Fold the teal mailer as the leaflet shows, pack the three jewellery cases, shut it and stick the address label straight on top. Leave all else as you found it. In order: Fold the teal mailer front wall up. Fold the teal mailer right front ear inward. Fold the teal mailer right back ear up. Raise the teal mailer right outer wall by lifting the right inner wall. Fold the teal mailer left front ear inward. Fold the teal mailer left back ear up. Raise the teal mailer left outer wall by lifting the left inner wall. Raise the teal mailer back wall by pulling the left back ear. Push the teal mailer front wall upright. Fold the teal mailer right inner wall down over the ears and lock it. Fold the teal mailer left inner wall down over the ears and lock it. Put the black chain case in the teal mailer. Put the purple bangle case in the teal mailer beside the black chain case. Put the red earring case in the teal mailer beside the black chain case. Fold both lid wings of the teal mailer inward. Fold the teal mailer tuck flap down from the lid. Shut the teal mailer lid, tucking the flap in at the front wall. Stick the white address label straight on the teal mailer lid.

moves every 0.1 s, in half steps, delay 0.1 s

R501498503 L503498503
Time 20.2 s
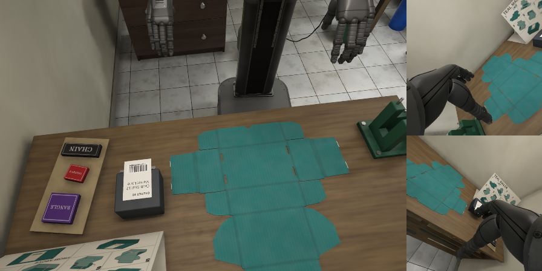C560 R472620393500600500501500400081t513490603i518589604m503590605r489590602l476588586e436605477 L560595358500600500499500600081t513510603i518411604m503410605r489410602l476412586e622552427

Le504512489
Le512528475
L501500503e518544464
R504498501 Le519554458
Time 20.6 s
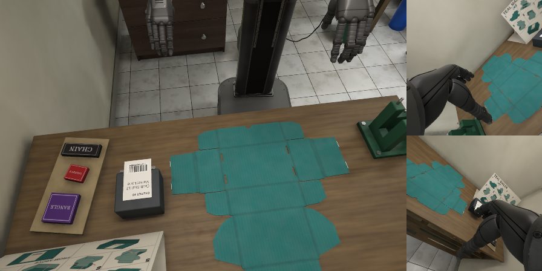C560 R472620393500600500501500400081t513490603i518589604m503590605r489590602l476588586e436605477 L560595358500600500499500600081t513510603i518411604m503410605r489410602l476412586e624555424

Le516558459
L504498501
hold
hold
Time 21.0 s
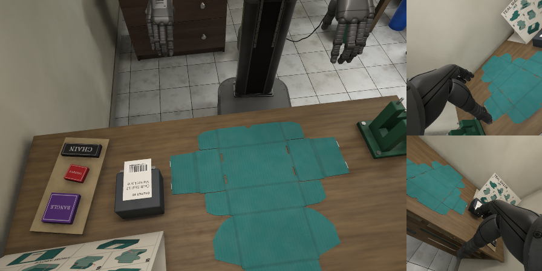C560 R472620393500600500501500400081t513490603i518589604m503590605r489590602l476588586e436605477 L560595358500600500499500600081t513510603i518411604m503410605r489410602l476412586e626562420

hold
hold
hold
hold
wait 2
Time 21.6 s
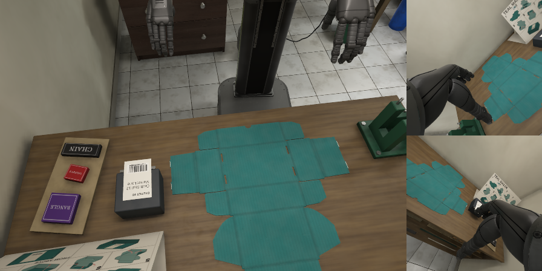C560 R472620393500600500501500400081t513490603i518589604m503590605r489590602l476588586e436605477 L560595358500600500499500600081t513510603i518411604m503410605r489410602l476412586e626562419

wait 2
B501499500
B504493502
B510483506
B518471510
B524461513
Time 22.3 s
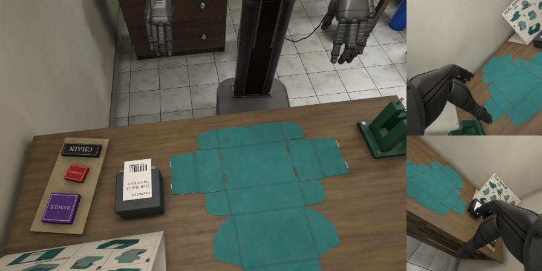C560 R469619390500600500502500400081t513490603i518589604m503590605r489590602l476588586e430605470 L558595356500600500498500600081t513510603i518411604m503410605r489410602l476412586e620563416

B529454516
B532450517
B533449518
B531450517
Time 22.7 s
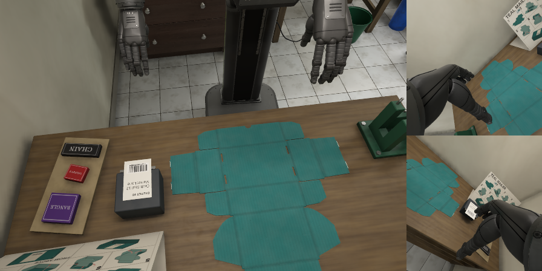C560 R453620371500600500507500400081t513490603i518589604m503590605r489590602l476588586e410605449 L543595341500600500493500600081t513510603i518411604m503410605r489410602l476412586e603563405

B528454516
B524461513
B519470510
B513480507
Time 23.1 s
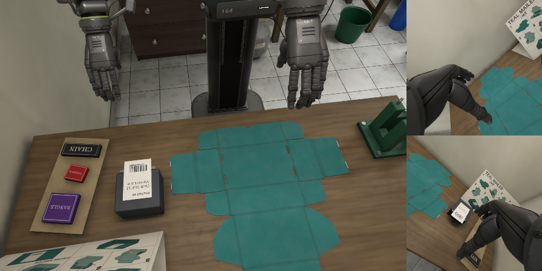C560 R441620355500600500511500401081t513490603i518589604m503590605r489590602l476588586e398605435 L532595329500600500489500599081t513510603i518411604m503410605r489410602l476412586e593562398

B506491504
hold
hold
hold
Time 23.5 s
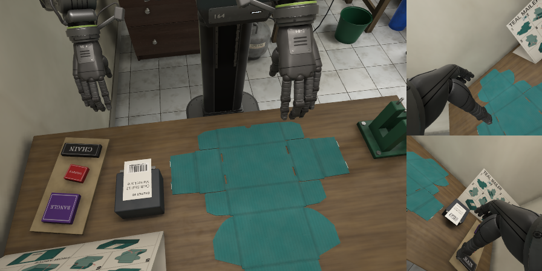C560 R438620350500600500512500401081t513490603i518589604m503590605r489590602l476588586e393605429 L530595325500600500488500599081t513510603i518411604m503410605r489410602l476412586e589562395

hold
hold
hold
hold
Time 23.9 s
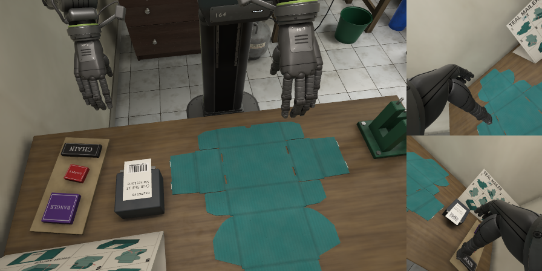C560 R438620350500600500512500401081t513490603i518589604m503590605r489590602l476588586e393605429 L530595326500600500488500599081t513510603i518411604m503410605r489410602l476412586e588562394

hold
hold
hold
hold
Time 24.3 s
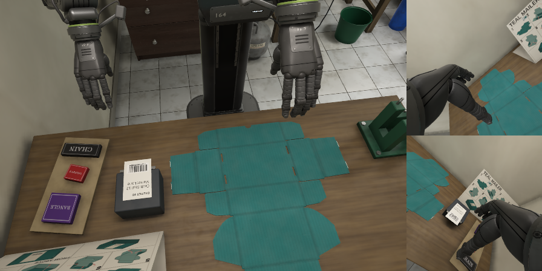C560 R438620350500600500512500401081t513490603i518589604m503590605r489590602l476588586e393605429 L530595326500600500488500599081t513510603i518411604m503410605r489410602l476412586e588562394

R501488503e501488498 L501490503e498492499
R503472503e501474498 L503474503e498476499
R503456503e501458498 L503456503e498460499
R503450503e500450500 L503450503e499454497
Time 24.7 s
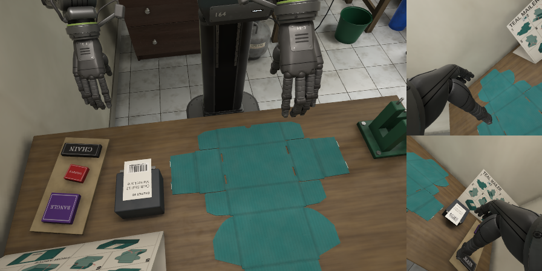C560 R438618350500600500512500401081t513490603i518589604m503590605r489590602l476588586e393602429 L530593326500600500488500599081t513510603i518411604m503410605r489410602l476412586e588559395

R501458503e500456500 L503456503e499458497
R501474503
hold
hold
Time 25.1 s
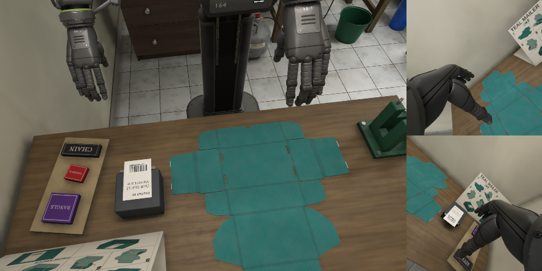C560 R438612350500600500512500401081t513490603i518589604m503590605r489590602l476588586e393596429 L530587326500600500488500599081t513510603i518411604m503410605r489410602l476412586e588554394

hold
hold
hold
Li499500500m500506500r500501500
Li498500500m500528495r500517501l501507503
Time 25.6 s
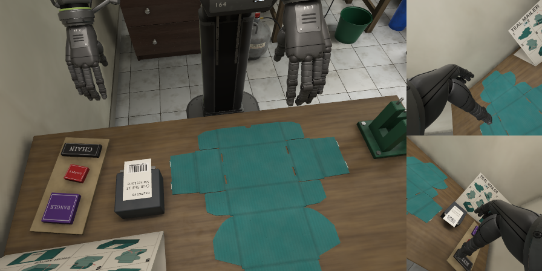C560 R438611350500600500512500401081t513490603i518589604m503590605r489590602l476588586e393596429 L530586326500600500488500599081t513510603i518411604m503411605r489410602l476412586e588554394

Li496500500m501547477r501544490l503531505
Li496500500m502544463r502553464l506551489
Lm502525466r502538456l505546465
Lr501514467l504524460
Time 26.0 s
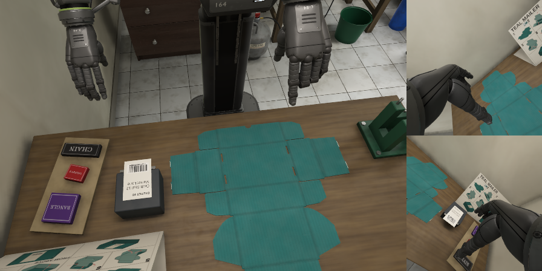C560 R438611350500600500512500401081t513490603i518589604m503590605r489590602l476588586e393596429 L530586326500600500488500599062t513510603i514411604m505460577r491461581l479455585e588554394

Lm500502493r501502487l501504475
Lm500500495l500499491
Lr500499496
Ri499500500m500494500r500499500
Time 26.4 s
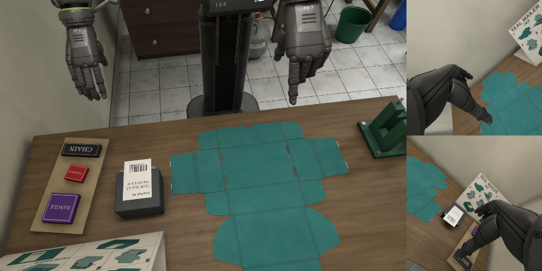C560 R438611350500600500512500401081t513490603i518589604m503590605r489590602l476588586e393596429 L530586326500600500488500599060t513511603i513412604m505463563r492467558l482467551e588554394

Ri497500500m500472495r500483501l501493503 Lr500500498l500500499
Ri496500500m501453477r501456489l503469505 Lr500500499
Ri496500500m502456463r502447464l506449489
Rm502475466r502463455l505454465
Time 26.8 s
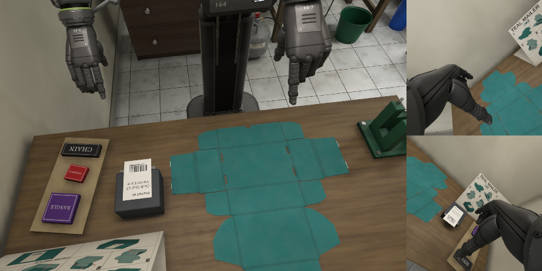C560 R438611350500600500512500401064t513490603i514589604m504544585r490547591l478557590e393596429 L530586326500600500488500599061t513511603i513412604m505463562r492466556l482467550e588554394

Rr501486467l504476460
Rm500498493r501499485l501496474
Rm500500495
Rr500501497
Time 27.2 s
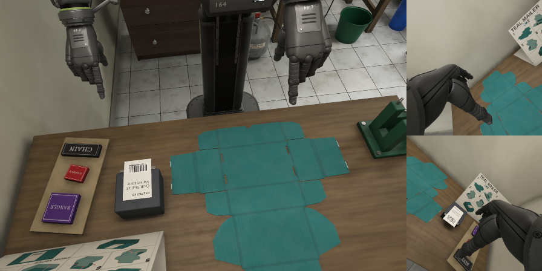C560 R438611350500600500512500401060t513489603i513588604m505536565r492534557l482533551e393596429 L530586326500600500488500599061t513511603i513412604m505463562r492466556l482467550e588554394

R501500503r500500498l500500499
R499506502501504498500r500500499
R497514501501506496500
R493524502502510494500
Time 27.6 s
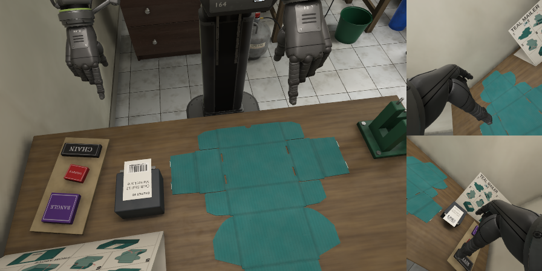C560 R438612350501600501511500401060t513489603i513588604m505537562r492534555l482533550e393597429 L530586326500600500488500599061t513511603i513412604m505463562r492466556l482467550e588554394

R491534501504514491500
R492544499505518487500e502534505
R496556499506520485500e504544501
R503564497507522483500e504552501
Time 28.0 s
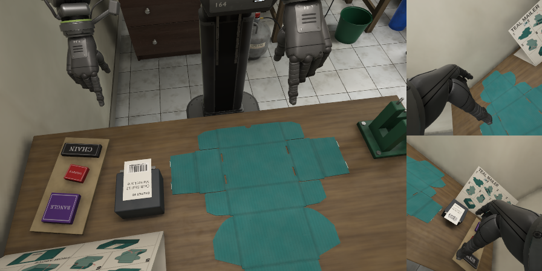C560 R436619350508600503502503400060t513489603i513588604m505537562r492534555l482533550e393602431 L530586326500600500488500599061t513511603i513412604m505463562r492466556l482467550e588554394

R515574495507520481500e509556495
R530582495511520478500e513564488
R547586491511518477500e516566481
R569590489510516476500e524572471
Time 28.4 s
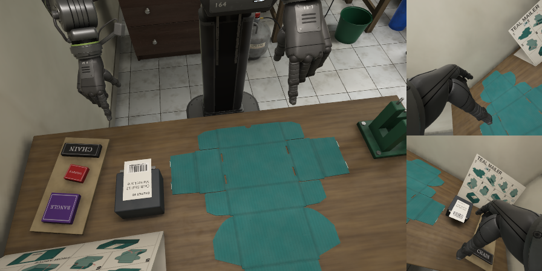C560 R439631349519598506492508401060t513489603i513588604m505537562r492534555l482533550e394610430 L530586326500600500488500599061t513511603i513412604m505463562r492466556l482467550e588554394

R591590487510512476500e531574461
R615586487510508476500e540574449
R637578490509502478500e547570437
R657568494506496479500e556564425
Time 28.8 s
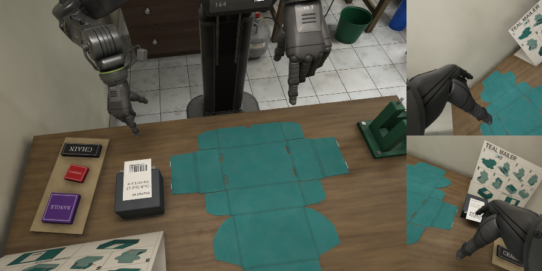C560 R458648346534593511486517402060t513489603i513588604m505537562r492534555l482533550e401625421 L530586326500600500488500599061t513511603i513412604m505463562r492466556l482467550e588553394

R676558501505490483500e564554416
R688546510501486486500e569540407
R692534520499482491500e576524401
R691526533496478494500e579508398
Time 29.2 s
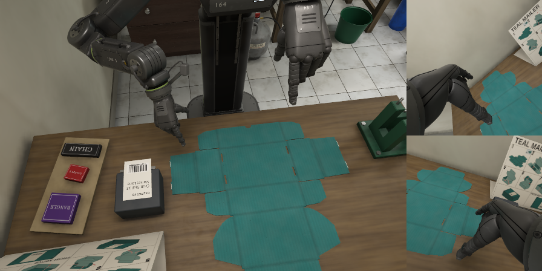C560 R488657346541590516495520402060t513489603i513588604m505537562r492534555l482533550e412633406 L530587326500600500488500599061t513511603i513412604m505463562r492466556l482467550e588554394

R682520545492474499500e582492397
R668520554488472504500e583476400
R646520560484472509500e583460404
R624522562482472512500e580448411
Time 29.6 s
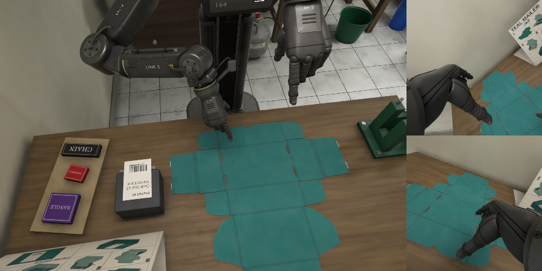C560 R517661354537591516509514401060t513489603i513588604m505537562r492534555l482533550e426630389 L530586326500600500488500599061t513511603i513412604m505463562r492466556l482467550e588554394

R599526561479472515500e577438421
R573530555477474519500e576428429
R549534545477476521500e569424439
R529534535477478521500e563424450
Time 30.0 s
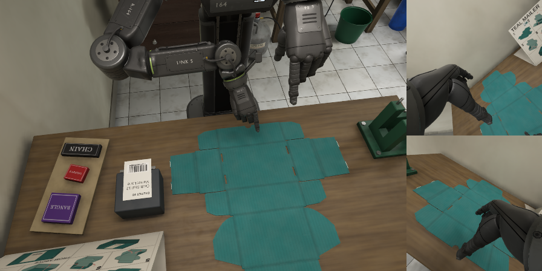C560 R531666363526596509523503403060t513489603i513588604m505537562r492534555l482533550e438619377 L530586326500600500488500599061t513511603i513412604m505463562r492466556l482467550e588553394

R511534526477480521500e557422458
R496530516479484522500e554426468
R487526506479486520500e546430475
R481522499482488519500e537440482
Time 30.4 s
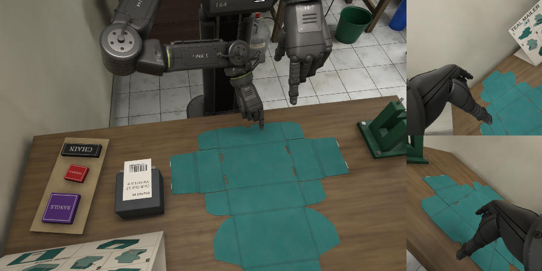C560 R532671365515599499532494406060t513489603i513588604m505537562r492534555l482533550e446609371 L530586326500600500488500599061t513511603i513412604m505463562r492466556l482467550e588554394

R478518496483490515500e529448488
R479514494487494512500e527456491
R483508495490496509500e517466494
hold
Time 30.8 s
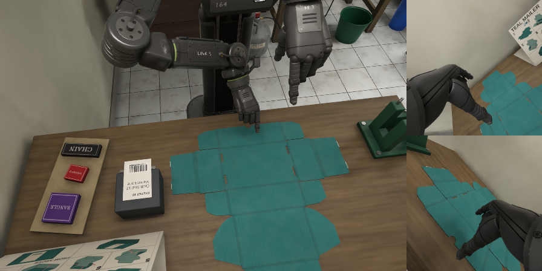C560 R528674364507599491538489408060t513489603i513588604m505537562r492534555l482533550e451600369 L530586326500600500488500599061t513511603i513412604m505463562r492466556l482467550e588553394

hold
R497500501499500504500
R499500502499500502500
hold
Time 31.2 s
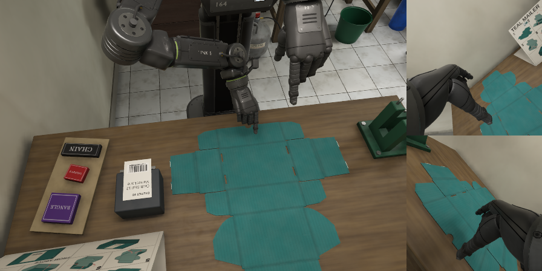C560 R527674364505599489539488409060t513489603i513588604m505537562r492534555l482533550e452598368 L530586326500600500488500599061t513511603i513412604m505463562r492466556l482467550e588553394

hold
hold
hold
R501498503
R500498504
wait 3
Rt500503501i500497501 L505520504500510500500t500497501i500503501e513506501
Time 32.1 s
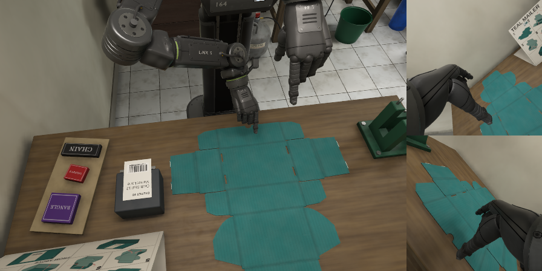C560 R527674364505599489539488409060t513489603i513588604m505537562r492534555l482533550e453598368 L530586326500600500488500599061t513511603i513412604m505463562r492466556l482467550e588553394

Rt500508501i500492499 L510542506500522500500t500495501i500505501e532516500
Rt500510498i500488493 L517566507500534500500t500496501i500505501e551532497
R502498501t500511493i500488489 L521580506500540500500t500495501i500504500e559544493
Rt500511487i500490487 L524588505500544500500t500495501e561552492
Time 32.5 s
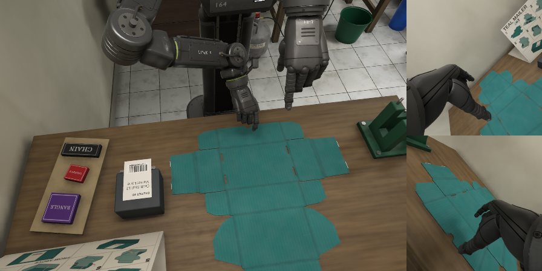C560 R527674364505599489539488409045t513499604i513576602m505537562r492534555l482533550e452598368 L532594326500600500501500600052t513506604i513420606m505463562r492466556l482467550e593555394

Rt500510488i500492492 L523590507499544502500t500484502i500510501m500500498r500500498l500500499e561558492
Rt500507493i500497497 L521590506499544502500t500498499i500497498m500501500r499500500l500501500e556558494
Ri500497500 L520590508500546500500t500492501i500503500m500500499r500500499l500500499
Ri500498500 L523590507500546500500t500506498i500488497m500500501r500500501l500500501
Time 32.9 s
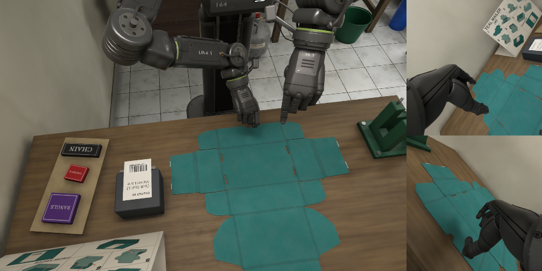C560 R527674364505599489539488409029t513510591i513567592m505537562r492534555l482533550e452598368 L536609327500600500526500597039t513497605i513428608m505464561r491466555l482467550e603564393

Rt500507499i501491498m500500498r500500498l500500499 L523590507500546500500t499500500i500494499
Rt500503499i500498499m500499500r499500500l501500500 L523590507502544501500t500488500i500505500m500500499r500500499l500500499
Ri500501500 L521592506502544501500t500504499i499495497m500500501r500500501l501500500
Rm500500501r500500501 L521592506499544502500t501496500i499500500m501500500r500500499l500500499e530564501
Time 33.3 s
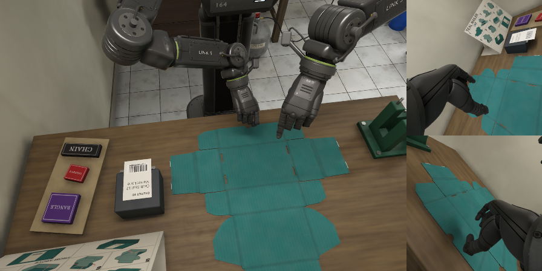C560 R527674364505599489539488409022t513514591i514562591m505537562r491534555l482533550e452598368 L539625327500600500551500586035t513493606i513428608m505463561r492466555l482467549e611575393

Rt500499500 L521590506499544502500t501488499i500509500m500500498r500500498l500500498
Ri500501500 L521590506500546500500t500506499i500495498m500500501r500499500l500500501
L521590506500546500500t499502500i500499499m500500501l500500501
L521590506500546500500t500497500i501504500m500500499r500499499l500500499
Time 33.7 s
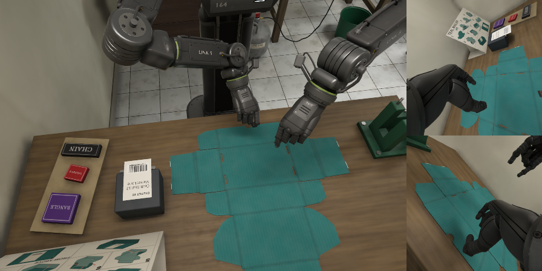C560 R527674364505599489539488409025t513513590i513565591m505537562r492534555l483533550e452598368 L544642328500600501574500567038t513495605i513425606m505463562r492466555l482467550e616588393

L521590506499544502500t500508499i500494498m500500501r500500501l500500501
L521590506500544500500i500493498m500500501
L521590506498544499500t500511499e494568500
L520588508498544499500e485566494
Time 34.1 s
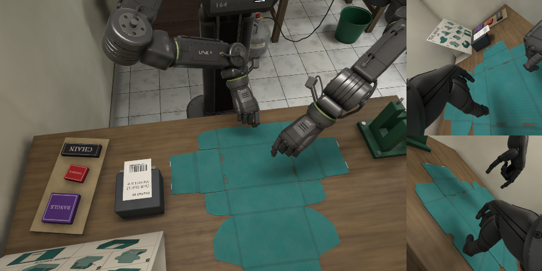C560 R527674364505599489539488409025t513513590i513565591m505537562r492534555l483533550e452598368 L547656329500600501587500549045t513500604i513421605m505463562r492466555l482467550e617598393

L519584507498544499500e481562494
L517574507500538500500e480556496
L513560505499530502500e480546496
L507538505500520500500
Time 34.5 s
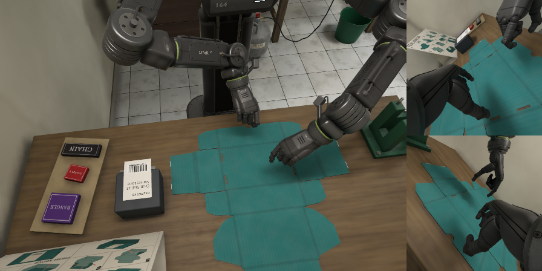C560 R527674364505599489539488409025t513513590i513565591m505537562r492534555l483533550e453598368 L550670329500600501596500527049t513503604i513419605m505463563r492466556l482467550e614608393

L503518503
hold
hold
hold
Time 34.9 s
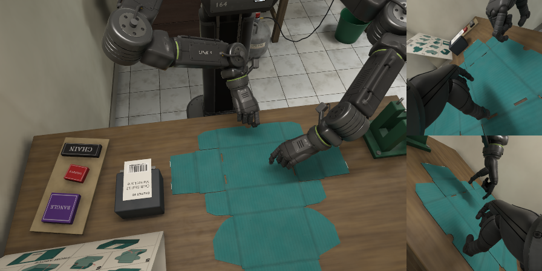C560 R527674364505599489539488409025t513513590i513565591m505537562r492534555l483533550e453598368 L551673329500600501598500521049t513503604i513419605m505463563r492466556l482467550e613612392

hold
hold
hold
L499496504
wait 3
R491524501 L496516500
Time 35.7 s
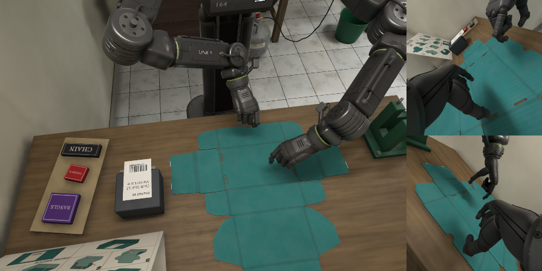C560 R527674364505599489539488409025t513513590i513565591m505537562r492534555l483533550e453598368 L551673330500600501598500521049t513503604i513419605m505463563r492466556l482467550e613612392

R486550499 L489534500
R484570498e503544503 L486554499
R488572497 L486560499
R494552500 L490558498
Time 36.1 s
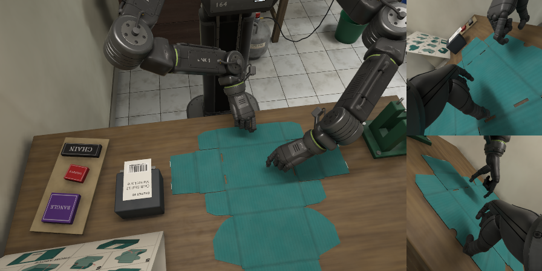C560 R525682363505599489539488409025t513513590i513565591m505537562r492534555l483533550e452602369 L549679329500600501598500521049t513503604i513419605m505463563r492466556l482467550e611614392

L496552500
R499508504 L499548502
L499546504
L499534504
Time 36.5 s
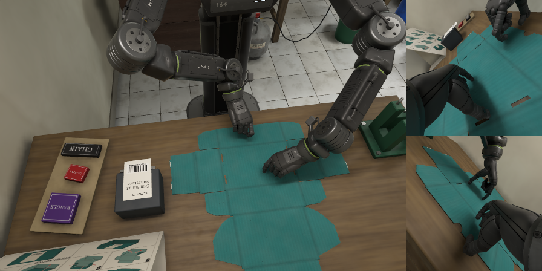C560 R525687363505599489539488409025t513513590i513565591m505537562r492534555l483533550e453607369 L548687329499600500598500521050t513504604i513420605m505463563r492466556l482467550e607620392

hold
Lt500498500i500498500
Lt501497500
hold
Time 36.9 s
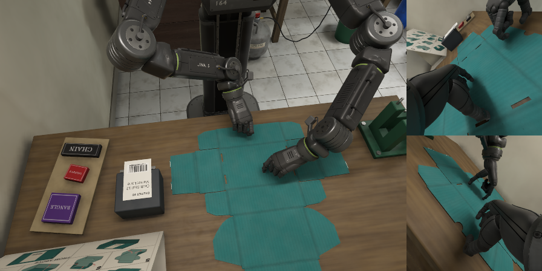C560 R525687364505599489539488409025t513513590i513565591m505537562r492534555l483533550e453607369 L548687329499600500598501521050t512505604i512421605m505463563r492466556l482467550e606621392

Lt501496501
Li501498501
R500500496 Lt501496501i501497501
R499502491
Lt500495501
Li500496499
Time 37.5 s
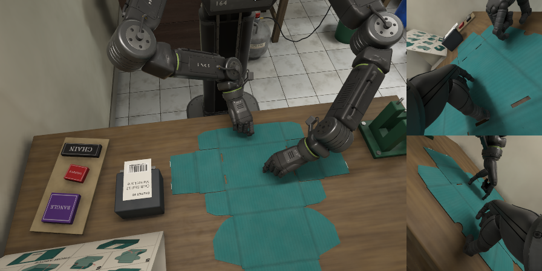C560 R525687364505599489539488409025t513513590i513565591m505537562r492534555l483533550e453607369 L548687329499600500598501521049t513504604i513420606m505463563r492466556l482467550e606621392

hold
Li500496498
Lt501495501
Lt501494501i501496498
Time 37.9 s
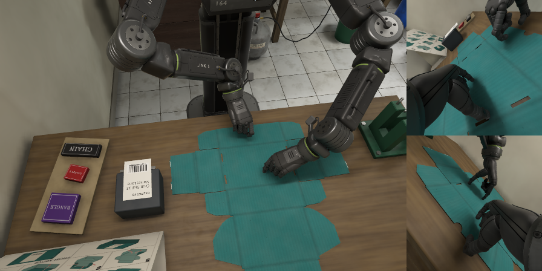C560 R525687363505599489539488409025t513513590i513565591m505537562r492534555l483533550e452607369 L548687329499600500598501521050t512504604i512420605m505463563r492466556l482467550e606621392

L501532503
R500506500 L501526503i501495499
R500510504 L501518503t500493501
R502518505
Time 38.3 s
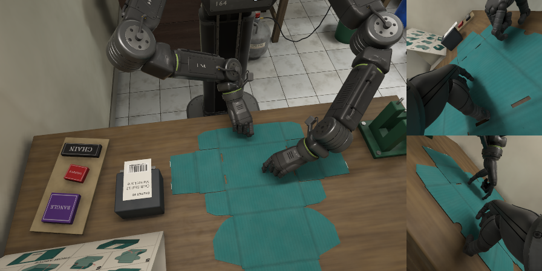C560 R525687363505599489539488409025t513513590i513565591m505537562r492534555l483533550e452607369 L548687329500600500598500521050t513504604i513419604m505463563r492466556l482467550e606621391

R501520503 L500516504t500493501i500496500
R500518500
R501514498 L499516504
R500508494
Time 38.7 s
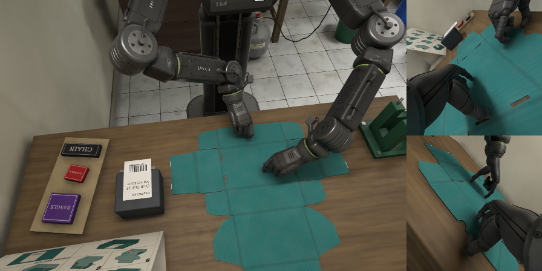C560 R525691364505599489539488409025t513513590i513565591m505537562r492534555l483533550e453609369 L548687329500600500598500521049t513503604i513419604m505463563r492466556l482467550e606621392

R500506489 Li500497501
R501506481 Lt500493501
R501506477 Li500497500
hold
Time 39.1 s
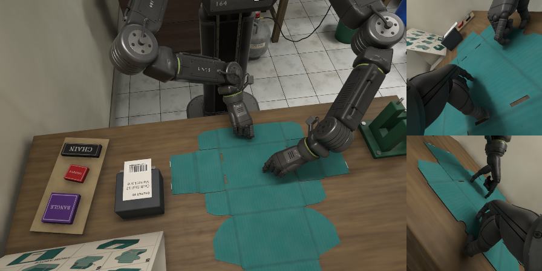C560 R525691363505599489539488409026t513512591i513565591m505537562r492534555l483533550e453609369 L548687329500600500598500521050t512503604i512417605m505463563r492466556l482467550e606621392

Li500504501m500500499l500500499
Rt499503499 Lt502489501i501511502m500500497r500500498l501500498
Rt499504499 Lt503485501i502515502
R502508490t498505499 Lt502485501i502515502m500500497r500500497l501500498
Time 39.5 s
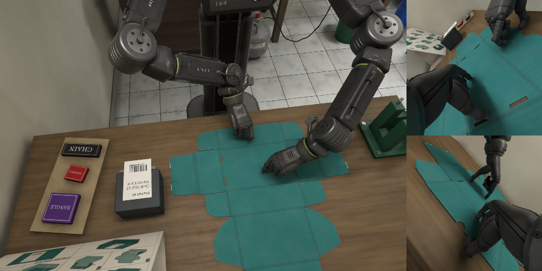C560 R525690361505599490539489409028t514510591i513565591m505537562r492534555l483533550e453609369 L548687329500600500598500521051t511503604i511416605m505463561r492466555l482467549e606621391

Lm500500497l501500498
Lt502487501i502512502r500500498
R502506490t498506499e507498498 Lt502489501i502511502m500500497r500500498l500500498
R501502487496500499500 Li502510502r500500498l500500498
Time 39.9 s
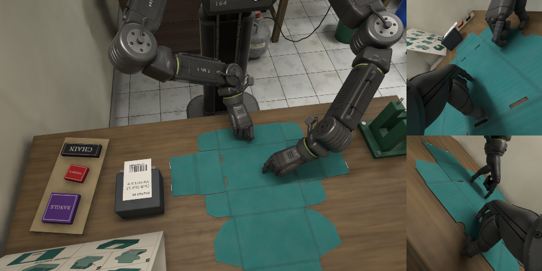C560 R525690361505599490539489409028t514511591i513565591m505537562r492534555l483533550e453609369 L548687329500600500598500521049t511502604i511418605m505463558r492466552l483467547e606621392

R501496487494500498500t499507499 Lt502490501m500500497r500500498
R502492490489500496500 Lr500500498l500500498
R501486492481500493500 Lt502490501m500500498r500500498
R502480494476500490500t500508497
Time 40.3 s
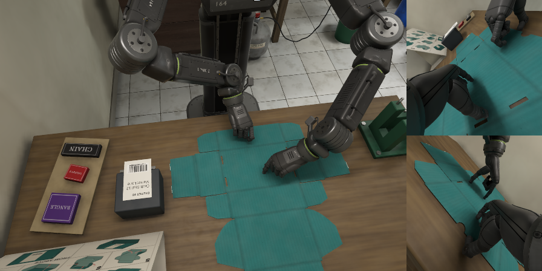C560 R525690361506599487539486409028t514511591i513565591m505537562r492534555l483533550e453608369 L548687328500600500598500521048t510501604i511419606m505463555r492466550l482467545e606621391

R501476496468500487500e480534512
R502474494470500488500t500509496e475538514 Lt503490501i503509501m500499499r500499499l500499499
R502472490478500491500e473528513
R502468484489502496500e475512509
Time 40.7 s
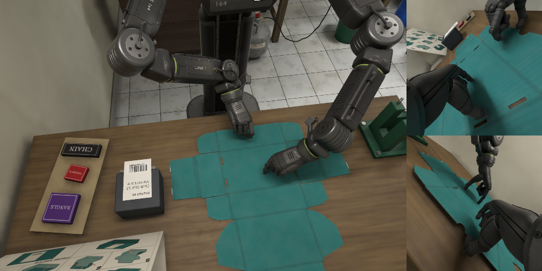C560 R525686360512595471538469413025t514513591i513565591m505537562r492534555l483533550e449614371 L548687328500600500598500521046t510500604i510420606m505463553r492466548l482467544e606621391

R504464480498504499500t499502499e476500506
R503458477504506501500t500496502e487482499 Lt503493501i502506501r499499499l500499500
R502454468507506503500t500495502 Lt503495501i502505501m500500501
R504454457509508504500t500496502 L502518507t503496501i502504501r500499500
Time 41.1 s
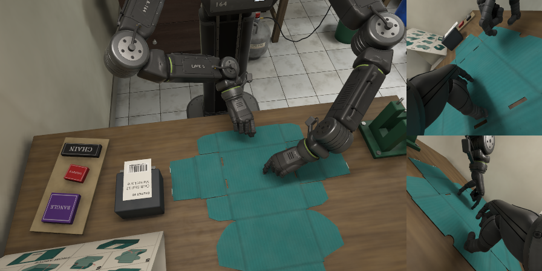C560 R526681357512594469536467413021t513518589i513565591m505537562r492534555l483533550e447613372 L548687328500600500598500521047t510500604i511420605m505462553r492465548l482466543e606621391

R505458444511508504500 Li502503501m500501502r500500501l500500501
R508468436514510503500 Lt503497501m500501502r500500502l501501502
R508478430516510504500t500499500e512464492 Li502502501m500501502r500501502
R509492428516510504500e521472491 Lm500500502
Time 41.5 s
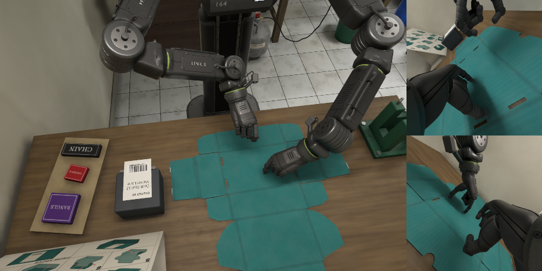C560 R526674349508596475532473409024t513514591i513565591m505537562r492534555l483533550e446607371 L548687328500600500598500521046t510500604i510420605m505463555r492465549l482466544e606621391

R508508430517508505500e523482492 Lt503496501i502503501l500500501
R506520436516508504500e524492493 Lt503494501i502505501
R505530444514506503500 Lt503492501i502507501m500500499r500499499l500499499e494504498
R503534454509506504500 Lm500500498r500499498
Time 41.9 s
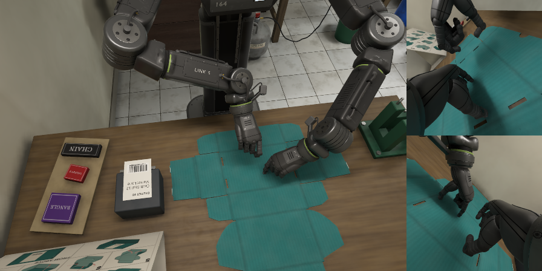C560 R528674337505599484528483405025t513513591i513565591m505537562r492534555l483533550e450603369 L548687328500600500598500521046t510500604i510421606m505463557r492465550l482466546e606621391

R503532467 Li503508501l500499498
R502524479 Li503507501m500500498r500499498
Lm500499498
Lt503493500i502506501
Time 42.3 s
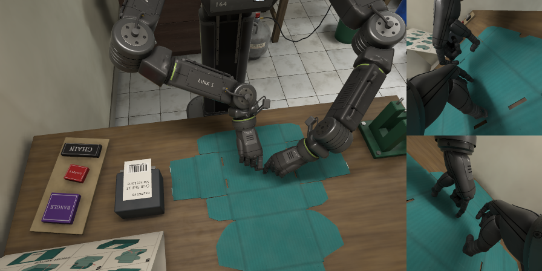C560 R528680331503599488526488404025t513513591i513565591m505537562r492534555l483533550e454605369 L548687328500600500598500521046t510500604i510421605m505463554r492464548l482465544e606620391

Lt503494500i502505501
R499494508 Lt503495500i502504501m500500501r500501501
R498482521498498499500 Lt503496501l500500501
R496468537494496498500 Li502503501m500501502r500501502l501501501
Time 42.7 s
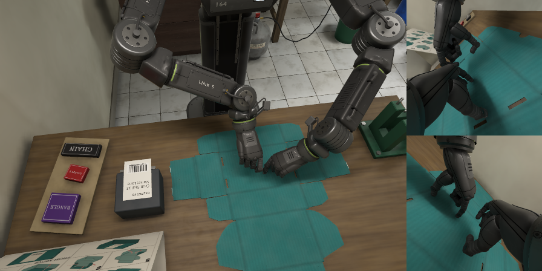C560 R528680331503599488526488404025t513513591i513565591m505537562r492534555l483533550e453605369 L548687328500600500598500521047t510500604i510420605m505462554r492464548l482465543e606620391

R495460552489494496500 Lt503497501m500501502l501501502
R493464562485494494500
R493476566484492496500e476500506 Lt503496501r500500501
R490476558486492497500t499495501i499506502e476496506 Lt503495501i502504501
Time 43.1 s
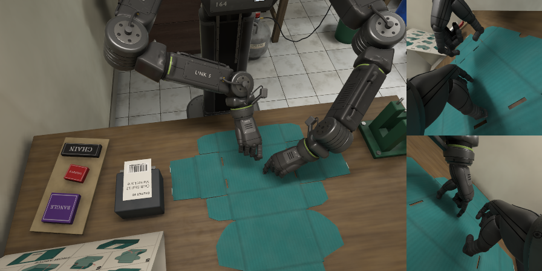C560 R527673339506598481528481406025t513513591i513565591m505537562r492534555l483533550e448604370 L548687328500600500598500521046t509500604i510420606m505463556r492465550l482466545e606620391

R484462541493494497500t499489508i499511509e472478506
R465456534498492499500t500487512i500512513 Lr500500499l500500499
R438470536504490501500t502490511i500508510 Lt503494501i502505501m500500499
R413488545506486502500t500495506
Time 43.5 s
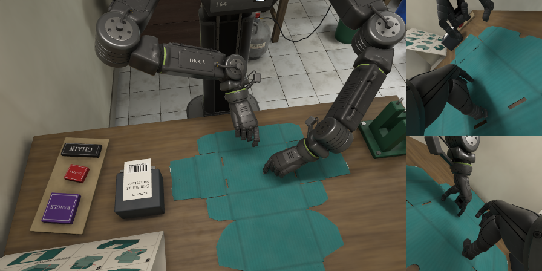C560 R524667347508597477532476408043t513502600i512578602m505537562r492534555l483533550e441600372 L548687328500600500598500521046t509500604i510420606m505463556r492465550l482466545e606620391

R399498548507486503500i500502501e392484554
R396502551507484503500t499499501e387486567 Lr499499499l500499499
R395504553507484503500e383494583
R398506552506484502500e381506599
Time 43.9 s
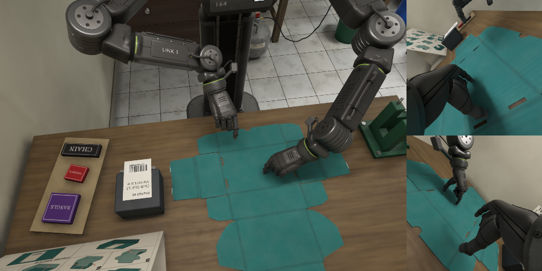C560 R509667354508598481539479410047t513499604i512580605m505537562r492534555l483533550e427598379 L548687328500600500598500521046t509500604i510421606m505463555r492465549l482466544e606620391

R399506553506484502500e386512614
R409506546506486502500e402514616
R424504541506488502500e420510608
R445502530e449506581
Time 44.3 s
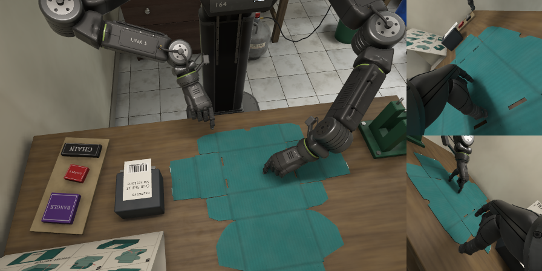C560 R492668363509598484548482414048t513498604i513581605m505537562r492534555l483533550e408600397 L548687328500600500598500521046t509500604i510421606m505463555r491464548l482465544e607620391

R470502516501496503500e473504545
R487502506501498503500
hold
hold
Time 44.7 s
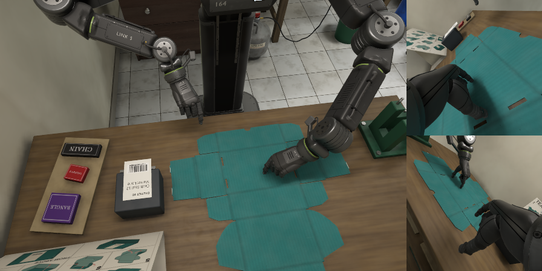C560 R485668366508599486551484415048t513498604i513581605m505537562r492534555l483533550e401601407 L548687328500600500598500521046t509500604i510421606m505463555r491464548l482465544e606620391

hold
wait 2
R504498501
R505498504
hold
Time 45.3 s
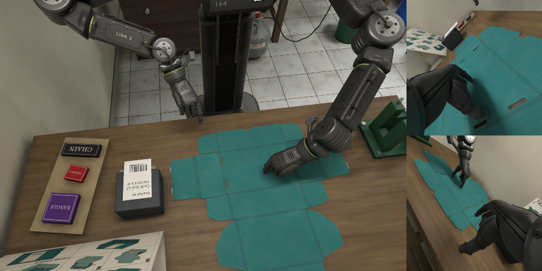C560 R485668367508599486551484415048t513498604i513581605m505537562r492534555l483533550e401601407 L548687328500600500598500521046t509500604i510421606m505463555r491464548l482465544e606620391

hold
hold
R529510497500502500500t500501499i500498498
R559522491502504501500t500505495i500492491
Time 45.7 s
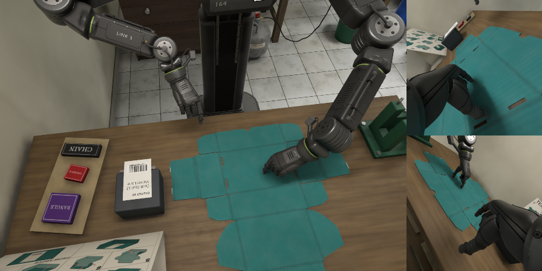C560 R486668367508599486551484415048t513498604i513581605m505537562r492534555l483533550e401601407 L548687328500600500598500521046t509500604i510421606m505463555r491464548l482465544e606620391

R591534487502508501500t500511487i500488487
R609538485502508501500t500510487i500490489e608536379
R620540485502510501500t500509491i500498495 L502522505
R623542484502510501500t500502497i501497499 L502524505501502498500
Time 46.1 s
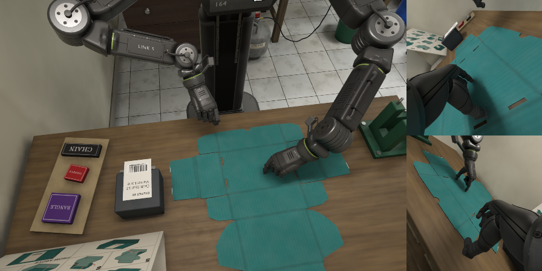C560 R500673364507599487548486413030t513509592i513568592m505537562r492534555l483533550e413605392 L548687328500600500598500521046t509500604i510421606m505463555r491464548l482465544e606620391

R620542485502510501500t500502499e632552421 L502528505501502496500
R613544487502508501500t500502500i501494499r500500499l500500499e623546439 L502530505
R586548489502506501500t500501500i500499500r499500500l499500500
R557554492t500501500r500500501
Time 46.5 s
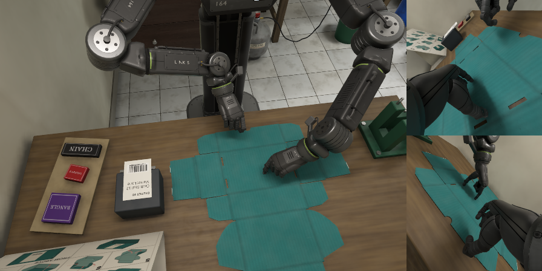C560 R520681362505599488543487411026t513512591i514564591m505537562r492534555l482533550e434613377 L548687328500600499598500521046t510500604i510420606m505463555r491464548l482465544e606620391

R528548494r500500501
R510540497l501500500 L500530506501500496500
R501530498
R499524497
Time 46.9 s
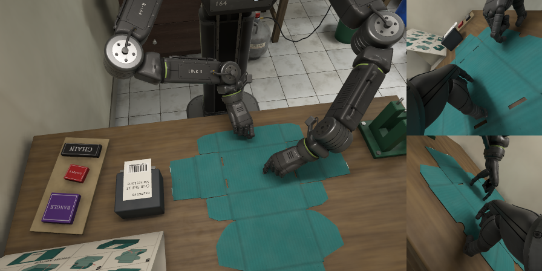C560 R525688362505599489542488410025t513513591i513565592m505537562r492534556l482533550e443619375 L548687328500600499598500521046t510500604i510420606m505463555r491464548l482465544e606620391

R499518497
R500512496
R501508492
R501506486
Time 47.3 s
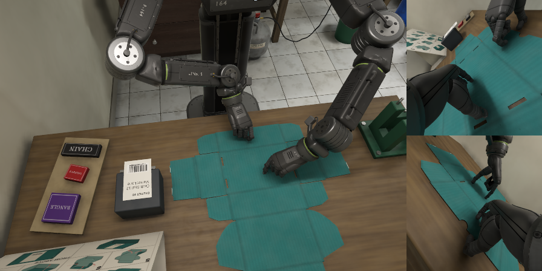C560 R525691361505599489542488410025t513513590i513565592m505537562r492534556l482533550e443621375 L548687329500600499598500521046t509500604i509421605m505463555r491464548l482465544e606620391

R502506479e506494496
R503506477
R501506481
Rt500502500
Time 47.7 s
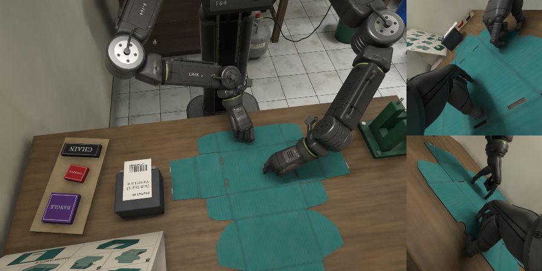C560 R525690360505599489542488410028t514511591i513565592m505537562r492534556l482533550e444620375 L548687329500600498598500521046t509500604i509421605m505463555r491464548l482465544e606620391

Rt499503500
Rt499504499
Rt499505499
Rt499506499
Rt499507499
R502506490
R502502490t499508498
R502498490494502498500t498508498
R502492490490502494500t498508498
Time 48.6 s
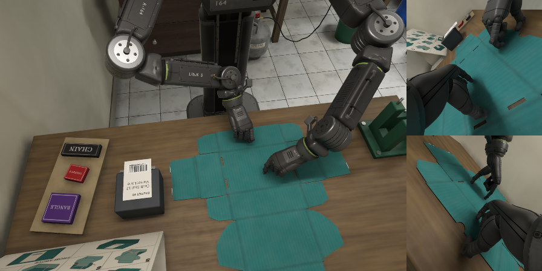C560 R525690360505599489542488410028t515511591i513565592m505537562r492534556l482533550e444620375 L548687329500600498598500521046t509500604i509421605m505463555r491464548l482465544e606620391

R502486490482500491500t498509497
R500482489477500489500
R500478489471500486500
R501474486471500486500t499510495
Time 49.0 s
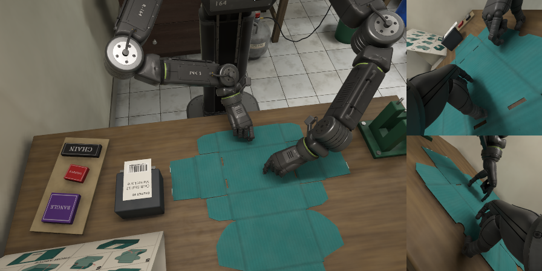C560 R525688360509598481541480411028t514511592i513565592m505537562r492534556l482533550e442622376 L548687329500600498598500521046t509500604i509421605m505463555r491464548l482465544e606620391

R504472484e492500503 L502530505
R504468478489502496500e498484495
R506462470496504499500t499509495e502474490
R507462466504506501500t498503498e503468486
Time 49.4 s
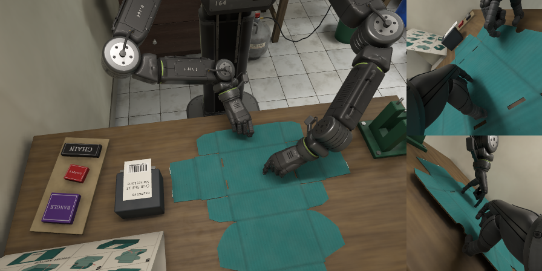C560 R525683358514594469540466415023t514516590i513565592m505537562r492534556l482533550e440622377 L548687328500600498598500521046t508500604i509420605m505463555r491464548l482465544e606620391

R506456464507506503500t500495502
R505456455509508504500t500493503
R507460445511508504500
R508468436513510505500
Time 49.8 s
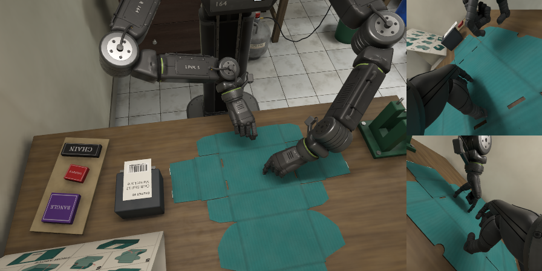C560 R526676351511595473536470412024t513515590i513565592m505537562r492534556l482533550e441615374 L548687328500600499598500521046t509500604i510420605m505463555r491464548l482465544e606620391

R510478431515510506500e524464484
R512492427517510507500e526470484
R510506426517508507500e534480485
R509522435515508506500e535492488
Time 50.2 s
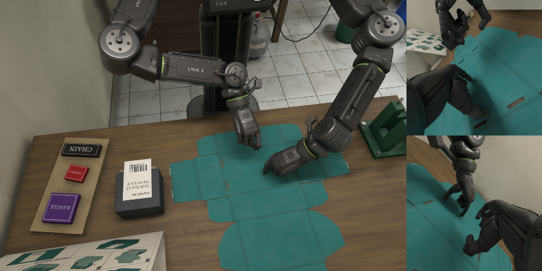C560 R527673340507598481532480408025t513513590i513565592m505537562r492534556l482533550e446610372 L548687328500600499598500521046t509500604i510420605m505463555r491464548l482465544e606620391

R508532443514506503500
R505534455510506502500
R503532465
R503524477
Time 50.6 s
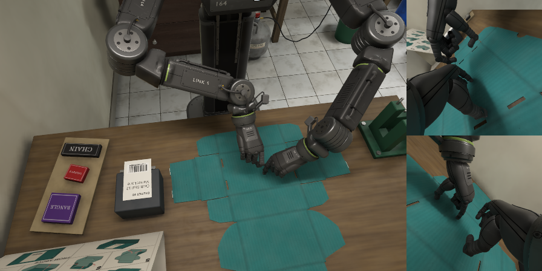C560 R528677331504599488529487405025t513513590i513565592m505537562r492534556l482533550e449610371 L548687328500600499598500521046t509500604i510420605m505463555r491464548l482465544e606620391

R501516487
hold
hold
R500494506
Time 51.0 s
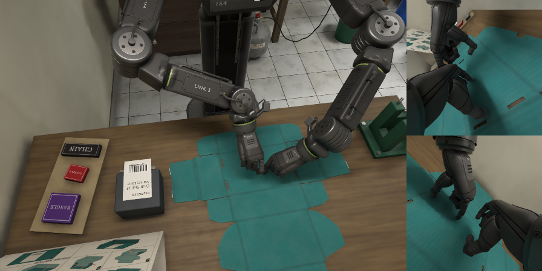C560 R529680329504599488528488405025t513513590i513565592m505537562r492534556l482533550e451612370 L548687328500600499598500521046t509500604i509420605m505463555r491464548l482465544e606620391

R496482520497498501500
R494468536494496500500
R493462551489494496500
R493466562487492495500e467492508
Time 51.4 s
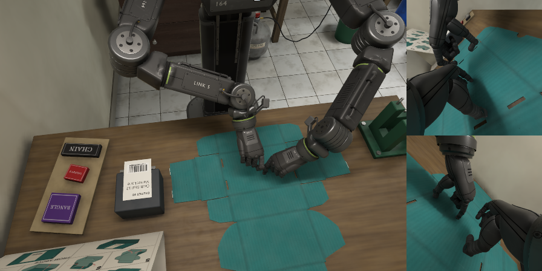C560 R528677333504599486530486406025t513513590i513565592m505537562r492534556l482533550e448611371 L548687328500600499598500521046t509500604i509420605m505463555r491464548l482465544e606620391

R491476565485492494500e470500510
R489474556487492495500t499495502i499506502e473496509
R483462538493494497500t499490508i499511508e467484508
R463458528498492499500t500487512i500514512e451474515
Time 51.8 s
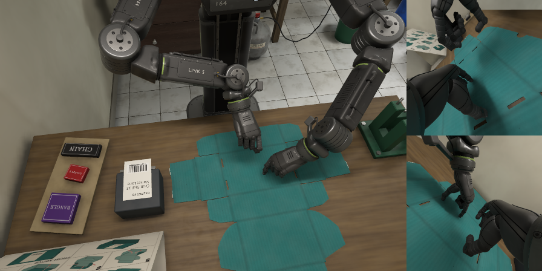C560 R527672342507597479533477408027t513512591i513567592m505537562r492534556l482533550e444611372 L548687328500600499598500521046t509500604i509420605m505463555r491464548l482465544e606620391

R435470532504490501500t501489511e429470528
R411488540506488502500t500493506i500504505e405474544
R400500546506486502500
R395506547507484503500
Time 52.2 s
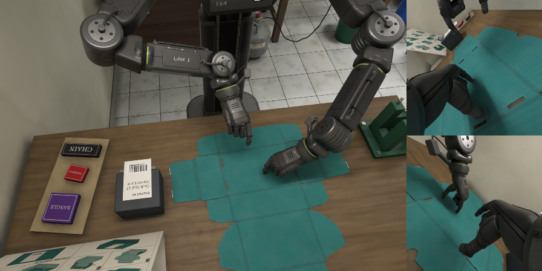C560 R518666348509597479538477410048t513498603i513581604m505537562r492534556l482533550e433606376 L548687328500600499598500521046t509500604i509420605m505463555r491464548l482465544e606620391

R393506548507484505500
R395506547507484505500
R398506546507484503500
R408506541506486502500e415476600
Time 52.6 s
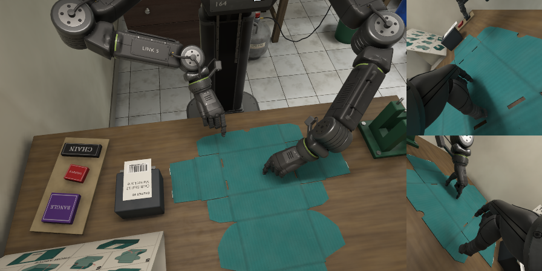C560 R500667356508598483546481413049t512498604i512581605m505537562r492534556l482533550e414604390 L548687328500600499598500521046t509500604i509420605m505463555r491464548l482465544e606620391

R421504535506488502500e433480592
R445504525504492501500
R469502513
R487502506502498501500
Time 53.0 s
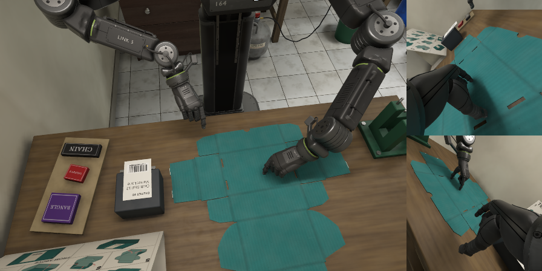C560 R486668363509599486553483417049t512498604i512581605m505537562r492534556l482533550e401601407 L548687328500600499598500521046t509500604i509420605m505463555r491464548l482465544e606620391

hold
hold
hold
hold
hold
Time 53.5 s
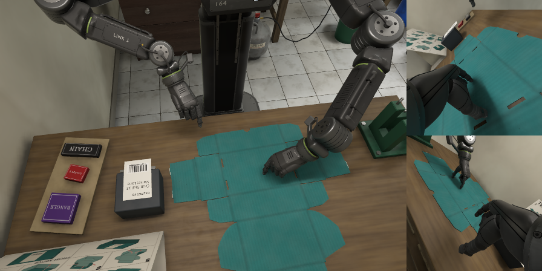C560 R485668364509599486553484417049t512498604i512581605m505537562r492534556l482533550e401601408 L548687328500600499598500521046t509500604i509420605m505463555r491464548l482465544e606620391

R501502496
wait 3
R498510462505502504500 L510502506504494495500
R495516425510502506500 L522478504506488496500
R493522392515504510500 L542470504506476496500
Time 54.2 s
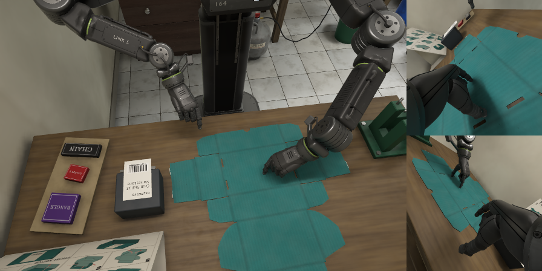C560 R484670358507599489553487416049t512498604i512581605m505537562r492534556l482533550e402600405 L549687329502600500597498523042t511496605i511421606m505463555r491464548l482465544e608619391

R493520381517504511500e553472422 L558468501504464495500t502506499i502498499m500500505r500501505l500501504
R492520379517506511500 L568474503504458495500
R490520373517506511500 L572484503505454493500m500500505
R489522371517508511500e576486423 L571490500507454494500m500500504l500500502
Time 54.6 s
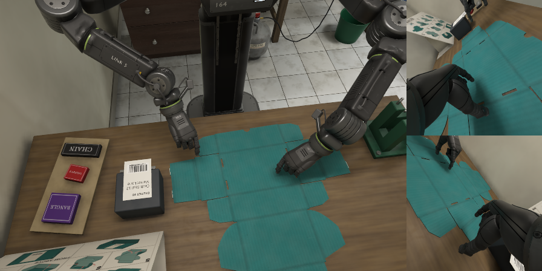C560 R482673341501600499552498415049t512498604i512581605m505537562r492534556l482533550e409597395 L558683328504600503591495541046t513500604i513420605m505463559r491465553l482466547e614615394

R490524369517506511500 L571492500506454496500r500500502e536470518
R492524370517506511500 L571492500504454495500
R492524379515506510500 L571490500504454495500l501500501
R494538407512506509500 L571492500504454495500r500501501
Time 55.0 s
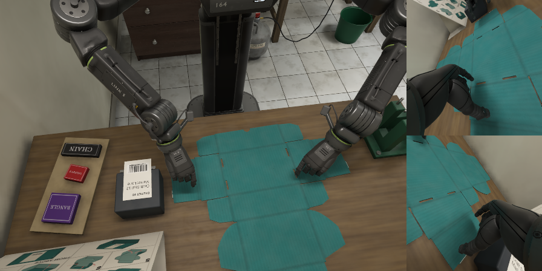C560 R480678316494599511548513413049t512498604i512581605m505537562r492534556l482533550e426595380 L571681328505600508574491566049t513502604i513419605m505464562r491465555l482466549e623608399

R494552439509504506500 L571492500505454493500
R495544468 L571492500505454493500l500501501
L569490499505454493500
R498510499499500502500 L568492501504456495500e516480513
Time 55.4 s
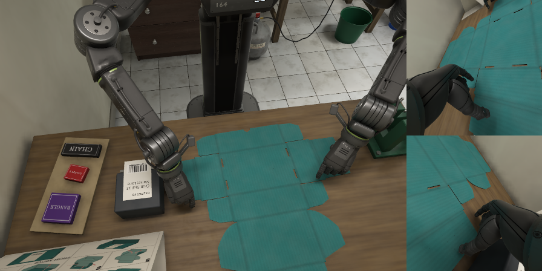C560 R479684308492598516546517413049t512498604i512581605m505537562r492534556l482533550e433600376 L582680328506599512556487582049t513502604i513419605m505464562r491466555l482467550e626605401

L566498502504458495500e512482509
L554516504504464495500
R500502504 L540534507503472497500
R500508506 L522540509
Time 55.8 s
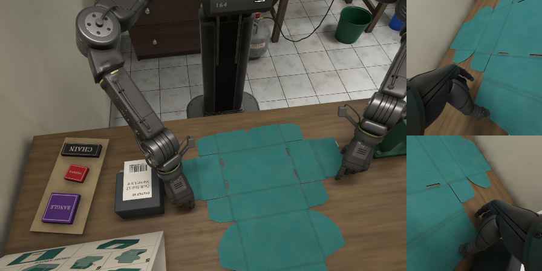C560 R479685308492598515546517413049t512498604i512581605m505537562r492534556l482533550e434601375 L592681328505599516535483592049t513502604i513419605m505464562r491466555l482467550e629602404

R498512510 L510532513
R496510520 L500518522
R496506533 L496508533
R493506551 L492502546
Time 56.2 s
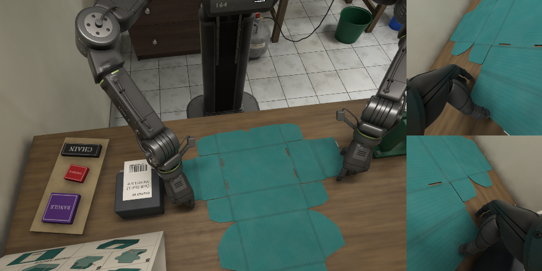C560 R479686310492599515546517413050t512498604i512584604m505537562r492534556l482533550e432601376 L594686331505599516531483594049t513502604i513418605m505464562r491466555l482467550e630604405

R491504565e461500521 L490500556
R488504579502502501500i501496501 L490500569
R486504589i502495501 L488500579501502498500i500502500
R486504595502502501500i502494501 L488500585e531494542
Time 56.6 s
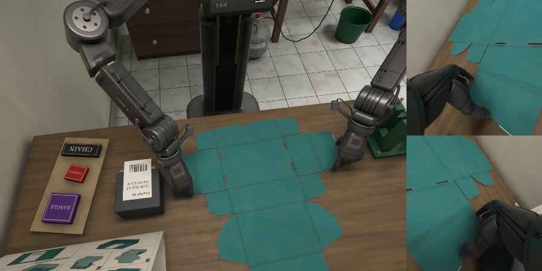C560 R477686322492599514546516412050t512498604i512584604m505537562r492534556l482533550e424600381 L593686341505599516531483594049t513502604i513418604m505464562r491466555l482467550e635603411

R487504598502502501500i502493501 L489500588e530492544
R489504593 L489500582502502501500i500502501
R489504582i501494501 L489500571
R491504565504502501500 L491500555502502501500i500501500
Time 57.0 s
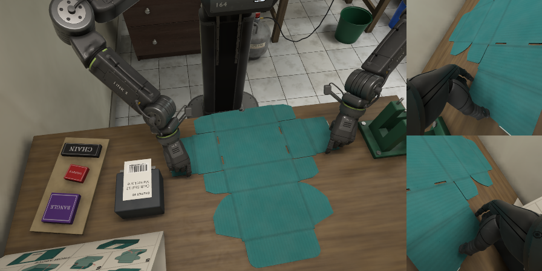C560 R476686336492599514545516412049t512498604i513581604m505537562r492534556l482533550e416600388 L591686355506599516532483593048t513502604i512419605m505464562r491466555l482467550e640603419

R492502546 L493498538
R497494525i501496501 L497490518
R501480509t500501499i500496498 L499476504500502500500
R507458503500500500500t500506495i499493490 L494458493499506502500i501499500
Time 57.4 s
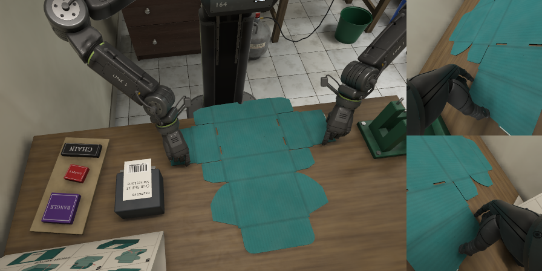C560 R475686341492599515544517412047t513497604i513578605m505537562r492534556l482533550e413600391 L590685359506598516532483593048t513502604i512420605m505464562r491466555l482467550e642603422

R517442507494500498500t500512487i499492486 L484448485499512502500i500499500
R544450520486502492500t500511488i500492489 L469456475497524503500
R575470532477502489500t500509491i500498495e507512492 L454472464496534505500
R598490541471502486500t500502497i501497499e521530478 L445486454495540507500
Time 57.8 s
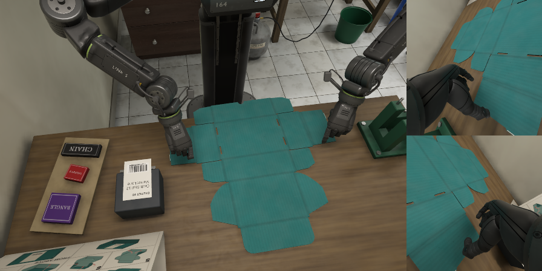C560 R479678343494599510544512411030t513509592i513568592m505537562r492534556l482533550e412598392 L587678356506599515541484590049t513502604i512419605m505464562r491466555l482467550e642600421

R607500545467502485500t500502499i500499500e533544470 L442494451495544507500
R609504545468504483500t500503499i500496499r500500499 L440498450493544506500
R611504546466504482500t500501500i500499500 L439498452493544506500
R611504546466504482500t500502500i500497500 L439498454493544506500
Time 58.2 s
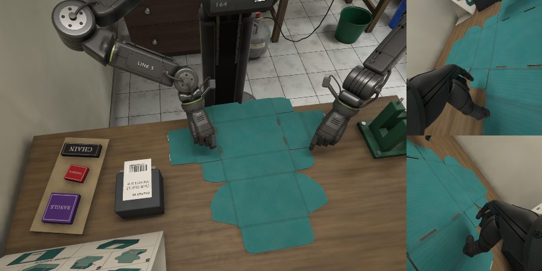C560 R497678349502600492542492410025t513513590i513565591m505537562r492534556l482533550e417604388 L578677348506599511562488577049t513502604i512419605m505464562r491466555l482467550e636599412

R609506545466502482500t501500500i500501500e574578465 L440498455493544506500
R607506545466502482500i500501500e582578468 L441498453493544506500
R601506542468502483500e588576475 L441500453493544506500
R590504540472502484500e583568481 L441498453493544506500
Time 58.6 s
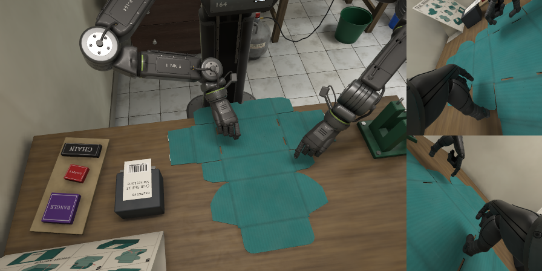C560 R516679355511596473539471413025t514514590i513565591m505537562r492534555l482533550e428617382 L568677339505600507580492559049t513502604i512419605m505464562r491466555l482467550e629602404

R573504533477502487500 L441498453493544508500
R545502522486502492500 L440500455495544507500
L444500456495542507500
L450498463493536506500
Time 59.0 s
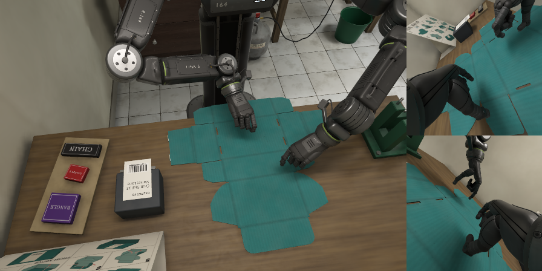C560 R528680360516591462536458416025t514514590i513566591m505537562r492534555l482533550e441628379 L557677330502600503594497534049t513502604i512419605m505464562r491466555l482467550e616610394

R501500503498500499500 L458498470494528504500
L472498483497518503500
hold
hold
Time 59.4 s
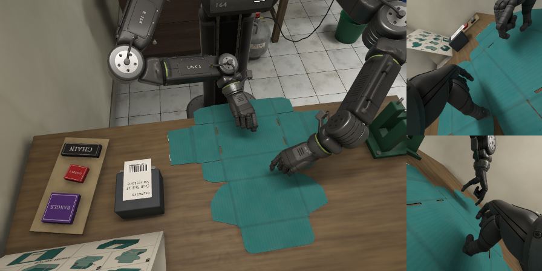C560 R528680360516591461536458417025t514514590i513566591m505537562r492534555l482533550e441628379 L551677326500600501598500522049t513502604i512419605m505464562r491466555l482467550e610613391

hold
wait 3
R497498503
hold
hold
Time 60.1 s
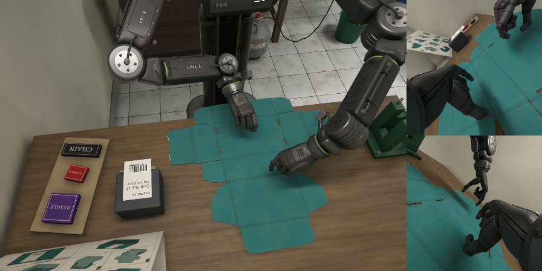C560 R528680360516591461536458417025t514514590i513566591m505537562r492534555l482533550e441628379 L551677326500600501598500521049t513502604i512419605m505464562r491466555l482467550e609613390

hold
hold
B496499501
B484497502
B469494504
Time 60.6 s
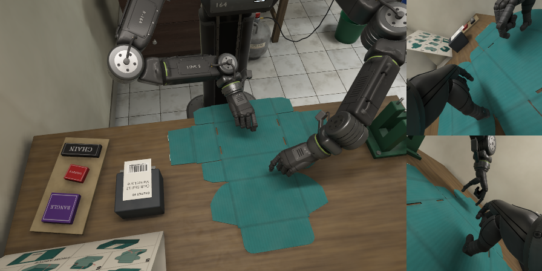C560 R528680360516591461536458417025t514514590i513566591m505537562r492534555l482533550e441628380 L551677326500600501598500521049t513502604i512419605m505464562r491466555l482467550e609613391

B456492505
B449490506
B450490506
B458492506
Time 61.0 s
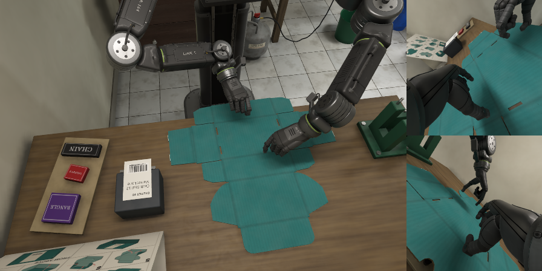C560 R523679378517590461537457417025t514514590i513566591m505537562r492534555l482533550e437628395 L548677344500600500597500523049t513502604i512419605m505464562r491466555l482467550e605613409

B471494504
R503504493 B487497502
hold
hold
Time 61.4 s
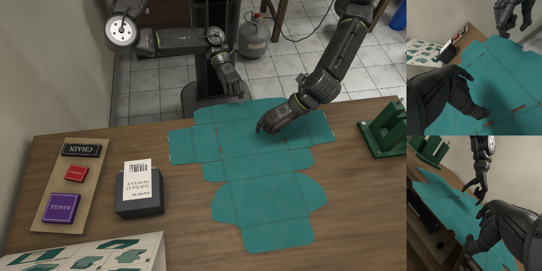C560 R520679391518590461538457418025t514514590i513566591m505537562r492534555l482533550e433628407 L544677358500600500597500524049t513502604i512419605m505464562r491466555l482467550e600613423

hold
hold
hold
hold
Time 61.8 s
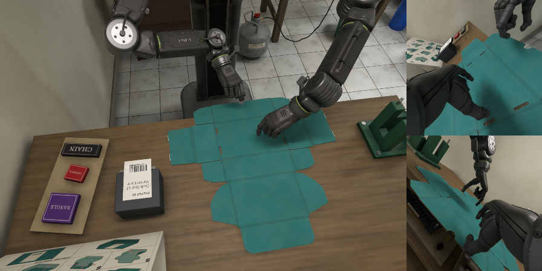C560 R520680390517591461538458418025t514514590i513566591m505537562r492534555l482533550e433628407 L545677357500600501597500524049t513502604i512419605m505464562r491466555l482467550e601613423

hold
hold
hold
hold
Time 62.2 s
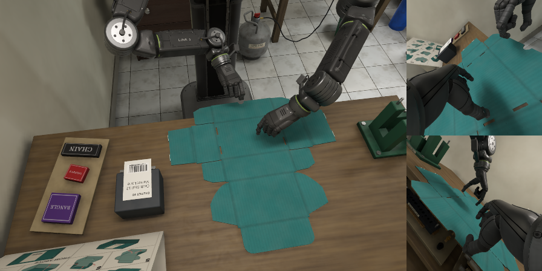C560 R520680390518591461538458418025t514514590i513566591m505537562r492534555l482533550e433628407 L545677357500600501597500524049t513502604i512419605m505464562r491466555l482467550e601613423

R501526503e496528516 L499514502
R502554501e497544525 L500530500
R501568498 L501544498
R501562496 L501548498498500499500
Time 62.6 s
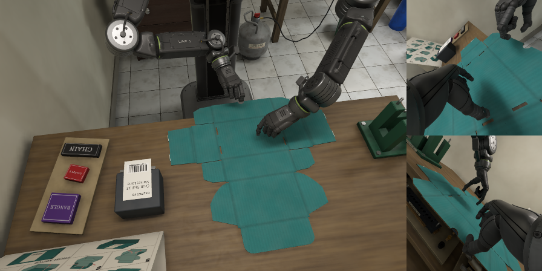C560 R521685390517591461538458418025t514514590i513566591m505537562r492534555l482533550e433634410 L545680356500600501597500524049t513502604i512419605m505464562r491466555l482467550e599616423

R503542486 L500552500
R503520475 L501552503
R505504472 L499538502
R503496475
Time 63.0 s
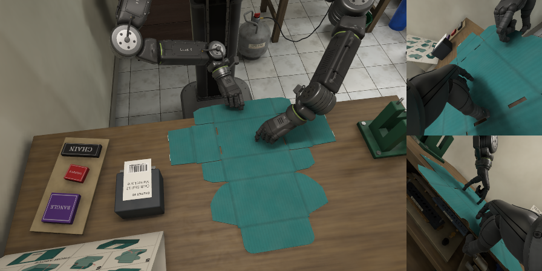C560 R521692388518591461538458418025t514514590i513566591m505537562r492534555l482533550e434636411 L545687356500600500597500524049t513503604i513419605m505464562r491466555l482467550e597619423

R503486482502500501500
R501476487504500501500e499478487
R502466490507500503500 Li501499501
R502458490511500504500 Lt500498501
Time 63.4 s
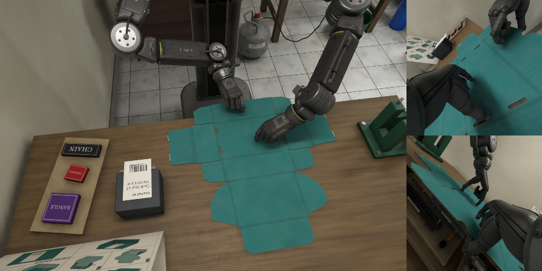C560 R521690385517591462538458418026t514513590i513566591m505537562r492534555l482533550e434634410 L545687356500600499597500524050t513504604i512420604m505464562r491466555l482467550e596620423

R503452482513504505500
R504448474515506506500
R506448464515508506500e508456475 Lt500497501i501498500
R507450455515508506500t499502499e514446471
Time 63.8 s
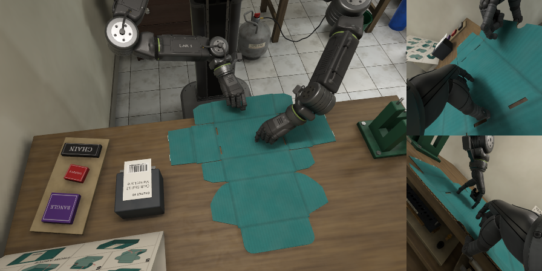C560 R522682383514594468537466414027t514512591i513566591m505537562r492534555l482533550e434627406 L545687356499600499597501524049t513504604i512420605m505464562r491466555l482467550e596620423

R508456447515508506500e517446472 Lt499497500i501497499
R508464441515508506500e518452477
R507470438515508506500t499502499e518460481 Lt499497500
R509474435515508506500e522466483
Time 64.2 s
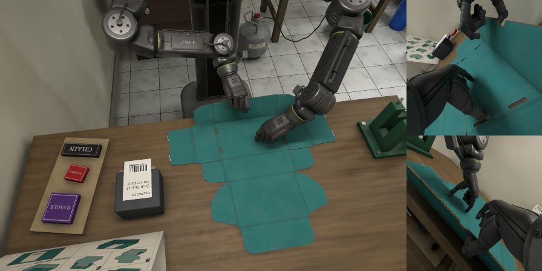C560 R522676376510596475535473410027t514512591i513566591m505537562r492534555l482533550e436621403 L545687356500600499597501524049t513503604i512420605m505464562r491466555l482467550e596620423

R510488433515508506500t499503498e523474485 Lt499496501i501497500
R510504433515508506500t498503498e529484488
R509522439516508504500t499503498e532496491
R509530445512506503500t498503498
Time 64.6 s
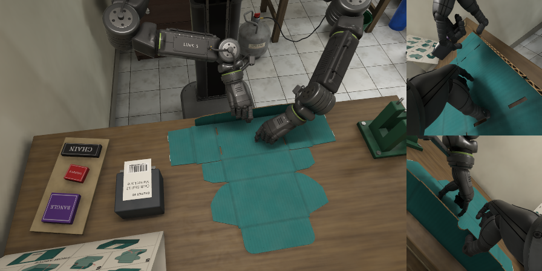C560 R524674366506598483531482407026t514513591i513566591m505537562r492534555l482533550e440616400 L545687356500600499597500524049t513503604i512419605m505464562r491466555l482467550e596620423

R506532457507504503500
R504530469t500502499 Lt498496500
R501520481
hold
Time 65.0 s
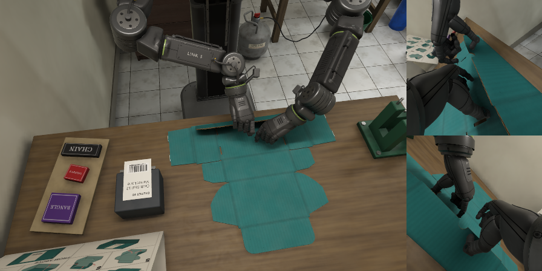C560 R525679358503599488529488405024t513514590i513566591m505537562r492534555l482533550e445618400 L545687356500600499597500524049t513503604i512419605m505464562r491466555l482467550e596620423

hold
R499504497t501501500
R499494508t502500500
R495480524496498499500 Li502498500
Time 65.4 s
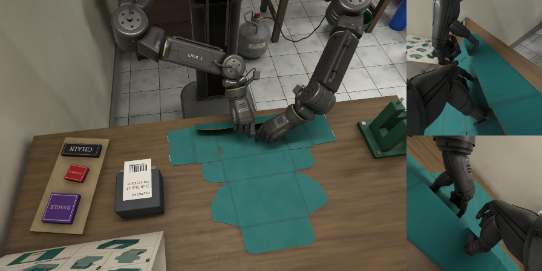C560 R525679358503599488529488405024t514514590i513566591m505537562r492534555l482533550e445618400 L545687356500600499597500525049t513502604i512419605m505464562r491466555l482467550e596620423

R494468543493496497500t502500500
R492464557487494495500t502500500e468490505 Lt498496501
R491470565485492494500
R489476565485490494500t500496501i499503500 Li502498499
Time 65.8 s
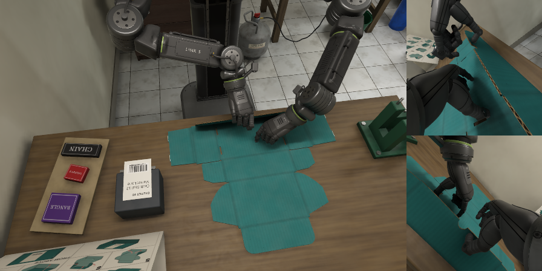C560 R524675363505599485530484406025t516514590i513566591m505537562r492534555l482533550e441617400 L545687356500600499597500525049t513503604i513419605m505464562r491466555l482467550e596620423

R485468550489492496500t500490506i499509506
R475458535494494498500t499483512i500514513
R451464532500492500500t498484512i500511512
R423480536504488501500t499492508e415472529
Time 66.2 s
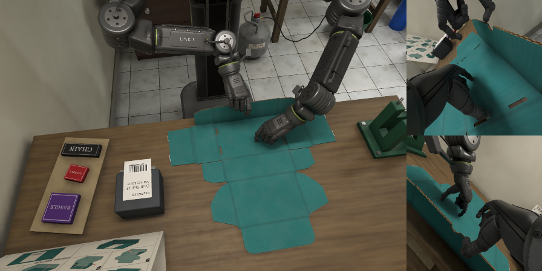C560 R522669372508597478534476409038t516505596i512575598m505537562r492534555l482533550e436616402 L545687356500600499597500525049t513503604i513419604m505464562r491466555l482467550e596620422

R403494543506486502500t497499503i500501502e394474544 Lt497495500
R395502549507484503500e389474557 Li501498501
R394504550507484503500e389474568
R395506549507484505500
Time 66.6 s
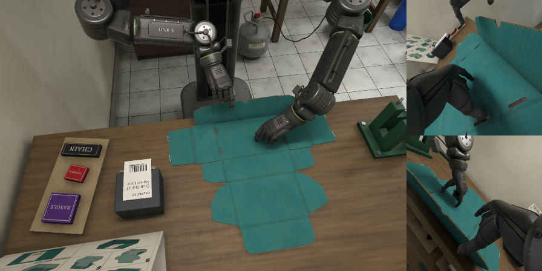C560 R508666379509598480541478411049t513497604i512581605m505537562r492534555l482533550e420612408 L545687356500600499597500525049t513503604i513419604m505464562r491466555l482467550e596620422

R395506547507484505500 Lt497495500
R401506544507484503500 Lt497494501
R413504541506486502500
R431504533504490501500
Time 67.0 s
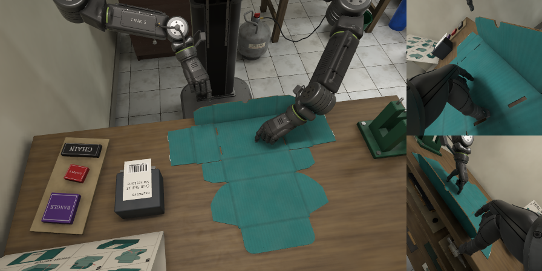C560 R490667387509598484549482415049t513497604i512581605m505537562r492534555l482533550e402607422 L545687356500600499597500525049t513502604i513419605m505464562r491466555l482467550e596620423

R456504519504494501500 Lt497493501i501498500
Lt497492501
hold
Lt497491501
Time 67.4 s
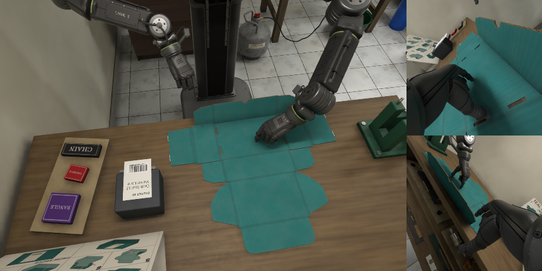C560 R481668392509599486553484417049t513497604i512581605m505537562r492534555l482533550e394605432 L545687356500600499597500525049t513503604i512419605m505464562r491466555l482467550e596620423

R501500498
Lt498491501
R500514494
R500538485500498500500 Lt498490500
R501560477 Lt499490501i502498499
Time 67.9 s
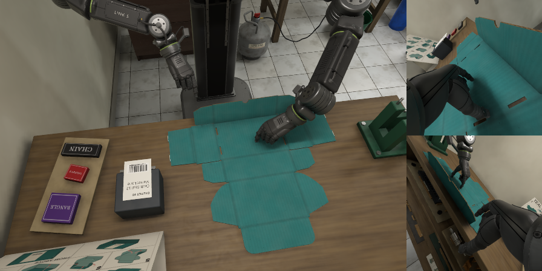C560 R481669392509599487553484417049t513497604i512581605m505537562r492534555l482533550e394606432 L545687356500600499597500525049t513502604i512419605m505464562r491466555l482467550e596620423

R503574471e520526476
R506578470e524528471 Lt499490501
R506574470 Lt499489501
R506554470
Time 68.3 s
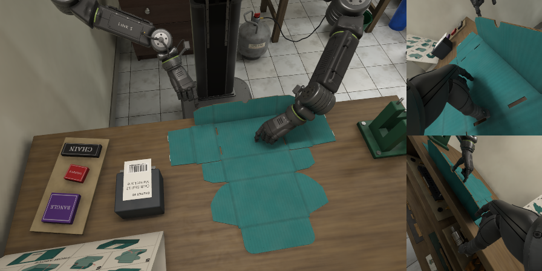C560 R481680387509599487554484417049t513497604i512581605m505537562r492534555l482533550e398610428 L545687356500600499597500525049t513502604i513418604m505464562r491466555l482467550e596620422

R506526468 Li501499500
R507500460500502500500
R511486451500506500500 Li501500501
R518482445500510500500
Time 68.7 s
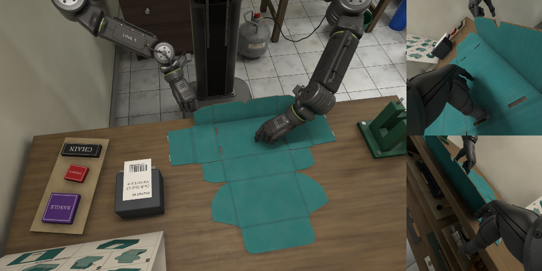C560 R482685383509599487554484417049t513497604i512581605m505537562r492534555l482533550e400612425 L545687356500600499597500525049t513502604i513418604m505464562r491466555l482467550e596620422

R527484444500514500500
R537484446504516501500
R547480452510518506500i500502499e555484442
R555472464514518508500i500503499
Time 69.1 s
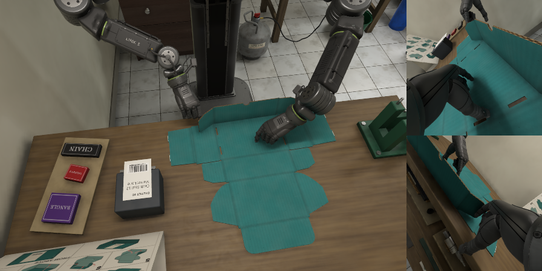C560 R486682374508599487548485414048t513497604i513579605m505537562r492534555l482533550e405612420 L545687356500600499597500525049t513502604i513419605m505464562r491466555l482467550e596620423

R558464478516518509500
R557460492516516509500
R552460504514512508500
R546468510510508506500
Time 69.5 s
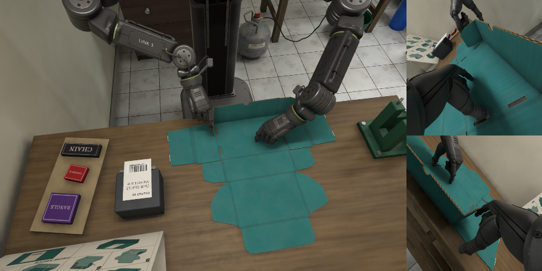C560 R496676370502600496538496408049t513497604i512581605m505537562r492534555l482533550e417607409 L545687356500600499597500525049t513502604i513419605m505464562r491466555l482467550e596620423

R542478513
R539492511t500503497i500497497 Li501501501
R536504506t500507501i500492501 Li501501500
R532512500t501516501i501484501m500500497r500500498l500500498
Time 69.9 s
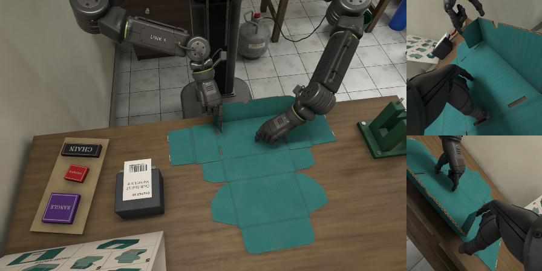C560 R503672372500600500536500407046t513499603i512579603m505537562r492534555l482533550e423607405 L545687356500600499597500525049t513502604i513419605m505464562r491466555l482467550e596620423

R524514494t501526498i502475497
R517514494t501523497i502478496r500500497
R512512492t502525494i502478494m500500497l501500498
R511512494t503517496i502488497r500500498e511498494
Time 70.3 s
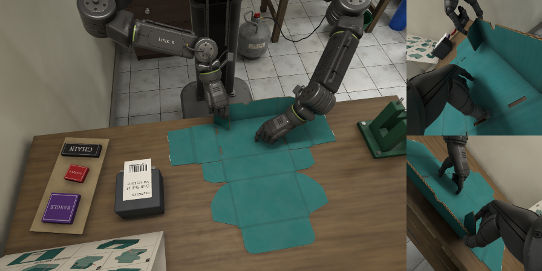C560 R506674372500600500536500407017t513518603i513558602m505537559r492534553l482533548e426608404 L545687356500600499597500525049t513502604i513418604m505464562r491466555l482467550e596620422

R509510495t502512496i501493497m500500497r500500498l501500498e513500494
R509508495t502509492i502493491m500500497r500500498l500500498
R509506495t502505484i502496485r500500498 Li501502501
R508504497t501504493i501498495m500500499r500500499
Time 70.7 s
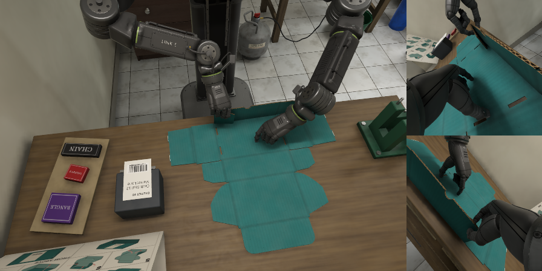C560 R508676371500600500536500407000t513530599i515547596m505537555r492533550l483533546e428609403 L545687356500600499597500525049t513502604i513418604m505464562r491466555l482467550e596620422

R509502499t500500503i499502506m500500502r500500501l500500501
Rt501506499
R506502502t501506487 Li501502501
R503502503t501506483
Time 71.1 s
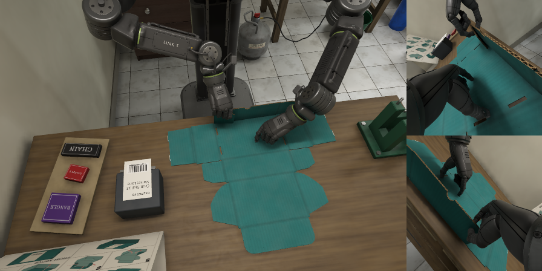C560 R509676371500600499536500407001t514529597i515549599m505537556r492533551l482533546e429609403 L545687356500600499597500525049t513502604i513419605m505464562r491466555l482467550e596620423

R502500505t500503488
R500500504t498491501i501493496m500500502r500500501l500500501
Rt498488511i502492495
Rt498490507i502491495r500500501
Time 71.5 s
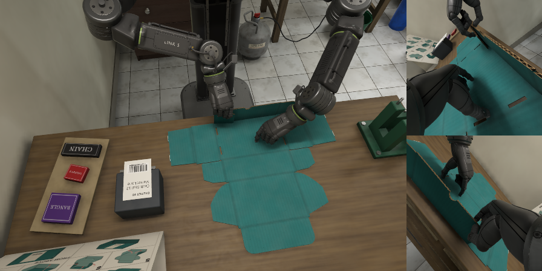C560 R509676372500600499536499407000t514531584i514550600m505537557r492533551l482533546e429609403 L545687356500600499597500524049t513502604i513419605m505464562r491466555l482467550e596620423

R501502496t499494510i501496497r500500501
R502502494t499499501i500496498
R501502492t500500508i499500500
R498500493t500504497i500499500
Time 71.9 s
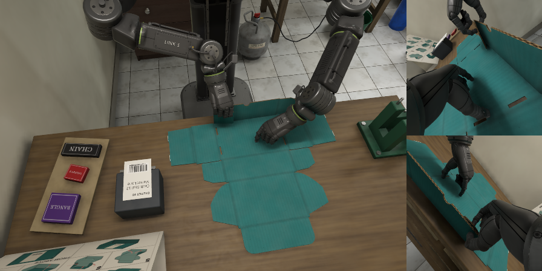C560 R510676372500600499536500407008t513519595i516543595m505537559r492533553l482533547e429609403 L545687356500600499597500524049t513502604i513419605m505464562r491466555l482467550e596620423

R498494493t501504503i500502500
R498494495t499502508i499508501
R498494495t498489510i498515498m500500501r500500501l501500501
Rt497484506i498520495m500500502l500500501 Li501503500
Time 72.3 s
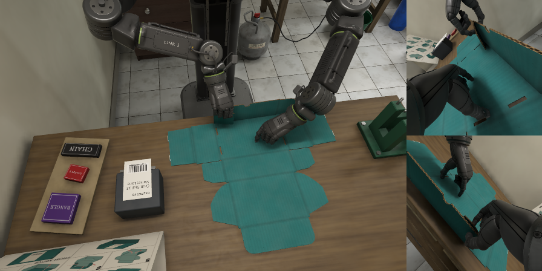C560 R509676371500600499536500407009t513519600i515546596m505537559r492533553l482533547e429609403 L545687356500600499597500524049t513502604i513419605m505464562r491466555l482467550e596620423

Rt499481500i498522492r500500502l500500501
Rt501483498i498516495m500500503l500500502
Rt502492498i499505499r500501502
Rt501503494i500498502
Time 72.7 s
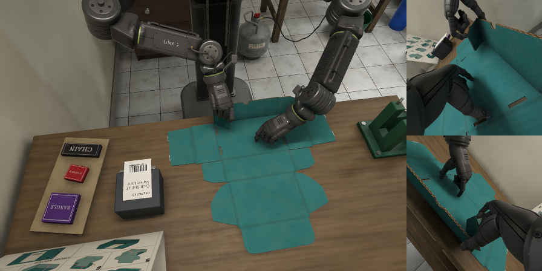C560 R509675371500600499536500407044t512498605i513571589m505537561r492533555l482533549e429609403 L545687356500600499597500525049t513503604i513419604m505464562r491466555l482467550e596620422

Rt500511488i500496502
R501502498t500512487
R501502496t500509494i500498500 Li501503501
R501502496t500507505i501492498m500500498r500500498l500500499
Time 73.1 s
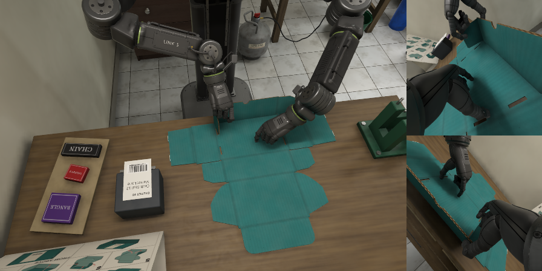C560 R509675371500600499536500407033t513507595i513568591m505537562r492534556l482533550e429609403 L545687356500600499597500525049t513503604i513419604m505464562r491466555l482467550e596620422

Rt501513508i502486496m500500497l500500498
Rt501516504i502486495r500500497l501500498
R501502498t501514499i502488496m500500497l501500498
Rt500490493i498512504m500500502r500500502l500500502
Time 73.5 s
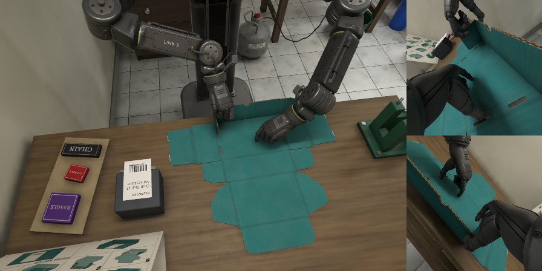C560 R509675370500600499536500407016t513517601i515555588m505537560r492534554l482533548e429609402 L545687356500600499597500525049t513502604i513419604m505464562r491466555l482467550e596620422

Rt499488488m500500502r499500502l500500502
R501500498t498484489i498516504m500500502 Li501504502
R496492499t497489491i499508501m500500502r500500501
R493482497t499494496
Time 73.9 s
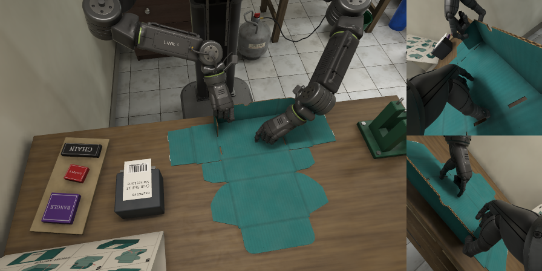C560 R509675370500600499536500407030t512509591i513567592m505537561r491534555l482533550e429609402 L545687356500600499597500524049t513502604i513419605m505464562r491466555l482467550e596620423

R486470497t501499499
R483462495t502502500
R481456493 Li501503500
R479456487500498500500t501504499i500497499e476466507
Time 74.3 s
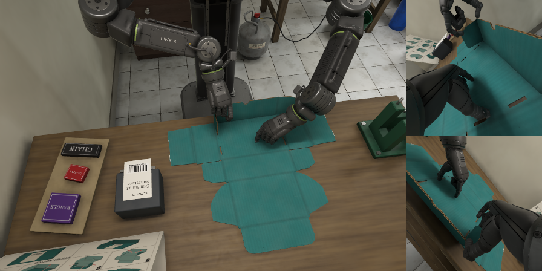C560 R507670370500600499536499407033t512508591i513570592m505537563r492534556l482533550e426606403 L545687356499600499597501524049t513502604i513419606m505464562r491466555l482467550e596620423

R481472477498490499500t500503500i500498500 L500528504
R484490464494480500500t501509499i501492498m500500498r500500498l500500499 L500532504
R485506451491470501500t500503500i500497500m500500499r499500500l500500501 Li501504500
R484514442487462499500t501506499i501494499r500500499l500500499
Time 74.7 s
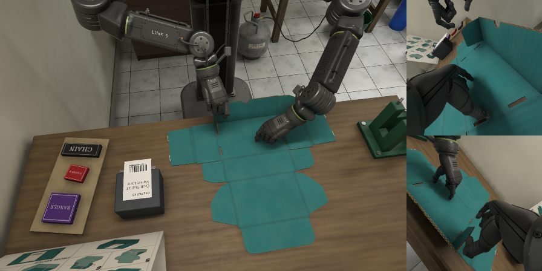C560 R504666367500600498541498409027t513512591i513567591m505537562r492534555l482533550e423602404 L545687356500600499597500524049t513502604i512419605m505464562r491466555l482467550e596620423

R483516435487458499500t500499500i500502501m500500501r500500501l500500501
R483518435486458499500
R482516432485458500500
R483516435485458500500e503484497
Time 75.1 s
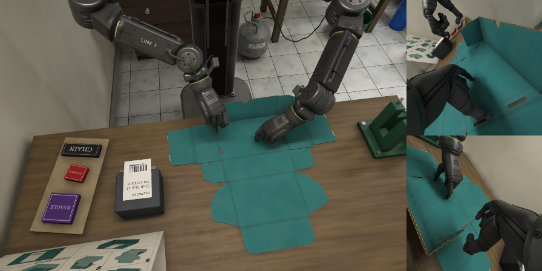C560 R502668357501600491560492421023t513515590i514565592m505537562r492534555l482533550e421602406 L545687356500600499597500525049t513503604i512419604m505464562r491466555l482467550e596620422

R482518432485458500500t500499500e514474491 Li501504502
R484520433486458499500
R484524433486462499500e537472478
R484526433486468499500e529506486
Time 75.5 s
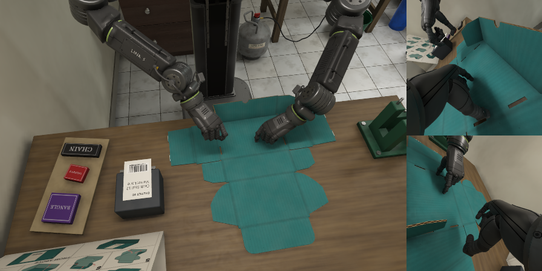C560 R499671347505599484578487439025t513513590i513566592m505537562r492534556l482533550e423599404 L545687356500600499597500524049t513503604i512419605m505464562r491466555l482467550e596620423

R486530432486472499500e513562499
R487548430489478500500e518610503
R485568429494482500500
R486578438496488499500
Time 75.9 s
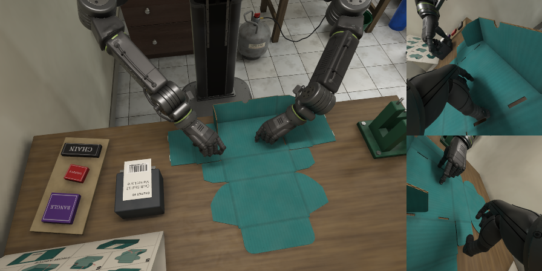C560 R497675335508597478587482455025t513513590i513566592m505537562r492534556l482533550e427605403 L545687356500600499597500524049t513503604i512419605m505464562r491466555l482467550e596620423

R491574453 Li502504501
R494560472
R499544487
R501530496
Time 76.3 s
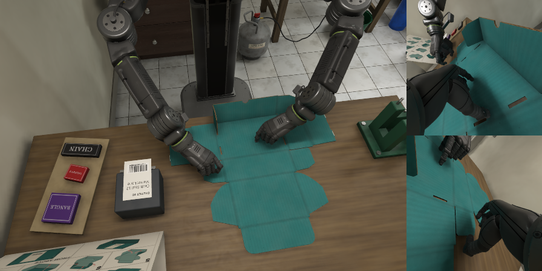C560 R495688326510597477589481460025t513513590i513566592m505537562r492534556l482533550e436623404 L545687356500600499597501525049t513503604i513419605m505464562r491466555l482467550e596620423

R503518499
R509510499 Li501504500
R513508501
R517508500
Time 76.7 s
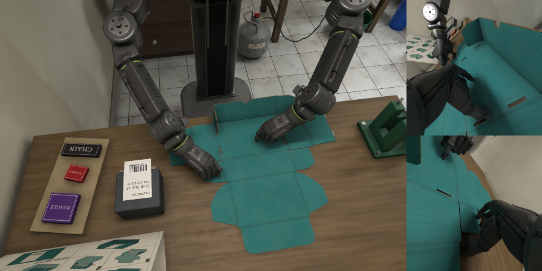C560 R495690326510597476589481460025t512513590i513566592m505537562r492534556l482533550e438624404 L545687356500600499597500525049t513503604i512419605m505464562r491466555l482467550e596620422

R517506500 Li502504501
Rt502500501
R511502500
R508500501t503501500
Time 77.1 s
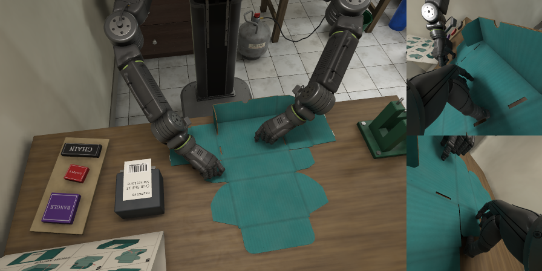C560 R496690326509597476589481459026t511512591i513566592m505537562r492534556l482533550e438624403 L545687356500600499597500525049t513503604i512419604m505464562r491466555l482467550e596620422

R508496501499500497500
R508490501498500495500t504502500
R508484501498498493500t505503499
R510478502497498490500
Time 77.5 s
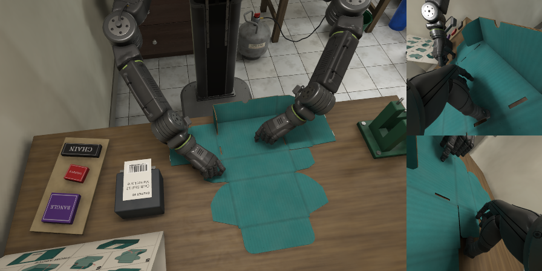C560 R497689326511596475589479460028t511511592i513566592m505537562r492534556l482533550e437624404 L545687356500600499597500525049t513503604i513419604m505464562r491466555l482467550e596620423

R514472503494498487500t505504498 Li502503502
R519464506491498484500
R526458506492496482500t506505498e477498508
R534458507495496485500
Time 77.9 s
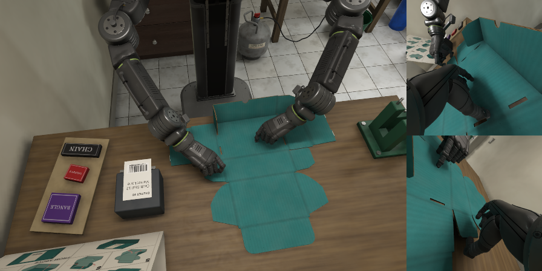C560 R497684326517595472588473461028t511511591i513566592m505537562r492534556l482533550e434624405 L545687356499600499597501525049t513503604i513420605m505464562r491466555l482467550e596620423

R541462505497498490500t507505498
R537476504t507505498 Li502502500
Rt507504498 L501532503
Rt507502499
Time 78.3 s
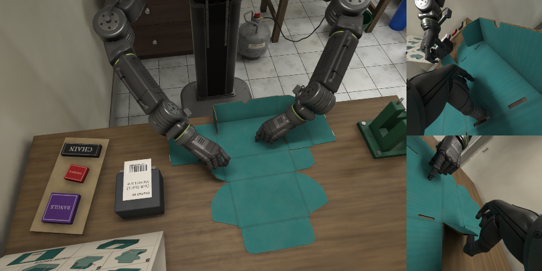C560 R502677327523593470587467464024t513515589i513566592m505537562r492534556l482533550e432621405 L545687356499600499597501525049t513503604i512420605m505464562r491466555l482467550e596620423

Rt506499500
Rt504497502
Rt504496502
R507512503t503495502
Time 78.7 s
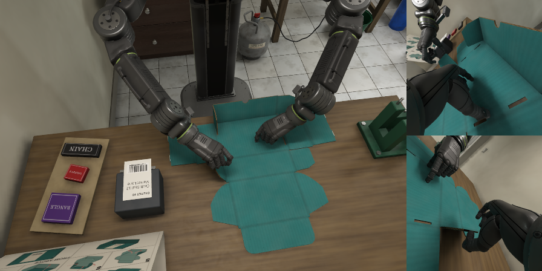C560 R503676327523592470587466463021t516518588i513566592m505537562r492534556l482533550e432621404 L545687356500600499597500525049t513503604i513419605m505464562r491466555l482467550e596620423

Rt502495502
Rt502495502
hold
Rt503496502
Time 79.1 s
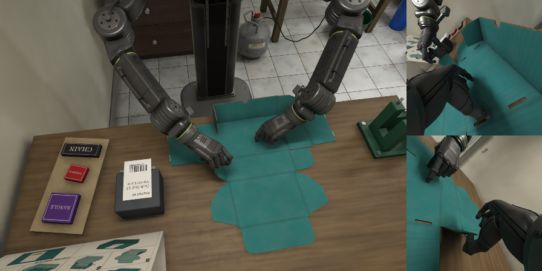C560 R503676327523593470587466463024t513514590i513566592m505537562r492534556l482533550e432621404 L545687356500600499597500525049t513503604i513419605m505464562r491466555l482467550e596620423

Rt504497501 Li502502501
hold
hold
Rt506500500
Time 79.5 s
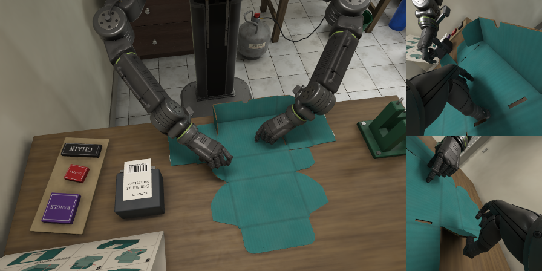C560 R503676327523593470587467464028t512511591i513566592m505537562r492534556l482533550e432621404 L545687356500600499597501525049t513503604i513419605m505464562r491466555l482467550e596620423

Rt506501500
R514508501 Li502502500
R530498506t506502500
R548492508502500501500
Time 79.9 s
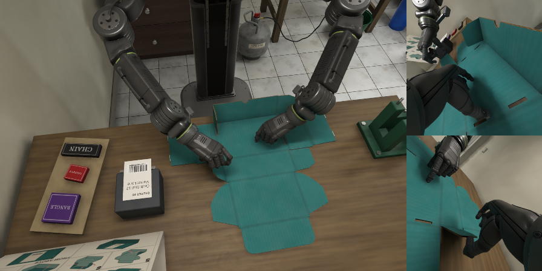C560 R503676327523593470587467463027t512512591i513566592m505537562r492534556l482533550e432621404 L545687356500600499597501525049t513503604i513419605m505464562r491466555l482467550e596620423

R563494510504500506500
R569504510508502512500t505501500
R570518508509504514500e564458469 Li502502501
R564532508509504516500t504497501e571464472
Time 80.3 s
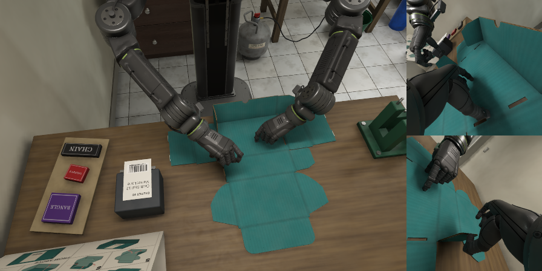C560 R512673329519594472588471462022t514517590i513566592m505537562r492534556l482533550e439614400 L545687356500600499597500525049t513503604i513419604m505464562r491466555l482467550e596620422

R555544507508504518500e575482478
R548546504507504516500t501497501e572494488
R539548505t500498501
R529548503502502505500t499499500 Li501503502
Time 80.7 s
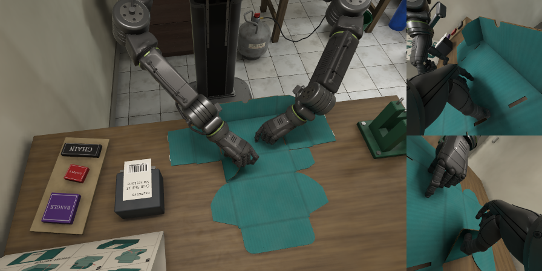C560 R520679330511597476589480460026t517513591i513566592m505537562r492534556l482533550e448612397 L545687356500600499597500525049t514503604i513419604m505464562r491466555l482467550e596620422

R519544501501500503500t498500500
R511536500
R506524500t498500500
Li501503500
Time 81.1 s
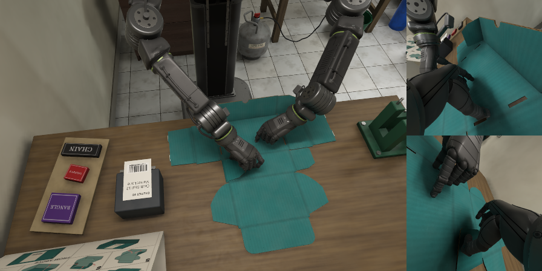C560 R524686331508597477590483459026t516512591i513566592m505537562r492534556l482533550e455616398 L545687356500600499597501525049t514502604i513419606m505464562r491466555l482467550e596620423

hold
R497498497t499500500
R489478496
R479456494501500498500
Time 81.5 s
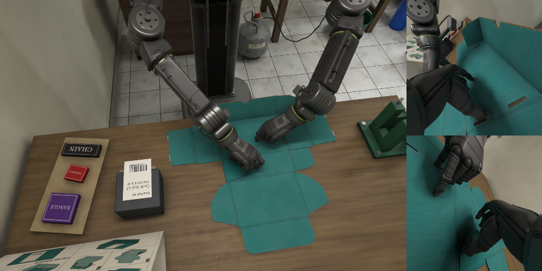C560 R525687331508597477590483459026t514512591i513566592m505537562r492534556l482533550e455617398 L545687356500600499597500525049t514502604i513419605m505464562r491466555l482467550e596620422

R464444492497498492500t500501500 Li501503501
R454446490494498487500 Li500503501
R446456489493496484500
R444462489494498487500
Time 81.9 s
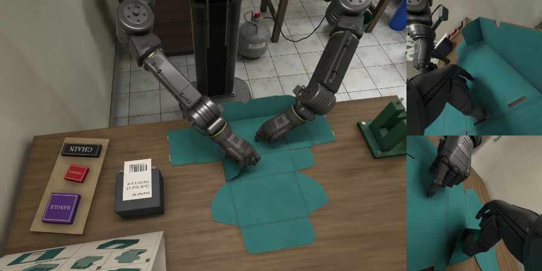C560 R520679330511596476589479460026t514513591i513566592m505537562r492534556l482533550e447613398 L545687356500600499597500524049t514502604i513419605m505464562r491466555l482467550e596620422

R441466487501500503500t499500500e455474506 Li500503500
R438468493509500514500
R438474510513492516500
R439484529515484510500
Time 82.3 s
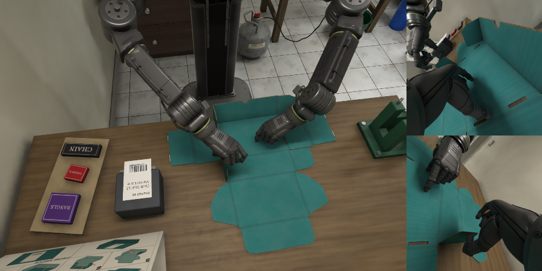C560 R510673329513596475589478461025t513513590i513566592m505537562r492534556l482533550e438610399 L545687356500600499597500524049t513503604i512419605m505464562r491466555l482467550e596620422

R435490550517474505500 Li501503501
R431490561519468501500
R424494567521464502500
R417500562520464499500
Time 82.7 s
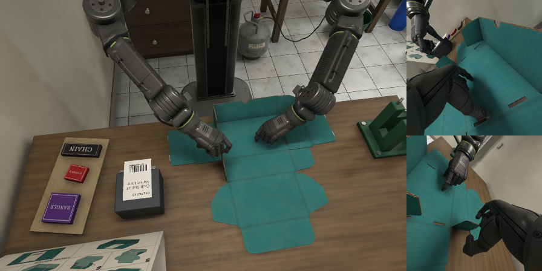C560 R498670338511599487595486472025t513513590i513566592m505537562r492534556l482533550e426609404 L545687356500600499597500524049t513503604i512419605m505464562r491466555l482467550e596620422

R408518547517470500500e449510531
R404534531513478499500
R405552512
R413558498504494500500
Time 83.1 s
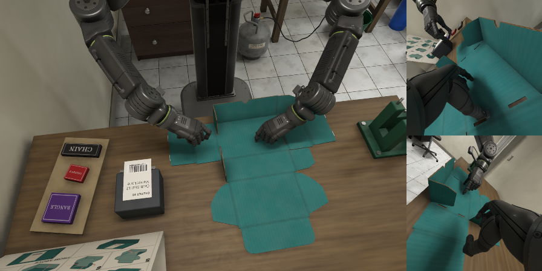C560 R482672346512599497598487487025t513513590i513566592m505537562r492534556l482533550e418612409 L545687356500600499597500524049t513503604i512419605m505464562r491466555l482467550e596620422

R425556489
R442546488 Li501504501
R464530492
hold
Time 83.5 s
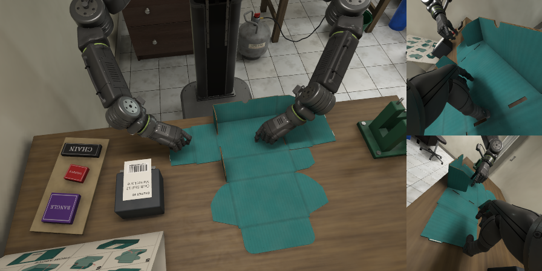C560 R471680345513599498598487488025t513513590i513566592m505537562r492534556l482533550e418616410 L545687356500600499597500524049t513503604i513419605m505464562r491466555l482467550e596620423

hold
hold
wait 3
R504502495
hold
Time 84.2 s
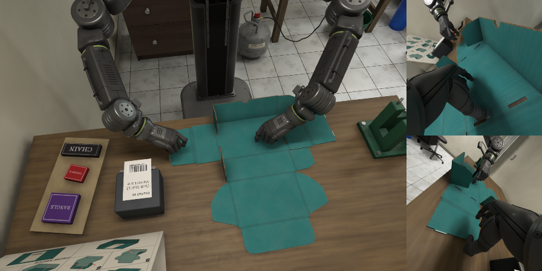C560 R469682345512599498598488488025t513513590i513566592m505537562r492534556l482533550e418617411 L545687356500600499597500524049t513503604i513419605m505464562r491466555l482467550e596620422

hold
hold
R501526498
R502548501
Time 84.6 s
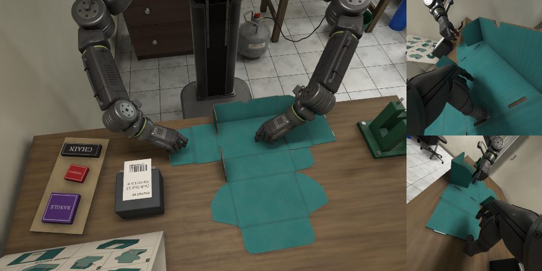C560 R469682345512599498598487488025t513513590i513566592m505537562r492534556l482533550e418617410 L545687356500600499597500524049t513503604i513419605m505464562r491466555l482467550e596620422

R502556501
R502546501
R503530499e513508494
R503518497e509502495
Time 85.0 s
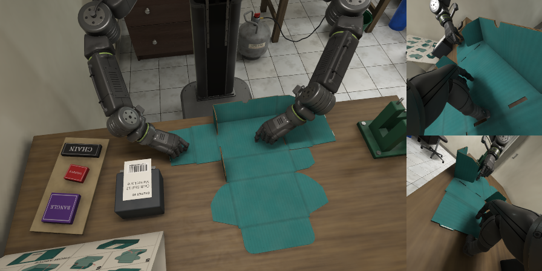C560 R469690345513599498598487488025t513513590i513566592m505537562r492534556l482533550e421621410 L545687356500600499597500524049t513503604i513419605m505464562r491466555l482467550e596620423

R509510499
R513508501 Li501503502
R517508500
R519506501
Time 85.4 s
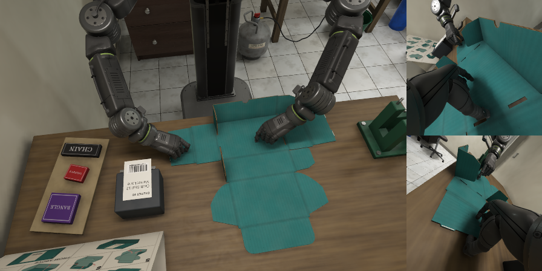C560 R471691345512599498599488488026t512513590i513566592m505537562r492534556l482533550e422621410 L545687356499600499597501524049t513503604i512419606m505464562r491466555l482467550e596620423

hold
R513504501t502501500 Li501503500
R511500500501500496500t502502500
R511496500500500494500t503503500
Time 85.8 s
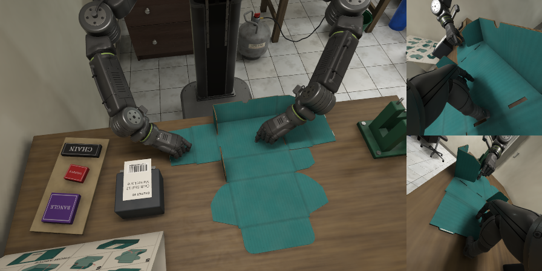C560 R471690346512599498599488488028t512511591i513566592m505537562r492534556l482533550e421621410 L545687356499600499597501524049t513503604i512420606m505464562r491466555l482467550e596620423

R511490500500500489500t503504499 Li501502500
R509486499500500485500
R509482499500500478500t504506498 Li501502500
R511478500499500476500
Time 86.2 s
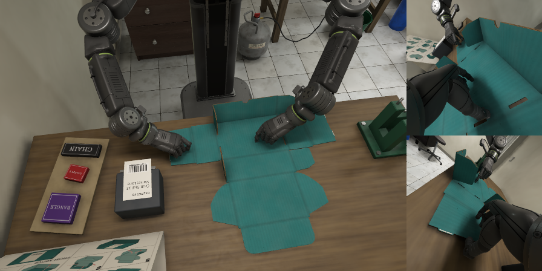C560 R472688345520598497597480488029t512510592i513566592m505537562r492534556l482533550e420622411 L545687356499600499597501524049t513504604i512420605m505464562r491466555l482467550e596620423

R514476501499500480500t504507497
R518472503t504508497 Li501501500
R525466503500500496500t505508496
R533462504501500503500t504508496
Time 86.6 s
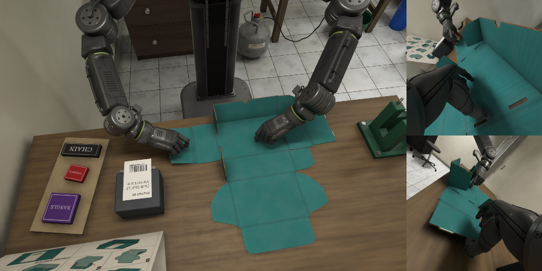C560 R472684345527596496595473488028t512511591i513566592m505537562r492534556l482533550e419622412 L545687356500600499597500524050t513504604i513420604m505464562r491466555l482467550e596620423

R541462505502500505500
R549464507502500505500t504507497
R555470509t504505498e502478490 Li502500501
R551476507e501478492
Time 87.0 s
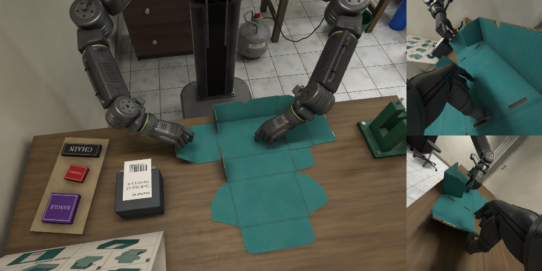C560 R476676346524597497596476488021t514518588i513566592m505537562r492534556l482533550e417618412 L545687356500600499597500524050t513504604i512420604m505464562r491466555l482467550e596620423

R523484503t503499501e497486497
R493486497t502497502
R483490495t501496502
Rt497496502 Li501502502
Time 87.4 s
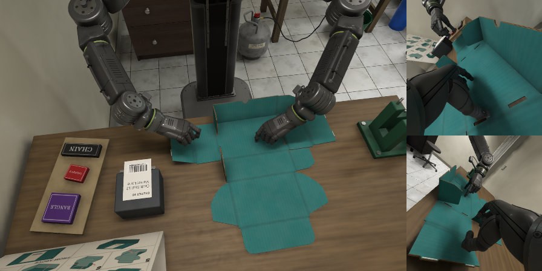C560 R479672347524597497596476488022t517517589i513566592m505537562r492534556l482533550e416614411 L545687356500600499597500525049t513502604i513418604m505464562r491466555l482467550e596620422

Rt496496502
R499502497
hold
Li501502500
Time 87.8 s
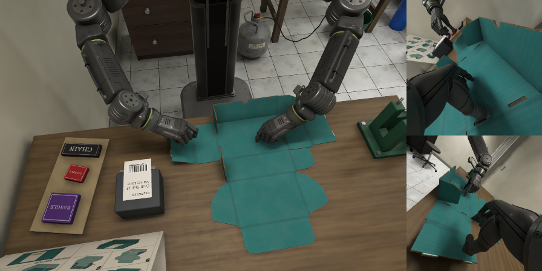C560 R478672347524597497596476488025t514513591i513566592m505537562r492534556l482533550e416614411 L545687356500600499597501525048t513502604i513419606m505464562r491466555l482467550e596620423

R501502498
R497506497
R475528492 Li501502500
R452556490500500496500 Li501502500
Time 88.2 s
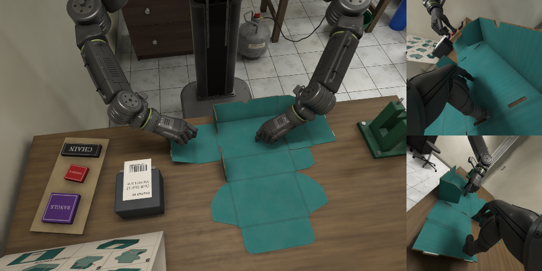C560 R477673346524597497596475488026t513513591i513566592m505537562r492534556l482533550e416615411 L545687356500600499597500525049t513502604i513419605m505464562r491466555l482467550e596620423

R446580489500500489500
R460584493498500482500 Li501502500
R494560498497500481500
R525526501497500481500e518544509
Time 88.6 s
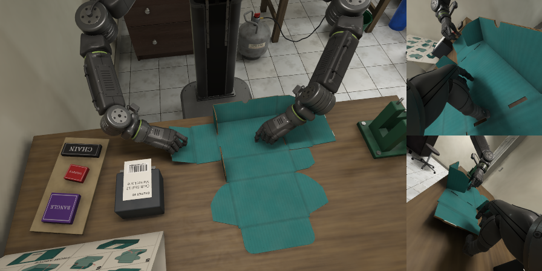C560 R470684345531595497594469489026t513513591i513566592m505537562r492534556l482533550e418622412 L545687356500600499597500525049t513503604i513419604m505464562r491466555l482467550e596620423

R542498504e507526509
R541482505e497510507
R541464505
R543448504
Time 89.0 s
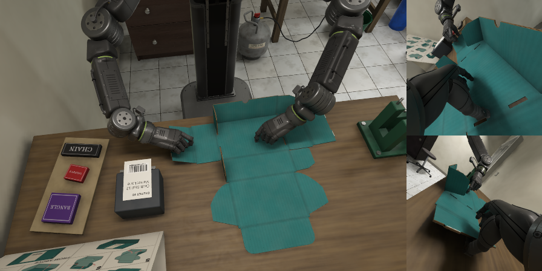C560 R476684346537593495592463489026t513513591i513566592m505537562r492534556l482533550e420627414 L545687356500600499597500524049t513503604i513419604m505464562r491466555l482467550e596620422

R552434505
R564426508
R577426511
R590432512t500501499
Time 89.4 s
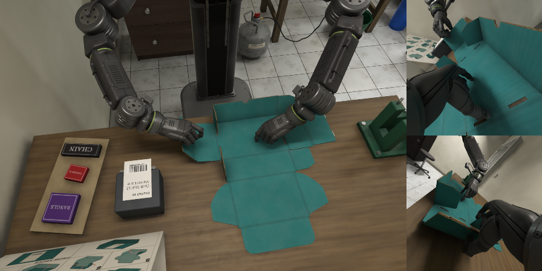C560 R487671348537593495592463489026t513513591i513566592m505537562r492534556l482533550e417622413 L545687356500600499597500524049t513503604i513419604m505464562r491466555l482467550e596620422

R602446515e520474476 Li501502501
R612462516e531478471
R614484515t502505498r500499499
R608500515t503504498
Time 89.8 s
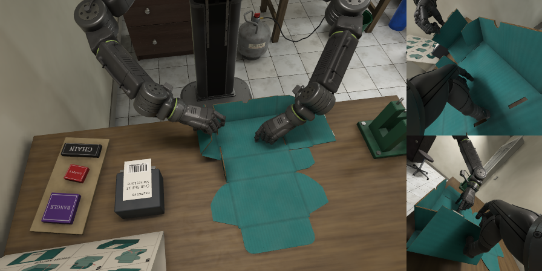C560 R504663351536593495592463489026t513513590i513566592m505537562r492534556l482533550e421618409 L545687356500600499597500524049t513503604i512419604m505464562r491466555l482467550e596620422

R594514512
R577522511
R552520505t501500500 Li501502502
R521512502t501499501
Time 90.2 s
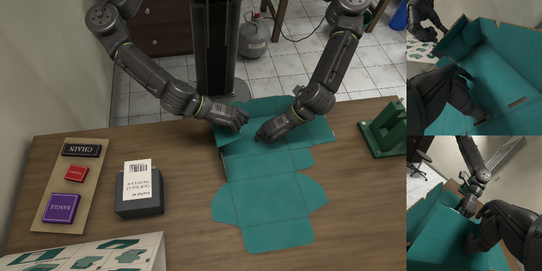C560 R517665353537593495592463489023t514516589i513566592m505537562r492534556l482533550e428619406 L545687356500600499597500525049t513503604i513419605m505464562r491466555l482467550e596620422

R481494494t501498501
R448476490e466482510
R441460487502500501500t500497501 Li501502500
R453448488501500503500 L499526504
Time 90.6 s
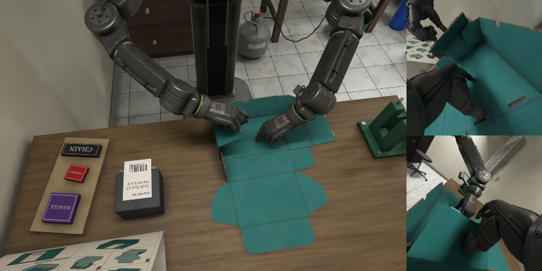C560 R512662352537593495592463489024t515514590i513566592m505537562r492534556l482533550e425618407 L545687356500600499597501524048t513502604i513419606m505464562r491466555l482467550e596620423

R467442491500500504500t499498501 L500500504503500499500i501502499
R477442493502500507500t497496501i500503500 L504470506503496499500
R491444496501500509500t497490505i499508505 L515442510500482500500e548454510
R507452505501498513500t497483510i499513511 L528422517498468499500t500499500
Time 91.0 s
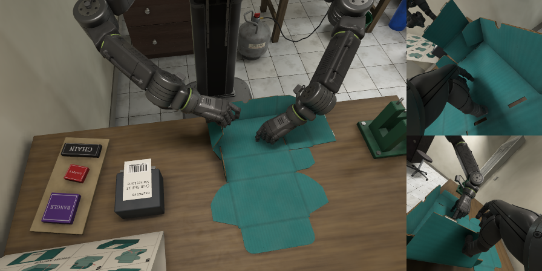C560 R508654350534594496593466488029t513511591i513567592m505537562r492534556l482533550e422613407 L545686356500600501597500526040t512494605i513421605m505464562r491466555l482467550e597619423

R527484513502496522500t500485512i500510512 L538424524498458499500t500507500i499499500
R544524513503492531500t501494508e558472467 L541436523499454502500t500509499i499498500
R554558511502492538500t502500504i500502503e578480462 L541448521501454503500t500507499
R557574508503492540500e590488463 L540456518501454503500
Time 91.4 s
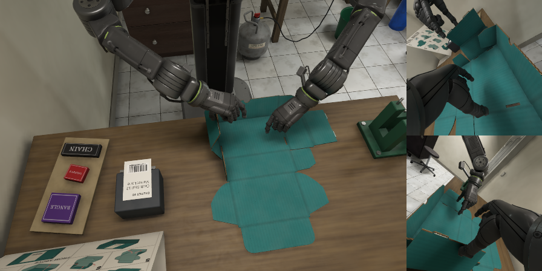C560 R512653352521598498597478491051t512495604i513580605m505537562r492534556l482533550e425607404 L551673359501600499588500548046t512499604i513419605m505464562r491466555l482467550e609609427

R550588509501494535500t501502501e585506471 L540460524500454500500
R543600511500494528500t500502500e582526479 L539462533500452500500
R531610508500496517500e566546492 L537464543499452502500
R521612506t500502500e551558501 L534470555497452503500
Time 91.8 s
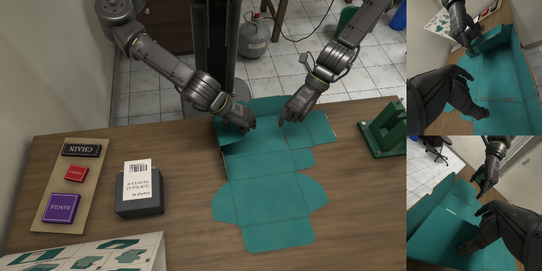C560 R521667353501600500600499495056t512490603i512581605m505537562r492534556l482533550e442607398 L559666364501600499569500572048t512502604i513419605m505464562r491466555l482467550e619597435

R507622505t501509502e536568508 L529484574496454505500
R497504492501500498500i500501500 L494508483503506499500e493508491
Rt505517503 Le474512468
Rt505517503 L477506454503522499500
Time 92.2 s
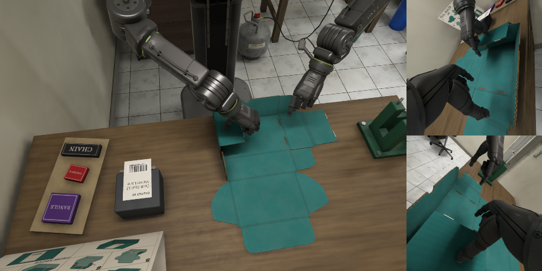C560 R522669353494600499600506495057t511489603i512582605m505537562r492534556l482533550e446606397 L562665368500600498561501579048t512502604i513419605m505464562r491466555l482467550e624595440

Rt501514502
Rt498512501
R498506506t497509501
R497504501
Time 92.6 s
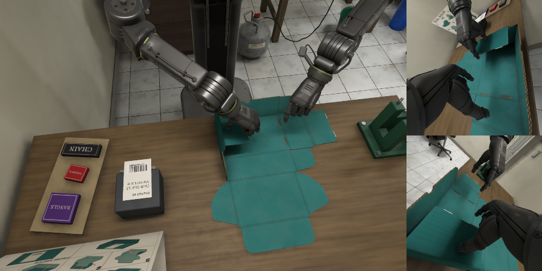C560 R522668352495600499600505495048t515499604i512582605m505537562r492534556l482533550e445606397 L560665365500600499566501575048t512502604i513419605m505464562r491466555l482467550e620596436

R497502501t498506501
R497502501t497505501
R497500503
R499498504t496504501
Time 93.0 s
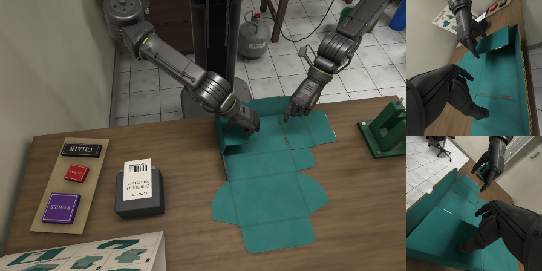C560 R522668352496600500600504495047t515499605i512582605m505537562r492534556l482533550e445606397 L560665365500600499566501575048t512502604i513419605m505464562r491466555l482467550e620596436

R499498504t496503501 L499500502
Rt497501500
Rt498500500
Rt499499499
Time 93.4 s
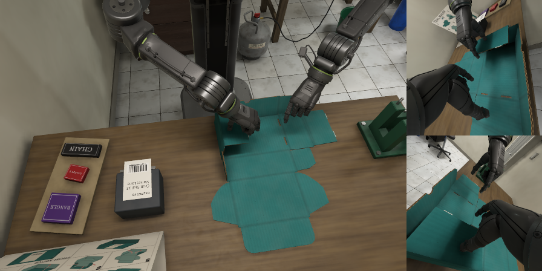C560 R522667352497600500600503495046t512501605i512582605m505537562r492534556l482533550e444606397 L560665365500600499566501575048t512502604i513419605m505464562r491466555l482467550e620596436

R497500501t499498499
hold
Rt500498500
hold
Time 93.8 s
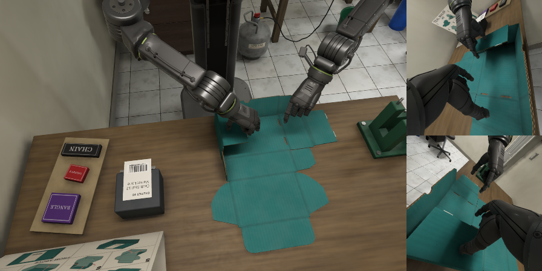C560 R522667352497600500600503495049t511497604i512582605m505537562r492534556l482533550e444606397 L560665365500600499566501575048t512502604i513419605m505464562r491466555l482467550e620596436

Rt501500500
hold
Rt502502500
R497494503t502502501 L502500512500498500500
R495482502t502503501 L507502537497490501500
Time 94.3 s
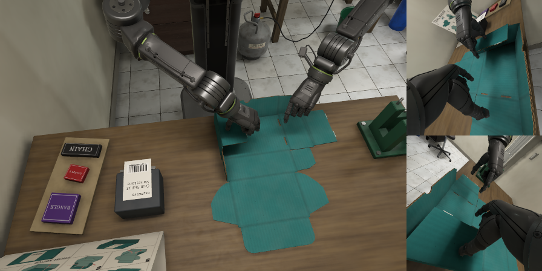C560 R522667352497600500600503495051t511495604i512582605m505537562r492534556l482533550e444606397 L560665365500600499566501575048t512502604i513419605m505464562r491466555l482467550e620596436

R495466502 L512504567495480502500
R494450504 L517506593491472505500
R494440504t502502500 L519506609489466506500
R495436502 L519506615489464506500
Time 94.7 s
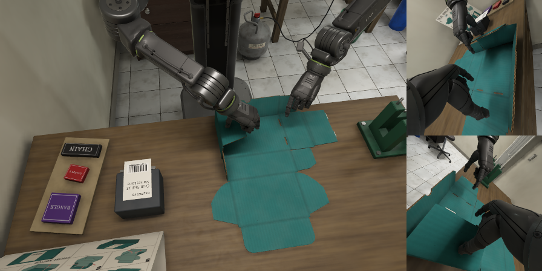C560 R521662352498600499600502495050t513497605i512582605m505537562r492534556l482533550e442603397 L563666376499600496557504582048t512502604i513419605m505464562r491466555l482467550e629598447

R499438502 L519506615489464506500
R504440501t500499500 L520506611491464507500
R512448503t499499500e512472496 L520506602491468507500
R519462506t499498500 L517504588491472505500
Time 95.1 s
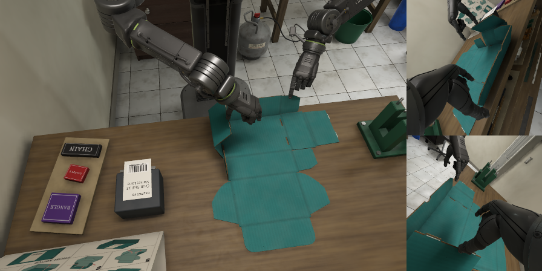C560 R521652352498600499600502495049t514497604i512582605m505537562r492534556l482533550e442598397 L566668395497599489538511592048t512502604i513419605m505464562r491466555l482467550e636604464

R521476506 L511502569494478504500
R516488504 L505502541
hold
hold
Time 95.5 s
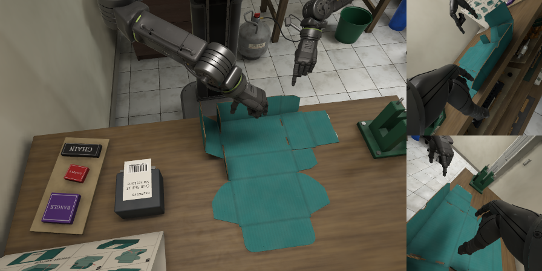C560 R525648353498600500600502495051t513496604i512582605m505537562r492534556l482533550e444596397 L568668405496599485527515595048t512502604i513419605m505464562r491466555l482467550e638606472

L499500502
hold
hold
hold
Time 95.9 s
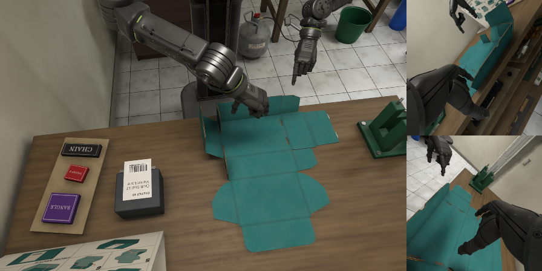C560 R525648353498600500600502495051t513496604i512582605m505537562r492534556l482533550e444596397 L569668405496599485526515595048t512502604i513419605m505464562r491466555l482467550e638606472

R497498503
R496498505
R495496507
hold
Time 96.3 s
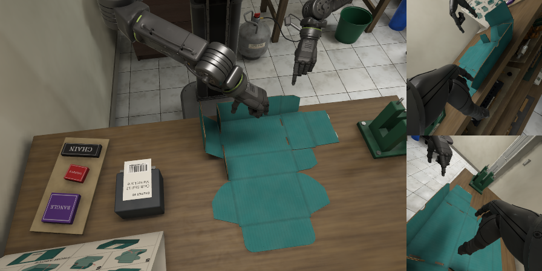C560 R525647353498600500600502495051t513496604i512582605m505537562r492534556l482533550e443596397 L569668405496599485527515595048t512502604i513419605m505464562r491466555l482467550e638605472

hold
hold
R501524509501502498500t500501500i500499500
R503550514500502496500t500502500
R505578519500504494500
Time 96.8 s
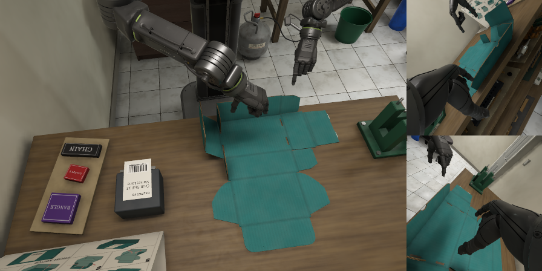C560 R525648353498600500600502495051t513496604i512582605m505537562r492534556l482533550e443596397 L569668405496599485527515595048t512502604i513419605m505464562r491466555l482467550e638605472

R506592517500504494500e501548503
R505602515e510552502
R502606512e516554502
R500604506
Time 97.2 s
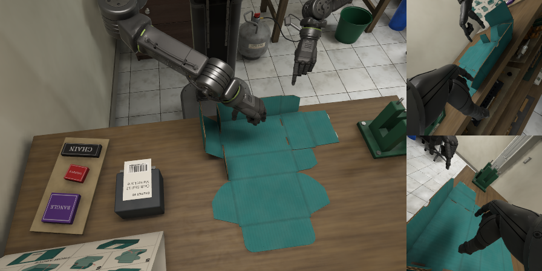C560 R526663356501600500600499493048t513498604i512581605m505537562r492534556l482533550e443604397 L569668405496599485527515595048t512502604i513419605m505464562r491466555l482467550e638606472

R499600504 L499502502
R497586503 L508522497498502499500
R497574503 L520544488498504499500
R497566501 L521564480e494514483
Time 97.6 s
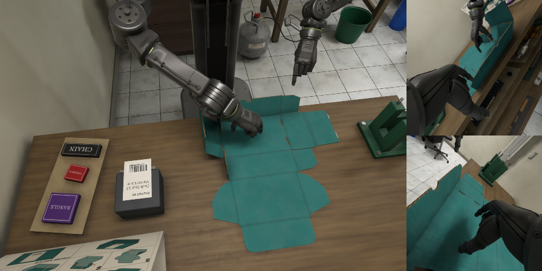C560 R526681357501600500600499493048t513498604i512581605m505537562r492534556l482533550e446615399 L569670404496599485527516595048t512502604i513419605m505464562r491466555l482467550e638606472

R499560502 L515574474500502500500
R499542502 L507574471
L503566471
Rt500503500 L502542468
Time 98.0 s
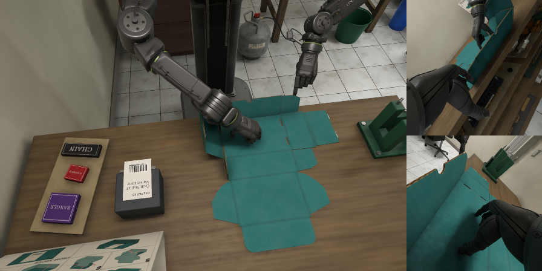C560 R527687357501600500600499492051t513495604i512581605m505537562r492534556l482533550e449619399 L572680401496599485528516595048t512502604i513419605m505464562r491466555l482467550e637609468

L502514462
Rt500503500i501499500 L503492454500496500500
Rt500504500 L501482444500492500500
L495480438500488500500
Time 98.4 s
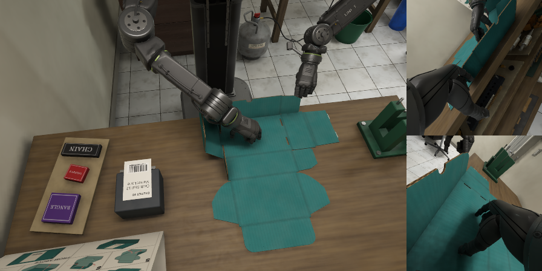C560 R526687357500600499600500492051t513496604i512582604m505537562r492534556l482533550e449619399 L573685394496599485527516595048t512502604i513419605m505464562r491466555l482467550e634611462

L485482436502484501500
Rt500504501 L473480438507482498500
Ri501497501 L463476442514482497500i500498499e464486423
Ri501496501 L453468456519482497500
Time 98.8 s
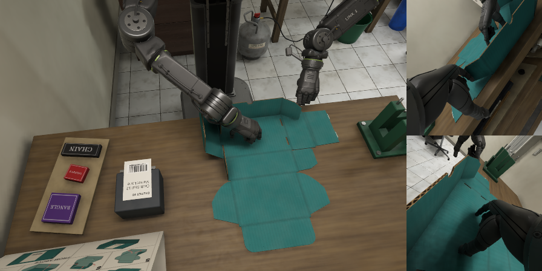C560 R526687357500600499600500492051t513496604i512583604m505537562r492534556l482533550e449619399 L571682385497599486520514597047t512502604i513421605m505464562r491466555l482467550e632612456

Rt500505501 L448460469519484497500i500498499
L446458483517486496500
L449462493514490497500i500498500
Rt500506501 L451472498
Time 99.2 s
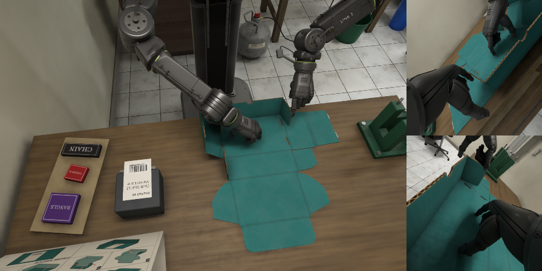C560 R526687356500600500600500492051t513496604i513582604m505537562r492534556l482533550e449619399 L562675380499600497510503599048t512502604i512419604m505464562r491466555l482467550e624608442

Rt500507501i501496501 L455484499t500499499i500502498
L460498497t501496499i501504500
L464508492t501489501i501511501m500500498r500500498l501500499
Rt499508501 L472512489t501479500i501520500m500500497l501500498
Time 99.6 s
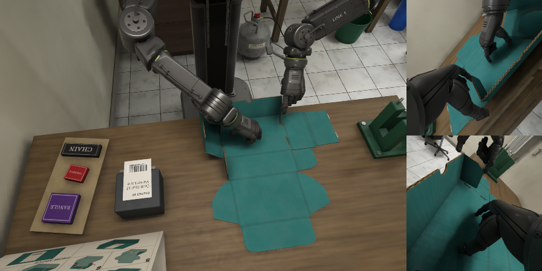C560 R526687356500600500600500492051t513496604i513582605m505537562r492534556l482533550e449619399 L555673380500600500508500600044t513499603i512422604m505464562r491466555l482467550e620608438

L481514488t501478499i501522498r500500497
Ri500495501 L487514490t502475496i502525495m500500497l501500498
Rt499508501 L491512490t502479495i502518495m500500497r500500498l501500498
L491510490r500500498
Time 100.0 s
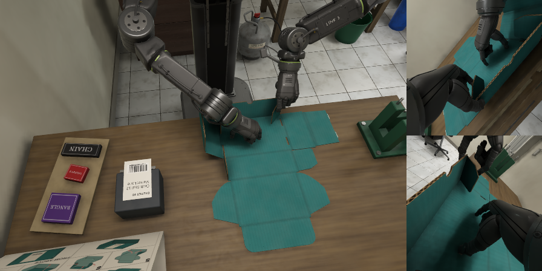C560 R526687356500600500600500492051t513496604i513582604m505537562r492534556l482533550e449619399 L552675378500600500508500600011t513478603i514446602m505463559r491466553l482467548e618610436

Rt499509501i501494501 L491508490t502491497i501504498m500500497r500500498l500500498
L490506492t502491492i502506490r500500498l500500498
L491504494t501494491i502505488
Ri501493502 L491502494t501498499i500501499m500500501r500500501l500500501
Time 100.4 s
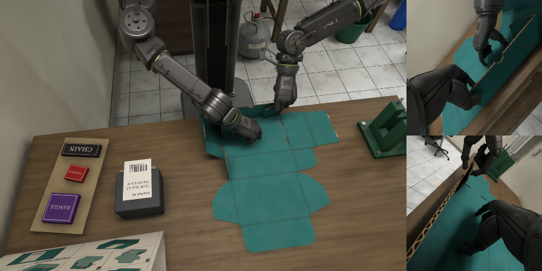C560 R526687357500600500600500492051t513496604i512582604m505537562r492534556l482533550e449619399 L551676377500600500508500600000t513471600i515453598m505463556r492466551l482467546e617610435

Rt499510501 L493500497t501497499i499498506
L492500499t502492490e496492494
Ri501493501 L493502502t501492480m500500501e496492494
L495502502t501494483e497496497
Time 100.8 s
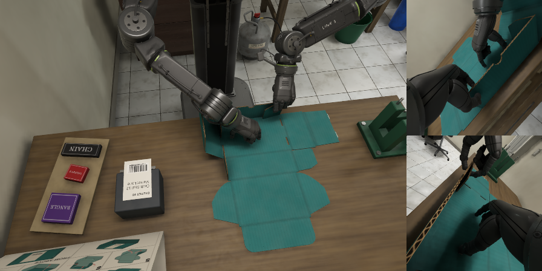C560 R526687356500600500600499492050t513496604i513582605m505537562r492534556l482533550e449619399 L550677377500600500508500600001t514471597i514451600m505464556r492467551l482467546e616611434

Ri501492501 L497500503t499502492i501505497m500500502r500500501l501500501
Lt498510503i501507496
Rt499510501 Lt498510504i502508495m500500502r500500501
Ri501491501 L499500497t498510507i501508495l500500501
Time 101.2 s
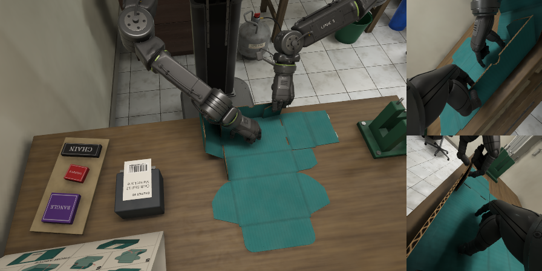C560 R526687356500600500600500492050t513496604i513582605m505537562r492534556l482533550e449618399 L549677378500600499508501600001t514472585i514452599m505464558r492467552l482467547e616610434

Rt499511501 L498500495t499503504i501505497
L498500493t499503508i500503498
Rt499512501 L500500494t500500507
Ri501490501 L503496493t500500507i500499500
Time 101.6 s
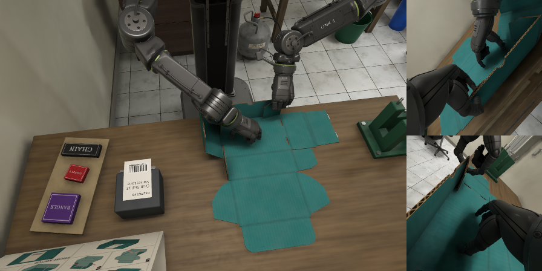C560 R526687356500600500600500492050t513496604i513582604m505537562r492534556l482533550e449618399 L549676378500600499508500600008t512481594i516458595m506464559r492467553l482467548e616610434

Rt499513501 L505492493t501496503i500500501
L506486496t500494498
L508480497t500495504i499495502
Ri501489502 L512470498t499502508i498488500
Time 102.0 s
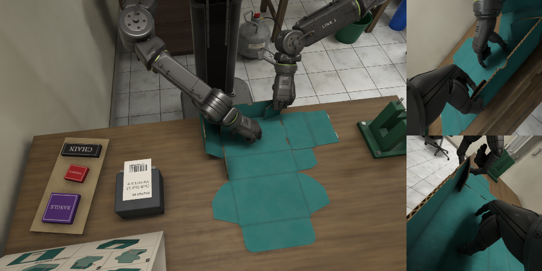C560 R526687356500600500600500492050t513496604i513582604m505537562r492534556l482533550e449618399 L550675377500600499508501600008t513481599i515456597m506464559r492467553l482467548e617609434

L517460500t499516508i498479497m500500502r500500501l500500501
Ri501488502 L520454499t500521502i498474493r500500502
L521454495500502500500i499487494m500500502l500500501
L524470484498510499500t500512498i500496497m500500502l500500501
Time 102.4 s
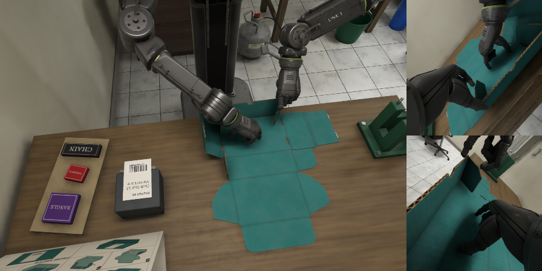C560 R526687356500600500600500492050t513497604i513582605m505537562r492534556l482533550e449618399 L552669377500600499508501600031t513494607i513437594m506464560r492467554l482467549e619606436

L524490471494520498500i500503500
Ri501487502 L528506457491530496500t499503499r500500501
L531514450489538496500t499499499i500502500e511490511
Ri501487501 L533516444487542495500t500498499i500501500
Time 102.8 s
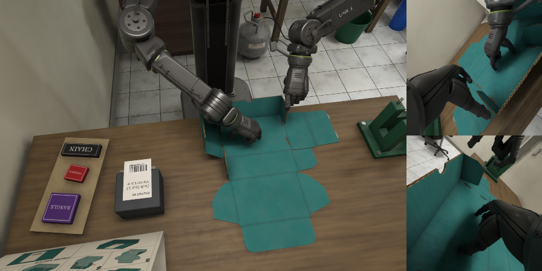C560 R526687356500600500600500492050t513497604i513582605m505537562r492534556l482533550e449618399 L557666373501600497518503598044t513505605i513433591m505464562r492467555l482467550e621604438

L536516443486542497500t499498498
Ri501487501 L536516443484542496500t499497497
Ri501487501 L535514445486540497500t500496495
L524510460488528497500t501496495
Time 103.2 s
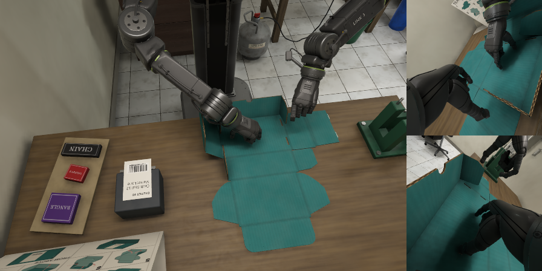C560 R526687356500600500600500492050t513496604i513581605m505537562r492534556l482533550e449619399 L562669364502599489541509591040t512502603i513434591m505464562r492467555l482467550e622602439

Lt501496495
L504502491t500496494
Lt500496495
Lt500495495
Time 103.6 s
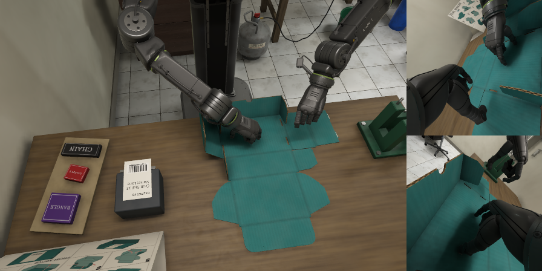C560 R526687356501600500600499492049t513496604i513580605m505537562r492534556l482533550e449619399 L565670359501599484552513584035t513496597i513434591m505464562r492467556l482467550e622601438

Ri500489502 Lt500495496
Lt500495497
L499502497t500496498
Ri500490501 L500504496t500497499
hold
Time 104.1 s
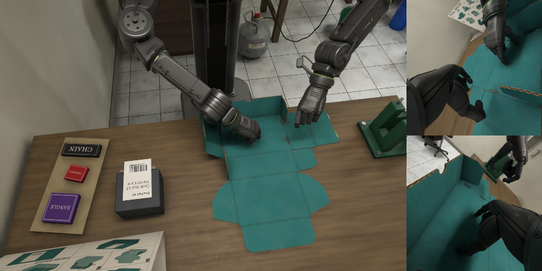C560 R526687357501600500600499492049t512496604i513580605m505537562r492534556l482533550e449619399 L565670359501599484552513584026t513488590i513434591m505464562r492467556l482467550e622601438

L500504496
hold
Ri501491501
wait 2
Ri500492501 L510510480496516499500
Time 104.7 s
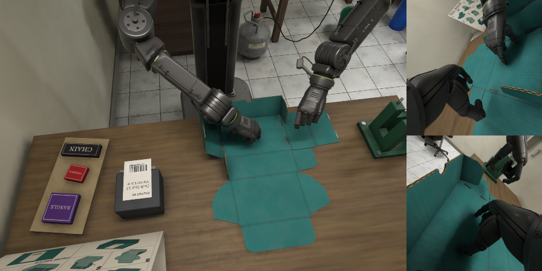C560 R526687357501600500600499492049t513496604i513580605m505537562r492534556l482533550e449619399 L565670359501599484552513584026t513487590i513434591m505464562r492467556l482467550e621601438

L522516461493528497500
L533524444489536496500e473492470
L537528435487534495500
Ri500493501 L538542431486530497500
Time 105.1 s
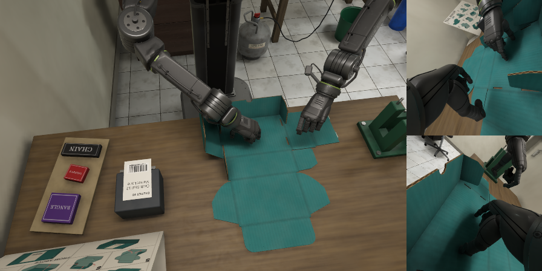C560 R526687357501600500600499492049t512497604i513580605m505537562r492534556l482533550e449619399 L569673353500598480565515575026t513487590i513434591m505464562r492467556l482467550e619599435

Ri500493500 L536562430490524498500
L533576438494516500500
L526578450
L517568468
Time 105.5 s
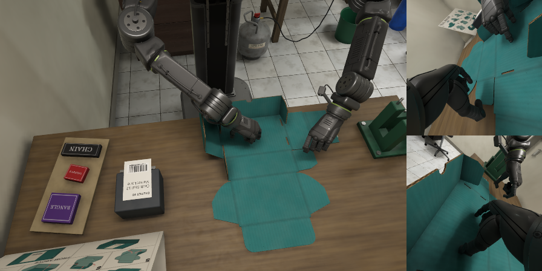C560 R526687357501600500600499492049t513497604i513580605m505537562r492534556l482533550e449619399 L575682341498597475574518565026t513487590i513434591m505464562r492467556l482467550e613615432

Ri500494501 L509552482
L503534493
L499522497
L494512498
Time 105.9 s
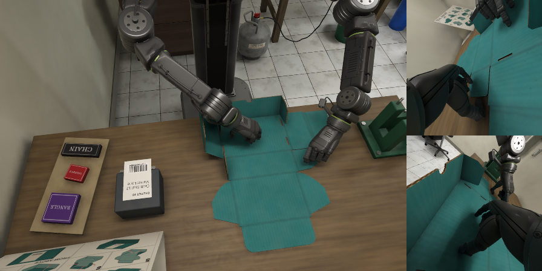C560 R526687357501600500600499492049t513497604i513580604m505537562r492534556l482533550e449619399 L576690338498597475574518564026t513487590i513434591m505464562r492467556l482467550e605624430

Rt500512501 L490510498500500500500t501500500
L484510496t502500500
L481510494
Ri501494502 L483508495t503500501
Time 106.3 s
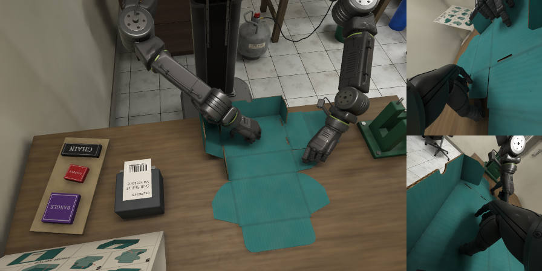C560 R526687357500600500600499492049t512497604i512580604m505537562r492534556l482533550e449619399 L575690338498597475574518565025t512487590i513434591m505464562r492467556l482467550e604625430

L488506497t504500501
L490504498499500502500
L492500499
Ri501495501 L492496499499500504500
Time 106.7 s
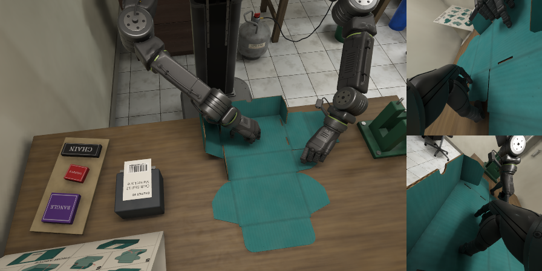C560 R526687357501600500600499492049t512497604i512580605m505537562r492534556l482533550e449619399 L574690338498597475574518564027t511488591i513434591m505464562r492467556l482467550e604624429

L492490499495502507500t505498500
Ri500496500 L490482498493502508500
L487474499492502510500t506497498
L483466500489502513500t506496498e520496510
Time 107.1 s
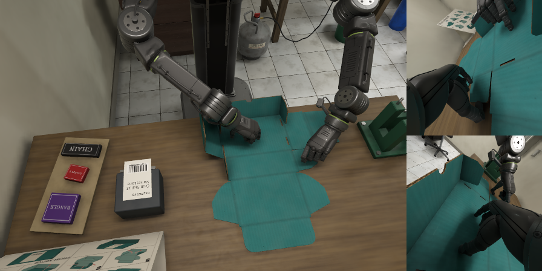C560 R526687356501600500600499492049t513497604i513580605m505537562r492534556l482533550e448619399 L574688338495596472574522563028t512490592i513434591m505464562r492467556l482467550e605625430

L478460500487504516500t506495498
L470458499488504515500t506495497
L460460497t507494497
Ri500497501 L449464493
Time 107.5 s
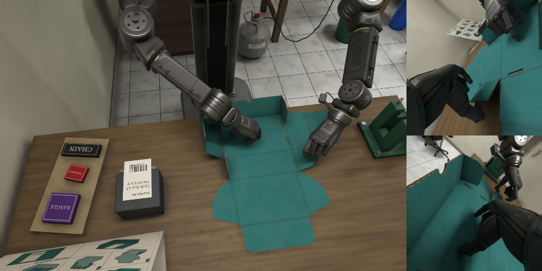C560 R526687357501600500600499492049t513496604i513580605m505537562r492534556l482533550e448619399 L572681338488593465573532560026t512488590i513434591m505464562r492467556l482467550e609624433

L439470491t507496498
L431482490504498500500t507498499
Ri501497500 L429494489509498495500t506501500
Ri501497500 L431506490510498491500t504503502
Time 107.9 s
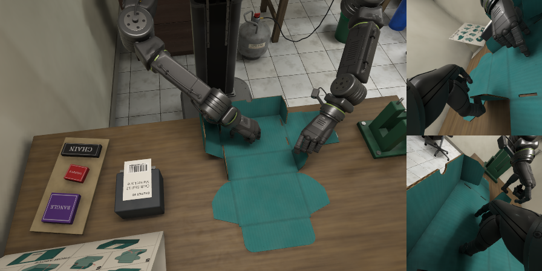C560 R526687357501600500600499492049t512497604i512581605m505537562r492534556l482533550e449619399 L562674336488593466573531560019t516480587i513434591m505464562r492467556l482467550e608618429

L435518489511498487500t503505502e455460456
L440526489511496487500t500504502
L446538489512496485500t499504501
L456546491511496487500t498503501
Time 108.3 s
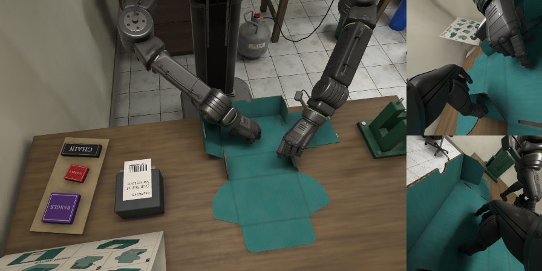C560 R526687356500600500600500492049t513497604i513581604m505537562r492534556l482533550e449619399 L552677335494596472574523563024t518486590i513434591m505464562r492467556l482467550e602614424

L464550492t498502501
L474546494
L482542497
L490532498t499500500
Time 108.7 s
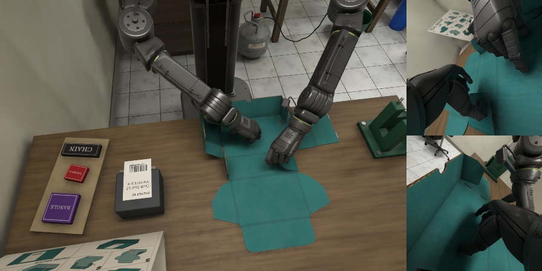C560 R526687356500600500600500492049t513497604i513581604m505537562r492534556l482533550e449619399 L547686334499597476574517565027t516488591i513434591m505464562r492467556l482467550e592616420

L496520499t499500500
Ri499496502
hold
L504494500t499500500
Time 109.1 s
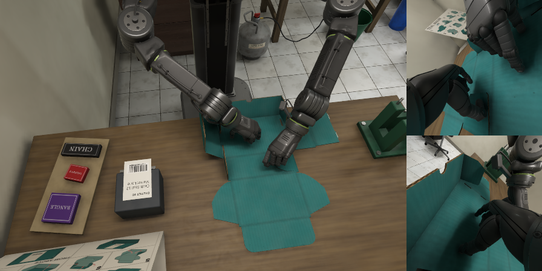C560 R526687357501600499600499492049t513498604i512581605m505537562r492534556l482533550e449619399 L546687334499597476574517565026t515488590i513434591m505464562r492467556l482467550e591618420

L513474499
Ri500497500 L526454500497500503500t500499500
L540444503493502506500
L549448507491504512500
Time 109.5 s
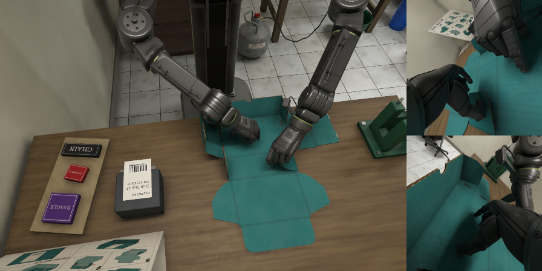C560 R526687357501600500600499492049t513498604i513581605m505537562r492534556l482533550e449619399 L549681335498597474574519564026t514487590i513434591m505464562r492467556l482467550e597614421

L555458509488504515500
Ri500497500 L559464508494502509500t499500500e552494531
L562464505507498494500e533462513
L561468515516496487500
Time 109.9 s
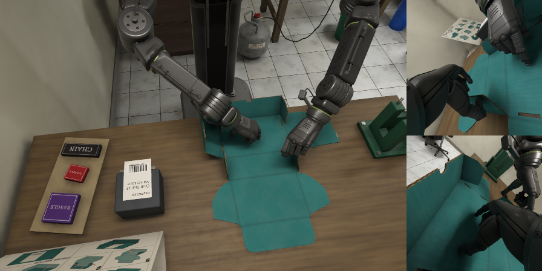C560 R526687357501600500600499492049t513497604i513581605m505537562r492534556l482533550e449619399 L558675336493595470574525563025t514487590i513434591m505464562r492467556l482467550e604614425

L554476537516496491500
L549484560517496500500
L552488581517496505500
Ri499496500 L554490592519494507500
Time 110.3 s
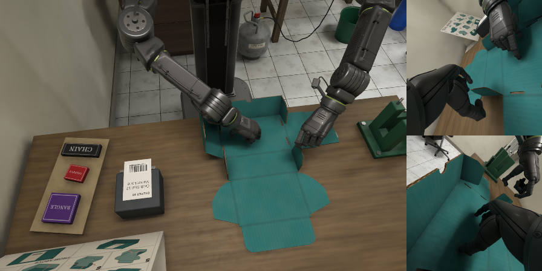C560 R526687356500600500600500492049t513497604i513581605m505537562r492534556l482533550e449618399 L568670345497598480573516567025t513487590i513434591m505464562r492467556l482467550e614605431

L559494596518494509500e571474571
L566506589516496509500e562486572
L576522573514498508500
L584542555511498504500
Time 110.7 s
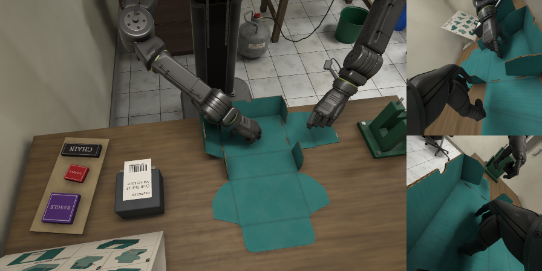C560 R526687357500600500600500493049t513497604i512581604m505537562r492534556l482533550e449618399 L579671360493599488570513570025t513487590i513434591m505464562r492467556l482467550e625602443

Ri500496501 L587554535
L582558520
L571554511
Ri500497502 L552540505
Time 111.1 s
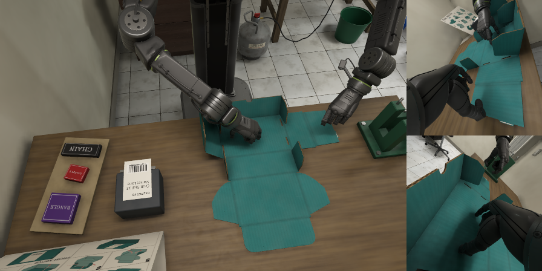C560 R526687357500600500600500492049t513497604i513581604m505537562r492534556l482533550e449618399 L591678365492599491570512571025t513487590i513434591m505464562r492467556l482467550e628607448

hold
hold
L503504497
hold
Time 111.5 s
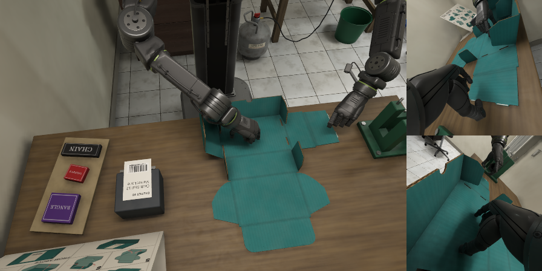C560 R526687357501600500600499492049t513497604i513581606m505537562r492534556l482533550e449618399 L596682366492599491570512571025t513487590i513434591m505464562r492467556l482467550e628611450

Ri500497500
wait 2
Ri500497500 L498526499
L496548499
L496554499
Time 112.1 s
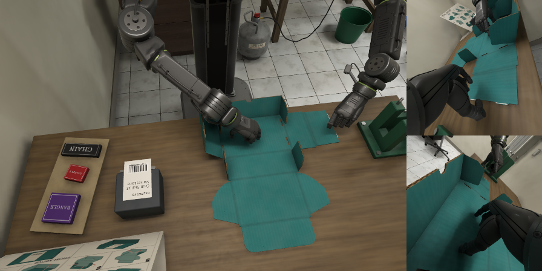C560 R526687357501600500600499492049t513497604i513581605m505537562r492534556l482533550e449618399 L597685366492599491570512571025t513487590i513434591m505464562r492467556l482467550e628613450

L497544497
L499530497
Ri499497500 L497518497
L493510497e498500493
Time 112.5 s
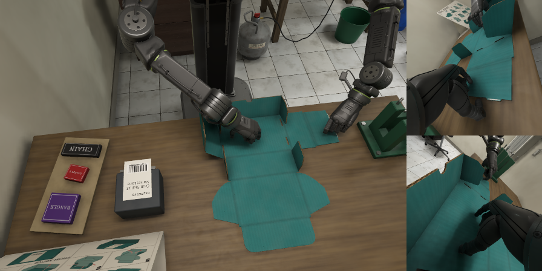C560 R526687357500600500600500492049t513497604i512581605m505537562r492534556l482533550e449618399 L596691366492599491570512571025t513487590i513434591m505464562r492467556l482467550e626617449

L486510497e498498493
L483510495e497498490
L481510494
Ri501497501 L484508496
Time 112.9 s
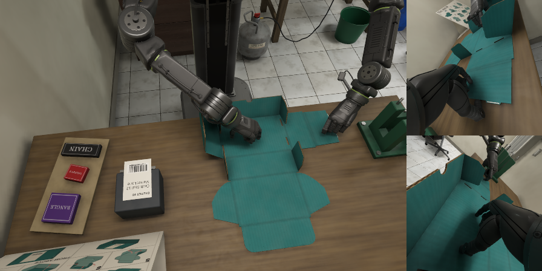C560 R526687357500600499600500493049t512497604i512581604m505537562r492534556l482533550e449619399 L595691365492599491570512571026t512487590i513434591m505464562r492467556l482467550e626616448

L486506497t503500500
L488502497499500504500t504499500
L490498498495500507500t505498500
Ri501498501 L490492498492500510500
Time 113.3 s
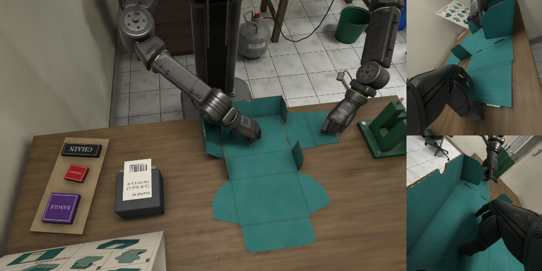C560 R526687357500600500600500492049t512497604i512580604m505537562r492534556l482533550e449619399 L594690365491599490570513571027t510489591i513434591m505464562r492467556l482467550e626615448

L490488498489500513500t506497500
L490482498485500516500t507496499
L490478498484500517500t508495498
L487474499489500513500
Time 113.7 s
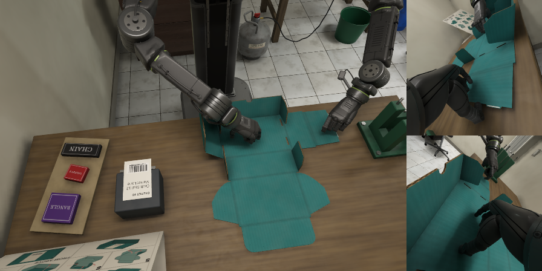C560 R526687356501600500600499492049t513497604i513580605m505537562r492534556l482533550e448619399 L594688365484597483569523569029t510490592i513434591m505464562r492467556l482467550e628618452

L482472497493500508500t509493497
Ri500499501 L475466497499500504500
L468462494502498501500t509493497
L464460494505498498500t508494497
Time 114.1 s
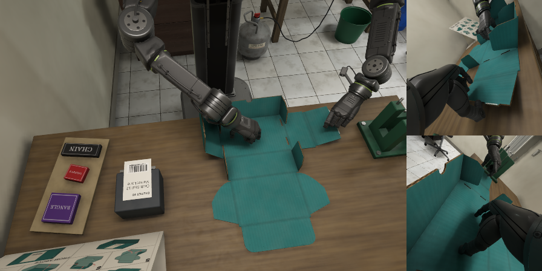C560 R526687357501600500600499492049t513497604i513580605m505537562r492534556l482533550e448619399 L593683365481596480568527568026t512487590i513434591m505464562r492467556l482467550e629618454

L456462491506500496500t508495498
L450466491
Ri501500500 L452472492t505499499
L483474495t501500500e503474497
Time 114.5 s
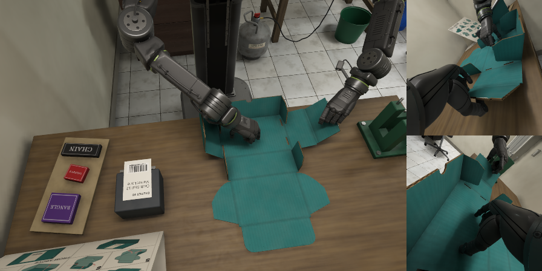C560 R526687356501600500600499492048t513498604i513581605m505537562r492534556l482533550e448619399 L585676364483597483569524569022t519483589i513434591m505464562r492467555l482467550e629611451

L511478500t499501501
Ri500499500 L519486501t499501501
L515494500t498502501
Lt497501501
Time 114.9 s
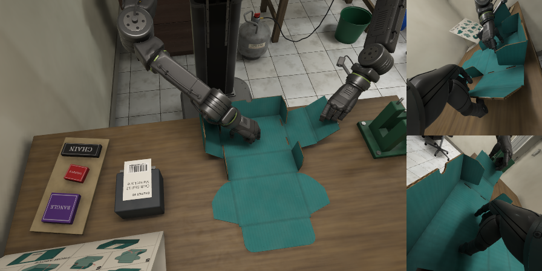C560 R526687356501600500600499492049t513498604i513581605m505537562r492534556l482533550e449619399 L587673365483597483569524569023t518484590i513434591m505464562r492467556l482467550e630609452

Ri500499500 Lt497501500
Lt497501500
Lt497501500
Ri500498500
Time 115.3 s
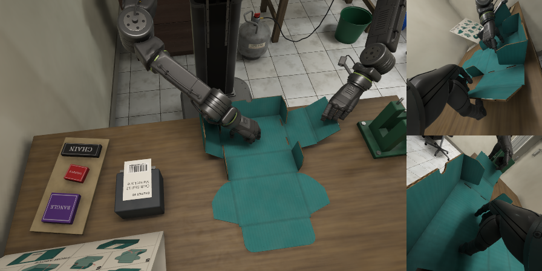C560 R526687356500600500600500492049t513498604i513581605m505537562r492534556l482533550e449619399 L587673365483597483568524569025t514486590i513434591m505464562r492467556l482467550e630609452

L497504497499500502500
L490522498493500506500
L478536496487500512500
L461512495483498515500t501500500
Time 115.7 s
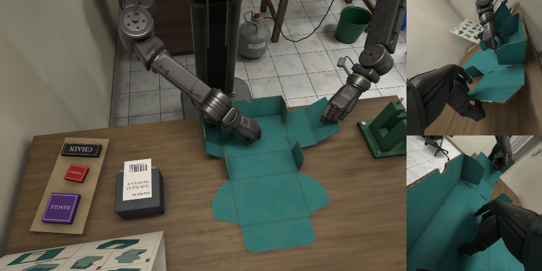C560 R526687356500600500600500492049t513497604i513581604m505537562r492534556l482533550e449619399 L586674364481596481568527568025t512487590i513434591m505464562r492467556l482467550e630610452

L443474492486498514500
Ri499498500 L425444489
L409436485496500505500e492446465
L393446483t503499499
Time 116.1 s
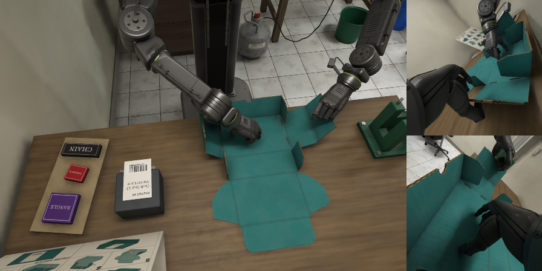C560 R526687357500600500600500492049t512497604i512581604m505537562r492534556l482533550e449619399 L577670363475593473565536566028t510489591i513434591m505464562r492466556l482467550e630613453

Ri500499501 L381464481t506496499
L379486480t509494498
L383510481t514490497r500502500
Ri502500501 L393534483t516488497r500502500l501500501
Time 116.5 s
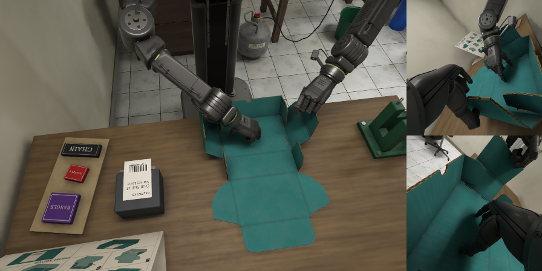C560 R526687357501600499600499492049t510497604i511580605m505537562r492534556l482533550e449619399 L561660361477593472566536565034t501496592i513434591m505464562r492464555l482467549e626599443

Ri503500501 L407556485t516486495r500502500l501501502
Ri503499501 L438548488t507492495r500503500
L474520496
L508504501r500503500
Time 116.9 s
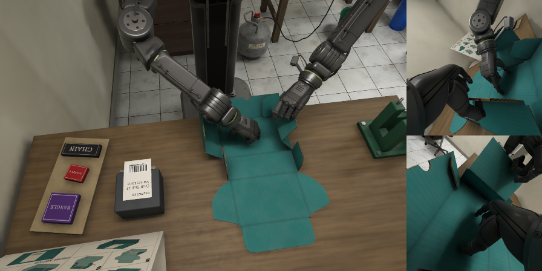C560 R526687357501600499600499492049t512497604i512580605m505537562r492534556l482533550e448619399 L549664359476593472566537565025t513487591i513434591m505464562r491465555l481468548e615591431

L535488503l502500503
Ri502500500 L545470505505498504500t505494495r500503500l502500504
L542450504506498502500r500503500
L532438502506498500500t504496495r500503500l501499503e521464528
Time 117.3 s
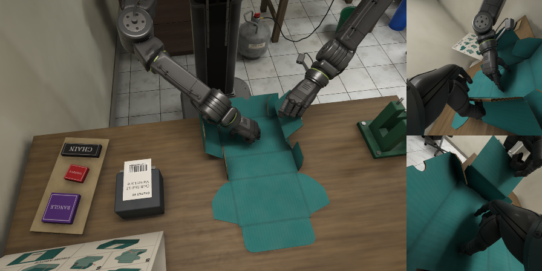C560 R526687356501600500600499492049t513497604i514581605m505537562r492534556l482533550e448619399 L554662360475593473566537565024t514485591i513434591m505464562r491466556l483468549e620594436

Ri500499500 L523434501506498500500l501499503
L513446499504498500500t506494494l501499501
Ri499500500 Lt503499497r500500499l500500499
Lt500503500r500499500
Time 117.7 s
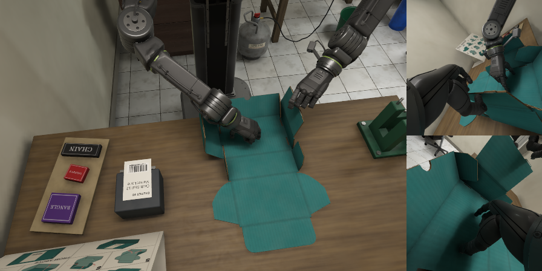C560 R526687356500600500600500492048t512498604i513581605m505537562r492534556l482533550e449619399 L558653361476594475566535566019t518481587i513434591m505464562r492468556l483467552e623589440

Ri499499500 L501500496t499504501
Lt498505501r500499500l500500499
Lt497505501r500499500
Lt498505501
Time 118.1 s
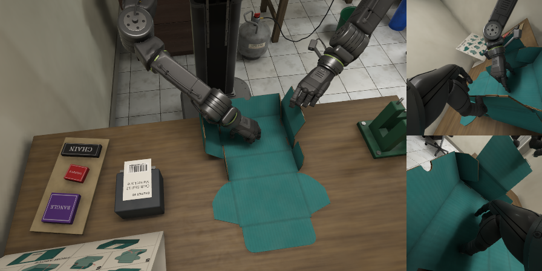C560 R526687357500600500600500492048t512498604i513581605m505537562r492534556l482533550e449619399 L558652361476594475566534567022t517483588i513434591m505464562r492467556l482467551e623588440

Lt498503502
Lt499504505i499497506
Lt499508511i499488512
Lt499516514i500481512
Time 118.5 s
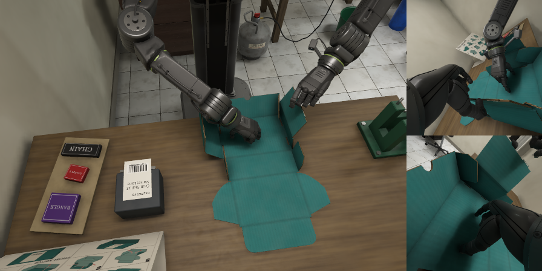C560 R526687357500600500600500493048t512498604i513581605m505537562r492534556l482533550e449619399 L558652361476594475566534567029t515488594i512430598m505464562r492467556l482467550e623587440

Lt499522510i501482506r500499499
Lt500518504
hold
Lt502506499i500499500
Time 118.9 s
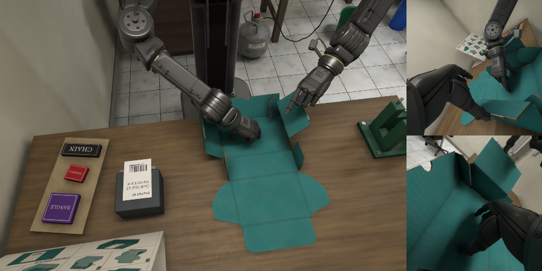C560 R526687357500600500600500493048t512498604i513581605m505537562r492534556l482533550e449619399 L558652361476594476566534567059t512509604i513411604m505464562r492466555l482467550e623588440

Ri499498501 Lt501503499
hold
hold
L503500499
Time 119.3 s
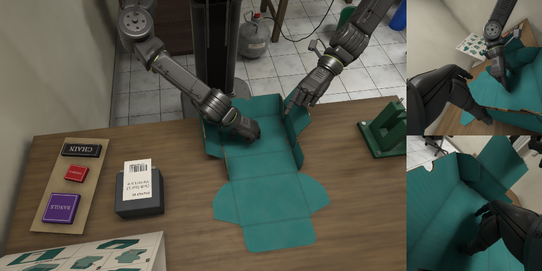C560 R526687357501600500600499493048t512498604i513581605m505537562r492534556l482533550e449619399 L558652361476594475566534567062t513512603i513412604m505464562r492466555l482467550e623588440

Ri499499500 L513486499t500499500
L522468500
L523450496
L519444490t500494502i500503501
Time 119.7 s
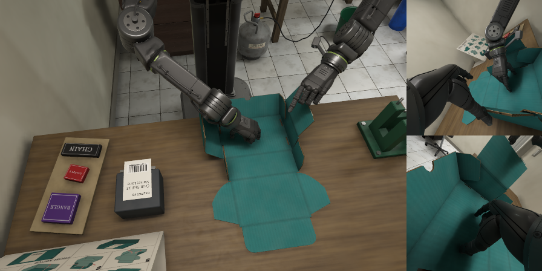C560 R526687357501600500600499493048t512498604i513581605m505537562r492534556l482533550e449619399 L560649361476594475566534567061t513512603i513412604m505464562r492466555l482467550e624587442

L512456470t500489502i500509501
Ri499498500 L508474452t500487502i500512501
L504494435500506496500i500511500
R499524502 L505506429500514489500t500494500
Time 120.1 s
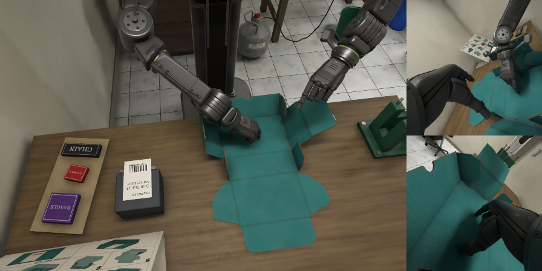C560 R526687357500600500600500493048t512498604i512581605m505537562r492534556l482533550e449619399 L562642355477594476567534566042t513499606i513425606m505464562r492466555l482467550e624588441

R505506504i499498500 L502516436501520486500t500497499i500506499
R512488507e500488496 L501522449500524483500t500497498i500510499e461526452
R533484515e513484494 L500524463500524483500t500492499i500510500
R549486522499498497500i500500499e528490494 L500522474499526480500t500490500i500505500
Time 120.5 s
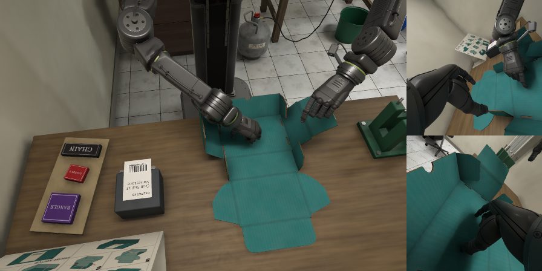C560 R528687357501600500600499493040t512506605i512579605m505537562r492534556l482533550e449617399 L563646345482596479578527557032t513493605i513435605m505464562r492466555l482467550e617593433

R541504523t500497500i501501500e530506499 L499520480499526480500t500498500i500503500
R522524515t500491500i501502500e526520504 L498522482499526480500t500488499i501514498m500500498r500500499l500500499
R506528507t500490499 L497524481501526481500t500498500i500501500m499500500r500500501l500500499
R499524504 L496526477501526481500t500496500l500499500
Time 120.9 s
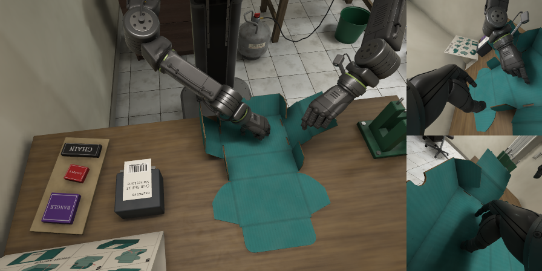C560 R534687359501600499600499494044t511502605i512581605m505537562r492534556l482533550e453617398 L563649341490598481588518544017t513483604i513444605m505464561r492466555l482467550e610596427

Rt501494499 L497532475501526481500i499493501m500500501r500500501l500500501
R493522502t502494499 L498534473499524480500
R491520501501500496500t503494500 L497540475499524480500
Rt503494500 L497544475501522481500
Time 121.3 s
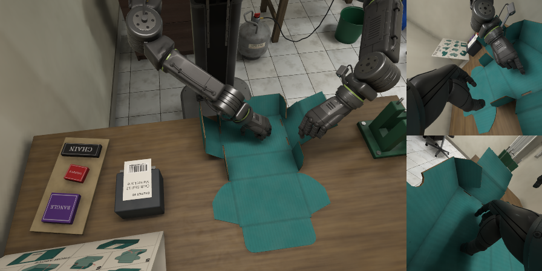C560 R534687359500600499600500494046t511500604i513581605m505537562r492534556l482533550e454617398 L564655337498598482595507531021t513484605i513437606m505464562r492466556l482467550e601600421

Rt503493500 L497550480501516487500
Rt503492500 L497548486
L498534493
Rt503492499 L499518497
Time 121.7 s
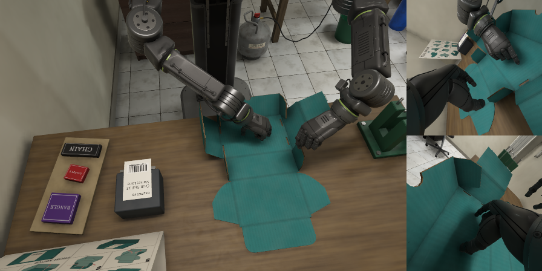C560 R535687359500600500600500494046t512500605i513581605m505537562r492534556l482533550e454617398 L564662334502599483597502524021t513484605i513437606m505464562r492466556l482467550e591605417

Rt503491498
hold
Rt504491498 L496500500
Rt504490498
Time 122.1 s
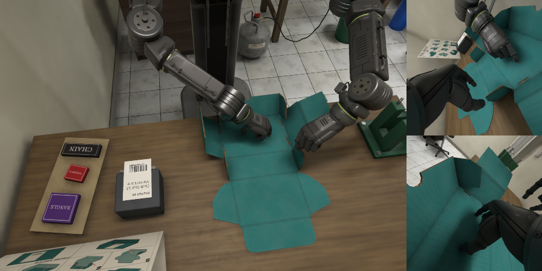C560 R535687359500600500600500494047t512500604i513581605m505537562r492534556l482533550e454617398 L564663334502598483597502524021t513484605i513437606m505464562r492466556l482467550e591606417

L497514501493500497500t500496500i500503500
L499538504478502496500t500491498i501509498m500500499r500500498l500500499
Ri500497501 L499556502474502496500t500495500i500505500m500499500r500500499
Rt502497500 L500558496t501491498i501509498
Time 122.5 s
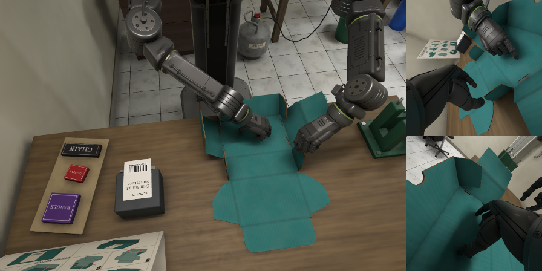C560 R534688359501600500600499494055t514493603i512583604m505537562r492534556l482533550e454618398 L564667334504597476597502523013t513479604i513443605m505464562r492466555l482467550e593607418

Rt501499501i500496501 L499550491t500501501i500499501m500500501r500500501
Rt501501501i500496501 L500540489t499500500i500501500
Rt501502501i501495501 L499530491498500499500t500493498i501508498m500500499r500500499l500500499
Rt501503501 L500518496t499500500i499501500m499500500r499500500l500500501
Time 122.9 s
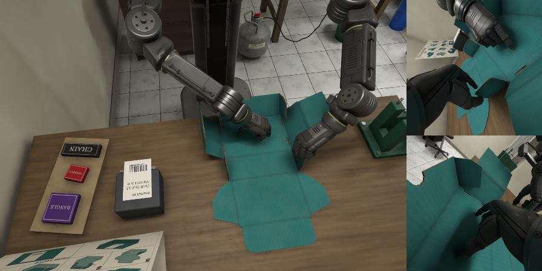C560 R534688359501600500600499494055t514492603i512583605m505537562r492534556l482533550e454618399 L564675332504595470597503523010t513477604i513445605m505463562r492466555l482467550e593612419

Rt501504501 L499510497t500498501i499502501m499500500r499500500
Rt499505501 L498504499t501494499i501505499m500500499r500500499l501500500
Rt499510502i501491501m500500499r500500499l500500499 Lt500501501i500500501m501500500r501500500l501500500
Rt499515503i501487502m500500497r500500497l500500498 Lt501496499i501505499
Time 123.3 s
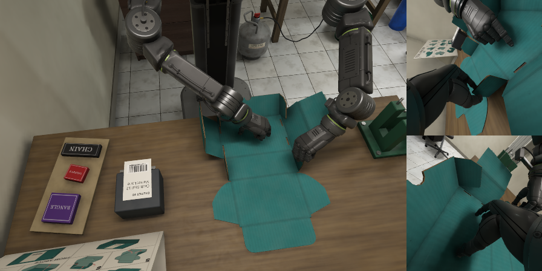C560 R534688359501600500600499493055t514492604i512583604m505537562r492534556l482533550e454618399 L564677332504595470597503523001t513471603i514451604m505463561r491466555l482467550e590614418

Rt499517503i501485502l501500498 Lt501490497i501511496m500500499r500500499l500500498
Rm500500497l501500498 Lt500498500i500501500m500500501r500500501l500500501
Rt499519502i501483502m500500497r500500498l501500498 Lt500493498i501507498m500500499r500500499l500500499
Rt499521502i501481501r500500498 Lt502484493i503515493m500500498r500500498l500499498
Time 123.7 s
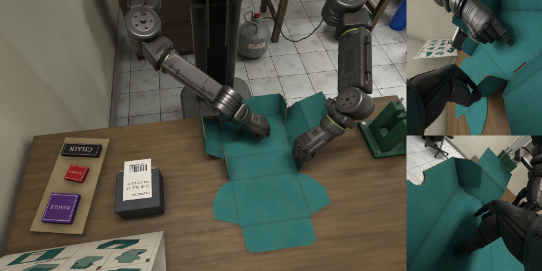C560 R534687359501600500600499493052t514494604i512581605m505537559r492534553l483533548e453618399 L564677332504595470597503523000t513468603i514454604m505463562r492466555l482467549e590614418

Rt499522502i501481501m500500497r500500498l500500498 Lt503478489i505522488l501500498
Rr500500498l500500498 Lt502481491i503517490m500500497r500500498l501500498
Rt499519501m500500498r500500498 Lt503478489i505521488m500500497r500500498l500500498
Ri501487500m500500498r500500498l500500498 Lt503475487i505523486r500500498l500500498
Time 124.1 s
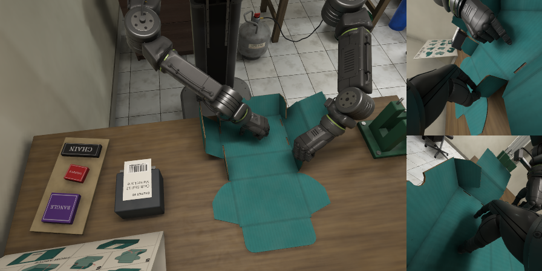C560 R534687359501600500600499493045t514498605i512574606m505537555r492534550l482533545e453618399 L564677332504595470597503523000t513466602i515456603m506463558r492466552l483467547e590614418

Lt504475486i505524485m500500497r500500498l500500498
Rt500514501i501491500m500501498r500501498l500501498 Lt504474486i506525485r500500498l500499498
Rt500511501i501494500 L501498503m500500498r500500498
Rt500507500i501498500 L499492508496500499500m500500498r500500498l500499498
Rt500505500i501500500r499501499l500501500 L499484519492500499500e557476518
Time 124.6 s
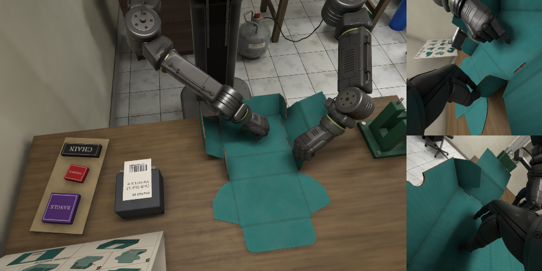C560 R534687359501600500600499493041t513501605i512572606m505538553r492535548l482534543e454618398 L564676332504595470597503523000t513466603i514457604m506463555r492466550l482466544e590614418

Rt499504500i500501500 L496478531488500497500
Rt499503500i500502500m500500501r500501500 L496476543486500499500m500499498r499499499l500499499
Rt499501500i500504500m500499502r500500502l500500501 L492476553484500498500
Rt499500500i500505500m500499503l501499502 L491480561481500499500
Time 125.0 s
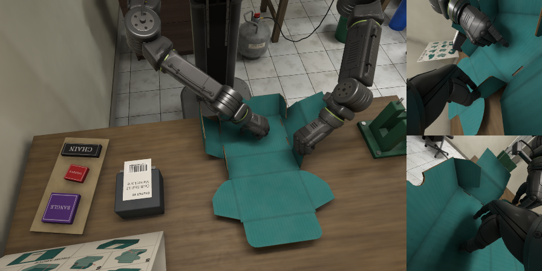C560 R534687359501600500600499493042t514500605i513572606m505538553r491535547l482535543e453618398 L564674336506593464597503523000t513466603i514456604m506463554r492466548l482466543e601610422

Rt499499500m500499504r500499503l501499503 L490488569481500499500
Ri500506499r500499503 L489498571479502498500i506526484r500499499e555462539
Rt499498500i500507499m500500503r500499503l500499502 L489508571479502498500
Rm500500503l500500502 L488518568482502497500
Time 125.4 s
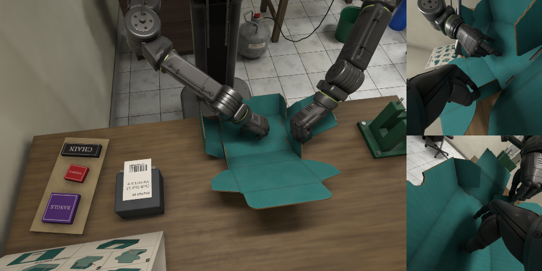C560 R534687359501600500600499493043t513500605i513574605m505536558r492534551l482534546e454618398 L562671347507587451597505522000t512465602i514456604m506462552r491465547l482465543e615601431

Rr500500502 L486526563484502498500
Ri500503500l500500502 L486532557486502499500e479428483
Rm500500501 L490534548487500499500e470438477
Rr500500501 L496532537490500498500e475464481
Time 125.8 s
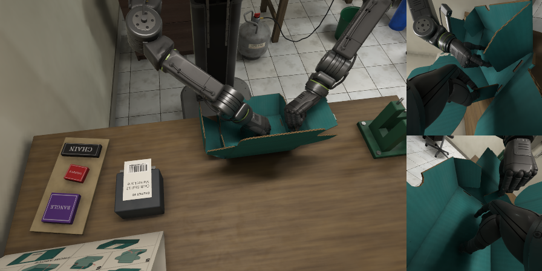C560 R534687359500600500600500493045t513499605i512577605m505536560r492534553l482533548e454618398 L561674355507582443598506521000t511465602i514456604m506462552r491465547l482465542e615593431

Rm500500501 L499522523493500497500e487486490
Rt499499500 Lt507475486i506526483r500499500
hold
hold
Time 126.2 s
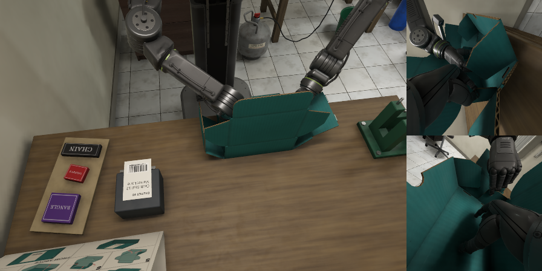C560 R534687359500600500600500493045t513499605i513578605m505536561r492534554l482533549e454618398 L560677360508578438598507521000t511465602i514456604m506462552r492464547l482465542e612589429

Ri500502500
hold
R493502502 L500506500
R493468502 L501506498
R495428502 L501506496
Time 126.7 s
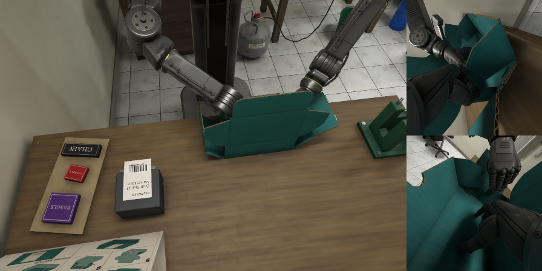C560 R533687359500600500600500493046t513499605i513580605m505536561r492534554l482533549e453617398 L560677359507578438598507521000t511465602i514456604m506462552r492464547l482465542e612589429

R497390501t500498499i500501499m500500501r500500501l500500501e472436489
R498386516499502497500 Lt508475486e504514501
R495402541500506496500i500501500
R489432571500512494500
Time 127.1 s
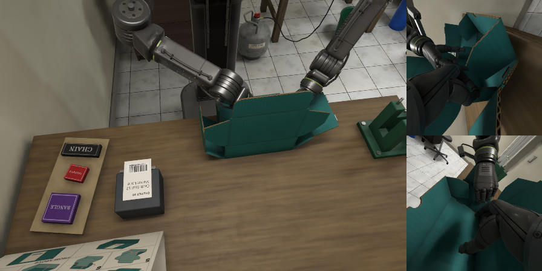C560 R533669362502600499600498492048t513498604i513581604m505536562r492534555l482533550e447606397 L561677359508578438598507521000t512465602i514456604m506462552r492464547l482465542e613589429

R485464597498516493500
R482490616499520491500
R483504624500520489500
R483508624502518490500 L500506500
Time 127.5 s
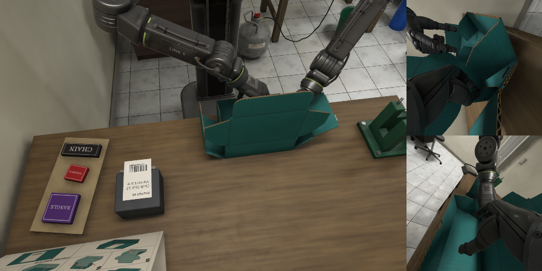C560 R531665376506600497598494483049t513497604i513581605m505536562r492534555l482533550e439599398 L561677359508578438598507521000t512465602i514456604m506462552r492464547l482465542e613589429

R485508619502518490500
R488522594501514492500
R493550560500510494500
R497568529
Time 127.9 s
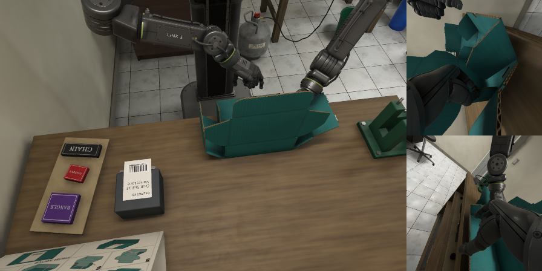C560 R529669395511599496596488473049t513497604i513581605m505536562r492534555l482533550e430606402 L561677359508578438598507521000t512465602i514456604m506462552r492464547l482465542e613589429

R499566508e507542505
R502544490e511520500
R504516474e511494494 Lt508475486
R507494462
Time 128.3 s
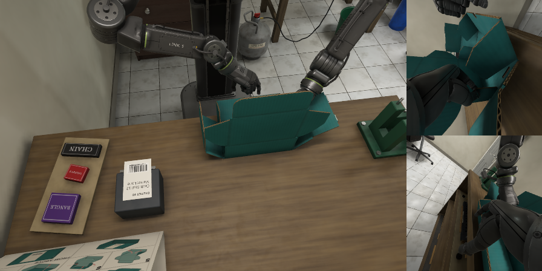C560 R529677395511599497595488472049t513497604i513581605m505536562r492534555l482533550e430611402 L561677359508578438598507521000t512465602i514456604m506462552r492464547l482465542e613589429

R506480457
R506478457 L499508502494500498500
R505480461 L499510502484500498500e492508493
R503486465 L499512504472500495500e499518497
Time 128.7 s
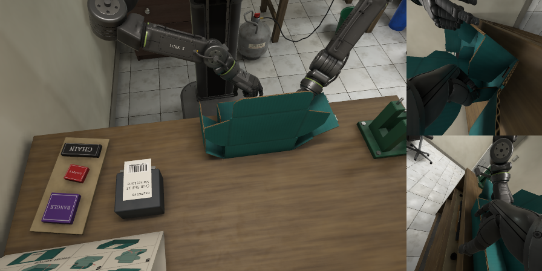C560 R530674388511599497595488472049t513497604i513581605m505536562r492534555l482533550e433607401 L561677359508577437598507521000t512465602i514456604m506462552r492464547l482465542e612589429

R504488469 L500514504466500493500e507534503
R502494479 L500514504464500492500t509475486e512546507
R503496488i499501499e505494498 L500516504464500494500e515554510
Re503496499 L500516504464500494500e515562512
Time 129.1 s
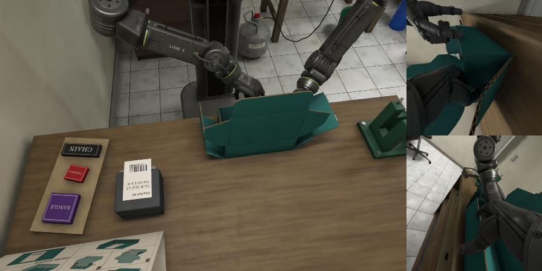C560 R530673383511599497595488473048t513497604i513580605m505536562r492534555l482533550e435603400 L560677359510563423598508519000t512465602i514456604m506462552r492464547l482465542e613592430

L499518504462500493500e515570517
L501518503468500494500e511564515
Le508542512
R498500506i500502500 Lt506475486
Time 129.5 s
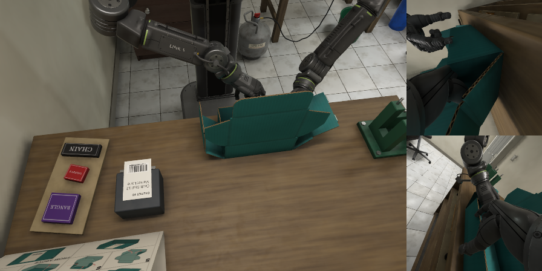C560 R530673383511599497595488473048t513497604i513580604m505536562r492534555l482533550e435603399 L560677359511545411598510517000t511465602i514456604m506462552r492464547l482465542e617603433

R493498517
R479484526
R460462531i500499500 L500512500
R430448524500500496500
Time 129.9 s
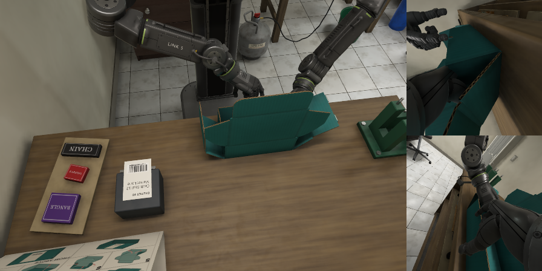C560 R527670387511599496595488472049t513497604i512582604m505536562r492534555l482533550e431603401 L560677359511545411598510517000t510465602i514456604m506462552r492464547l482465542e617603433

R402448513497500490500
R382458500495500485500e384456566
R372470492495500481500e387454578 Le495508496
R377478485495500479500e398464582 Le495506496
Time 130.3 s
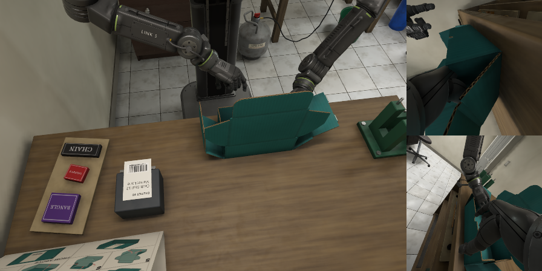C560 R512663388517598494595482473049t513497604i512581604m505536562r492534555l482533550e417598408 L560677359511545411598510517000t510465602i514456604m506462552r492464547l482465542e617603433

R390484484497500481500e410494585
R417488486497500486500
R452494492497500490500
R478496496
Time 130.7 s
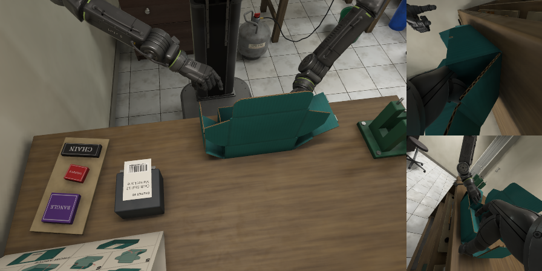C560 R495660386527596492592472473049t513497604i512581604m505536562r492534555l482533550e401595421 L560677359511545411598510517000t510465602i514456604m506462552r492464547l482465542e617603433

R494498498
hold
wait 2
Ri501502501m500500504r500499501
Rt500497500i502504500m499502517r500498510l501498505
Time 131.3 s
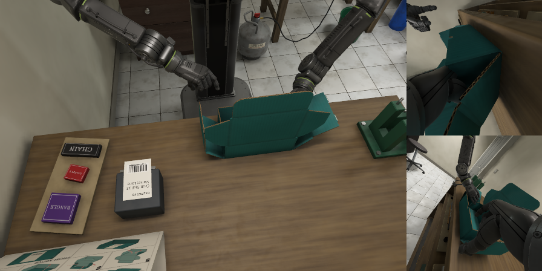C560 R494660385528596492592470474049t513497604i512581604m505536562r492534555l482533550e399596424 L560677359511545411598510517000t510465602i514456604m506462552r492464547l482465542e617603433

Rt500494500i504506500m498520536r499506532l501500521
Rt500493499i504506499m498546538r498537545l498520538
Rm499545525r498552536l493549533
Rm500532508r499545516l493553515
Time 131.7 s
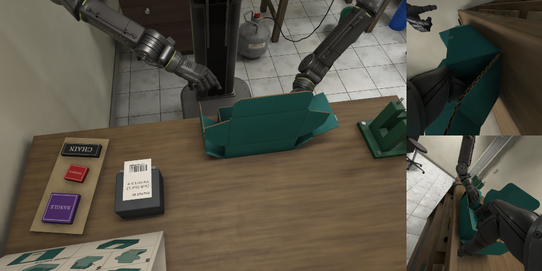C560 R494660385528596492592470474072t513491604i517588604m503564603r490550596l481539581e399596424 L560677359511545411598510517000t510465602i514456604m506462552r492464547l482465542e617603433

Rm500516500r500527501l497534499
Rr500512498l500515494
hold
Rm500502500l500504498
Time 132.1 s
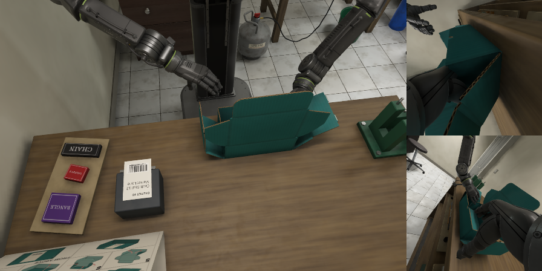C560 R494660385528596492592470474081t513490603i517589604m503588605r490588602l477585587e399596424 L560677359511545411598510517000t510465602i514456604m506462552r492464547l482465542e617603433

Rr500501500
hold
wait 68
R480498486t500503501i500497501m500499500r500499500l500499501 L503512499496500499500e499518502
R456494474t500513502i500489502m500493500r500493500l500495503 L501512498494500498500e500526504
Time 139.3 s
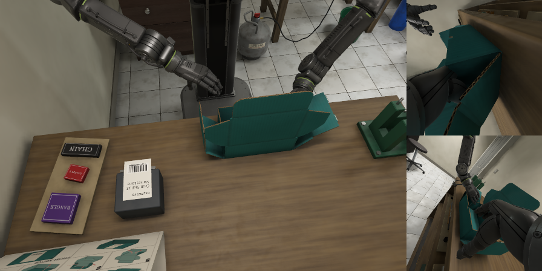C560 R494660385528596492592470474081t513490603i517589604m503590605r490590602l476588586e399596424 L560677359511545411598510517000t510465602i514456604m506462552r492464547l482465542e617603433

R433494467t500517501i500484501m500488500r500488500l500491505 L501512498493500497500e503526508
R422496469t500515501m500488500r500488500l500491504 L501512496493500497500e502530507
R416500469t500511500i500491500m500488500r500488500l501490504 L501512496491500496500e502528507
R416500467t500505500m500489500r500489500l500491502 L503512497491500496500e502528507
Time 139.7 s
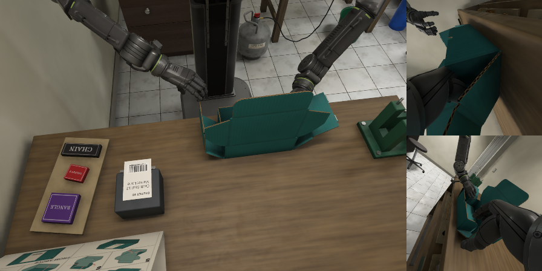C560 R483659380528596492592470474056t513506605i517573605m503578605r490578602l476579590e395599430 L560677359511543410598510517000t511465602i514457604m506462552r492464547l482465542e618605435

R432502454t500504500i500495500m500495500r500495500l500492501 L503512497e499526504
R452504438m500495500r500496500l500495500
R477506422t500508499m500499499
R496508419t500501500m500498500
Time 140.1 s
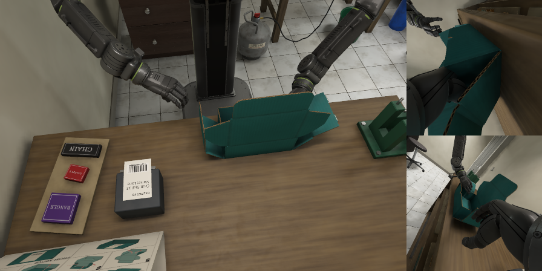C560 R471660372529595492592470474045t513511605i517568605m503569605r490570602l477570592e393601434 L560677359512541410598510517000t511465602i514457604m506462552r492464547l482465542e619607436

R505504439t500499500
hold
hold
hold
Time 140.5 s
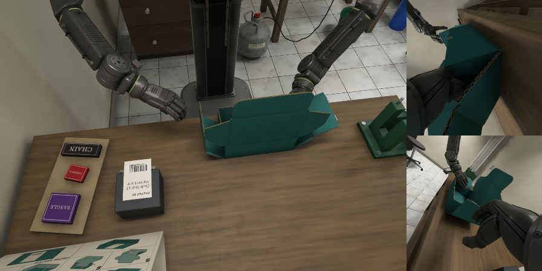C560 R471660363529595492592470474044t512512604i517568605m503568605r490568602l477569592e397603427 L560677359512541410598510517000t511465602i514457604m506462552r492464547l482465542e619607436

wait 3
R503502499
R505502498
hold
hold
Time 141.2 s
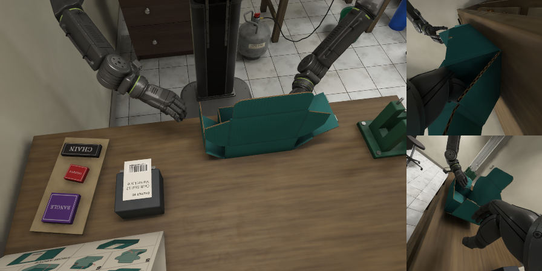C560 R472661362529595492592470474044t512512604i517568605m503568605r490568602l477569592e397603427 L560677359512541410598510517000t511465602i514457604m506462552r492464547l482465542e619607436

R503500499
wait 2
R510506476 L503512497493500497500
R518516455500498496500 L504512495490500498500e499524504
R529530455496496488500 L503512493488500497500e498532506
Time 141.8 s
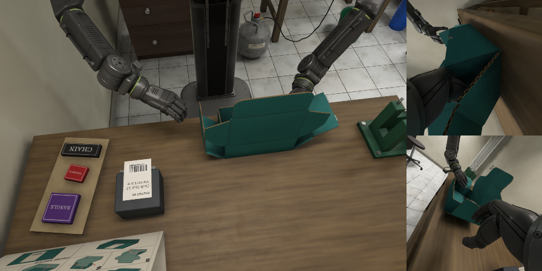C560 R472661361528595492592470474044t512512604i517568605m503568605r490568602l477569592e398603426 L560677359512541410598510517000t511465602i514457604m506462552r492464547l482465542e619607436

R538540474495494481500 L505512493e501530509
R552536493493492476500 L504512495491500496500
R562524501493490474500e526570493
R569514504494488472500e529574498
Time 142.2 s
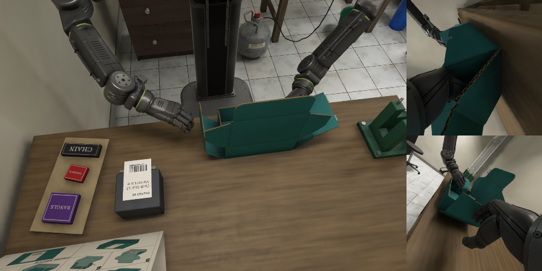C560 R478666356538592491590461478044t512512604i517568605m503568605r490568602l477569592e404610421 L560677359512539409598510517000t511465602i514457604m506462552r492464547l482465542e620610438

R572510507494488472500e535582499
R572510507494488472500e539580500
R572510507494490472500i501500500e544580503
R562510505495492474500e545576505
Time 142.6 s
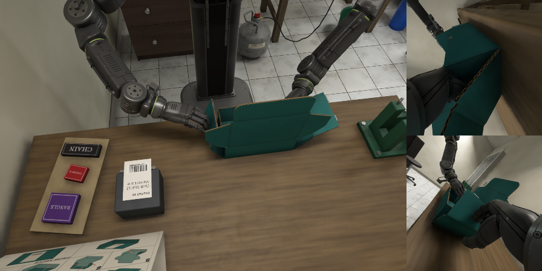C560 R490668357553585491583447486043t512512604i517567605m503568605r490568602l477569592e409623420 L560676359512538408598510517000t511465602i514457604m506462552r492464547l482465542e620610438

R552512505497494475500e544570509
R543508504497494475500e542562508
R542504504498494478500e542556508
R543498506498492484500e540544503
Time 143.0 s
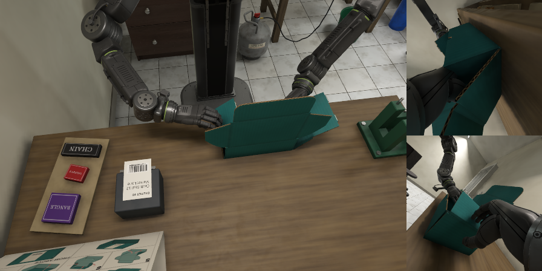C560 R500669358565575492575434491044t512511604i518567605m503568605r490568602l477569592e416635421 L560676359512539408598510517000t511465602i514457604m506462552r492464547l482465542e620610438

R542494508498490493500e535530499
R534498507500490504500i500501500
R524502505500492515500
R516504502500494522500
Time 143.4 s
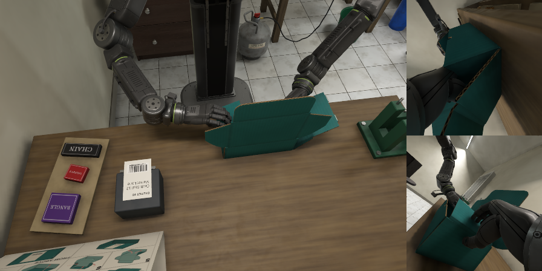C560 R506668359570571495571430495043t512511604i518567605m503568605r490568602l477569592e422640421 L560676359512538408598510517000t511465602i514457604m506462552r492464547l482465542e620610438

R513506501501494524500
R511508500501494524500
R509508499501494524500
R508508501501494524500
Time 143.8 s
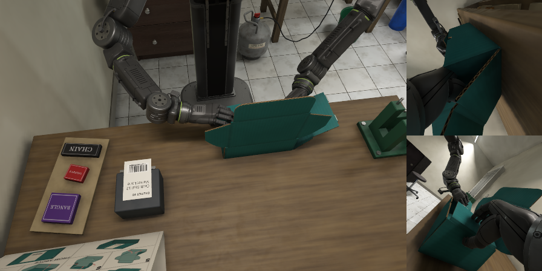C560 R508669359561580498579439498044t512511604i518568605m503568605r490568602l477569592e423637418 L560676359512538408598510517000t511465602i514457604m506462552r492464547l482465542e620610438

R508508501500494526500
R508510501497492525500
R508510501496490522500
R508510501494490521500m501499500
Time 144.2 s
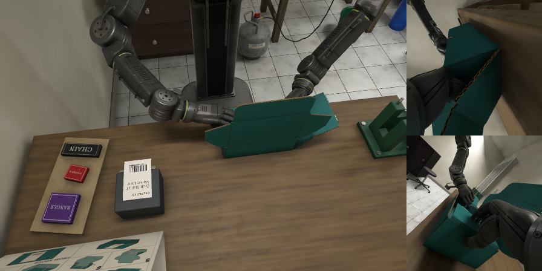C560 R509671360549587500587451501044t512511604i518568605m503568605r490568602l477569592e424633414 L560676359512538408598510517000t511465602i514457604m506462552r492464547l482465542e620610438

R508512501494490521500
R511518500487494527500
R512526498480498533500m500499500
R512534498477502536500e506468481
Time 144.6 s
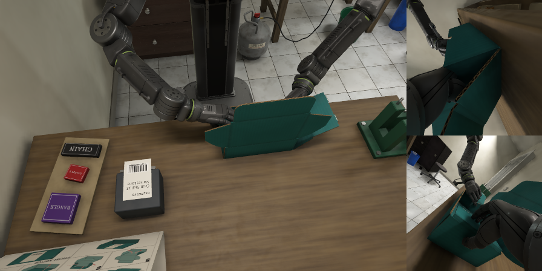C560 R510674360535594497593465508045t512510604i518568605m504568605r490568602l477569592e426629411 L560676359512538408598510517000t511465602i514457604m506462552r492464547l482465542e620610438

R510538496474504537500i500499500
R509538495474506533500t501502500
R507536494475504525500t501506500i499497500m500498500r500497500l500497500
R500526496483504515500t501509500i499496500r500494500l500495500
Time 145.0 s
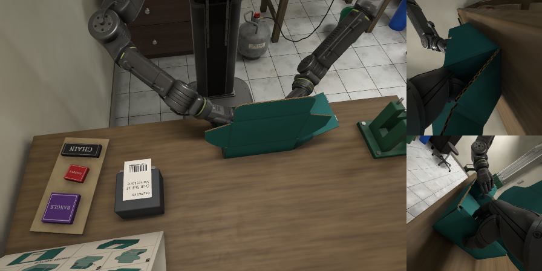C560 R511680359515597482599486509045t513510604i518568605m504567605r490568602l477569592e427624408 L560676359512539408598510517000t511465602i514457604m506462552r492464547l482465542e620610438

R493516497491502507500t500509499i500495500m500498500r500494500l500495500
R490506498496500500500t500510499i500495500m500497500r500495500l500496500
R490502498499498497500t500510498i500494499m500496499r500496500l500496500
R492498499500498494500t500510498i500493499m500496499r500497500
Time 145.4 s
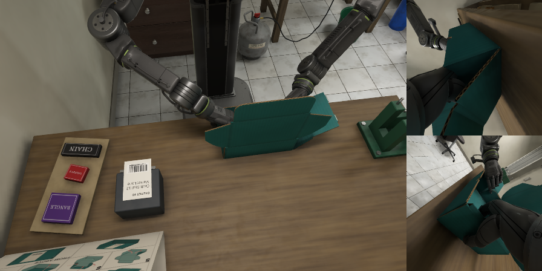C560 R510682358510597477599491509037t513515604i518565605m504565605r490562602l477564592e426624408 L560676359512538408598510517000t511465602i514457604m506462552r492464547l482465542e620610438

R492498499502498490500t500511498i500491498m500496499r500497500l500497500
R492496499500498489500t500510499i500492499m500496500r500497500l500497500
R490496498501498487500t500511498i500492499m500496500r500497500l500497500
R490498498501496487500t501512497i500491498m500495499r500497499l500497500
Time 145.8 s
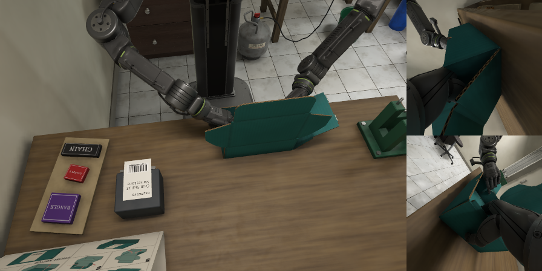C560 R508682358516596477598486510026t513522604i518560605m504561605r490559603l477560592e424626410 L560676359512539408598510517000t511465602i514457604m506462552r492464547l482465542e620610438

R488498497501496486500t501513497i500489498m500494499r500496499l500497500
R488502497502496484500t501513496i499488497m500493498r500495499
R488504497502496484500t501513496i499487497m500493498r500495499l500498500
R491504496500496483500t501513496i499486496m500492497r500494498 L501514496
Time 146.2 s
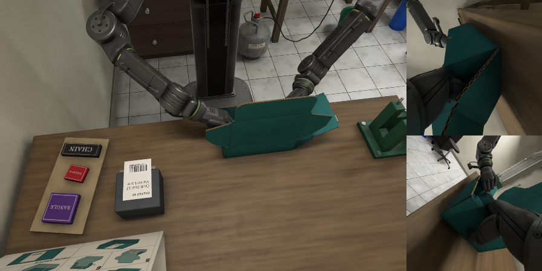C560 R507682358525594478597478513020t513526603i518559605m504559605r489558603l476557592e423629413 L561676359512539408598510517000t511465602i514457604m506462552r492464547l482465542e620610438

R493502497500498485500t501514496i500485496m500491497l501498500
R493502497501498487500t501514496l501497500
R494500498t501516495i499485495m500491497
R494498498501500492500t501517494i499484495m500491497
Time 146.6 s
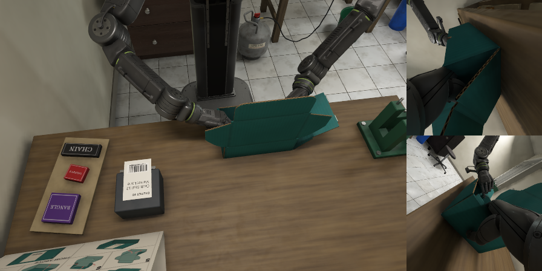C560 R507682358532592479595471514018t513527603i518557605m504558605r489557602l477557592e423631414 L561676359512539408598510517000t511465602i514457604m506462552r492464547l482465542e620610438

R496498499500500494500
Rt502519493i499483494m500490496r501494499l500496499
hold
R499500497499504508500t502520492i499483494
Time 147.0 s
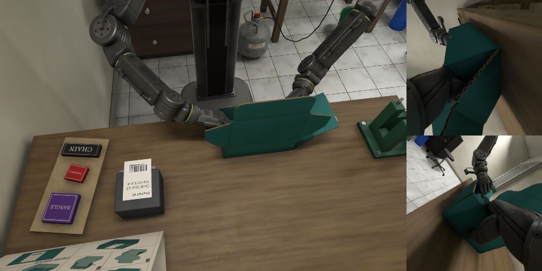C560 R507682358535592480594468515015t513528602i518556605m503556605r489557602l477557592e423633415 L560676359512539408598510517000t511465602i514457604m506462552r492464547l482465542e620610438

R501502498499506519500t502521492r500494498
R503504499498508527500t502522491i500483494m501490496r500493498
R503508499498508527500t503523490i499482493m501490496l500496500e505462476
R503512499497506518500
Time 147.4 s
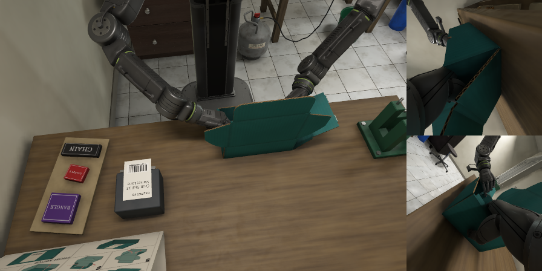C560 R506683358526594479596477513011t512530602i518553605m503554604r489554602l477555592e423630413 L560676359512539408598510517000t511465602i514457604m506462552r492464547l482465542e620610438

R503514499498504510500
R503514499t503521491i500487495r501496499l500496499
hold
R504510500502500501500
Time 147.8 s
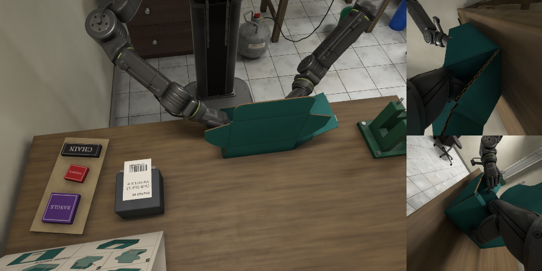C560 R506684358517596476598485510004t512532601i517548603m504550603r490551601l476553592e424626411 L560676359512538408598510517000t511465602i514457604m506462552r492464547l482465542e620610437

hold
hold
R504516500501500498500r500497499l501496499
R503520499501500496500t503519492i499490496m500495498
R503526499t503518493i499491496
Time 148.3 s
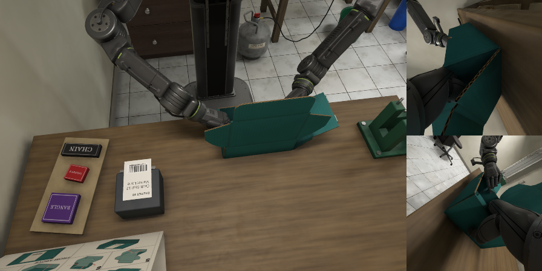C560 R506684358518596476598484511004t512532601i518548603m504550603r490551601l476552591e424626411 L560676359512538408598510517000t511465602i514457604m506462552r492464547l482465542e620610437

R504532500t504520490m500497499r500499500l501498500
R504536500t504520491
R504538500t504517493i500493498m500498500l501499500
R504538500t503512496i500495498m500499500r500499500
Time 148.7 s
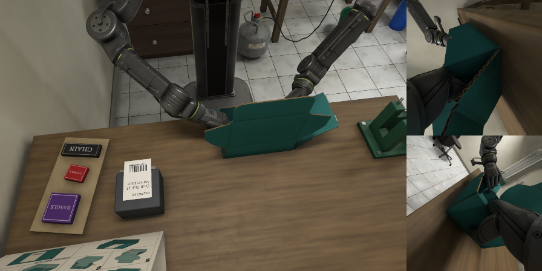C560 R506685358519595476598483511004t511533601i517549603m504550603r490552601l477553592e424627411 L560676359512538408598510517000t511465602i514457604m506462552r492464547l482465542e620610437

R504538500t503509497i500496499
R504540500t503507498i500498499m499500500r500499500l500499500
R504540500t503505499i500499500m499500501
R504538500t503505499
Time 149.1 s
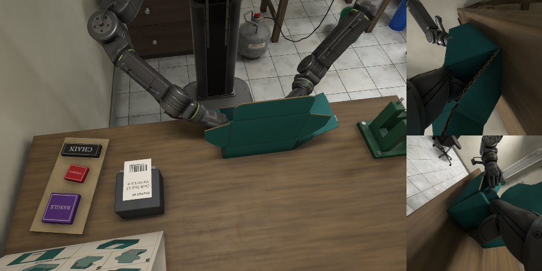C560 R506686358519595477598483510005t511532601i518549603m504551603r490552602l477553592e424628411 L560676359512538408598510517000t511465602i514457604m506462552r492464547l482465542e620610437

Rt503505499
R503536499t503504499i499500500m500501500
R503536499500498500500t503503500i500501500
Rt502502500r500501500
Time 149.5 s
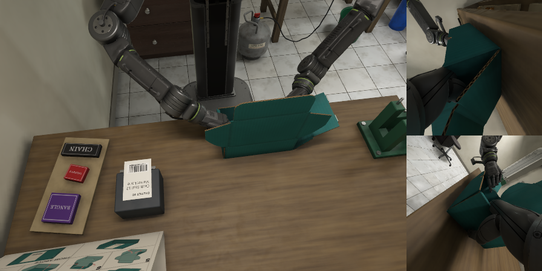C560 R506686358519596478598483510008t511530602i517549604m503551604r490551601l477553592e425628411 L560676359512538408598510517000t511465602i514457604m506462552r492464547l482465542e620610437

hold
Rt502504499
Rt502506499i500499500m500499500
Rt502505499
R500534500t502501500i500502501m500501501r500502500l500502500
Rt502494501i500506501m500505501r500504501l501503500
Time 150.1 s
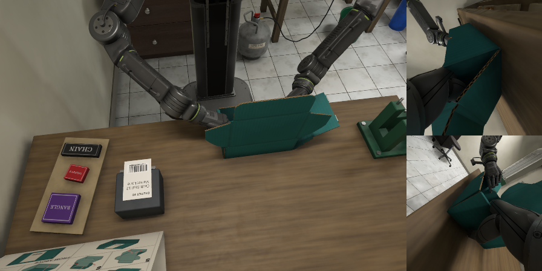C560 R506686358519596478598483510008t511530603i518549604m503551604r490552602l477553592e425629411 L560676359512538408598510517000t512465602i514457604m506462552r492464547l482465542e620610437

R500536500t502492502i500507502m500506501r500505501l500505500
Rt501492501
Rt500496500l500503500
Rt500499500i500501500
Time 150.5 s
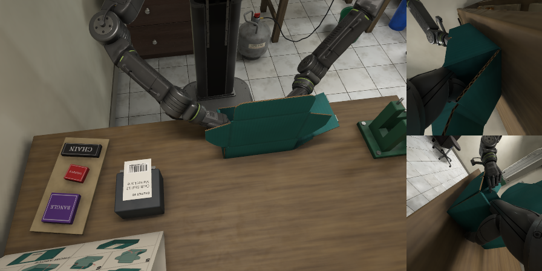C560 R506686358520596478598482510022t513522604i518556606m503557605r490557602l477558592e425629411 L560676359512538408598510517000t512465602i514457604m506462552r492464547l482465542e620610437

R499536497
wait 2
R498524499498500506500t500503500i500497500m500497500r500497500l500498500 L502512494t504480491i504520489
R498512499496502509500t500506499i500496499m500498499r500495500l500495500 L502508494t501493497i501507497e502518507
R501508498496502511500t500502500i500497500m500498500r500497500l500498500 L502504494t500501500i500499500
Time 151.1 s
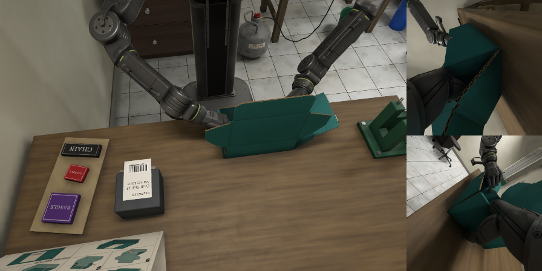C560 R506686358518596479598484510018t513524604i518554605m503555605r490555603l477557592e425628411 L560676359512539408598510517000t511466603i514456604m506462552r492464547l482465542e620610438

R501506498t500503500i500498500m500497500r500496500l500496500 L502498494
R503506499498500506500t501508498i500495499m500498500 L500486500i500499500
Rt502520493i499489496m500494498 L500472504t501500500
Rt503529486i499483493m501491496 L497450512t500503500i499497500
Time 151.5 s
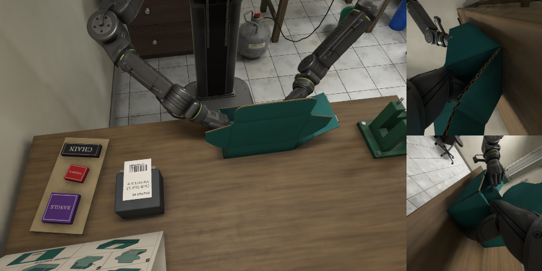C560 R506686357514596477599487510010t513529603i518550605m503553605r490552603l477554592e425627411 L561675358512538408598510517000t511468603i514454604m506462552r492464547l482465542e621611439

Rt502521491i499488496m501494498r500495498l500498499 L497436518498500499500t500504500i499496500m500500502r500500501l500500501
Rt502517493i500489496 L499444519507500505500t500510501i499489501m500501504r500501504l500501503
Rt502515494i500490497m500496499 L503462514518498509500t501511501i499488501m500501503r500501503l501503503e517474517
Rt502512495i500492497m500497499r500496499 L504476510530496516500t501509501m500501505r500502505l500501503e514472514
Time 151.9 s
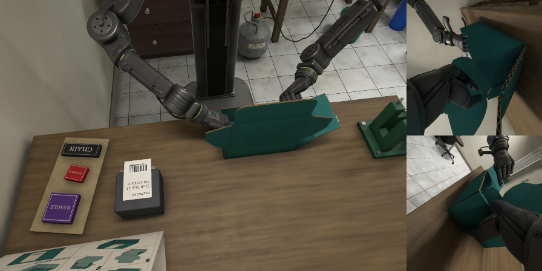C560 R506686357514596477599488510005t513532603i517549605m504550604r489551602l477553591e425626410 L561666361512540409598511518010t512476604i513445605m506463556r492465550l482466545e625604442

Rt501509497i500495498m500499500r500497499l501499500 L506480511535496520500m500500504r500500503e511468511
Rt501505498i500496499r500498499l501500500 L506480511539496522500i500498500m500500505r500500503l500500502e511462511
Rt501503499i500498499m499500500 L507482514541496523500m500500504r500500502
Rt501502499 L506482513542496523500
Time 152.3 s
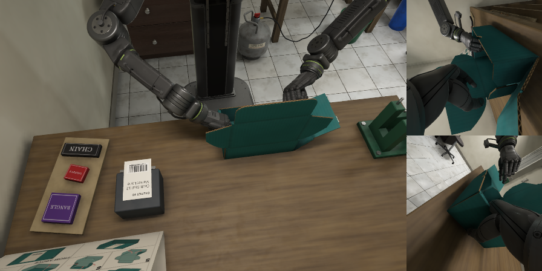C560 R506686357514596477599488510006t513531603i517549605m504551605r489551602l477553591e425626410 L562663363508560420596518523017t512481604i513440605m506463561r492465553l482467547e627598444

Rt500502500 L508482512542496523500r500500502l500500501
Rt501505499i500496499m500499500l499500500 L506480511541496523500l500500501
Rt501508498i500495499m501498500 L506482511539496522500r500500501l500500501
L505484509534496518500l500500501
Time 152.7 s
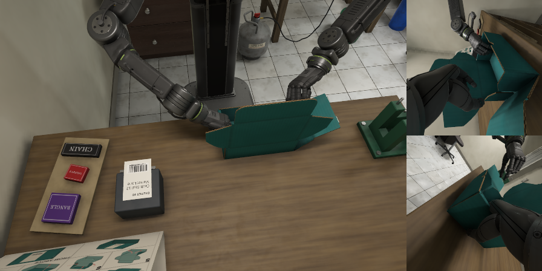C560 R506686357514596477599488510007t513531603i517549605m503551605r489551602l477553591e425626410 L563661365501576435593524529017t512481604i513440605m506463562r492466555l482467548e627593445

Rt501506498m500498499 L506488507526496515500l501500501
Rt501504499i500496499r501499500 L505492504518498509500
Rt500502499i500497499m500499499 Ll501500501
Rt500501500i500498500 Ll500500501
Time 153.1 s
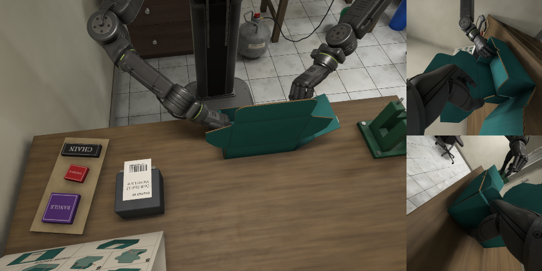C560 R506686357514596477599488510006t513531604i518549605m503550605r490552602l476554591e425626410 L564659367496585447590526535017t512481604i513440605m506463562r492466555l482467549e627588445

Rt501500500m500500501
hold
Ri500498499
Rt500499500i500499499m500499499
hold
L499500502
Rt500501500
Rt500504499i500497499
Rt500505498m500499499 L499498502
Rt500504499
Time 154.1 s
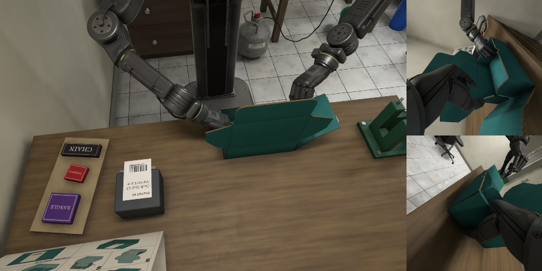C560 R506686357514596477599488510007t513530604i518549605m503551605r490551603l476554591e425626410 L564659367496585447590526535017t512481604i513440605m506463562r492466555l482467550e627588445

Rr500498499
Rt500505499i499496499m500498500 L499500502
Lt500501501i500498501m499500501
Lt500507502i500491502m499499510r500500503l500501501
Rt501506498i500495499m500498499 Lt500517501i501485501m498492527r499499522l501503511
Lt500524499i502477499m498468540r497478543l499492532
Rm500497499 Lt500523497i502480497m498450532r497456543l495465539
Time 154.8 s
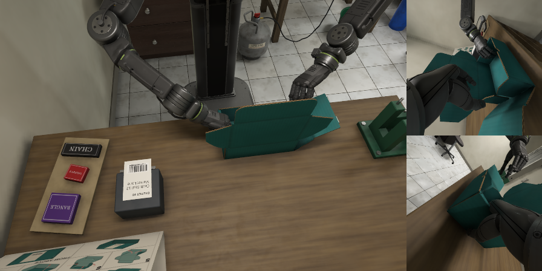C560 R506686357514596477599488510006t513531604i517549605m503550605r490551602l476554591e425626410 L564659367496585447590526535028t512488606i513431607m505463573r492467561l482469553e627588445

Li504487497m500455516r499446525l493447525
hold
Lm501490499r501484498l499476496
Lr500494498l500489495
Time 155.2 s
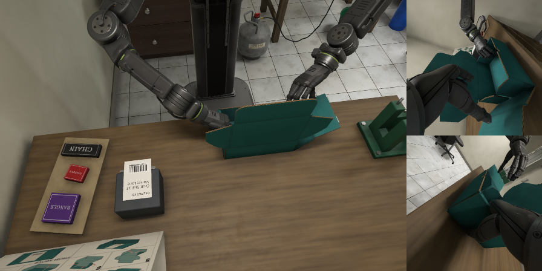C560 R506686357514596477599488510006t513531604i518549605m503550605r490551602l476554591e425626410 L564659367496585447590526535081t512510603i517415605m504412606r490414603l476420589e627588445

Rt500505499m501498500r500499500 Lm500499500
Rt500503500i500497499m501499500
Rt500502500
Rt500501499i500498499m500499499
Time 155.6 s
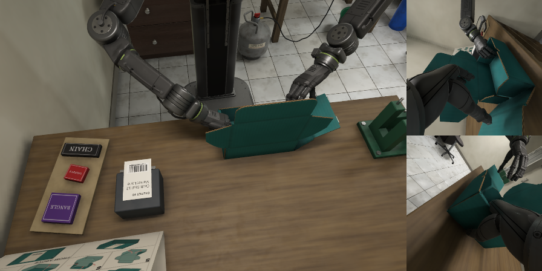C560 R506686357514596477599488510008t513529605i518549605m504550605r490551603l476554591e425626410 L564659367496585447590526535081t512511603i517415605m504410605r490410602l476412585e627588445

Rt500501499
hold
Rt500500501i500499500
hold
Rm499500500
hold
Rt500500499
Rm501500500
hold
Ri500499500
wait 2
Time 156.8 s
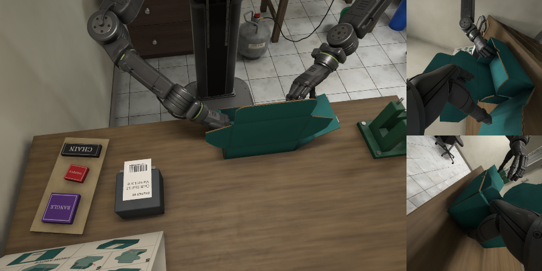C560 R506686357514596477599488510009t513529604i518549606m504551605r490551603l476554591e425626410 L564659367496585447590526535081t512511603i517414605m504410605r490410602l476412585e627588445

hold
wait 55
L527492502509498506500t500490502i500505501m500505500r500506500l500503502
L557488503520498510500t500484502i500511501m500510500r500511500l501508504
L582482505528496516500t500484501i500511500m500512500r500513500l501509504e528514543
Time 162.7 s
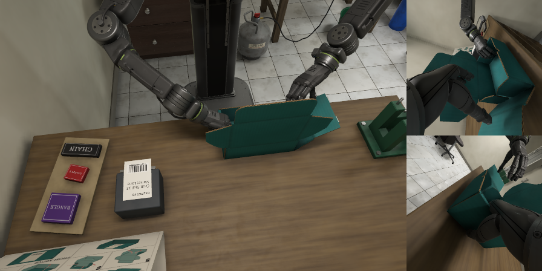C560 R506686357514596477599488510009t513529604i518549606m504551605r490551603l476554591e425626410 L564659367495586448590526535081t512509603i517414605m504411605r490411602l476412586e627588446

L590482506534496518500t500488500m500512500r500512500l500507503e526520543
L597484506536496518500t500491500i500506499m500512500r500512500l500507503e523528539
L599484505536496518500t500495500i500504500m500506500r500505500l500510502e518532531
L603492506532496517500i500505500m500505500r500505500e516542526
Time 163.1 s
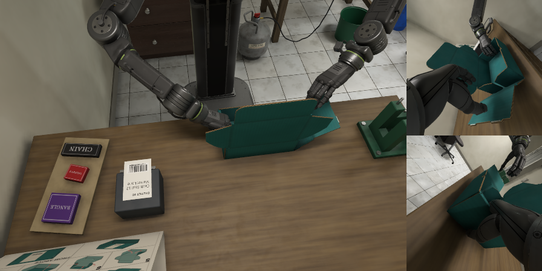C560 R507686357514596477599488510009t513529604i518549606m504551605r490551603l476554591e425626410 L579657368487592464586528542053t512492605i517426605m504426605r490427602l477422590e632590453

Re504502500 L606504510528498516500i500504500m500503500l500505500e510548519
L604526514522498515500t501494500i500502500m500502500e505558515
L590542512514498519500t500499500i500502500m500502500e500566506
L551558507502500522500t500494499i500504499m500502499e493574502
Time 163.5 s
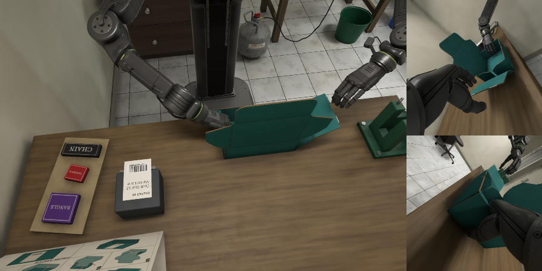C560 R507686357514596477599488510009t513529604i518549606m504551605r490551603l476554591e425626410 L598658370477596481583529548043t513487605i517431605m504431605r490432602l477430592e634601457

L509566504492502527500t500503500i500501500m500501500e487584499
L477564499484504528500e482582491
L461554495484504528500t500504500e478576491
L445520491488506519500e482554491
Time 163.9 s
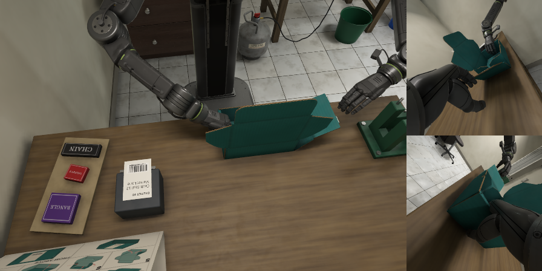C560 R507686357514596477599488510009t513529604i518549606m504551605r490551603l476554591e425626410 L600668370463590478578543546043t513488605i517432605m504433605r490432602l477430592e631614457

L435488491494506510500e489532496
L425464489496506505500e493520497
L418460489497506503500e490520492
L415472488496508505500e482532486
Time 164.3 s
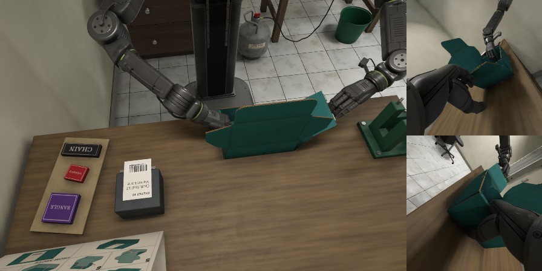C560 R507686357514596477599488510009t513529604i518549606m504551605r490551603l476554591e425626410 L589667369456586476576550541044t513489604i517432605m504433605r490432602l477430592e630619456

L415490486496510509500e471544480
L419512487495512513500e462558476
L425528488494512515500e455564473
L435534489491510518500m499500500e452566479
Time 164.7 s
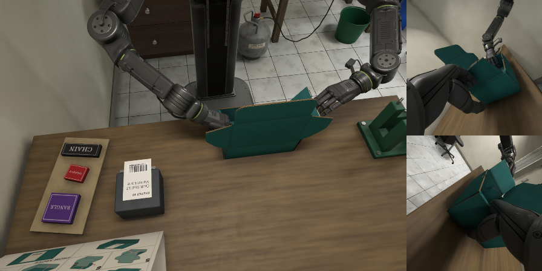C560 R507686357514596477599488510009t513529604i518549606m504551605r490551603l476554591e425626410 L575666366450583477576555535044t513489604i517432605m504433605r490432602l477430592e624627453

L445530491490508520500e452564485
L453518494489506522500e455558489
L455508495492506520500i501499500m500499500e455552489
Rt500501500 L454502497494508515500i501496500
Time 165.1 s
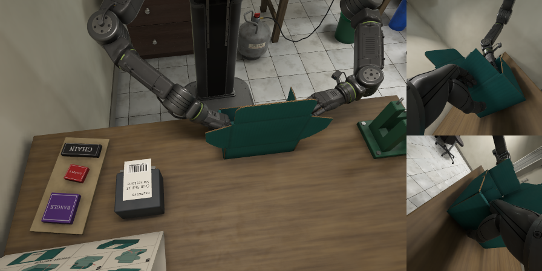C560 R506686357514596477599488510011t512526604i518549606m504551605r490551602l476554591e425626410 L566670364439575475570566528042t513489604i517437605m503433605r490432602l477430592e617637451

Rt501503500i500502500r500501500l500499500 L453498499498508506500i501494501
Rt501505500 L460500499502508494500i501491501
R501502503t502507499 L470502499504508484500i501489501
Rt502508499i500502500 L481504499506508479500
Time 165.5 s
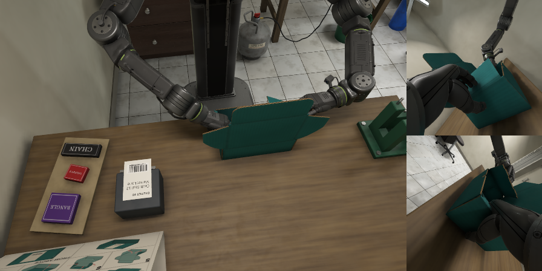C560 R506687357513596477599489510015t511523605i518549605m504551605r490551602l477553591e425626410 L560669364435573477568569525043t513489604i517435605m503432605r490432602l477430592e614639449

Rt502509498 L487506499507506477500
L491508501507506477500i500502500
Rt503509498 L491508501507506477500i500504500
Rt503510498 L491508501507506477500m501500501
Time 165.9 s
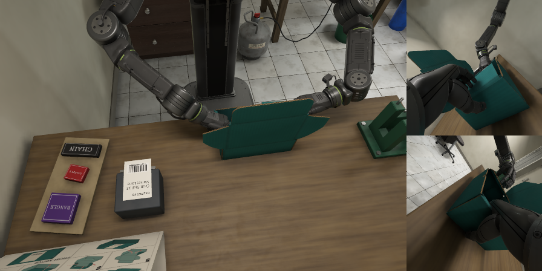C560 R506687357513596477599489510014t512525605i518551605m504551605r490551602l477553591e425626410 L558670364444581482577559524046t513489604i518429605m503432605r490432602l477430592e614636446

L493508502507506477500
Rt502509498 L494508500505508476500
Rt502509498 L494508500503510477500
Rt502509497i500499499 L494508500501512477500
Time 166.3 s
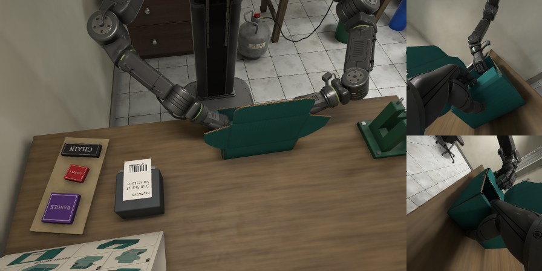C560 R506687357513596477599489509011t512527605i518552606m504551605r490551602l477553591e425626410 L557672364456589487586546523045t513489604i518432605m504432606r490432602l477430592e614632442

L493510502499510476500
L494516500495506470500m500501500e498476482
L492524499491502464500
Ri500500501 L491532496487498458500m500502500
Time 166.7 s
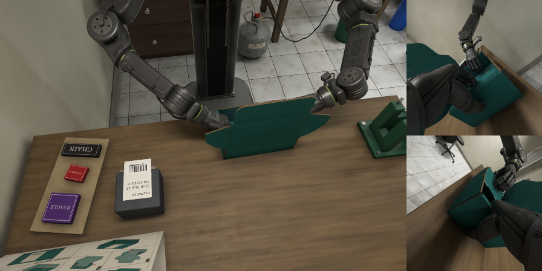C560 R506687357513596477599489509010t512528604i518551605m504551605r490551602l477553591e425626410 L556674364467594489592535518045t513489604i518432605m504432606r490432602l477430592e614629440

Rt503507498 L491536496485496457500
L493536495482494463500i499501500
L497534497482496469500t500497500i499500500r500503500l500503500
L503524499487496480500t500493500i500504500m499502499r500506500l500506500
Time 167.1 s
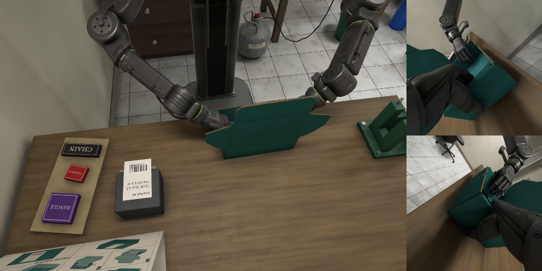C560 R506687357513596477599489509010t513528604i518551605m504551605r490551602l477553591e425626410 L555681362492597479598512518044t513489604i518432605m504433606r490432602l477430592e614626438

L508514501493498491500t500492499
L512504503t500493500i500505500m500503500r500505500l500504500
L511500504499502504500t501494499i500505500m500504500r500504500l500503500
L509496504500502506500t501493499i500506499m500504500l500503500
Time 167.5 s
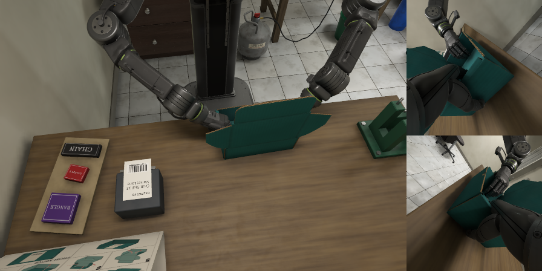C560 R506687357513596477599489510010t513528604i518551606m504551605r490551602l477553591e425626410 L557683362498597475598507519034t513482604i518435605m503435605r490438602l477437592e615626439

Rt502507498 L509496504498502510500t501492498i500507499m500505499r500504500l500504500
L509496504498502510500t500492498i500507499m500505499r500504500
L511496504497502512500t500492498i500507499r500502499l500503500
Ri500499499 L511496504497504514500t500492498i500507499m500505499r500503499l500502500
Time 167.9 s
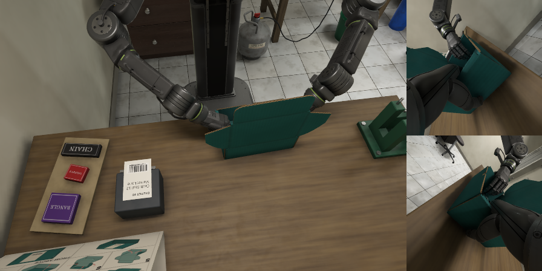C560 R506687357513596477599489510010t513529604i518551606m504551605r490552602l477553592e425626410 L558683363493596474598512517025t513476603i518439605m503439605r490441602l477440592e616627440

Rl501500500 L512496503496504516500t501492498i499508498m500505499r500504499l500502500
L512500503496504516500t501492499i499509499m500506499r500504499
Rt501505499r500499500 L512502503496504516500t501491498i499510498l500502500
Rt501504499 L510504502496504516500t501490498i500511498m500507498r500504499
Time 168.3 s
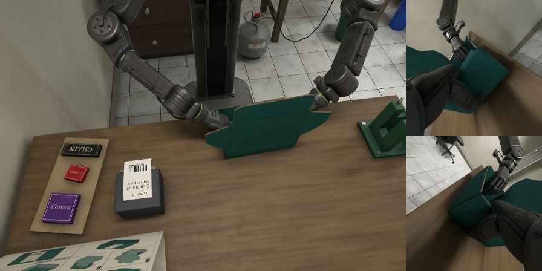C560 R506687357513596477599489510008t513530604i518551605m504551605r490552602l477553592e425626410 L559682363485595473597520515021t513473602i517440605m503440605r489441602l476442592e616629443

Rt501503499m499500500 L508502501497502514500t501489497i500512497m501508498r500505499l501502500
Ri500500501r499498499l500499500 L506502500497502512500t501488497i500513497m501509498
L504498501496500509500t501487496i499513497r501505499l501503500
Rt501502500m500499500l500498500 L504498501497500507500t501486495i499514496m500509497r501505499
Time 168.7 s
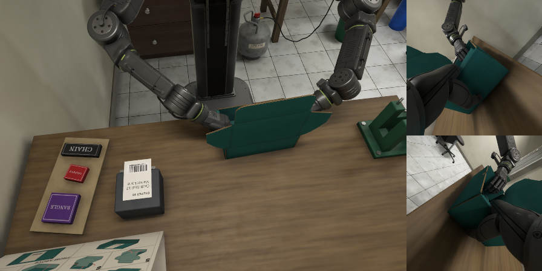C560 R506687357513597477599489510008t513530604i518550605m503551605r489552603l477554592e425626410 L560683363477593472595527512017t514471603i518442605m504442606r489442602l477442592e615632444

Rr500498499 L504498501497500507500t501483494i499515496m500510497r501505499
hold
Rt501502500i500501500r501498499 L504496501499500502500t501481493i500515495m500510496r500506498l500503499
Rt501501499 L502498501501496492500t501480492i500515495e505486493
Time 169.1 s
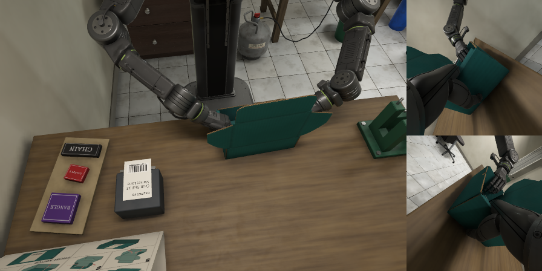C560 R507687357513597477599489510008t513530604i518550605m503551605r489552602l477553592e425626410 L560684363474592471595530511016t513472603i517443606m504443606r490443602l477443592e615633444

L500500500503494482500
Rr501497499 L497504501503492475500t502479491i499516495m500510496
Ri500501500 L496506500503492475500t502478490i499516494m500511495r500505499l500503500
Rt500501500 L496508500503494482500i499516494m500511496r500505499
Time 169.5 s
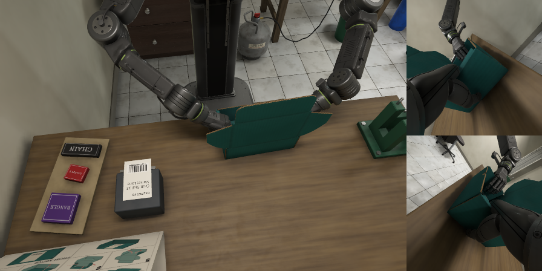C560 R506687357513597477599489510009t513528604i518550605m503550605r490551602l477553592e425626410 L560684363485595473597519515009t513468602i518447605m503446605r490445601l477444591e616629442

Ri500501500l500499500 L496510500t503479490i499515494r501505499l500503500
Rr500499500l500501500 L497508501r501505499l500503500
Rl500501500 Li499514495m501509497l500503500
Ri500499500r499500500 Lt503480490m501510496l500504499
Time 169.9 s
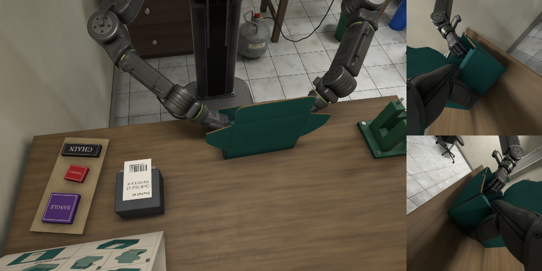C560 R506687357513596477599489510011t513527605i518551605m503550605r490550602l477553592e425626410 L560685363491596473598514516004t513466602i518450604m503449605r490448601l477446592e616628441

Lt503479490r500505498
Rt501503499
hold
Rr500501500 L497510501
L495516502500496500500t503480491r500504499
L493520502t503486495i499510497m500507497r500503499
L493526502t502490497i499507498m500506498
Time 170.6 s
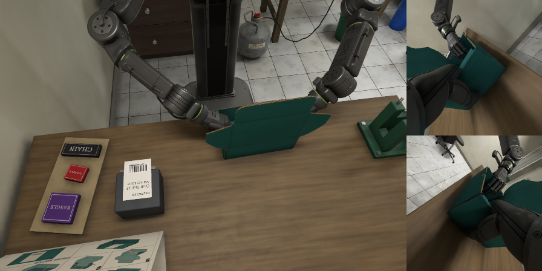C560 R506687357513596477599489510010t513528604i518550605m503550605r489551602l477553592e425626410 L560685363490596473598514517004t513466602i518450604m504449605r490448601l476447591e616628441

Rt501503500 L493532502t502490497i499506498m500504499r500501500l501501500
L496536500t501493498i499504499m500503499r500500501l501500500
Rt501504500 L496538500t501496499i500502500m500501500r500500501
L497536501t501499500i501500500m500500499r500500499l500501500
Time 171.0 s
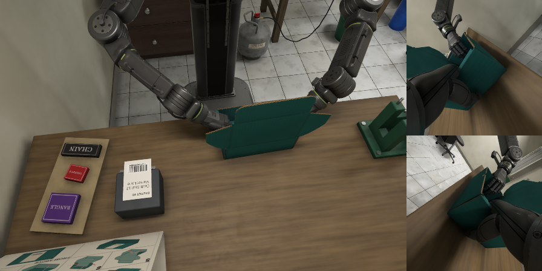C560 R506687358513596477599489510010t512527605i518550605m503550605r489551602l477553592e425627410 L560686363490596473597515518005t512468603i518451605m503450605r489448602l477447591e615629441

L497538501t501500500i501499500m500499500r500499499l499500500
L497540501t501500499i500498500m500498500l499499500
Rt502504499 L497542501
Li500499500m500499500r500501500
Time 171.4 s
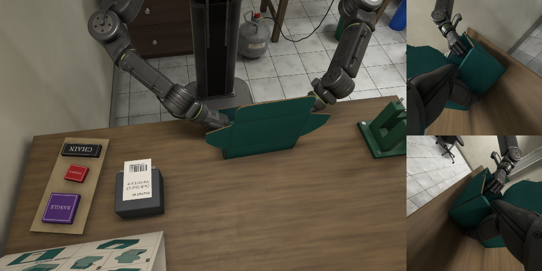C560 R506687358513596477599489510010t512528605i518550605m503550605r489551602l477553592e425627410 L559686363490596474597516518009t512471603i518450605m503449605r489447601l476446591e614629441

hold
L501502496500500500500t501497500
R501502496
R501502498500500500500t503504498 Lt501496499
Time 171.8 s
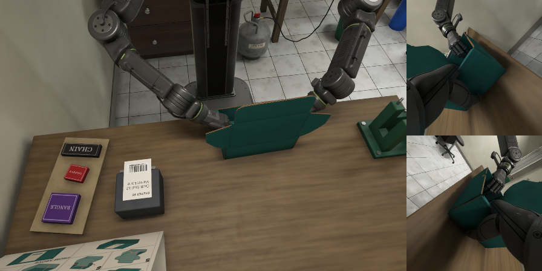C560 R506687358513596477599489510010t512528605i518550605m503550605r489551602l477553592e425627410 L559686363489596475597516518010t512471603i518449605m503448605r489448601l476446591e614629441

hold
hold
Lt501496499
Rt502503499i500501500m500501500 L497506501t501502501i499499501m500499501r500501501l501502500
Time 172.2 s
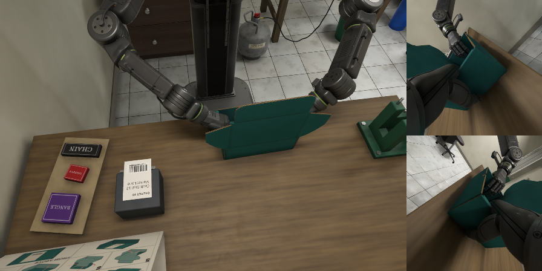C560 R506687357513596477599489510010t513528604i518550605m503550605r489551602l477553592e425626410 L560686362489596474597516518009t512470603i518449605m503448605r489448601l476446591e615629441

R498498499501494498500 L494506504500496494500t501496499i499502499m500501500r500504501l501505500
R496496499499492497500t501502500i500499500m500499500r500497500l500497500 L493506506499492491500t502488496i499507498m500503499
R498496499499492497500t501508498i500495499m500497499r500493500l500493500 Lt503478490i499512495m501506497l501501500
R498498499t501517494i499491497m501495498 L494506504498496495500t504474487i499513495m501507497r501505498l501502500
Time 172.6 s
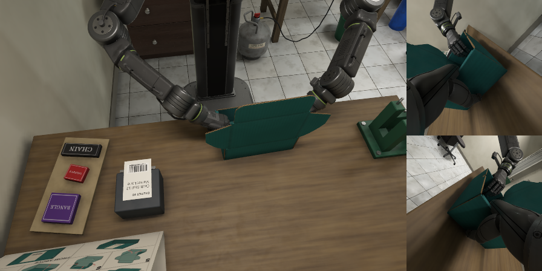C560 R506686357514596477598488513010t513527604i518549605m503550605r489549602l477551592e425627410 L559686362493596474597513521006t513469603i517452604m503450604r489449603l476448592e616628441

Rt502522491i499489496m501494497r501497499l500498500 Lr501506498
R499498502t502519492i500494497m500496498r501496499l500497499 Lt504476488
R497498507t502517493i500495498m500498499 L495506507t503476489i500511496l500503499
R494498515501502498500t502516495i500496499m500498500r500497499 L493506512t503478490i500509496m500504499
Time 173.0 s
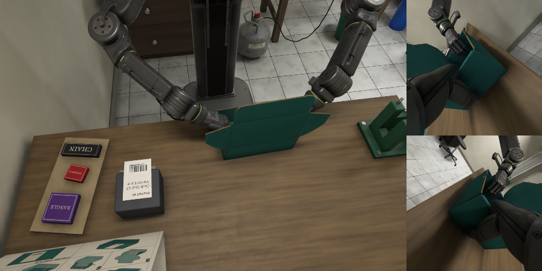C560 R506686357515596477598488514005t513528604i518546604m503547604r489547603l476549592e425627410 L559686362494596473597512521005t512469603i517453604m504451604r490450603l476448592e616628441

R490498520501504498500t501515495i500497499m500499500r500497499 L490506515500502500500t503481492i500508497m500503499r500505498
R489500522t501514496 L489506517500504500500t503483494i500506498m500502500r500504498
R490500520500504500500t501511497i500499500 L490506515t503485495i501505499m500501500l501502500
R494500515t501508498i499500500m500501500l501498500 L493506512t503487496i501504499r501503499
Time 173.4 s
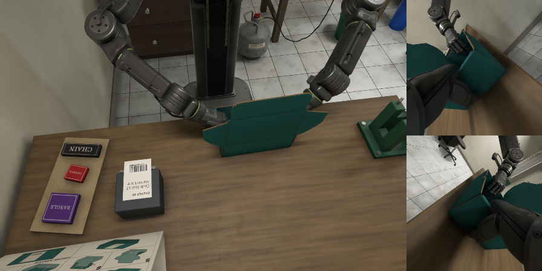C560 R504686360515596477598488513006t513528604i518546604m503547604r489547603l476549592e423626412 L558686364494596473597512520005t512469603i517453604m504451604r489450602l476449592e616628442

Rt501506498i500501500r501498499 Lt502489496i500503499m499501500
R498500506t500505498i500501500 L497506507t502491497i500502499m499500500r500502499
Rt500504499i500501500 Lt502492497i500501499
Rt500506498i500499500 Lt502493498
Rt501511497i500497499m500499500l500497499 Lt502491497i500502499
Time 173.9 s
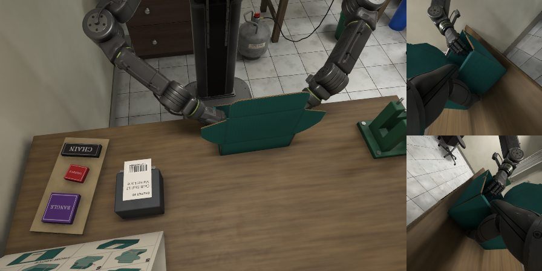C560 R504686361514596477599488512008t513527604i517547604m503548604r490548603l477549592e421626412 L557686365494596473597511520006t512470604i518452604m503450605r489450602l476448592e617628442

Rt501512497m500498500 Lt503487495i500504499m501502499
Ri500497499 Lt503485495i500505499 B504500499
Lt503484494i499506498m500503499r501503499 B514498498
Rt501509497i500498499 B526497496
Rt500507498i499500500m500500499r500498499 B537496495
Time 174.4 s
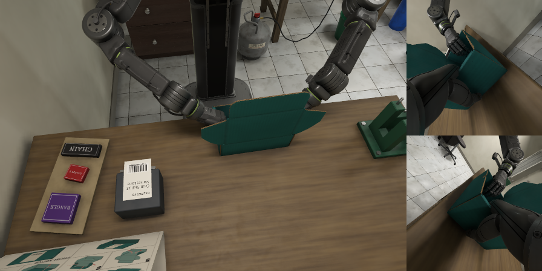C560 R503686358514596477599489512006t513528605i518546604m503547605r490548603l476549592e421626407 L557686362494596473597511519005t513469604i518452604m503450605r489450602l476448592e616628436

Rt500506499i500501501m500501500 Lt502486495 B543495494
R501500498501502498500t500505499i500502501r500499499 Lt502487495i500505498r500502499 B544494493
R499498502t500504499i500501500 Lt502488496i500504499m500502500 B541495494
Rl500498499 Lm500501499 B533496495
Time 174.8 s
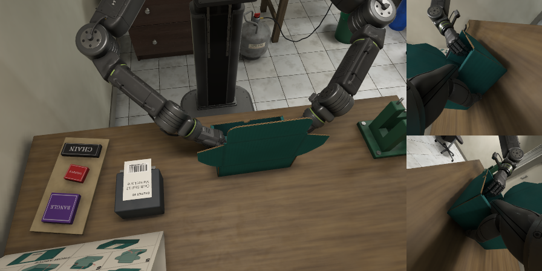C560 R502686341514596477599488510008t513527605i517547605m503548605r489548602l476548592e420626394 L555686344494596474598511518005t513469604i517453604m503451605r490450602l476449592e616628420

Rt500503499 Lr500501500 B522498497
Rr500499500 Lt502490496i500503499
Rt500505499 Lt502490497
Rt501508498i500499500m500499500 Lt502489497
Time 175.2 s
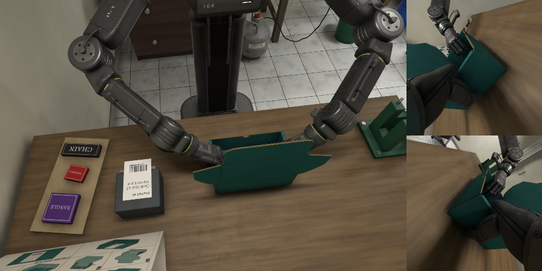C560 R500686330514596477599488508009t513527605i517548605m503548605r489548602l476549592e419626385 L553686333493596474598511517006t513469604i517452605m503450604r489450602l476449592e616628409

Rt501509498i500498500 Lt502487495i500505498m501502499r500503499
Rt501508498l501498500
Rt500507498i500499500
Rt500505499i500501500
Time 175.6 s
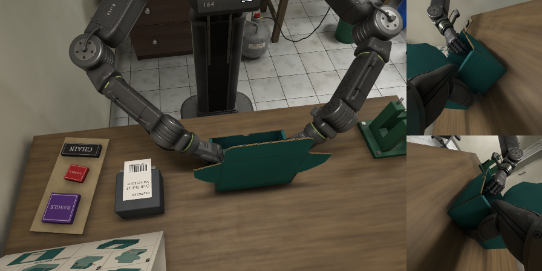C560 R500686331514596477599488508007t513527605i517546605m503548605r489548602l477549592e419626385 L554686334494596474598511517006t513469603i518452604m504450604r489450602l476449592e616628409

Rt500504499m500501500l500498499 Lt502485494i500506498m500503499
Rt500503499 Lt503484494
Rt500503499i500501500
hold
Rt500505499l500499500
Rt501507498i500499500m500499500 Lt502485494
Rt501508498i500498500 L499500502500500500500t502489496i499504498m500502499r500502500
Rt500506499i500499500m500500499r500500499l500500499 L499498502t501496499i500501500m500501500r500501500l500501500
R502496501500500500500t500502499i500503500m500503500r500503500l499502500 L500496500t500501500i500499500m500499500r500499500l500499500
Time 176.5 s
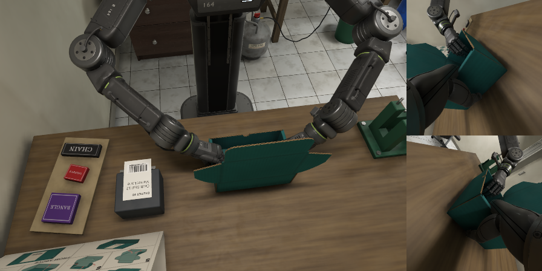C560 R500686331514596477599488508007t513527605i517547605m503548605r489548602l477550592e419626385 L554686334494596474598511517006t513470603i518452604m504451604r489450603l476449592e616628409

R499490502500498500500t500497500i501508501m500507501r500504500l500505500 L500494500499498502500t500501500i500499500m500498500r500498500l500498500
R497484501t500499500i500505501m500504501r500504500l500503500 L499488502501498503500t500499500m500500499r500499500l500499500
R498472499499498502500t500495500i500507500m500506500r500507500l500507500 L497472507502498501500t500499500m500499500r500499500l500499500
R499456497499500504500t500498500i500502500m500502500r500503500l500504500 L497456514501498498500t500501500i500498500m500497500r500498500l500497500
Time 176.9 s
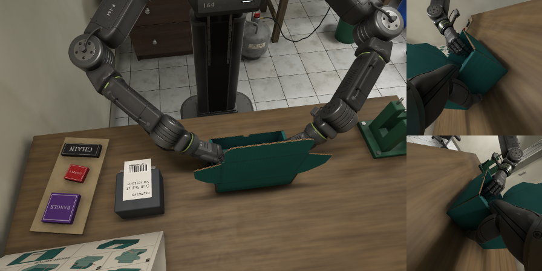C560 R500685331514596477599488509015t513526605i517553606m503553605r489552602l477554592e419625385 L554685334494596474598511517009t513472604i518451605m504450604r489448603l477447592e616627409

R501434496500500506500t500493500i500507500m500507500r500507500l500508500 L497436514500498496500t500509500i500491501m500491501r500492500l500490500
R501416496500502504500t500493500i500507500m500507500r500507500l500507500 L499420514501498496500t500515500i500487501m500488501r500489500l499489500
R496402499503510503500 L507408516505492498500t500512500l500491500
R489400500506520502500e477446497 L517404517509486499500t500506500i500493500r500494500
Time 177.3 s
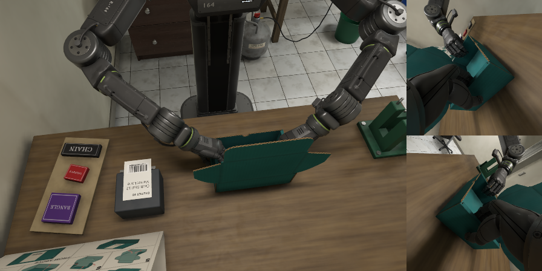C560 R500676330511597477599491509026t512520605i517559605m503559605r489559602l477561592e418621384 L553676335496597474598509519024t513479604i518443605m504442605r489442603l476439592e619623409

R481414503509532499500 L529422520516478504500m500498500
R476438507510538496500 L540446524520472510500
R473458509511542494500 L549468524521466513500
R475468509511542494500 L551478524522464515500
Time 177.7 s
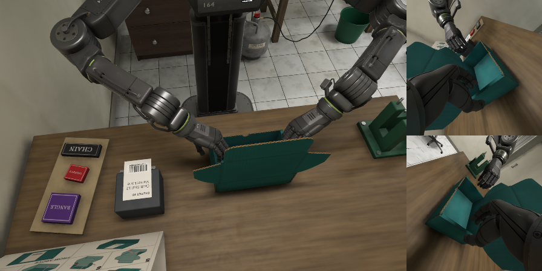C560 R498661330508598479599491493033t512517605i517562605m503562605r489563602l477564592e413613384 L557663339496598481595509530036t512485604i518436605m504437605r489436603l477435592e624616412

R477476508510536496500 L551484523522464515500e528482537
R481482510509530495500 L551486524522466515500
R487488506 L553486523522466515500
R494494504503510499500 L552486525522466515500
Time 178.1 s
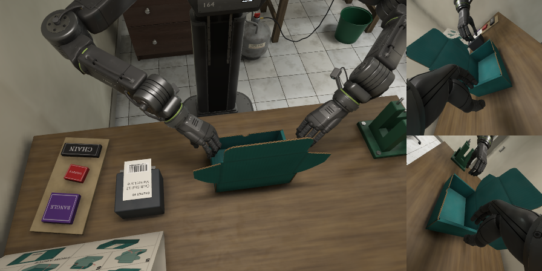C560 R493657332507598484594488469033t512517605i517562605m503562605r489563602l477564592e408610388 L567659343490599494584512552036t512485604i518436605m504436605r489436603l477435592e630613421

L551486524523466513500
L549488524521466513500
L542488519517470511500
R499498502 L535490516513476510500
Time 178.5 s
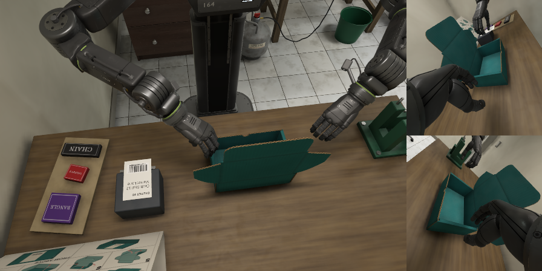C560 R493656332507599485594489467033t512517605i517562605m503562605r489563602l477564592e408610388 L574658347483599502573511568036t512485604i518436605m504436605r489436603l477435592e633611426

L522492511509486506500
hold
hold
hold
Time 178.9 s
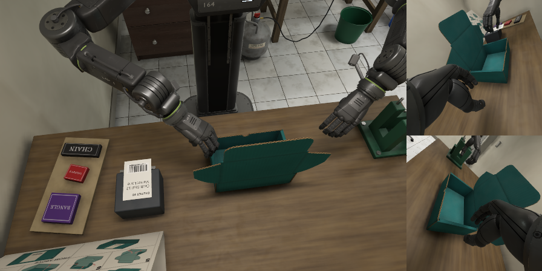C560 R493656332507599485594489467033t512517605i517562605m503562605r489563602l477564592e408610388 L579656349478597506565510576036t512485604i518436605m504436605r489436603l477435592e635610430

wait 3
R498498506 L499498504
R496498505
hold
hold
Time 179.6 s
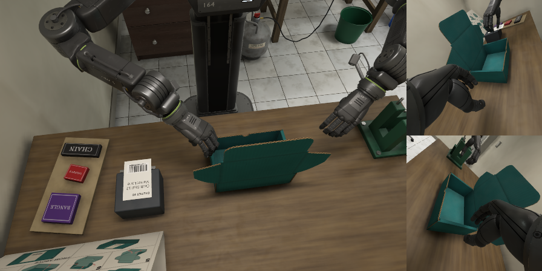C560 R493656332507599485594489467033t512517605i517562605m503562605r489563602l477564592e407610389 L579656349478597507565509576036t512485604i518436605m504436605r489436603l477435592e635609430

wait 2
Rt500495501i500507500m500502500
Rt500481501i500522498m500514500r500508500l500503499
Rt500465494i500537491m500529496r500519499l499513498
Rt500461486i500536488m500537491r500537492l498525492
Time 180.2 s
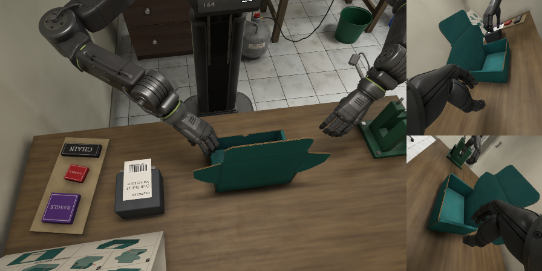C560 R492656332507599485594489467044t512511606i517570605m503566605r489564602l477564592e407610389 L579656349478597507565509576036t512485604i518436605m504436605r489436603l477435592e635609430

Rt498470484i500528486m500532488r501535489l497534482
Rt500483488r501525490
Rm500512493l501514489
Rm500506496r500508494l501506494
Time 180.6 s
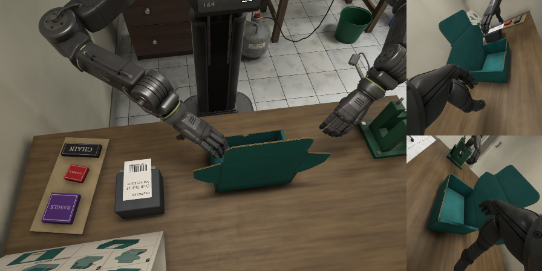C560 R492656332507599485594489467081t512470591i517609591m503606594r490605592l474600576e407610389 L579656349478597507565509576036t512485604i518436605m504436605r489436603l477435592e635609430

Rt501501501i500497502m500498502r500498502l501500500
R498500506501510498500t500507506i500491507m500490508r500491507l501494506
R496502509503520499500t500511508i500488509m500488509r500488509l501491508
R490504513504530500500t500511507i500489508m500488508r500487508l501491508
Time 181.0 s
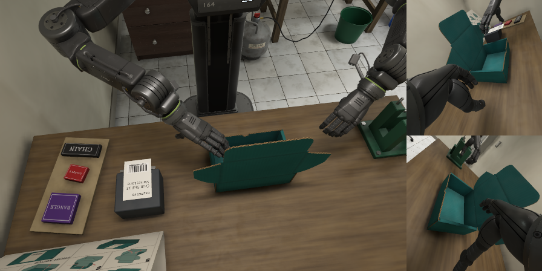C560 R492656332507599485593488466081t513471592i517607592m503606595r490605593l475601575e407610389 L579656349478597507565509576036t512485604i518436605m504436605r489436603l477435592e635609430

R485506516504538500500t500508505i500488508m500487507r499487506l501490508
R472506517505542498500t500505503i500488507m500487505r500487503l501489508
R455506516505544498500t500505503i500487505m500488503r500489501
R429506515505544498500t500505503i500486503m500489501r500489500l500491505
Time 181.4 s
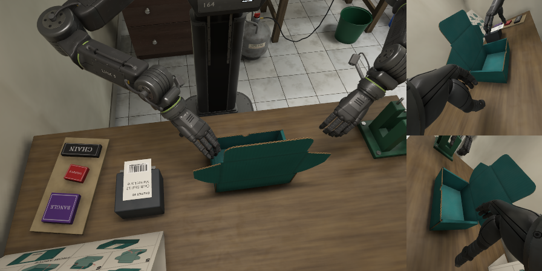C560 R490657334504599486584489447081t513482599i517593603m503590605r489588602l477589585e405610391 L579656349478597507565509576036t512485604i518436605m504436605r489436603l477435592e635609430

R408508515505542498500t500507504m500488500r500494500l500491504
R390508517505540498500t500509503m500496500r500494500l500496502
R380508515506540500500t500513503i500497500m500496500r500496500l500496502
R376508515506538500500t500513502i500497500m500497500
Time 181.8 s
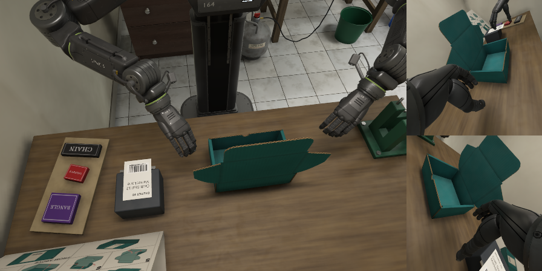C560 R474659337502599489566490426074t513491604i517579606m503577606r490577602l477578591e395608404 L579656349478597507565509576036t512485604i518436605m504436605r489436603l477435592e635609430

R374508514506538500500t500510500i500497500
R374506513504536500500t500503500i500501500m500499500
R374506513504538500500t500508501i500494500m500496500
R374506513504538500500t500501500i500498500m500500499
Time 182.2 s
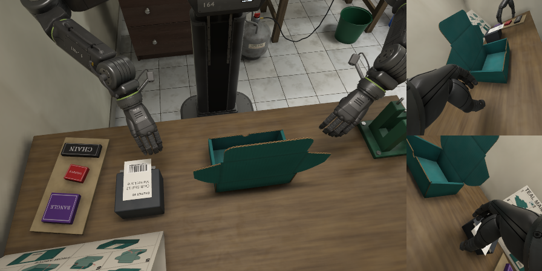C560 R453660339501600492549493413061t513502605i517577606m503575606r490575602l477576591e388603417 L579656349478597507565509576036t512485604i518436605m504436605r489436603l477435592e635609430

R374508514504538500500t500506500i500498500m500498500
R374506514504538500500t501518498i500493500m500496499
R374506514506538500500t500497499i500501499m500501500
R374506514506536500500t500494499
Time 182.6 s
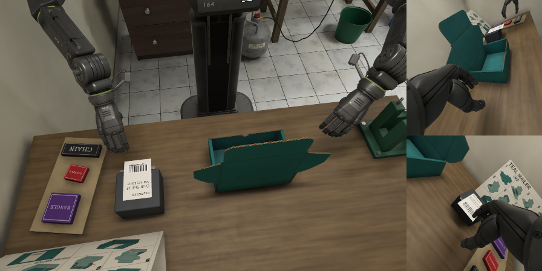C560 R434661341500600494531494405050t513510605i517572606m503572605r490575602l477576591e385599425 L579656349478597507565509576036t512485604i518436605m504436605r489436603l477435592e635610430

R374506513506536500500i500505500
R376506513504536500500
R381506513504536500500e496490533 Le499500497
R396504512504532500500
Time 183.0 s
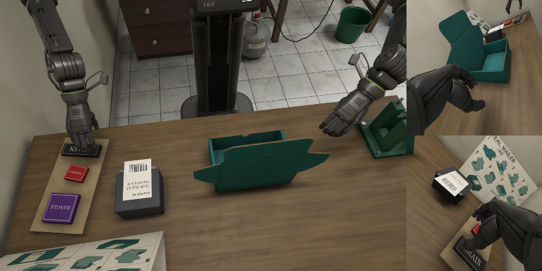C560 R410663344500600498507498400057t513504604i517575606m503574605r490575602l477576591e383594435 L579656349478597507565509576036t512485604i518436605m504436605r489436603l477435592e635609430

R415502509503526499500
R446502506502516501500
hold
R490500503
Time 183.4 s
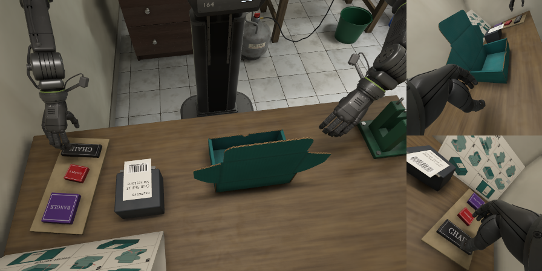C560 R397664345501600500494500400058t513504604i517575606m503574605r490575602l477576591e383594437 L579656349478597507565509576036t512485604i518436605m504436605r489436603l477435592e635609430

hold
hold
R501498503
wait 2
R504498501
hold
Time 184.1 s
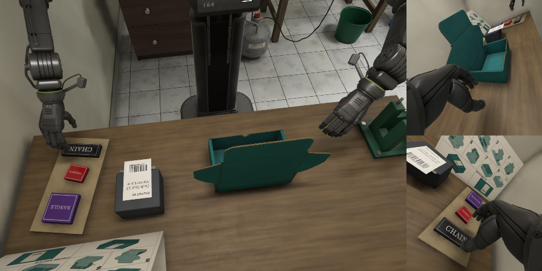C560 R396664345500600500493500400058t513504604i517575606m503574605r490575602l477576591e383594437 L579656349478597507565509576036t512485604i518436605m504436605r489436603l477435592e635609430

hold
hold
R500522500
R501548498
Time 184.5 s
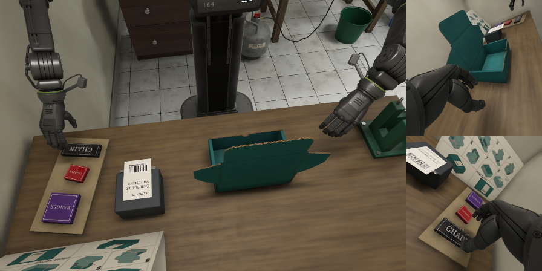C560 R396665345500600500493500400058t513504604i517575606m503574605r490575602l477576591e383594437 L579656349478597507565509576036t512485604i518436605m504436605r489436603l477435592e635609430

R501570496500498500500
R501580496
R501578498
R500570500
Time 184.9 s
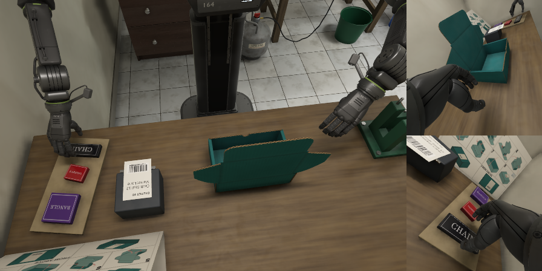C560 R396675344500600500493500400058t513504604i517575606m503574605r490575602l477576591e383596433 L579656349478597507565509576036t512485604i518436605m504436605r489436603l477435592e635609430

R501552503
R500536504
R501518503
hold
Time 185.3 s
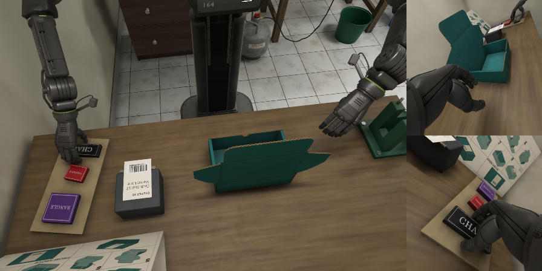C560 R396684344500600500494500400058t513504604i517575606m503574605r490575602l477576591e384600429 L579656349478597507565509576036t512485604i518436605m504436605r489436603l477435592e635609430

R501502503
Rt500504500i500499499m500497500r500497500l500496500
Rt500509500i500493500m500491500r500491500l500491500
Rt500513500i500489500m500488500r500488500l500487500
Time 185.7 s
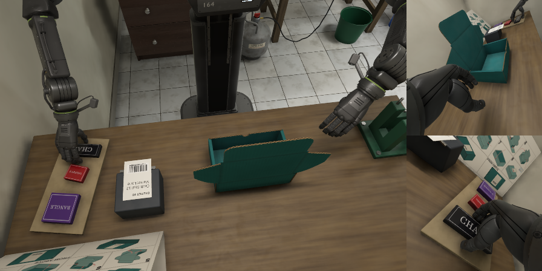C560 R396685344500600500494500400055t513506604i517573605m503573605r490572602l477572592e384600429 L579656349478597507565509576036t512485604i518436605m504436605r489436603l477435592e635609430

Rt500512500i500487500m500488500r500489500l500495500
Rt500503500i500498500m500501500r500497500l500499500
Rt501510499i500495500m500501500r500498500l500499500
Rt501517497i500493499m500499499r500498500
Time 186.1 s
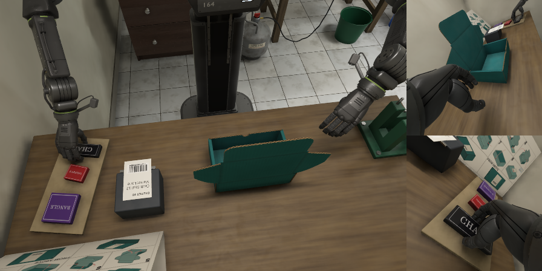C560 R397685344500600500494500400042t512511605i517566605m503566605r490564602l477566592e384600429 L579656349478597507565509576036t512485604i518436605m504436605r489436603l477435592e635609430

Rt501519497i500492499r500498500
R499500502t501518496i500489498m500494499r500497500l500498500
R499488502l500497500
R499470502i500488498r500496499
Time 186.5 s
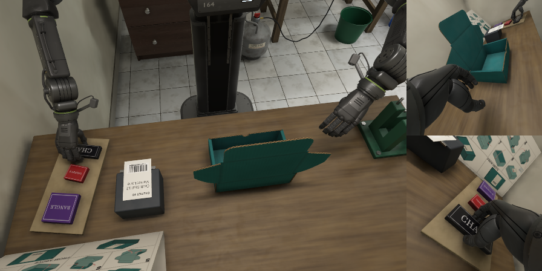C560 R396685344500600500494500400037t513516604i517565605m503565605r489564602l477563592e384600429 L579656349478597507565509576036t512485604i518436605m504436605r489436603l477435592e635609430

R499440502i500489498
R501420503
R503434503
hold
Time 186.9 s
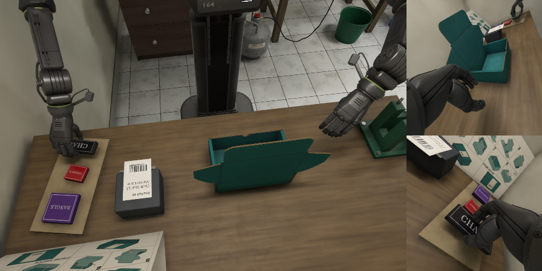C560 R396675344500600500493500400037t514515604i517565605m503564605r489563602l477561592e383597432 L579656349478597507565509576036t512485604i518436605m504436605r489436603l477435592e635609430

Rt499518496
hold
hold
hold
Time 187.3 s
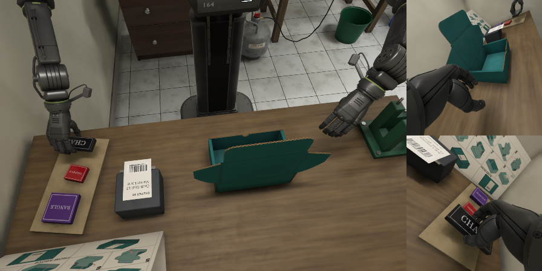C560 R396673344500600500494500400037t513515604i517564605m503564605r489563602l477561592e383596433 L579656349478597507565509576036t512485604i518436605m504436605r489436603l477435592e635609430

R504466501500498500500
R515438500500494500500
R546430497500480500500
R579444495500466500500
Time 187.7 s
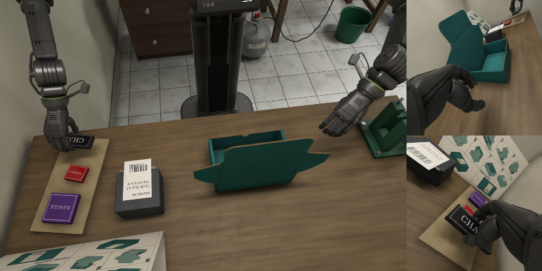C560 R398667344500600500496500400037t513515604i517564605m503564605r489564602l477561592e383595435 L579656349478597507565509576036t512485604i518436605m504436605r489436603l477435592e635609430

R604464494500458500500
R615480492500454500500
R617490493500452500500
R617492493501452498500
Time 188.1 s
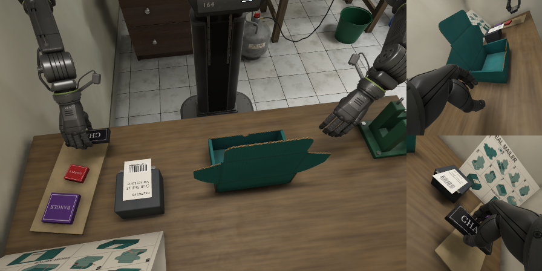C560 R414661342499600500519500402037t513515604i517564605m503564605r489564602l477561592e383595433 L579656349478597507565509576036t512485604i518436605m504436605r489436603l477435592e635609430

R617494493501452498500
R617492493499452497500
R619494493498452499500
R619492493498452499500e523522432
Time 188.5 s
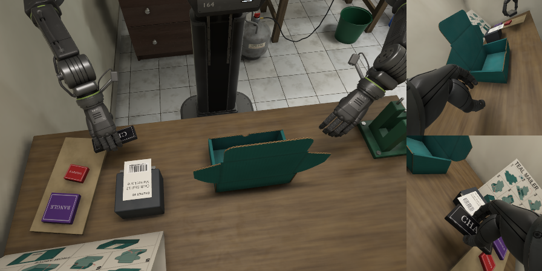C560 R434660340500600500546500411037t513515604i517564605m503564605r489564602l477561592e385600425 L579656349478597507565509576036t512485604i518436605m504436605r489436603l477435592e635609430

R617494493500452500500
R617492493500452500500
R617494493500452500500
R617492493501452498500
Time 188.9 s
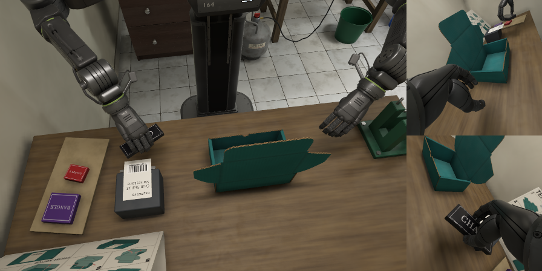C560 R454659339499600500569501427037t513515604i517564605m503564605r489564602l477561592e389604413 L579656349478597507565509576036t512485604i518436605m504436605r489436603l477435592e635609430

R617492493501452498500
R617492493501452498500t498518496r501497500
R619494493498452499500
R619494493498452499500
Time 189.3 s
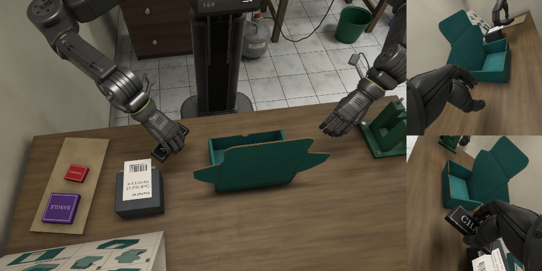C560 R476658337500600501588501453036t512515604i517564605m503564605r490564602l477561592e400609396 L579656349478597507565509576036t512485604i518436605m504436605r489436603l477435592e635609430

R623494493498452499500e584516419
R627496495500452500500e595512419
R631498496500452500500
R634500497498452499500t501517496
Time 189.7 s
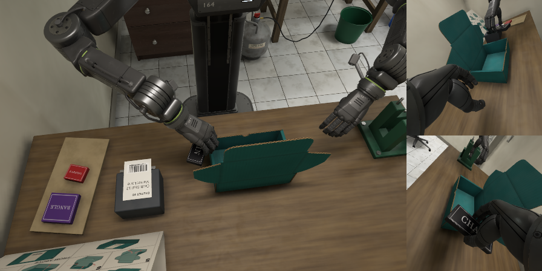C560 R494658335499600500597501476037t512515604i517564605m503565605r490564602l477561592e411611386 L579656349478597507565509576036t512485604i518436605m504436605r489436603l477435592e635609430

R636500500499454497500
R634506499499454497500
R624532498498458499500
R605560496498466499500
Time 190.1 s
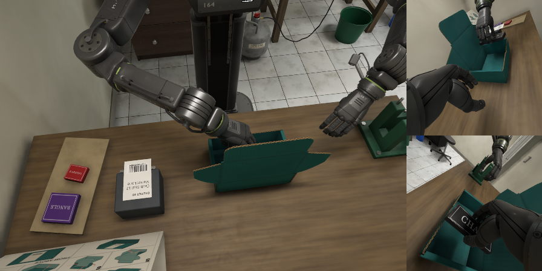C560 R520660334500600500600500506037t512515604i517564605m503564605r490564602l477561592e436615373 L579656349478597507565509576036t512485604i518436605m504436605r489436603l477435592e635609430

R571590496498478499500e595542488
R537606493498488499500e566546502
R511604494e544546509 L497498503
R500592496e532542511
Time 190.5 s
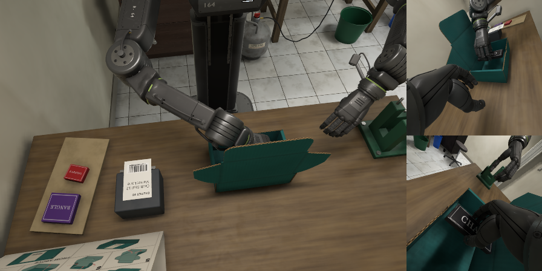C560 R529676333500600500599500517037t512515604i517564605m503564605r490564602l477561592e449622372 L579656349478597507565509576036t512485604i518436605m504436605r489436603l477435592e635609430

R497570497
R496550499t501513498i500493499m501496499r500497499
R497530501t500505500i500498500m500499500r500499500
R497514503500500500500t500499500i500501500m500501500r500501500l500501500
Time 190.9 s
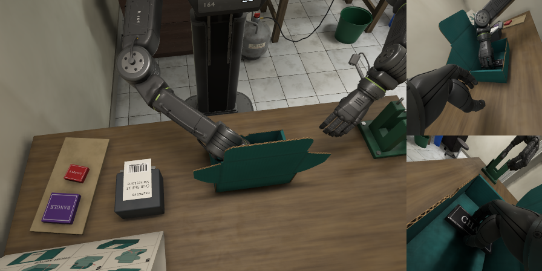C560 R529685332500600500599500517037t513515604i518564605m503564605r490564602l477561592e452626373 L579656349478597507565509576036t512485604i518436605m504436605r489436603l477435592e635609430

R497504503r500502500l500502500
Rt500499500i500502500m500502500r500503500l500503500
Rt500498500i500502500m500503500r500503500l500503500
Rt500494500i500506500m500506500r500506500l500507500
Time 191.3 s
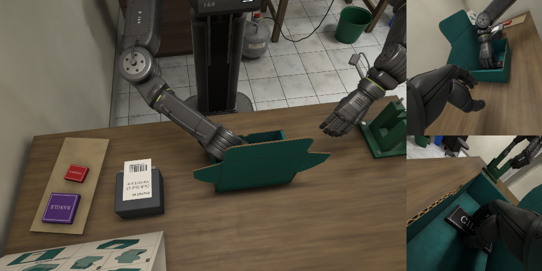C560 R529687332500600500599500517041t512513605i518566605m503566605r490566602l477563592e452627374 L579656349478597507565509576036t512485604i518436605m504436605r489436603l477435592e635609430

Rt500493500i500506500m500506500r500506500l500511500
Rt500495500r500505500
hold
R497494501
R497474501
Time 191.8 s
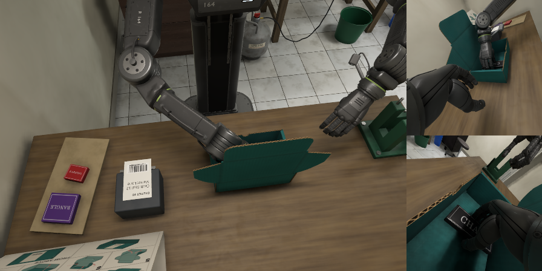C560 R529687332500600500599500517054t512506605i518572605m503573605r490573602l477575592e452627374 L579656349478597507565509576036t512485604i518436605m504436605r489436603l477435592e635609430

R497454501
R499458502
R499474502
hold
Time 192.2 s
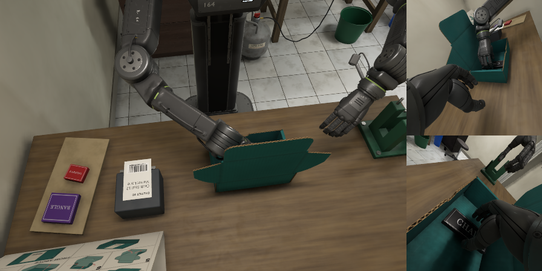C560 R529681332500600500599500517054t512506605i518573605m503573605r490573602l477575592e451625373 L579656349478597507565509576036t512485604i518436605m504436605r489436603l477435592e635609430

hold
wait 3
R497498503
R495498502
hold
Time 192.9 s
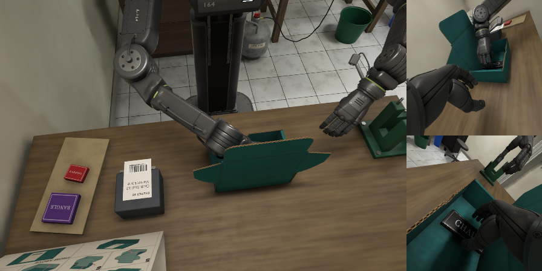C560 R529680332500600500599500517054t512506605i518573605m503573605r490573602l477575592e451625373 L579656349478597507565509576036t512485604i518436605m504436605r489436603l477435592e635609430

hold
R497498503
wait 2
R497468501t500497500i500502500m500502500r500502500l500502500
R495434502t500492500i500508500m500508500r500508500l500506498
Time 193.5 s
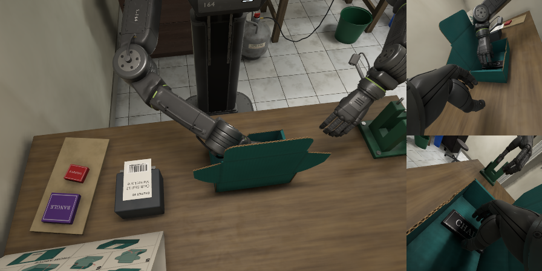C560 R529680332500600500599500517054t512506605i518573605m503573605r490573602l477575592e450625373 L579656349478597507565509576036t512485604i518436605m504436605r489436603l477435592e635609430

R484402502500504500500t500487499i500510500m500513500r500513500l500509496e468452487
R468392505498508499500t500484498i500516498m500517499r500517499l500511494e450446491
R433408506499518497500t500485496i500515496m500515497r500514497l499512493e419454504
R401434506499526497500r500509497l499510494
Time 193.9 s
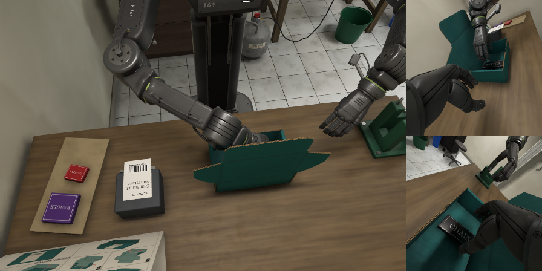C560 R526665332500600499599500514081t512491604i518587605m503588605r489589602l478584588e442616371 L579656349478597507565509576036t512485604i518436605m504436605r489436603l477435592e635609430

R377462507501534498500
R366480507501536498500
R364492506499538497500l499503498
R365496504499538497500e390486566
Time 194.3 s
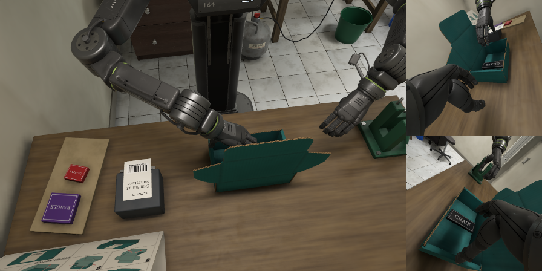C560 R509659333501600499600499497081t512485601i518594602m503595602r489595600l477591583e426614376 L579656349478597507565509576036t512485604i518436605m504436605r489436603l477435592e635609430

R365498498499540497500e399482570
R366498492499542497500
R369500482499544497500
R375502474498546499500
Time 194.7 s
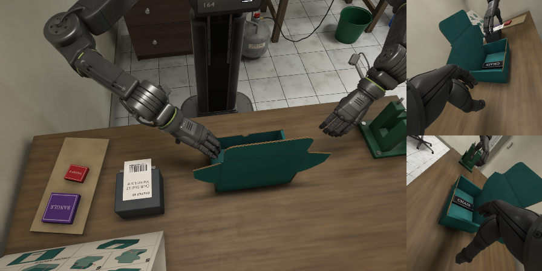C560 R484658332503600497596496471081t512484601i518594602m503595602r489595600l476593582e405611391 L579656349478597507565509576036t512485604i518436605m504436605r489436603l477435592e635609430

R381504468498546499500
R388504462498546499500
R391506461497546497500
R391506459496546499500
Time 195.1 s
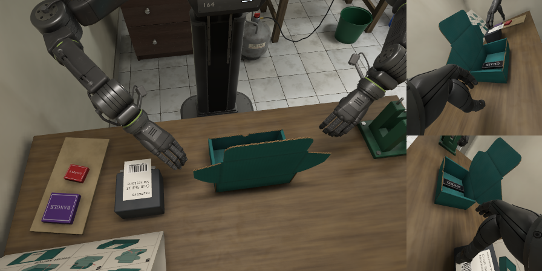C560 R466659327503600496586495450081t512484601i518594602m503595602r489595600l476593582e399609398 L579656349478597507565509576036t512485604i518436605m504436605r489436603l477435592e635609430

R391506459496548499500
R391506459496548499500
R391506459496548499500e486488518
R394504458497546497500
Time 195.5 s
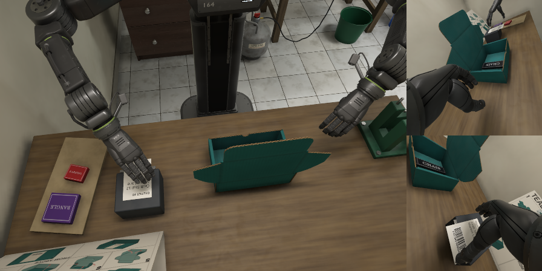C560 R448660320503600493569493428081t512484601i518594602m503595602r489595600l476593582e395608404 L579656349478597507565509576036t512485604i518436605m504436605r489436603l477435592e635609430

R394504458496546499500
R393504460498546499500
R391504459496546499500
R391504459496546499500
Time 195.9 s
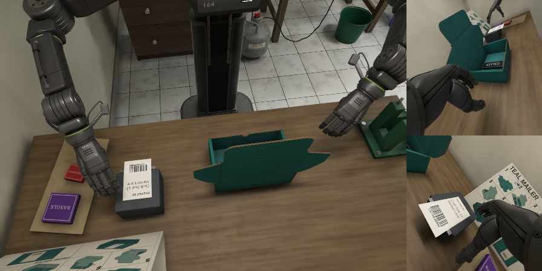C560 R430661313502600491547491412081t512484601i518594601m503595602r489595600l476593582e393607406 L579656349478597507565509576036t512485604i518436605m504436605r489436603l477435592e635609430

R394506458496548499500
R394506458496548499500
R396506459496546499500
R401504461498544499500
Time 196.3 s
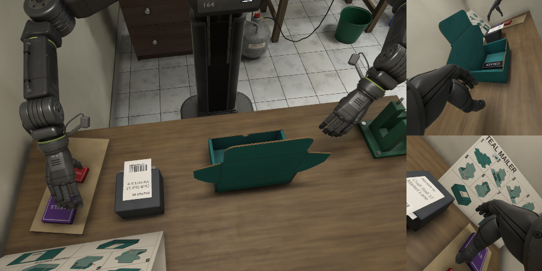C560 R409662305501599489518489402081t512484601i518594601m503595602r489595600l476593582e394608404 L579656349478597507565509576036t512485604i518436605m504436605r489436603l477435592e635609430

R415504466498538499500
R430502475498532499500
R457500485
hold
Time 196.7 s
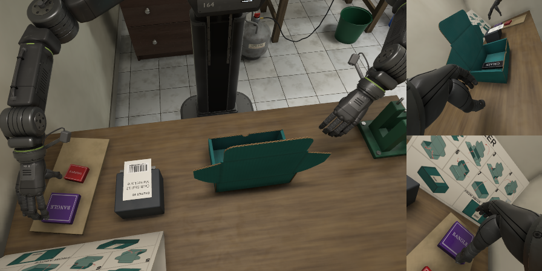C560 R395663299500599488497488401081t512484601i518594601m503595602r489595600l476593582e397609401 L579656349478597507565509576036t512485604i518436605m504436605r489436603l477435592e635609430

R494498498
Re503494497
hold
hold
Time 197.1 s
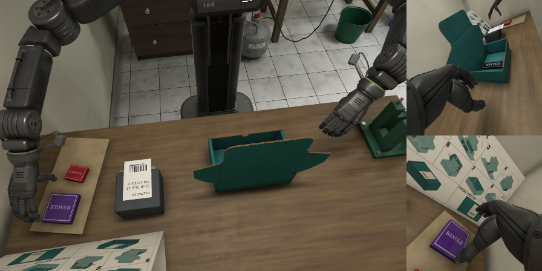C560 R393663298500599488495488401081t512484601i518594601m503595602r489595600l476593582e397609400 L579656349478597507565509576036t512485604i518436605m504436605r489436603l477435592e635609430

hold
hold
R502524501500502500500
R502548501
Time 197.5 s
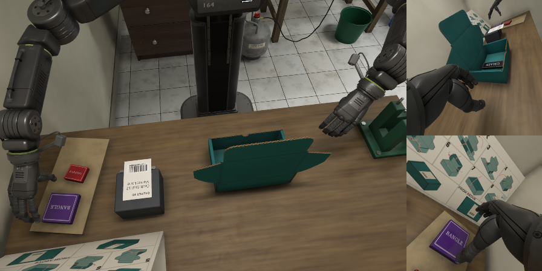C560 R393663298499599488495488401081t512484601i518594601m503595602r489595600l476593582e397609400 L579656349478597507565509576036t512485604i518436605m504436605r489436603l477435592e635609430

R504572500
R504578500
R502578501
R501570503
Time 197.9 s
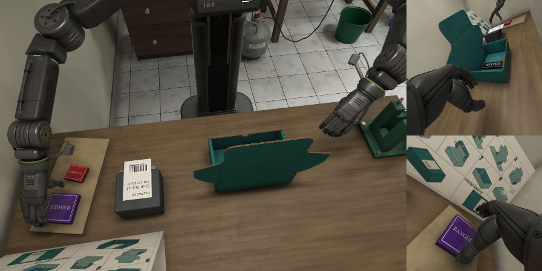C560 R394675298500599488494488401081t512484601i518594601m503595602r489595600l476593582e400613398 L579656349478597507565509576036t512485604i518436605m504436605r489436603l477435592e635609430

R501554503
R501536503
R501518503
hold
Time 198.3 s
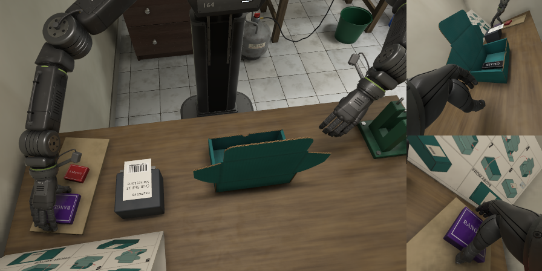C560 R394684298500599488494488401081t512484601i518594601m503595602r489595600l476593582e403618396 L579656349478597507565509576036t512485604i518436605m504436605r489436603l477435592e635609430

hold
R501502503t500504502i500496503m500498502r500497502l500493504
Rt500509504i500490504m500492503r500491503l501489507
Rt500512504i500487504m500488503r500487502l501489507
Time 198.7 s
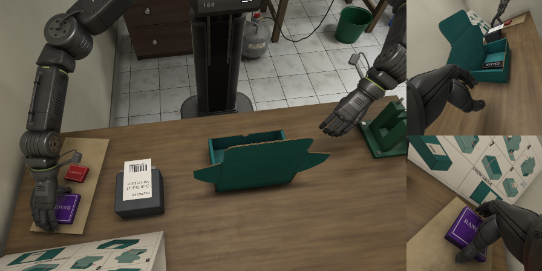C560 R394684298499599488494488401081t512485601i518591603m503592604r489592601l476588586e404619395 L579656349478597507565509576036t512485604i518436605m504436605r489436603l477435592e635609430

Rt500514503i500489502m500488501r500488501
Rt500514502m500495500r500495500l500498501
Rt500502501i500501500m500495500r500496500l500498501
Rt500505502i500499500m501500500r500496500l500497501
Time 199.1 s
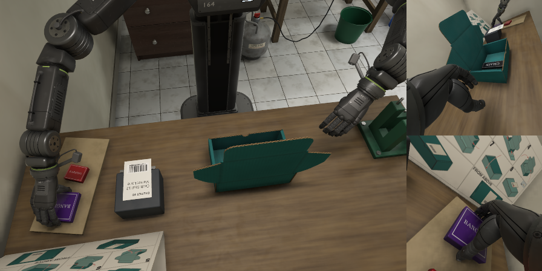C560 R394684298499599489494489401080t512489602i518581605m503582605r490582602l477582589e404619395 L579656349478597506565509576036t512485604i518436605m504436605r489436603l477435592e635609430

Rt500511503i500493501m500498500r500498500
Rt501520504i500490501m500497500r500497500
Rt501521504m500496500
R501500503t501522504i500491501m500495500l500499501
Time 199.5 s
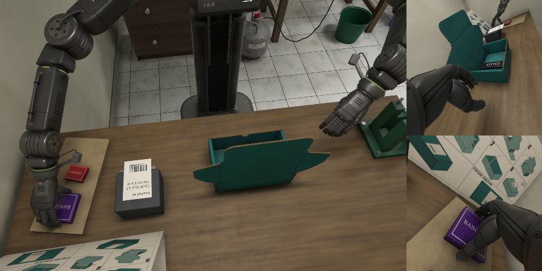C560 R394684298499599489494489401079t512489603i518580605m503581605r489581602l477578590e404619395 L579656349478597506565509576036t512485604i518436605m504436605r489436603l477435592e635609430

R500488500t501524505i500488501m500492500r500496501l500498501
R501470498l500496501
R500442500t500522504i499487500
R500420504t499522504r501497500
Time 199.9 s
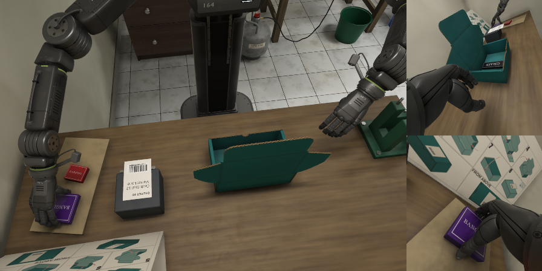C560 R394681297499599489494489401079t513489603i518581605m503581605r489581602l477575591e402617396 L579656349478597507565509576036t512485604i518436605m504436605r489436603l477435592e635609430

R502432505
R500460504
hold
Rt498521504m501491500r500496501
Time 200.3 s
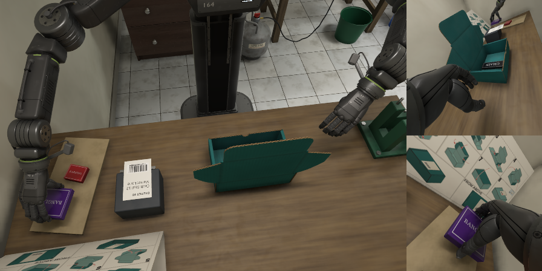C560 R394672298499599488494488401078t513490604i517581605m503581605r490581602l477574591e399613398 L579656349478597507565509576036t512485604i518436605m504436605r489436603l477435592e635609430

hold
hold
Rt498522504i500487501m500492500r501497500
R503496503
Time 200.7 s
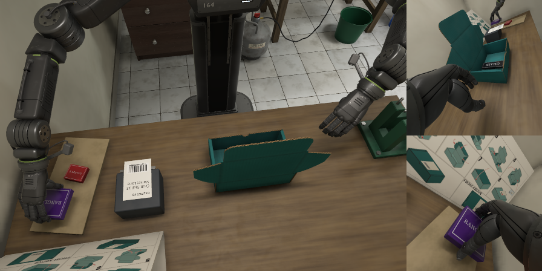C560 R393672298499599488494488401079t512489603i517581605m504581605r489581602l477574591e399613398 L579656349478597507565509576036t512485604i518436605m504436605r489436603l477435592e635609430

R506496502
hold
hold
hold
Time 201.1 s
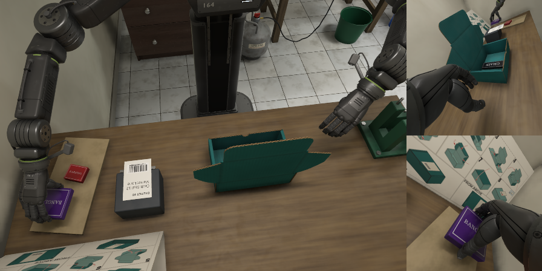C560 R394672298499599488494488401078t512490603i518581605m503581605r490582602l477574591e399613398 L579656349478597507565509576036t512485604i518436605m504436605r489436603l477435592e635609430

R505468504e494482504
R514442508e486470509
R544434520499498497500t500520504i500486501m500491500
R577446533500496496500
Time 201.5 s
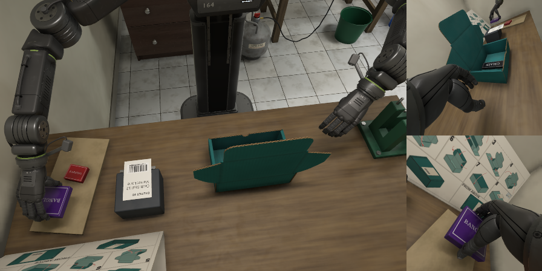C560 R397666298500599488494488401078t512490603i518581605m503581605r490582602l477574591e397609400 L579656349478597507565509576036t512485604i518436605m504436605r489436603l477435592e635609430

R603464543500494494500
R616478548500494494500
R620488550500494494500
R622492551501494492500
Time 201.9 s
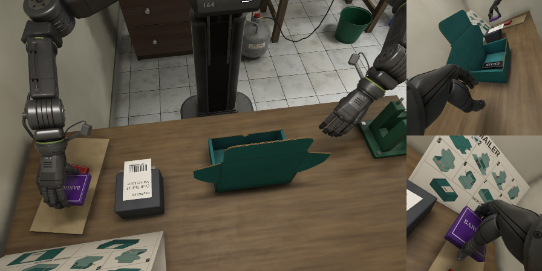C560 R414661305503599488497488401079t512489603i518580605m503581605r490582602l477574591e393607405 L579656349478597507565509576036t512485604i518436605m504436605r489436603l477435592e635609430

R622494551501494492500
R624494551501494492500
R624494551501494492500
R622494551501494492500t501521504i499487501m500492500r499496501e511504483
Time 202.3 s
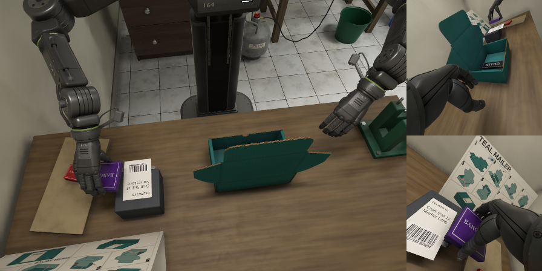C560 R432660312507599488499488401079t512489603i518580605m503581605r490582602l477574591e393607406 L579656349478597507565509576036t512485604i518436605m504436605r489436603l477435592e635609430

R622492551501494492500
R620492550501494492500
R622494551501494492500
R620494550500494494500i500486501r501498500
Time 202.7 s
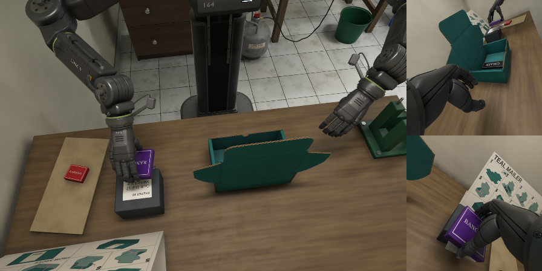C560 R453659320511599489502488401077t513491604i517581605m503581605r489581603l477574591e395608404 L579656349478597507565509576036t512485604i518436605m504436605r489436603l477435592e635609430

R620494550500494494500
R620494550500494494500
R621494548501494492500e548524450
R622494544501494492500e556522445
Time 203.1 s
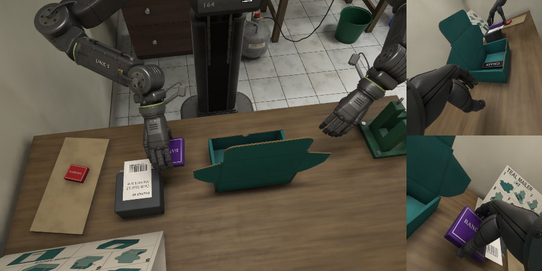C560 R476659329516598489505489401077t513491604i518580605m503581605r489581602l477574591e402614395 L579656349478597507565509576036t512485604i518436605m504436605r489436603l477435592e635609430

R624494534499494491500t499518504r500497500
R625496522499492491500
R627500505499492491500
R623508493500492494500
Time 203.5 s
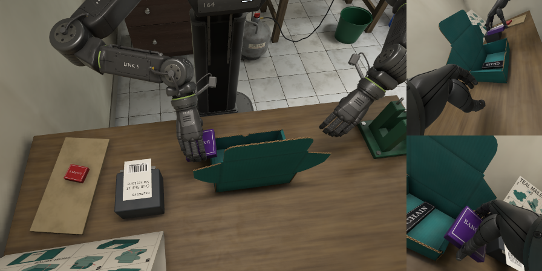C560 R495658333520597490508488401079t513489603i518580605m503581605r489581602l477574591e410617388 L579656349478597507565509576036t512485604i518436605m504436605r489436603l477435592e635609430

R609534485499494502500e600532449
R591564482498494510500e598532459
R562590486496496520500
R534604490494498526500t498520504
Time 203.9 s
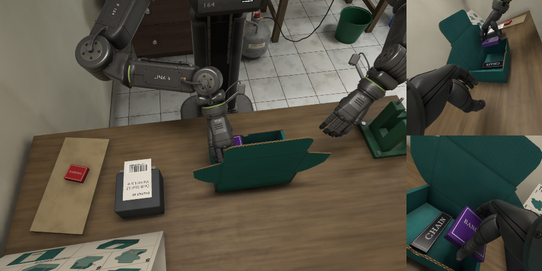C560 R513665330518598491511488401079t513489603i518580605m503581605r489581602l477574591e426623379 L579656349478597507565509576036t512485604i518436605m504436605r489436603l477435592e635609430

R514600493493500527500
R504586495495500524500
R499566497
R497548501499500508500t499514503i500490501m501494500e517512500
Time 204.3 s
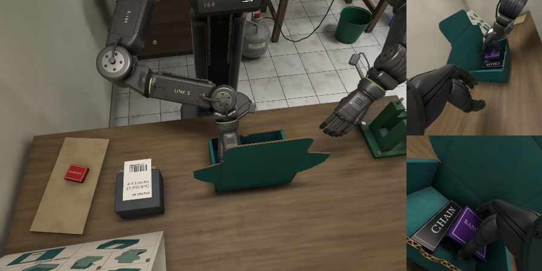C560 R516681329504599488514488402078t511490603i518580605m503581605r489581602l477574591e437629378 L579656349478597507565509576036t512485604i518436605m504436605r489436603l477435592e635609430

R497528503t500505501i500497500m500498500r500499500e508506501
Rt501499500i500501500m500501500r500501500
Rt501498499i500501500m499502500r500502500l500501500
Rt501498499i500502500m500502500r500502500
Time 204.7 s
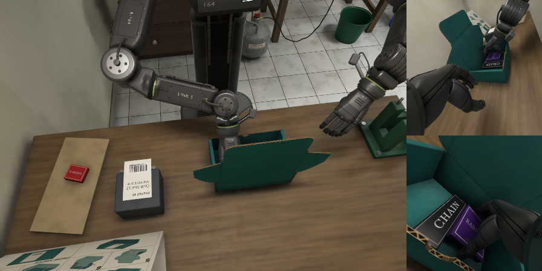C560 R516685329502599488514488402081t511487602i518582605m504582605r489582602l477574591e439630378 L579656349478597507565509576036t512485604i518436605m504436605r489436603l477435592e635609430

R497504501t500498499i500502500m500502500r500503500l500503499
Rt500495497i500506500m500507500r500507500l500506498
Rt500494496i500509497m500509498r500509499l500510496
Rt501496498i500507498l499512494
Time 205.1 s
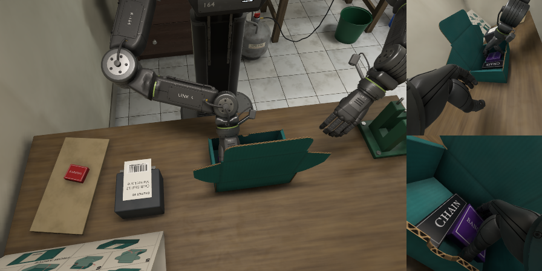C560 R516686329502599488514488402081t511483600i518588604m503587606r489588602l477580590e439631378 L579656349478597507565509576036t512485604i518436605m504436605r489436603l477435592e635609430

Rt501500500l500506496
Rt503502502m500503500l500504498
Rt503504502l500503498
Rt503504503m500503500
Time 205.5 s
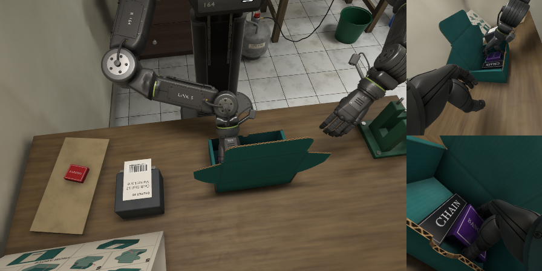C560 R516686329502599488514488402081t513482600i518590604m503592604r489593601l477587586e439631378 L579656349478597507565509576036t512485604i518436605m504436605r489436603l477435592e635609430

Rt499502500i500501499m500501499l499503498
R497494501t498506501i500492502m500493501r500493501l499499501
R497474501500500496500t498509502i500490503m500492502r500488501l499494504
R497456501500500494500t499505501i500494501m500494501
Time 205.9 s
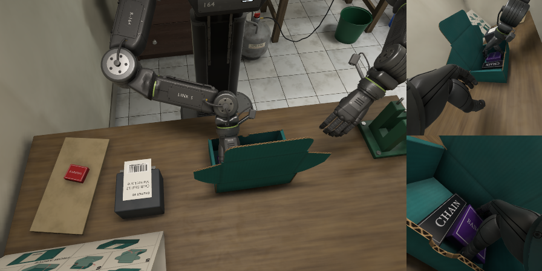C560 R515685329502599488514488402081t513487601i518584606m503587605r489586602l477586587e439631378 L579656349478597507565509576036t512485604i518436605m504436605r489436603l477435592e635609430

R497458501t500502500i500499500m500498500
Rt501500500i500502499l500498501
Rt500497500i500511496m500508498r500511499l500507496
Rl501507496
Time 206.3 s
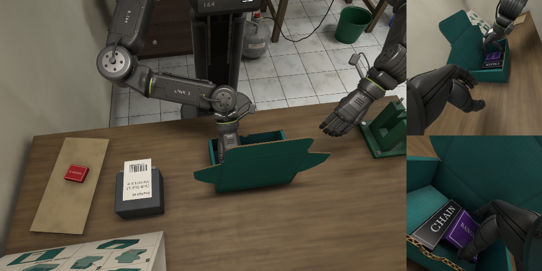C560 R515680329504599488513488402081t513488602i518581607m503587605r489583602l476583589e437629378 L579656349478597507565509576036t512485604i518436605m504436605r489436603l477435592e635609430

Rm500506499r500510498
Ri500508497l500504497
Ri500508497
Rm500501500l499502499
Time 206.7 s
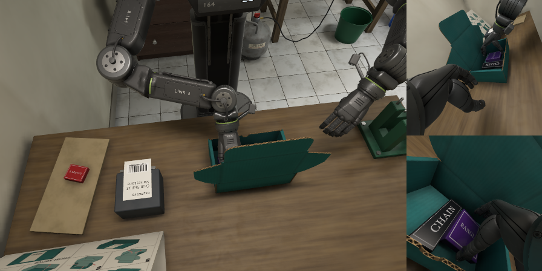C560 R515680329504599488513488402081t513486602i517589604m503592604r489593600l477589584e437629378 L579656349478597507565509576036t512485604i518436605m504436605r489436603l477435592e635609430

R496500500i500504498
Ri500500499
Ri500498500m500501499
hold
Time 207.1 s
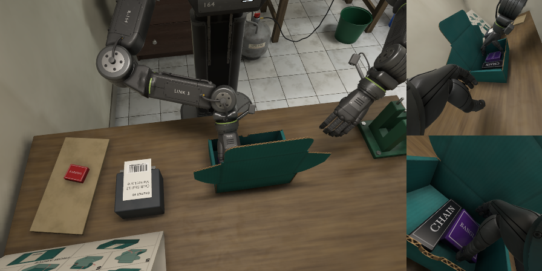C560 R515680329504599488514488402081t513486602i517593602m504592604r489593600l476591584e437629378 L579656349478597507565509576036t512485604i518436605m504436605r489436603l477435592e635609430

Rm500502499
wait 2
R497514501
R498528499m499501500
R498532499
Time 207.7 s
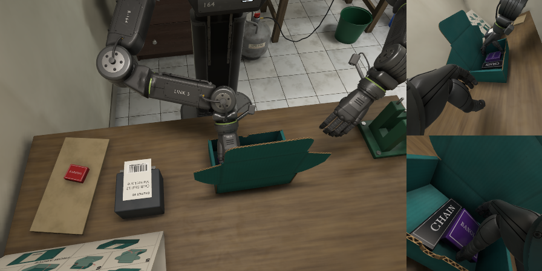C560 R515682328504599488513488402081t513486602i517592602m504593603r489593600l476591584e437630378 L579656349478597507565509576036t512485604i518436605m504436605r489436603l477435592e635609430

R499526502
hold
hold
hold
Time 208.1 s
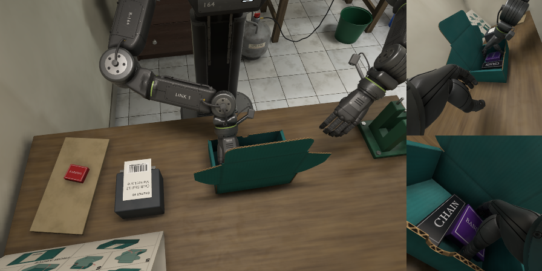C560 R515685328504599488514488402081t513486602i517592602m503593604r489593600l476591584e438631379 L579656349478597507565509576036t512485604i518436605m504436605r489436603l477435592e635609430

R497500501t500503502i500499501m501497502r500499501l500496503
Rt500509503i500494503m501491502r500493502l500492505
Rt500513503i500490503m500487502r500489502l500490506
Rt500499500i500489502m500488500r500489501
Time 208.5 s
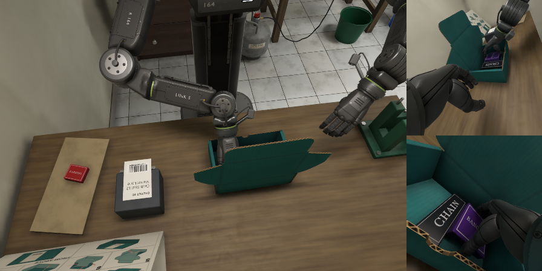C560 R515685328504599488514488402081t513490603i517590604m504588605r489589602l476586587e438631379 L579656349478597507565509576036t512485604i518436605m504436605r489436603l477435592e635609430

Rt500507502i500498500m500501500r500499500l500501500
Rt499515503i500500501m500503500r501500500
Rt500526505i500499501m500502501r501503500
R496498500t499521503i500493502m500497500r501497501
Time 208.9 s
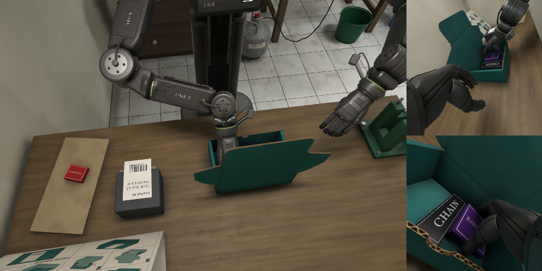C560 R515685328504599488514488402081t513493604i517590604m503588605r489587601l476583588e438631379 L579656349478597507565509576036t512485604i518436605m504436605r489436603l477435592e635609430

R494500500i500486504m500492501r500494502l501500500
R491500501
R491502501
R493504502r500496501l499500500
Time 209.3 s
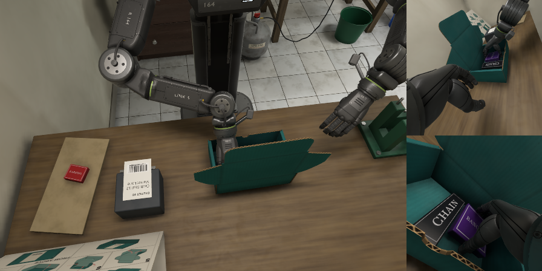C560 R514685328504599488514488402080t512495605i518588604m503586606r489587602l477583588e437631379 L579656349478597507565509576036t512485604i518436605m504436605r489436603l477435592e635609430

Rt500513502i500492502m500496500r500497501l499500500
R497504501t500505501i500498501m500499500r500499500l499500500
Rt501500500i500501500m500501500r500501500l501501499
R499502502501500498500t500499500i500502499m500501500r500501500l501502499
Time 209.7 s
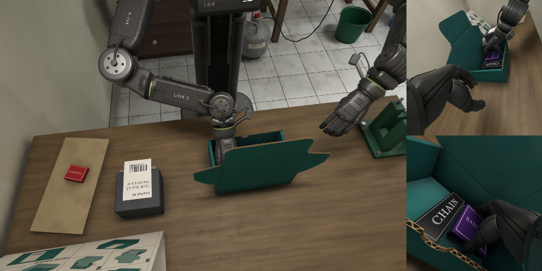C560 R514686328504599488514488402081t512495604i518589604m503587606r489588602l477582589e437632379 L579656349478597507565509576036t512485604i518436605m504436605r489436603l477435592e635609430

Rt500499500i500502499m500502500r500502500l500504498
Rt500498499i500503498m500503499r500502500
Rt500496499i500509496m500505498r500504498l499505497
Rt500493497i500510495l499506496
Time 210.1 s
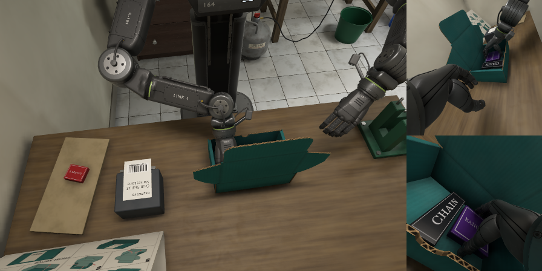C560 R514686328505599489513488402081t512492604i518590604m503590605r489590602l477585587e437632379 L579656349478597507565509576036t512485604i518436605m504436605r489436603l477435592e635609430

Rt500492497i500505497m500505498r500502499l499506496
R497500501t501493497i500499500m500504498l499506496
R499496502m500504498e500492496
R501474503t501497498i500499500l499503498
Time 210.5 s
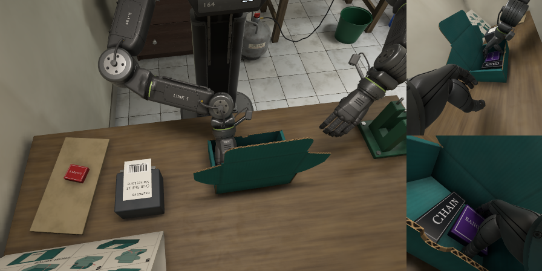C560 R514686328505599489513488402081t513485601i518593603m503593603r489593601l477589585e437632379 L579656349478597507565509576036t512485604i518436605m504436605r489436603l477435592e635609430

R504452501t500501500l499503498
R504454501t500502501
Rt499503501m501501499
Rt500502501m501500500
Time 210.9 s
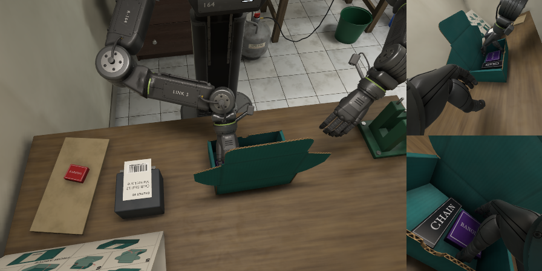C560 R515680328505599488513488402081t513485601i517589604m503596602r489593601l477591584e436629378 L579656349478597507565509576036t512485604i518436605m504436605r489436603l477435592e635609430

Rm500499501
Rm500498501
hold
R497482501500500496500t500504502i500494501m500494502r500494501l500493504
R497452501501500487500t500510503i500489501m500490502r500489501l500489506
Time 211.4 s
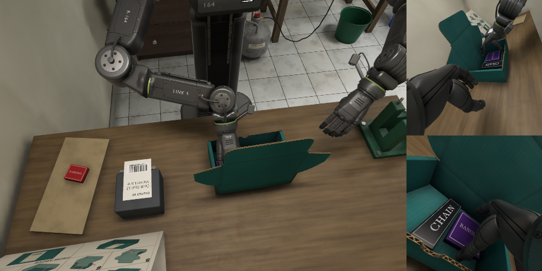C560 R515680328505599488513488402081t513487602i517589604m504594603r489593601l476591584e436629378 L579656349478597507565509576036t512485604i518436605m504436605r489436603l477435592e635609430

R492422503502500479500t500511503i500489501m500489502r500489501l500490505
R480398507505502472500t500509501m500490501e449460503
R456400513506504474500r500494500l500499500
R425418522507508483500t499504500m500495500
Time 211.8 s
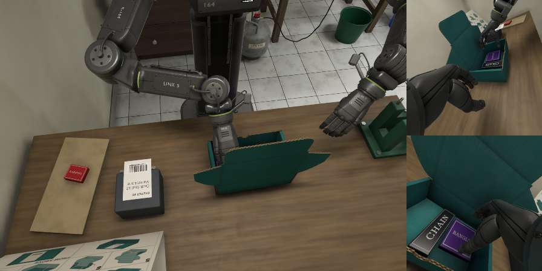C560 R513667329517598490511488401068t513498605i517577606m504582605r489581602l477577591e431625378 L579656349478597507565509576036t512485604i518436605m504436605r489436603l477435592e635609430

R399448527507510494500t500503501i500499500m500499500
R382472526506512500500t500510501i500495500m500497500l499503499
R373490521504512506500t500502500i500501500m500499500
R370500513505512509500t500508500i500498500m500497500e416468559
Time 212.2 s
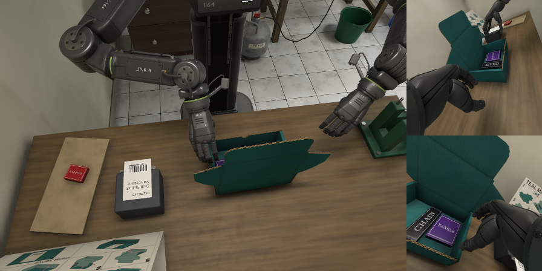C560 R495658333520598492504491401058t513505605i517574606m504578605r489578602l477577591e413618386 L579656349478597507565509576036t512485604i518436605m504436605r489436603l477435592e635609430

R369504504505512509500t500496499i500503499m500499500e422466561
R370506496505510509500e431462561
R370506491505510509500i500502500e439468562
R370506487505510509500e445472562
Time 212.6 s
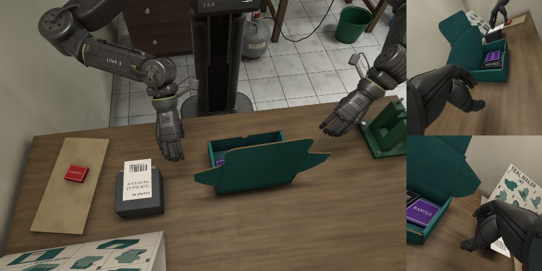C560 R475659333515599493499493400061t513503605i517576605m504577605r489578602l477578591e403614394 L579656349478597507565509576036t512485604i518436605m504436605r489436603l477435592e635609430

R370506487503512508500e452474561
R370508487503512508500e458470557
R370508485503512508500e464472552
R372506486503510508500
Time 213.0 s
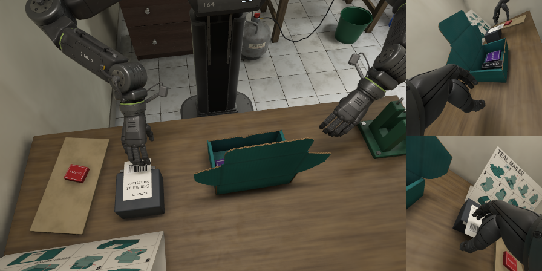C560 R453660330511599495493495400062t513502604i517577606m504577605r489578602l477578591e394609405 L579656349478597507565509576036t512485604i518436605m504436605r489436603l477435592e635609430

R372506486503510508500
R372506486503510508500
R372506486503512508500
R372506486503512508500
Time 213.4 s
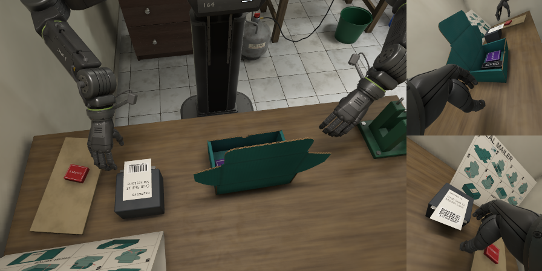C560 R432662328507600497487497401062t513502604i517577606m504577605r489578602l477578591e389605413 L579656349478597507565509576036t512485604i518436605m504436605r489436603l477435592e635609430

R374506487503510508500
R376506487503510508500
R389506488503510508500
R403504489
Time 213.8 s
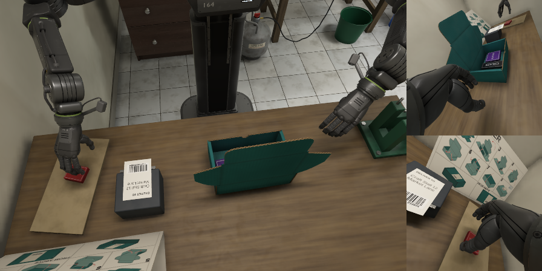C560 R410663325503600499481499402062t513502604i517577606m504577605r489578602l477578591e387603418 L579656349478597507565509576036t512485604i518436605m504436605r489436603l477435592e635609430

R429502493502506505500
R460500497
hold
hold
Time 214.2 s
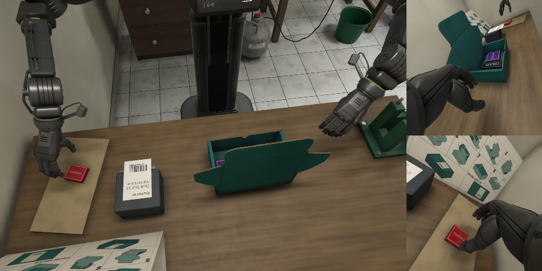C560 R399664324500600500478500402062t513502604i517577606m504577605r489578602l477578591e387602419 L579656349478597507565509576036t512485604i518436605m504436605r489436603l477435592e635609430

hold
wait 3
R503498503
hold
hold
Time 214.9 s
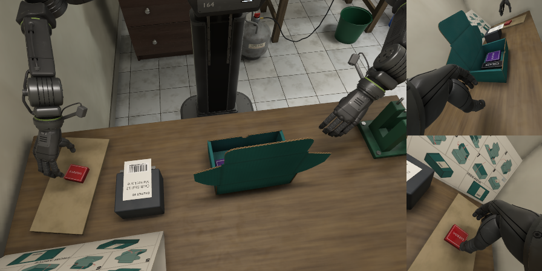C560 R399664324500600500478500402062t513502604i517577606m504577605r489578602l477578591e387602419 L579656349478597507565509576036t512485604i518436605m504436605r489436603l477435592e635609430

hold
R500524500
R499550497
R497572497
R497580497500498500500
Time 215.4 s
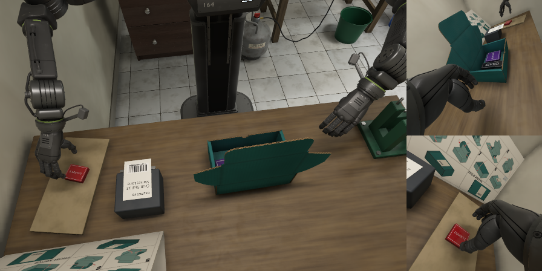C560 R399667324500600500478500402062t513502604i517577606m504577605r489578602l477578591e387604418 L579656349478597507565509576036t512485604i518436605m504436605r489436603l477435592e635609430

R498578499
R499572502
R501554503
R501536503
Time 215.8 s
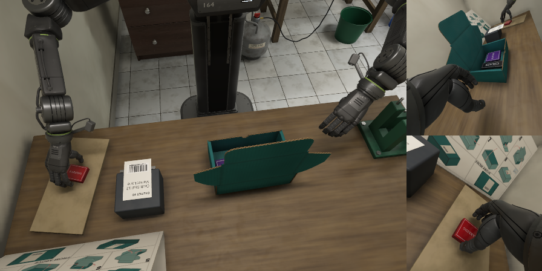C560 R398681323500600500479500402062t513502604i517577606m504577605r489578602l477578591e389608415 L579656349478597507565509576036t512485604i518436605m504436605r489436603l477435592e635609430

R501520503
hold
hold
Rt500503500i500498500m500497501r500496500l500497501
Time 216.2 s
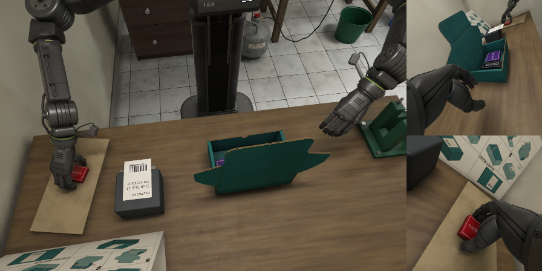C560 R399685323500600499479499402062t513502604i517577606m504577605r489578602l477578591e390610414 L579656349478597506565509576036t512485604i518436605m504436605r489436603l477435592e635609430

Rt500509500i500493500m500491501r500490500l500492501
Rt500513500i500489500m500488501r500487500l500488501
Rt500512500i500489500m500488500r500494500
Rt500501500i500501500m500497500l499500498
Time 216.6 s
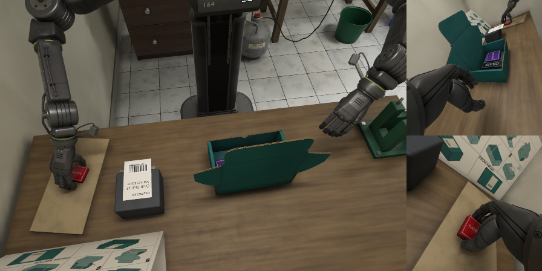C560 R399685323500600499479499402053t513507604i517571606m503575605r489569602l477569593e390610413 L579656349478597507565509576036t512485604i518436605m504436605r489436603l477435592e635609430

Rt500507500i500499500r500499500l499503499
Rt501514498i500495499m500498499
Rt501518497i500492499m500495499
R499504502r501498500
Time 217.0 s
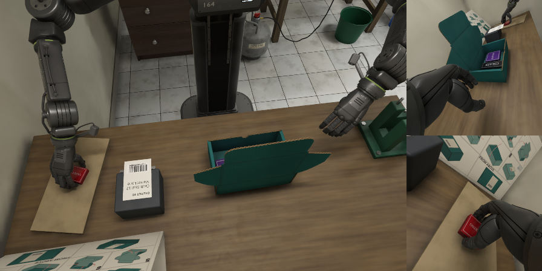C560 R399685323500600500479499402048t513510604i517569605m503573605r489567602l477568592e390610414 L579656349478597507565509576036t512485604i518436605m504436605r489436603l477435592e635609430

R499492502t501518497i500488499m500494500r501497500l500497500
R499474502i500487499m500495500l500496500
R499442502
R501420503t500518497r500496500
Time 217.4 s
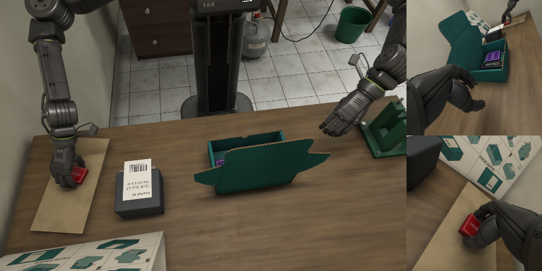C560 R399683323500600500479500402043t513513604i518568605m503568605r490567602l477565592e389608415 L579656349478597507565509576036t512485604i518436605m504436605r489436603l477435592e635609430

R500432504
R500462504
hold
hold
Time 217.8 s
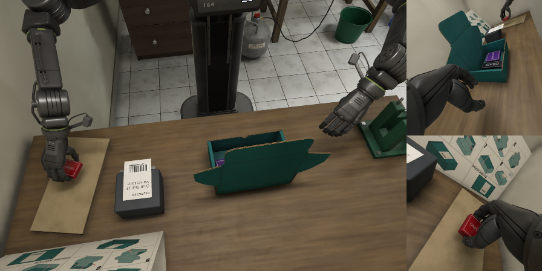C560 R399673324500600500479500402043t513513604i518568606m503568605r489567602l477565592e388606416 L579656349478597507565509576036t512485604i518436605m504436605r489436603l477435592e635609430

hold
hold
R505466504
R514438503498498499500
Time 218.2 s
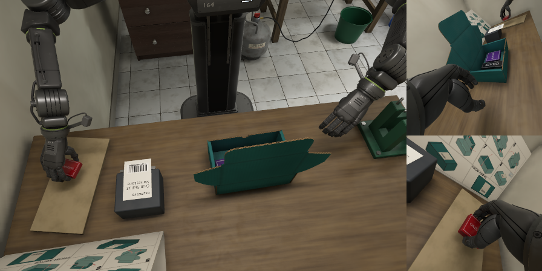C560 R399673323500600500479500402043t513513604i518568606m503568605r489567602l477565592e388606416 L579656349478597507565509576036t512485604i518436605m504436605r489436603l477435592e635609430

R548428510499490497500
R586440517500480494500
R615462524503474493500
R629478528503470493500e503494488
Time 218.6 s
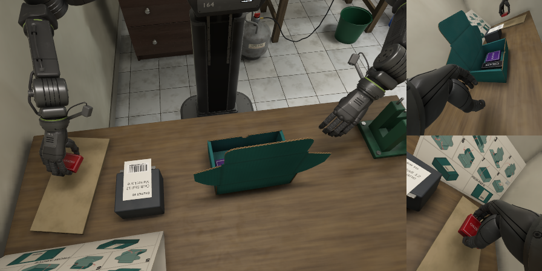C560 R407663325502600500486500401043t513513604i518568606m503568605r489567602l477565592e387603418 L579656349478597507565509576036t512485604i518436605m504436605r489436603l477435592e635609430

R635488530501470492500
R635492530501470492500
R636494531501468492500
R637492529502468490500
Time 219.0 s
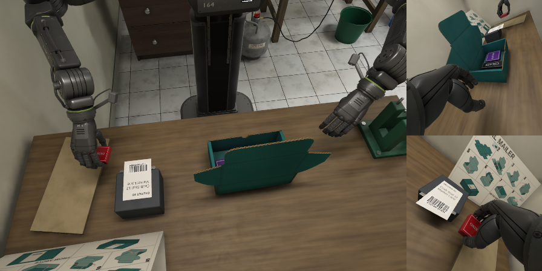C560 R427661329505600501500501400043t513513604i518568606m503568605r489567602l477565592e388603417 L579656349478597507565509576036t512485604i518436605m504436605r489436603l477435592e635609430

R635492528502468490500
R635494528502470490500
R635494530501470492500
R635492530501470492500
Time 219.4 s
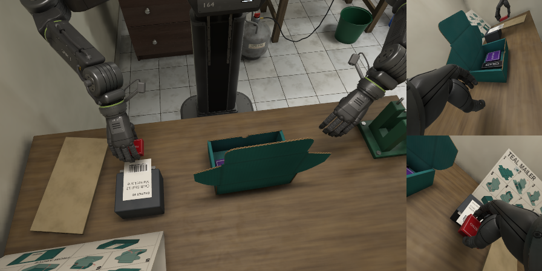C560 R450660333509599503519502402043t513513604i518568606m503568605r489567602l477565592e391606410 L579656349478597507565509576036t512485604i518436605m504436605r489436603l477435592e635609430

R635492528501470492500e542518437
R635492528502470490500e550520434
R636494526502474490500
R636494522501480492500
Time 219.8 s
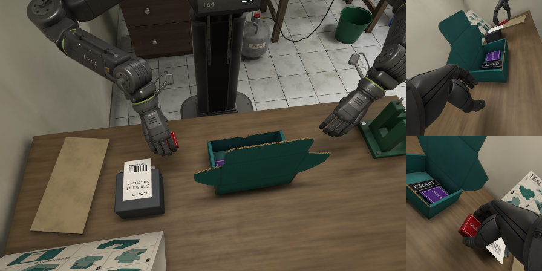C560 R476659338513599507537501407043t513513604i518568606m503568605r489567602l477565592e399610398 L579656349478597507565509576036t512485604i518436605m504436605r489436603l477435592e635609430

R637496513501490492500
R635496506500502494500
R636498500500512494500e603532425
R635500496500518496500e615528427
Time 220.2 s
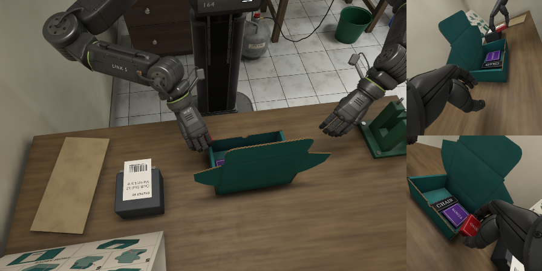C560 R499658340517598508542500409043t513513604i518568606m503568605r489567602l477565592e413616385 L579656349478597507565509576036t512485604i518436605m504436605r489436603l477435592e635609430

R637500492500522496500e623528435
R637500492500524494500e632526443
R637502492500526494500e638520451
R635508491499526497500e638496456
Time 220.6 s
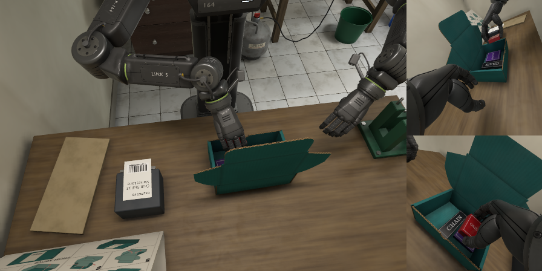C560 R519658338520598507532500405043t513513604i518568606m503568605r489567602l477565592e429619377 L579656349478597507565509576036t512485604i518436605m504436605r489436603l477435592e635609430

R622532490498522506500e640480463
R604558488495520513500e636484477
R572588488494514521500e617504493
R539604490493508527500
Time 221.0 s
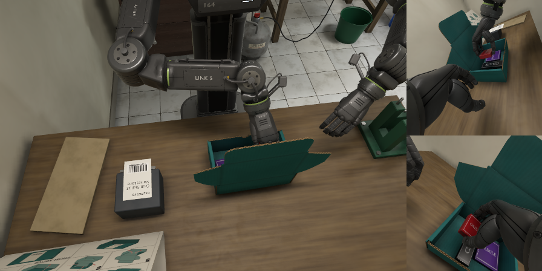C560 R542665336517598504518501402043t513513604i518568606m503568605r489567602l477565592e457618370 L579656349478597507565509576036t512485604i518436605m504436605r489436603l477435592e635609430

R516602493493502527500
R502590494495500524500
R499570497496500516500
R496550499t501514498i500491499m500497499
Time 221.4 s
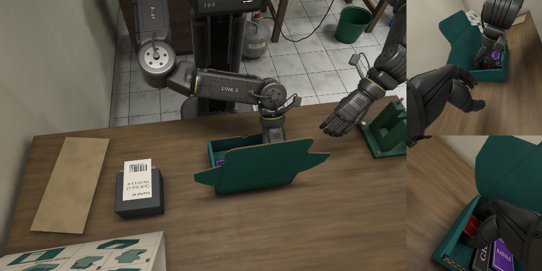C560 R546681334502600501516500401043t513513604i518568606m503568605r489567602l477565592e467624372 L579656349478597507565509576036t512485604i518436605m504436605r489436603l477435592e635609430

R497528501t500505500i500497500m500499500r500499500
R497514501t500499500i500501500m500501500r500501500l500501500
Rt500499500i500502500m500502500r500502500l500502500
Rt500499500i500502500m500502500r500503500l500503500
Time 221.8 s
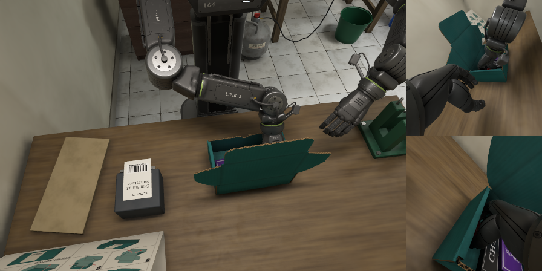C560 R546687334500600500516500401046t513511604i518569606m503569605r489568602l477565592e469625373 L579656349478597507565509576036t512485604i518436605m504436605r489436603l477435592e635609430

Rt500498500i500502500m500503500r500503500l500503500
Rt500494500i500505500m500506500r500506500l500507500
Rt500493500i500507500r500506500l501507500
Rt500495500i500505500m500503500
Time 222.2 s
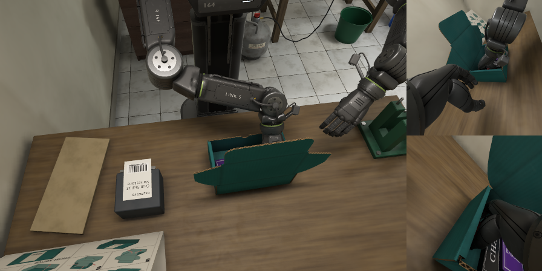C560 R546687334500600500516500401051t513508605i518571606m503572605r489571602l477569592e469625373 L579656349478597507565509576036t512485604i518436605m504436605r489436603l477435592e635609430

Ri500501500
R497494501l500503499
R497474501501500498500
R497454501500500494500e487478490
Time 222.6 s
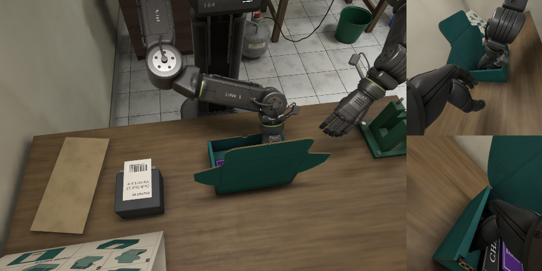C560 R546687334500600500516500401059t513503605i518576606m503575605r489576602l478575592e469625373 L579656349478597507565509576036t512485604i518436605m504436605r489436603l477435592e635609430

R497458503e487478490
R497472503
hold
hold
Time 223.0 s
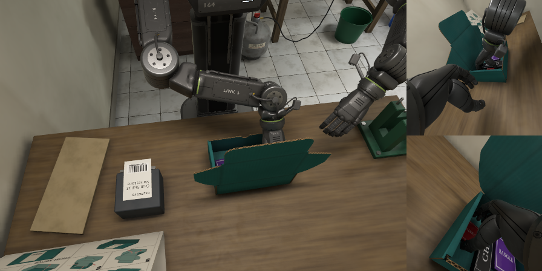C560 R545681334503600500516500401059t513503604i518575606m503575605r489576602l477577591e466622371 L579656349478597507565509576036t512485604i518436605m504436605r489436603l477435592e635609430

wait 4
R496500500
hold
hold
hold
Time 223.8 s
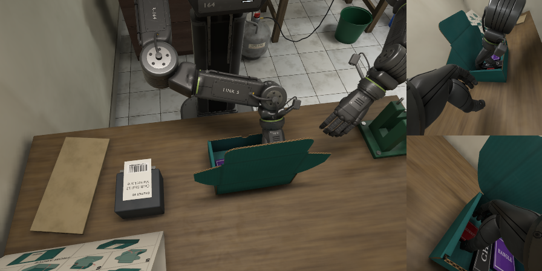C560 R545681334503600500516500401059t513503604i518575606m503575605r489576602l477577591e466622371 L579656349478597507565509576036t512485604i518436605m504436605r489436603l477435592e635609430

hold
R497494503 L497494501
R497484503e502486501 L497484501e499484497
R497468501e502470501 L497468501e499468497
R499452502e502454501 L497452503e499452497
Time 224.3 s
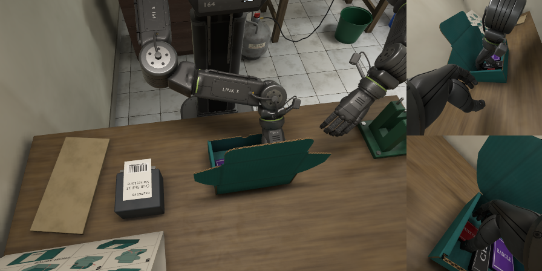C560 R545679334503600500516500401059t513503604i518575606m503575605r489576602l477577591e466622371 L579655349478597507565509576036t512485604i518436605m504436605r489436603l477435592e635609430

R499438502e501446498 L499438504e501446498
R499438504e501446498 L499438504e499448497
R497442501e500448500 L499442502e499450497
R497442501e502446501 L497444501e499450497
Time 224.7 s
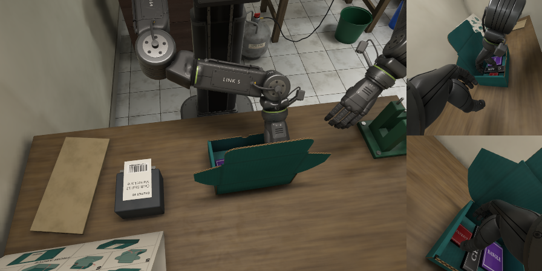C560 R545670334503600500516500401059t513503604i518575606m503575605r489576602l477577591e466613371 L579645349478597507565509576036t512485604i518436605m504436605r489436603l477435592e635600430

R497444501e502446501 L497446501e499448497
R497444501e502446501 L497444501e499448497
R497446503e502446501 L497444503e499448497
R497444501e502446501 L497442503e499446497
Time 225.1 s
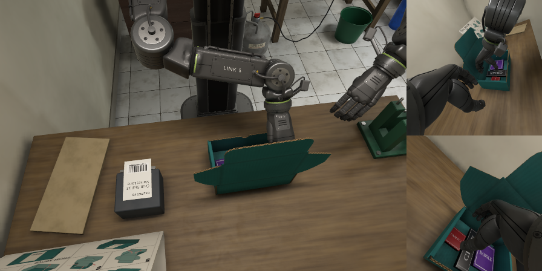C560 R545659334503600500516500401059t513503604i518575606m503575605r489576602l477577591e466602371 L579635349478597507565509576036t512485604i518436605m504436605r489436603l477435592e635589430

R499444502e502446501 L497444503e499446497
R499452502e504450501 L497452501e497448497
R499466504e504460501 L497468501e497460497
hold
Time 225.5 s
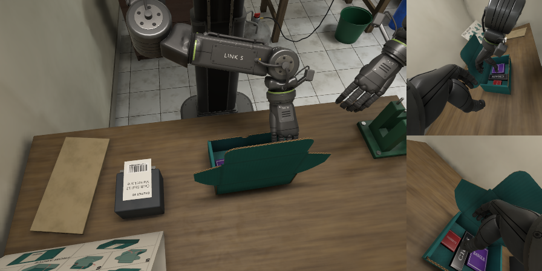C560 R545651334503600500516500401059t513503604i518575606m503575605r489576602l477577591e466593371 L579627349478597506565509576036t512485604i518436605m504436605r489436603l477435592e635580430

hold
R497498501
hold
hold
Lt500501500i500499500
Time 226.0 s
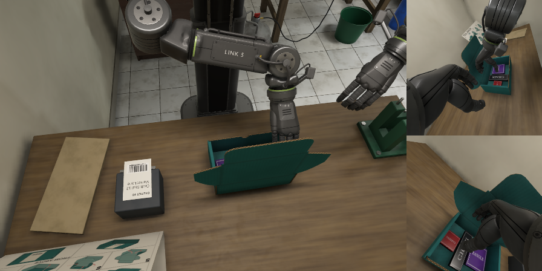C560 R545651334503600500516500401059t513503604i518575606m503575605r489576602l477577591e466592371 L579627349478597507565509576036t512485604i518436605m504436605r489436603l477435592e635579430

Lt500505501i500493501m500496500r501504498
Lt500514501i501484501m500488501r501519489l502511497
Lt500521500i502481500m501480501r502529472l504525487
Lt500520498i502484498m502479499r502525459l506531469
Lt500513498i501490498m502485499r502512465l504521464
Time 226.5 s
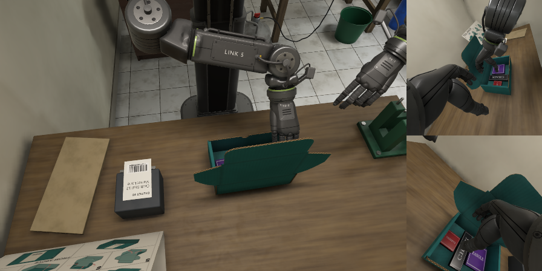C560 R545651334503600500516500401059t513503604i518575606m503575605r489576602l477577591e466592371 L579627349478597507565509576074t512504605i520417606m504418606r491465576l481460579e635579430

Li500494498r501502481l502508472
Li500497499m500497500
Lr500500498
Ll500499498
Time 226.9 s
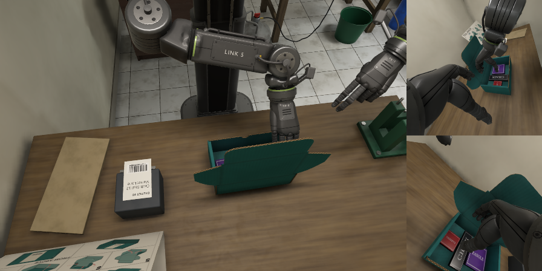C560 R545651334503600500516500401059t513503604i518575606m503575605r489576602l477577591e466592371 L579627349478597507565509576081t512510603i520411604m505410605r492467556l482468551e635579430

Ll500500499
Rt500497500i500504500m500502500r500495499l500499500 Ll500500499
Rt500492500i501508500m501507501r500479493l501486502
Rt500488499i502509499m501511500r502462475l504465494
Rt500489499i502509499m502512500r502464462l505456473
Ri501506499r502480465l504471459
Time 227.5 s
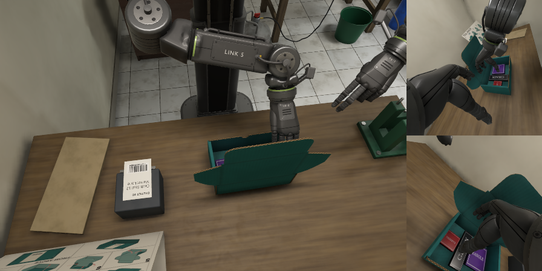C560 R545651334503600500516500401077t513494604i519584605m504583606r489545588l479552590e466592371 L579627349478597507565509576081t512510603i520411604m505410605r492467556l482468550e635579430

Ri501504499r501494480l502489468
Rl500501486
Rm500501500l500501497
R483496500501500496500t500510501i500496500m500495500r500501495l500501497 L498498499501496503500t500496501i500509501m500505500
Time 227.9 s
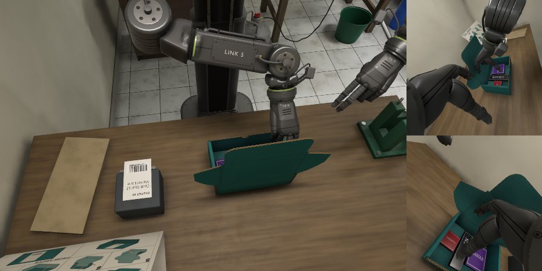C560 R545651334503600500516500401081t513489603i520587605m505589605r491533560l482532553e466592371 L579627349478597507565509576081t512510603i520411604m505410605r492467556l482468550e635579430

R454492497502502490500t500515501i500491500m500490500l500501497 L499500491503488508500t500490501i500515501m500511500
R419490493503504482500t500515501i500490500m500489500 L498504482505478515500t500489501i500515501m500512500
R388488490501504475500t500512500m500488500r500500499e367500510 L497508475507470520500t500487500i500513500m500512500
R371486490503504471500t500513500i500493499m500488500e349498522 L497510471508466523500t500489500i500512500m500512500
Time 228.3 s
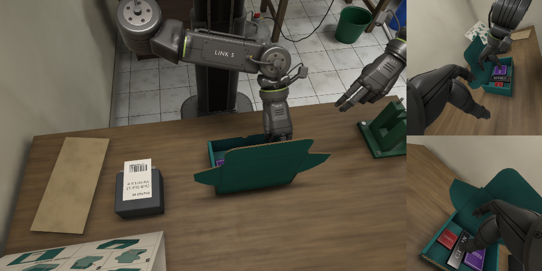C560 R537650333509600501515500401061t513504604i520576606m505579605r491534555l482533550e452593372 L579627347472596507558511581064t512500605i520426605m505421605r492467556l482468550e635580429

R364484489504504469500t500507500i500490500m500488500e347492534 L497510471508464523500t500489500i500510500m500512500
R362484490504504469500t500506500i500489500m500489500e350490546 L498510471509464525500t500489500i500505500m500511500
R362484490504504469500t500504500i500495500m500495500e359486556 L499512470509464525500t500496500m500501500
R363484488504506469500i500495500m500496500e366480565 L499512470509464525500t501487498i500507499m500505498r500499498l500499499
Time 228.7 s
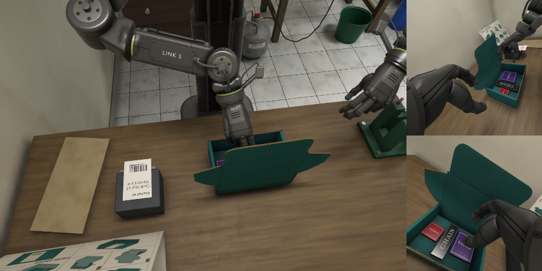C560 R518648331525597502512499401041t513513605i520567606m505566606r492534555l482533550e433592376 L578629342460592505541513590041t512489605i520437605m505434606r492467556l482468550e634582429

R364484485504506467500t500501500i500498500 L499512470507462524500t500499500i500501500m500503500r500499500l500499500
R368484480505506465500t500506499i500495499m500495499r500500499l500500499 L498510471507462524500t501494499i500503499m500505499
R377478468504506463500t500501500i500498500m500499500r501500500l501500500 L498510471507464524500t500502501i500497501m500501501l500500501
R396472452505506459500i500499500r500500501 L497510469507464524500i500498500
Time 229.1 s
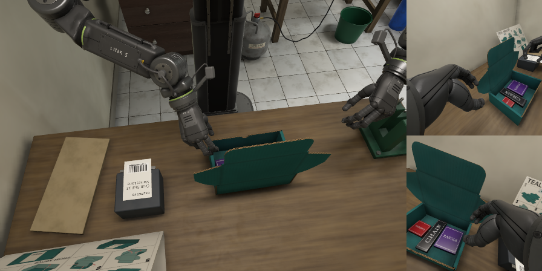C560 R496645328542590503509499400033t513516604i520562605m505562605r492534555l482533550e411589388 L578631337446584500519512597031t513482604i520440605m505438605r492466555l482467550e633584428

R423468435506506457500i500501500r500500501 L497512469509464525500
R451466422505506455500 L497514469509462525500t500501500
R475464412503508456500 L498514467509462525500
R496472417502510462500 L494514467507464524500
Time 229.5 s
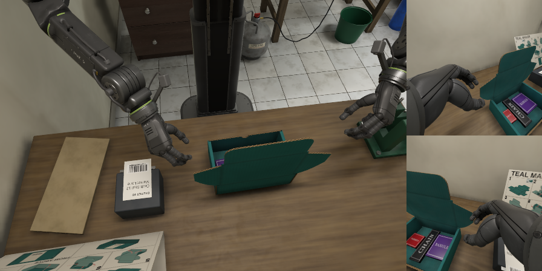C560 R482640319563578505507501400032t513517604i520562605m505562605r492534556l483533550e404583393 L577632331435576492496508600033t513483605i520438605m505438605r492466556l482467550e632585426

R521486435500508472500e544526466 L490514466507464524500
R535500460 L483516467507470520500
R529504481 L471518465505478515500
L469516470503486510500
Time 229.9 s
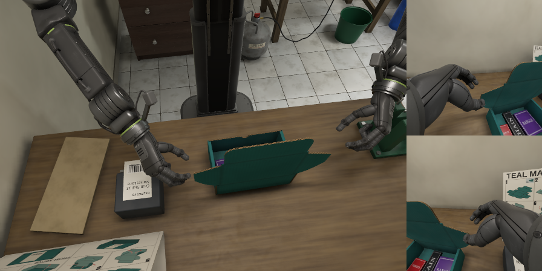C560 R485637306576565503503501400032t513517605i520562605m505562605r492534556l483533550e411586387 L575635324428566481474500597033t513483605i520438605m505438605r492466556l482467550e629588421

L477510482
hold
L496500500
Le498492493
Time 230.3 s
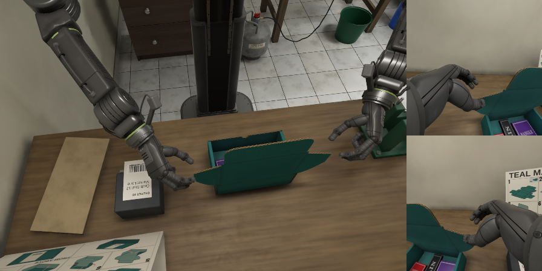C560 R486637306576564502502501400032t513517605i520562605m505562605r492534556l483533550e411586387 L571637320427564478470498595033t513483605i520438605m505438605r492466556l482467550e627590419

hold
L499498502
hold
hold
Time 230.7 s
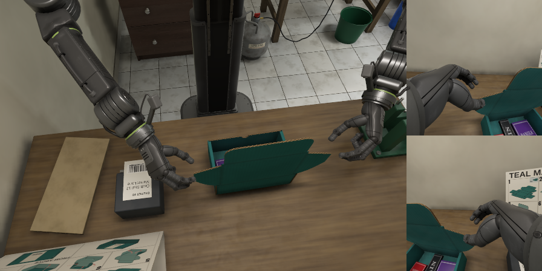C560 R486637306576564503502501400032t513517605i520562605m505562605r492534556l483533550e411586387 L571637320427564478470499595033t513483605i520438605m505438605r492466556l482467550e627589418

hold
R502498505
hold
hold
hold
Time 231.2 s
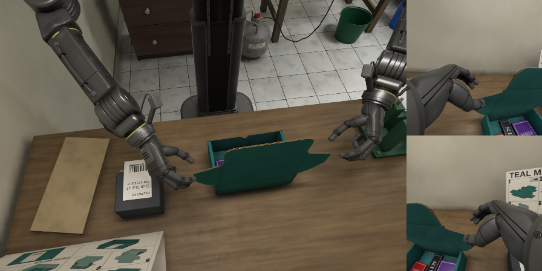C560 R486637306576564503502501400032t513517605i520562605m505562605r492534556l483533550e411586387 L571637320427564478470499595033t513483605i520438605m505438605r492466556l482467550e627589418

R514510508t500502500i500498500m500498500 L486510499t500498500i500501500m500502500
R528520511500502500500t500504499i500499500m500498499r500500499 L472522495500502500500t500496499m500502499
R537528510t500510498i500496499m500495498r500500498l500500498 L464530494t501490499i500503500m500505499r500500498l500500498
R536528506t500504500i500496500m500495500r500500499l499500500 L464530492t500496500i500504500m500505500r500501500l501500500
R531524504t500502501 L470524494t500497500i500504500
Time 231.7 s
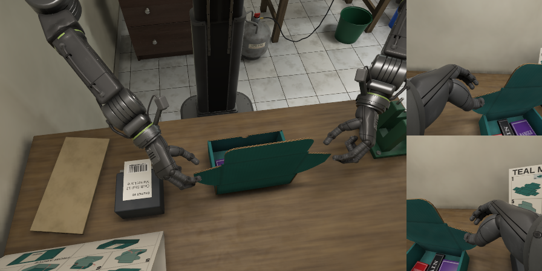C560 R490640307577564502502501400026t513521604i520560605m505560605r492534555l483533550e413586385 L568640319426564479471498596027t513479604i520439605m505440605r492466555l482467550e625592416

R524518505t500500501i500497501m500497501r500500501l500500501 L475518497t499498500i500504500m500504500r500500501l500500501
R517510505t500503500i500496500m500495500 L483512500i500504500m500505500
R511506504t500504500i500495500 L489506500i500504500
Rt500503499i500498499m500498499 Lt500498500i500504500
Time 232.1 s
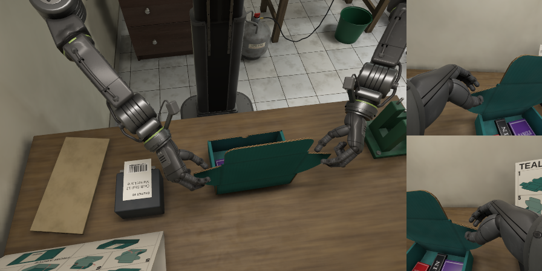C560 R495644307577564502502501400017t513524604i520555605m505553605r492534555l482533550e417586382 L563644318426564479471498596017t512475604i520445605m505447605r492466556l482467550e621596414

Rt501509498i499496499m500497499r500500498l500500498 Li500501500
Rt500501500i500499500m500499500r499500500l501500500 Lt501493498i500503499m500503498r500500498l500500498
Rt500505499i500497500m500497500r500500499l500500499 Lt500498500i500504500m500503500r499500500l501500500
Rt500508497i500496499m500496498r500500498l500500498 Lt500498501
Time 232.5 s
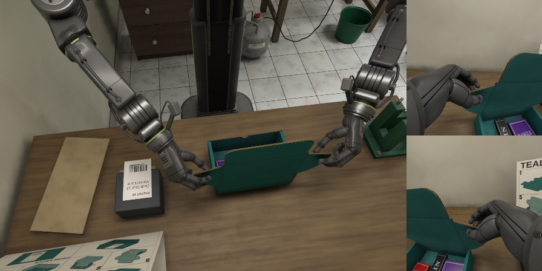C560 R495645307576564502502501400009t513530603i519551605m505551604r492534554l482533549e417586382 L563644318426564479471498596012t513473604i520447605m505449605r492466555l482467550e621596414

Rt501514495i499492498m500493497l500500498 Lr500500501l500500501
Rt501513495r500500498l501500498 Lt500499500m500501500
Rt501509497m499495499r500500498l501501498 Lt501491497i499504499m500504498r500500498l500500498
Rt501509497i499496499m499494498r500500498 Lt500499500i500501500m501500500r499500500l501500500
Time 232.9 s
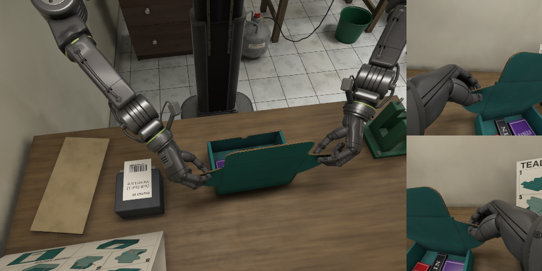C560 R495645307576564502502501400000t513535602i519547604m506548603r492534553l482533547e417586382 L563644318426564479471498596007t513471605i520451605m505451605r492466555l482467550e621596414

Rr500500498l500500498 Lt500500501i500501501m500502501r500500501
Rt501510496i499495498m500493497r500500498l500500498 Lt499504501i501503501m500498501r500500501l500500501
Rt502511496r500500498 Li500504500
Rr500501498l500501498 Lt500499500m500501500
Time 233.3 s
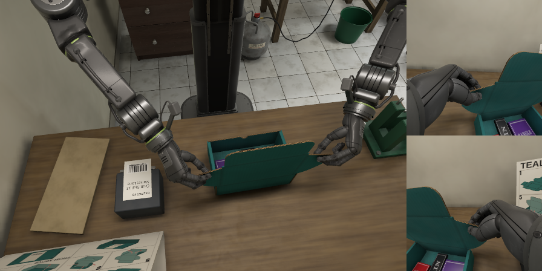C560 R495645307576564502502501400000t513535602i519546604m505547604r492533550l482534545e417586382 L563644318426564479471498596005t513470604i520454606m505452605r492466556l482467550e621596414

Lt501491498i499503498m500505498r500500499l500500499
Lt502485495i499505497m499508497r500500497l500500498
Lt502482493i498507497m499509496l501500498
R502498505i500495498m499493497r500501499l500501499e500518506 Lt502484494i498508497l501500498
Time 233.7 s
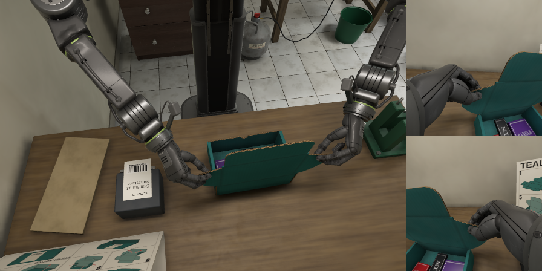C560 R495645307576564502502501400000t513535603i519546604m506547604r492534548l482534543e417586382 L563644318426564479471498596000t513467604i520456605m505455605r491466555l482467549e621596414

Re499538514 Lr500500498l501499498
Re497554525 Lr500500498
Re502564527 Lt502485494r500500498l500500498
Re506568528 Lr500500498l500500498
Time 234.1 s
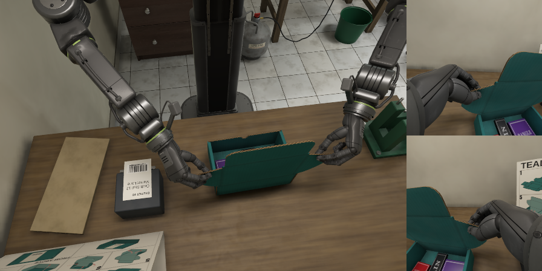C560 R495644307576565502502501400000t513535603i520546604m505547604r492535547l482535542e417593386 L563644318426564479471498596000t513466604i519456605m505455605r492466552l482466547e621596414

Re512568529
Re519570529 Lr500500498l500500498
Re525570529
Re529570529
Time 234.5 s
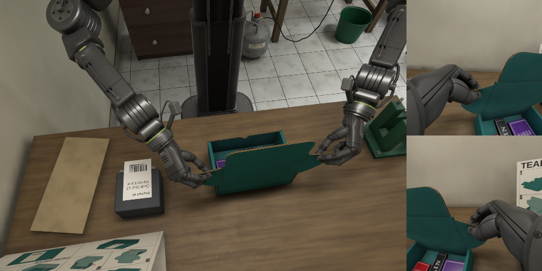C560 R495644307576565502502501400000t513535603i520546604m505547604r492535547l482535542e418602389 L563644318426564479471498596000t512466604i519456605m505455605r492466550l482466545e621596414

R500502511500510500500e521560534 L493502512500492500500r500499499l500499499
R499502523500524500500 L489502523500476500500
R503502536500538500500 L484502535501462498500
R509502542498544499500 L480502535498454499500
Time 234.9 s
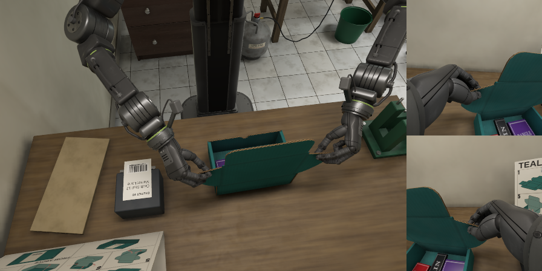C560 R495645308576565499497502400000t513535603i520546604m505547604r492535547l482535542e420612395 L563645319427564476467498594000t512466604i519456605m505455605r492466548l482466544e621599417

R512500535497544497500 L480502529498454499500m500508496r500499499l500499499
R514500525497538497500i499496499m500491496r499501499 L479500520497460501500
R516500519499532497500 L478500513497468501500
R518500520499528497500 L478500513497472501500
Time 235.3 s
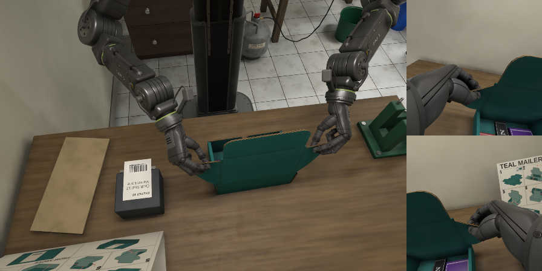C560 R495645313573565480473501404000t512536602i520546604m505548604r492535547l482535542e423622404 L561645324436565459445499583000t511465603i519456605m505454605r492465547l481465543e617612425

R523500522500530500500 L473500513499470502500e461538500
R529500524498534499500i499494497 L468500515499464502500e452542496
R528500522498536499500 L467500513500464500500
R526500517499534497500 L470500510500466500500t502487494i498511495r500499500
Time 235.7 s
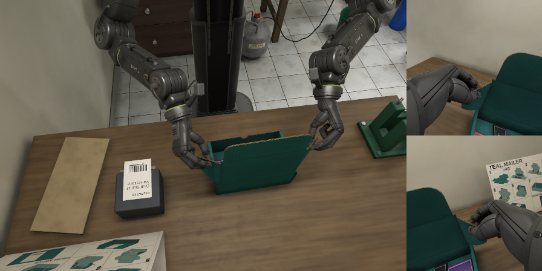C560 R497645316568565465453500411000t513536602i520548604m506546604r491536547l482535542e433631411 L558645325446565446429499570000t513466604i520454606m505455604r492465547l481464543e610620426

R525500514501530498500 L474500507498470499500i498510495
R523500511501526498500e552520510 L474500505498474499500i498509496m499506497
R526500510498528499500e555518507 L474500505500472500500
R530500512498532499500 L471502502500466500500i498510496
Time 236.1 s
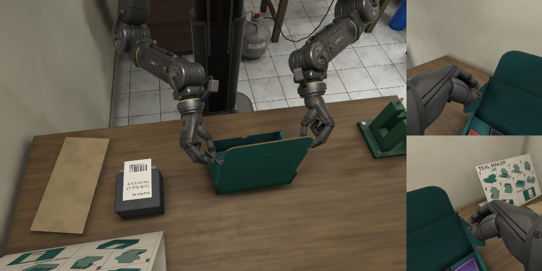C560 R499645318561564454440501420000t514535603i520548604m506546604r491536547l482535542e440635414 L556645326456565438418500558000t514467604i519454605m505456604r492464547l481464543e604624425

R531502514496534499500e566516507 L470502505497464501500
R529504520494530498500e554514511 L470506512494468500500e425538500
R523510529490522498500e532514521 L471512523489478500500e434542525
R517518539484510496500 L473520535486488499500t499485494i499511496e447544548
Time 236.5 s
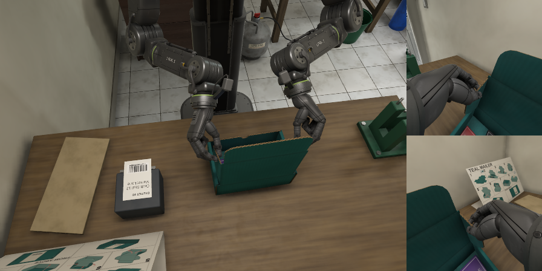C560 R502645320550563441424499435001t515534603i520549605m506546604r491536547l482535542e450638417 L552645327470563428408501539000t514467604i518452605m504456604r492464547l481464543e591631425

R509528547478502496500 L476530544479496498500e460542568
R505538553474498494500t499512495m498493497 L480540550475500497500e468540580
R503548553472500495500 L484550552474500496500t498486495e466536585
R500554549473502493500t498512495i498489497 L486556551474496496500e462532584
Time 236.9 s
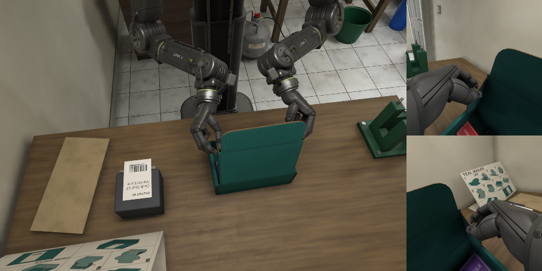C560 R502648326548555432421494439001t516534603i520550605m506546604r491536547l482535542e449640424 L551648333474555421406506534001t515466604i519451606m504455605r492464547l481464543e587636433

R497560544474504494500 L490562546475494499500t497487495e462524573
R495564539479506494500 L495566539478492500500
R498564532485504494500 L496568531485494500500
R500564526 L497568525t498487494i498512495
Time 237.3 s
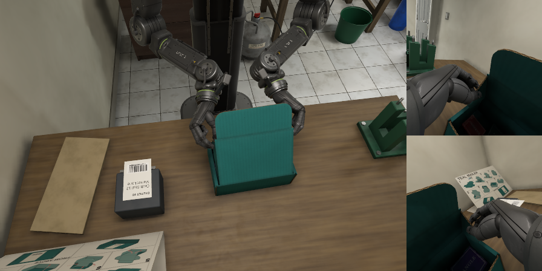C560 R500657333546543423418487444000t515534603i520548605m504545604r491536547l482535542e448642435 L550656341479543412405512529000t513466604i519452605m504455605r492464547l481464543e581641446

R503552519 L497554518
Rt499514494i498492497m501496497 L498534510
R505514504 Lt499484493i499510496m501504498
L499508502
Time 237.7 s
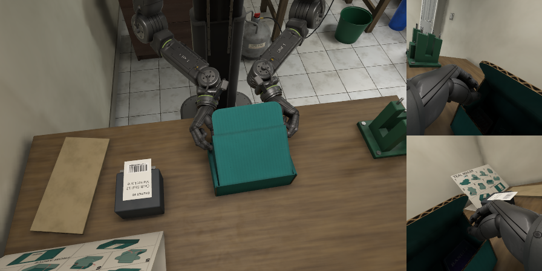C560 R499666336546539420417486446000t514534603i520547605m505544604r491536547l482535542e448642438 L550665344480540410405513527000t512468604i519454605m504457604r492464547l481464543e579642449

hold
hold
Rt499510496i499495498m499497499 Lt498488496i499507498m499502499
Rt500503499i500498500m500499500 Lt499497499i499502500m500501500
Rt500499500i500501500m500501500 Lt500501500i500499500m500499500
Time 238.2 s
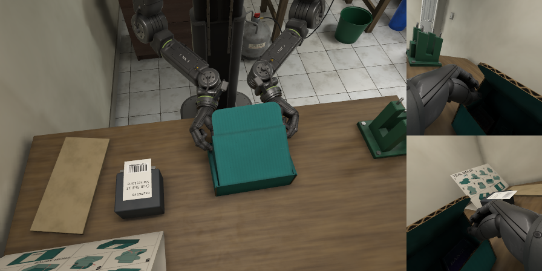C560 R499666337546539421417487445000t514533604i520548605m505545604r491536547l482535542e448642438 L550666344480540410405513527000t513469604i520454605m505457604r492464547l481464543e579642449

R504500501t500498500i500501500m500502500 L499502502t500501500m500498500
R502498505t500501500i500499500m500500499 L500500506t500499500i500501500m500500499
R497496512t500500499i500499500m500501500 L500498515t500499500i500501500m500499500
R495494524t500497500i500502499m500503500 L500494526t500502499i500498499m500497500
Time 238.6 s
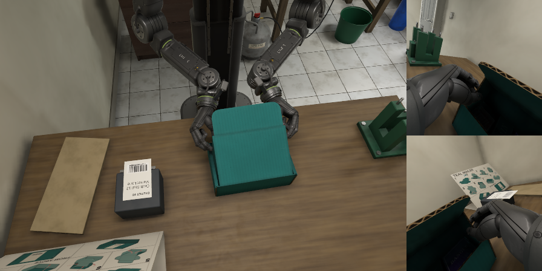C560 R499666337547540421418487445003t514532604i521550605m506546603r491536547l482535542e448642438 L550666345480540411405513527003t513470605i520452606m505456604r492464547l481464543e579642449

R492494538t499492500i500506499m500507501r500499503l500499503 L497494540t499508499i500491499m500490501r500500501l500501501
R492492548t498491501i499507500m500507502l500499502 L493492549t499509499i499490499r500500503l501502503
R489492554t499494501i499504501r500498506l501498505e475496535 L493492555t499506500i500494500m500493501r500501503l501502505
R487490555499500502500t499496501i499503501m500505501r500499503l501498503e471494536 L495492552500502500500i500498501m500496501r500502505l500501503
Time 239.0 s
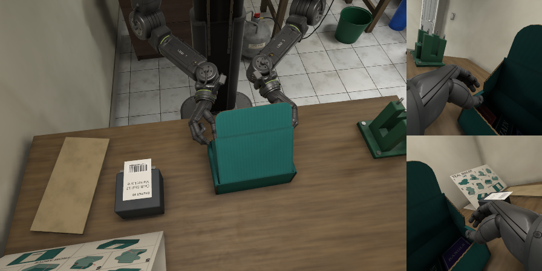C560 R498665343547540421418487445017t513525604i520555605m506553605r491535549l481534544e446642443 L549665351480540411405513528019t513477604i520444604m505447605r492464549l482466544e580642454

R484480552496494509500l501498503 L506492533503510497500t500506501i500494501m500492501r500501503
R482468551494488519500i500501500r500500502l500499502 L519490512507520494500t500511500i500489500m500487500r499500503l500500501
R481456553491484529500t500499500 L532486495512530492500t500516500i500484500m500483500r500500502
R482446551490480535500 L540484490514536491500t500518500i500482500m500482500r500500502l500500501
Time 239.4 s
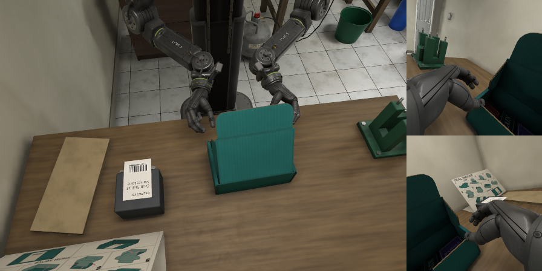C560 R495662352547542422421480442022t513522605i520557605m506557605r491534553l482532548e440641449 L550664356474543414407514534036t512485604i520436605m505437605r492465553l482467547e585641459

R490442546489478539500r500500502l500500501 L544480487515538489500t500517500i500485500m500483500l500500501
R500440539489478539500 L542480487516540487500i500489500l500500501
R512438529489478539500 L541482484516540487500r500501501l500500501
R520438521489478539500l501501501e467486485 L538482481517542490500i500498500l501501502
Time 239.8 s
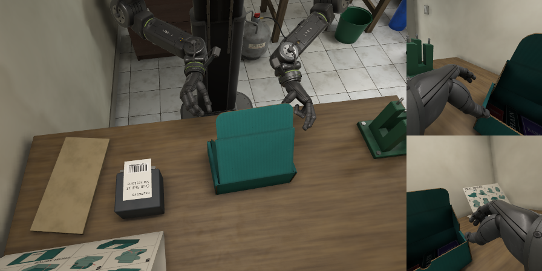C560 R494651360546549426438459434023t513522605i520557605m506557605r491534555l482532549e429636453 L558661353458554427420516558074t512504604i520417606m506417606r492466555l482467548e603632457

R526436515488478541500 L535486477517542490500
R530438512488478541500 L532488474517542490500
R533440509489476539500 L525492469518540488500
R538442507489476539500 L520494465518540488500
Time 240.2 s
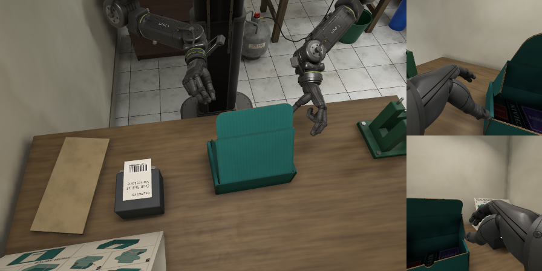C560 R499641362543555429458442430023t513522605i520557605m506557605r491534555l482533550e425635448 L562660349446564445437514577075t512504604i520417606m506417605r492466556l482468550e617622450

R544446503489476539500 L516496459518540488500
R552452499489476539500 L513500456517540490500
R560458496489476539500e519508441 L508502452517540490500
R566464492489478539500e528510434 L507502451517540490500
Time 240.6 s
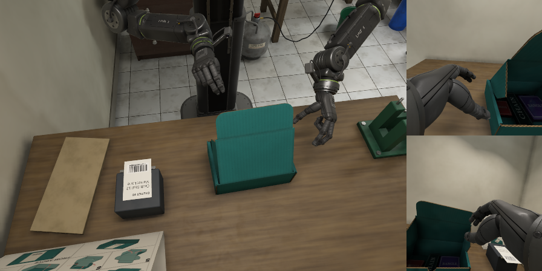C560 R506634362540560431479432429023t513522605i520557605m506557605r491534555l482533550e426635443 L564660343440571463455509589075t512504604i520417606m506417605r492466556l482468550e622614441

R571468489489478539500e537508429 L505502448517542490500
R575472489489476539500 L503502449517540490500
R572476488490478537500 L502504451515540489500
R566478490491480533500 L497504454515538489500
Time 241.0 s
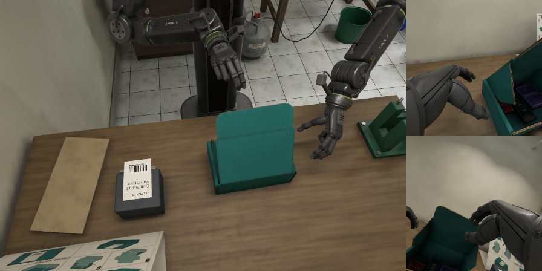C560 R520628359534565432508426433023t513521605i520557605m506557605r491534555l482533550e433637429 L564662335438578488481501598075t512504604i520417606m506417605r492466556l482468550e624597420

R553482491492484527500 L487508463514534493500
R539486494494486519500 L507498462511524489500
R527490496497490514500 L523488459505518487500e411382389
R520490499497492512500 L522486461506520485500e425428429
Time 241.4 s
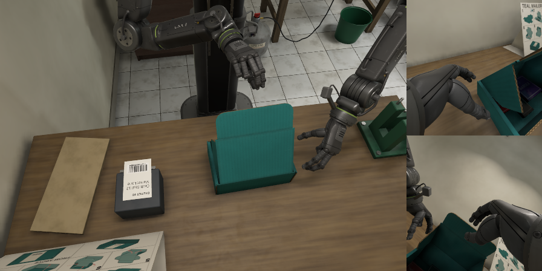C560 R528626357531567432523425437023t513521605i520557605m506557605r491534555l482533550e439637422 L563663328441580503498496600075t512504604i520417606m506417605r492466556l482468550e612575397

R513492501 L500496468511528487500e431482447
L479506472516534487500e427508452
L459512477519536486500e421518456
L446512483519536486500e419526459
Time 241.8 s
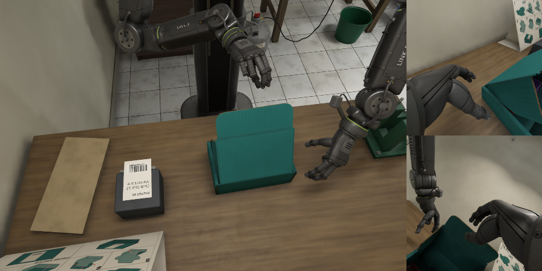C560 R529625357530567432527426439023t513521605i520557605m506557605r491534555l482533550e440637420 L563663323447583516514490599075t512504604i520417606m506417605r492466556l482468550e604572391

L445510487516532487500e425528468
L454508492513524490500
L471504497507514494500
L485500500
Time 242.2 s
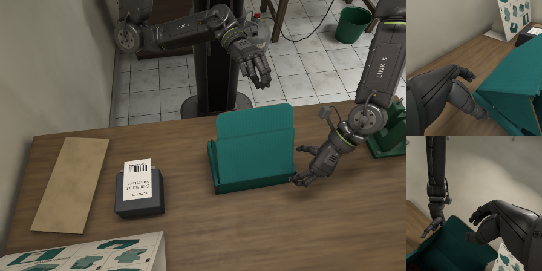C560 R529625357530567432527426439023t513521605i520557605m506557605r491534555l482533550e440637420 L554665321457584533530479593075t512504604i520417606m506417605r492466556l482468550e590576385

hold
hold
hold
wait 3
R499500502
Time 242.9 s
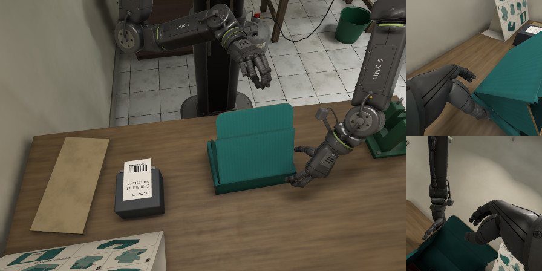C560 R529625357530567432527426439023t513521605i520557605m506557605r491534555l482533550e440637420 L553665321458584533531479593075t512504604i520417606m506417605r492466556l482468550e590577384

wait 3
Rt500498500i500503500m500501500
Rt500490501i500512502m500507501r500498506l500499501
Rt500479501i499520502m499518502r499504527l501497513
Rt500473499i498526499m498527501r497530545l498512535
Rt500477497r496552539l494540538
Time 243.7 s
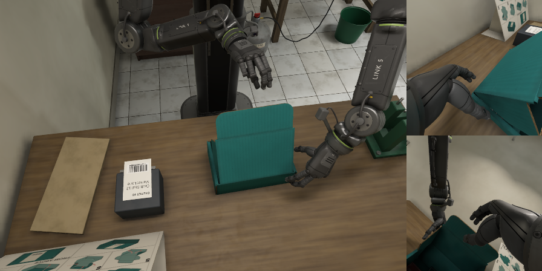C560 R529625357530567432527426439041t512513606i520568608m506564606r492532564l483531553e440637420 L553665321458584533531479593075t512504604i520417606m506417605r492466556l482468550e590577384

Ri499512497m498516498r496550520l491554523
Rm499508498r501527504l495544502
Ri500503499r502512499l500520495
Rt500499500r502506499l501507497
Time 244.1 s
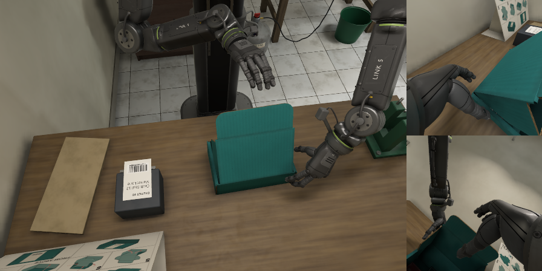C560 R529625357530567432527426439081t512491603i518588605m503588606r488584603l475580590e440637420 L553665321458584533531479593075t512504604i520417606m506417605r492466556l482468550e590577384

hold
Rl500502499
hold
R500498500t500508501i500497501m500496500r500497500l500498501 L497500503
R500498494504502500500t500510501i500495501m500495500r500496500l500497502 L489512506500502500500
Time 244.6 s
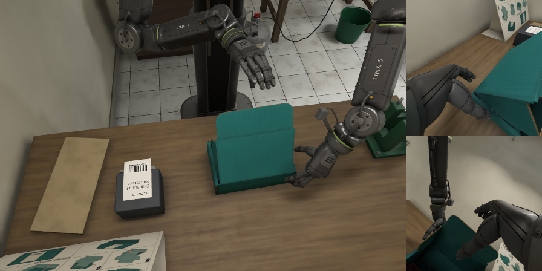C560 R529625357530567432527426439081t512489603i518589604m503589605r489590602l476587586e440637420 L553665321458584533531479593075t512504604i520417606m506417605r492466556l482468550e590577384

R503496488508504497500t500509501m500495500r500496500 L479524509e494530504
R503496482512506496500t500507500i500495500m500495500r500496500 L477530510
R502496479514506497500t500506500i500495500m500495500r500496500l500497502 L481526510
R503494477514506497500t500506500i500495500m500495500r500496500l500496502e519494475 L490522509
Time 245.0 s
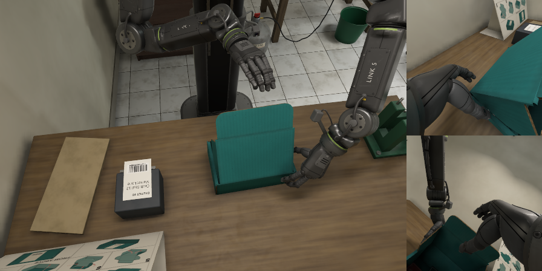C560 R530625355530569434525428435071t513500604i518583605m503584605r490585602l476584588e442637419 L551668322458584533532479593075t512504604i520417606m506417605r492466556l482468550e589580385

R504494478514506497500t500507500i500495500m500495500r500496500 L494518509
R504494478514506497500t500508500i500495500m500495500r500496500l501497501 L497512507
R503496477514506497500t500507500i500495500m500495500r500496500l501496502 Lt501499500e503516503
R503496475515506495500t500506500i500495500m500495500r500496500
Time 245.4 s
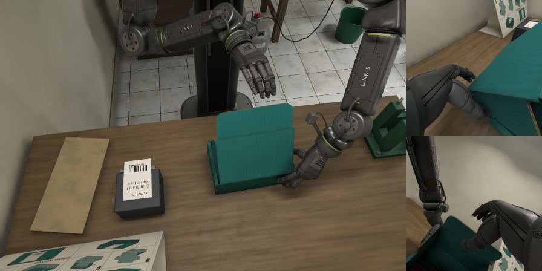C560 R530625351529574439521433429056t513508604i518577605m503577605r490580602l476580590e445636415 L550671323458584534532479593076t513506604i520417606m506417605r492466556l482468550e588583385

R503498475515508495500i500495500m500495500r500496500l500495502
R505502472515508495500t500503500i500495500m500495500r500496500l500492501 Lt500498501
R506508470514506497500t500503500i500495500m500495500r500496500l500494501 Lt499497501
R504516467512506498500i500495500m500495500r500495500l500496500
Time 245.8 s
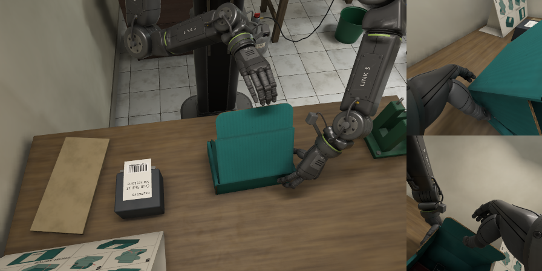C560 R531625346528579446516440421044t513514604i518570605m503571605r490574602l477572592e450636412 L550672323458584534532479592076t513506604i520417606m506417605r492466556l482468550e589583385

R504524469510504497500t500503500i500495500m500495500r500495500l500497500 L496504505
R503530471t500503500i500495500m500495500r500495500 Lt499497501
R502536473i500495500m500495500r500495500l500497500 Lt499496501
R501538475t500503500i500495500m500495500r500495500l500497500 Lt498496501
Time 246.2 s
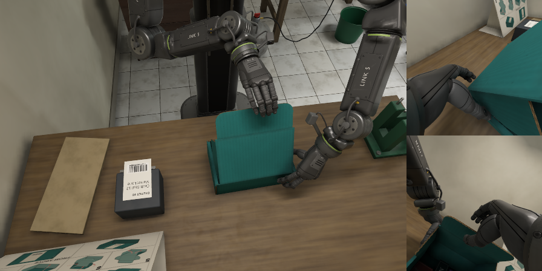C560 R532629341528581449514444418036t513517604i518564605m503565605r490569602l477568592e452636410 L550672323458584534532479592076t513506604i520417606m506417605r492466556l482468550e589583385

R503538477t500503500i500495500m500495500r500495500l500497500e500496494
R504532480t500503500i500495500m500495500r500495500l500497500 Lt498495501
R502528484t500503500i500495500m500495500r500495500l500497500
R500526485t500503500i500495500m500495500r500495500l500497500
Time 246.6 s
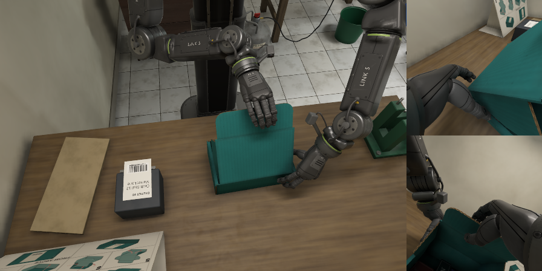C560 R533635337528581449513444418026t513520604i518558605m503559605r490563602l477565592e452635410 L550672323458584534532478592076t513506605i520417606m506417605r492466556l482468550e589583385

R501524487t500504500i500495500m500495500r500494500l500497500
R500520489t500504500i500495500m500495500r500494500l500497500 Lt498495501
R501514492t500504500i500494500m500495500r500494500l500496500
Rt500504500i500494500m500495500r500494500l500496500 Lt498494500
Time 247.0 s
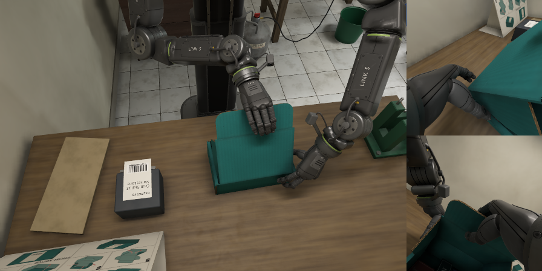C560 R533639335528581449513444418016t513524604i518552605m503553605r490556602l477561592e452635410 L550672323458584534532478592076t513505605i520417606m506417605r492466556l482468550e589583385

Rt500504500i500494500m500495500r500494500l500495500
Rt500504500i500494500m500495500r500494500l500495500
Rt500502500i500494500m500495500r500494500l500494500
Rt500499500m500495500r500494500l500494500
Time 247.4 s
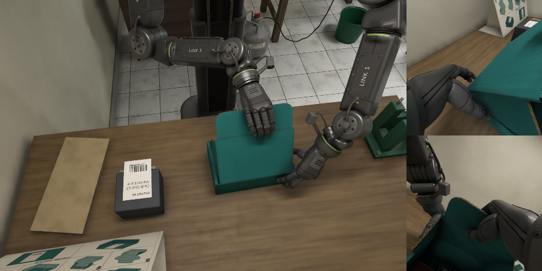C560 R533640334528581449513444418005t513528605i518545606m503546605r490548603l477555592e452635410 L550672323458584534532478592075t513505604i520417606m506417605r492466556l482468550e589583385

Rt500505498m500500499r500492500l500491500 Lt497494501
Rt502516495i499493497m500498498l500489500
Rt503527488i499488494m500496497
Rt504532483i498485491m500494496r501494497l501495499
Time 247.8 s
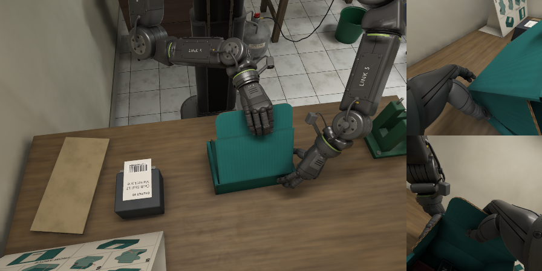C560 R533640334528581449513444418001t513529604i517540605m503544604r489541603l476546592e452635410 L550672323458584534532478592075t513505604i520417606m506417605r492466556l482468550e589583385

R497500501498500499500
R497502503484502498500t505531484i499483491m501495498r501493496l501497499 Lt497493502
R497504507470502494500l501498499
R496506509460502493500
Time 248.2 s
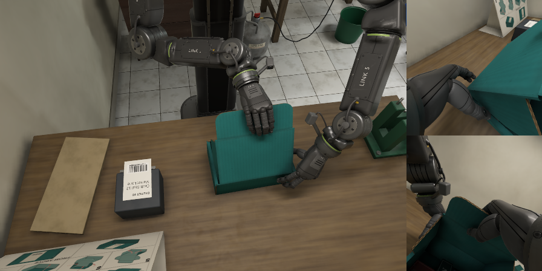C560 R533640334528580447513442419000t513531604i518540605m503542603r489541603l476541592e452636411 L550672323458584534532478592076t513505604i520417606m506417605r492466556l482468550e589583385

R496506509456500491500
R496508509456500491500e499516540
R497508507455500493500e502512533
R497510507454500492500e504508523 Lt496494500
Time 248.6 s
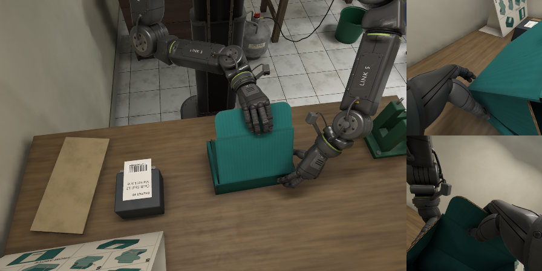C560 R533641335531565430511425435000t513530604i518540605m504541603r488540603l476541592e451639418 L550671323458584534532478592074t513504605i520417606m506417605r492466556l482468550e589583385

R498510506454500490500
R498510506454500490500
R499510504454500490500
R499510502454500490500
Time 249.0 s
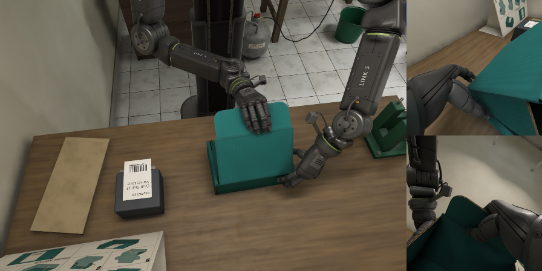C560 R533642336532544416508411456000t513530604i518540605m504541603r488540602l476541592e451639421 L550671323458584534532478592074t512504605i520417606m506417605r492466556l482468550e588583385

R500510500452500490500t503531484r503493497l500499500
R500510500452498490500
R500508500456498491500 Lt497495501
R500506500469498492500
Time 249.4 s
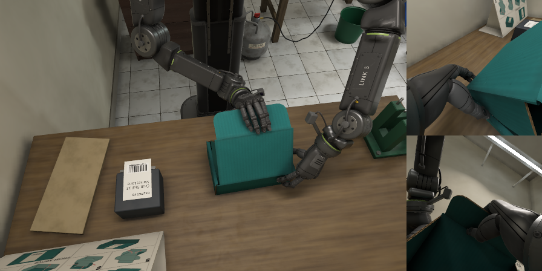C560 R533642336534520408504402480000t513531604i518540605m504541603r490540603l476541592e453638416 L550671323458584534532478592074t512503604i520417606m506417605r492466556l482468550e588584385

hold
Lt498495501
hold
hold
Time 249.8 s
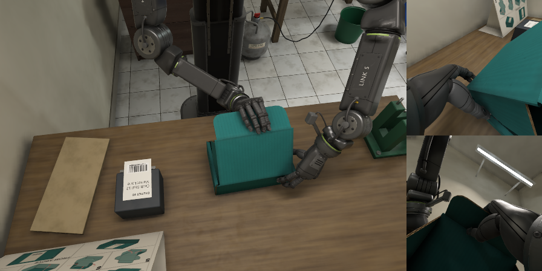C560 R533643336535507406502400493000t513531604i518540605m504541603r490540603l476541592e455637413 L550671323458584534532478592074t512504605i520417606m506417605r492466556l482468550e588583385

R501502496484500496500
R503506499474500494500t502524490i498487494r500495497 Lt498496500
R505506504486500497500t500509497i499495498m500499499r500498499
R506506511511500500500t500499500i501500500m500501500r500501500l500501500
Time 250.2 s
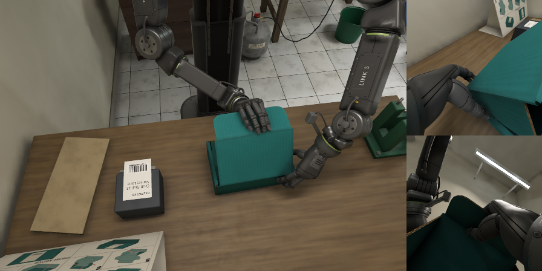C560 R533643336534499406501400502000t513531604i518541605m504541603r490541603l476541592e458636411 L550671323458584534532478592074t512504605i520417606m506417605r492466556l482468550e588584385

R503502520532500502500t500499500i501501500m500501500l500502500
R501498530542500504500t501498500i500502500m500502500r500502500
R497492544545498505500t501498500i500502500m500502500r500502500l500503500
R493490555546498508500t501498500i500503500m500503500r501503500l500503500
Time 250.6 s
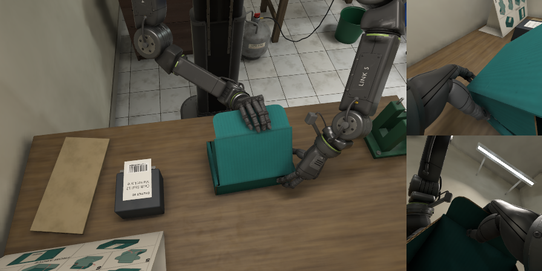C560 R533644339534512407502401488002t512528604i519542605m504543604r490542603l476543592e454638415 L550672323458584534532478592075t512505604i520417606m506417605r492466556l482468550e588583385

R488490562546498508500t500499500l501502500
R488492562545500507500t500501500i500501499
R491496555545500507500
R492500546545500507500 Lt498495501
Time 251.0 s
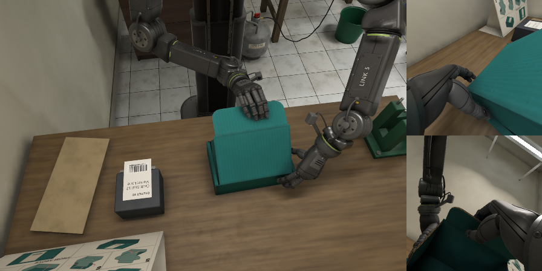C560 R532644348533539414507408461006t513527604i519546605m504546604r491546604l476546592e448641429 L550672323458584534532478592075t513505604i520417606m506417605r492466556l482468550e589583385

R495504535545500507500i500499500r500499499
R494506526546500508500r500498499
R497508518546500508500 Lt497495501
R497510514546500508500
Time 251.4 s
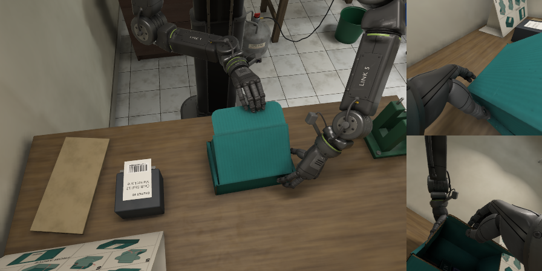C560 R531645355531564430510424435005t513528604i519545605m504546604r491546603l476546592e449642438 L550671323458584534532478592075t513504604i520417606m506417605r492466556l482468550e588583385

R501514509538498507500r500497499
R500518504526498504500t500501499
R500522500510500502500t500503499m500499500
R500526496496500499500r500496499
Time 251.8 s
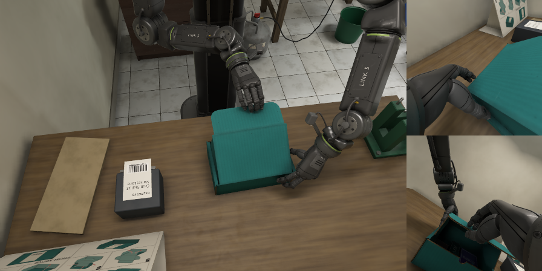C560 R530648357529578444513439422009t512524605i519545605m504546604r490546603l476546592e450643437 L550671323458584534532478592075t513504605i520417606m506417605r492466556l482468550e588583385

R501532492484500496500t501507498
R501536487476500495500t501509498
R502540484472500495500t502511497e500500504
R504542480468500494500t502513497e497498486
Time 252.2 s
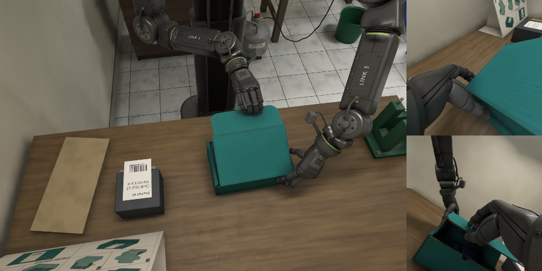C560 R530651356529573438512433426012t512521605i519545605m504545604r490544602l476546592e450643439 L550671323458584534532478592074t513503605i520417605m506417605r492466556l482468550e588584385

R506544474464498492500t503515496e499498470
R508542469462498492500t503518496 Li501504501
R510540463464496492500t504521495 Lt498498500i501506501
R510532463473496493500t504524494 Lt498499500i502508502m500502500
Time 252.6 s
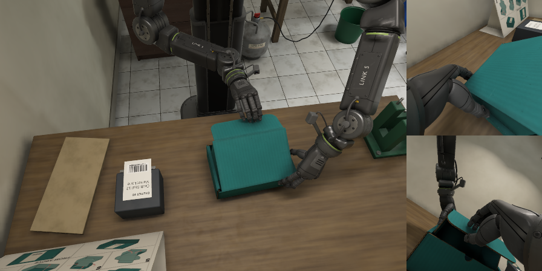C560 R530657353530558424509419442015t511517605i519545605m504545604r490544602l476546592e450642437 L550671323458584533531479593076t512502605i518411604m505415605r492466556l482468550e588584385

R508510486491496494500t505527493r501498501 Lt498500500i502510502
R500482515512498498500t503519494i500506500m500504500r501502500l500504500 Li503510502
R495454541525498501500t500496500i500513500m500511501r501513501l500512500 L496506509t497499500
R492440548531498504500t498479504i500517500m500517501r500527501l499517500e489504556
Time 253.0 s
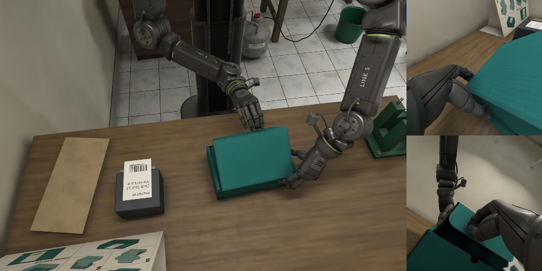C560 R531658350531553421508416447000t515539600i519548605m504548604r491544602l476547592e450643436 L550672322458584534531478593074t514504605i520418605m505417605r492466556l482468550e588583385

R492444542525498503500t498472504i499519500m499519501r500530499l501517500e487500538 Li501505501
R494458532t499469502i499519500m499520500r499524498l500518500 Lt496499500i501504501
R496464526506498502500t499471500i499518500m499519500r499514499l500518498
R497464525501496503500t499483500i500513500r499508500l501512497 Li500503501
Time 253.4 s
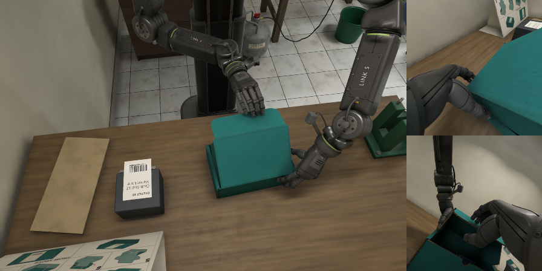C560 R530650357531563429510423436049t513509604i518571605m503571605r491576602l476571593e448643442 L550672323458584534531479593074t514504605i521419606m505417605r492466556l482468550e588583385

R499460519502494505500t500493500i500507500m500507500r499504500l501508497 Li500502501
R501460509503490508500
R503462497505488509500t500501500m500501500 Lt495497500i499501500
R504466491505488509500 Li499501500
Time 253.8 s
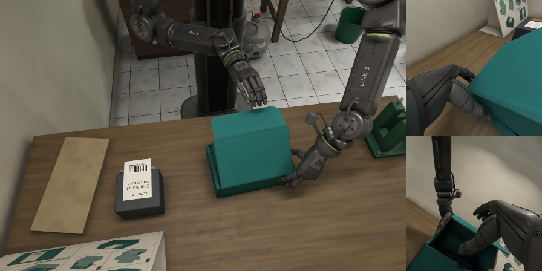C560 R530644360532565431515425436071t513497604i518581605m503580605r490582602l477581590e446642441 L550671323458584534531479593074t514505605i521419606m505417605r492466556l482468550e588583385

R505466487504488510500 Lt495498500i499500500
R504468489504488510500
R504468489504488510500 Lt495497500
R504468489504488510500 Li501500500
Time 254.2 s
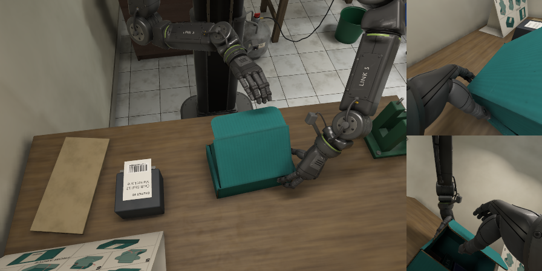C560 R531639358532569435523428435071t513498604i518581605m503581605r490582602l477581589e445641435 L550672323458584534531479593074t513505604i520419606m505417605r492466556l482468550e588583385

R505468487505488509500 Lt494497500
R504470489505488509500 Li500499500
R504474491503490508500
R503478493503490508500
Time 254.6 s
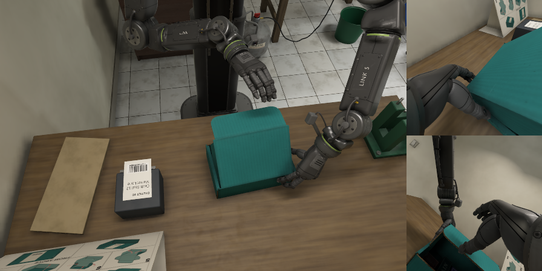C560 R532634356533573440531431435071t513498604i518581605m503581605r490582602l477581589e443640427 L550672323458584534531478593074t513505604i520418606m505417605r492466556l482468550e588583385

hold
hold
hold
hold
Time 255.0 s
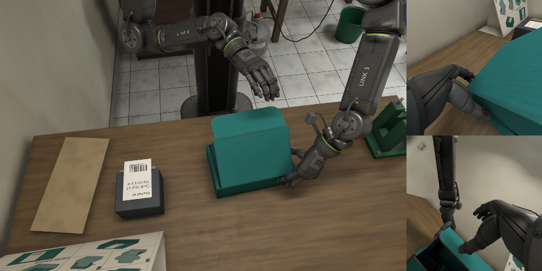C560 R532632355533575442536433435071t513498604i518581605m503581605r490582602l477581589e442638422 L550672323458584534531478592075t513505604i520417606m505417605r492466556l482468550e588583385

R500506478498496499500
R502514458498494499500
R500530451500492500500
R499542459
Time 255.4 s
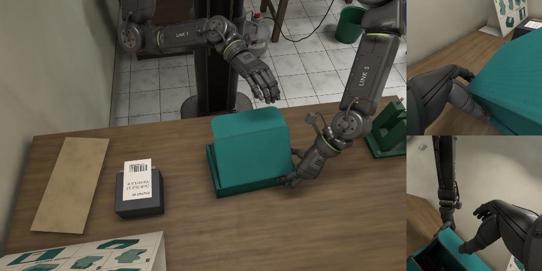C560 R532632352534574442538433436071t513498604i518581605m503581605r490582602l477581589e442638420 L550671323458584534531478592075t513504604i520417606m505417605r492466556l482468550e588583385

R500548474500496500500
R499548487e498502506
R500546494e502504507
R500544494 Lt494496501
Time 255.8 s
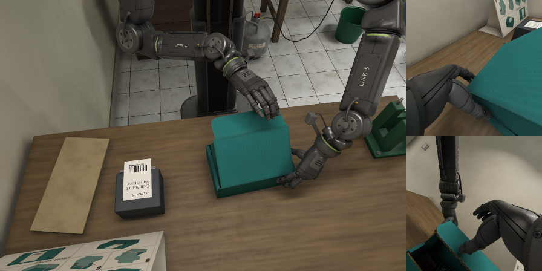C560 R533640346536574443539433437071t513498604i518581605m503581605r490582602l477581589e441637419 L550672323458584534531478592075t513505604i520417606m505417605r492466556l482468550e588583385

R504546489506500502500
R506548485510500506500
R509554478521500513500
R509556471528500517500 Lt497499500i500499500m500501500
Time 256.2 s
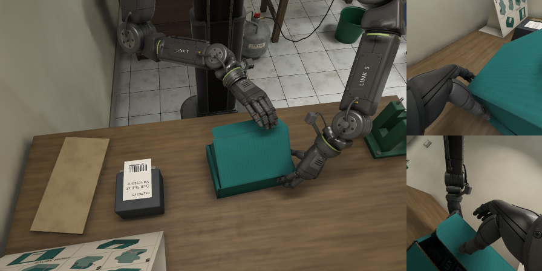C560 R533648345535576445540435435071t513497604i518581605m503581605r490582602l477581589e442637419 L550671323458584534531478592074t512504605i520417606m505417605r492466556l482468550e588583385

R510552470532500521500 Lt500493501i500503500m500504500r500500499l500499499
R510544470534500522500 Lt500486502i500506501m500508500r500500497l500500498
R510534470536500523500 Lt500482502i500508501m500508500
R510524470534500522500t499503501 Lt499490501i500504501m500503500l501500498
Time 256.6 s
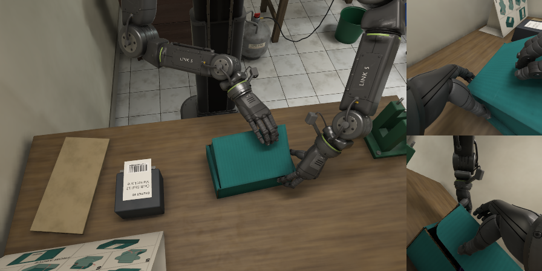C560 R534657340526588460546452425073t513495604i518581605m503581605r490582602l477581589e445634410 L550671323458584534531478592071t514503605i520419606m505421605r492466555l482467549e588583385

R508514480526500517500 Lt498494500i500503500r500500498l501500498
Rt498505501 Lr500500498
R501502496t498506501 Lt498495500m500499500r500500498l500500498
Rt498507501 Lt497495500i500502500r500499498l500499499
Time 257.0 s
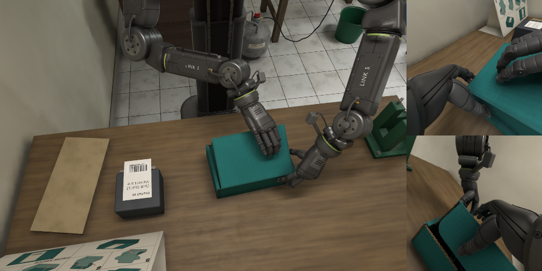C560 R536660337516596475550470419074t514494604i518581605m503581605r490582602l477581589e450630402 L550672323458584534532478592069t515503605i520419606m505424605r492467551l483467547e589583385

Rt498507501 Lt498496500r500499499
Rt498507501 Lt498497500r500499500l500499501
Rt498507501 Li500502500m500499500r500500502
Rt498507501 Lt498498501l500500502
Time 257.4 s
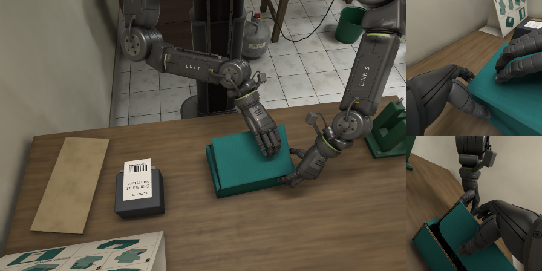C560 R536660337516596475550471419073t513496604i518581605m503581605r490582602l477581589e450630402 L550672323458584534532478592070t515504604i520419605m505423605r492466551l482466546e589583385

Rt498508501 Li500501500r499500502
Lm500499500
Rt498507501 Lt498497500r500500502l500501501
hold
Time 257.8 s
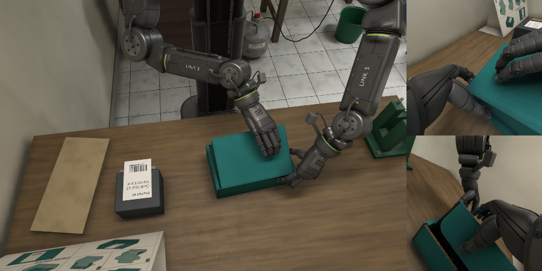C560 R536661337516596475550471419071t513497605i518581605m503581605r490582602l477581589e450630402 L550672323458584534532479592072t515505605i520419605m505422605r491466553l482466548e589583385

hold
Ll500500501
R500500500500498500500
R500508500505498504500
R501514498510498506500
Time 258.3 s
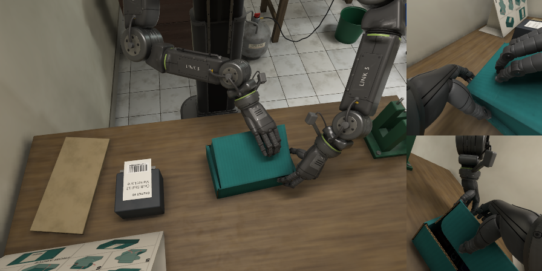C560 R536661337516596476550471419070t512498605i518581605m503581605r490582602l477581589e450630402 L550672323458584534532479592072t515505604i520418605m505422605r492466554l482467549e589583385

R500516500512500507500
R499516502512500507500e509490484
R500514506510500506500t499504500e505492487
R499514508512500507500
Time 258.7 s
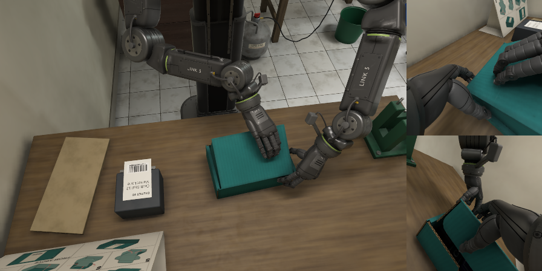C560 R536663337512598482552478417070t512499605i518582605m503581605r490582602l477581589e451629399 L550672323458584534531479592072t515505604i520418605m505422605r492466554l482467549e589583385

R498516510519500512500t499503500i500497501 Lt498498500
R499516508528500517500
R502516507534500522500i500496501
R503514503537500526500i500496501m500497501e541462452 Lt498498501
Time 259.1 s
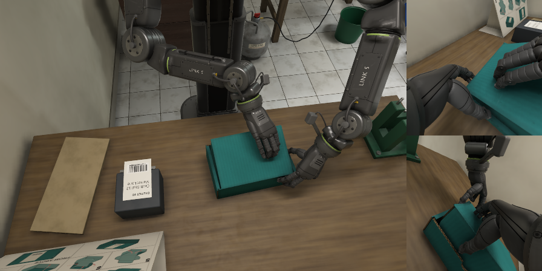C560 R535664339507599491552489416073t512498604i518583605m503583605r490582602l477581589e453627397 L550672323458584534531479593072t514504604i520418605m505422605r492466554l482467549e589584385

R505512493539498526500i500496500e544448442
R504508484532498521500e541442441
R503506475515500510500m501497501e523456458
R501514477496500499500t500501500m501500501e500482483
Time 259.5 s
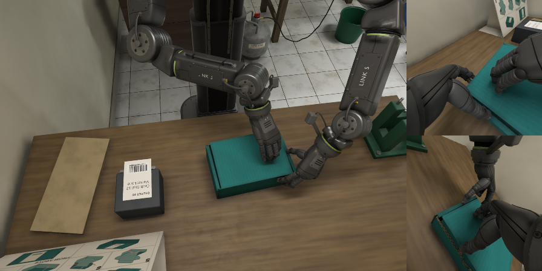C560 R536665338494599510553512416067t512499605i518579605m503579605r490582602l477581589e459620388 L550672323458584534531479593072t514504604i520418605m505422605r492466554l482467549e589584385

R497520481479502487500t501497500i500503500m501502501
R495522491474500483500i499505500m500503501
R495520502479500487500i500504500
Rm499501499
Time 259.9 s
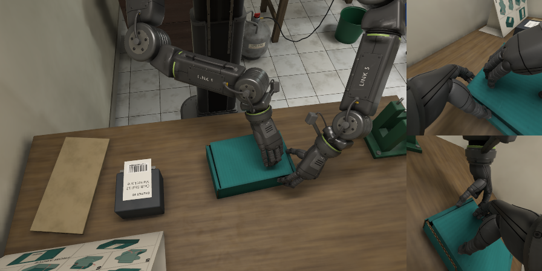C560 R537665334499600503553503415073t513495604i518579605m504580606r490582602l477581589e457619387 L550672323458584534531479592072t515504605i520418605m505422605r492466554l482467549e589584385

R495524507i500501500
Rt499504501
R494526504t499505501m500501500
hold
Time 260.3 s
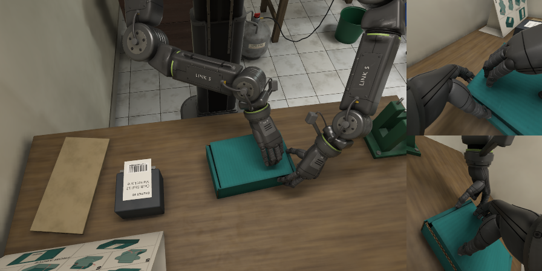C560 R537665334500600501553501415073t513495604i518581605m503580605r490582602l477581589e457619388 L550672323458584534531479593072t515504605i520418605m505422605r492466554l482467549e588584385

R493510506491500494500t500506501
R492490510486500492500
R488482525479500487500t500506501
R487482544475500486500
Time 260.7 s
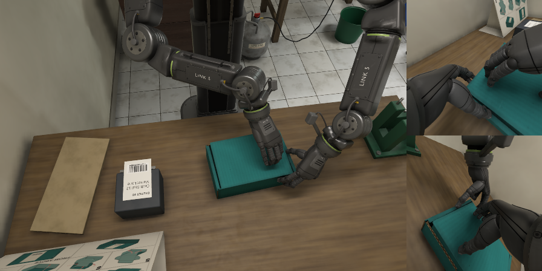C560 R536665335501600500553500415071t513497605i518581605m503581605r490582602l477581589e455620388 L550672323458584534531479592072t515505605i520418605m505422605r492466554l482467549e588584385

R488496547481500488500t499502500
R492514536t499500500
R498522516t500497499
R499518502t500496499
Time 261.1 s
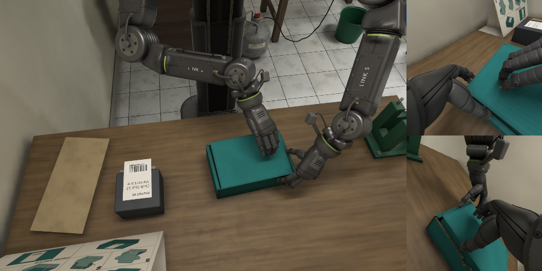C560 R535664341507599490553488416067t512502605i518581605m503581605r490582602l477581589e449624393 L550672323458584534531479592072t515505604i520419605m505422605r492466554l482467549e589583385

R500510494498500499500
R502504490
R501498492
R500494494
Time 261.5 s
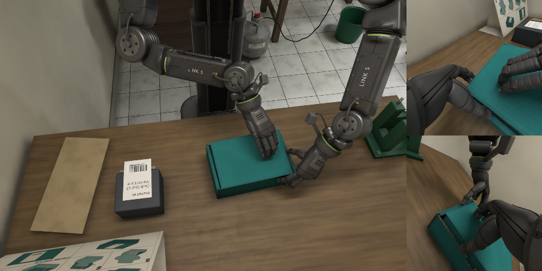C560 R535666340507599489553487416071t512498604i518581605m503581605r490582602l477581589e449625394 L550672323458584534531479592072t515505604i520419605m505422605r492466554l482467549e589583385

R500484496
R502472494t500502501
R501456492497500497500e497482481
R503442488495500496500t499503501
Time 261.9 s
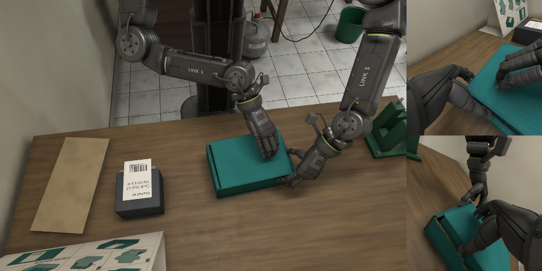C560 R535664339507599488552486416073t513495604i518581605m503581605r490582602l477581589e450624393 L550672323458584534531479592072t515505604i520419605m505422605r492466554l482467549e589583385

R501436486490500494500t499504501
R501438486484500491500t499505501
R499446497479500487500
R496452511474500483500t499502500i500499500m500499500r500498500l500499500
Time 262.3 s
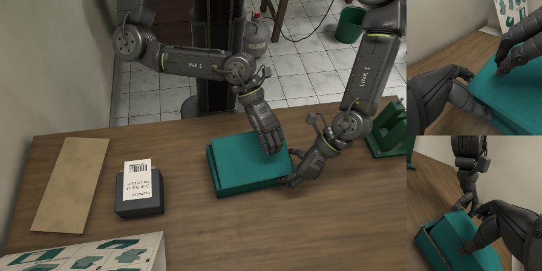C560 R536654336511598483552480417073t513496605i518581605m503581605r490582602l477581589e448621391 L550672323458584534531479593073t515505604i520418605m505422605r492466554l482467549e589583385

R489458534470500479500t500503500r500494500l500496502
R481460559464500477500t500509501i500496501m500497500
R475462580462500476500t500509501i500495501m500497500
R472462597462500476500t500499500i500501500m500499500l501500500
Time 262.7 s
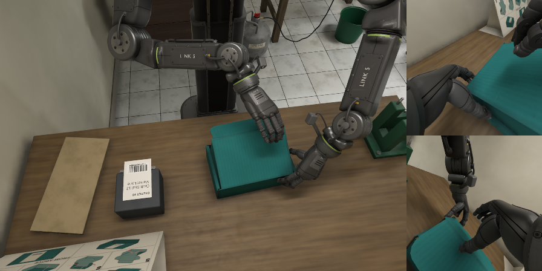C560 R535646340521592468549462422067t513500605i518580606m503580605r490577602l476579590e442625396 L550672323458584534531479592073t515505604i520418605m505422605r492466554l482467549e589583385

R477470585471498482500t500501499i500497499m500495500r500494500l500496501e454530572
R485484565479498487500t500505499i500492499m500490500r500489500l500491501e469520552
R493496549487500490500t500508499i500490499m500488500r500488500l500489501e483514538
R498504542490500492500t500510500i500489500m500488500r500488500l500488500
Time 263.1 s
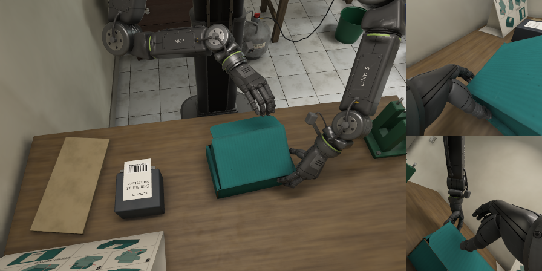C560 R531641353531582452544443431057t513505605i518575605m503574605r490571602l477573592e435630409 L550672323458584534531479593072t515505604i520418605m505422605r492466554l482467549e589583385

R498506542490500494500t500511500i500488500m500488500r500488500l500489500
R498508542490500494500t500511500i500488500m500488500r500493500l500490500
R499514540490500494500t500510500i500489500m500495500r500495500l500495500
R500520537490500494500t500504500i500495500m500494500r500497500l500496500
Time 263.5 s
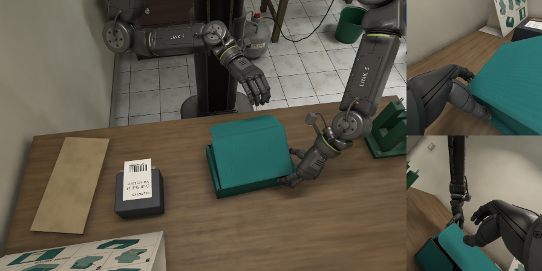C560 R531641359534577447541437434030t513517605i518560605m503559606r490557602l477559592e433633415 L550672323458584534531479592073t515505604i520418605m505422605r492466554l482467549e589583385

R501526530490500494500t500504500i500496500
R501532524491500494500t500503499m500498499
R503534519493500495500t501513496i500493498m500497498
R503536514493500495500t500502500i500499500m500499500
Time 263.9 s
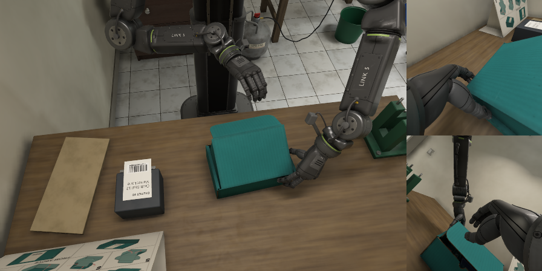C560 R531646365537573442538431438017t513524604i518553605m503554605r490554602l477555592e433636424 L550672323458584534531479593073t515505604i520418605m505422605r492466554l482467549e589584385

R504534512t500506499i500497499m500498500
R503528510494500498500t501510497i500495498m500496499
R502518507t500497501i500502501m500501501
R500510504m500502501
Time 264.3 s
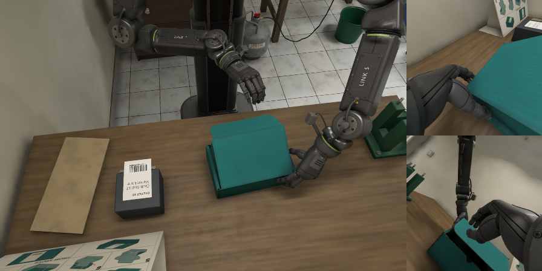C560 R532651366538570440537429440006t513531603i518549604m503551604r490554602l477555592e433637427 L550672323458584534531479592073t515505604i520418605m505422605r492466554l482467549e589584385

hold
Ri500502500
hold
hold
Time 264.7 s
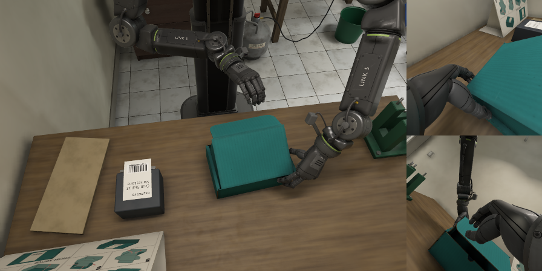C560 R532652367538570439537428441015t513526604i518553605m503553605r490554602l477555592e434637428 L550672323458584534531479592073t515505604i520418605m505422605r492466554l482467549e589584385

R501518503491506494500t500501500m500499500r500499500e512508513
R503540503483512489500e527516530
R506564507474518485500e544520535
R511578504468520483500e556520520
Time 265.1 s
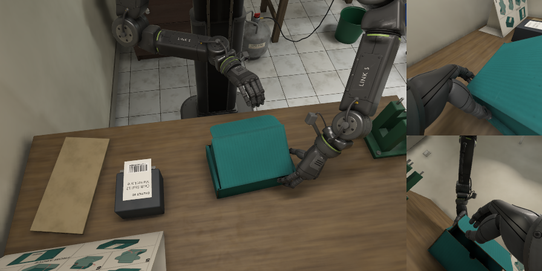C560 R532656366538565434532424444014t513526604i518553605m503553605r490553602l477555592e435638430 L550672323458584534531479592073t515505604i520418605m505422605r492466554l482467549e589584385

R513584490464516482500
R516580472464508482500
R514562454467502485500
R514542443477500489500
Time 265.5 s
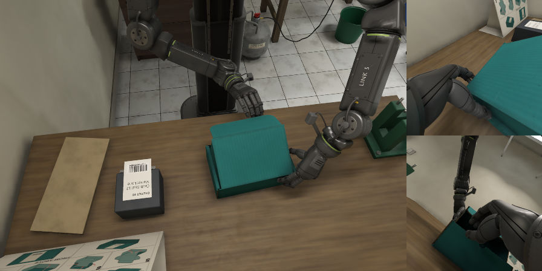C560 R534669363537546419519411458014t513526604i518553605m503552605r490553602l477555592e445641430 L550672323458584534531479593073t515505604i520418605m505422605r492466554l482467549e589584385

R511518446485500494500
R509498456
R506476470494500498500
R504460478494500498500
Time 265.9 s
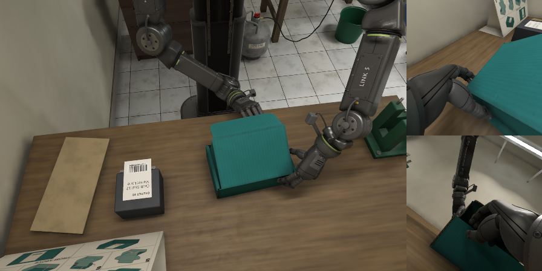C560 R536672354538537415515407466014t513526604i518553605m503552605r490553602l477555592e454640423 L550672323458584534531479592073t515505604i520418605m505422605r492466554l482467549e589583385

R502454484493500497500
R502458484
R504468474
R507478460504500501500
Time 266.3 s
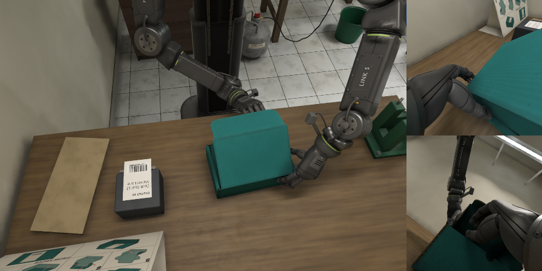C560 R537665351539534414514406470014t513526604i518553605m503552605r490553602l477555592e453640421 L550672323458584534531479592073t515505604i520418605m505422605r492466554l482467549e589583385

R511490446517500507500
R512498442530500512500m500501500
R512506449533500515500
R512510459533500515500
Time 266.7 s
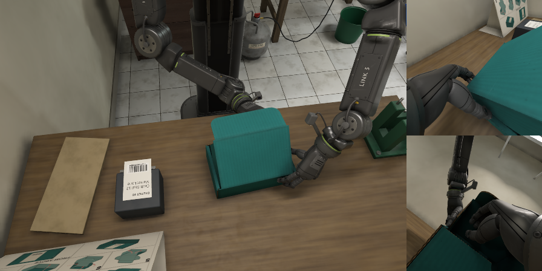C560 R539664342537544418518410460014t513526604i518553605m503553605r490553602l477555592e454639417 L550672323458584534531479592073t515505604i520418605m505422605r492466554l482467549e589583385

R510512465531500514500
R510512470530500512500
R504508480520500508500
R502504490
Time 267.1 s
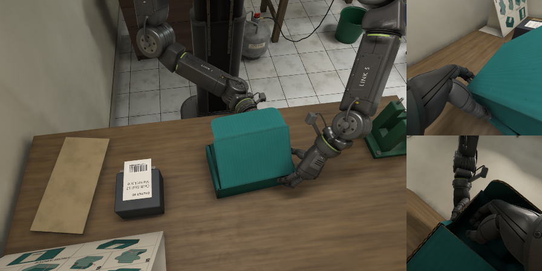C560 R540667336533560427525420445014t513526604i518553605m503553605r490553602l477555592e456639417 L550672323458584534531479592073t515505604i520418605m505422605r492466554l482467549e589583385

hold
hold
hold
R503508493509500506500
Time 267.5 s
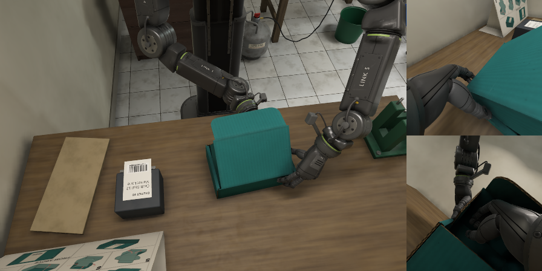C560 R541667335532563429526422442014t513526604i518553605m503553605r490553602l477555592e457639417 L550672323458584534531479592073t515505604i520418605m505422605r492466554l482467549e589583385

R507518483520498510500
R510524476527498513500
R508526475529498514500m500499500
R509526478528498511500
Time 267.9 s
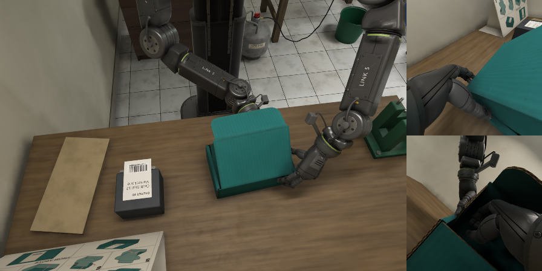C560 R541671332529572437530430435014t513526604i518553605m503553605r490553602l477555592e459638416 L550672323458584534531479593073t515505604i520418605m505422605r492466554l482467549e589583385

R508528480526500510500
R507528481525500512500
R509528482525500512500
R508528486522500511500
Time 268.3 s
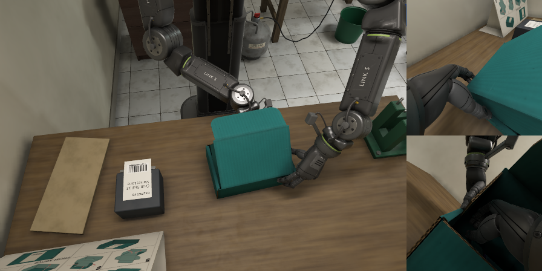C560 R543676329524582449534443425014t513526604i518553605m503552605r490553602l477555592e463636411 L550672323458584534531479592073t515505604i520418605m505422605r492466554l482467549e589583385

R504528491518500509500
R500524494513500505500
R498520499507500503500
hold
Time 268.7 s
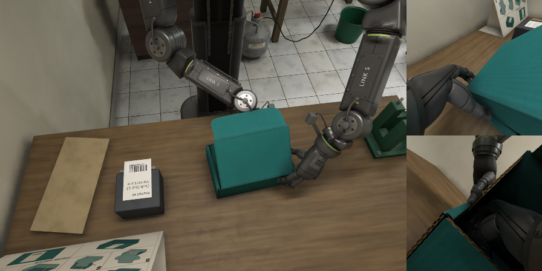C560 R544681327520588457537453420014t513526604i518553605m503552605r490553602l477555592e466634407 L550672323458584534531479592073t515505604i520419605m505422605r492466554l482467549e589583385

hold
R496504500t500498501
R493502497t499497501
R490502498t499496501
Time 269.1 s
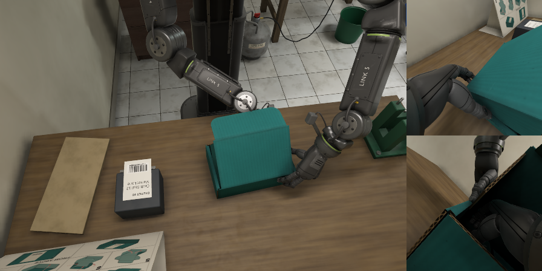C560 R543682328520588458537453420011t514529604i518553605m503552605r490553602l477555592e466634406 L550672323458584534531479593073t515505604i520418605m505422605r492466554l482467549e589584385

R488502497t499495501
Rt498494501
R494500500
R496492500t497493501
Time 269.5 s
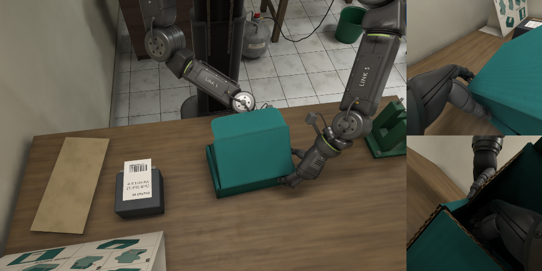C560 R542682327520588458537453420011t514529604i518553605m503552605r490553602l477555592e465634406 L550672323458584534531479593073t515505604i520418605m505422605r492466554l482467549e589583385

R497484503t497492501
R498472506498500499500t497493501
R497462512496500499500t499498500
R499458514t501503500
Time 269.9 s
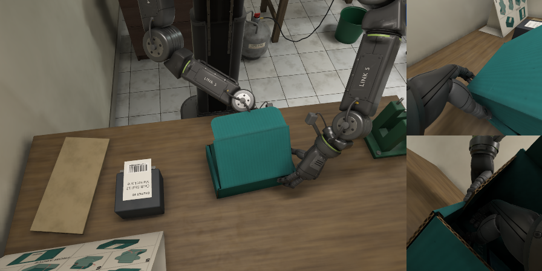C560 R542679327520588458537453420018t511522605i518553605m503552605r490553602l477555592e464634406 L550672323458584534531479592073t515505604i520419605m505422605r492466554l482467549e589583385

R500460517
R499472513t501503500m500501500
R500484506r500501500
hold
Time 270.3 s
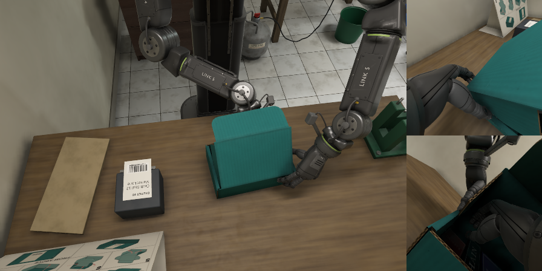C560 R542673330520588457537452420014t512525605i518553605m503552605r490552602l477555592e461634407 L550672323458584534531479592073t515505604i520419605m505422605r492466554l482467549e589583385

hold
hold
R501508503506508502500t500499500m500503500r500503501l500501500
R501520503513514505500t500498500i500502500m500505500r500505501l500502500e527494491
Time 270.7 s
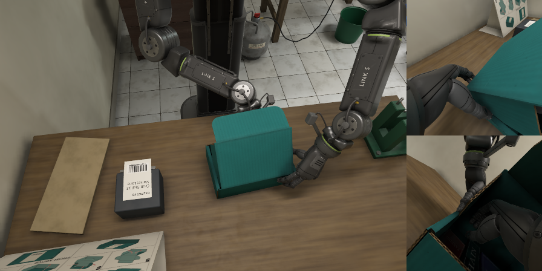C560 R542673330520588457536452420014t512525605i518553605m503552605r490552602l477555592e461634407 L550672323458584534531479592073t515505604i520419605m505422605r492466554l482467549e589583385

R503528503522518509500t500495500i500505500m500509500r500507500l500505500
R505528504524518510500t500498500i500503500m500503500r500502500l500502500
R505522504524516510500t500494500i500506500m500505500r500505500l500506500
R505516504520514508500t500498500i500502500m500501500r500501500l500502500
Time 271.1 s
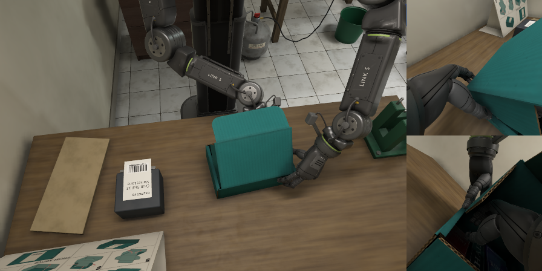C560 R543678330512594467529465411024t512522605i518557605m503559605r490558602l477559592e467633405 L550672323458584534531479592073t515505604i520419605m505422605r492466554l482467549e589583385

R505508504515514506500t501493500i500506500m500505500r500506500l500507500
R503504503510512502500t501498500i500502500m500501500r500501500l500502500
R501502503507510503500t500493500i500507500m500506500r500506500l500506500
R499502504506508502500t500498500i500502500m500501500r500501500l500501500
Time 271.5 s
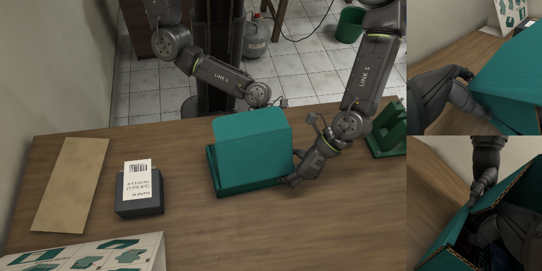C560 R543680331507596473524472407032t513517605i518562605m503562605r490562602l476564592e470632405 L550672323458584534531479592073t515505604i520419605m505422605r492466554l482467549e589583385

R499502504506504502500t500493500i500506500m500506500r500507500l500506500
R499502504506502500500t500498500i500501500m500501500r500502500l501501500
R499504504t500493500i500506500m500506500r500507500l501507500
R499504504506500502500t500499500i500502500m500501500r500501500l500502499
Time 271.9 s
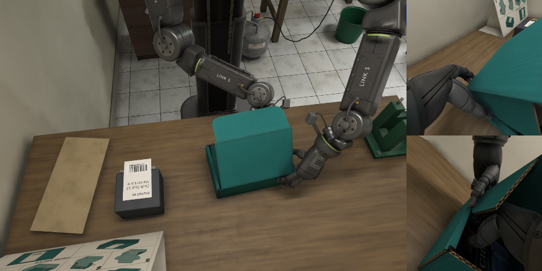C560 R543680331506597476522476405042t513512605i518566605m503566605r490567603l477568592e472632405 L550672323458584534531479592073t515505604i520419605m505422605r492466554l482467549e589583385

R499506504506500502500t500494500i500507500m500507500r500506500l500506499
R499506504506500502500t500498500i500502500m500502500r500501500l500501499e501490486
R499508504508500501500t500493500i500506500m500507500r500507500l500506499e499488480
R499510504510500502500t500494500i500505500m500505500l500504499e501486477
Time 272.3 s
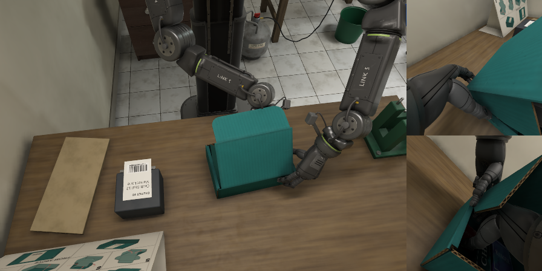C560 R543681332505598479522479405051t512508605i518572605m503571605r490572603l477574592e473631404 L550672323458584534531479592073t515505604i520419605m505422605r492466554l482467549e589583385

R497516503512500503500t500493499e504486478
R497518503514500503500e506484479
R497518503514500503500t500499500e508484480
R499516502512500503500e509486482
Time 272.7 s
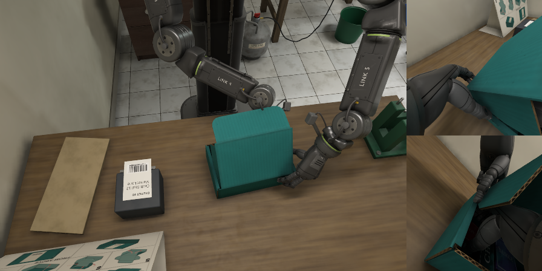C560 R543684332503599486522486403063t512501604i518576605m503576605r490577603l477576591e473629401 L550672323458584534531479592073t515506604i520419605m505422605r492466554l482467549e589583385

R499510502508500501500e507490488
hold
hold
Rt501502500i500497500m500497500r500498500l500497500
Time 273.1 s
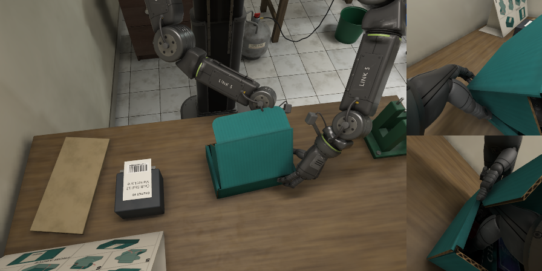C560 R543686333502600491522491403062t512502605i518576605m503576605r490577603l477576591e473627399 L550672323458584534531479592073t515506604i520419605m505422605r492466554l482467549e589583385

Rt501507500i500491500m500492500r500493500l500495500
Rt501511500i500488500m500488500r500489500l500495500
Rt500511500i500495500m500495500l499499499
Rt500504500i500495500m500495500l499501499
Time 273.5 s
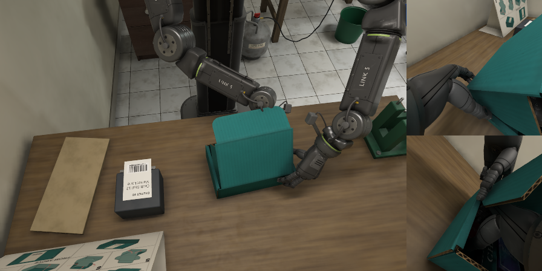C560 R543686333502600491522491403047t513508605i518567605m503567605r490568603l478569593e473627399 L550672323458584534531479592073t515506604i520419605m505422605r492466554l482467549e589583385

Rt500503500i500498500m500500499r500495499l499497498
Rt500508499i500494499m500498499l499496498
Rt501514498i500492499m500497499r500498499
R497500501
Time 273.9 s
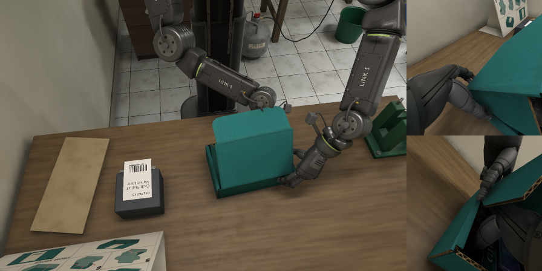C560 R543686333502600491522491403045t513509605i518566605m503566605r489565602l477564592e474627399 L550672323458584534531479592073t515506604i520419605m505422605r492466554l482467549e589583385

R496500500t501516498i499491499m500495500l500497500
R494500500t500516498i499490499m500494500
R492498499
R489498500
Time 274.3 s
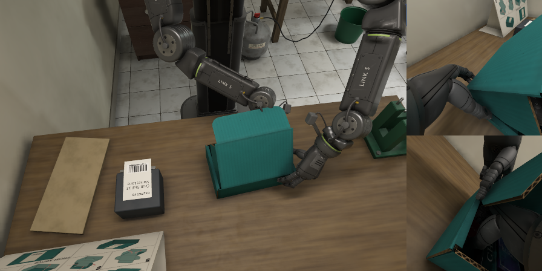C560 R543686333502600491522491403043t513510604i517566605m503565605r489565602l477561592e473627399 L550672323458584534531479592073t515506604i520419605m505422605r492466554l482467549e589583385

hold
hold
R497500501
hold
hold
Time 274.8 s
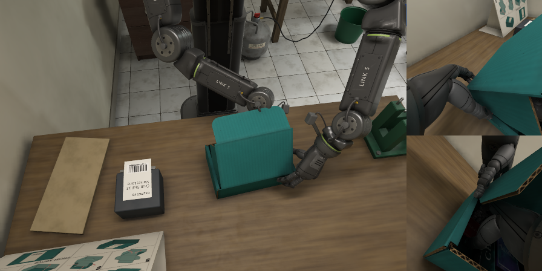C560 R541686332502600491522491403043t513510604i517565605m503565605r489565602l477561592e472628399 L550672323458584534531479592073t516506604i520419605m505422605r492466554l482467549e589583385

Rt500512499i500493499m500496499r500499500
Rt500504500i500498500m500499500
Rt500499500i500501500m500501500r500501500l500501500
Rt500499500i500501500r500502500l500502500
Rt500498500i500502500m500502500r500503500l500503500
Rt500498500i500502500m500503500r500503500l500503500
Rt500494500i500506500m500507500r500506500l500507500
Rt500494500i500506500m500507500r500506500l501510500
Rt500493500r500505500
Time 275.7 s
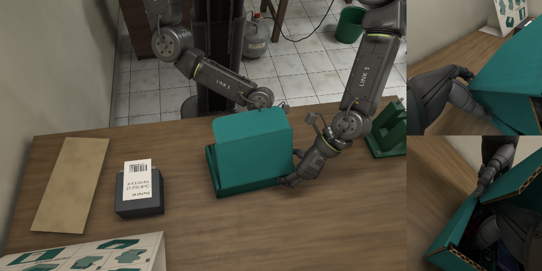C560 R541686332502600491522491403050t513507604i517569606m503569606r489569602l477565592e472628399 L550672323458584534531479592073t516506604i520419605m505422605r492466554l482467549e589583385

hold
R497498501t499496500
R497494501496500499500l500501500
R497488501492498499500
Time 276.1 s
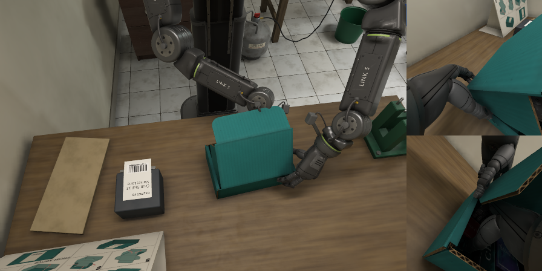C560 R541686332502600491522491403060t513501605i517574606m503574606r489574602l477574592e472628399 L550672323458584534531479592073t516506604i520419605m505422605r492466554l482467549e589583385

R499480502486498497500t500502500l500501500
R500476500483500495500t500504500m501500500l500501500
R499472497479500494500t500504500
R500472494478500496500t500502500i500498500m500497500r500498500l500498500
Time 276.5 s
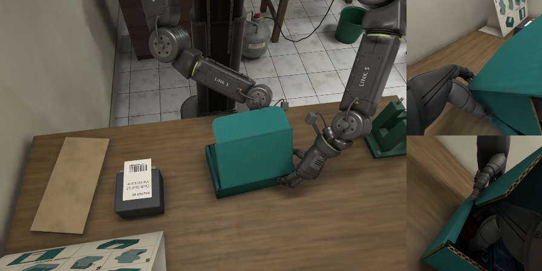C560 R541683332504599483522483404059t512503605i517574605m503574606r489574602l477575592e470629400 L550672323458584534531479592073t516506604i520419605m505422605r492466554l482467549e589583385

R501476496481494494500i500501500m500500499
R501484498484488496500t500505500i500497500m500498499r500495500l500496500
R498490499486486497500t500502500i500499500m500498500r500498500l500499500
R498492499486486497500t500505500i500496500m500495500r500495500l500495500
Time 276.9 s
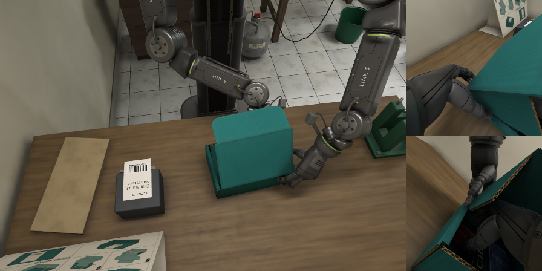C560 R542679331508596473525472407054t513506605i517573606m503573605r489571602l477572592e467630401 L550672323458584534531479592073t516506604i520419605m505422605r492466554l482467549e589583385

R498492499487488495500t500504500i500496500r500496500
R496492499485488494500t500504500i500496500m500495500r500495500l500496500
R496490499483488493500t500504500i500495500m500495500r500495500l500497500
R497490501480488492500t500504500i500495500m500495500r500495500l500496500
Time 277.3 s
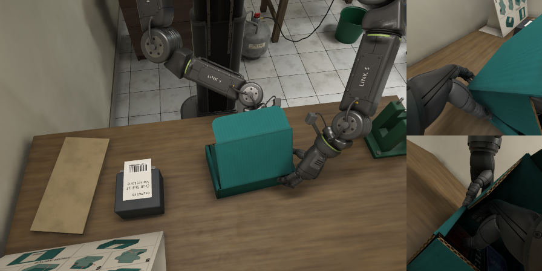C560 R542678330512593466531464412045t513510605i517568606m503567605r489566602l477567592e464631401 L550672323458584534531479592073t516506604i520419605m505422605r492466554l482467549e589583385

R496488500478488491500t500504500i500495500m500495500r500495500l500496500e478504506
R495488502478488491500t500506500i500494500m500495500r500495500l500496500
R496486505478490489500i500494500m500495500r500496500l500496500
R497486507478492489500t500506500i500494500m500495500r500495500l500496500
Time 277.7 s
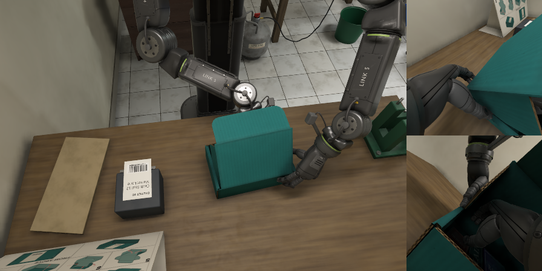C560 R541676330519588456535452420034t513515605i517562606m503561605r489560602l477562592e460632403 L550672323458584534531479592073t516506604i520419605m505422605r492466554l482467549e589583385

R497480514473496487500t500510500i500494500m500495500r500495500l500496500
R494474521467498485500t500505500i500494500m500495500r500495500l500495500
R491466533462500483500t500505500m500495500l500495500
R487460544459500479500t500502499m500499500
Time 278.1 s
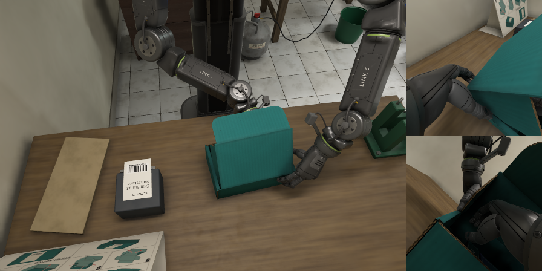C560 R541672331527578443533437430019t513523605i517554606m503555605r489554602l477557592e457634407 L550672323458584534531479592073t516506604i520419605m505422605r492466554l482467549e589583385

R485458554457500479500t500508498i500496499m500499500
R483462560457500479500t500501500i500499500
R483472564457500479500t500505499i500497499m500498500
R483482571457498479500t500498501i500501500m500499500
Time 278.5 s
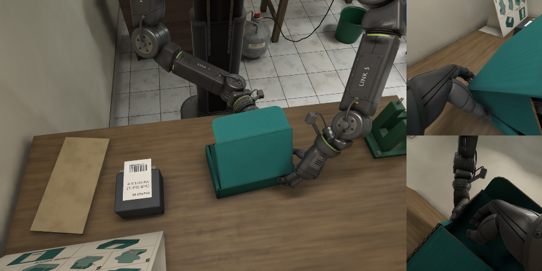C560 R539665339534559427525419447013t513527604i517551605m503553605r489553602l477555592e453638415 L550672323458584534531479592073t516506604i520419605m505422605r492466554l482467549e589584385

R479490584465498484500
R477498596
R478498588
R483496571501500498500t500497500i500504500m500503500r500503500l500503500
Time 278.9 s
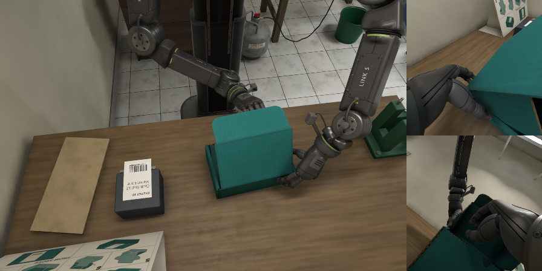C560 R536663353539542418519409462013t513526604i517552605m503552605r489553602l477555592e449639421 L550672323458584534531479592073t516506604i520419605m505422605r492466554l482467549e589584385

R486492557504500501500t500491500i500509500m500509500r500508500l500508500
R486488551507500503500t500486500i500514500m500513500r500512500l500512500
R486478546511500504500t500483500i500517500m500517500r500516500l499517500e464498525
R484466539512498507500t500482500i500518500m500518500r500514501l500517498e461496521
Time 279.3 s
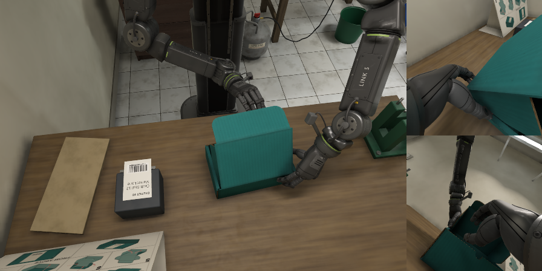C560 R533662363539545419519411460034t513516605i517563605m503562605r489562602l477564592e443640427 L550672323458584534531479592073t516506604i520419605m505422605r492466554l482467549e589584385

R485454526512496507500t500484500i500516500m500516500r500515500l500514497
R486448514512494507500i500510500r500511500
R488442504513494505500
R488440497513494505500l500501499
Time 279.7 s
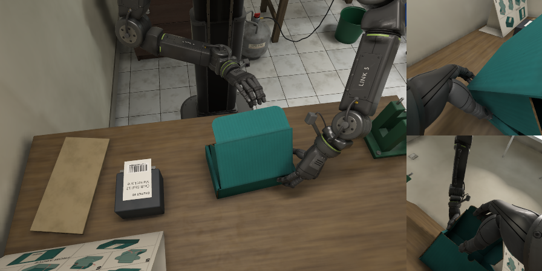C560 R531655367538553424524415453069t513498605i517581605m503580605r489579602l477581589e437639431 L550672323458584534531479592073t516506604i520419605m505422605r492466554l482467549e589584385

R488440491514494508500
R491440486514494508500
R495442481514494508500
R497446475514492508500
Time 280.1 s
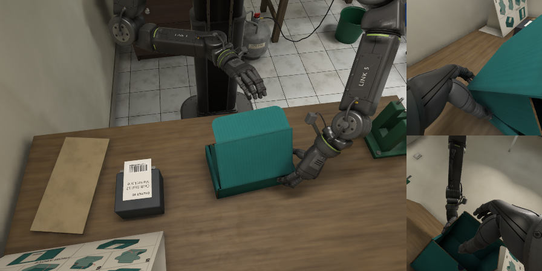C560 R529645366538561430529420447071t513497605i517581605m503581605r489581602l477579590e433637430 L550672323458584534531479592073t516506604i520419605m505422605r492466554l482467549e589584385

R500448468514492508500
R502454462514492508500
R505456461513492510500
R505460461513494510500e501472427
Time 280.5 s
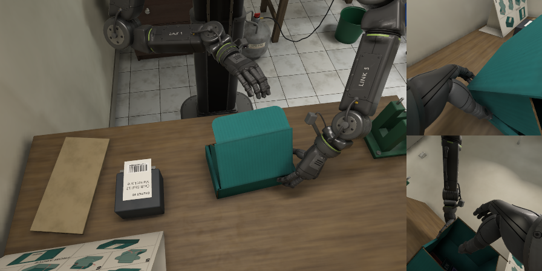C560 R529636359538569438536427441071t513497605i517581605m503581605r489581602l477579590e431634419 L550672323458584534531479592073t516506604i520419605m505422605r492466554l482467549e589584385

R505466465512494507500
R504472474510496506500
R502482484
hold
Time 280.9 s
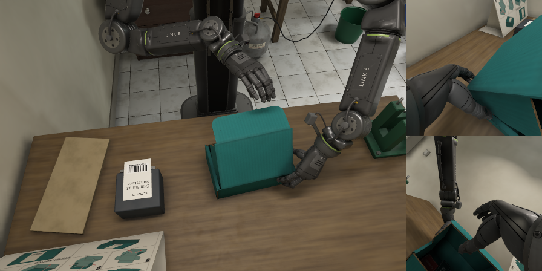C560 R530632354537574444540433438071t513497605i517581605m503581605r489581602l477579590e432630410 L550672323458584534531479592073t516506604i520419605m505422605r492466554l482467549e589584385

hold
hold
hold
R504480484
R510464465
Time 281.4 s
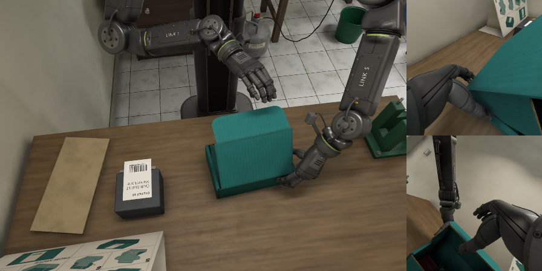C560 R530631354537574444541433438071t513497605i517581605m503581605r489581602l477579590e432630410 L550672323458584534531479592073t516506604i520419605m505422605r492466554l482467549e589584385

R516466444
R518484434
R515510439500498500500
R511530457e512494485
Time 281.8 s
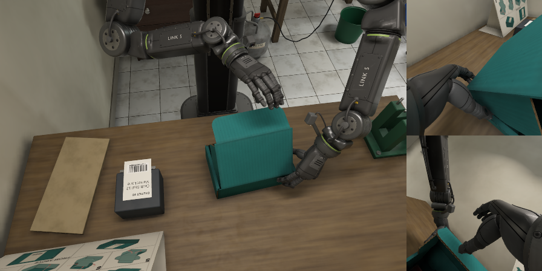C560 R532627344536574444541433438071t513498605i517581605m503581605r489581602l477579590e435628404 L550672323458584534531479592073t516506604i520419605m505422605r492466554l482467549e589584385

R501544486e504504506
R496550509e497514523
R492554525e495520535
R493554527e496520537
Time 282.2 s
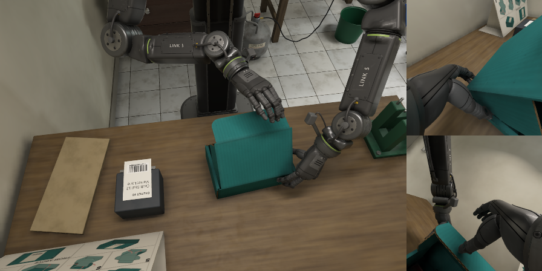C560 R533634342537574444541433438071t513498605i517581605m503581605r489581602l477579590e436628404 L550672323458584534531479592073t516506604i520419605m505422605r492466554l482467549e589583385

R496556522e499520534
R499554514e502516527
R501554503506500502500
R503554493510500506500
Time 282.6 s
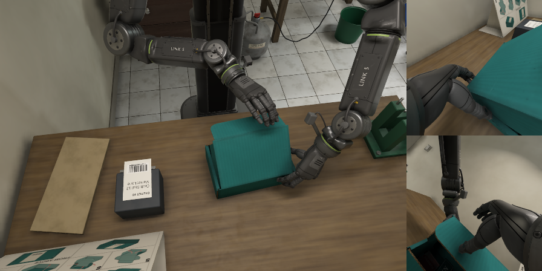C560 R532645345537575445541434438071t512498605i517581605m503581605r489581602l477579590e436632410 L550672323458584534531479593073t516506604i520419605m505422605r492466554l482467549e589584385

R507556483518500514500
R509558478527500519500
R511552472532500521500
R511544472534500522500
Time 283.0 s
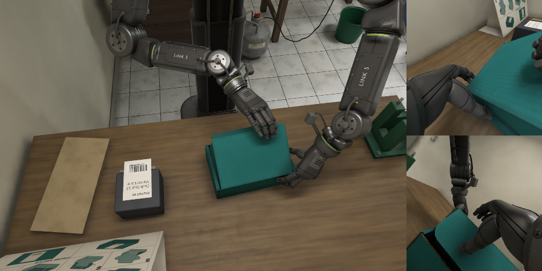C560 R533654342531583453546444431072t513497605i517581605m503581605r489581602l477579590e438631407 L550672323458584534531479593073t516506604i520419605m505422605r492466554l482467549e589584385

R512532470536500523500t499501500
R512524470534500522500
R509514478525500519500
R504506489t498504500
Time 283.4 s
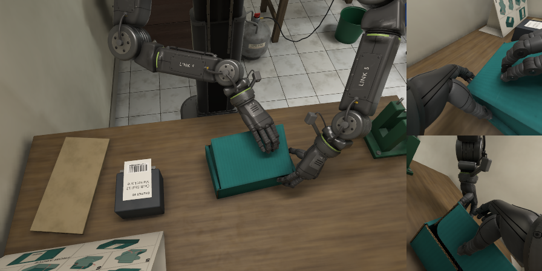C560 R535660338520594472551466421074t514494604i517581605m503581605r489581602l477579590e443626397 L550672323458584534531479593073t516506604i520419605m505422605r492466554l482467549e589584385

Rt498505500
Rt498506501
Rt498506501
hold
R501500498502500501500t497506501
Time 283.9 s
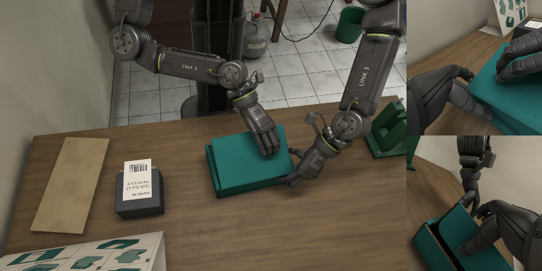C560 R535661337516596476553471420073t513496604i517581605m503581605r489581602l477579590e445624394 L550672323458584534531479593073t516506604i520419605m505422605r492466554l482467549e589584385

R501506498506500502500
R501508498509500506500t497507501
R500510500507500505500
R499510502507500505500
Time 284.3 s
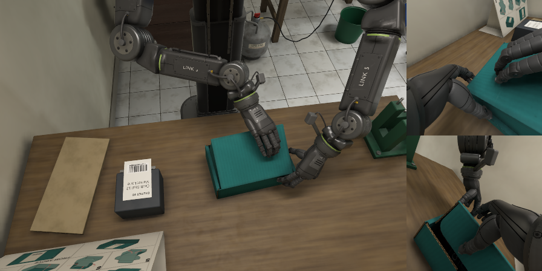C560 R535662337514597480553476419071t512497604i517581605m503581605r489581602l477579590e446623393 L550672323458584534531479593073t516506604i520419605m505422605r492466554l482467549e589584385

R499512502507500505500
R499512504507500505500
R500512506507500505500
R499512508512500509500
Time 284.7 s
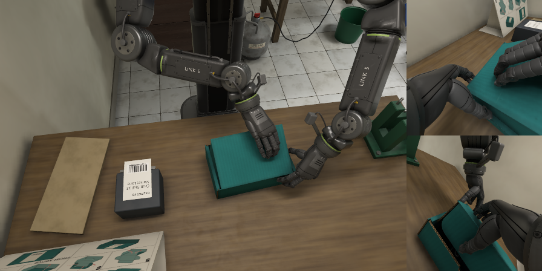C560 R535663338511598484554480418071t512498605i517583605m503581605r489581602l477579590e447622392 L550672323458584534531479593073t516506604i520419605m505422605r492466554l482467549e589584385

R499514508520500514500i501498500e518482477
R499514508529500520500
R500514506536500523500i501496501
R502512501538500524500m500497501
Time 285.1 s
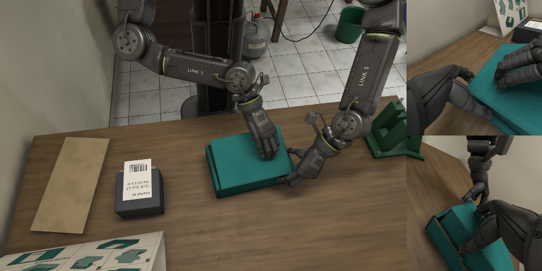C560 R535665339504600494554493416072t512498604i518583605m503583605r489581602l477579590e449620390 L550672323458584534531479593073t516505604i520419605m505422605r492466554l482467549e589584385

R504510489537500526500
R506506481528498517500t499504501i500497501
R508504475509498506500t500501500i500499500m499497501
R504508480488500493500t502497500i500501500 Lt497498500i500498500m500496500
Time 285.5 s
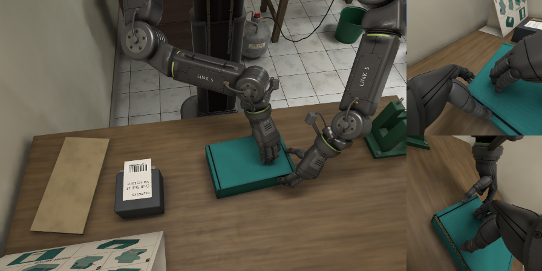C560 R535666338492599513554515417065t511502605i518579606m504578605r489581602l477579590e457616384 L550672323458584534531479593073t516506604i520419605m505422605r492466554l482467549e589584385

R499512487474502483500t502496499m499502500
R497512497472500483500
R497510501482500486500m500505501 Lt496498500m500498500r500500501l500500501
Rm500505501 Lt495498501
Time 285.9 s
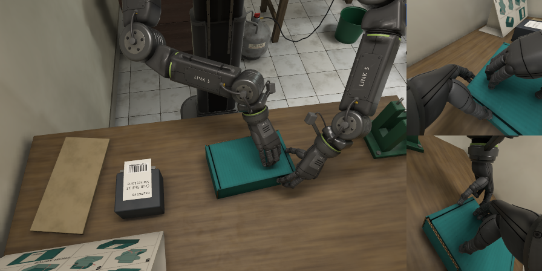C560 R536668335500600501555501416069t513498604i518581606m503578605r489581602l477580590e455618386 L550672323458584534531479592076t516506604i520417605m505418605r492466554l482467549e589583385

Rm500504500
Rm500504500 Lt495497501
Lt494497500
R499502502498500499500m500503500 L501500503t493496500
R499504504493500495500t500500501 L506484502497492501500
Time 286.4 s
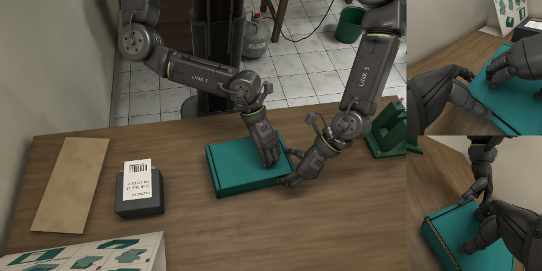C560 R536668335502600499555498416071t513497604i518581606m503581606r489581602l477580590e454619387 L550672323458584534531479592076t515506605i520417605m505417605r492466555l482467550e589583385

R499502504488500493500 L511466500497486501500t493496500
R494478504488500493500 L520446504
R483450504491500494500m500499500 L526434510500492500500t501500500e543440511
R457432505m500498500 L533428515t503502500
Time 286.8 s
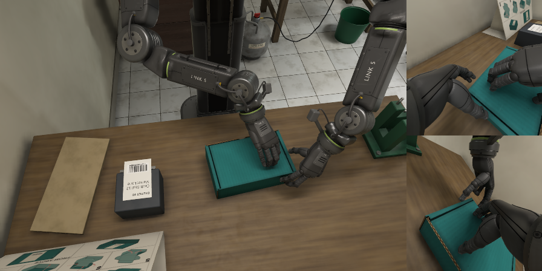C560 R536668335504600494555493416072t513497605i518581606m503583606r489581602l477580590e452620388 L551668323456584531526479594072t509502605i520417605m505417605r492466555l482467550e592578386

R431426505e428470491 L532430517t504502500
R412432504e412466495 L523450513
R402436502 L510472508
R400440501
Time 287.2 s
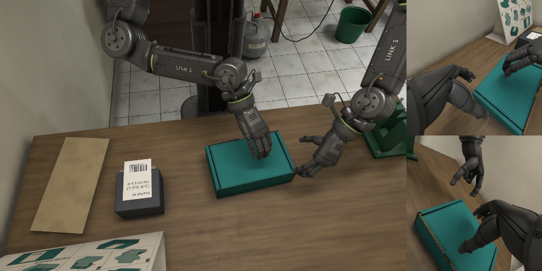C560 R526657335505600492554490417071t513497605i518581606m503582606r489581602l477580590e441616388 L556657325455584530525480595074t512504605i520417605m505417605r492466555l482467550e600568388

R402444502
R414450505
R429460504 L501498503
R455474504
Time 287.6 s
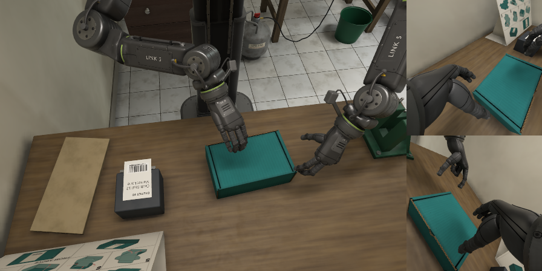C560 R510647335506600492554490417071t513497605i518581606m503581606r489581602l477580590e426610390 L557656325455584530525479595074t512504605i520417605m505417605r492466555l482467550e600567388

R478486502
hold
hold
hold
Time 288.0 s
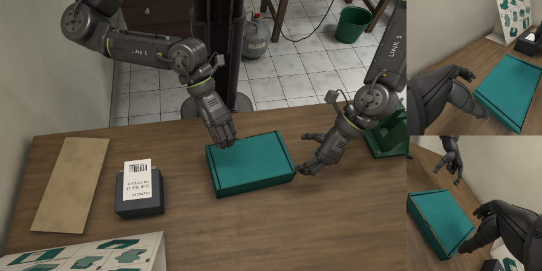C560 R505644335506600492554490417071t513497605i518581606m503581606r489581602l477580590e421608391 L557655325455584530525479595074t512504605i520417605m505417605r492466555l482467550e600567388

Rt500500499i499501499m500499500
Rt500498499i498503499m500486497r500494500l500501500
Rt500495499i497506499m501466485r500475494l502484503
Rt500493499i496507499m501461469r501457475l505460494
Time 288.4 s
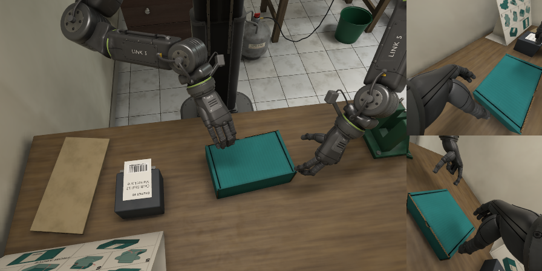C560 R505644335506600492554491417067t513496604i516584605m503566602r489572602l477578591e421608391 L557655325455584530525479595074t512504605i520417605m505417605r492466555l482467550e600567388

Rt500494499m502471461r502461458l506453472
Ri498502499m501487472r502478463l504470458
Rr500495479l500491468
Rm500499496r500499495l499502487
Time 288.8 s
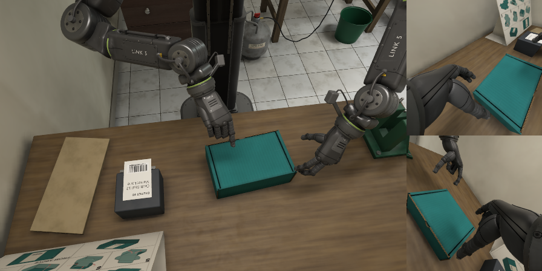C560 R505644335506600492554491417060t513490603i513588604m505537565r491534561l483531558e421608391 L557656325455584530525479595074t512504605i520417605m505417605r492466555l482467550e600567388

Rr500500498l500500498
Rr501500498l501500498
hold
Rr500500498
hold
Rr500500499
Rt500501500i499495501 Lt500499500i500502500m500501500
R483498504493504497500t500507501i500487502 L499498502496504499500t500496500i500506500m500505500
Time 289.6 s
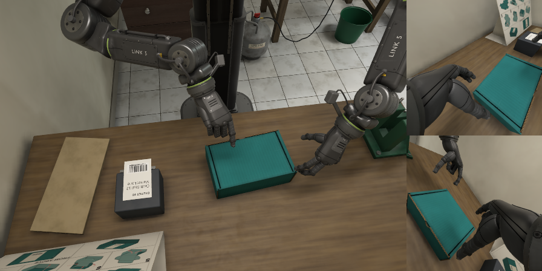C560 R505644335506600492554491417060t513490603i513589604m505537563r492533556l482533550e421608391 L557656325455584530525479595074t512504605i520417605m505417605r492466555l482467550e600567388

R460494508485508494500t500512501i500483501 L501496503493510497500t500496500
R437492512476512490500t500515501i500485501 L500494504487514495500t500496500i500505500m500505500
R423490515470514490500t500513500i500488500 L500492506485518494500t500496500i500505500m500505500
R414490517466516489500t500512500i500494500 L498492506483518493500t500496500i500506500m500505500
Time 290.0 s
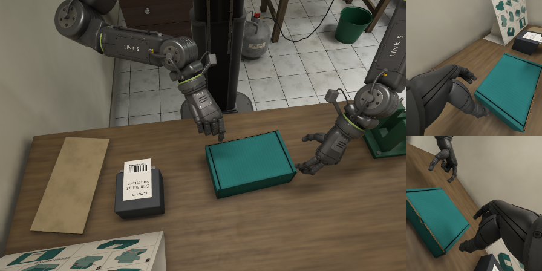C560 R498643336508598483550481415038t513503605i513571605m505537563r492534556l482533550e416608395 L557655325459586529530483594064t513499605i520424605m505423605r492466555l482467550e601567389

R412490517464518488500t500506500i500495500e428486579 L499492504483520493500t500496500i500505500m500505500
R412492517465518486500t500504500 L500492504483520493500t500496500i500505500m500505500
R412498517465518486500t500503500 L502492505483520493500t500496500i500505500m500505500
R414504517464518488500t500503500 L502494505483520493500t500496500i500505500m500505500
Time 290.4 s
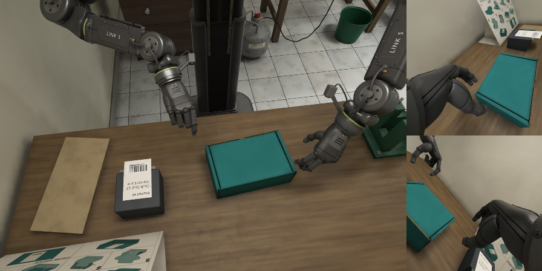C560 R483642338513592463539461417027t513511605i513565605m505537563r492534556l482533550e404606409 L557654325465590525540491591053t513495605i520430605m505429605r492466555l482467550e603567390

R414508517464518488500t500504499i500495499r500500499l500500499 L502494505481520493500t500496500i500505500m500505500
R414514515464518488500t500501500i500499500 L502494505481520493500t500496500i500505500m500505500
R412520515464518488500t500501500e477504579 L502492505483520493500t500496500i500505500m500505500
R412526515464518488500 L500492504483520493500t500496500i500505500m500505500
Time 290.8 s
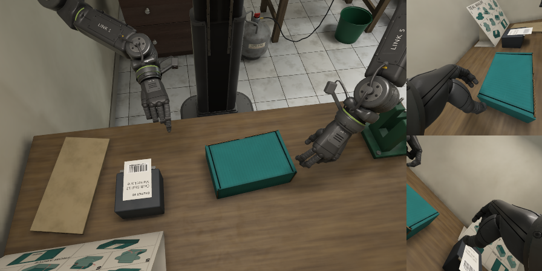C560 R469643339514581443527442423022t513515604i513562605m505537562r492533555l482533550e396605423 L558653326472594519550498586042t513490605i520436605m505435605r492466555l482467550e605567391

R412530517464518488500l500500501 L500492504483520493500t500496500i500505500m500505500
R414534515464518488500 L500492504483520493500t500495500i500505500m500505500
R416536516466516489500e509526558 L502494505483520493500t500495500i500505500m500505500
R428532514470514490500e510520540 L502494505483520493500t500495500i500505500m500505500
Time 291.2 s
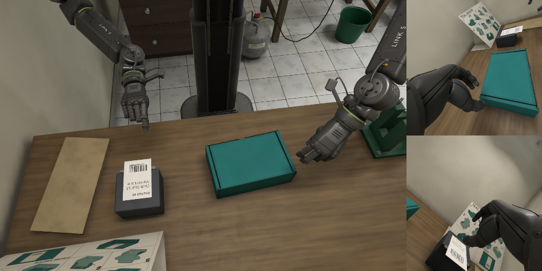C560 R454647341513567427515425435023t513515604i513563605m505537562r492533555l482533550e394607436 L558652326477597512560504580031t513485605i520442605m505441605r492466555l482467550e606567392

R439524512473512492500 L502494505483520493500t500495500i500505500m500505500
R462516509 L502494505483520493500t500494500i500505500m500505500
R481508505491506496500 L502494505481520493500t500494500i500505500m500505500
R494502504 L502492505481520493500t500494500i500505500m500505500
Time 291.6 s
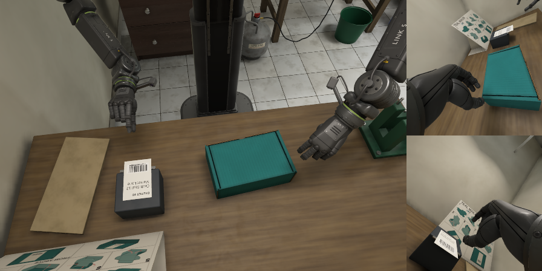C560 R444651342511555417507417445023t513515604i513563605m505537562r492533555l482533550e396610442 L558652326483598504570509571017t513478605i520449605m505448605r492466555l482467550e609568394

L502494505483520493500t500494500i500505500m500505500
L502494505483520493500t500494500i500505500m500505500
L502494505483520493500t500494500i500506500m500505500
L502494505485516494500t500494500m500506500
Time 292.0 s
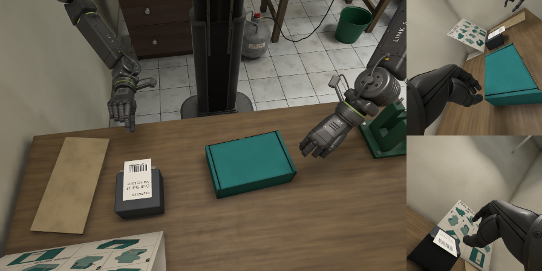C560 R444651342511555417506416446023t513515604i513563605m505537562r492533555l482533550e396610442 L559651326487599497578512562006t513472605i520454606m505453606r492466555l482467550e610568395

L502494505489514496500t500494500
L502496505493510497500t500494500
Lt500493498i499504499m500503498
Lt501485494i498508497m500507496r500500498l501500498
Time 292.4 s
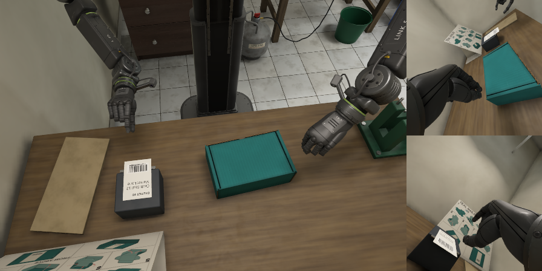C560 R444651342511555417506416446023t513515604i513563605m505537562r492533555l482533550e396610442 L559650327489599491583514555000t513466605i520458606m505458606r492466555l482467550e612569396

Lt501484493m500507496
Lt501488495i498506497m499505497r500500497
Lt500497499i499502499m499502499l501500498
Lt500498499i499501499m499501499r500500498l500500498
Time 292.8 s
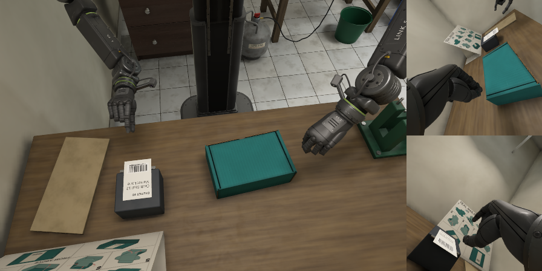C560 R444651342511555417506416446023t513515604i513563605m505537562r492533555l482533550e396610442 L559650327489599491583514554000t513463604i520459605m505459605r492466553l482467548e612569396

Lm500501500r500500498l500500498
R501498503 Ll500499499
Lr499499499l500499499
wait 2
R503524493i500499500
R504552484t500505499i500495499m500500499l500500499
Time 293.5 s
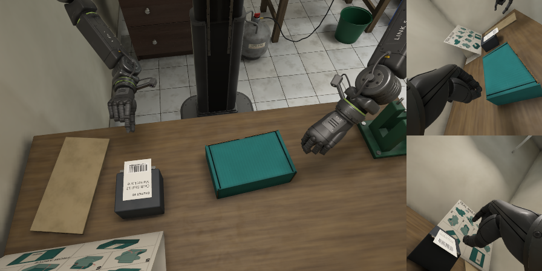C560 R444651342511555417506416446023t513515604i513563605m505537562r492533555l482533550e396610442 L559650327489599491583514554000t513464604i520458605m505459605r491465550l482466546e612569396

R505574476t500502500i500498500m501500500 Lt500496499m500502499
R504578469t500503500i500497500
R505570459t500506499i500494499m500500498r500501498l501500498
R507556451t500503500i500497500m499500500r500500501l501500500
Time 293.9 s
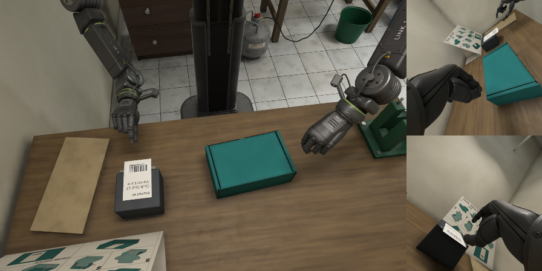C560 R445663338511554417506416446018t513518604i513560605m506536562r492533555l482533550e404619438 L559650327489599491583514554000t513464604i520458605m505459605r491465550l482466546e612569396

R508538447t500503500i500497500r500500501
R508520447t500499501i500501501l500500501
R506508457m500500501
R504500469t500505499i500495499m500500499r500500499l500500499 Li499503499
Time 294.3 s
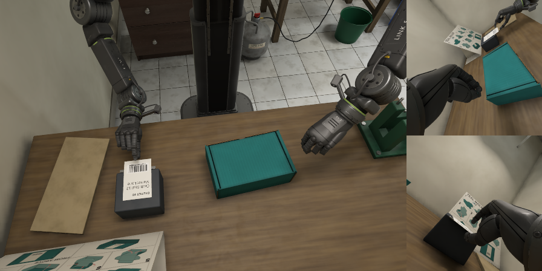C560 R446669330511554417506416446013t513521604i513557605m505536562r492534556l483533550e409623433 L559650326489599491583514554000t513464604i520458605m505459605r491465550l482466546e612569396

R503498486t500502500i500497500m500500501r499500500l500500501
R501496498t500505500i500495500 Lm500501499
R500496504i500497500m500500501l500500501 Lt500497498
R500496506t500504500i500495500
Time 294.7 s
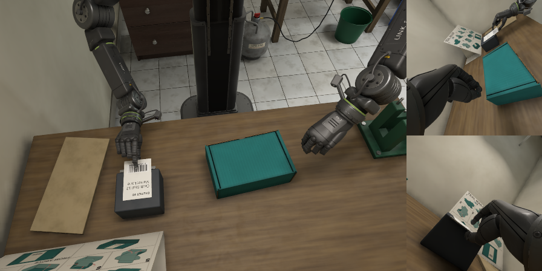C560 R446669326511555417506416446010t513523604i513555605m505536562r491534555l482533550e411624430 L559650327489599491583514554000t513464604i520458605m505459605r491465550l482466546e612569396

R500494506t499504500i500495500r501500500
R500494506t499504500i500495500
Rt500504500i501495500
R500498504t500504500i500495500 Lt500496499
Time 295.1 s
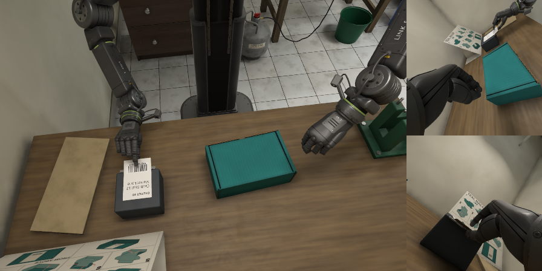C560 R446669326511555417506416446002t512528604i513549606m505536563r492534556l482533550e410624431 L559650327489599491583514554000t513465604i520458605m505459605r491465550l482466546e612569396

Rt500504500i500495500 Lm500502499
Rt500504500i500496499
R499486502t500505500 Lt500496499
R499470502t500505500
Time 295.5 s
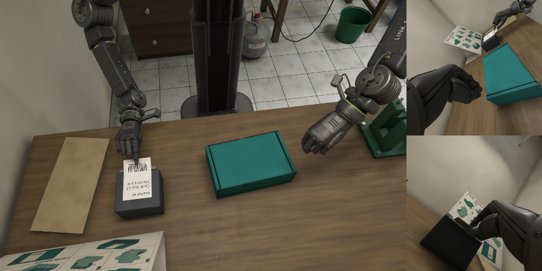C560 R446669327511555417506416446000t512532605i514544606m505536563r492534556l482533550e410624431 L559650327489599491583514554000t513465604i520458605m505459605r491465550l482466546e612569396

R499444502t501505498i501494498m500500499r500500499l500500499
R500420504t501508496i502491497m500500497r500500497l500500498 Lm499501500
R500402504i501492497l501500498
R501396503t501509497i501494498m500500497l501500498
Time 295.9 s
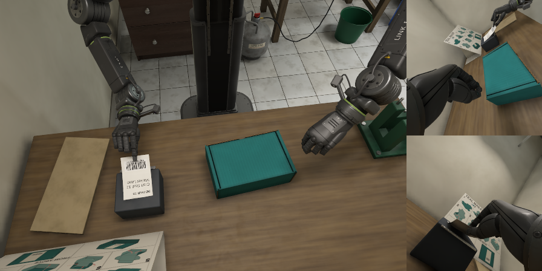C560 R446661326510555417506416446000t513532605i515541605m505536562r492534555l482533549e407621433 L559650326489599491583514554000t513464604i520458605m505459605r491465550l482466546e612569396

R502398501m500500497r500500498l501500498
R502408501i501496498r500500498l500500498
R501436503 Lm501502499
Rm500500497r500500498l500500498
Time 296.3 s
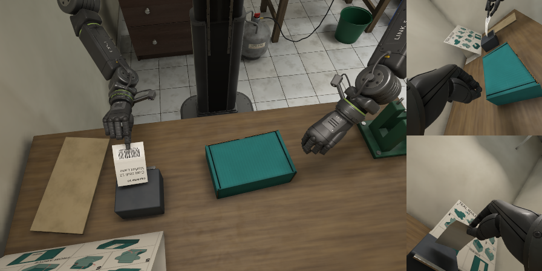C560 R446645327510555417506417445000t513532605i515540605m505536558r492534552l483533547e401615435 L559650327489599491583514554000t513464604i520458605m504458605r491465550l482466546e612569396

hold
R501496503
Rm500501499r499501499l500501499
hold
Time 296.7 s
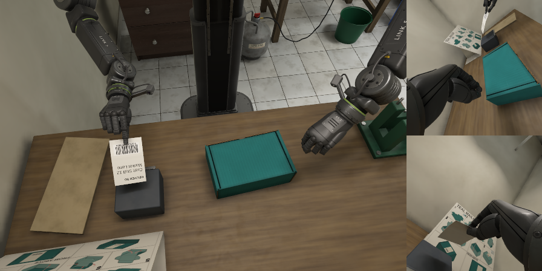C560 R446641327511555417506416446000t513532605i515540604m505536555r492534550l482533545e399614435 L559650327489599491583514554000t513464604i520458605m506459605r491465550l482466546e612569396

R516498502
R543500504499498502500
R575500506498496499500r500501499l500501499
R600500508498494499500e544546481 Lt501497499
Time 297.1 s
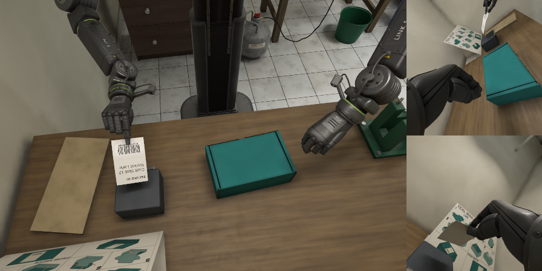C560 R448641327511555417507416446000t513532605i515540604m505537554r491534549l482534544e400615435 L559650327489599491583514554000t513464604i520458605m506459605r491465550l482466546e612569396

R614500506498494499500e553550476
R620500507500494500500
R624500508500492500500 Lm499501499
R623500510500492500500
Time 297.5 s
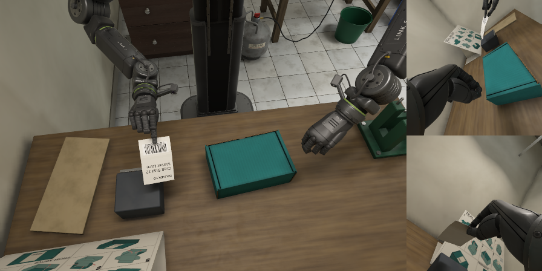C560 R466641327513554417508416447000t513532605i515540604m505537554r492535548l482535544e409623432 L559650327489599491583514554000t513465604i520458605m506459605r491465550l482466546e612569396

R623502510498492499500
R623502510498492499500e576540472
R623502510498492499500
R621506509500492500500 Lm500502500
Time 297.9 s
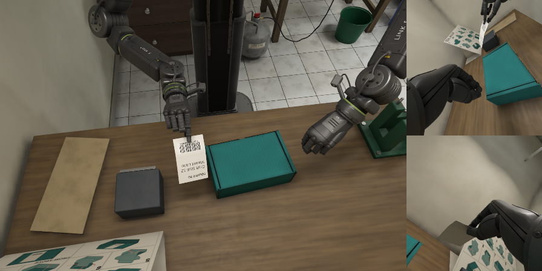C560 R487642329516554417510416447000t513532605i515540604m505537554r492535548l482535544e421632428 L559650327489599491583514554000t513465604i520458605m505459605r491465550l482466546e612569396

R619510509
R615518509500494500500 L499498502
R603522511
R587522509e571514483
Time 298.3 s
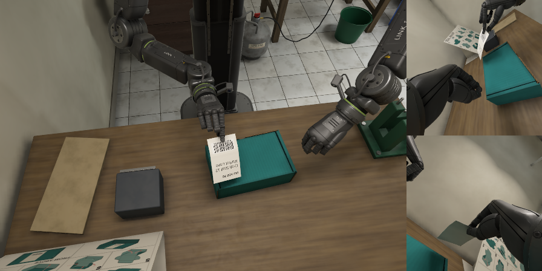C560 R507644329519553418512416448000t513532605i515540604m505537554r492535548l482535544e436637424 L559650327489599491583514554000t513465604i520458605m505459605r491465550l482466546e612569396

R564516508
R535508505
hold
hold
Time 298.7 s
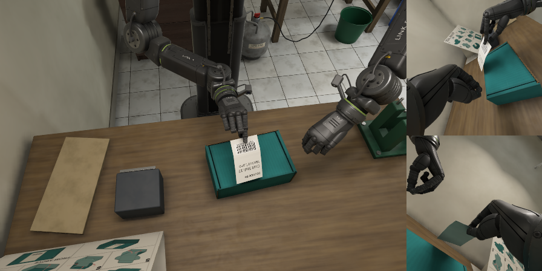C560 R520647330520553418512415448000t513532605i515540604m505537554r492535548l482535544e446639422 L559650326489599491583514554000t513465604i520458605m505459605r491465550l482466546e612569396

R499500502500500500500
hold
Rt502509497i500497499
hold
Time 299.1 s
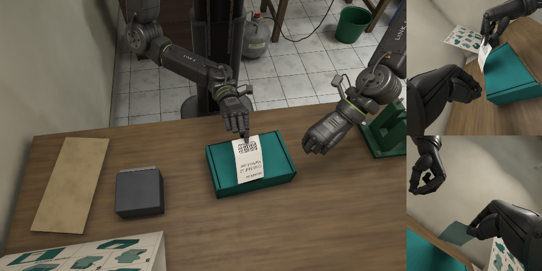C560 R520647330520553418512415448000t513532605i515540604m505537554r492535548l482535544e446639422 L559650327489599491583514554000t513465604i520458605m505459605r491465550l482466546e612569396

hold
R495498502
hold
hold
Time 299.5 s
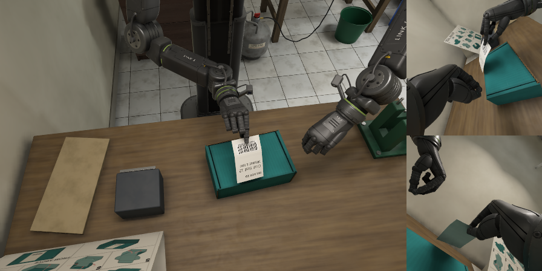C560 R520647330520553418512415448000t513532604i514541605m505537554r492535548l482535544e446639422 L559650326489599491583514554000t513465604i520458605m505459605r491465550l482466546e612569396

hold
hold
R497504503502506490500
R495510502506512481500
R493512502507516473500
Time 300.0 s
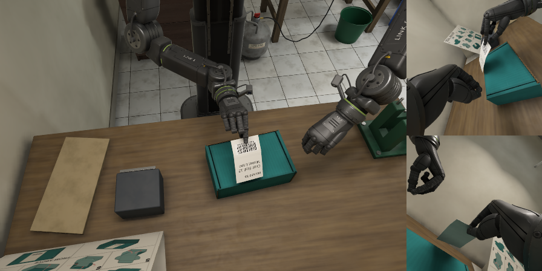C560 R519648330520554418507416447000t513532604i514541605m505537554r492535548l482535544e447640423 L559650326489599491583514554000t513465604i520458605m505459605r491465550l482466546e612569396

R493512502507516473500
R495508502504512480500
hold
hold
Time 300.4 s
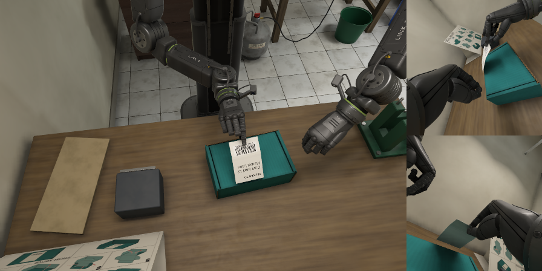C560 R519650330521553418493417444000t513532604i514541605m505537554r492535548l482535544e450641425 L559650326489599491583514554000t513465604i520458605m505459605r491465550l482466546e612569396

hold
hold
R500508506500498500500 L473506498
R499518513 L447514494
R496528520 L418522489
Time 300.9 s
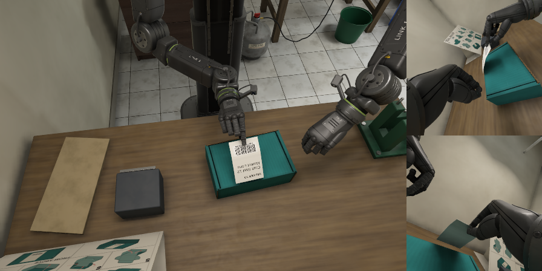C560 R519650331521553418492417444000t513532604i514541605m505537554r492535548l482535544e451641425 L558650326489599491583514554000t513465604i520458605m505459605r491465550l482466546e611569396

R492534527 L401526484
R490538530 L392530485
R490542530 L390532484
R493546529 L394534484
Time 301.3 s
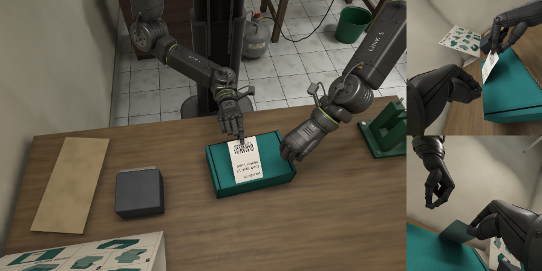C560 R518655334521553418493417444000t513532604i514541605m505537554r492535548l482535544e449641428 L544655324489599492583514554000t513465604i520458605m505459605r491465550l482466546e601571389

R495546524 L403538485
R495540517 L419540487
R497532514 L435538489
R499520508 L459534495
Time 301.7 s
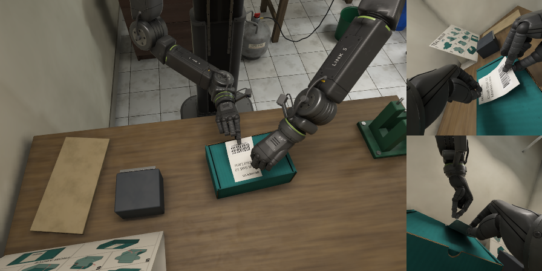C560 R517664338522553418493417444000t513532604i514541605m505537554r492535548l482535544e449641429 L526662321489599492583514554000t513465604i520458605m505459605r491465550l482466546e585579383

Rt502507498 L481532499
R499500502t500502499i500499499 L495530502
R500496500t500499500i500501500 L499526502
R499494497t500498500i500502501 L501518503
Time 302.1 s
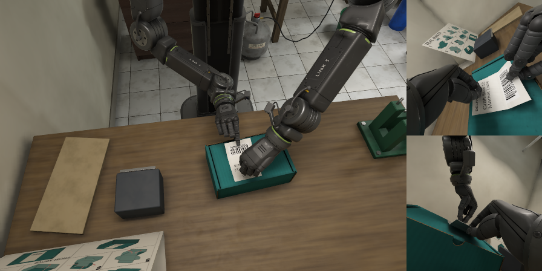C560 R517666339522553418493417444000t513532605i514541605m505537554r492535548l482535544e449641429 L522667320489599492583514554000t513465604i520458605m505459605r491465550l482466546e582583383

R499492497t500502500i500501500 Lt501492497i498505499m500504498r500500501l500500501
R498492499t500501500 Lt502480491i497511496m500509494
R497492503t500499500i499503501 Lt504470482i495516492m499515490r500500499l500500499
R493494512t500493499i497515502m500500502r500500502l500500501 Lt504471483r500500498
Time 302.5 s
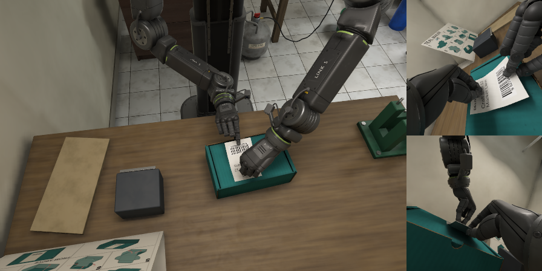C560 R517664339522553418493417444000t512530605i515540605m505537554r492535548l482535544e449641429 L522669320489599491583514554000t513460602i521460605m503462603r491465551l482466546e581585384

R490494524t500487498i497522500m500499505r500499504l501498502 Lt504478486m500509494
R489494545t500486498i498518500m500499506l501498503 Lt504483489m499505497r500499498l500499498
R488496558t499488498i499509499r500500503l500499502 Lr500499498
R491496550i500500499r500500503l500500502
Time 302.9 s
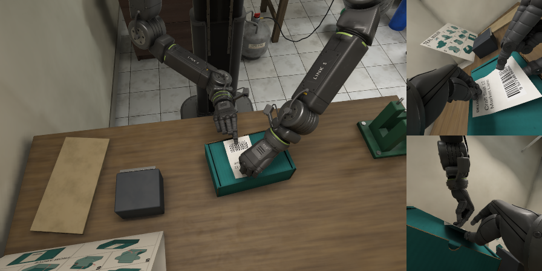C560 R515664341521553418492417444014t513520604i512557606m505536559r492534552l482533546e447641431 L522669320488599492583514554000t512452599i518464603m504468600r491465549l482466545e581585383

Rm500500502r500500502 Li497509495r500499499
Rr500500502l500500501 Lr500499499
Rt499498500l500500501 Lt504485491i497508496m500503498r500499498l500499499
Rt499505501i500499500r500500501l500500501 Lt502493497i499503497m500498500l500499498
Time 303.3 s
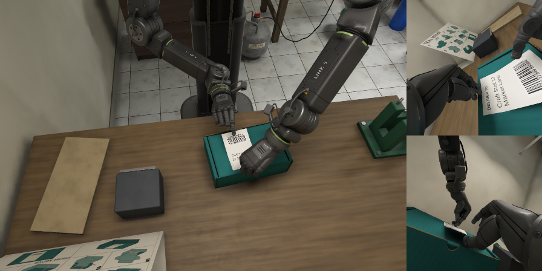C560 R514663347521553418493417444021t513513603i512558605m505536562r492534554l482533548e444641436 L522669320489599491583514554000t513452599i518464603m504468600r491464547l481465543e581585384

Rt500508502l500500501 Lt500501502i501499499m500494502r500499498
Rt500508501l500500501 Lt499509505i502495500m500491503
Rl501500501 Lr500500501l501501501
R502500501t500503500 Li502496502r500501503l501501503
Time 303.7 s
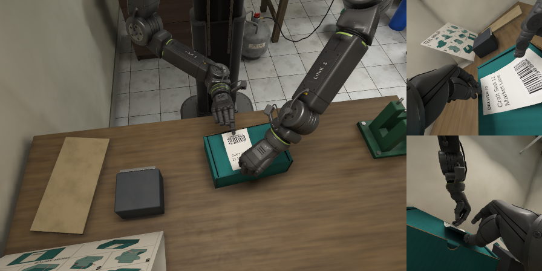C560 R514664347521553418493417444014t512520604i512557605m505536562r492534555l482533549e445642436 L522669320489599491583514554000t513453601i519463601m504464600r492463545l481464541e581585384

Rl501500501 Lt499504501i501499501m500497502r500502504l501502503
Rl500500501 Lt501493495i499505499m499503499
R500500500 Lt503483487i497509497m499508496r500500501l500500501
Lr500499499l500499499
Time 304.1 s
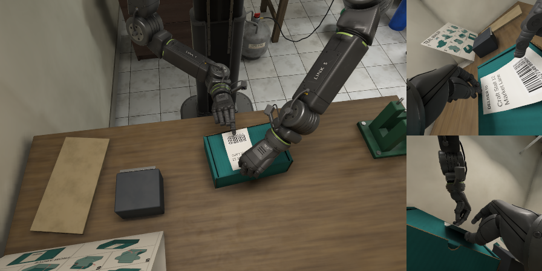C560 R514664347521553418493417444012t513522604i512557605m505536562r492534555l482533550e445642435 L522669320489599491583514554000t512450599i520464601m503465600r492465549l482466545e581585384

Lt504487491i497508497
Li498509496m499504498r500499498
L503496499t504490493l500500499
L502476501
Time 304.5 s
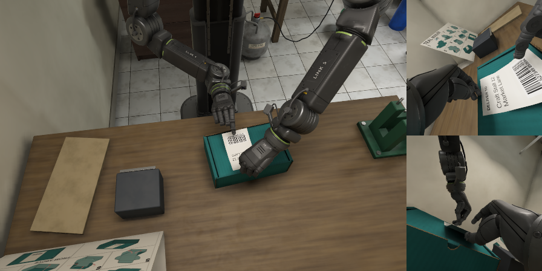C560 R514664347522553418493417444012t513522604i512557605m505536562r492534555l482533550e445642435 L522669320489599491583514554000t513446596i517465602m504468598r492464548l482465544e581585384

L499464513t502490494i498509495
L497462529498498499500t501496499i498506496m499500500r499499498l500499499
L496478543500498500500t499503504i501502497m499496502l500499498
L496496543t498512508i503499499m499492504
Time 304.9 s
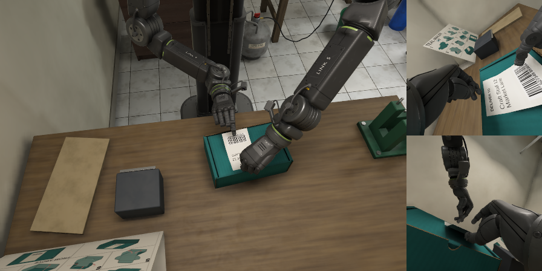C560 R514664347521553418493417444012t513522604i512557605m505536562r492534555l482533550e445642435 L522664322489599491582514555000t513445596i517464602m504468599r491463546l481465542e584577383

L496512533t498517508i504496500m499491504l501500500
L496522520t498516506i502497500r500501502l501501502
L498526510t498513504i502496500m499494502r501502504l501502504
L499526504t498509503i501498500m499496501r501502505l501502504
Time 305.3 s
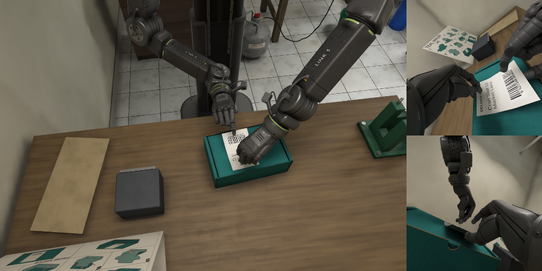C560 R515664347521553418493417444012t513522604i512557605m505536562r492534555l482533550e445642435 L521666327489599491582514555000t513452601i521462601m504463601r491463546l482464542e585577383

L499522504r500501503
Li501499501m500497502
R499496504 L501506503m500497502
R498492506 Lt499497500i500504499m500502499
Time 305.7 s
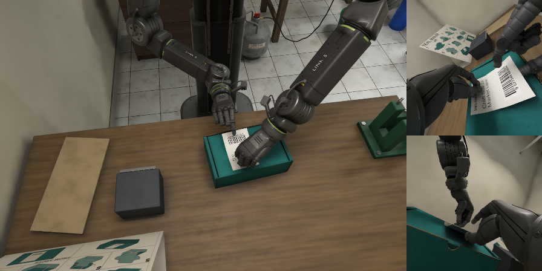C560 R515664347521553418493417444012t513522604i512557605m505536562r492534555l482533550e445641435 L521669327489599491582514555000t513453601i521460601m503461601r492465550l482467546e584581383

R498490510 Lt501486492i496508497m499508496
R496492516 Lt502481487i496511495m499510494r500499498l500499499
R492494525 L499504502t501490493i497507498m499506498l500499498
R489494534 Lt501485488i497510496m498507496
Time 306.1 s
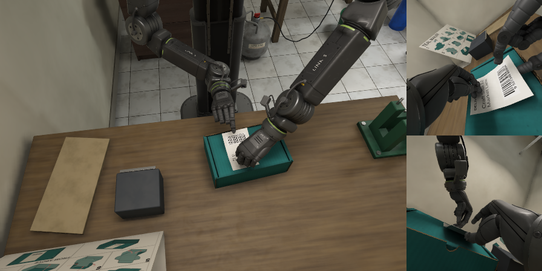C560 R514662349521553418493417444012t513522604i512557605m505536562r492534555l482533550e443641437 L521669327489599491582514555000t514449600i519462601m505465599r491465550l482466545e584581383

R489496534 Li498511495m499505497r500500498
Lt500489492i497506497m499503498
Lt503485489i498511495m499504498
Lr500499499l500499499
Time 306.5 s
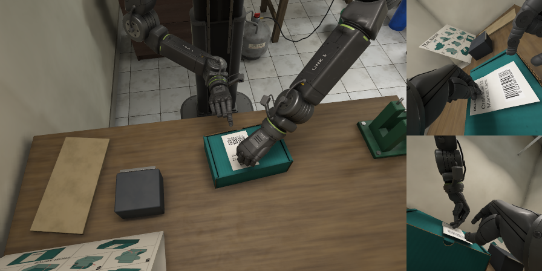C560 R512662354522553418493417444012t513522604i512557605m505536562r492534555l482533550e441641440 L521669327489599491582514555000t512450599i517463602m504468598r492464548l482466544e584581383

Li499510495m499502499
Lt502491495i500506496m499499500r500499498l500499498
Lt500500502i501501498m499495502
R499498502 Lt499509506i503497499m500490504r500499498
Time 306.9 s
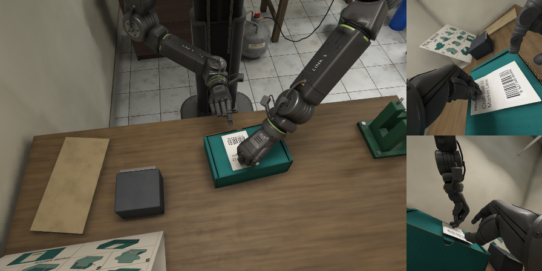C560 R512662354522553418493417444012t513522604i512557605m505536562r492534555l482533550e441641440 L521669327489599491582514555000t512449598i516464601m503470597r492463546l481464542e584581383

R490488509 L502494501t499513505i505495500m500487505r499500500
R470466520 L501474503t499513505r500501502l501501502
R442448526 L497460514t499507503i501499501m499496502r500502504l501501503
R415436520e413468519 L491456533t501493496i498505499m499503499l501501503
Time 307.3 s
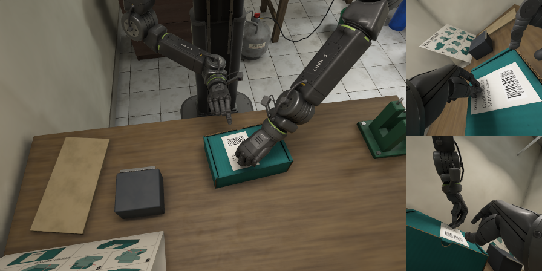C560 R511660355521553418493417444012t513522604i512557605m505536562r492534555l482533550e439641441 L521668327489599491582514555000t513452601i520461601m504462600r491464546l482465542e584580383

R395436505 L489472545t503483487i496510496m499509496r500500501
R383438490 L487496549t504483487r500499499l500500499
R383444481 L491518539t504488490m499507497
R384446478 L495528524t503491493i498510496m499505498r500499498
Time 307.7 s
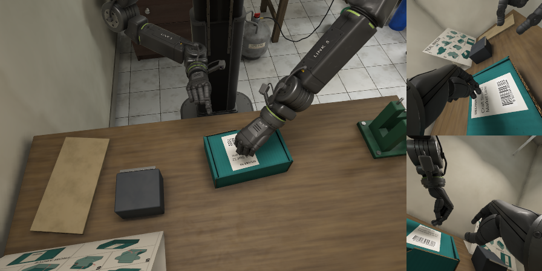C560 R492648356522554418493418444012t513522604i512557605m505536562r492534555l482533550e419632445 L519664334489599491582514555000t513445596i517463601m504467598r492464549l482466544e586572383

R395450478 L499530513t502494496i500508496m499502499r500499498l500499499
R410458482 L500524504t500501502i501504498m499498501l500499498
R436468488e446452489 L501506503t499509507i503500499m499494503r500499498
R465482495 L501480503t499517507i504495500m499490504
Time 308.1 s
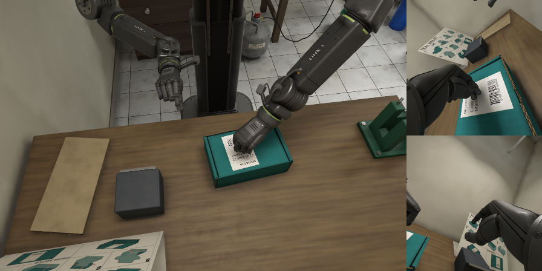C560 R475641352522554419493418444012t513522604i512557605m505536562r492534555l482533550e405621444 L519668336489599491582514555000t512446597i519464601m504467598r492463547l482465542e586576383

L499462513t499515506r500501501l500500501
L494456530t499513504i502496501m500494503r500502503l501501503
R501498503 L490470546t498509504m500496502r500502504l501501504
L489494554t498509503l501501503e496474499
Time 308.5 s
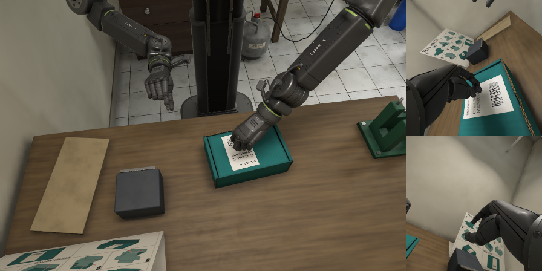C560 R472639352522553418493417444012t513522604i512557605m505536562r492534555l482533550e404619443 L518664337489599491582514555000t513453601i521461601m504462600r492464547l482465543e586571383

L490518546r500500502e491504496
Re501500498 L495532528t497509502
L499536513m500497502
L500528504
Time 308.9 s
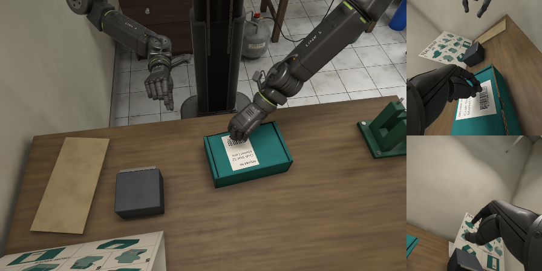C560 R472639352522553418493417444012t513522604i512557605m505536562r492534555l482533550e403619443 L517666345489599491582514555000t513453601i521460601m504461600r492465550l482466546e585571382

L501510503m500497502
L500482504t497508504
L501456503t496511505i502498501m499496502r500501501l500500501
L502442501t496521506i503488503m500486504r500501502
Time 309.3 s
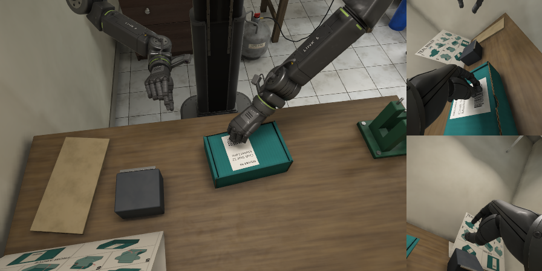C560 R472639352522553418493417444012t513522604i512557605m505536562r492534555l482533550e404619443 L517668345489599491582514555000t513453601i521460601m504462601r492465550l482466546e585572382

L514436501t496528505i503477502m499475503r500502503l500500502
L534434507t495530504i501476501m499473502
L556436511t499518501i500482500m501481500r500501502
L569442515t501512499i499491500l500500501
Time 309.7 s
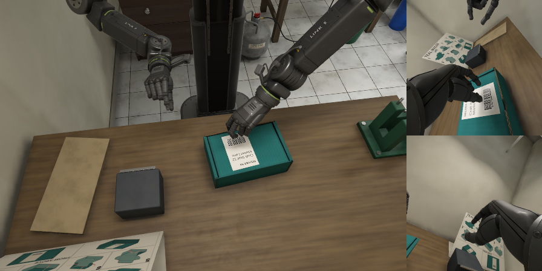C560 R472639352522553418493417444012t513522604i512557605m505536562r492534555l482533550e404619443 L518658345489599491582514555024t510477607i525441604m503440604r492467553l482466547e587562383

L579450518i498496501m502497501r500499502l500501502
L582456520i497499501
L582458520t501502499
L582460520
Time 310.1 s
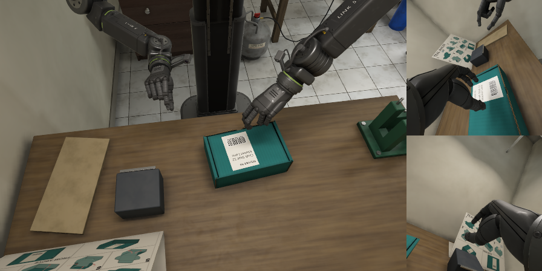C560 R472639352522553418493417444012t513522604i512557605m505536562r492534555l482533550e404619443 L533648348489599491582514555045t510489606i522432604m505432604r492466555l482467549e603553391

L581460519t501500499m500501500
L581462519t501500499
L573464516t501500499i499501501m500501501
L563470514t501500499
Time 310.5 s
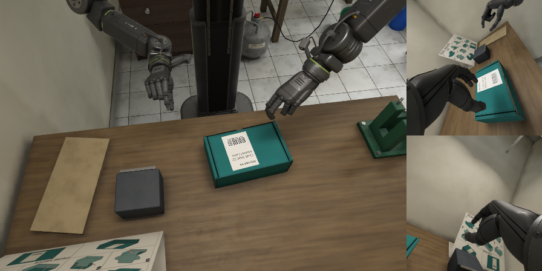C560 R472639352522553418493417444012t513522604i512557605m505536562r492534555l482533550e404619443 L545642350489599491582514555044t511489605i521432605m505432604r492466556l482467550e611550398

L545478511
L525488508
hold
hold
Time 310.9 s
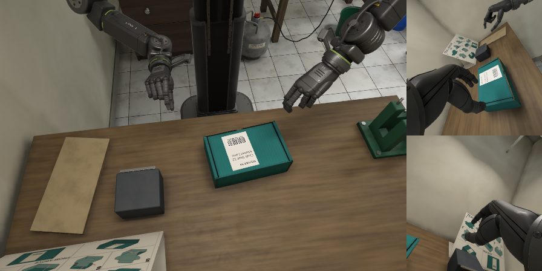C560 R472639352522553418493417444012t513522604i512557605m505536562r492534555l482533550e404619443 L553638352489599491582515555043t512489604i520433606m505433605r492466556l482467550e618548404

hold
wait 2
R499498504
R498498506
hold
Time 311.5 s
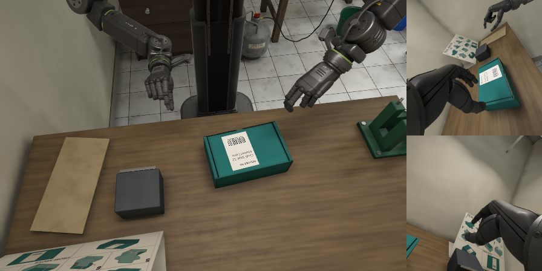C560 R472639352522553418493417444012t513522604i512557605m505536562r492534555l482533550e404619443 L554638352489599491582514555043t512489604i520433606m505433605r492466556l482467550e618547405

hold
hold
hold
hold
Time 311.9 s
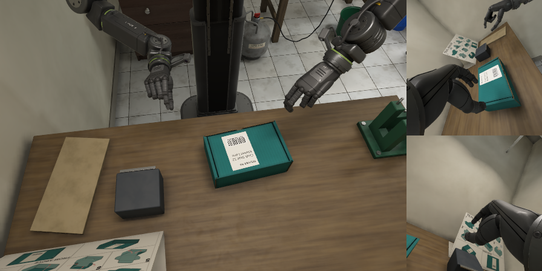C560 R472639352522553418493417444012t513522604i512557605m505536562r492534555l482533550e403619443 L553638352489599491582514555043t512489604i520433606m505433605r492466556l482467550e618547405

hold
hold
hold
hold
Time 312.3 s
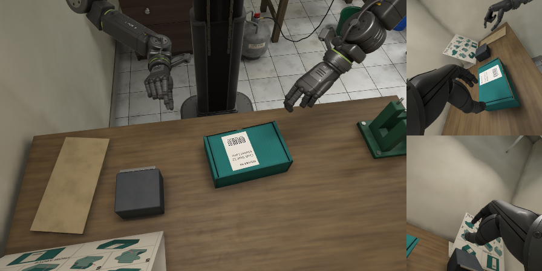C560 R472639352522553418493417444012t513522604i512557605m505536562r492534555l482533550e403619443 L553638352489599491582514555043t512489604i520433606m505433605r492466556l482467550e618547405

done
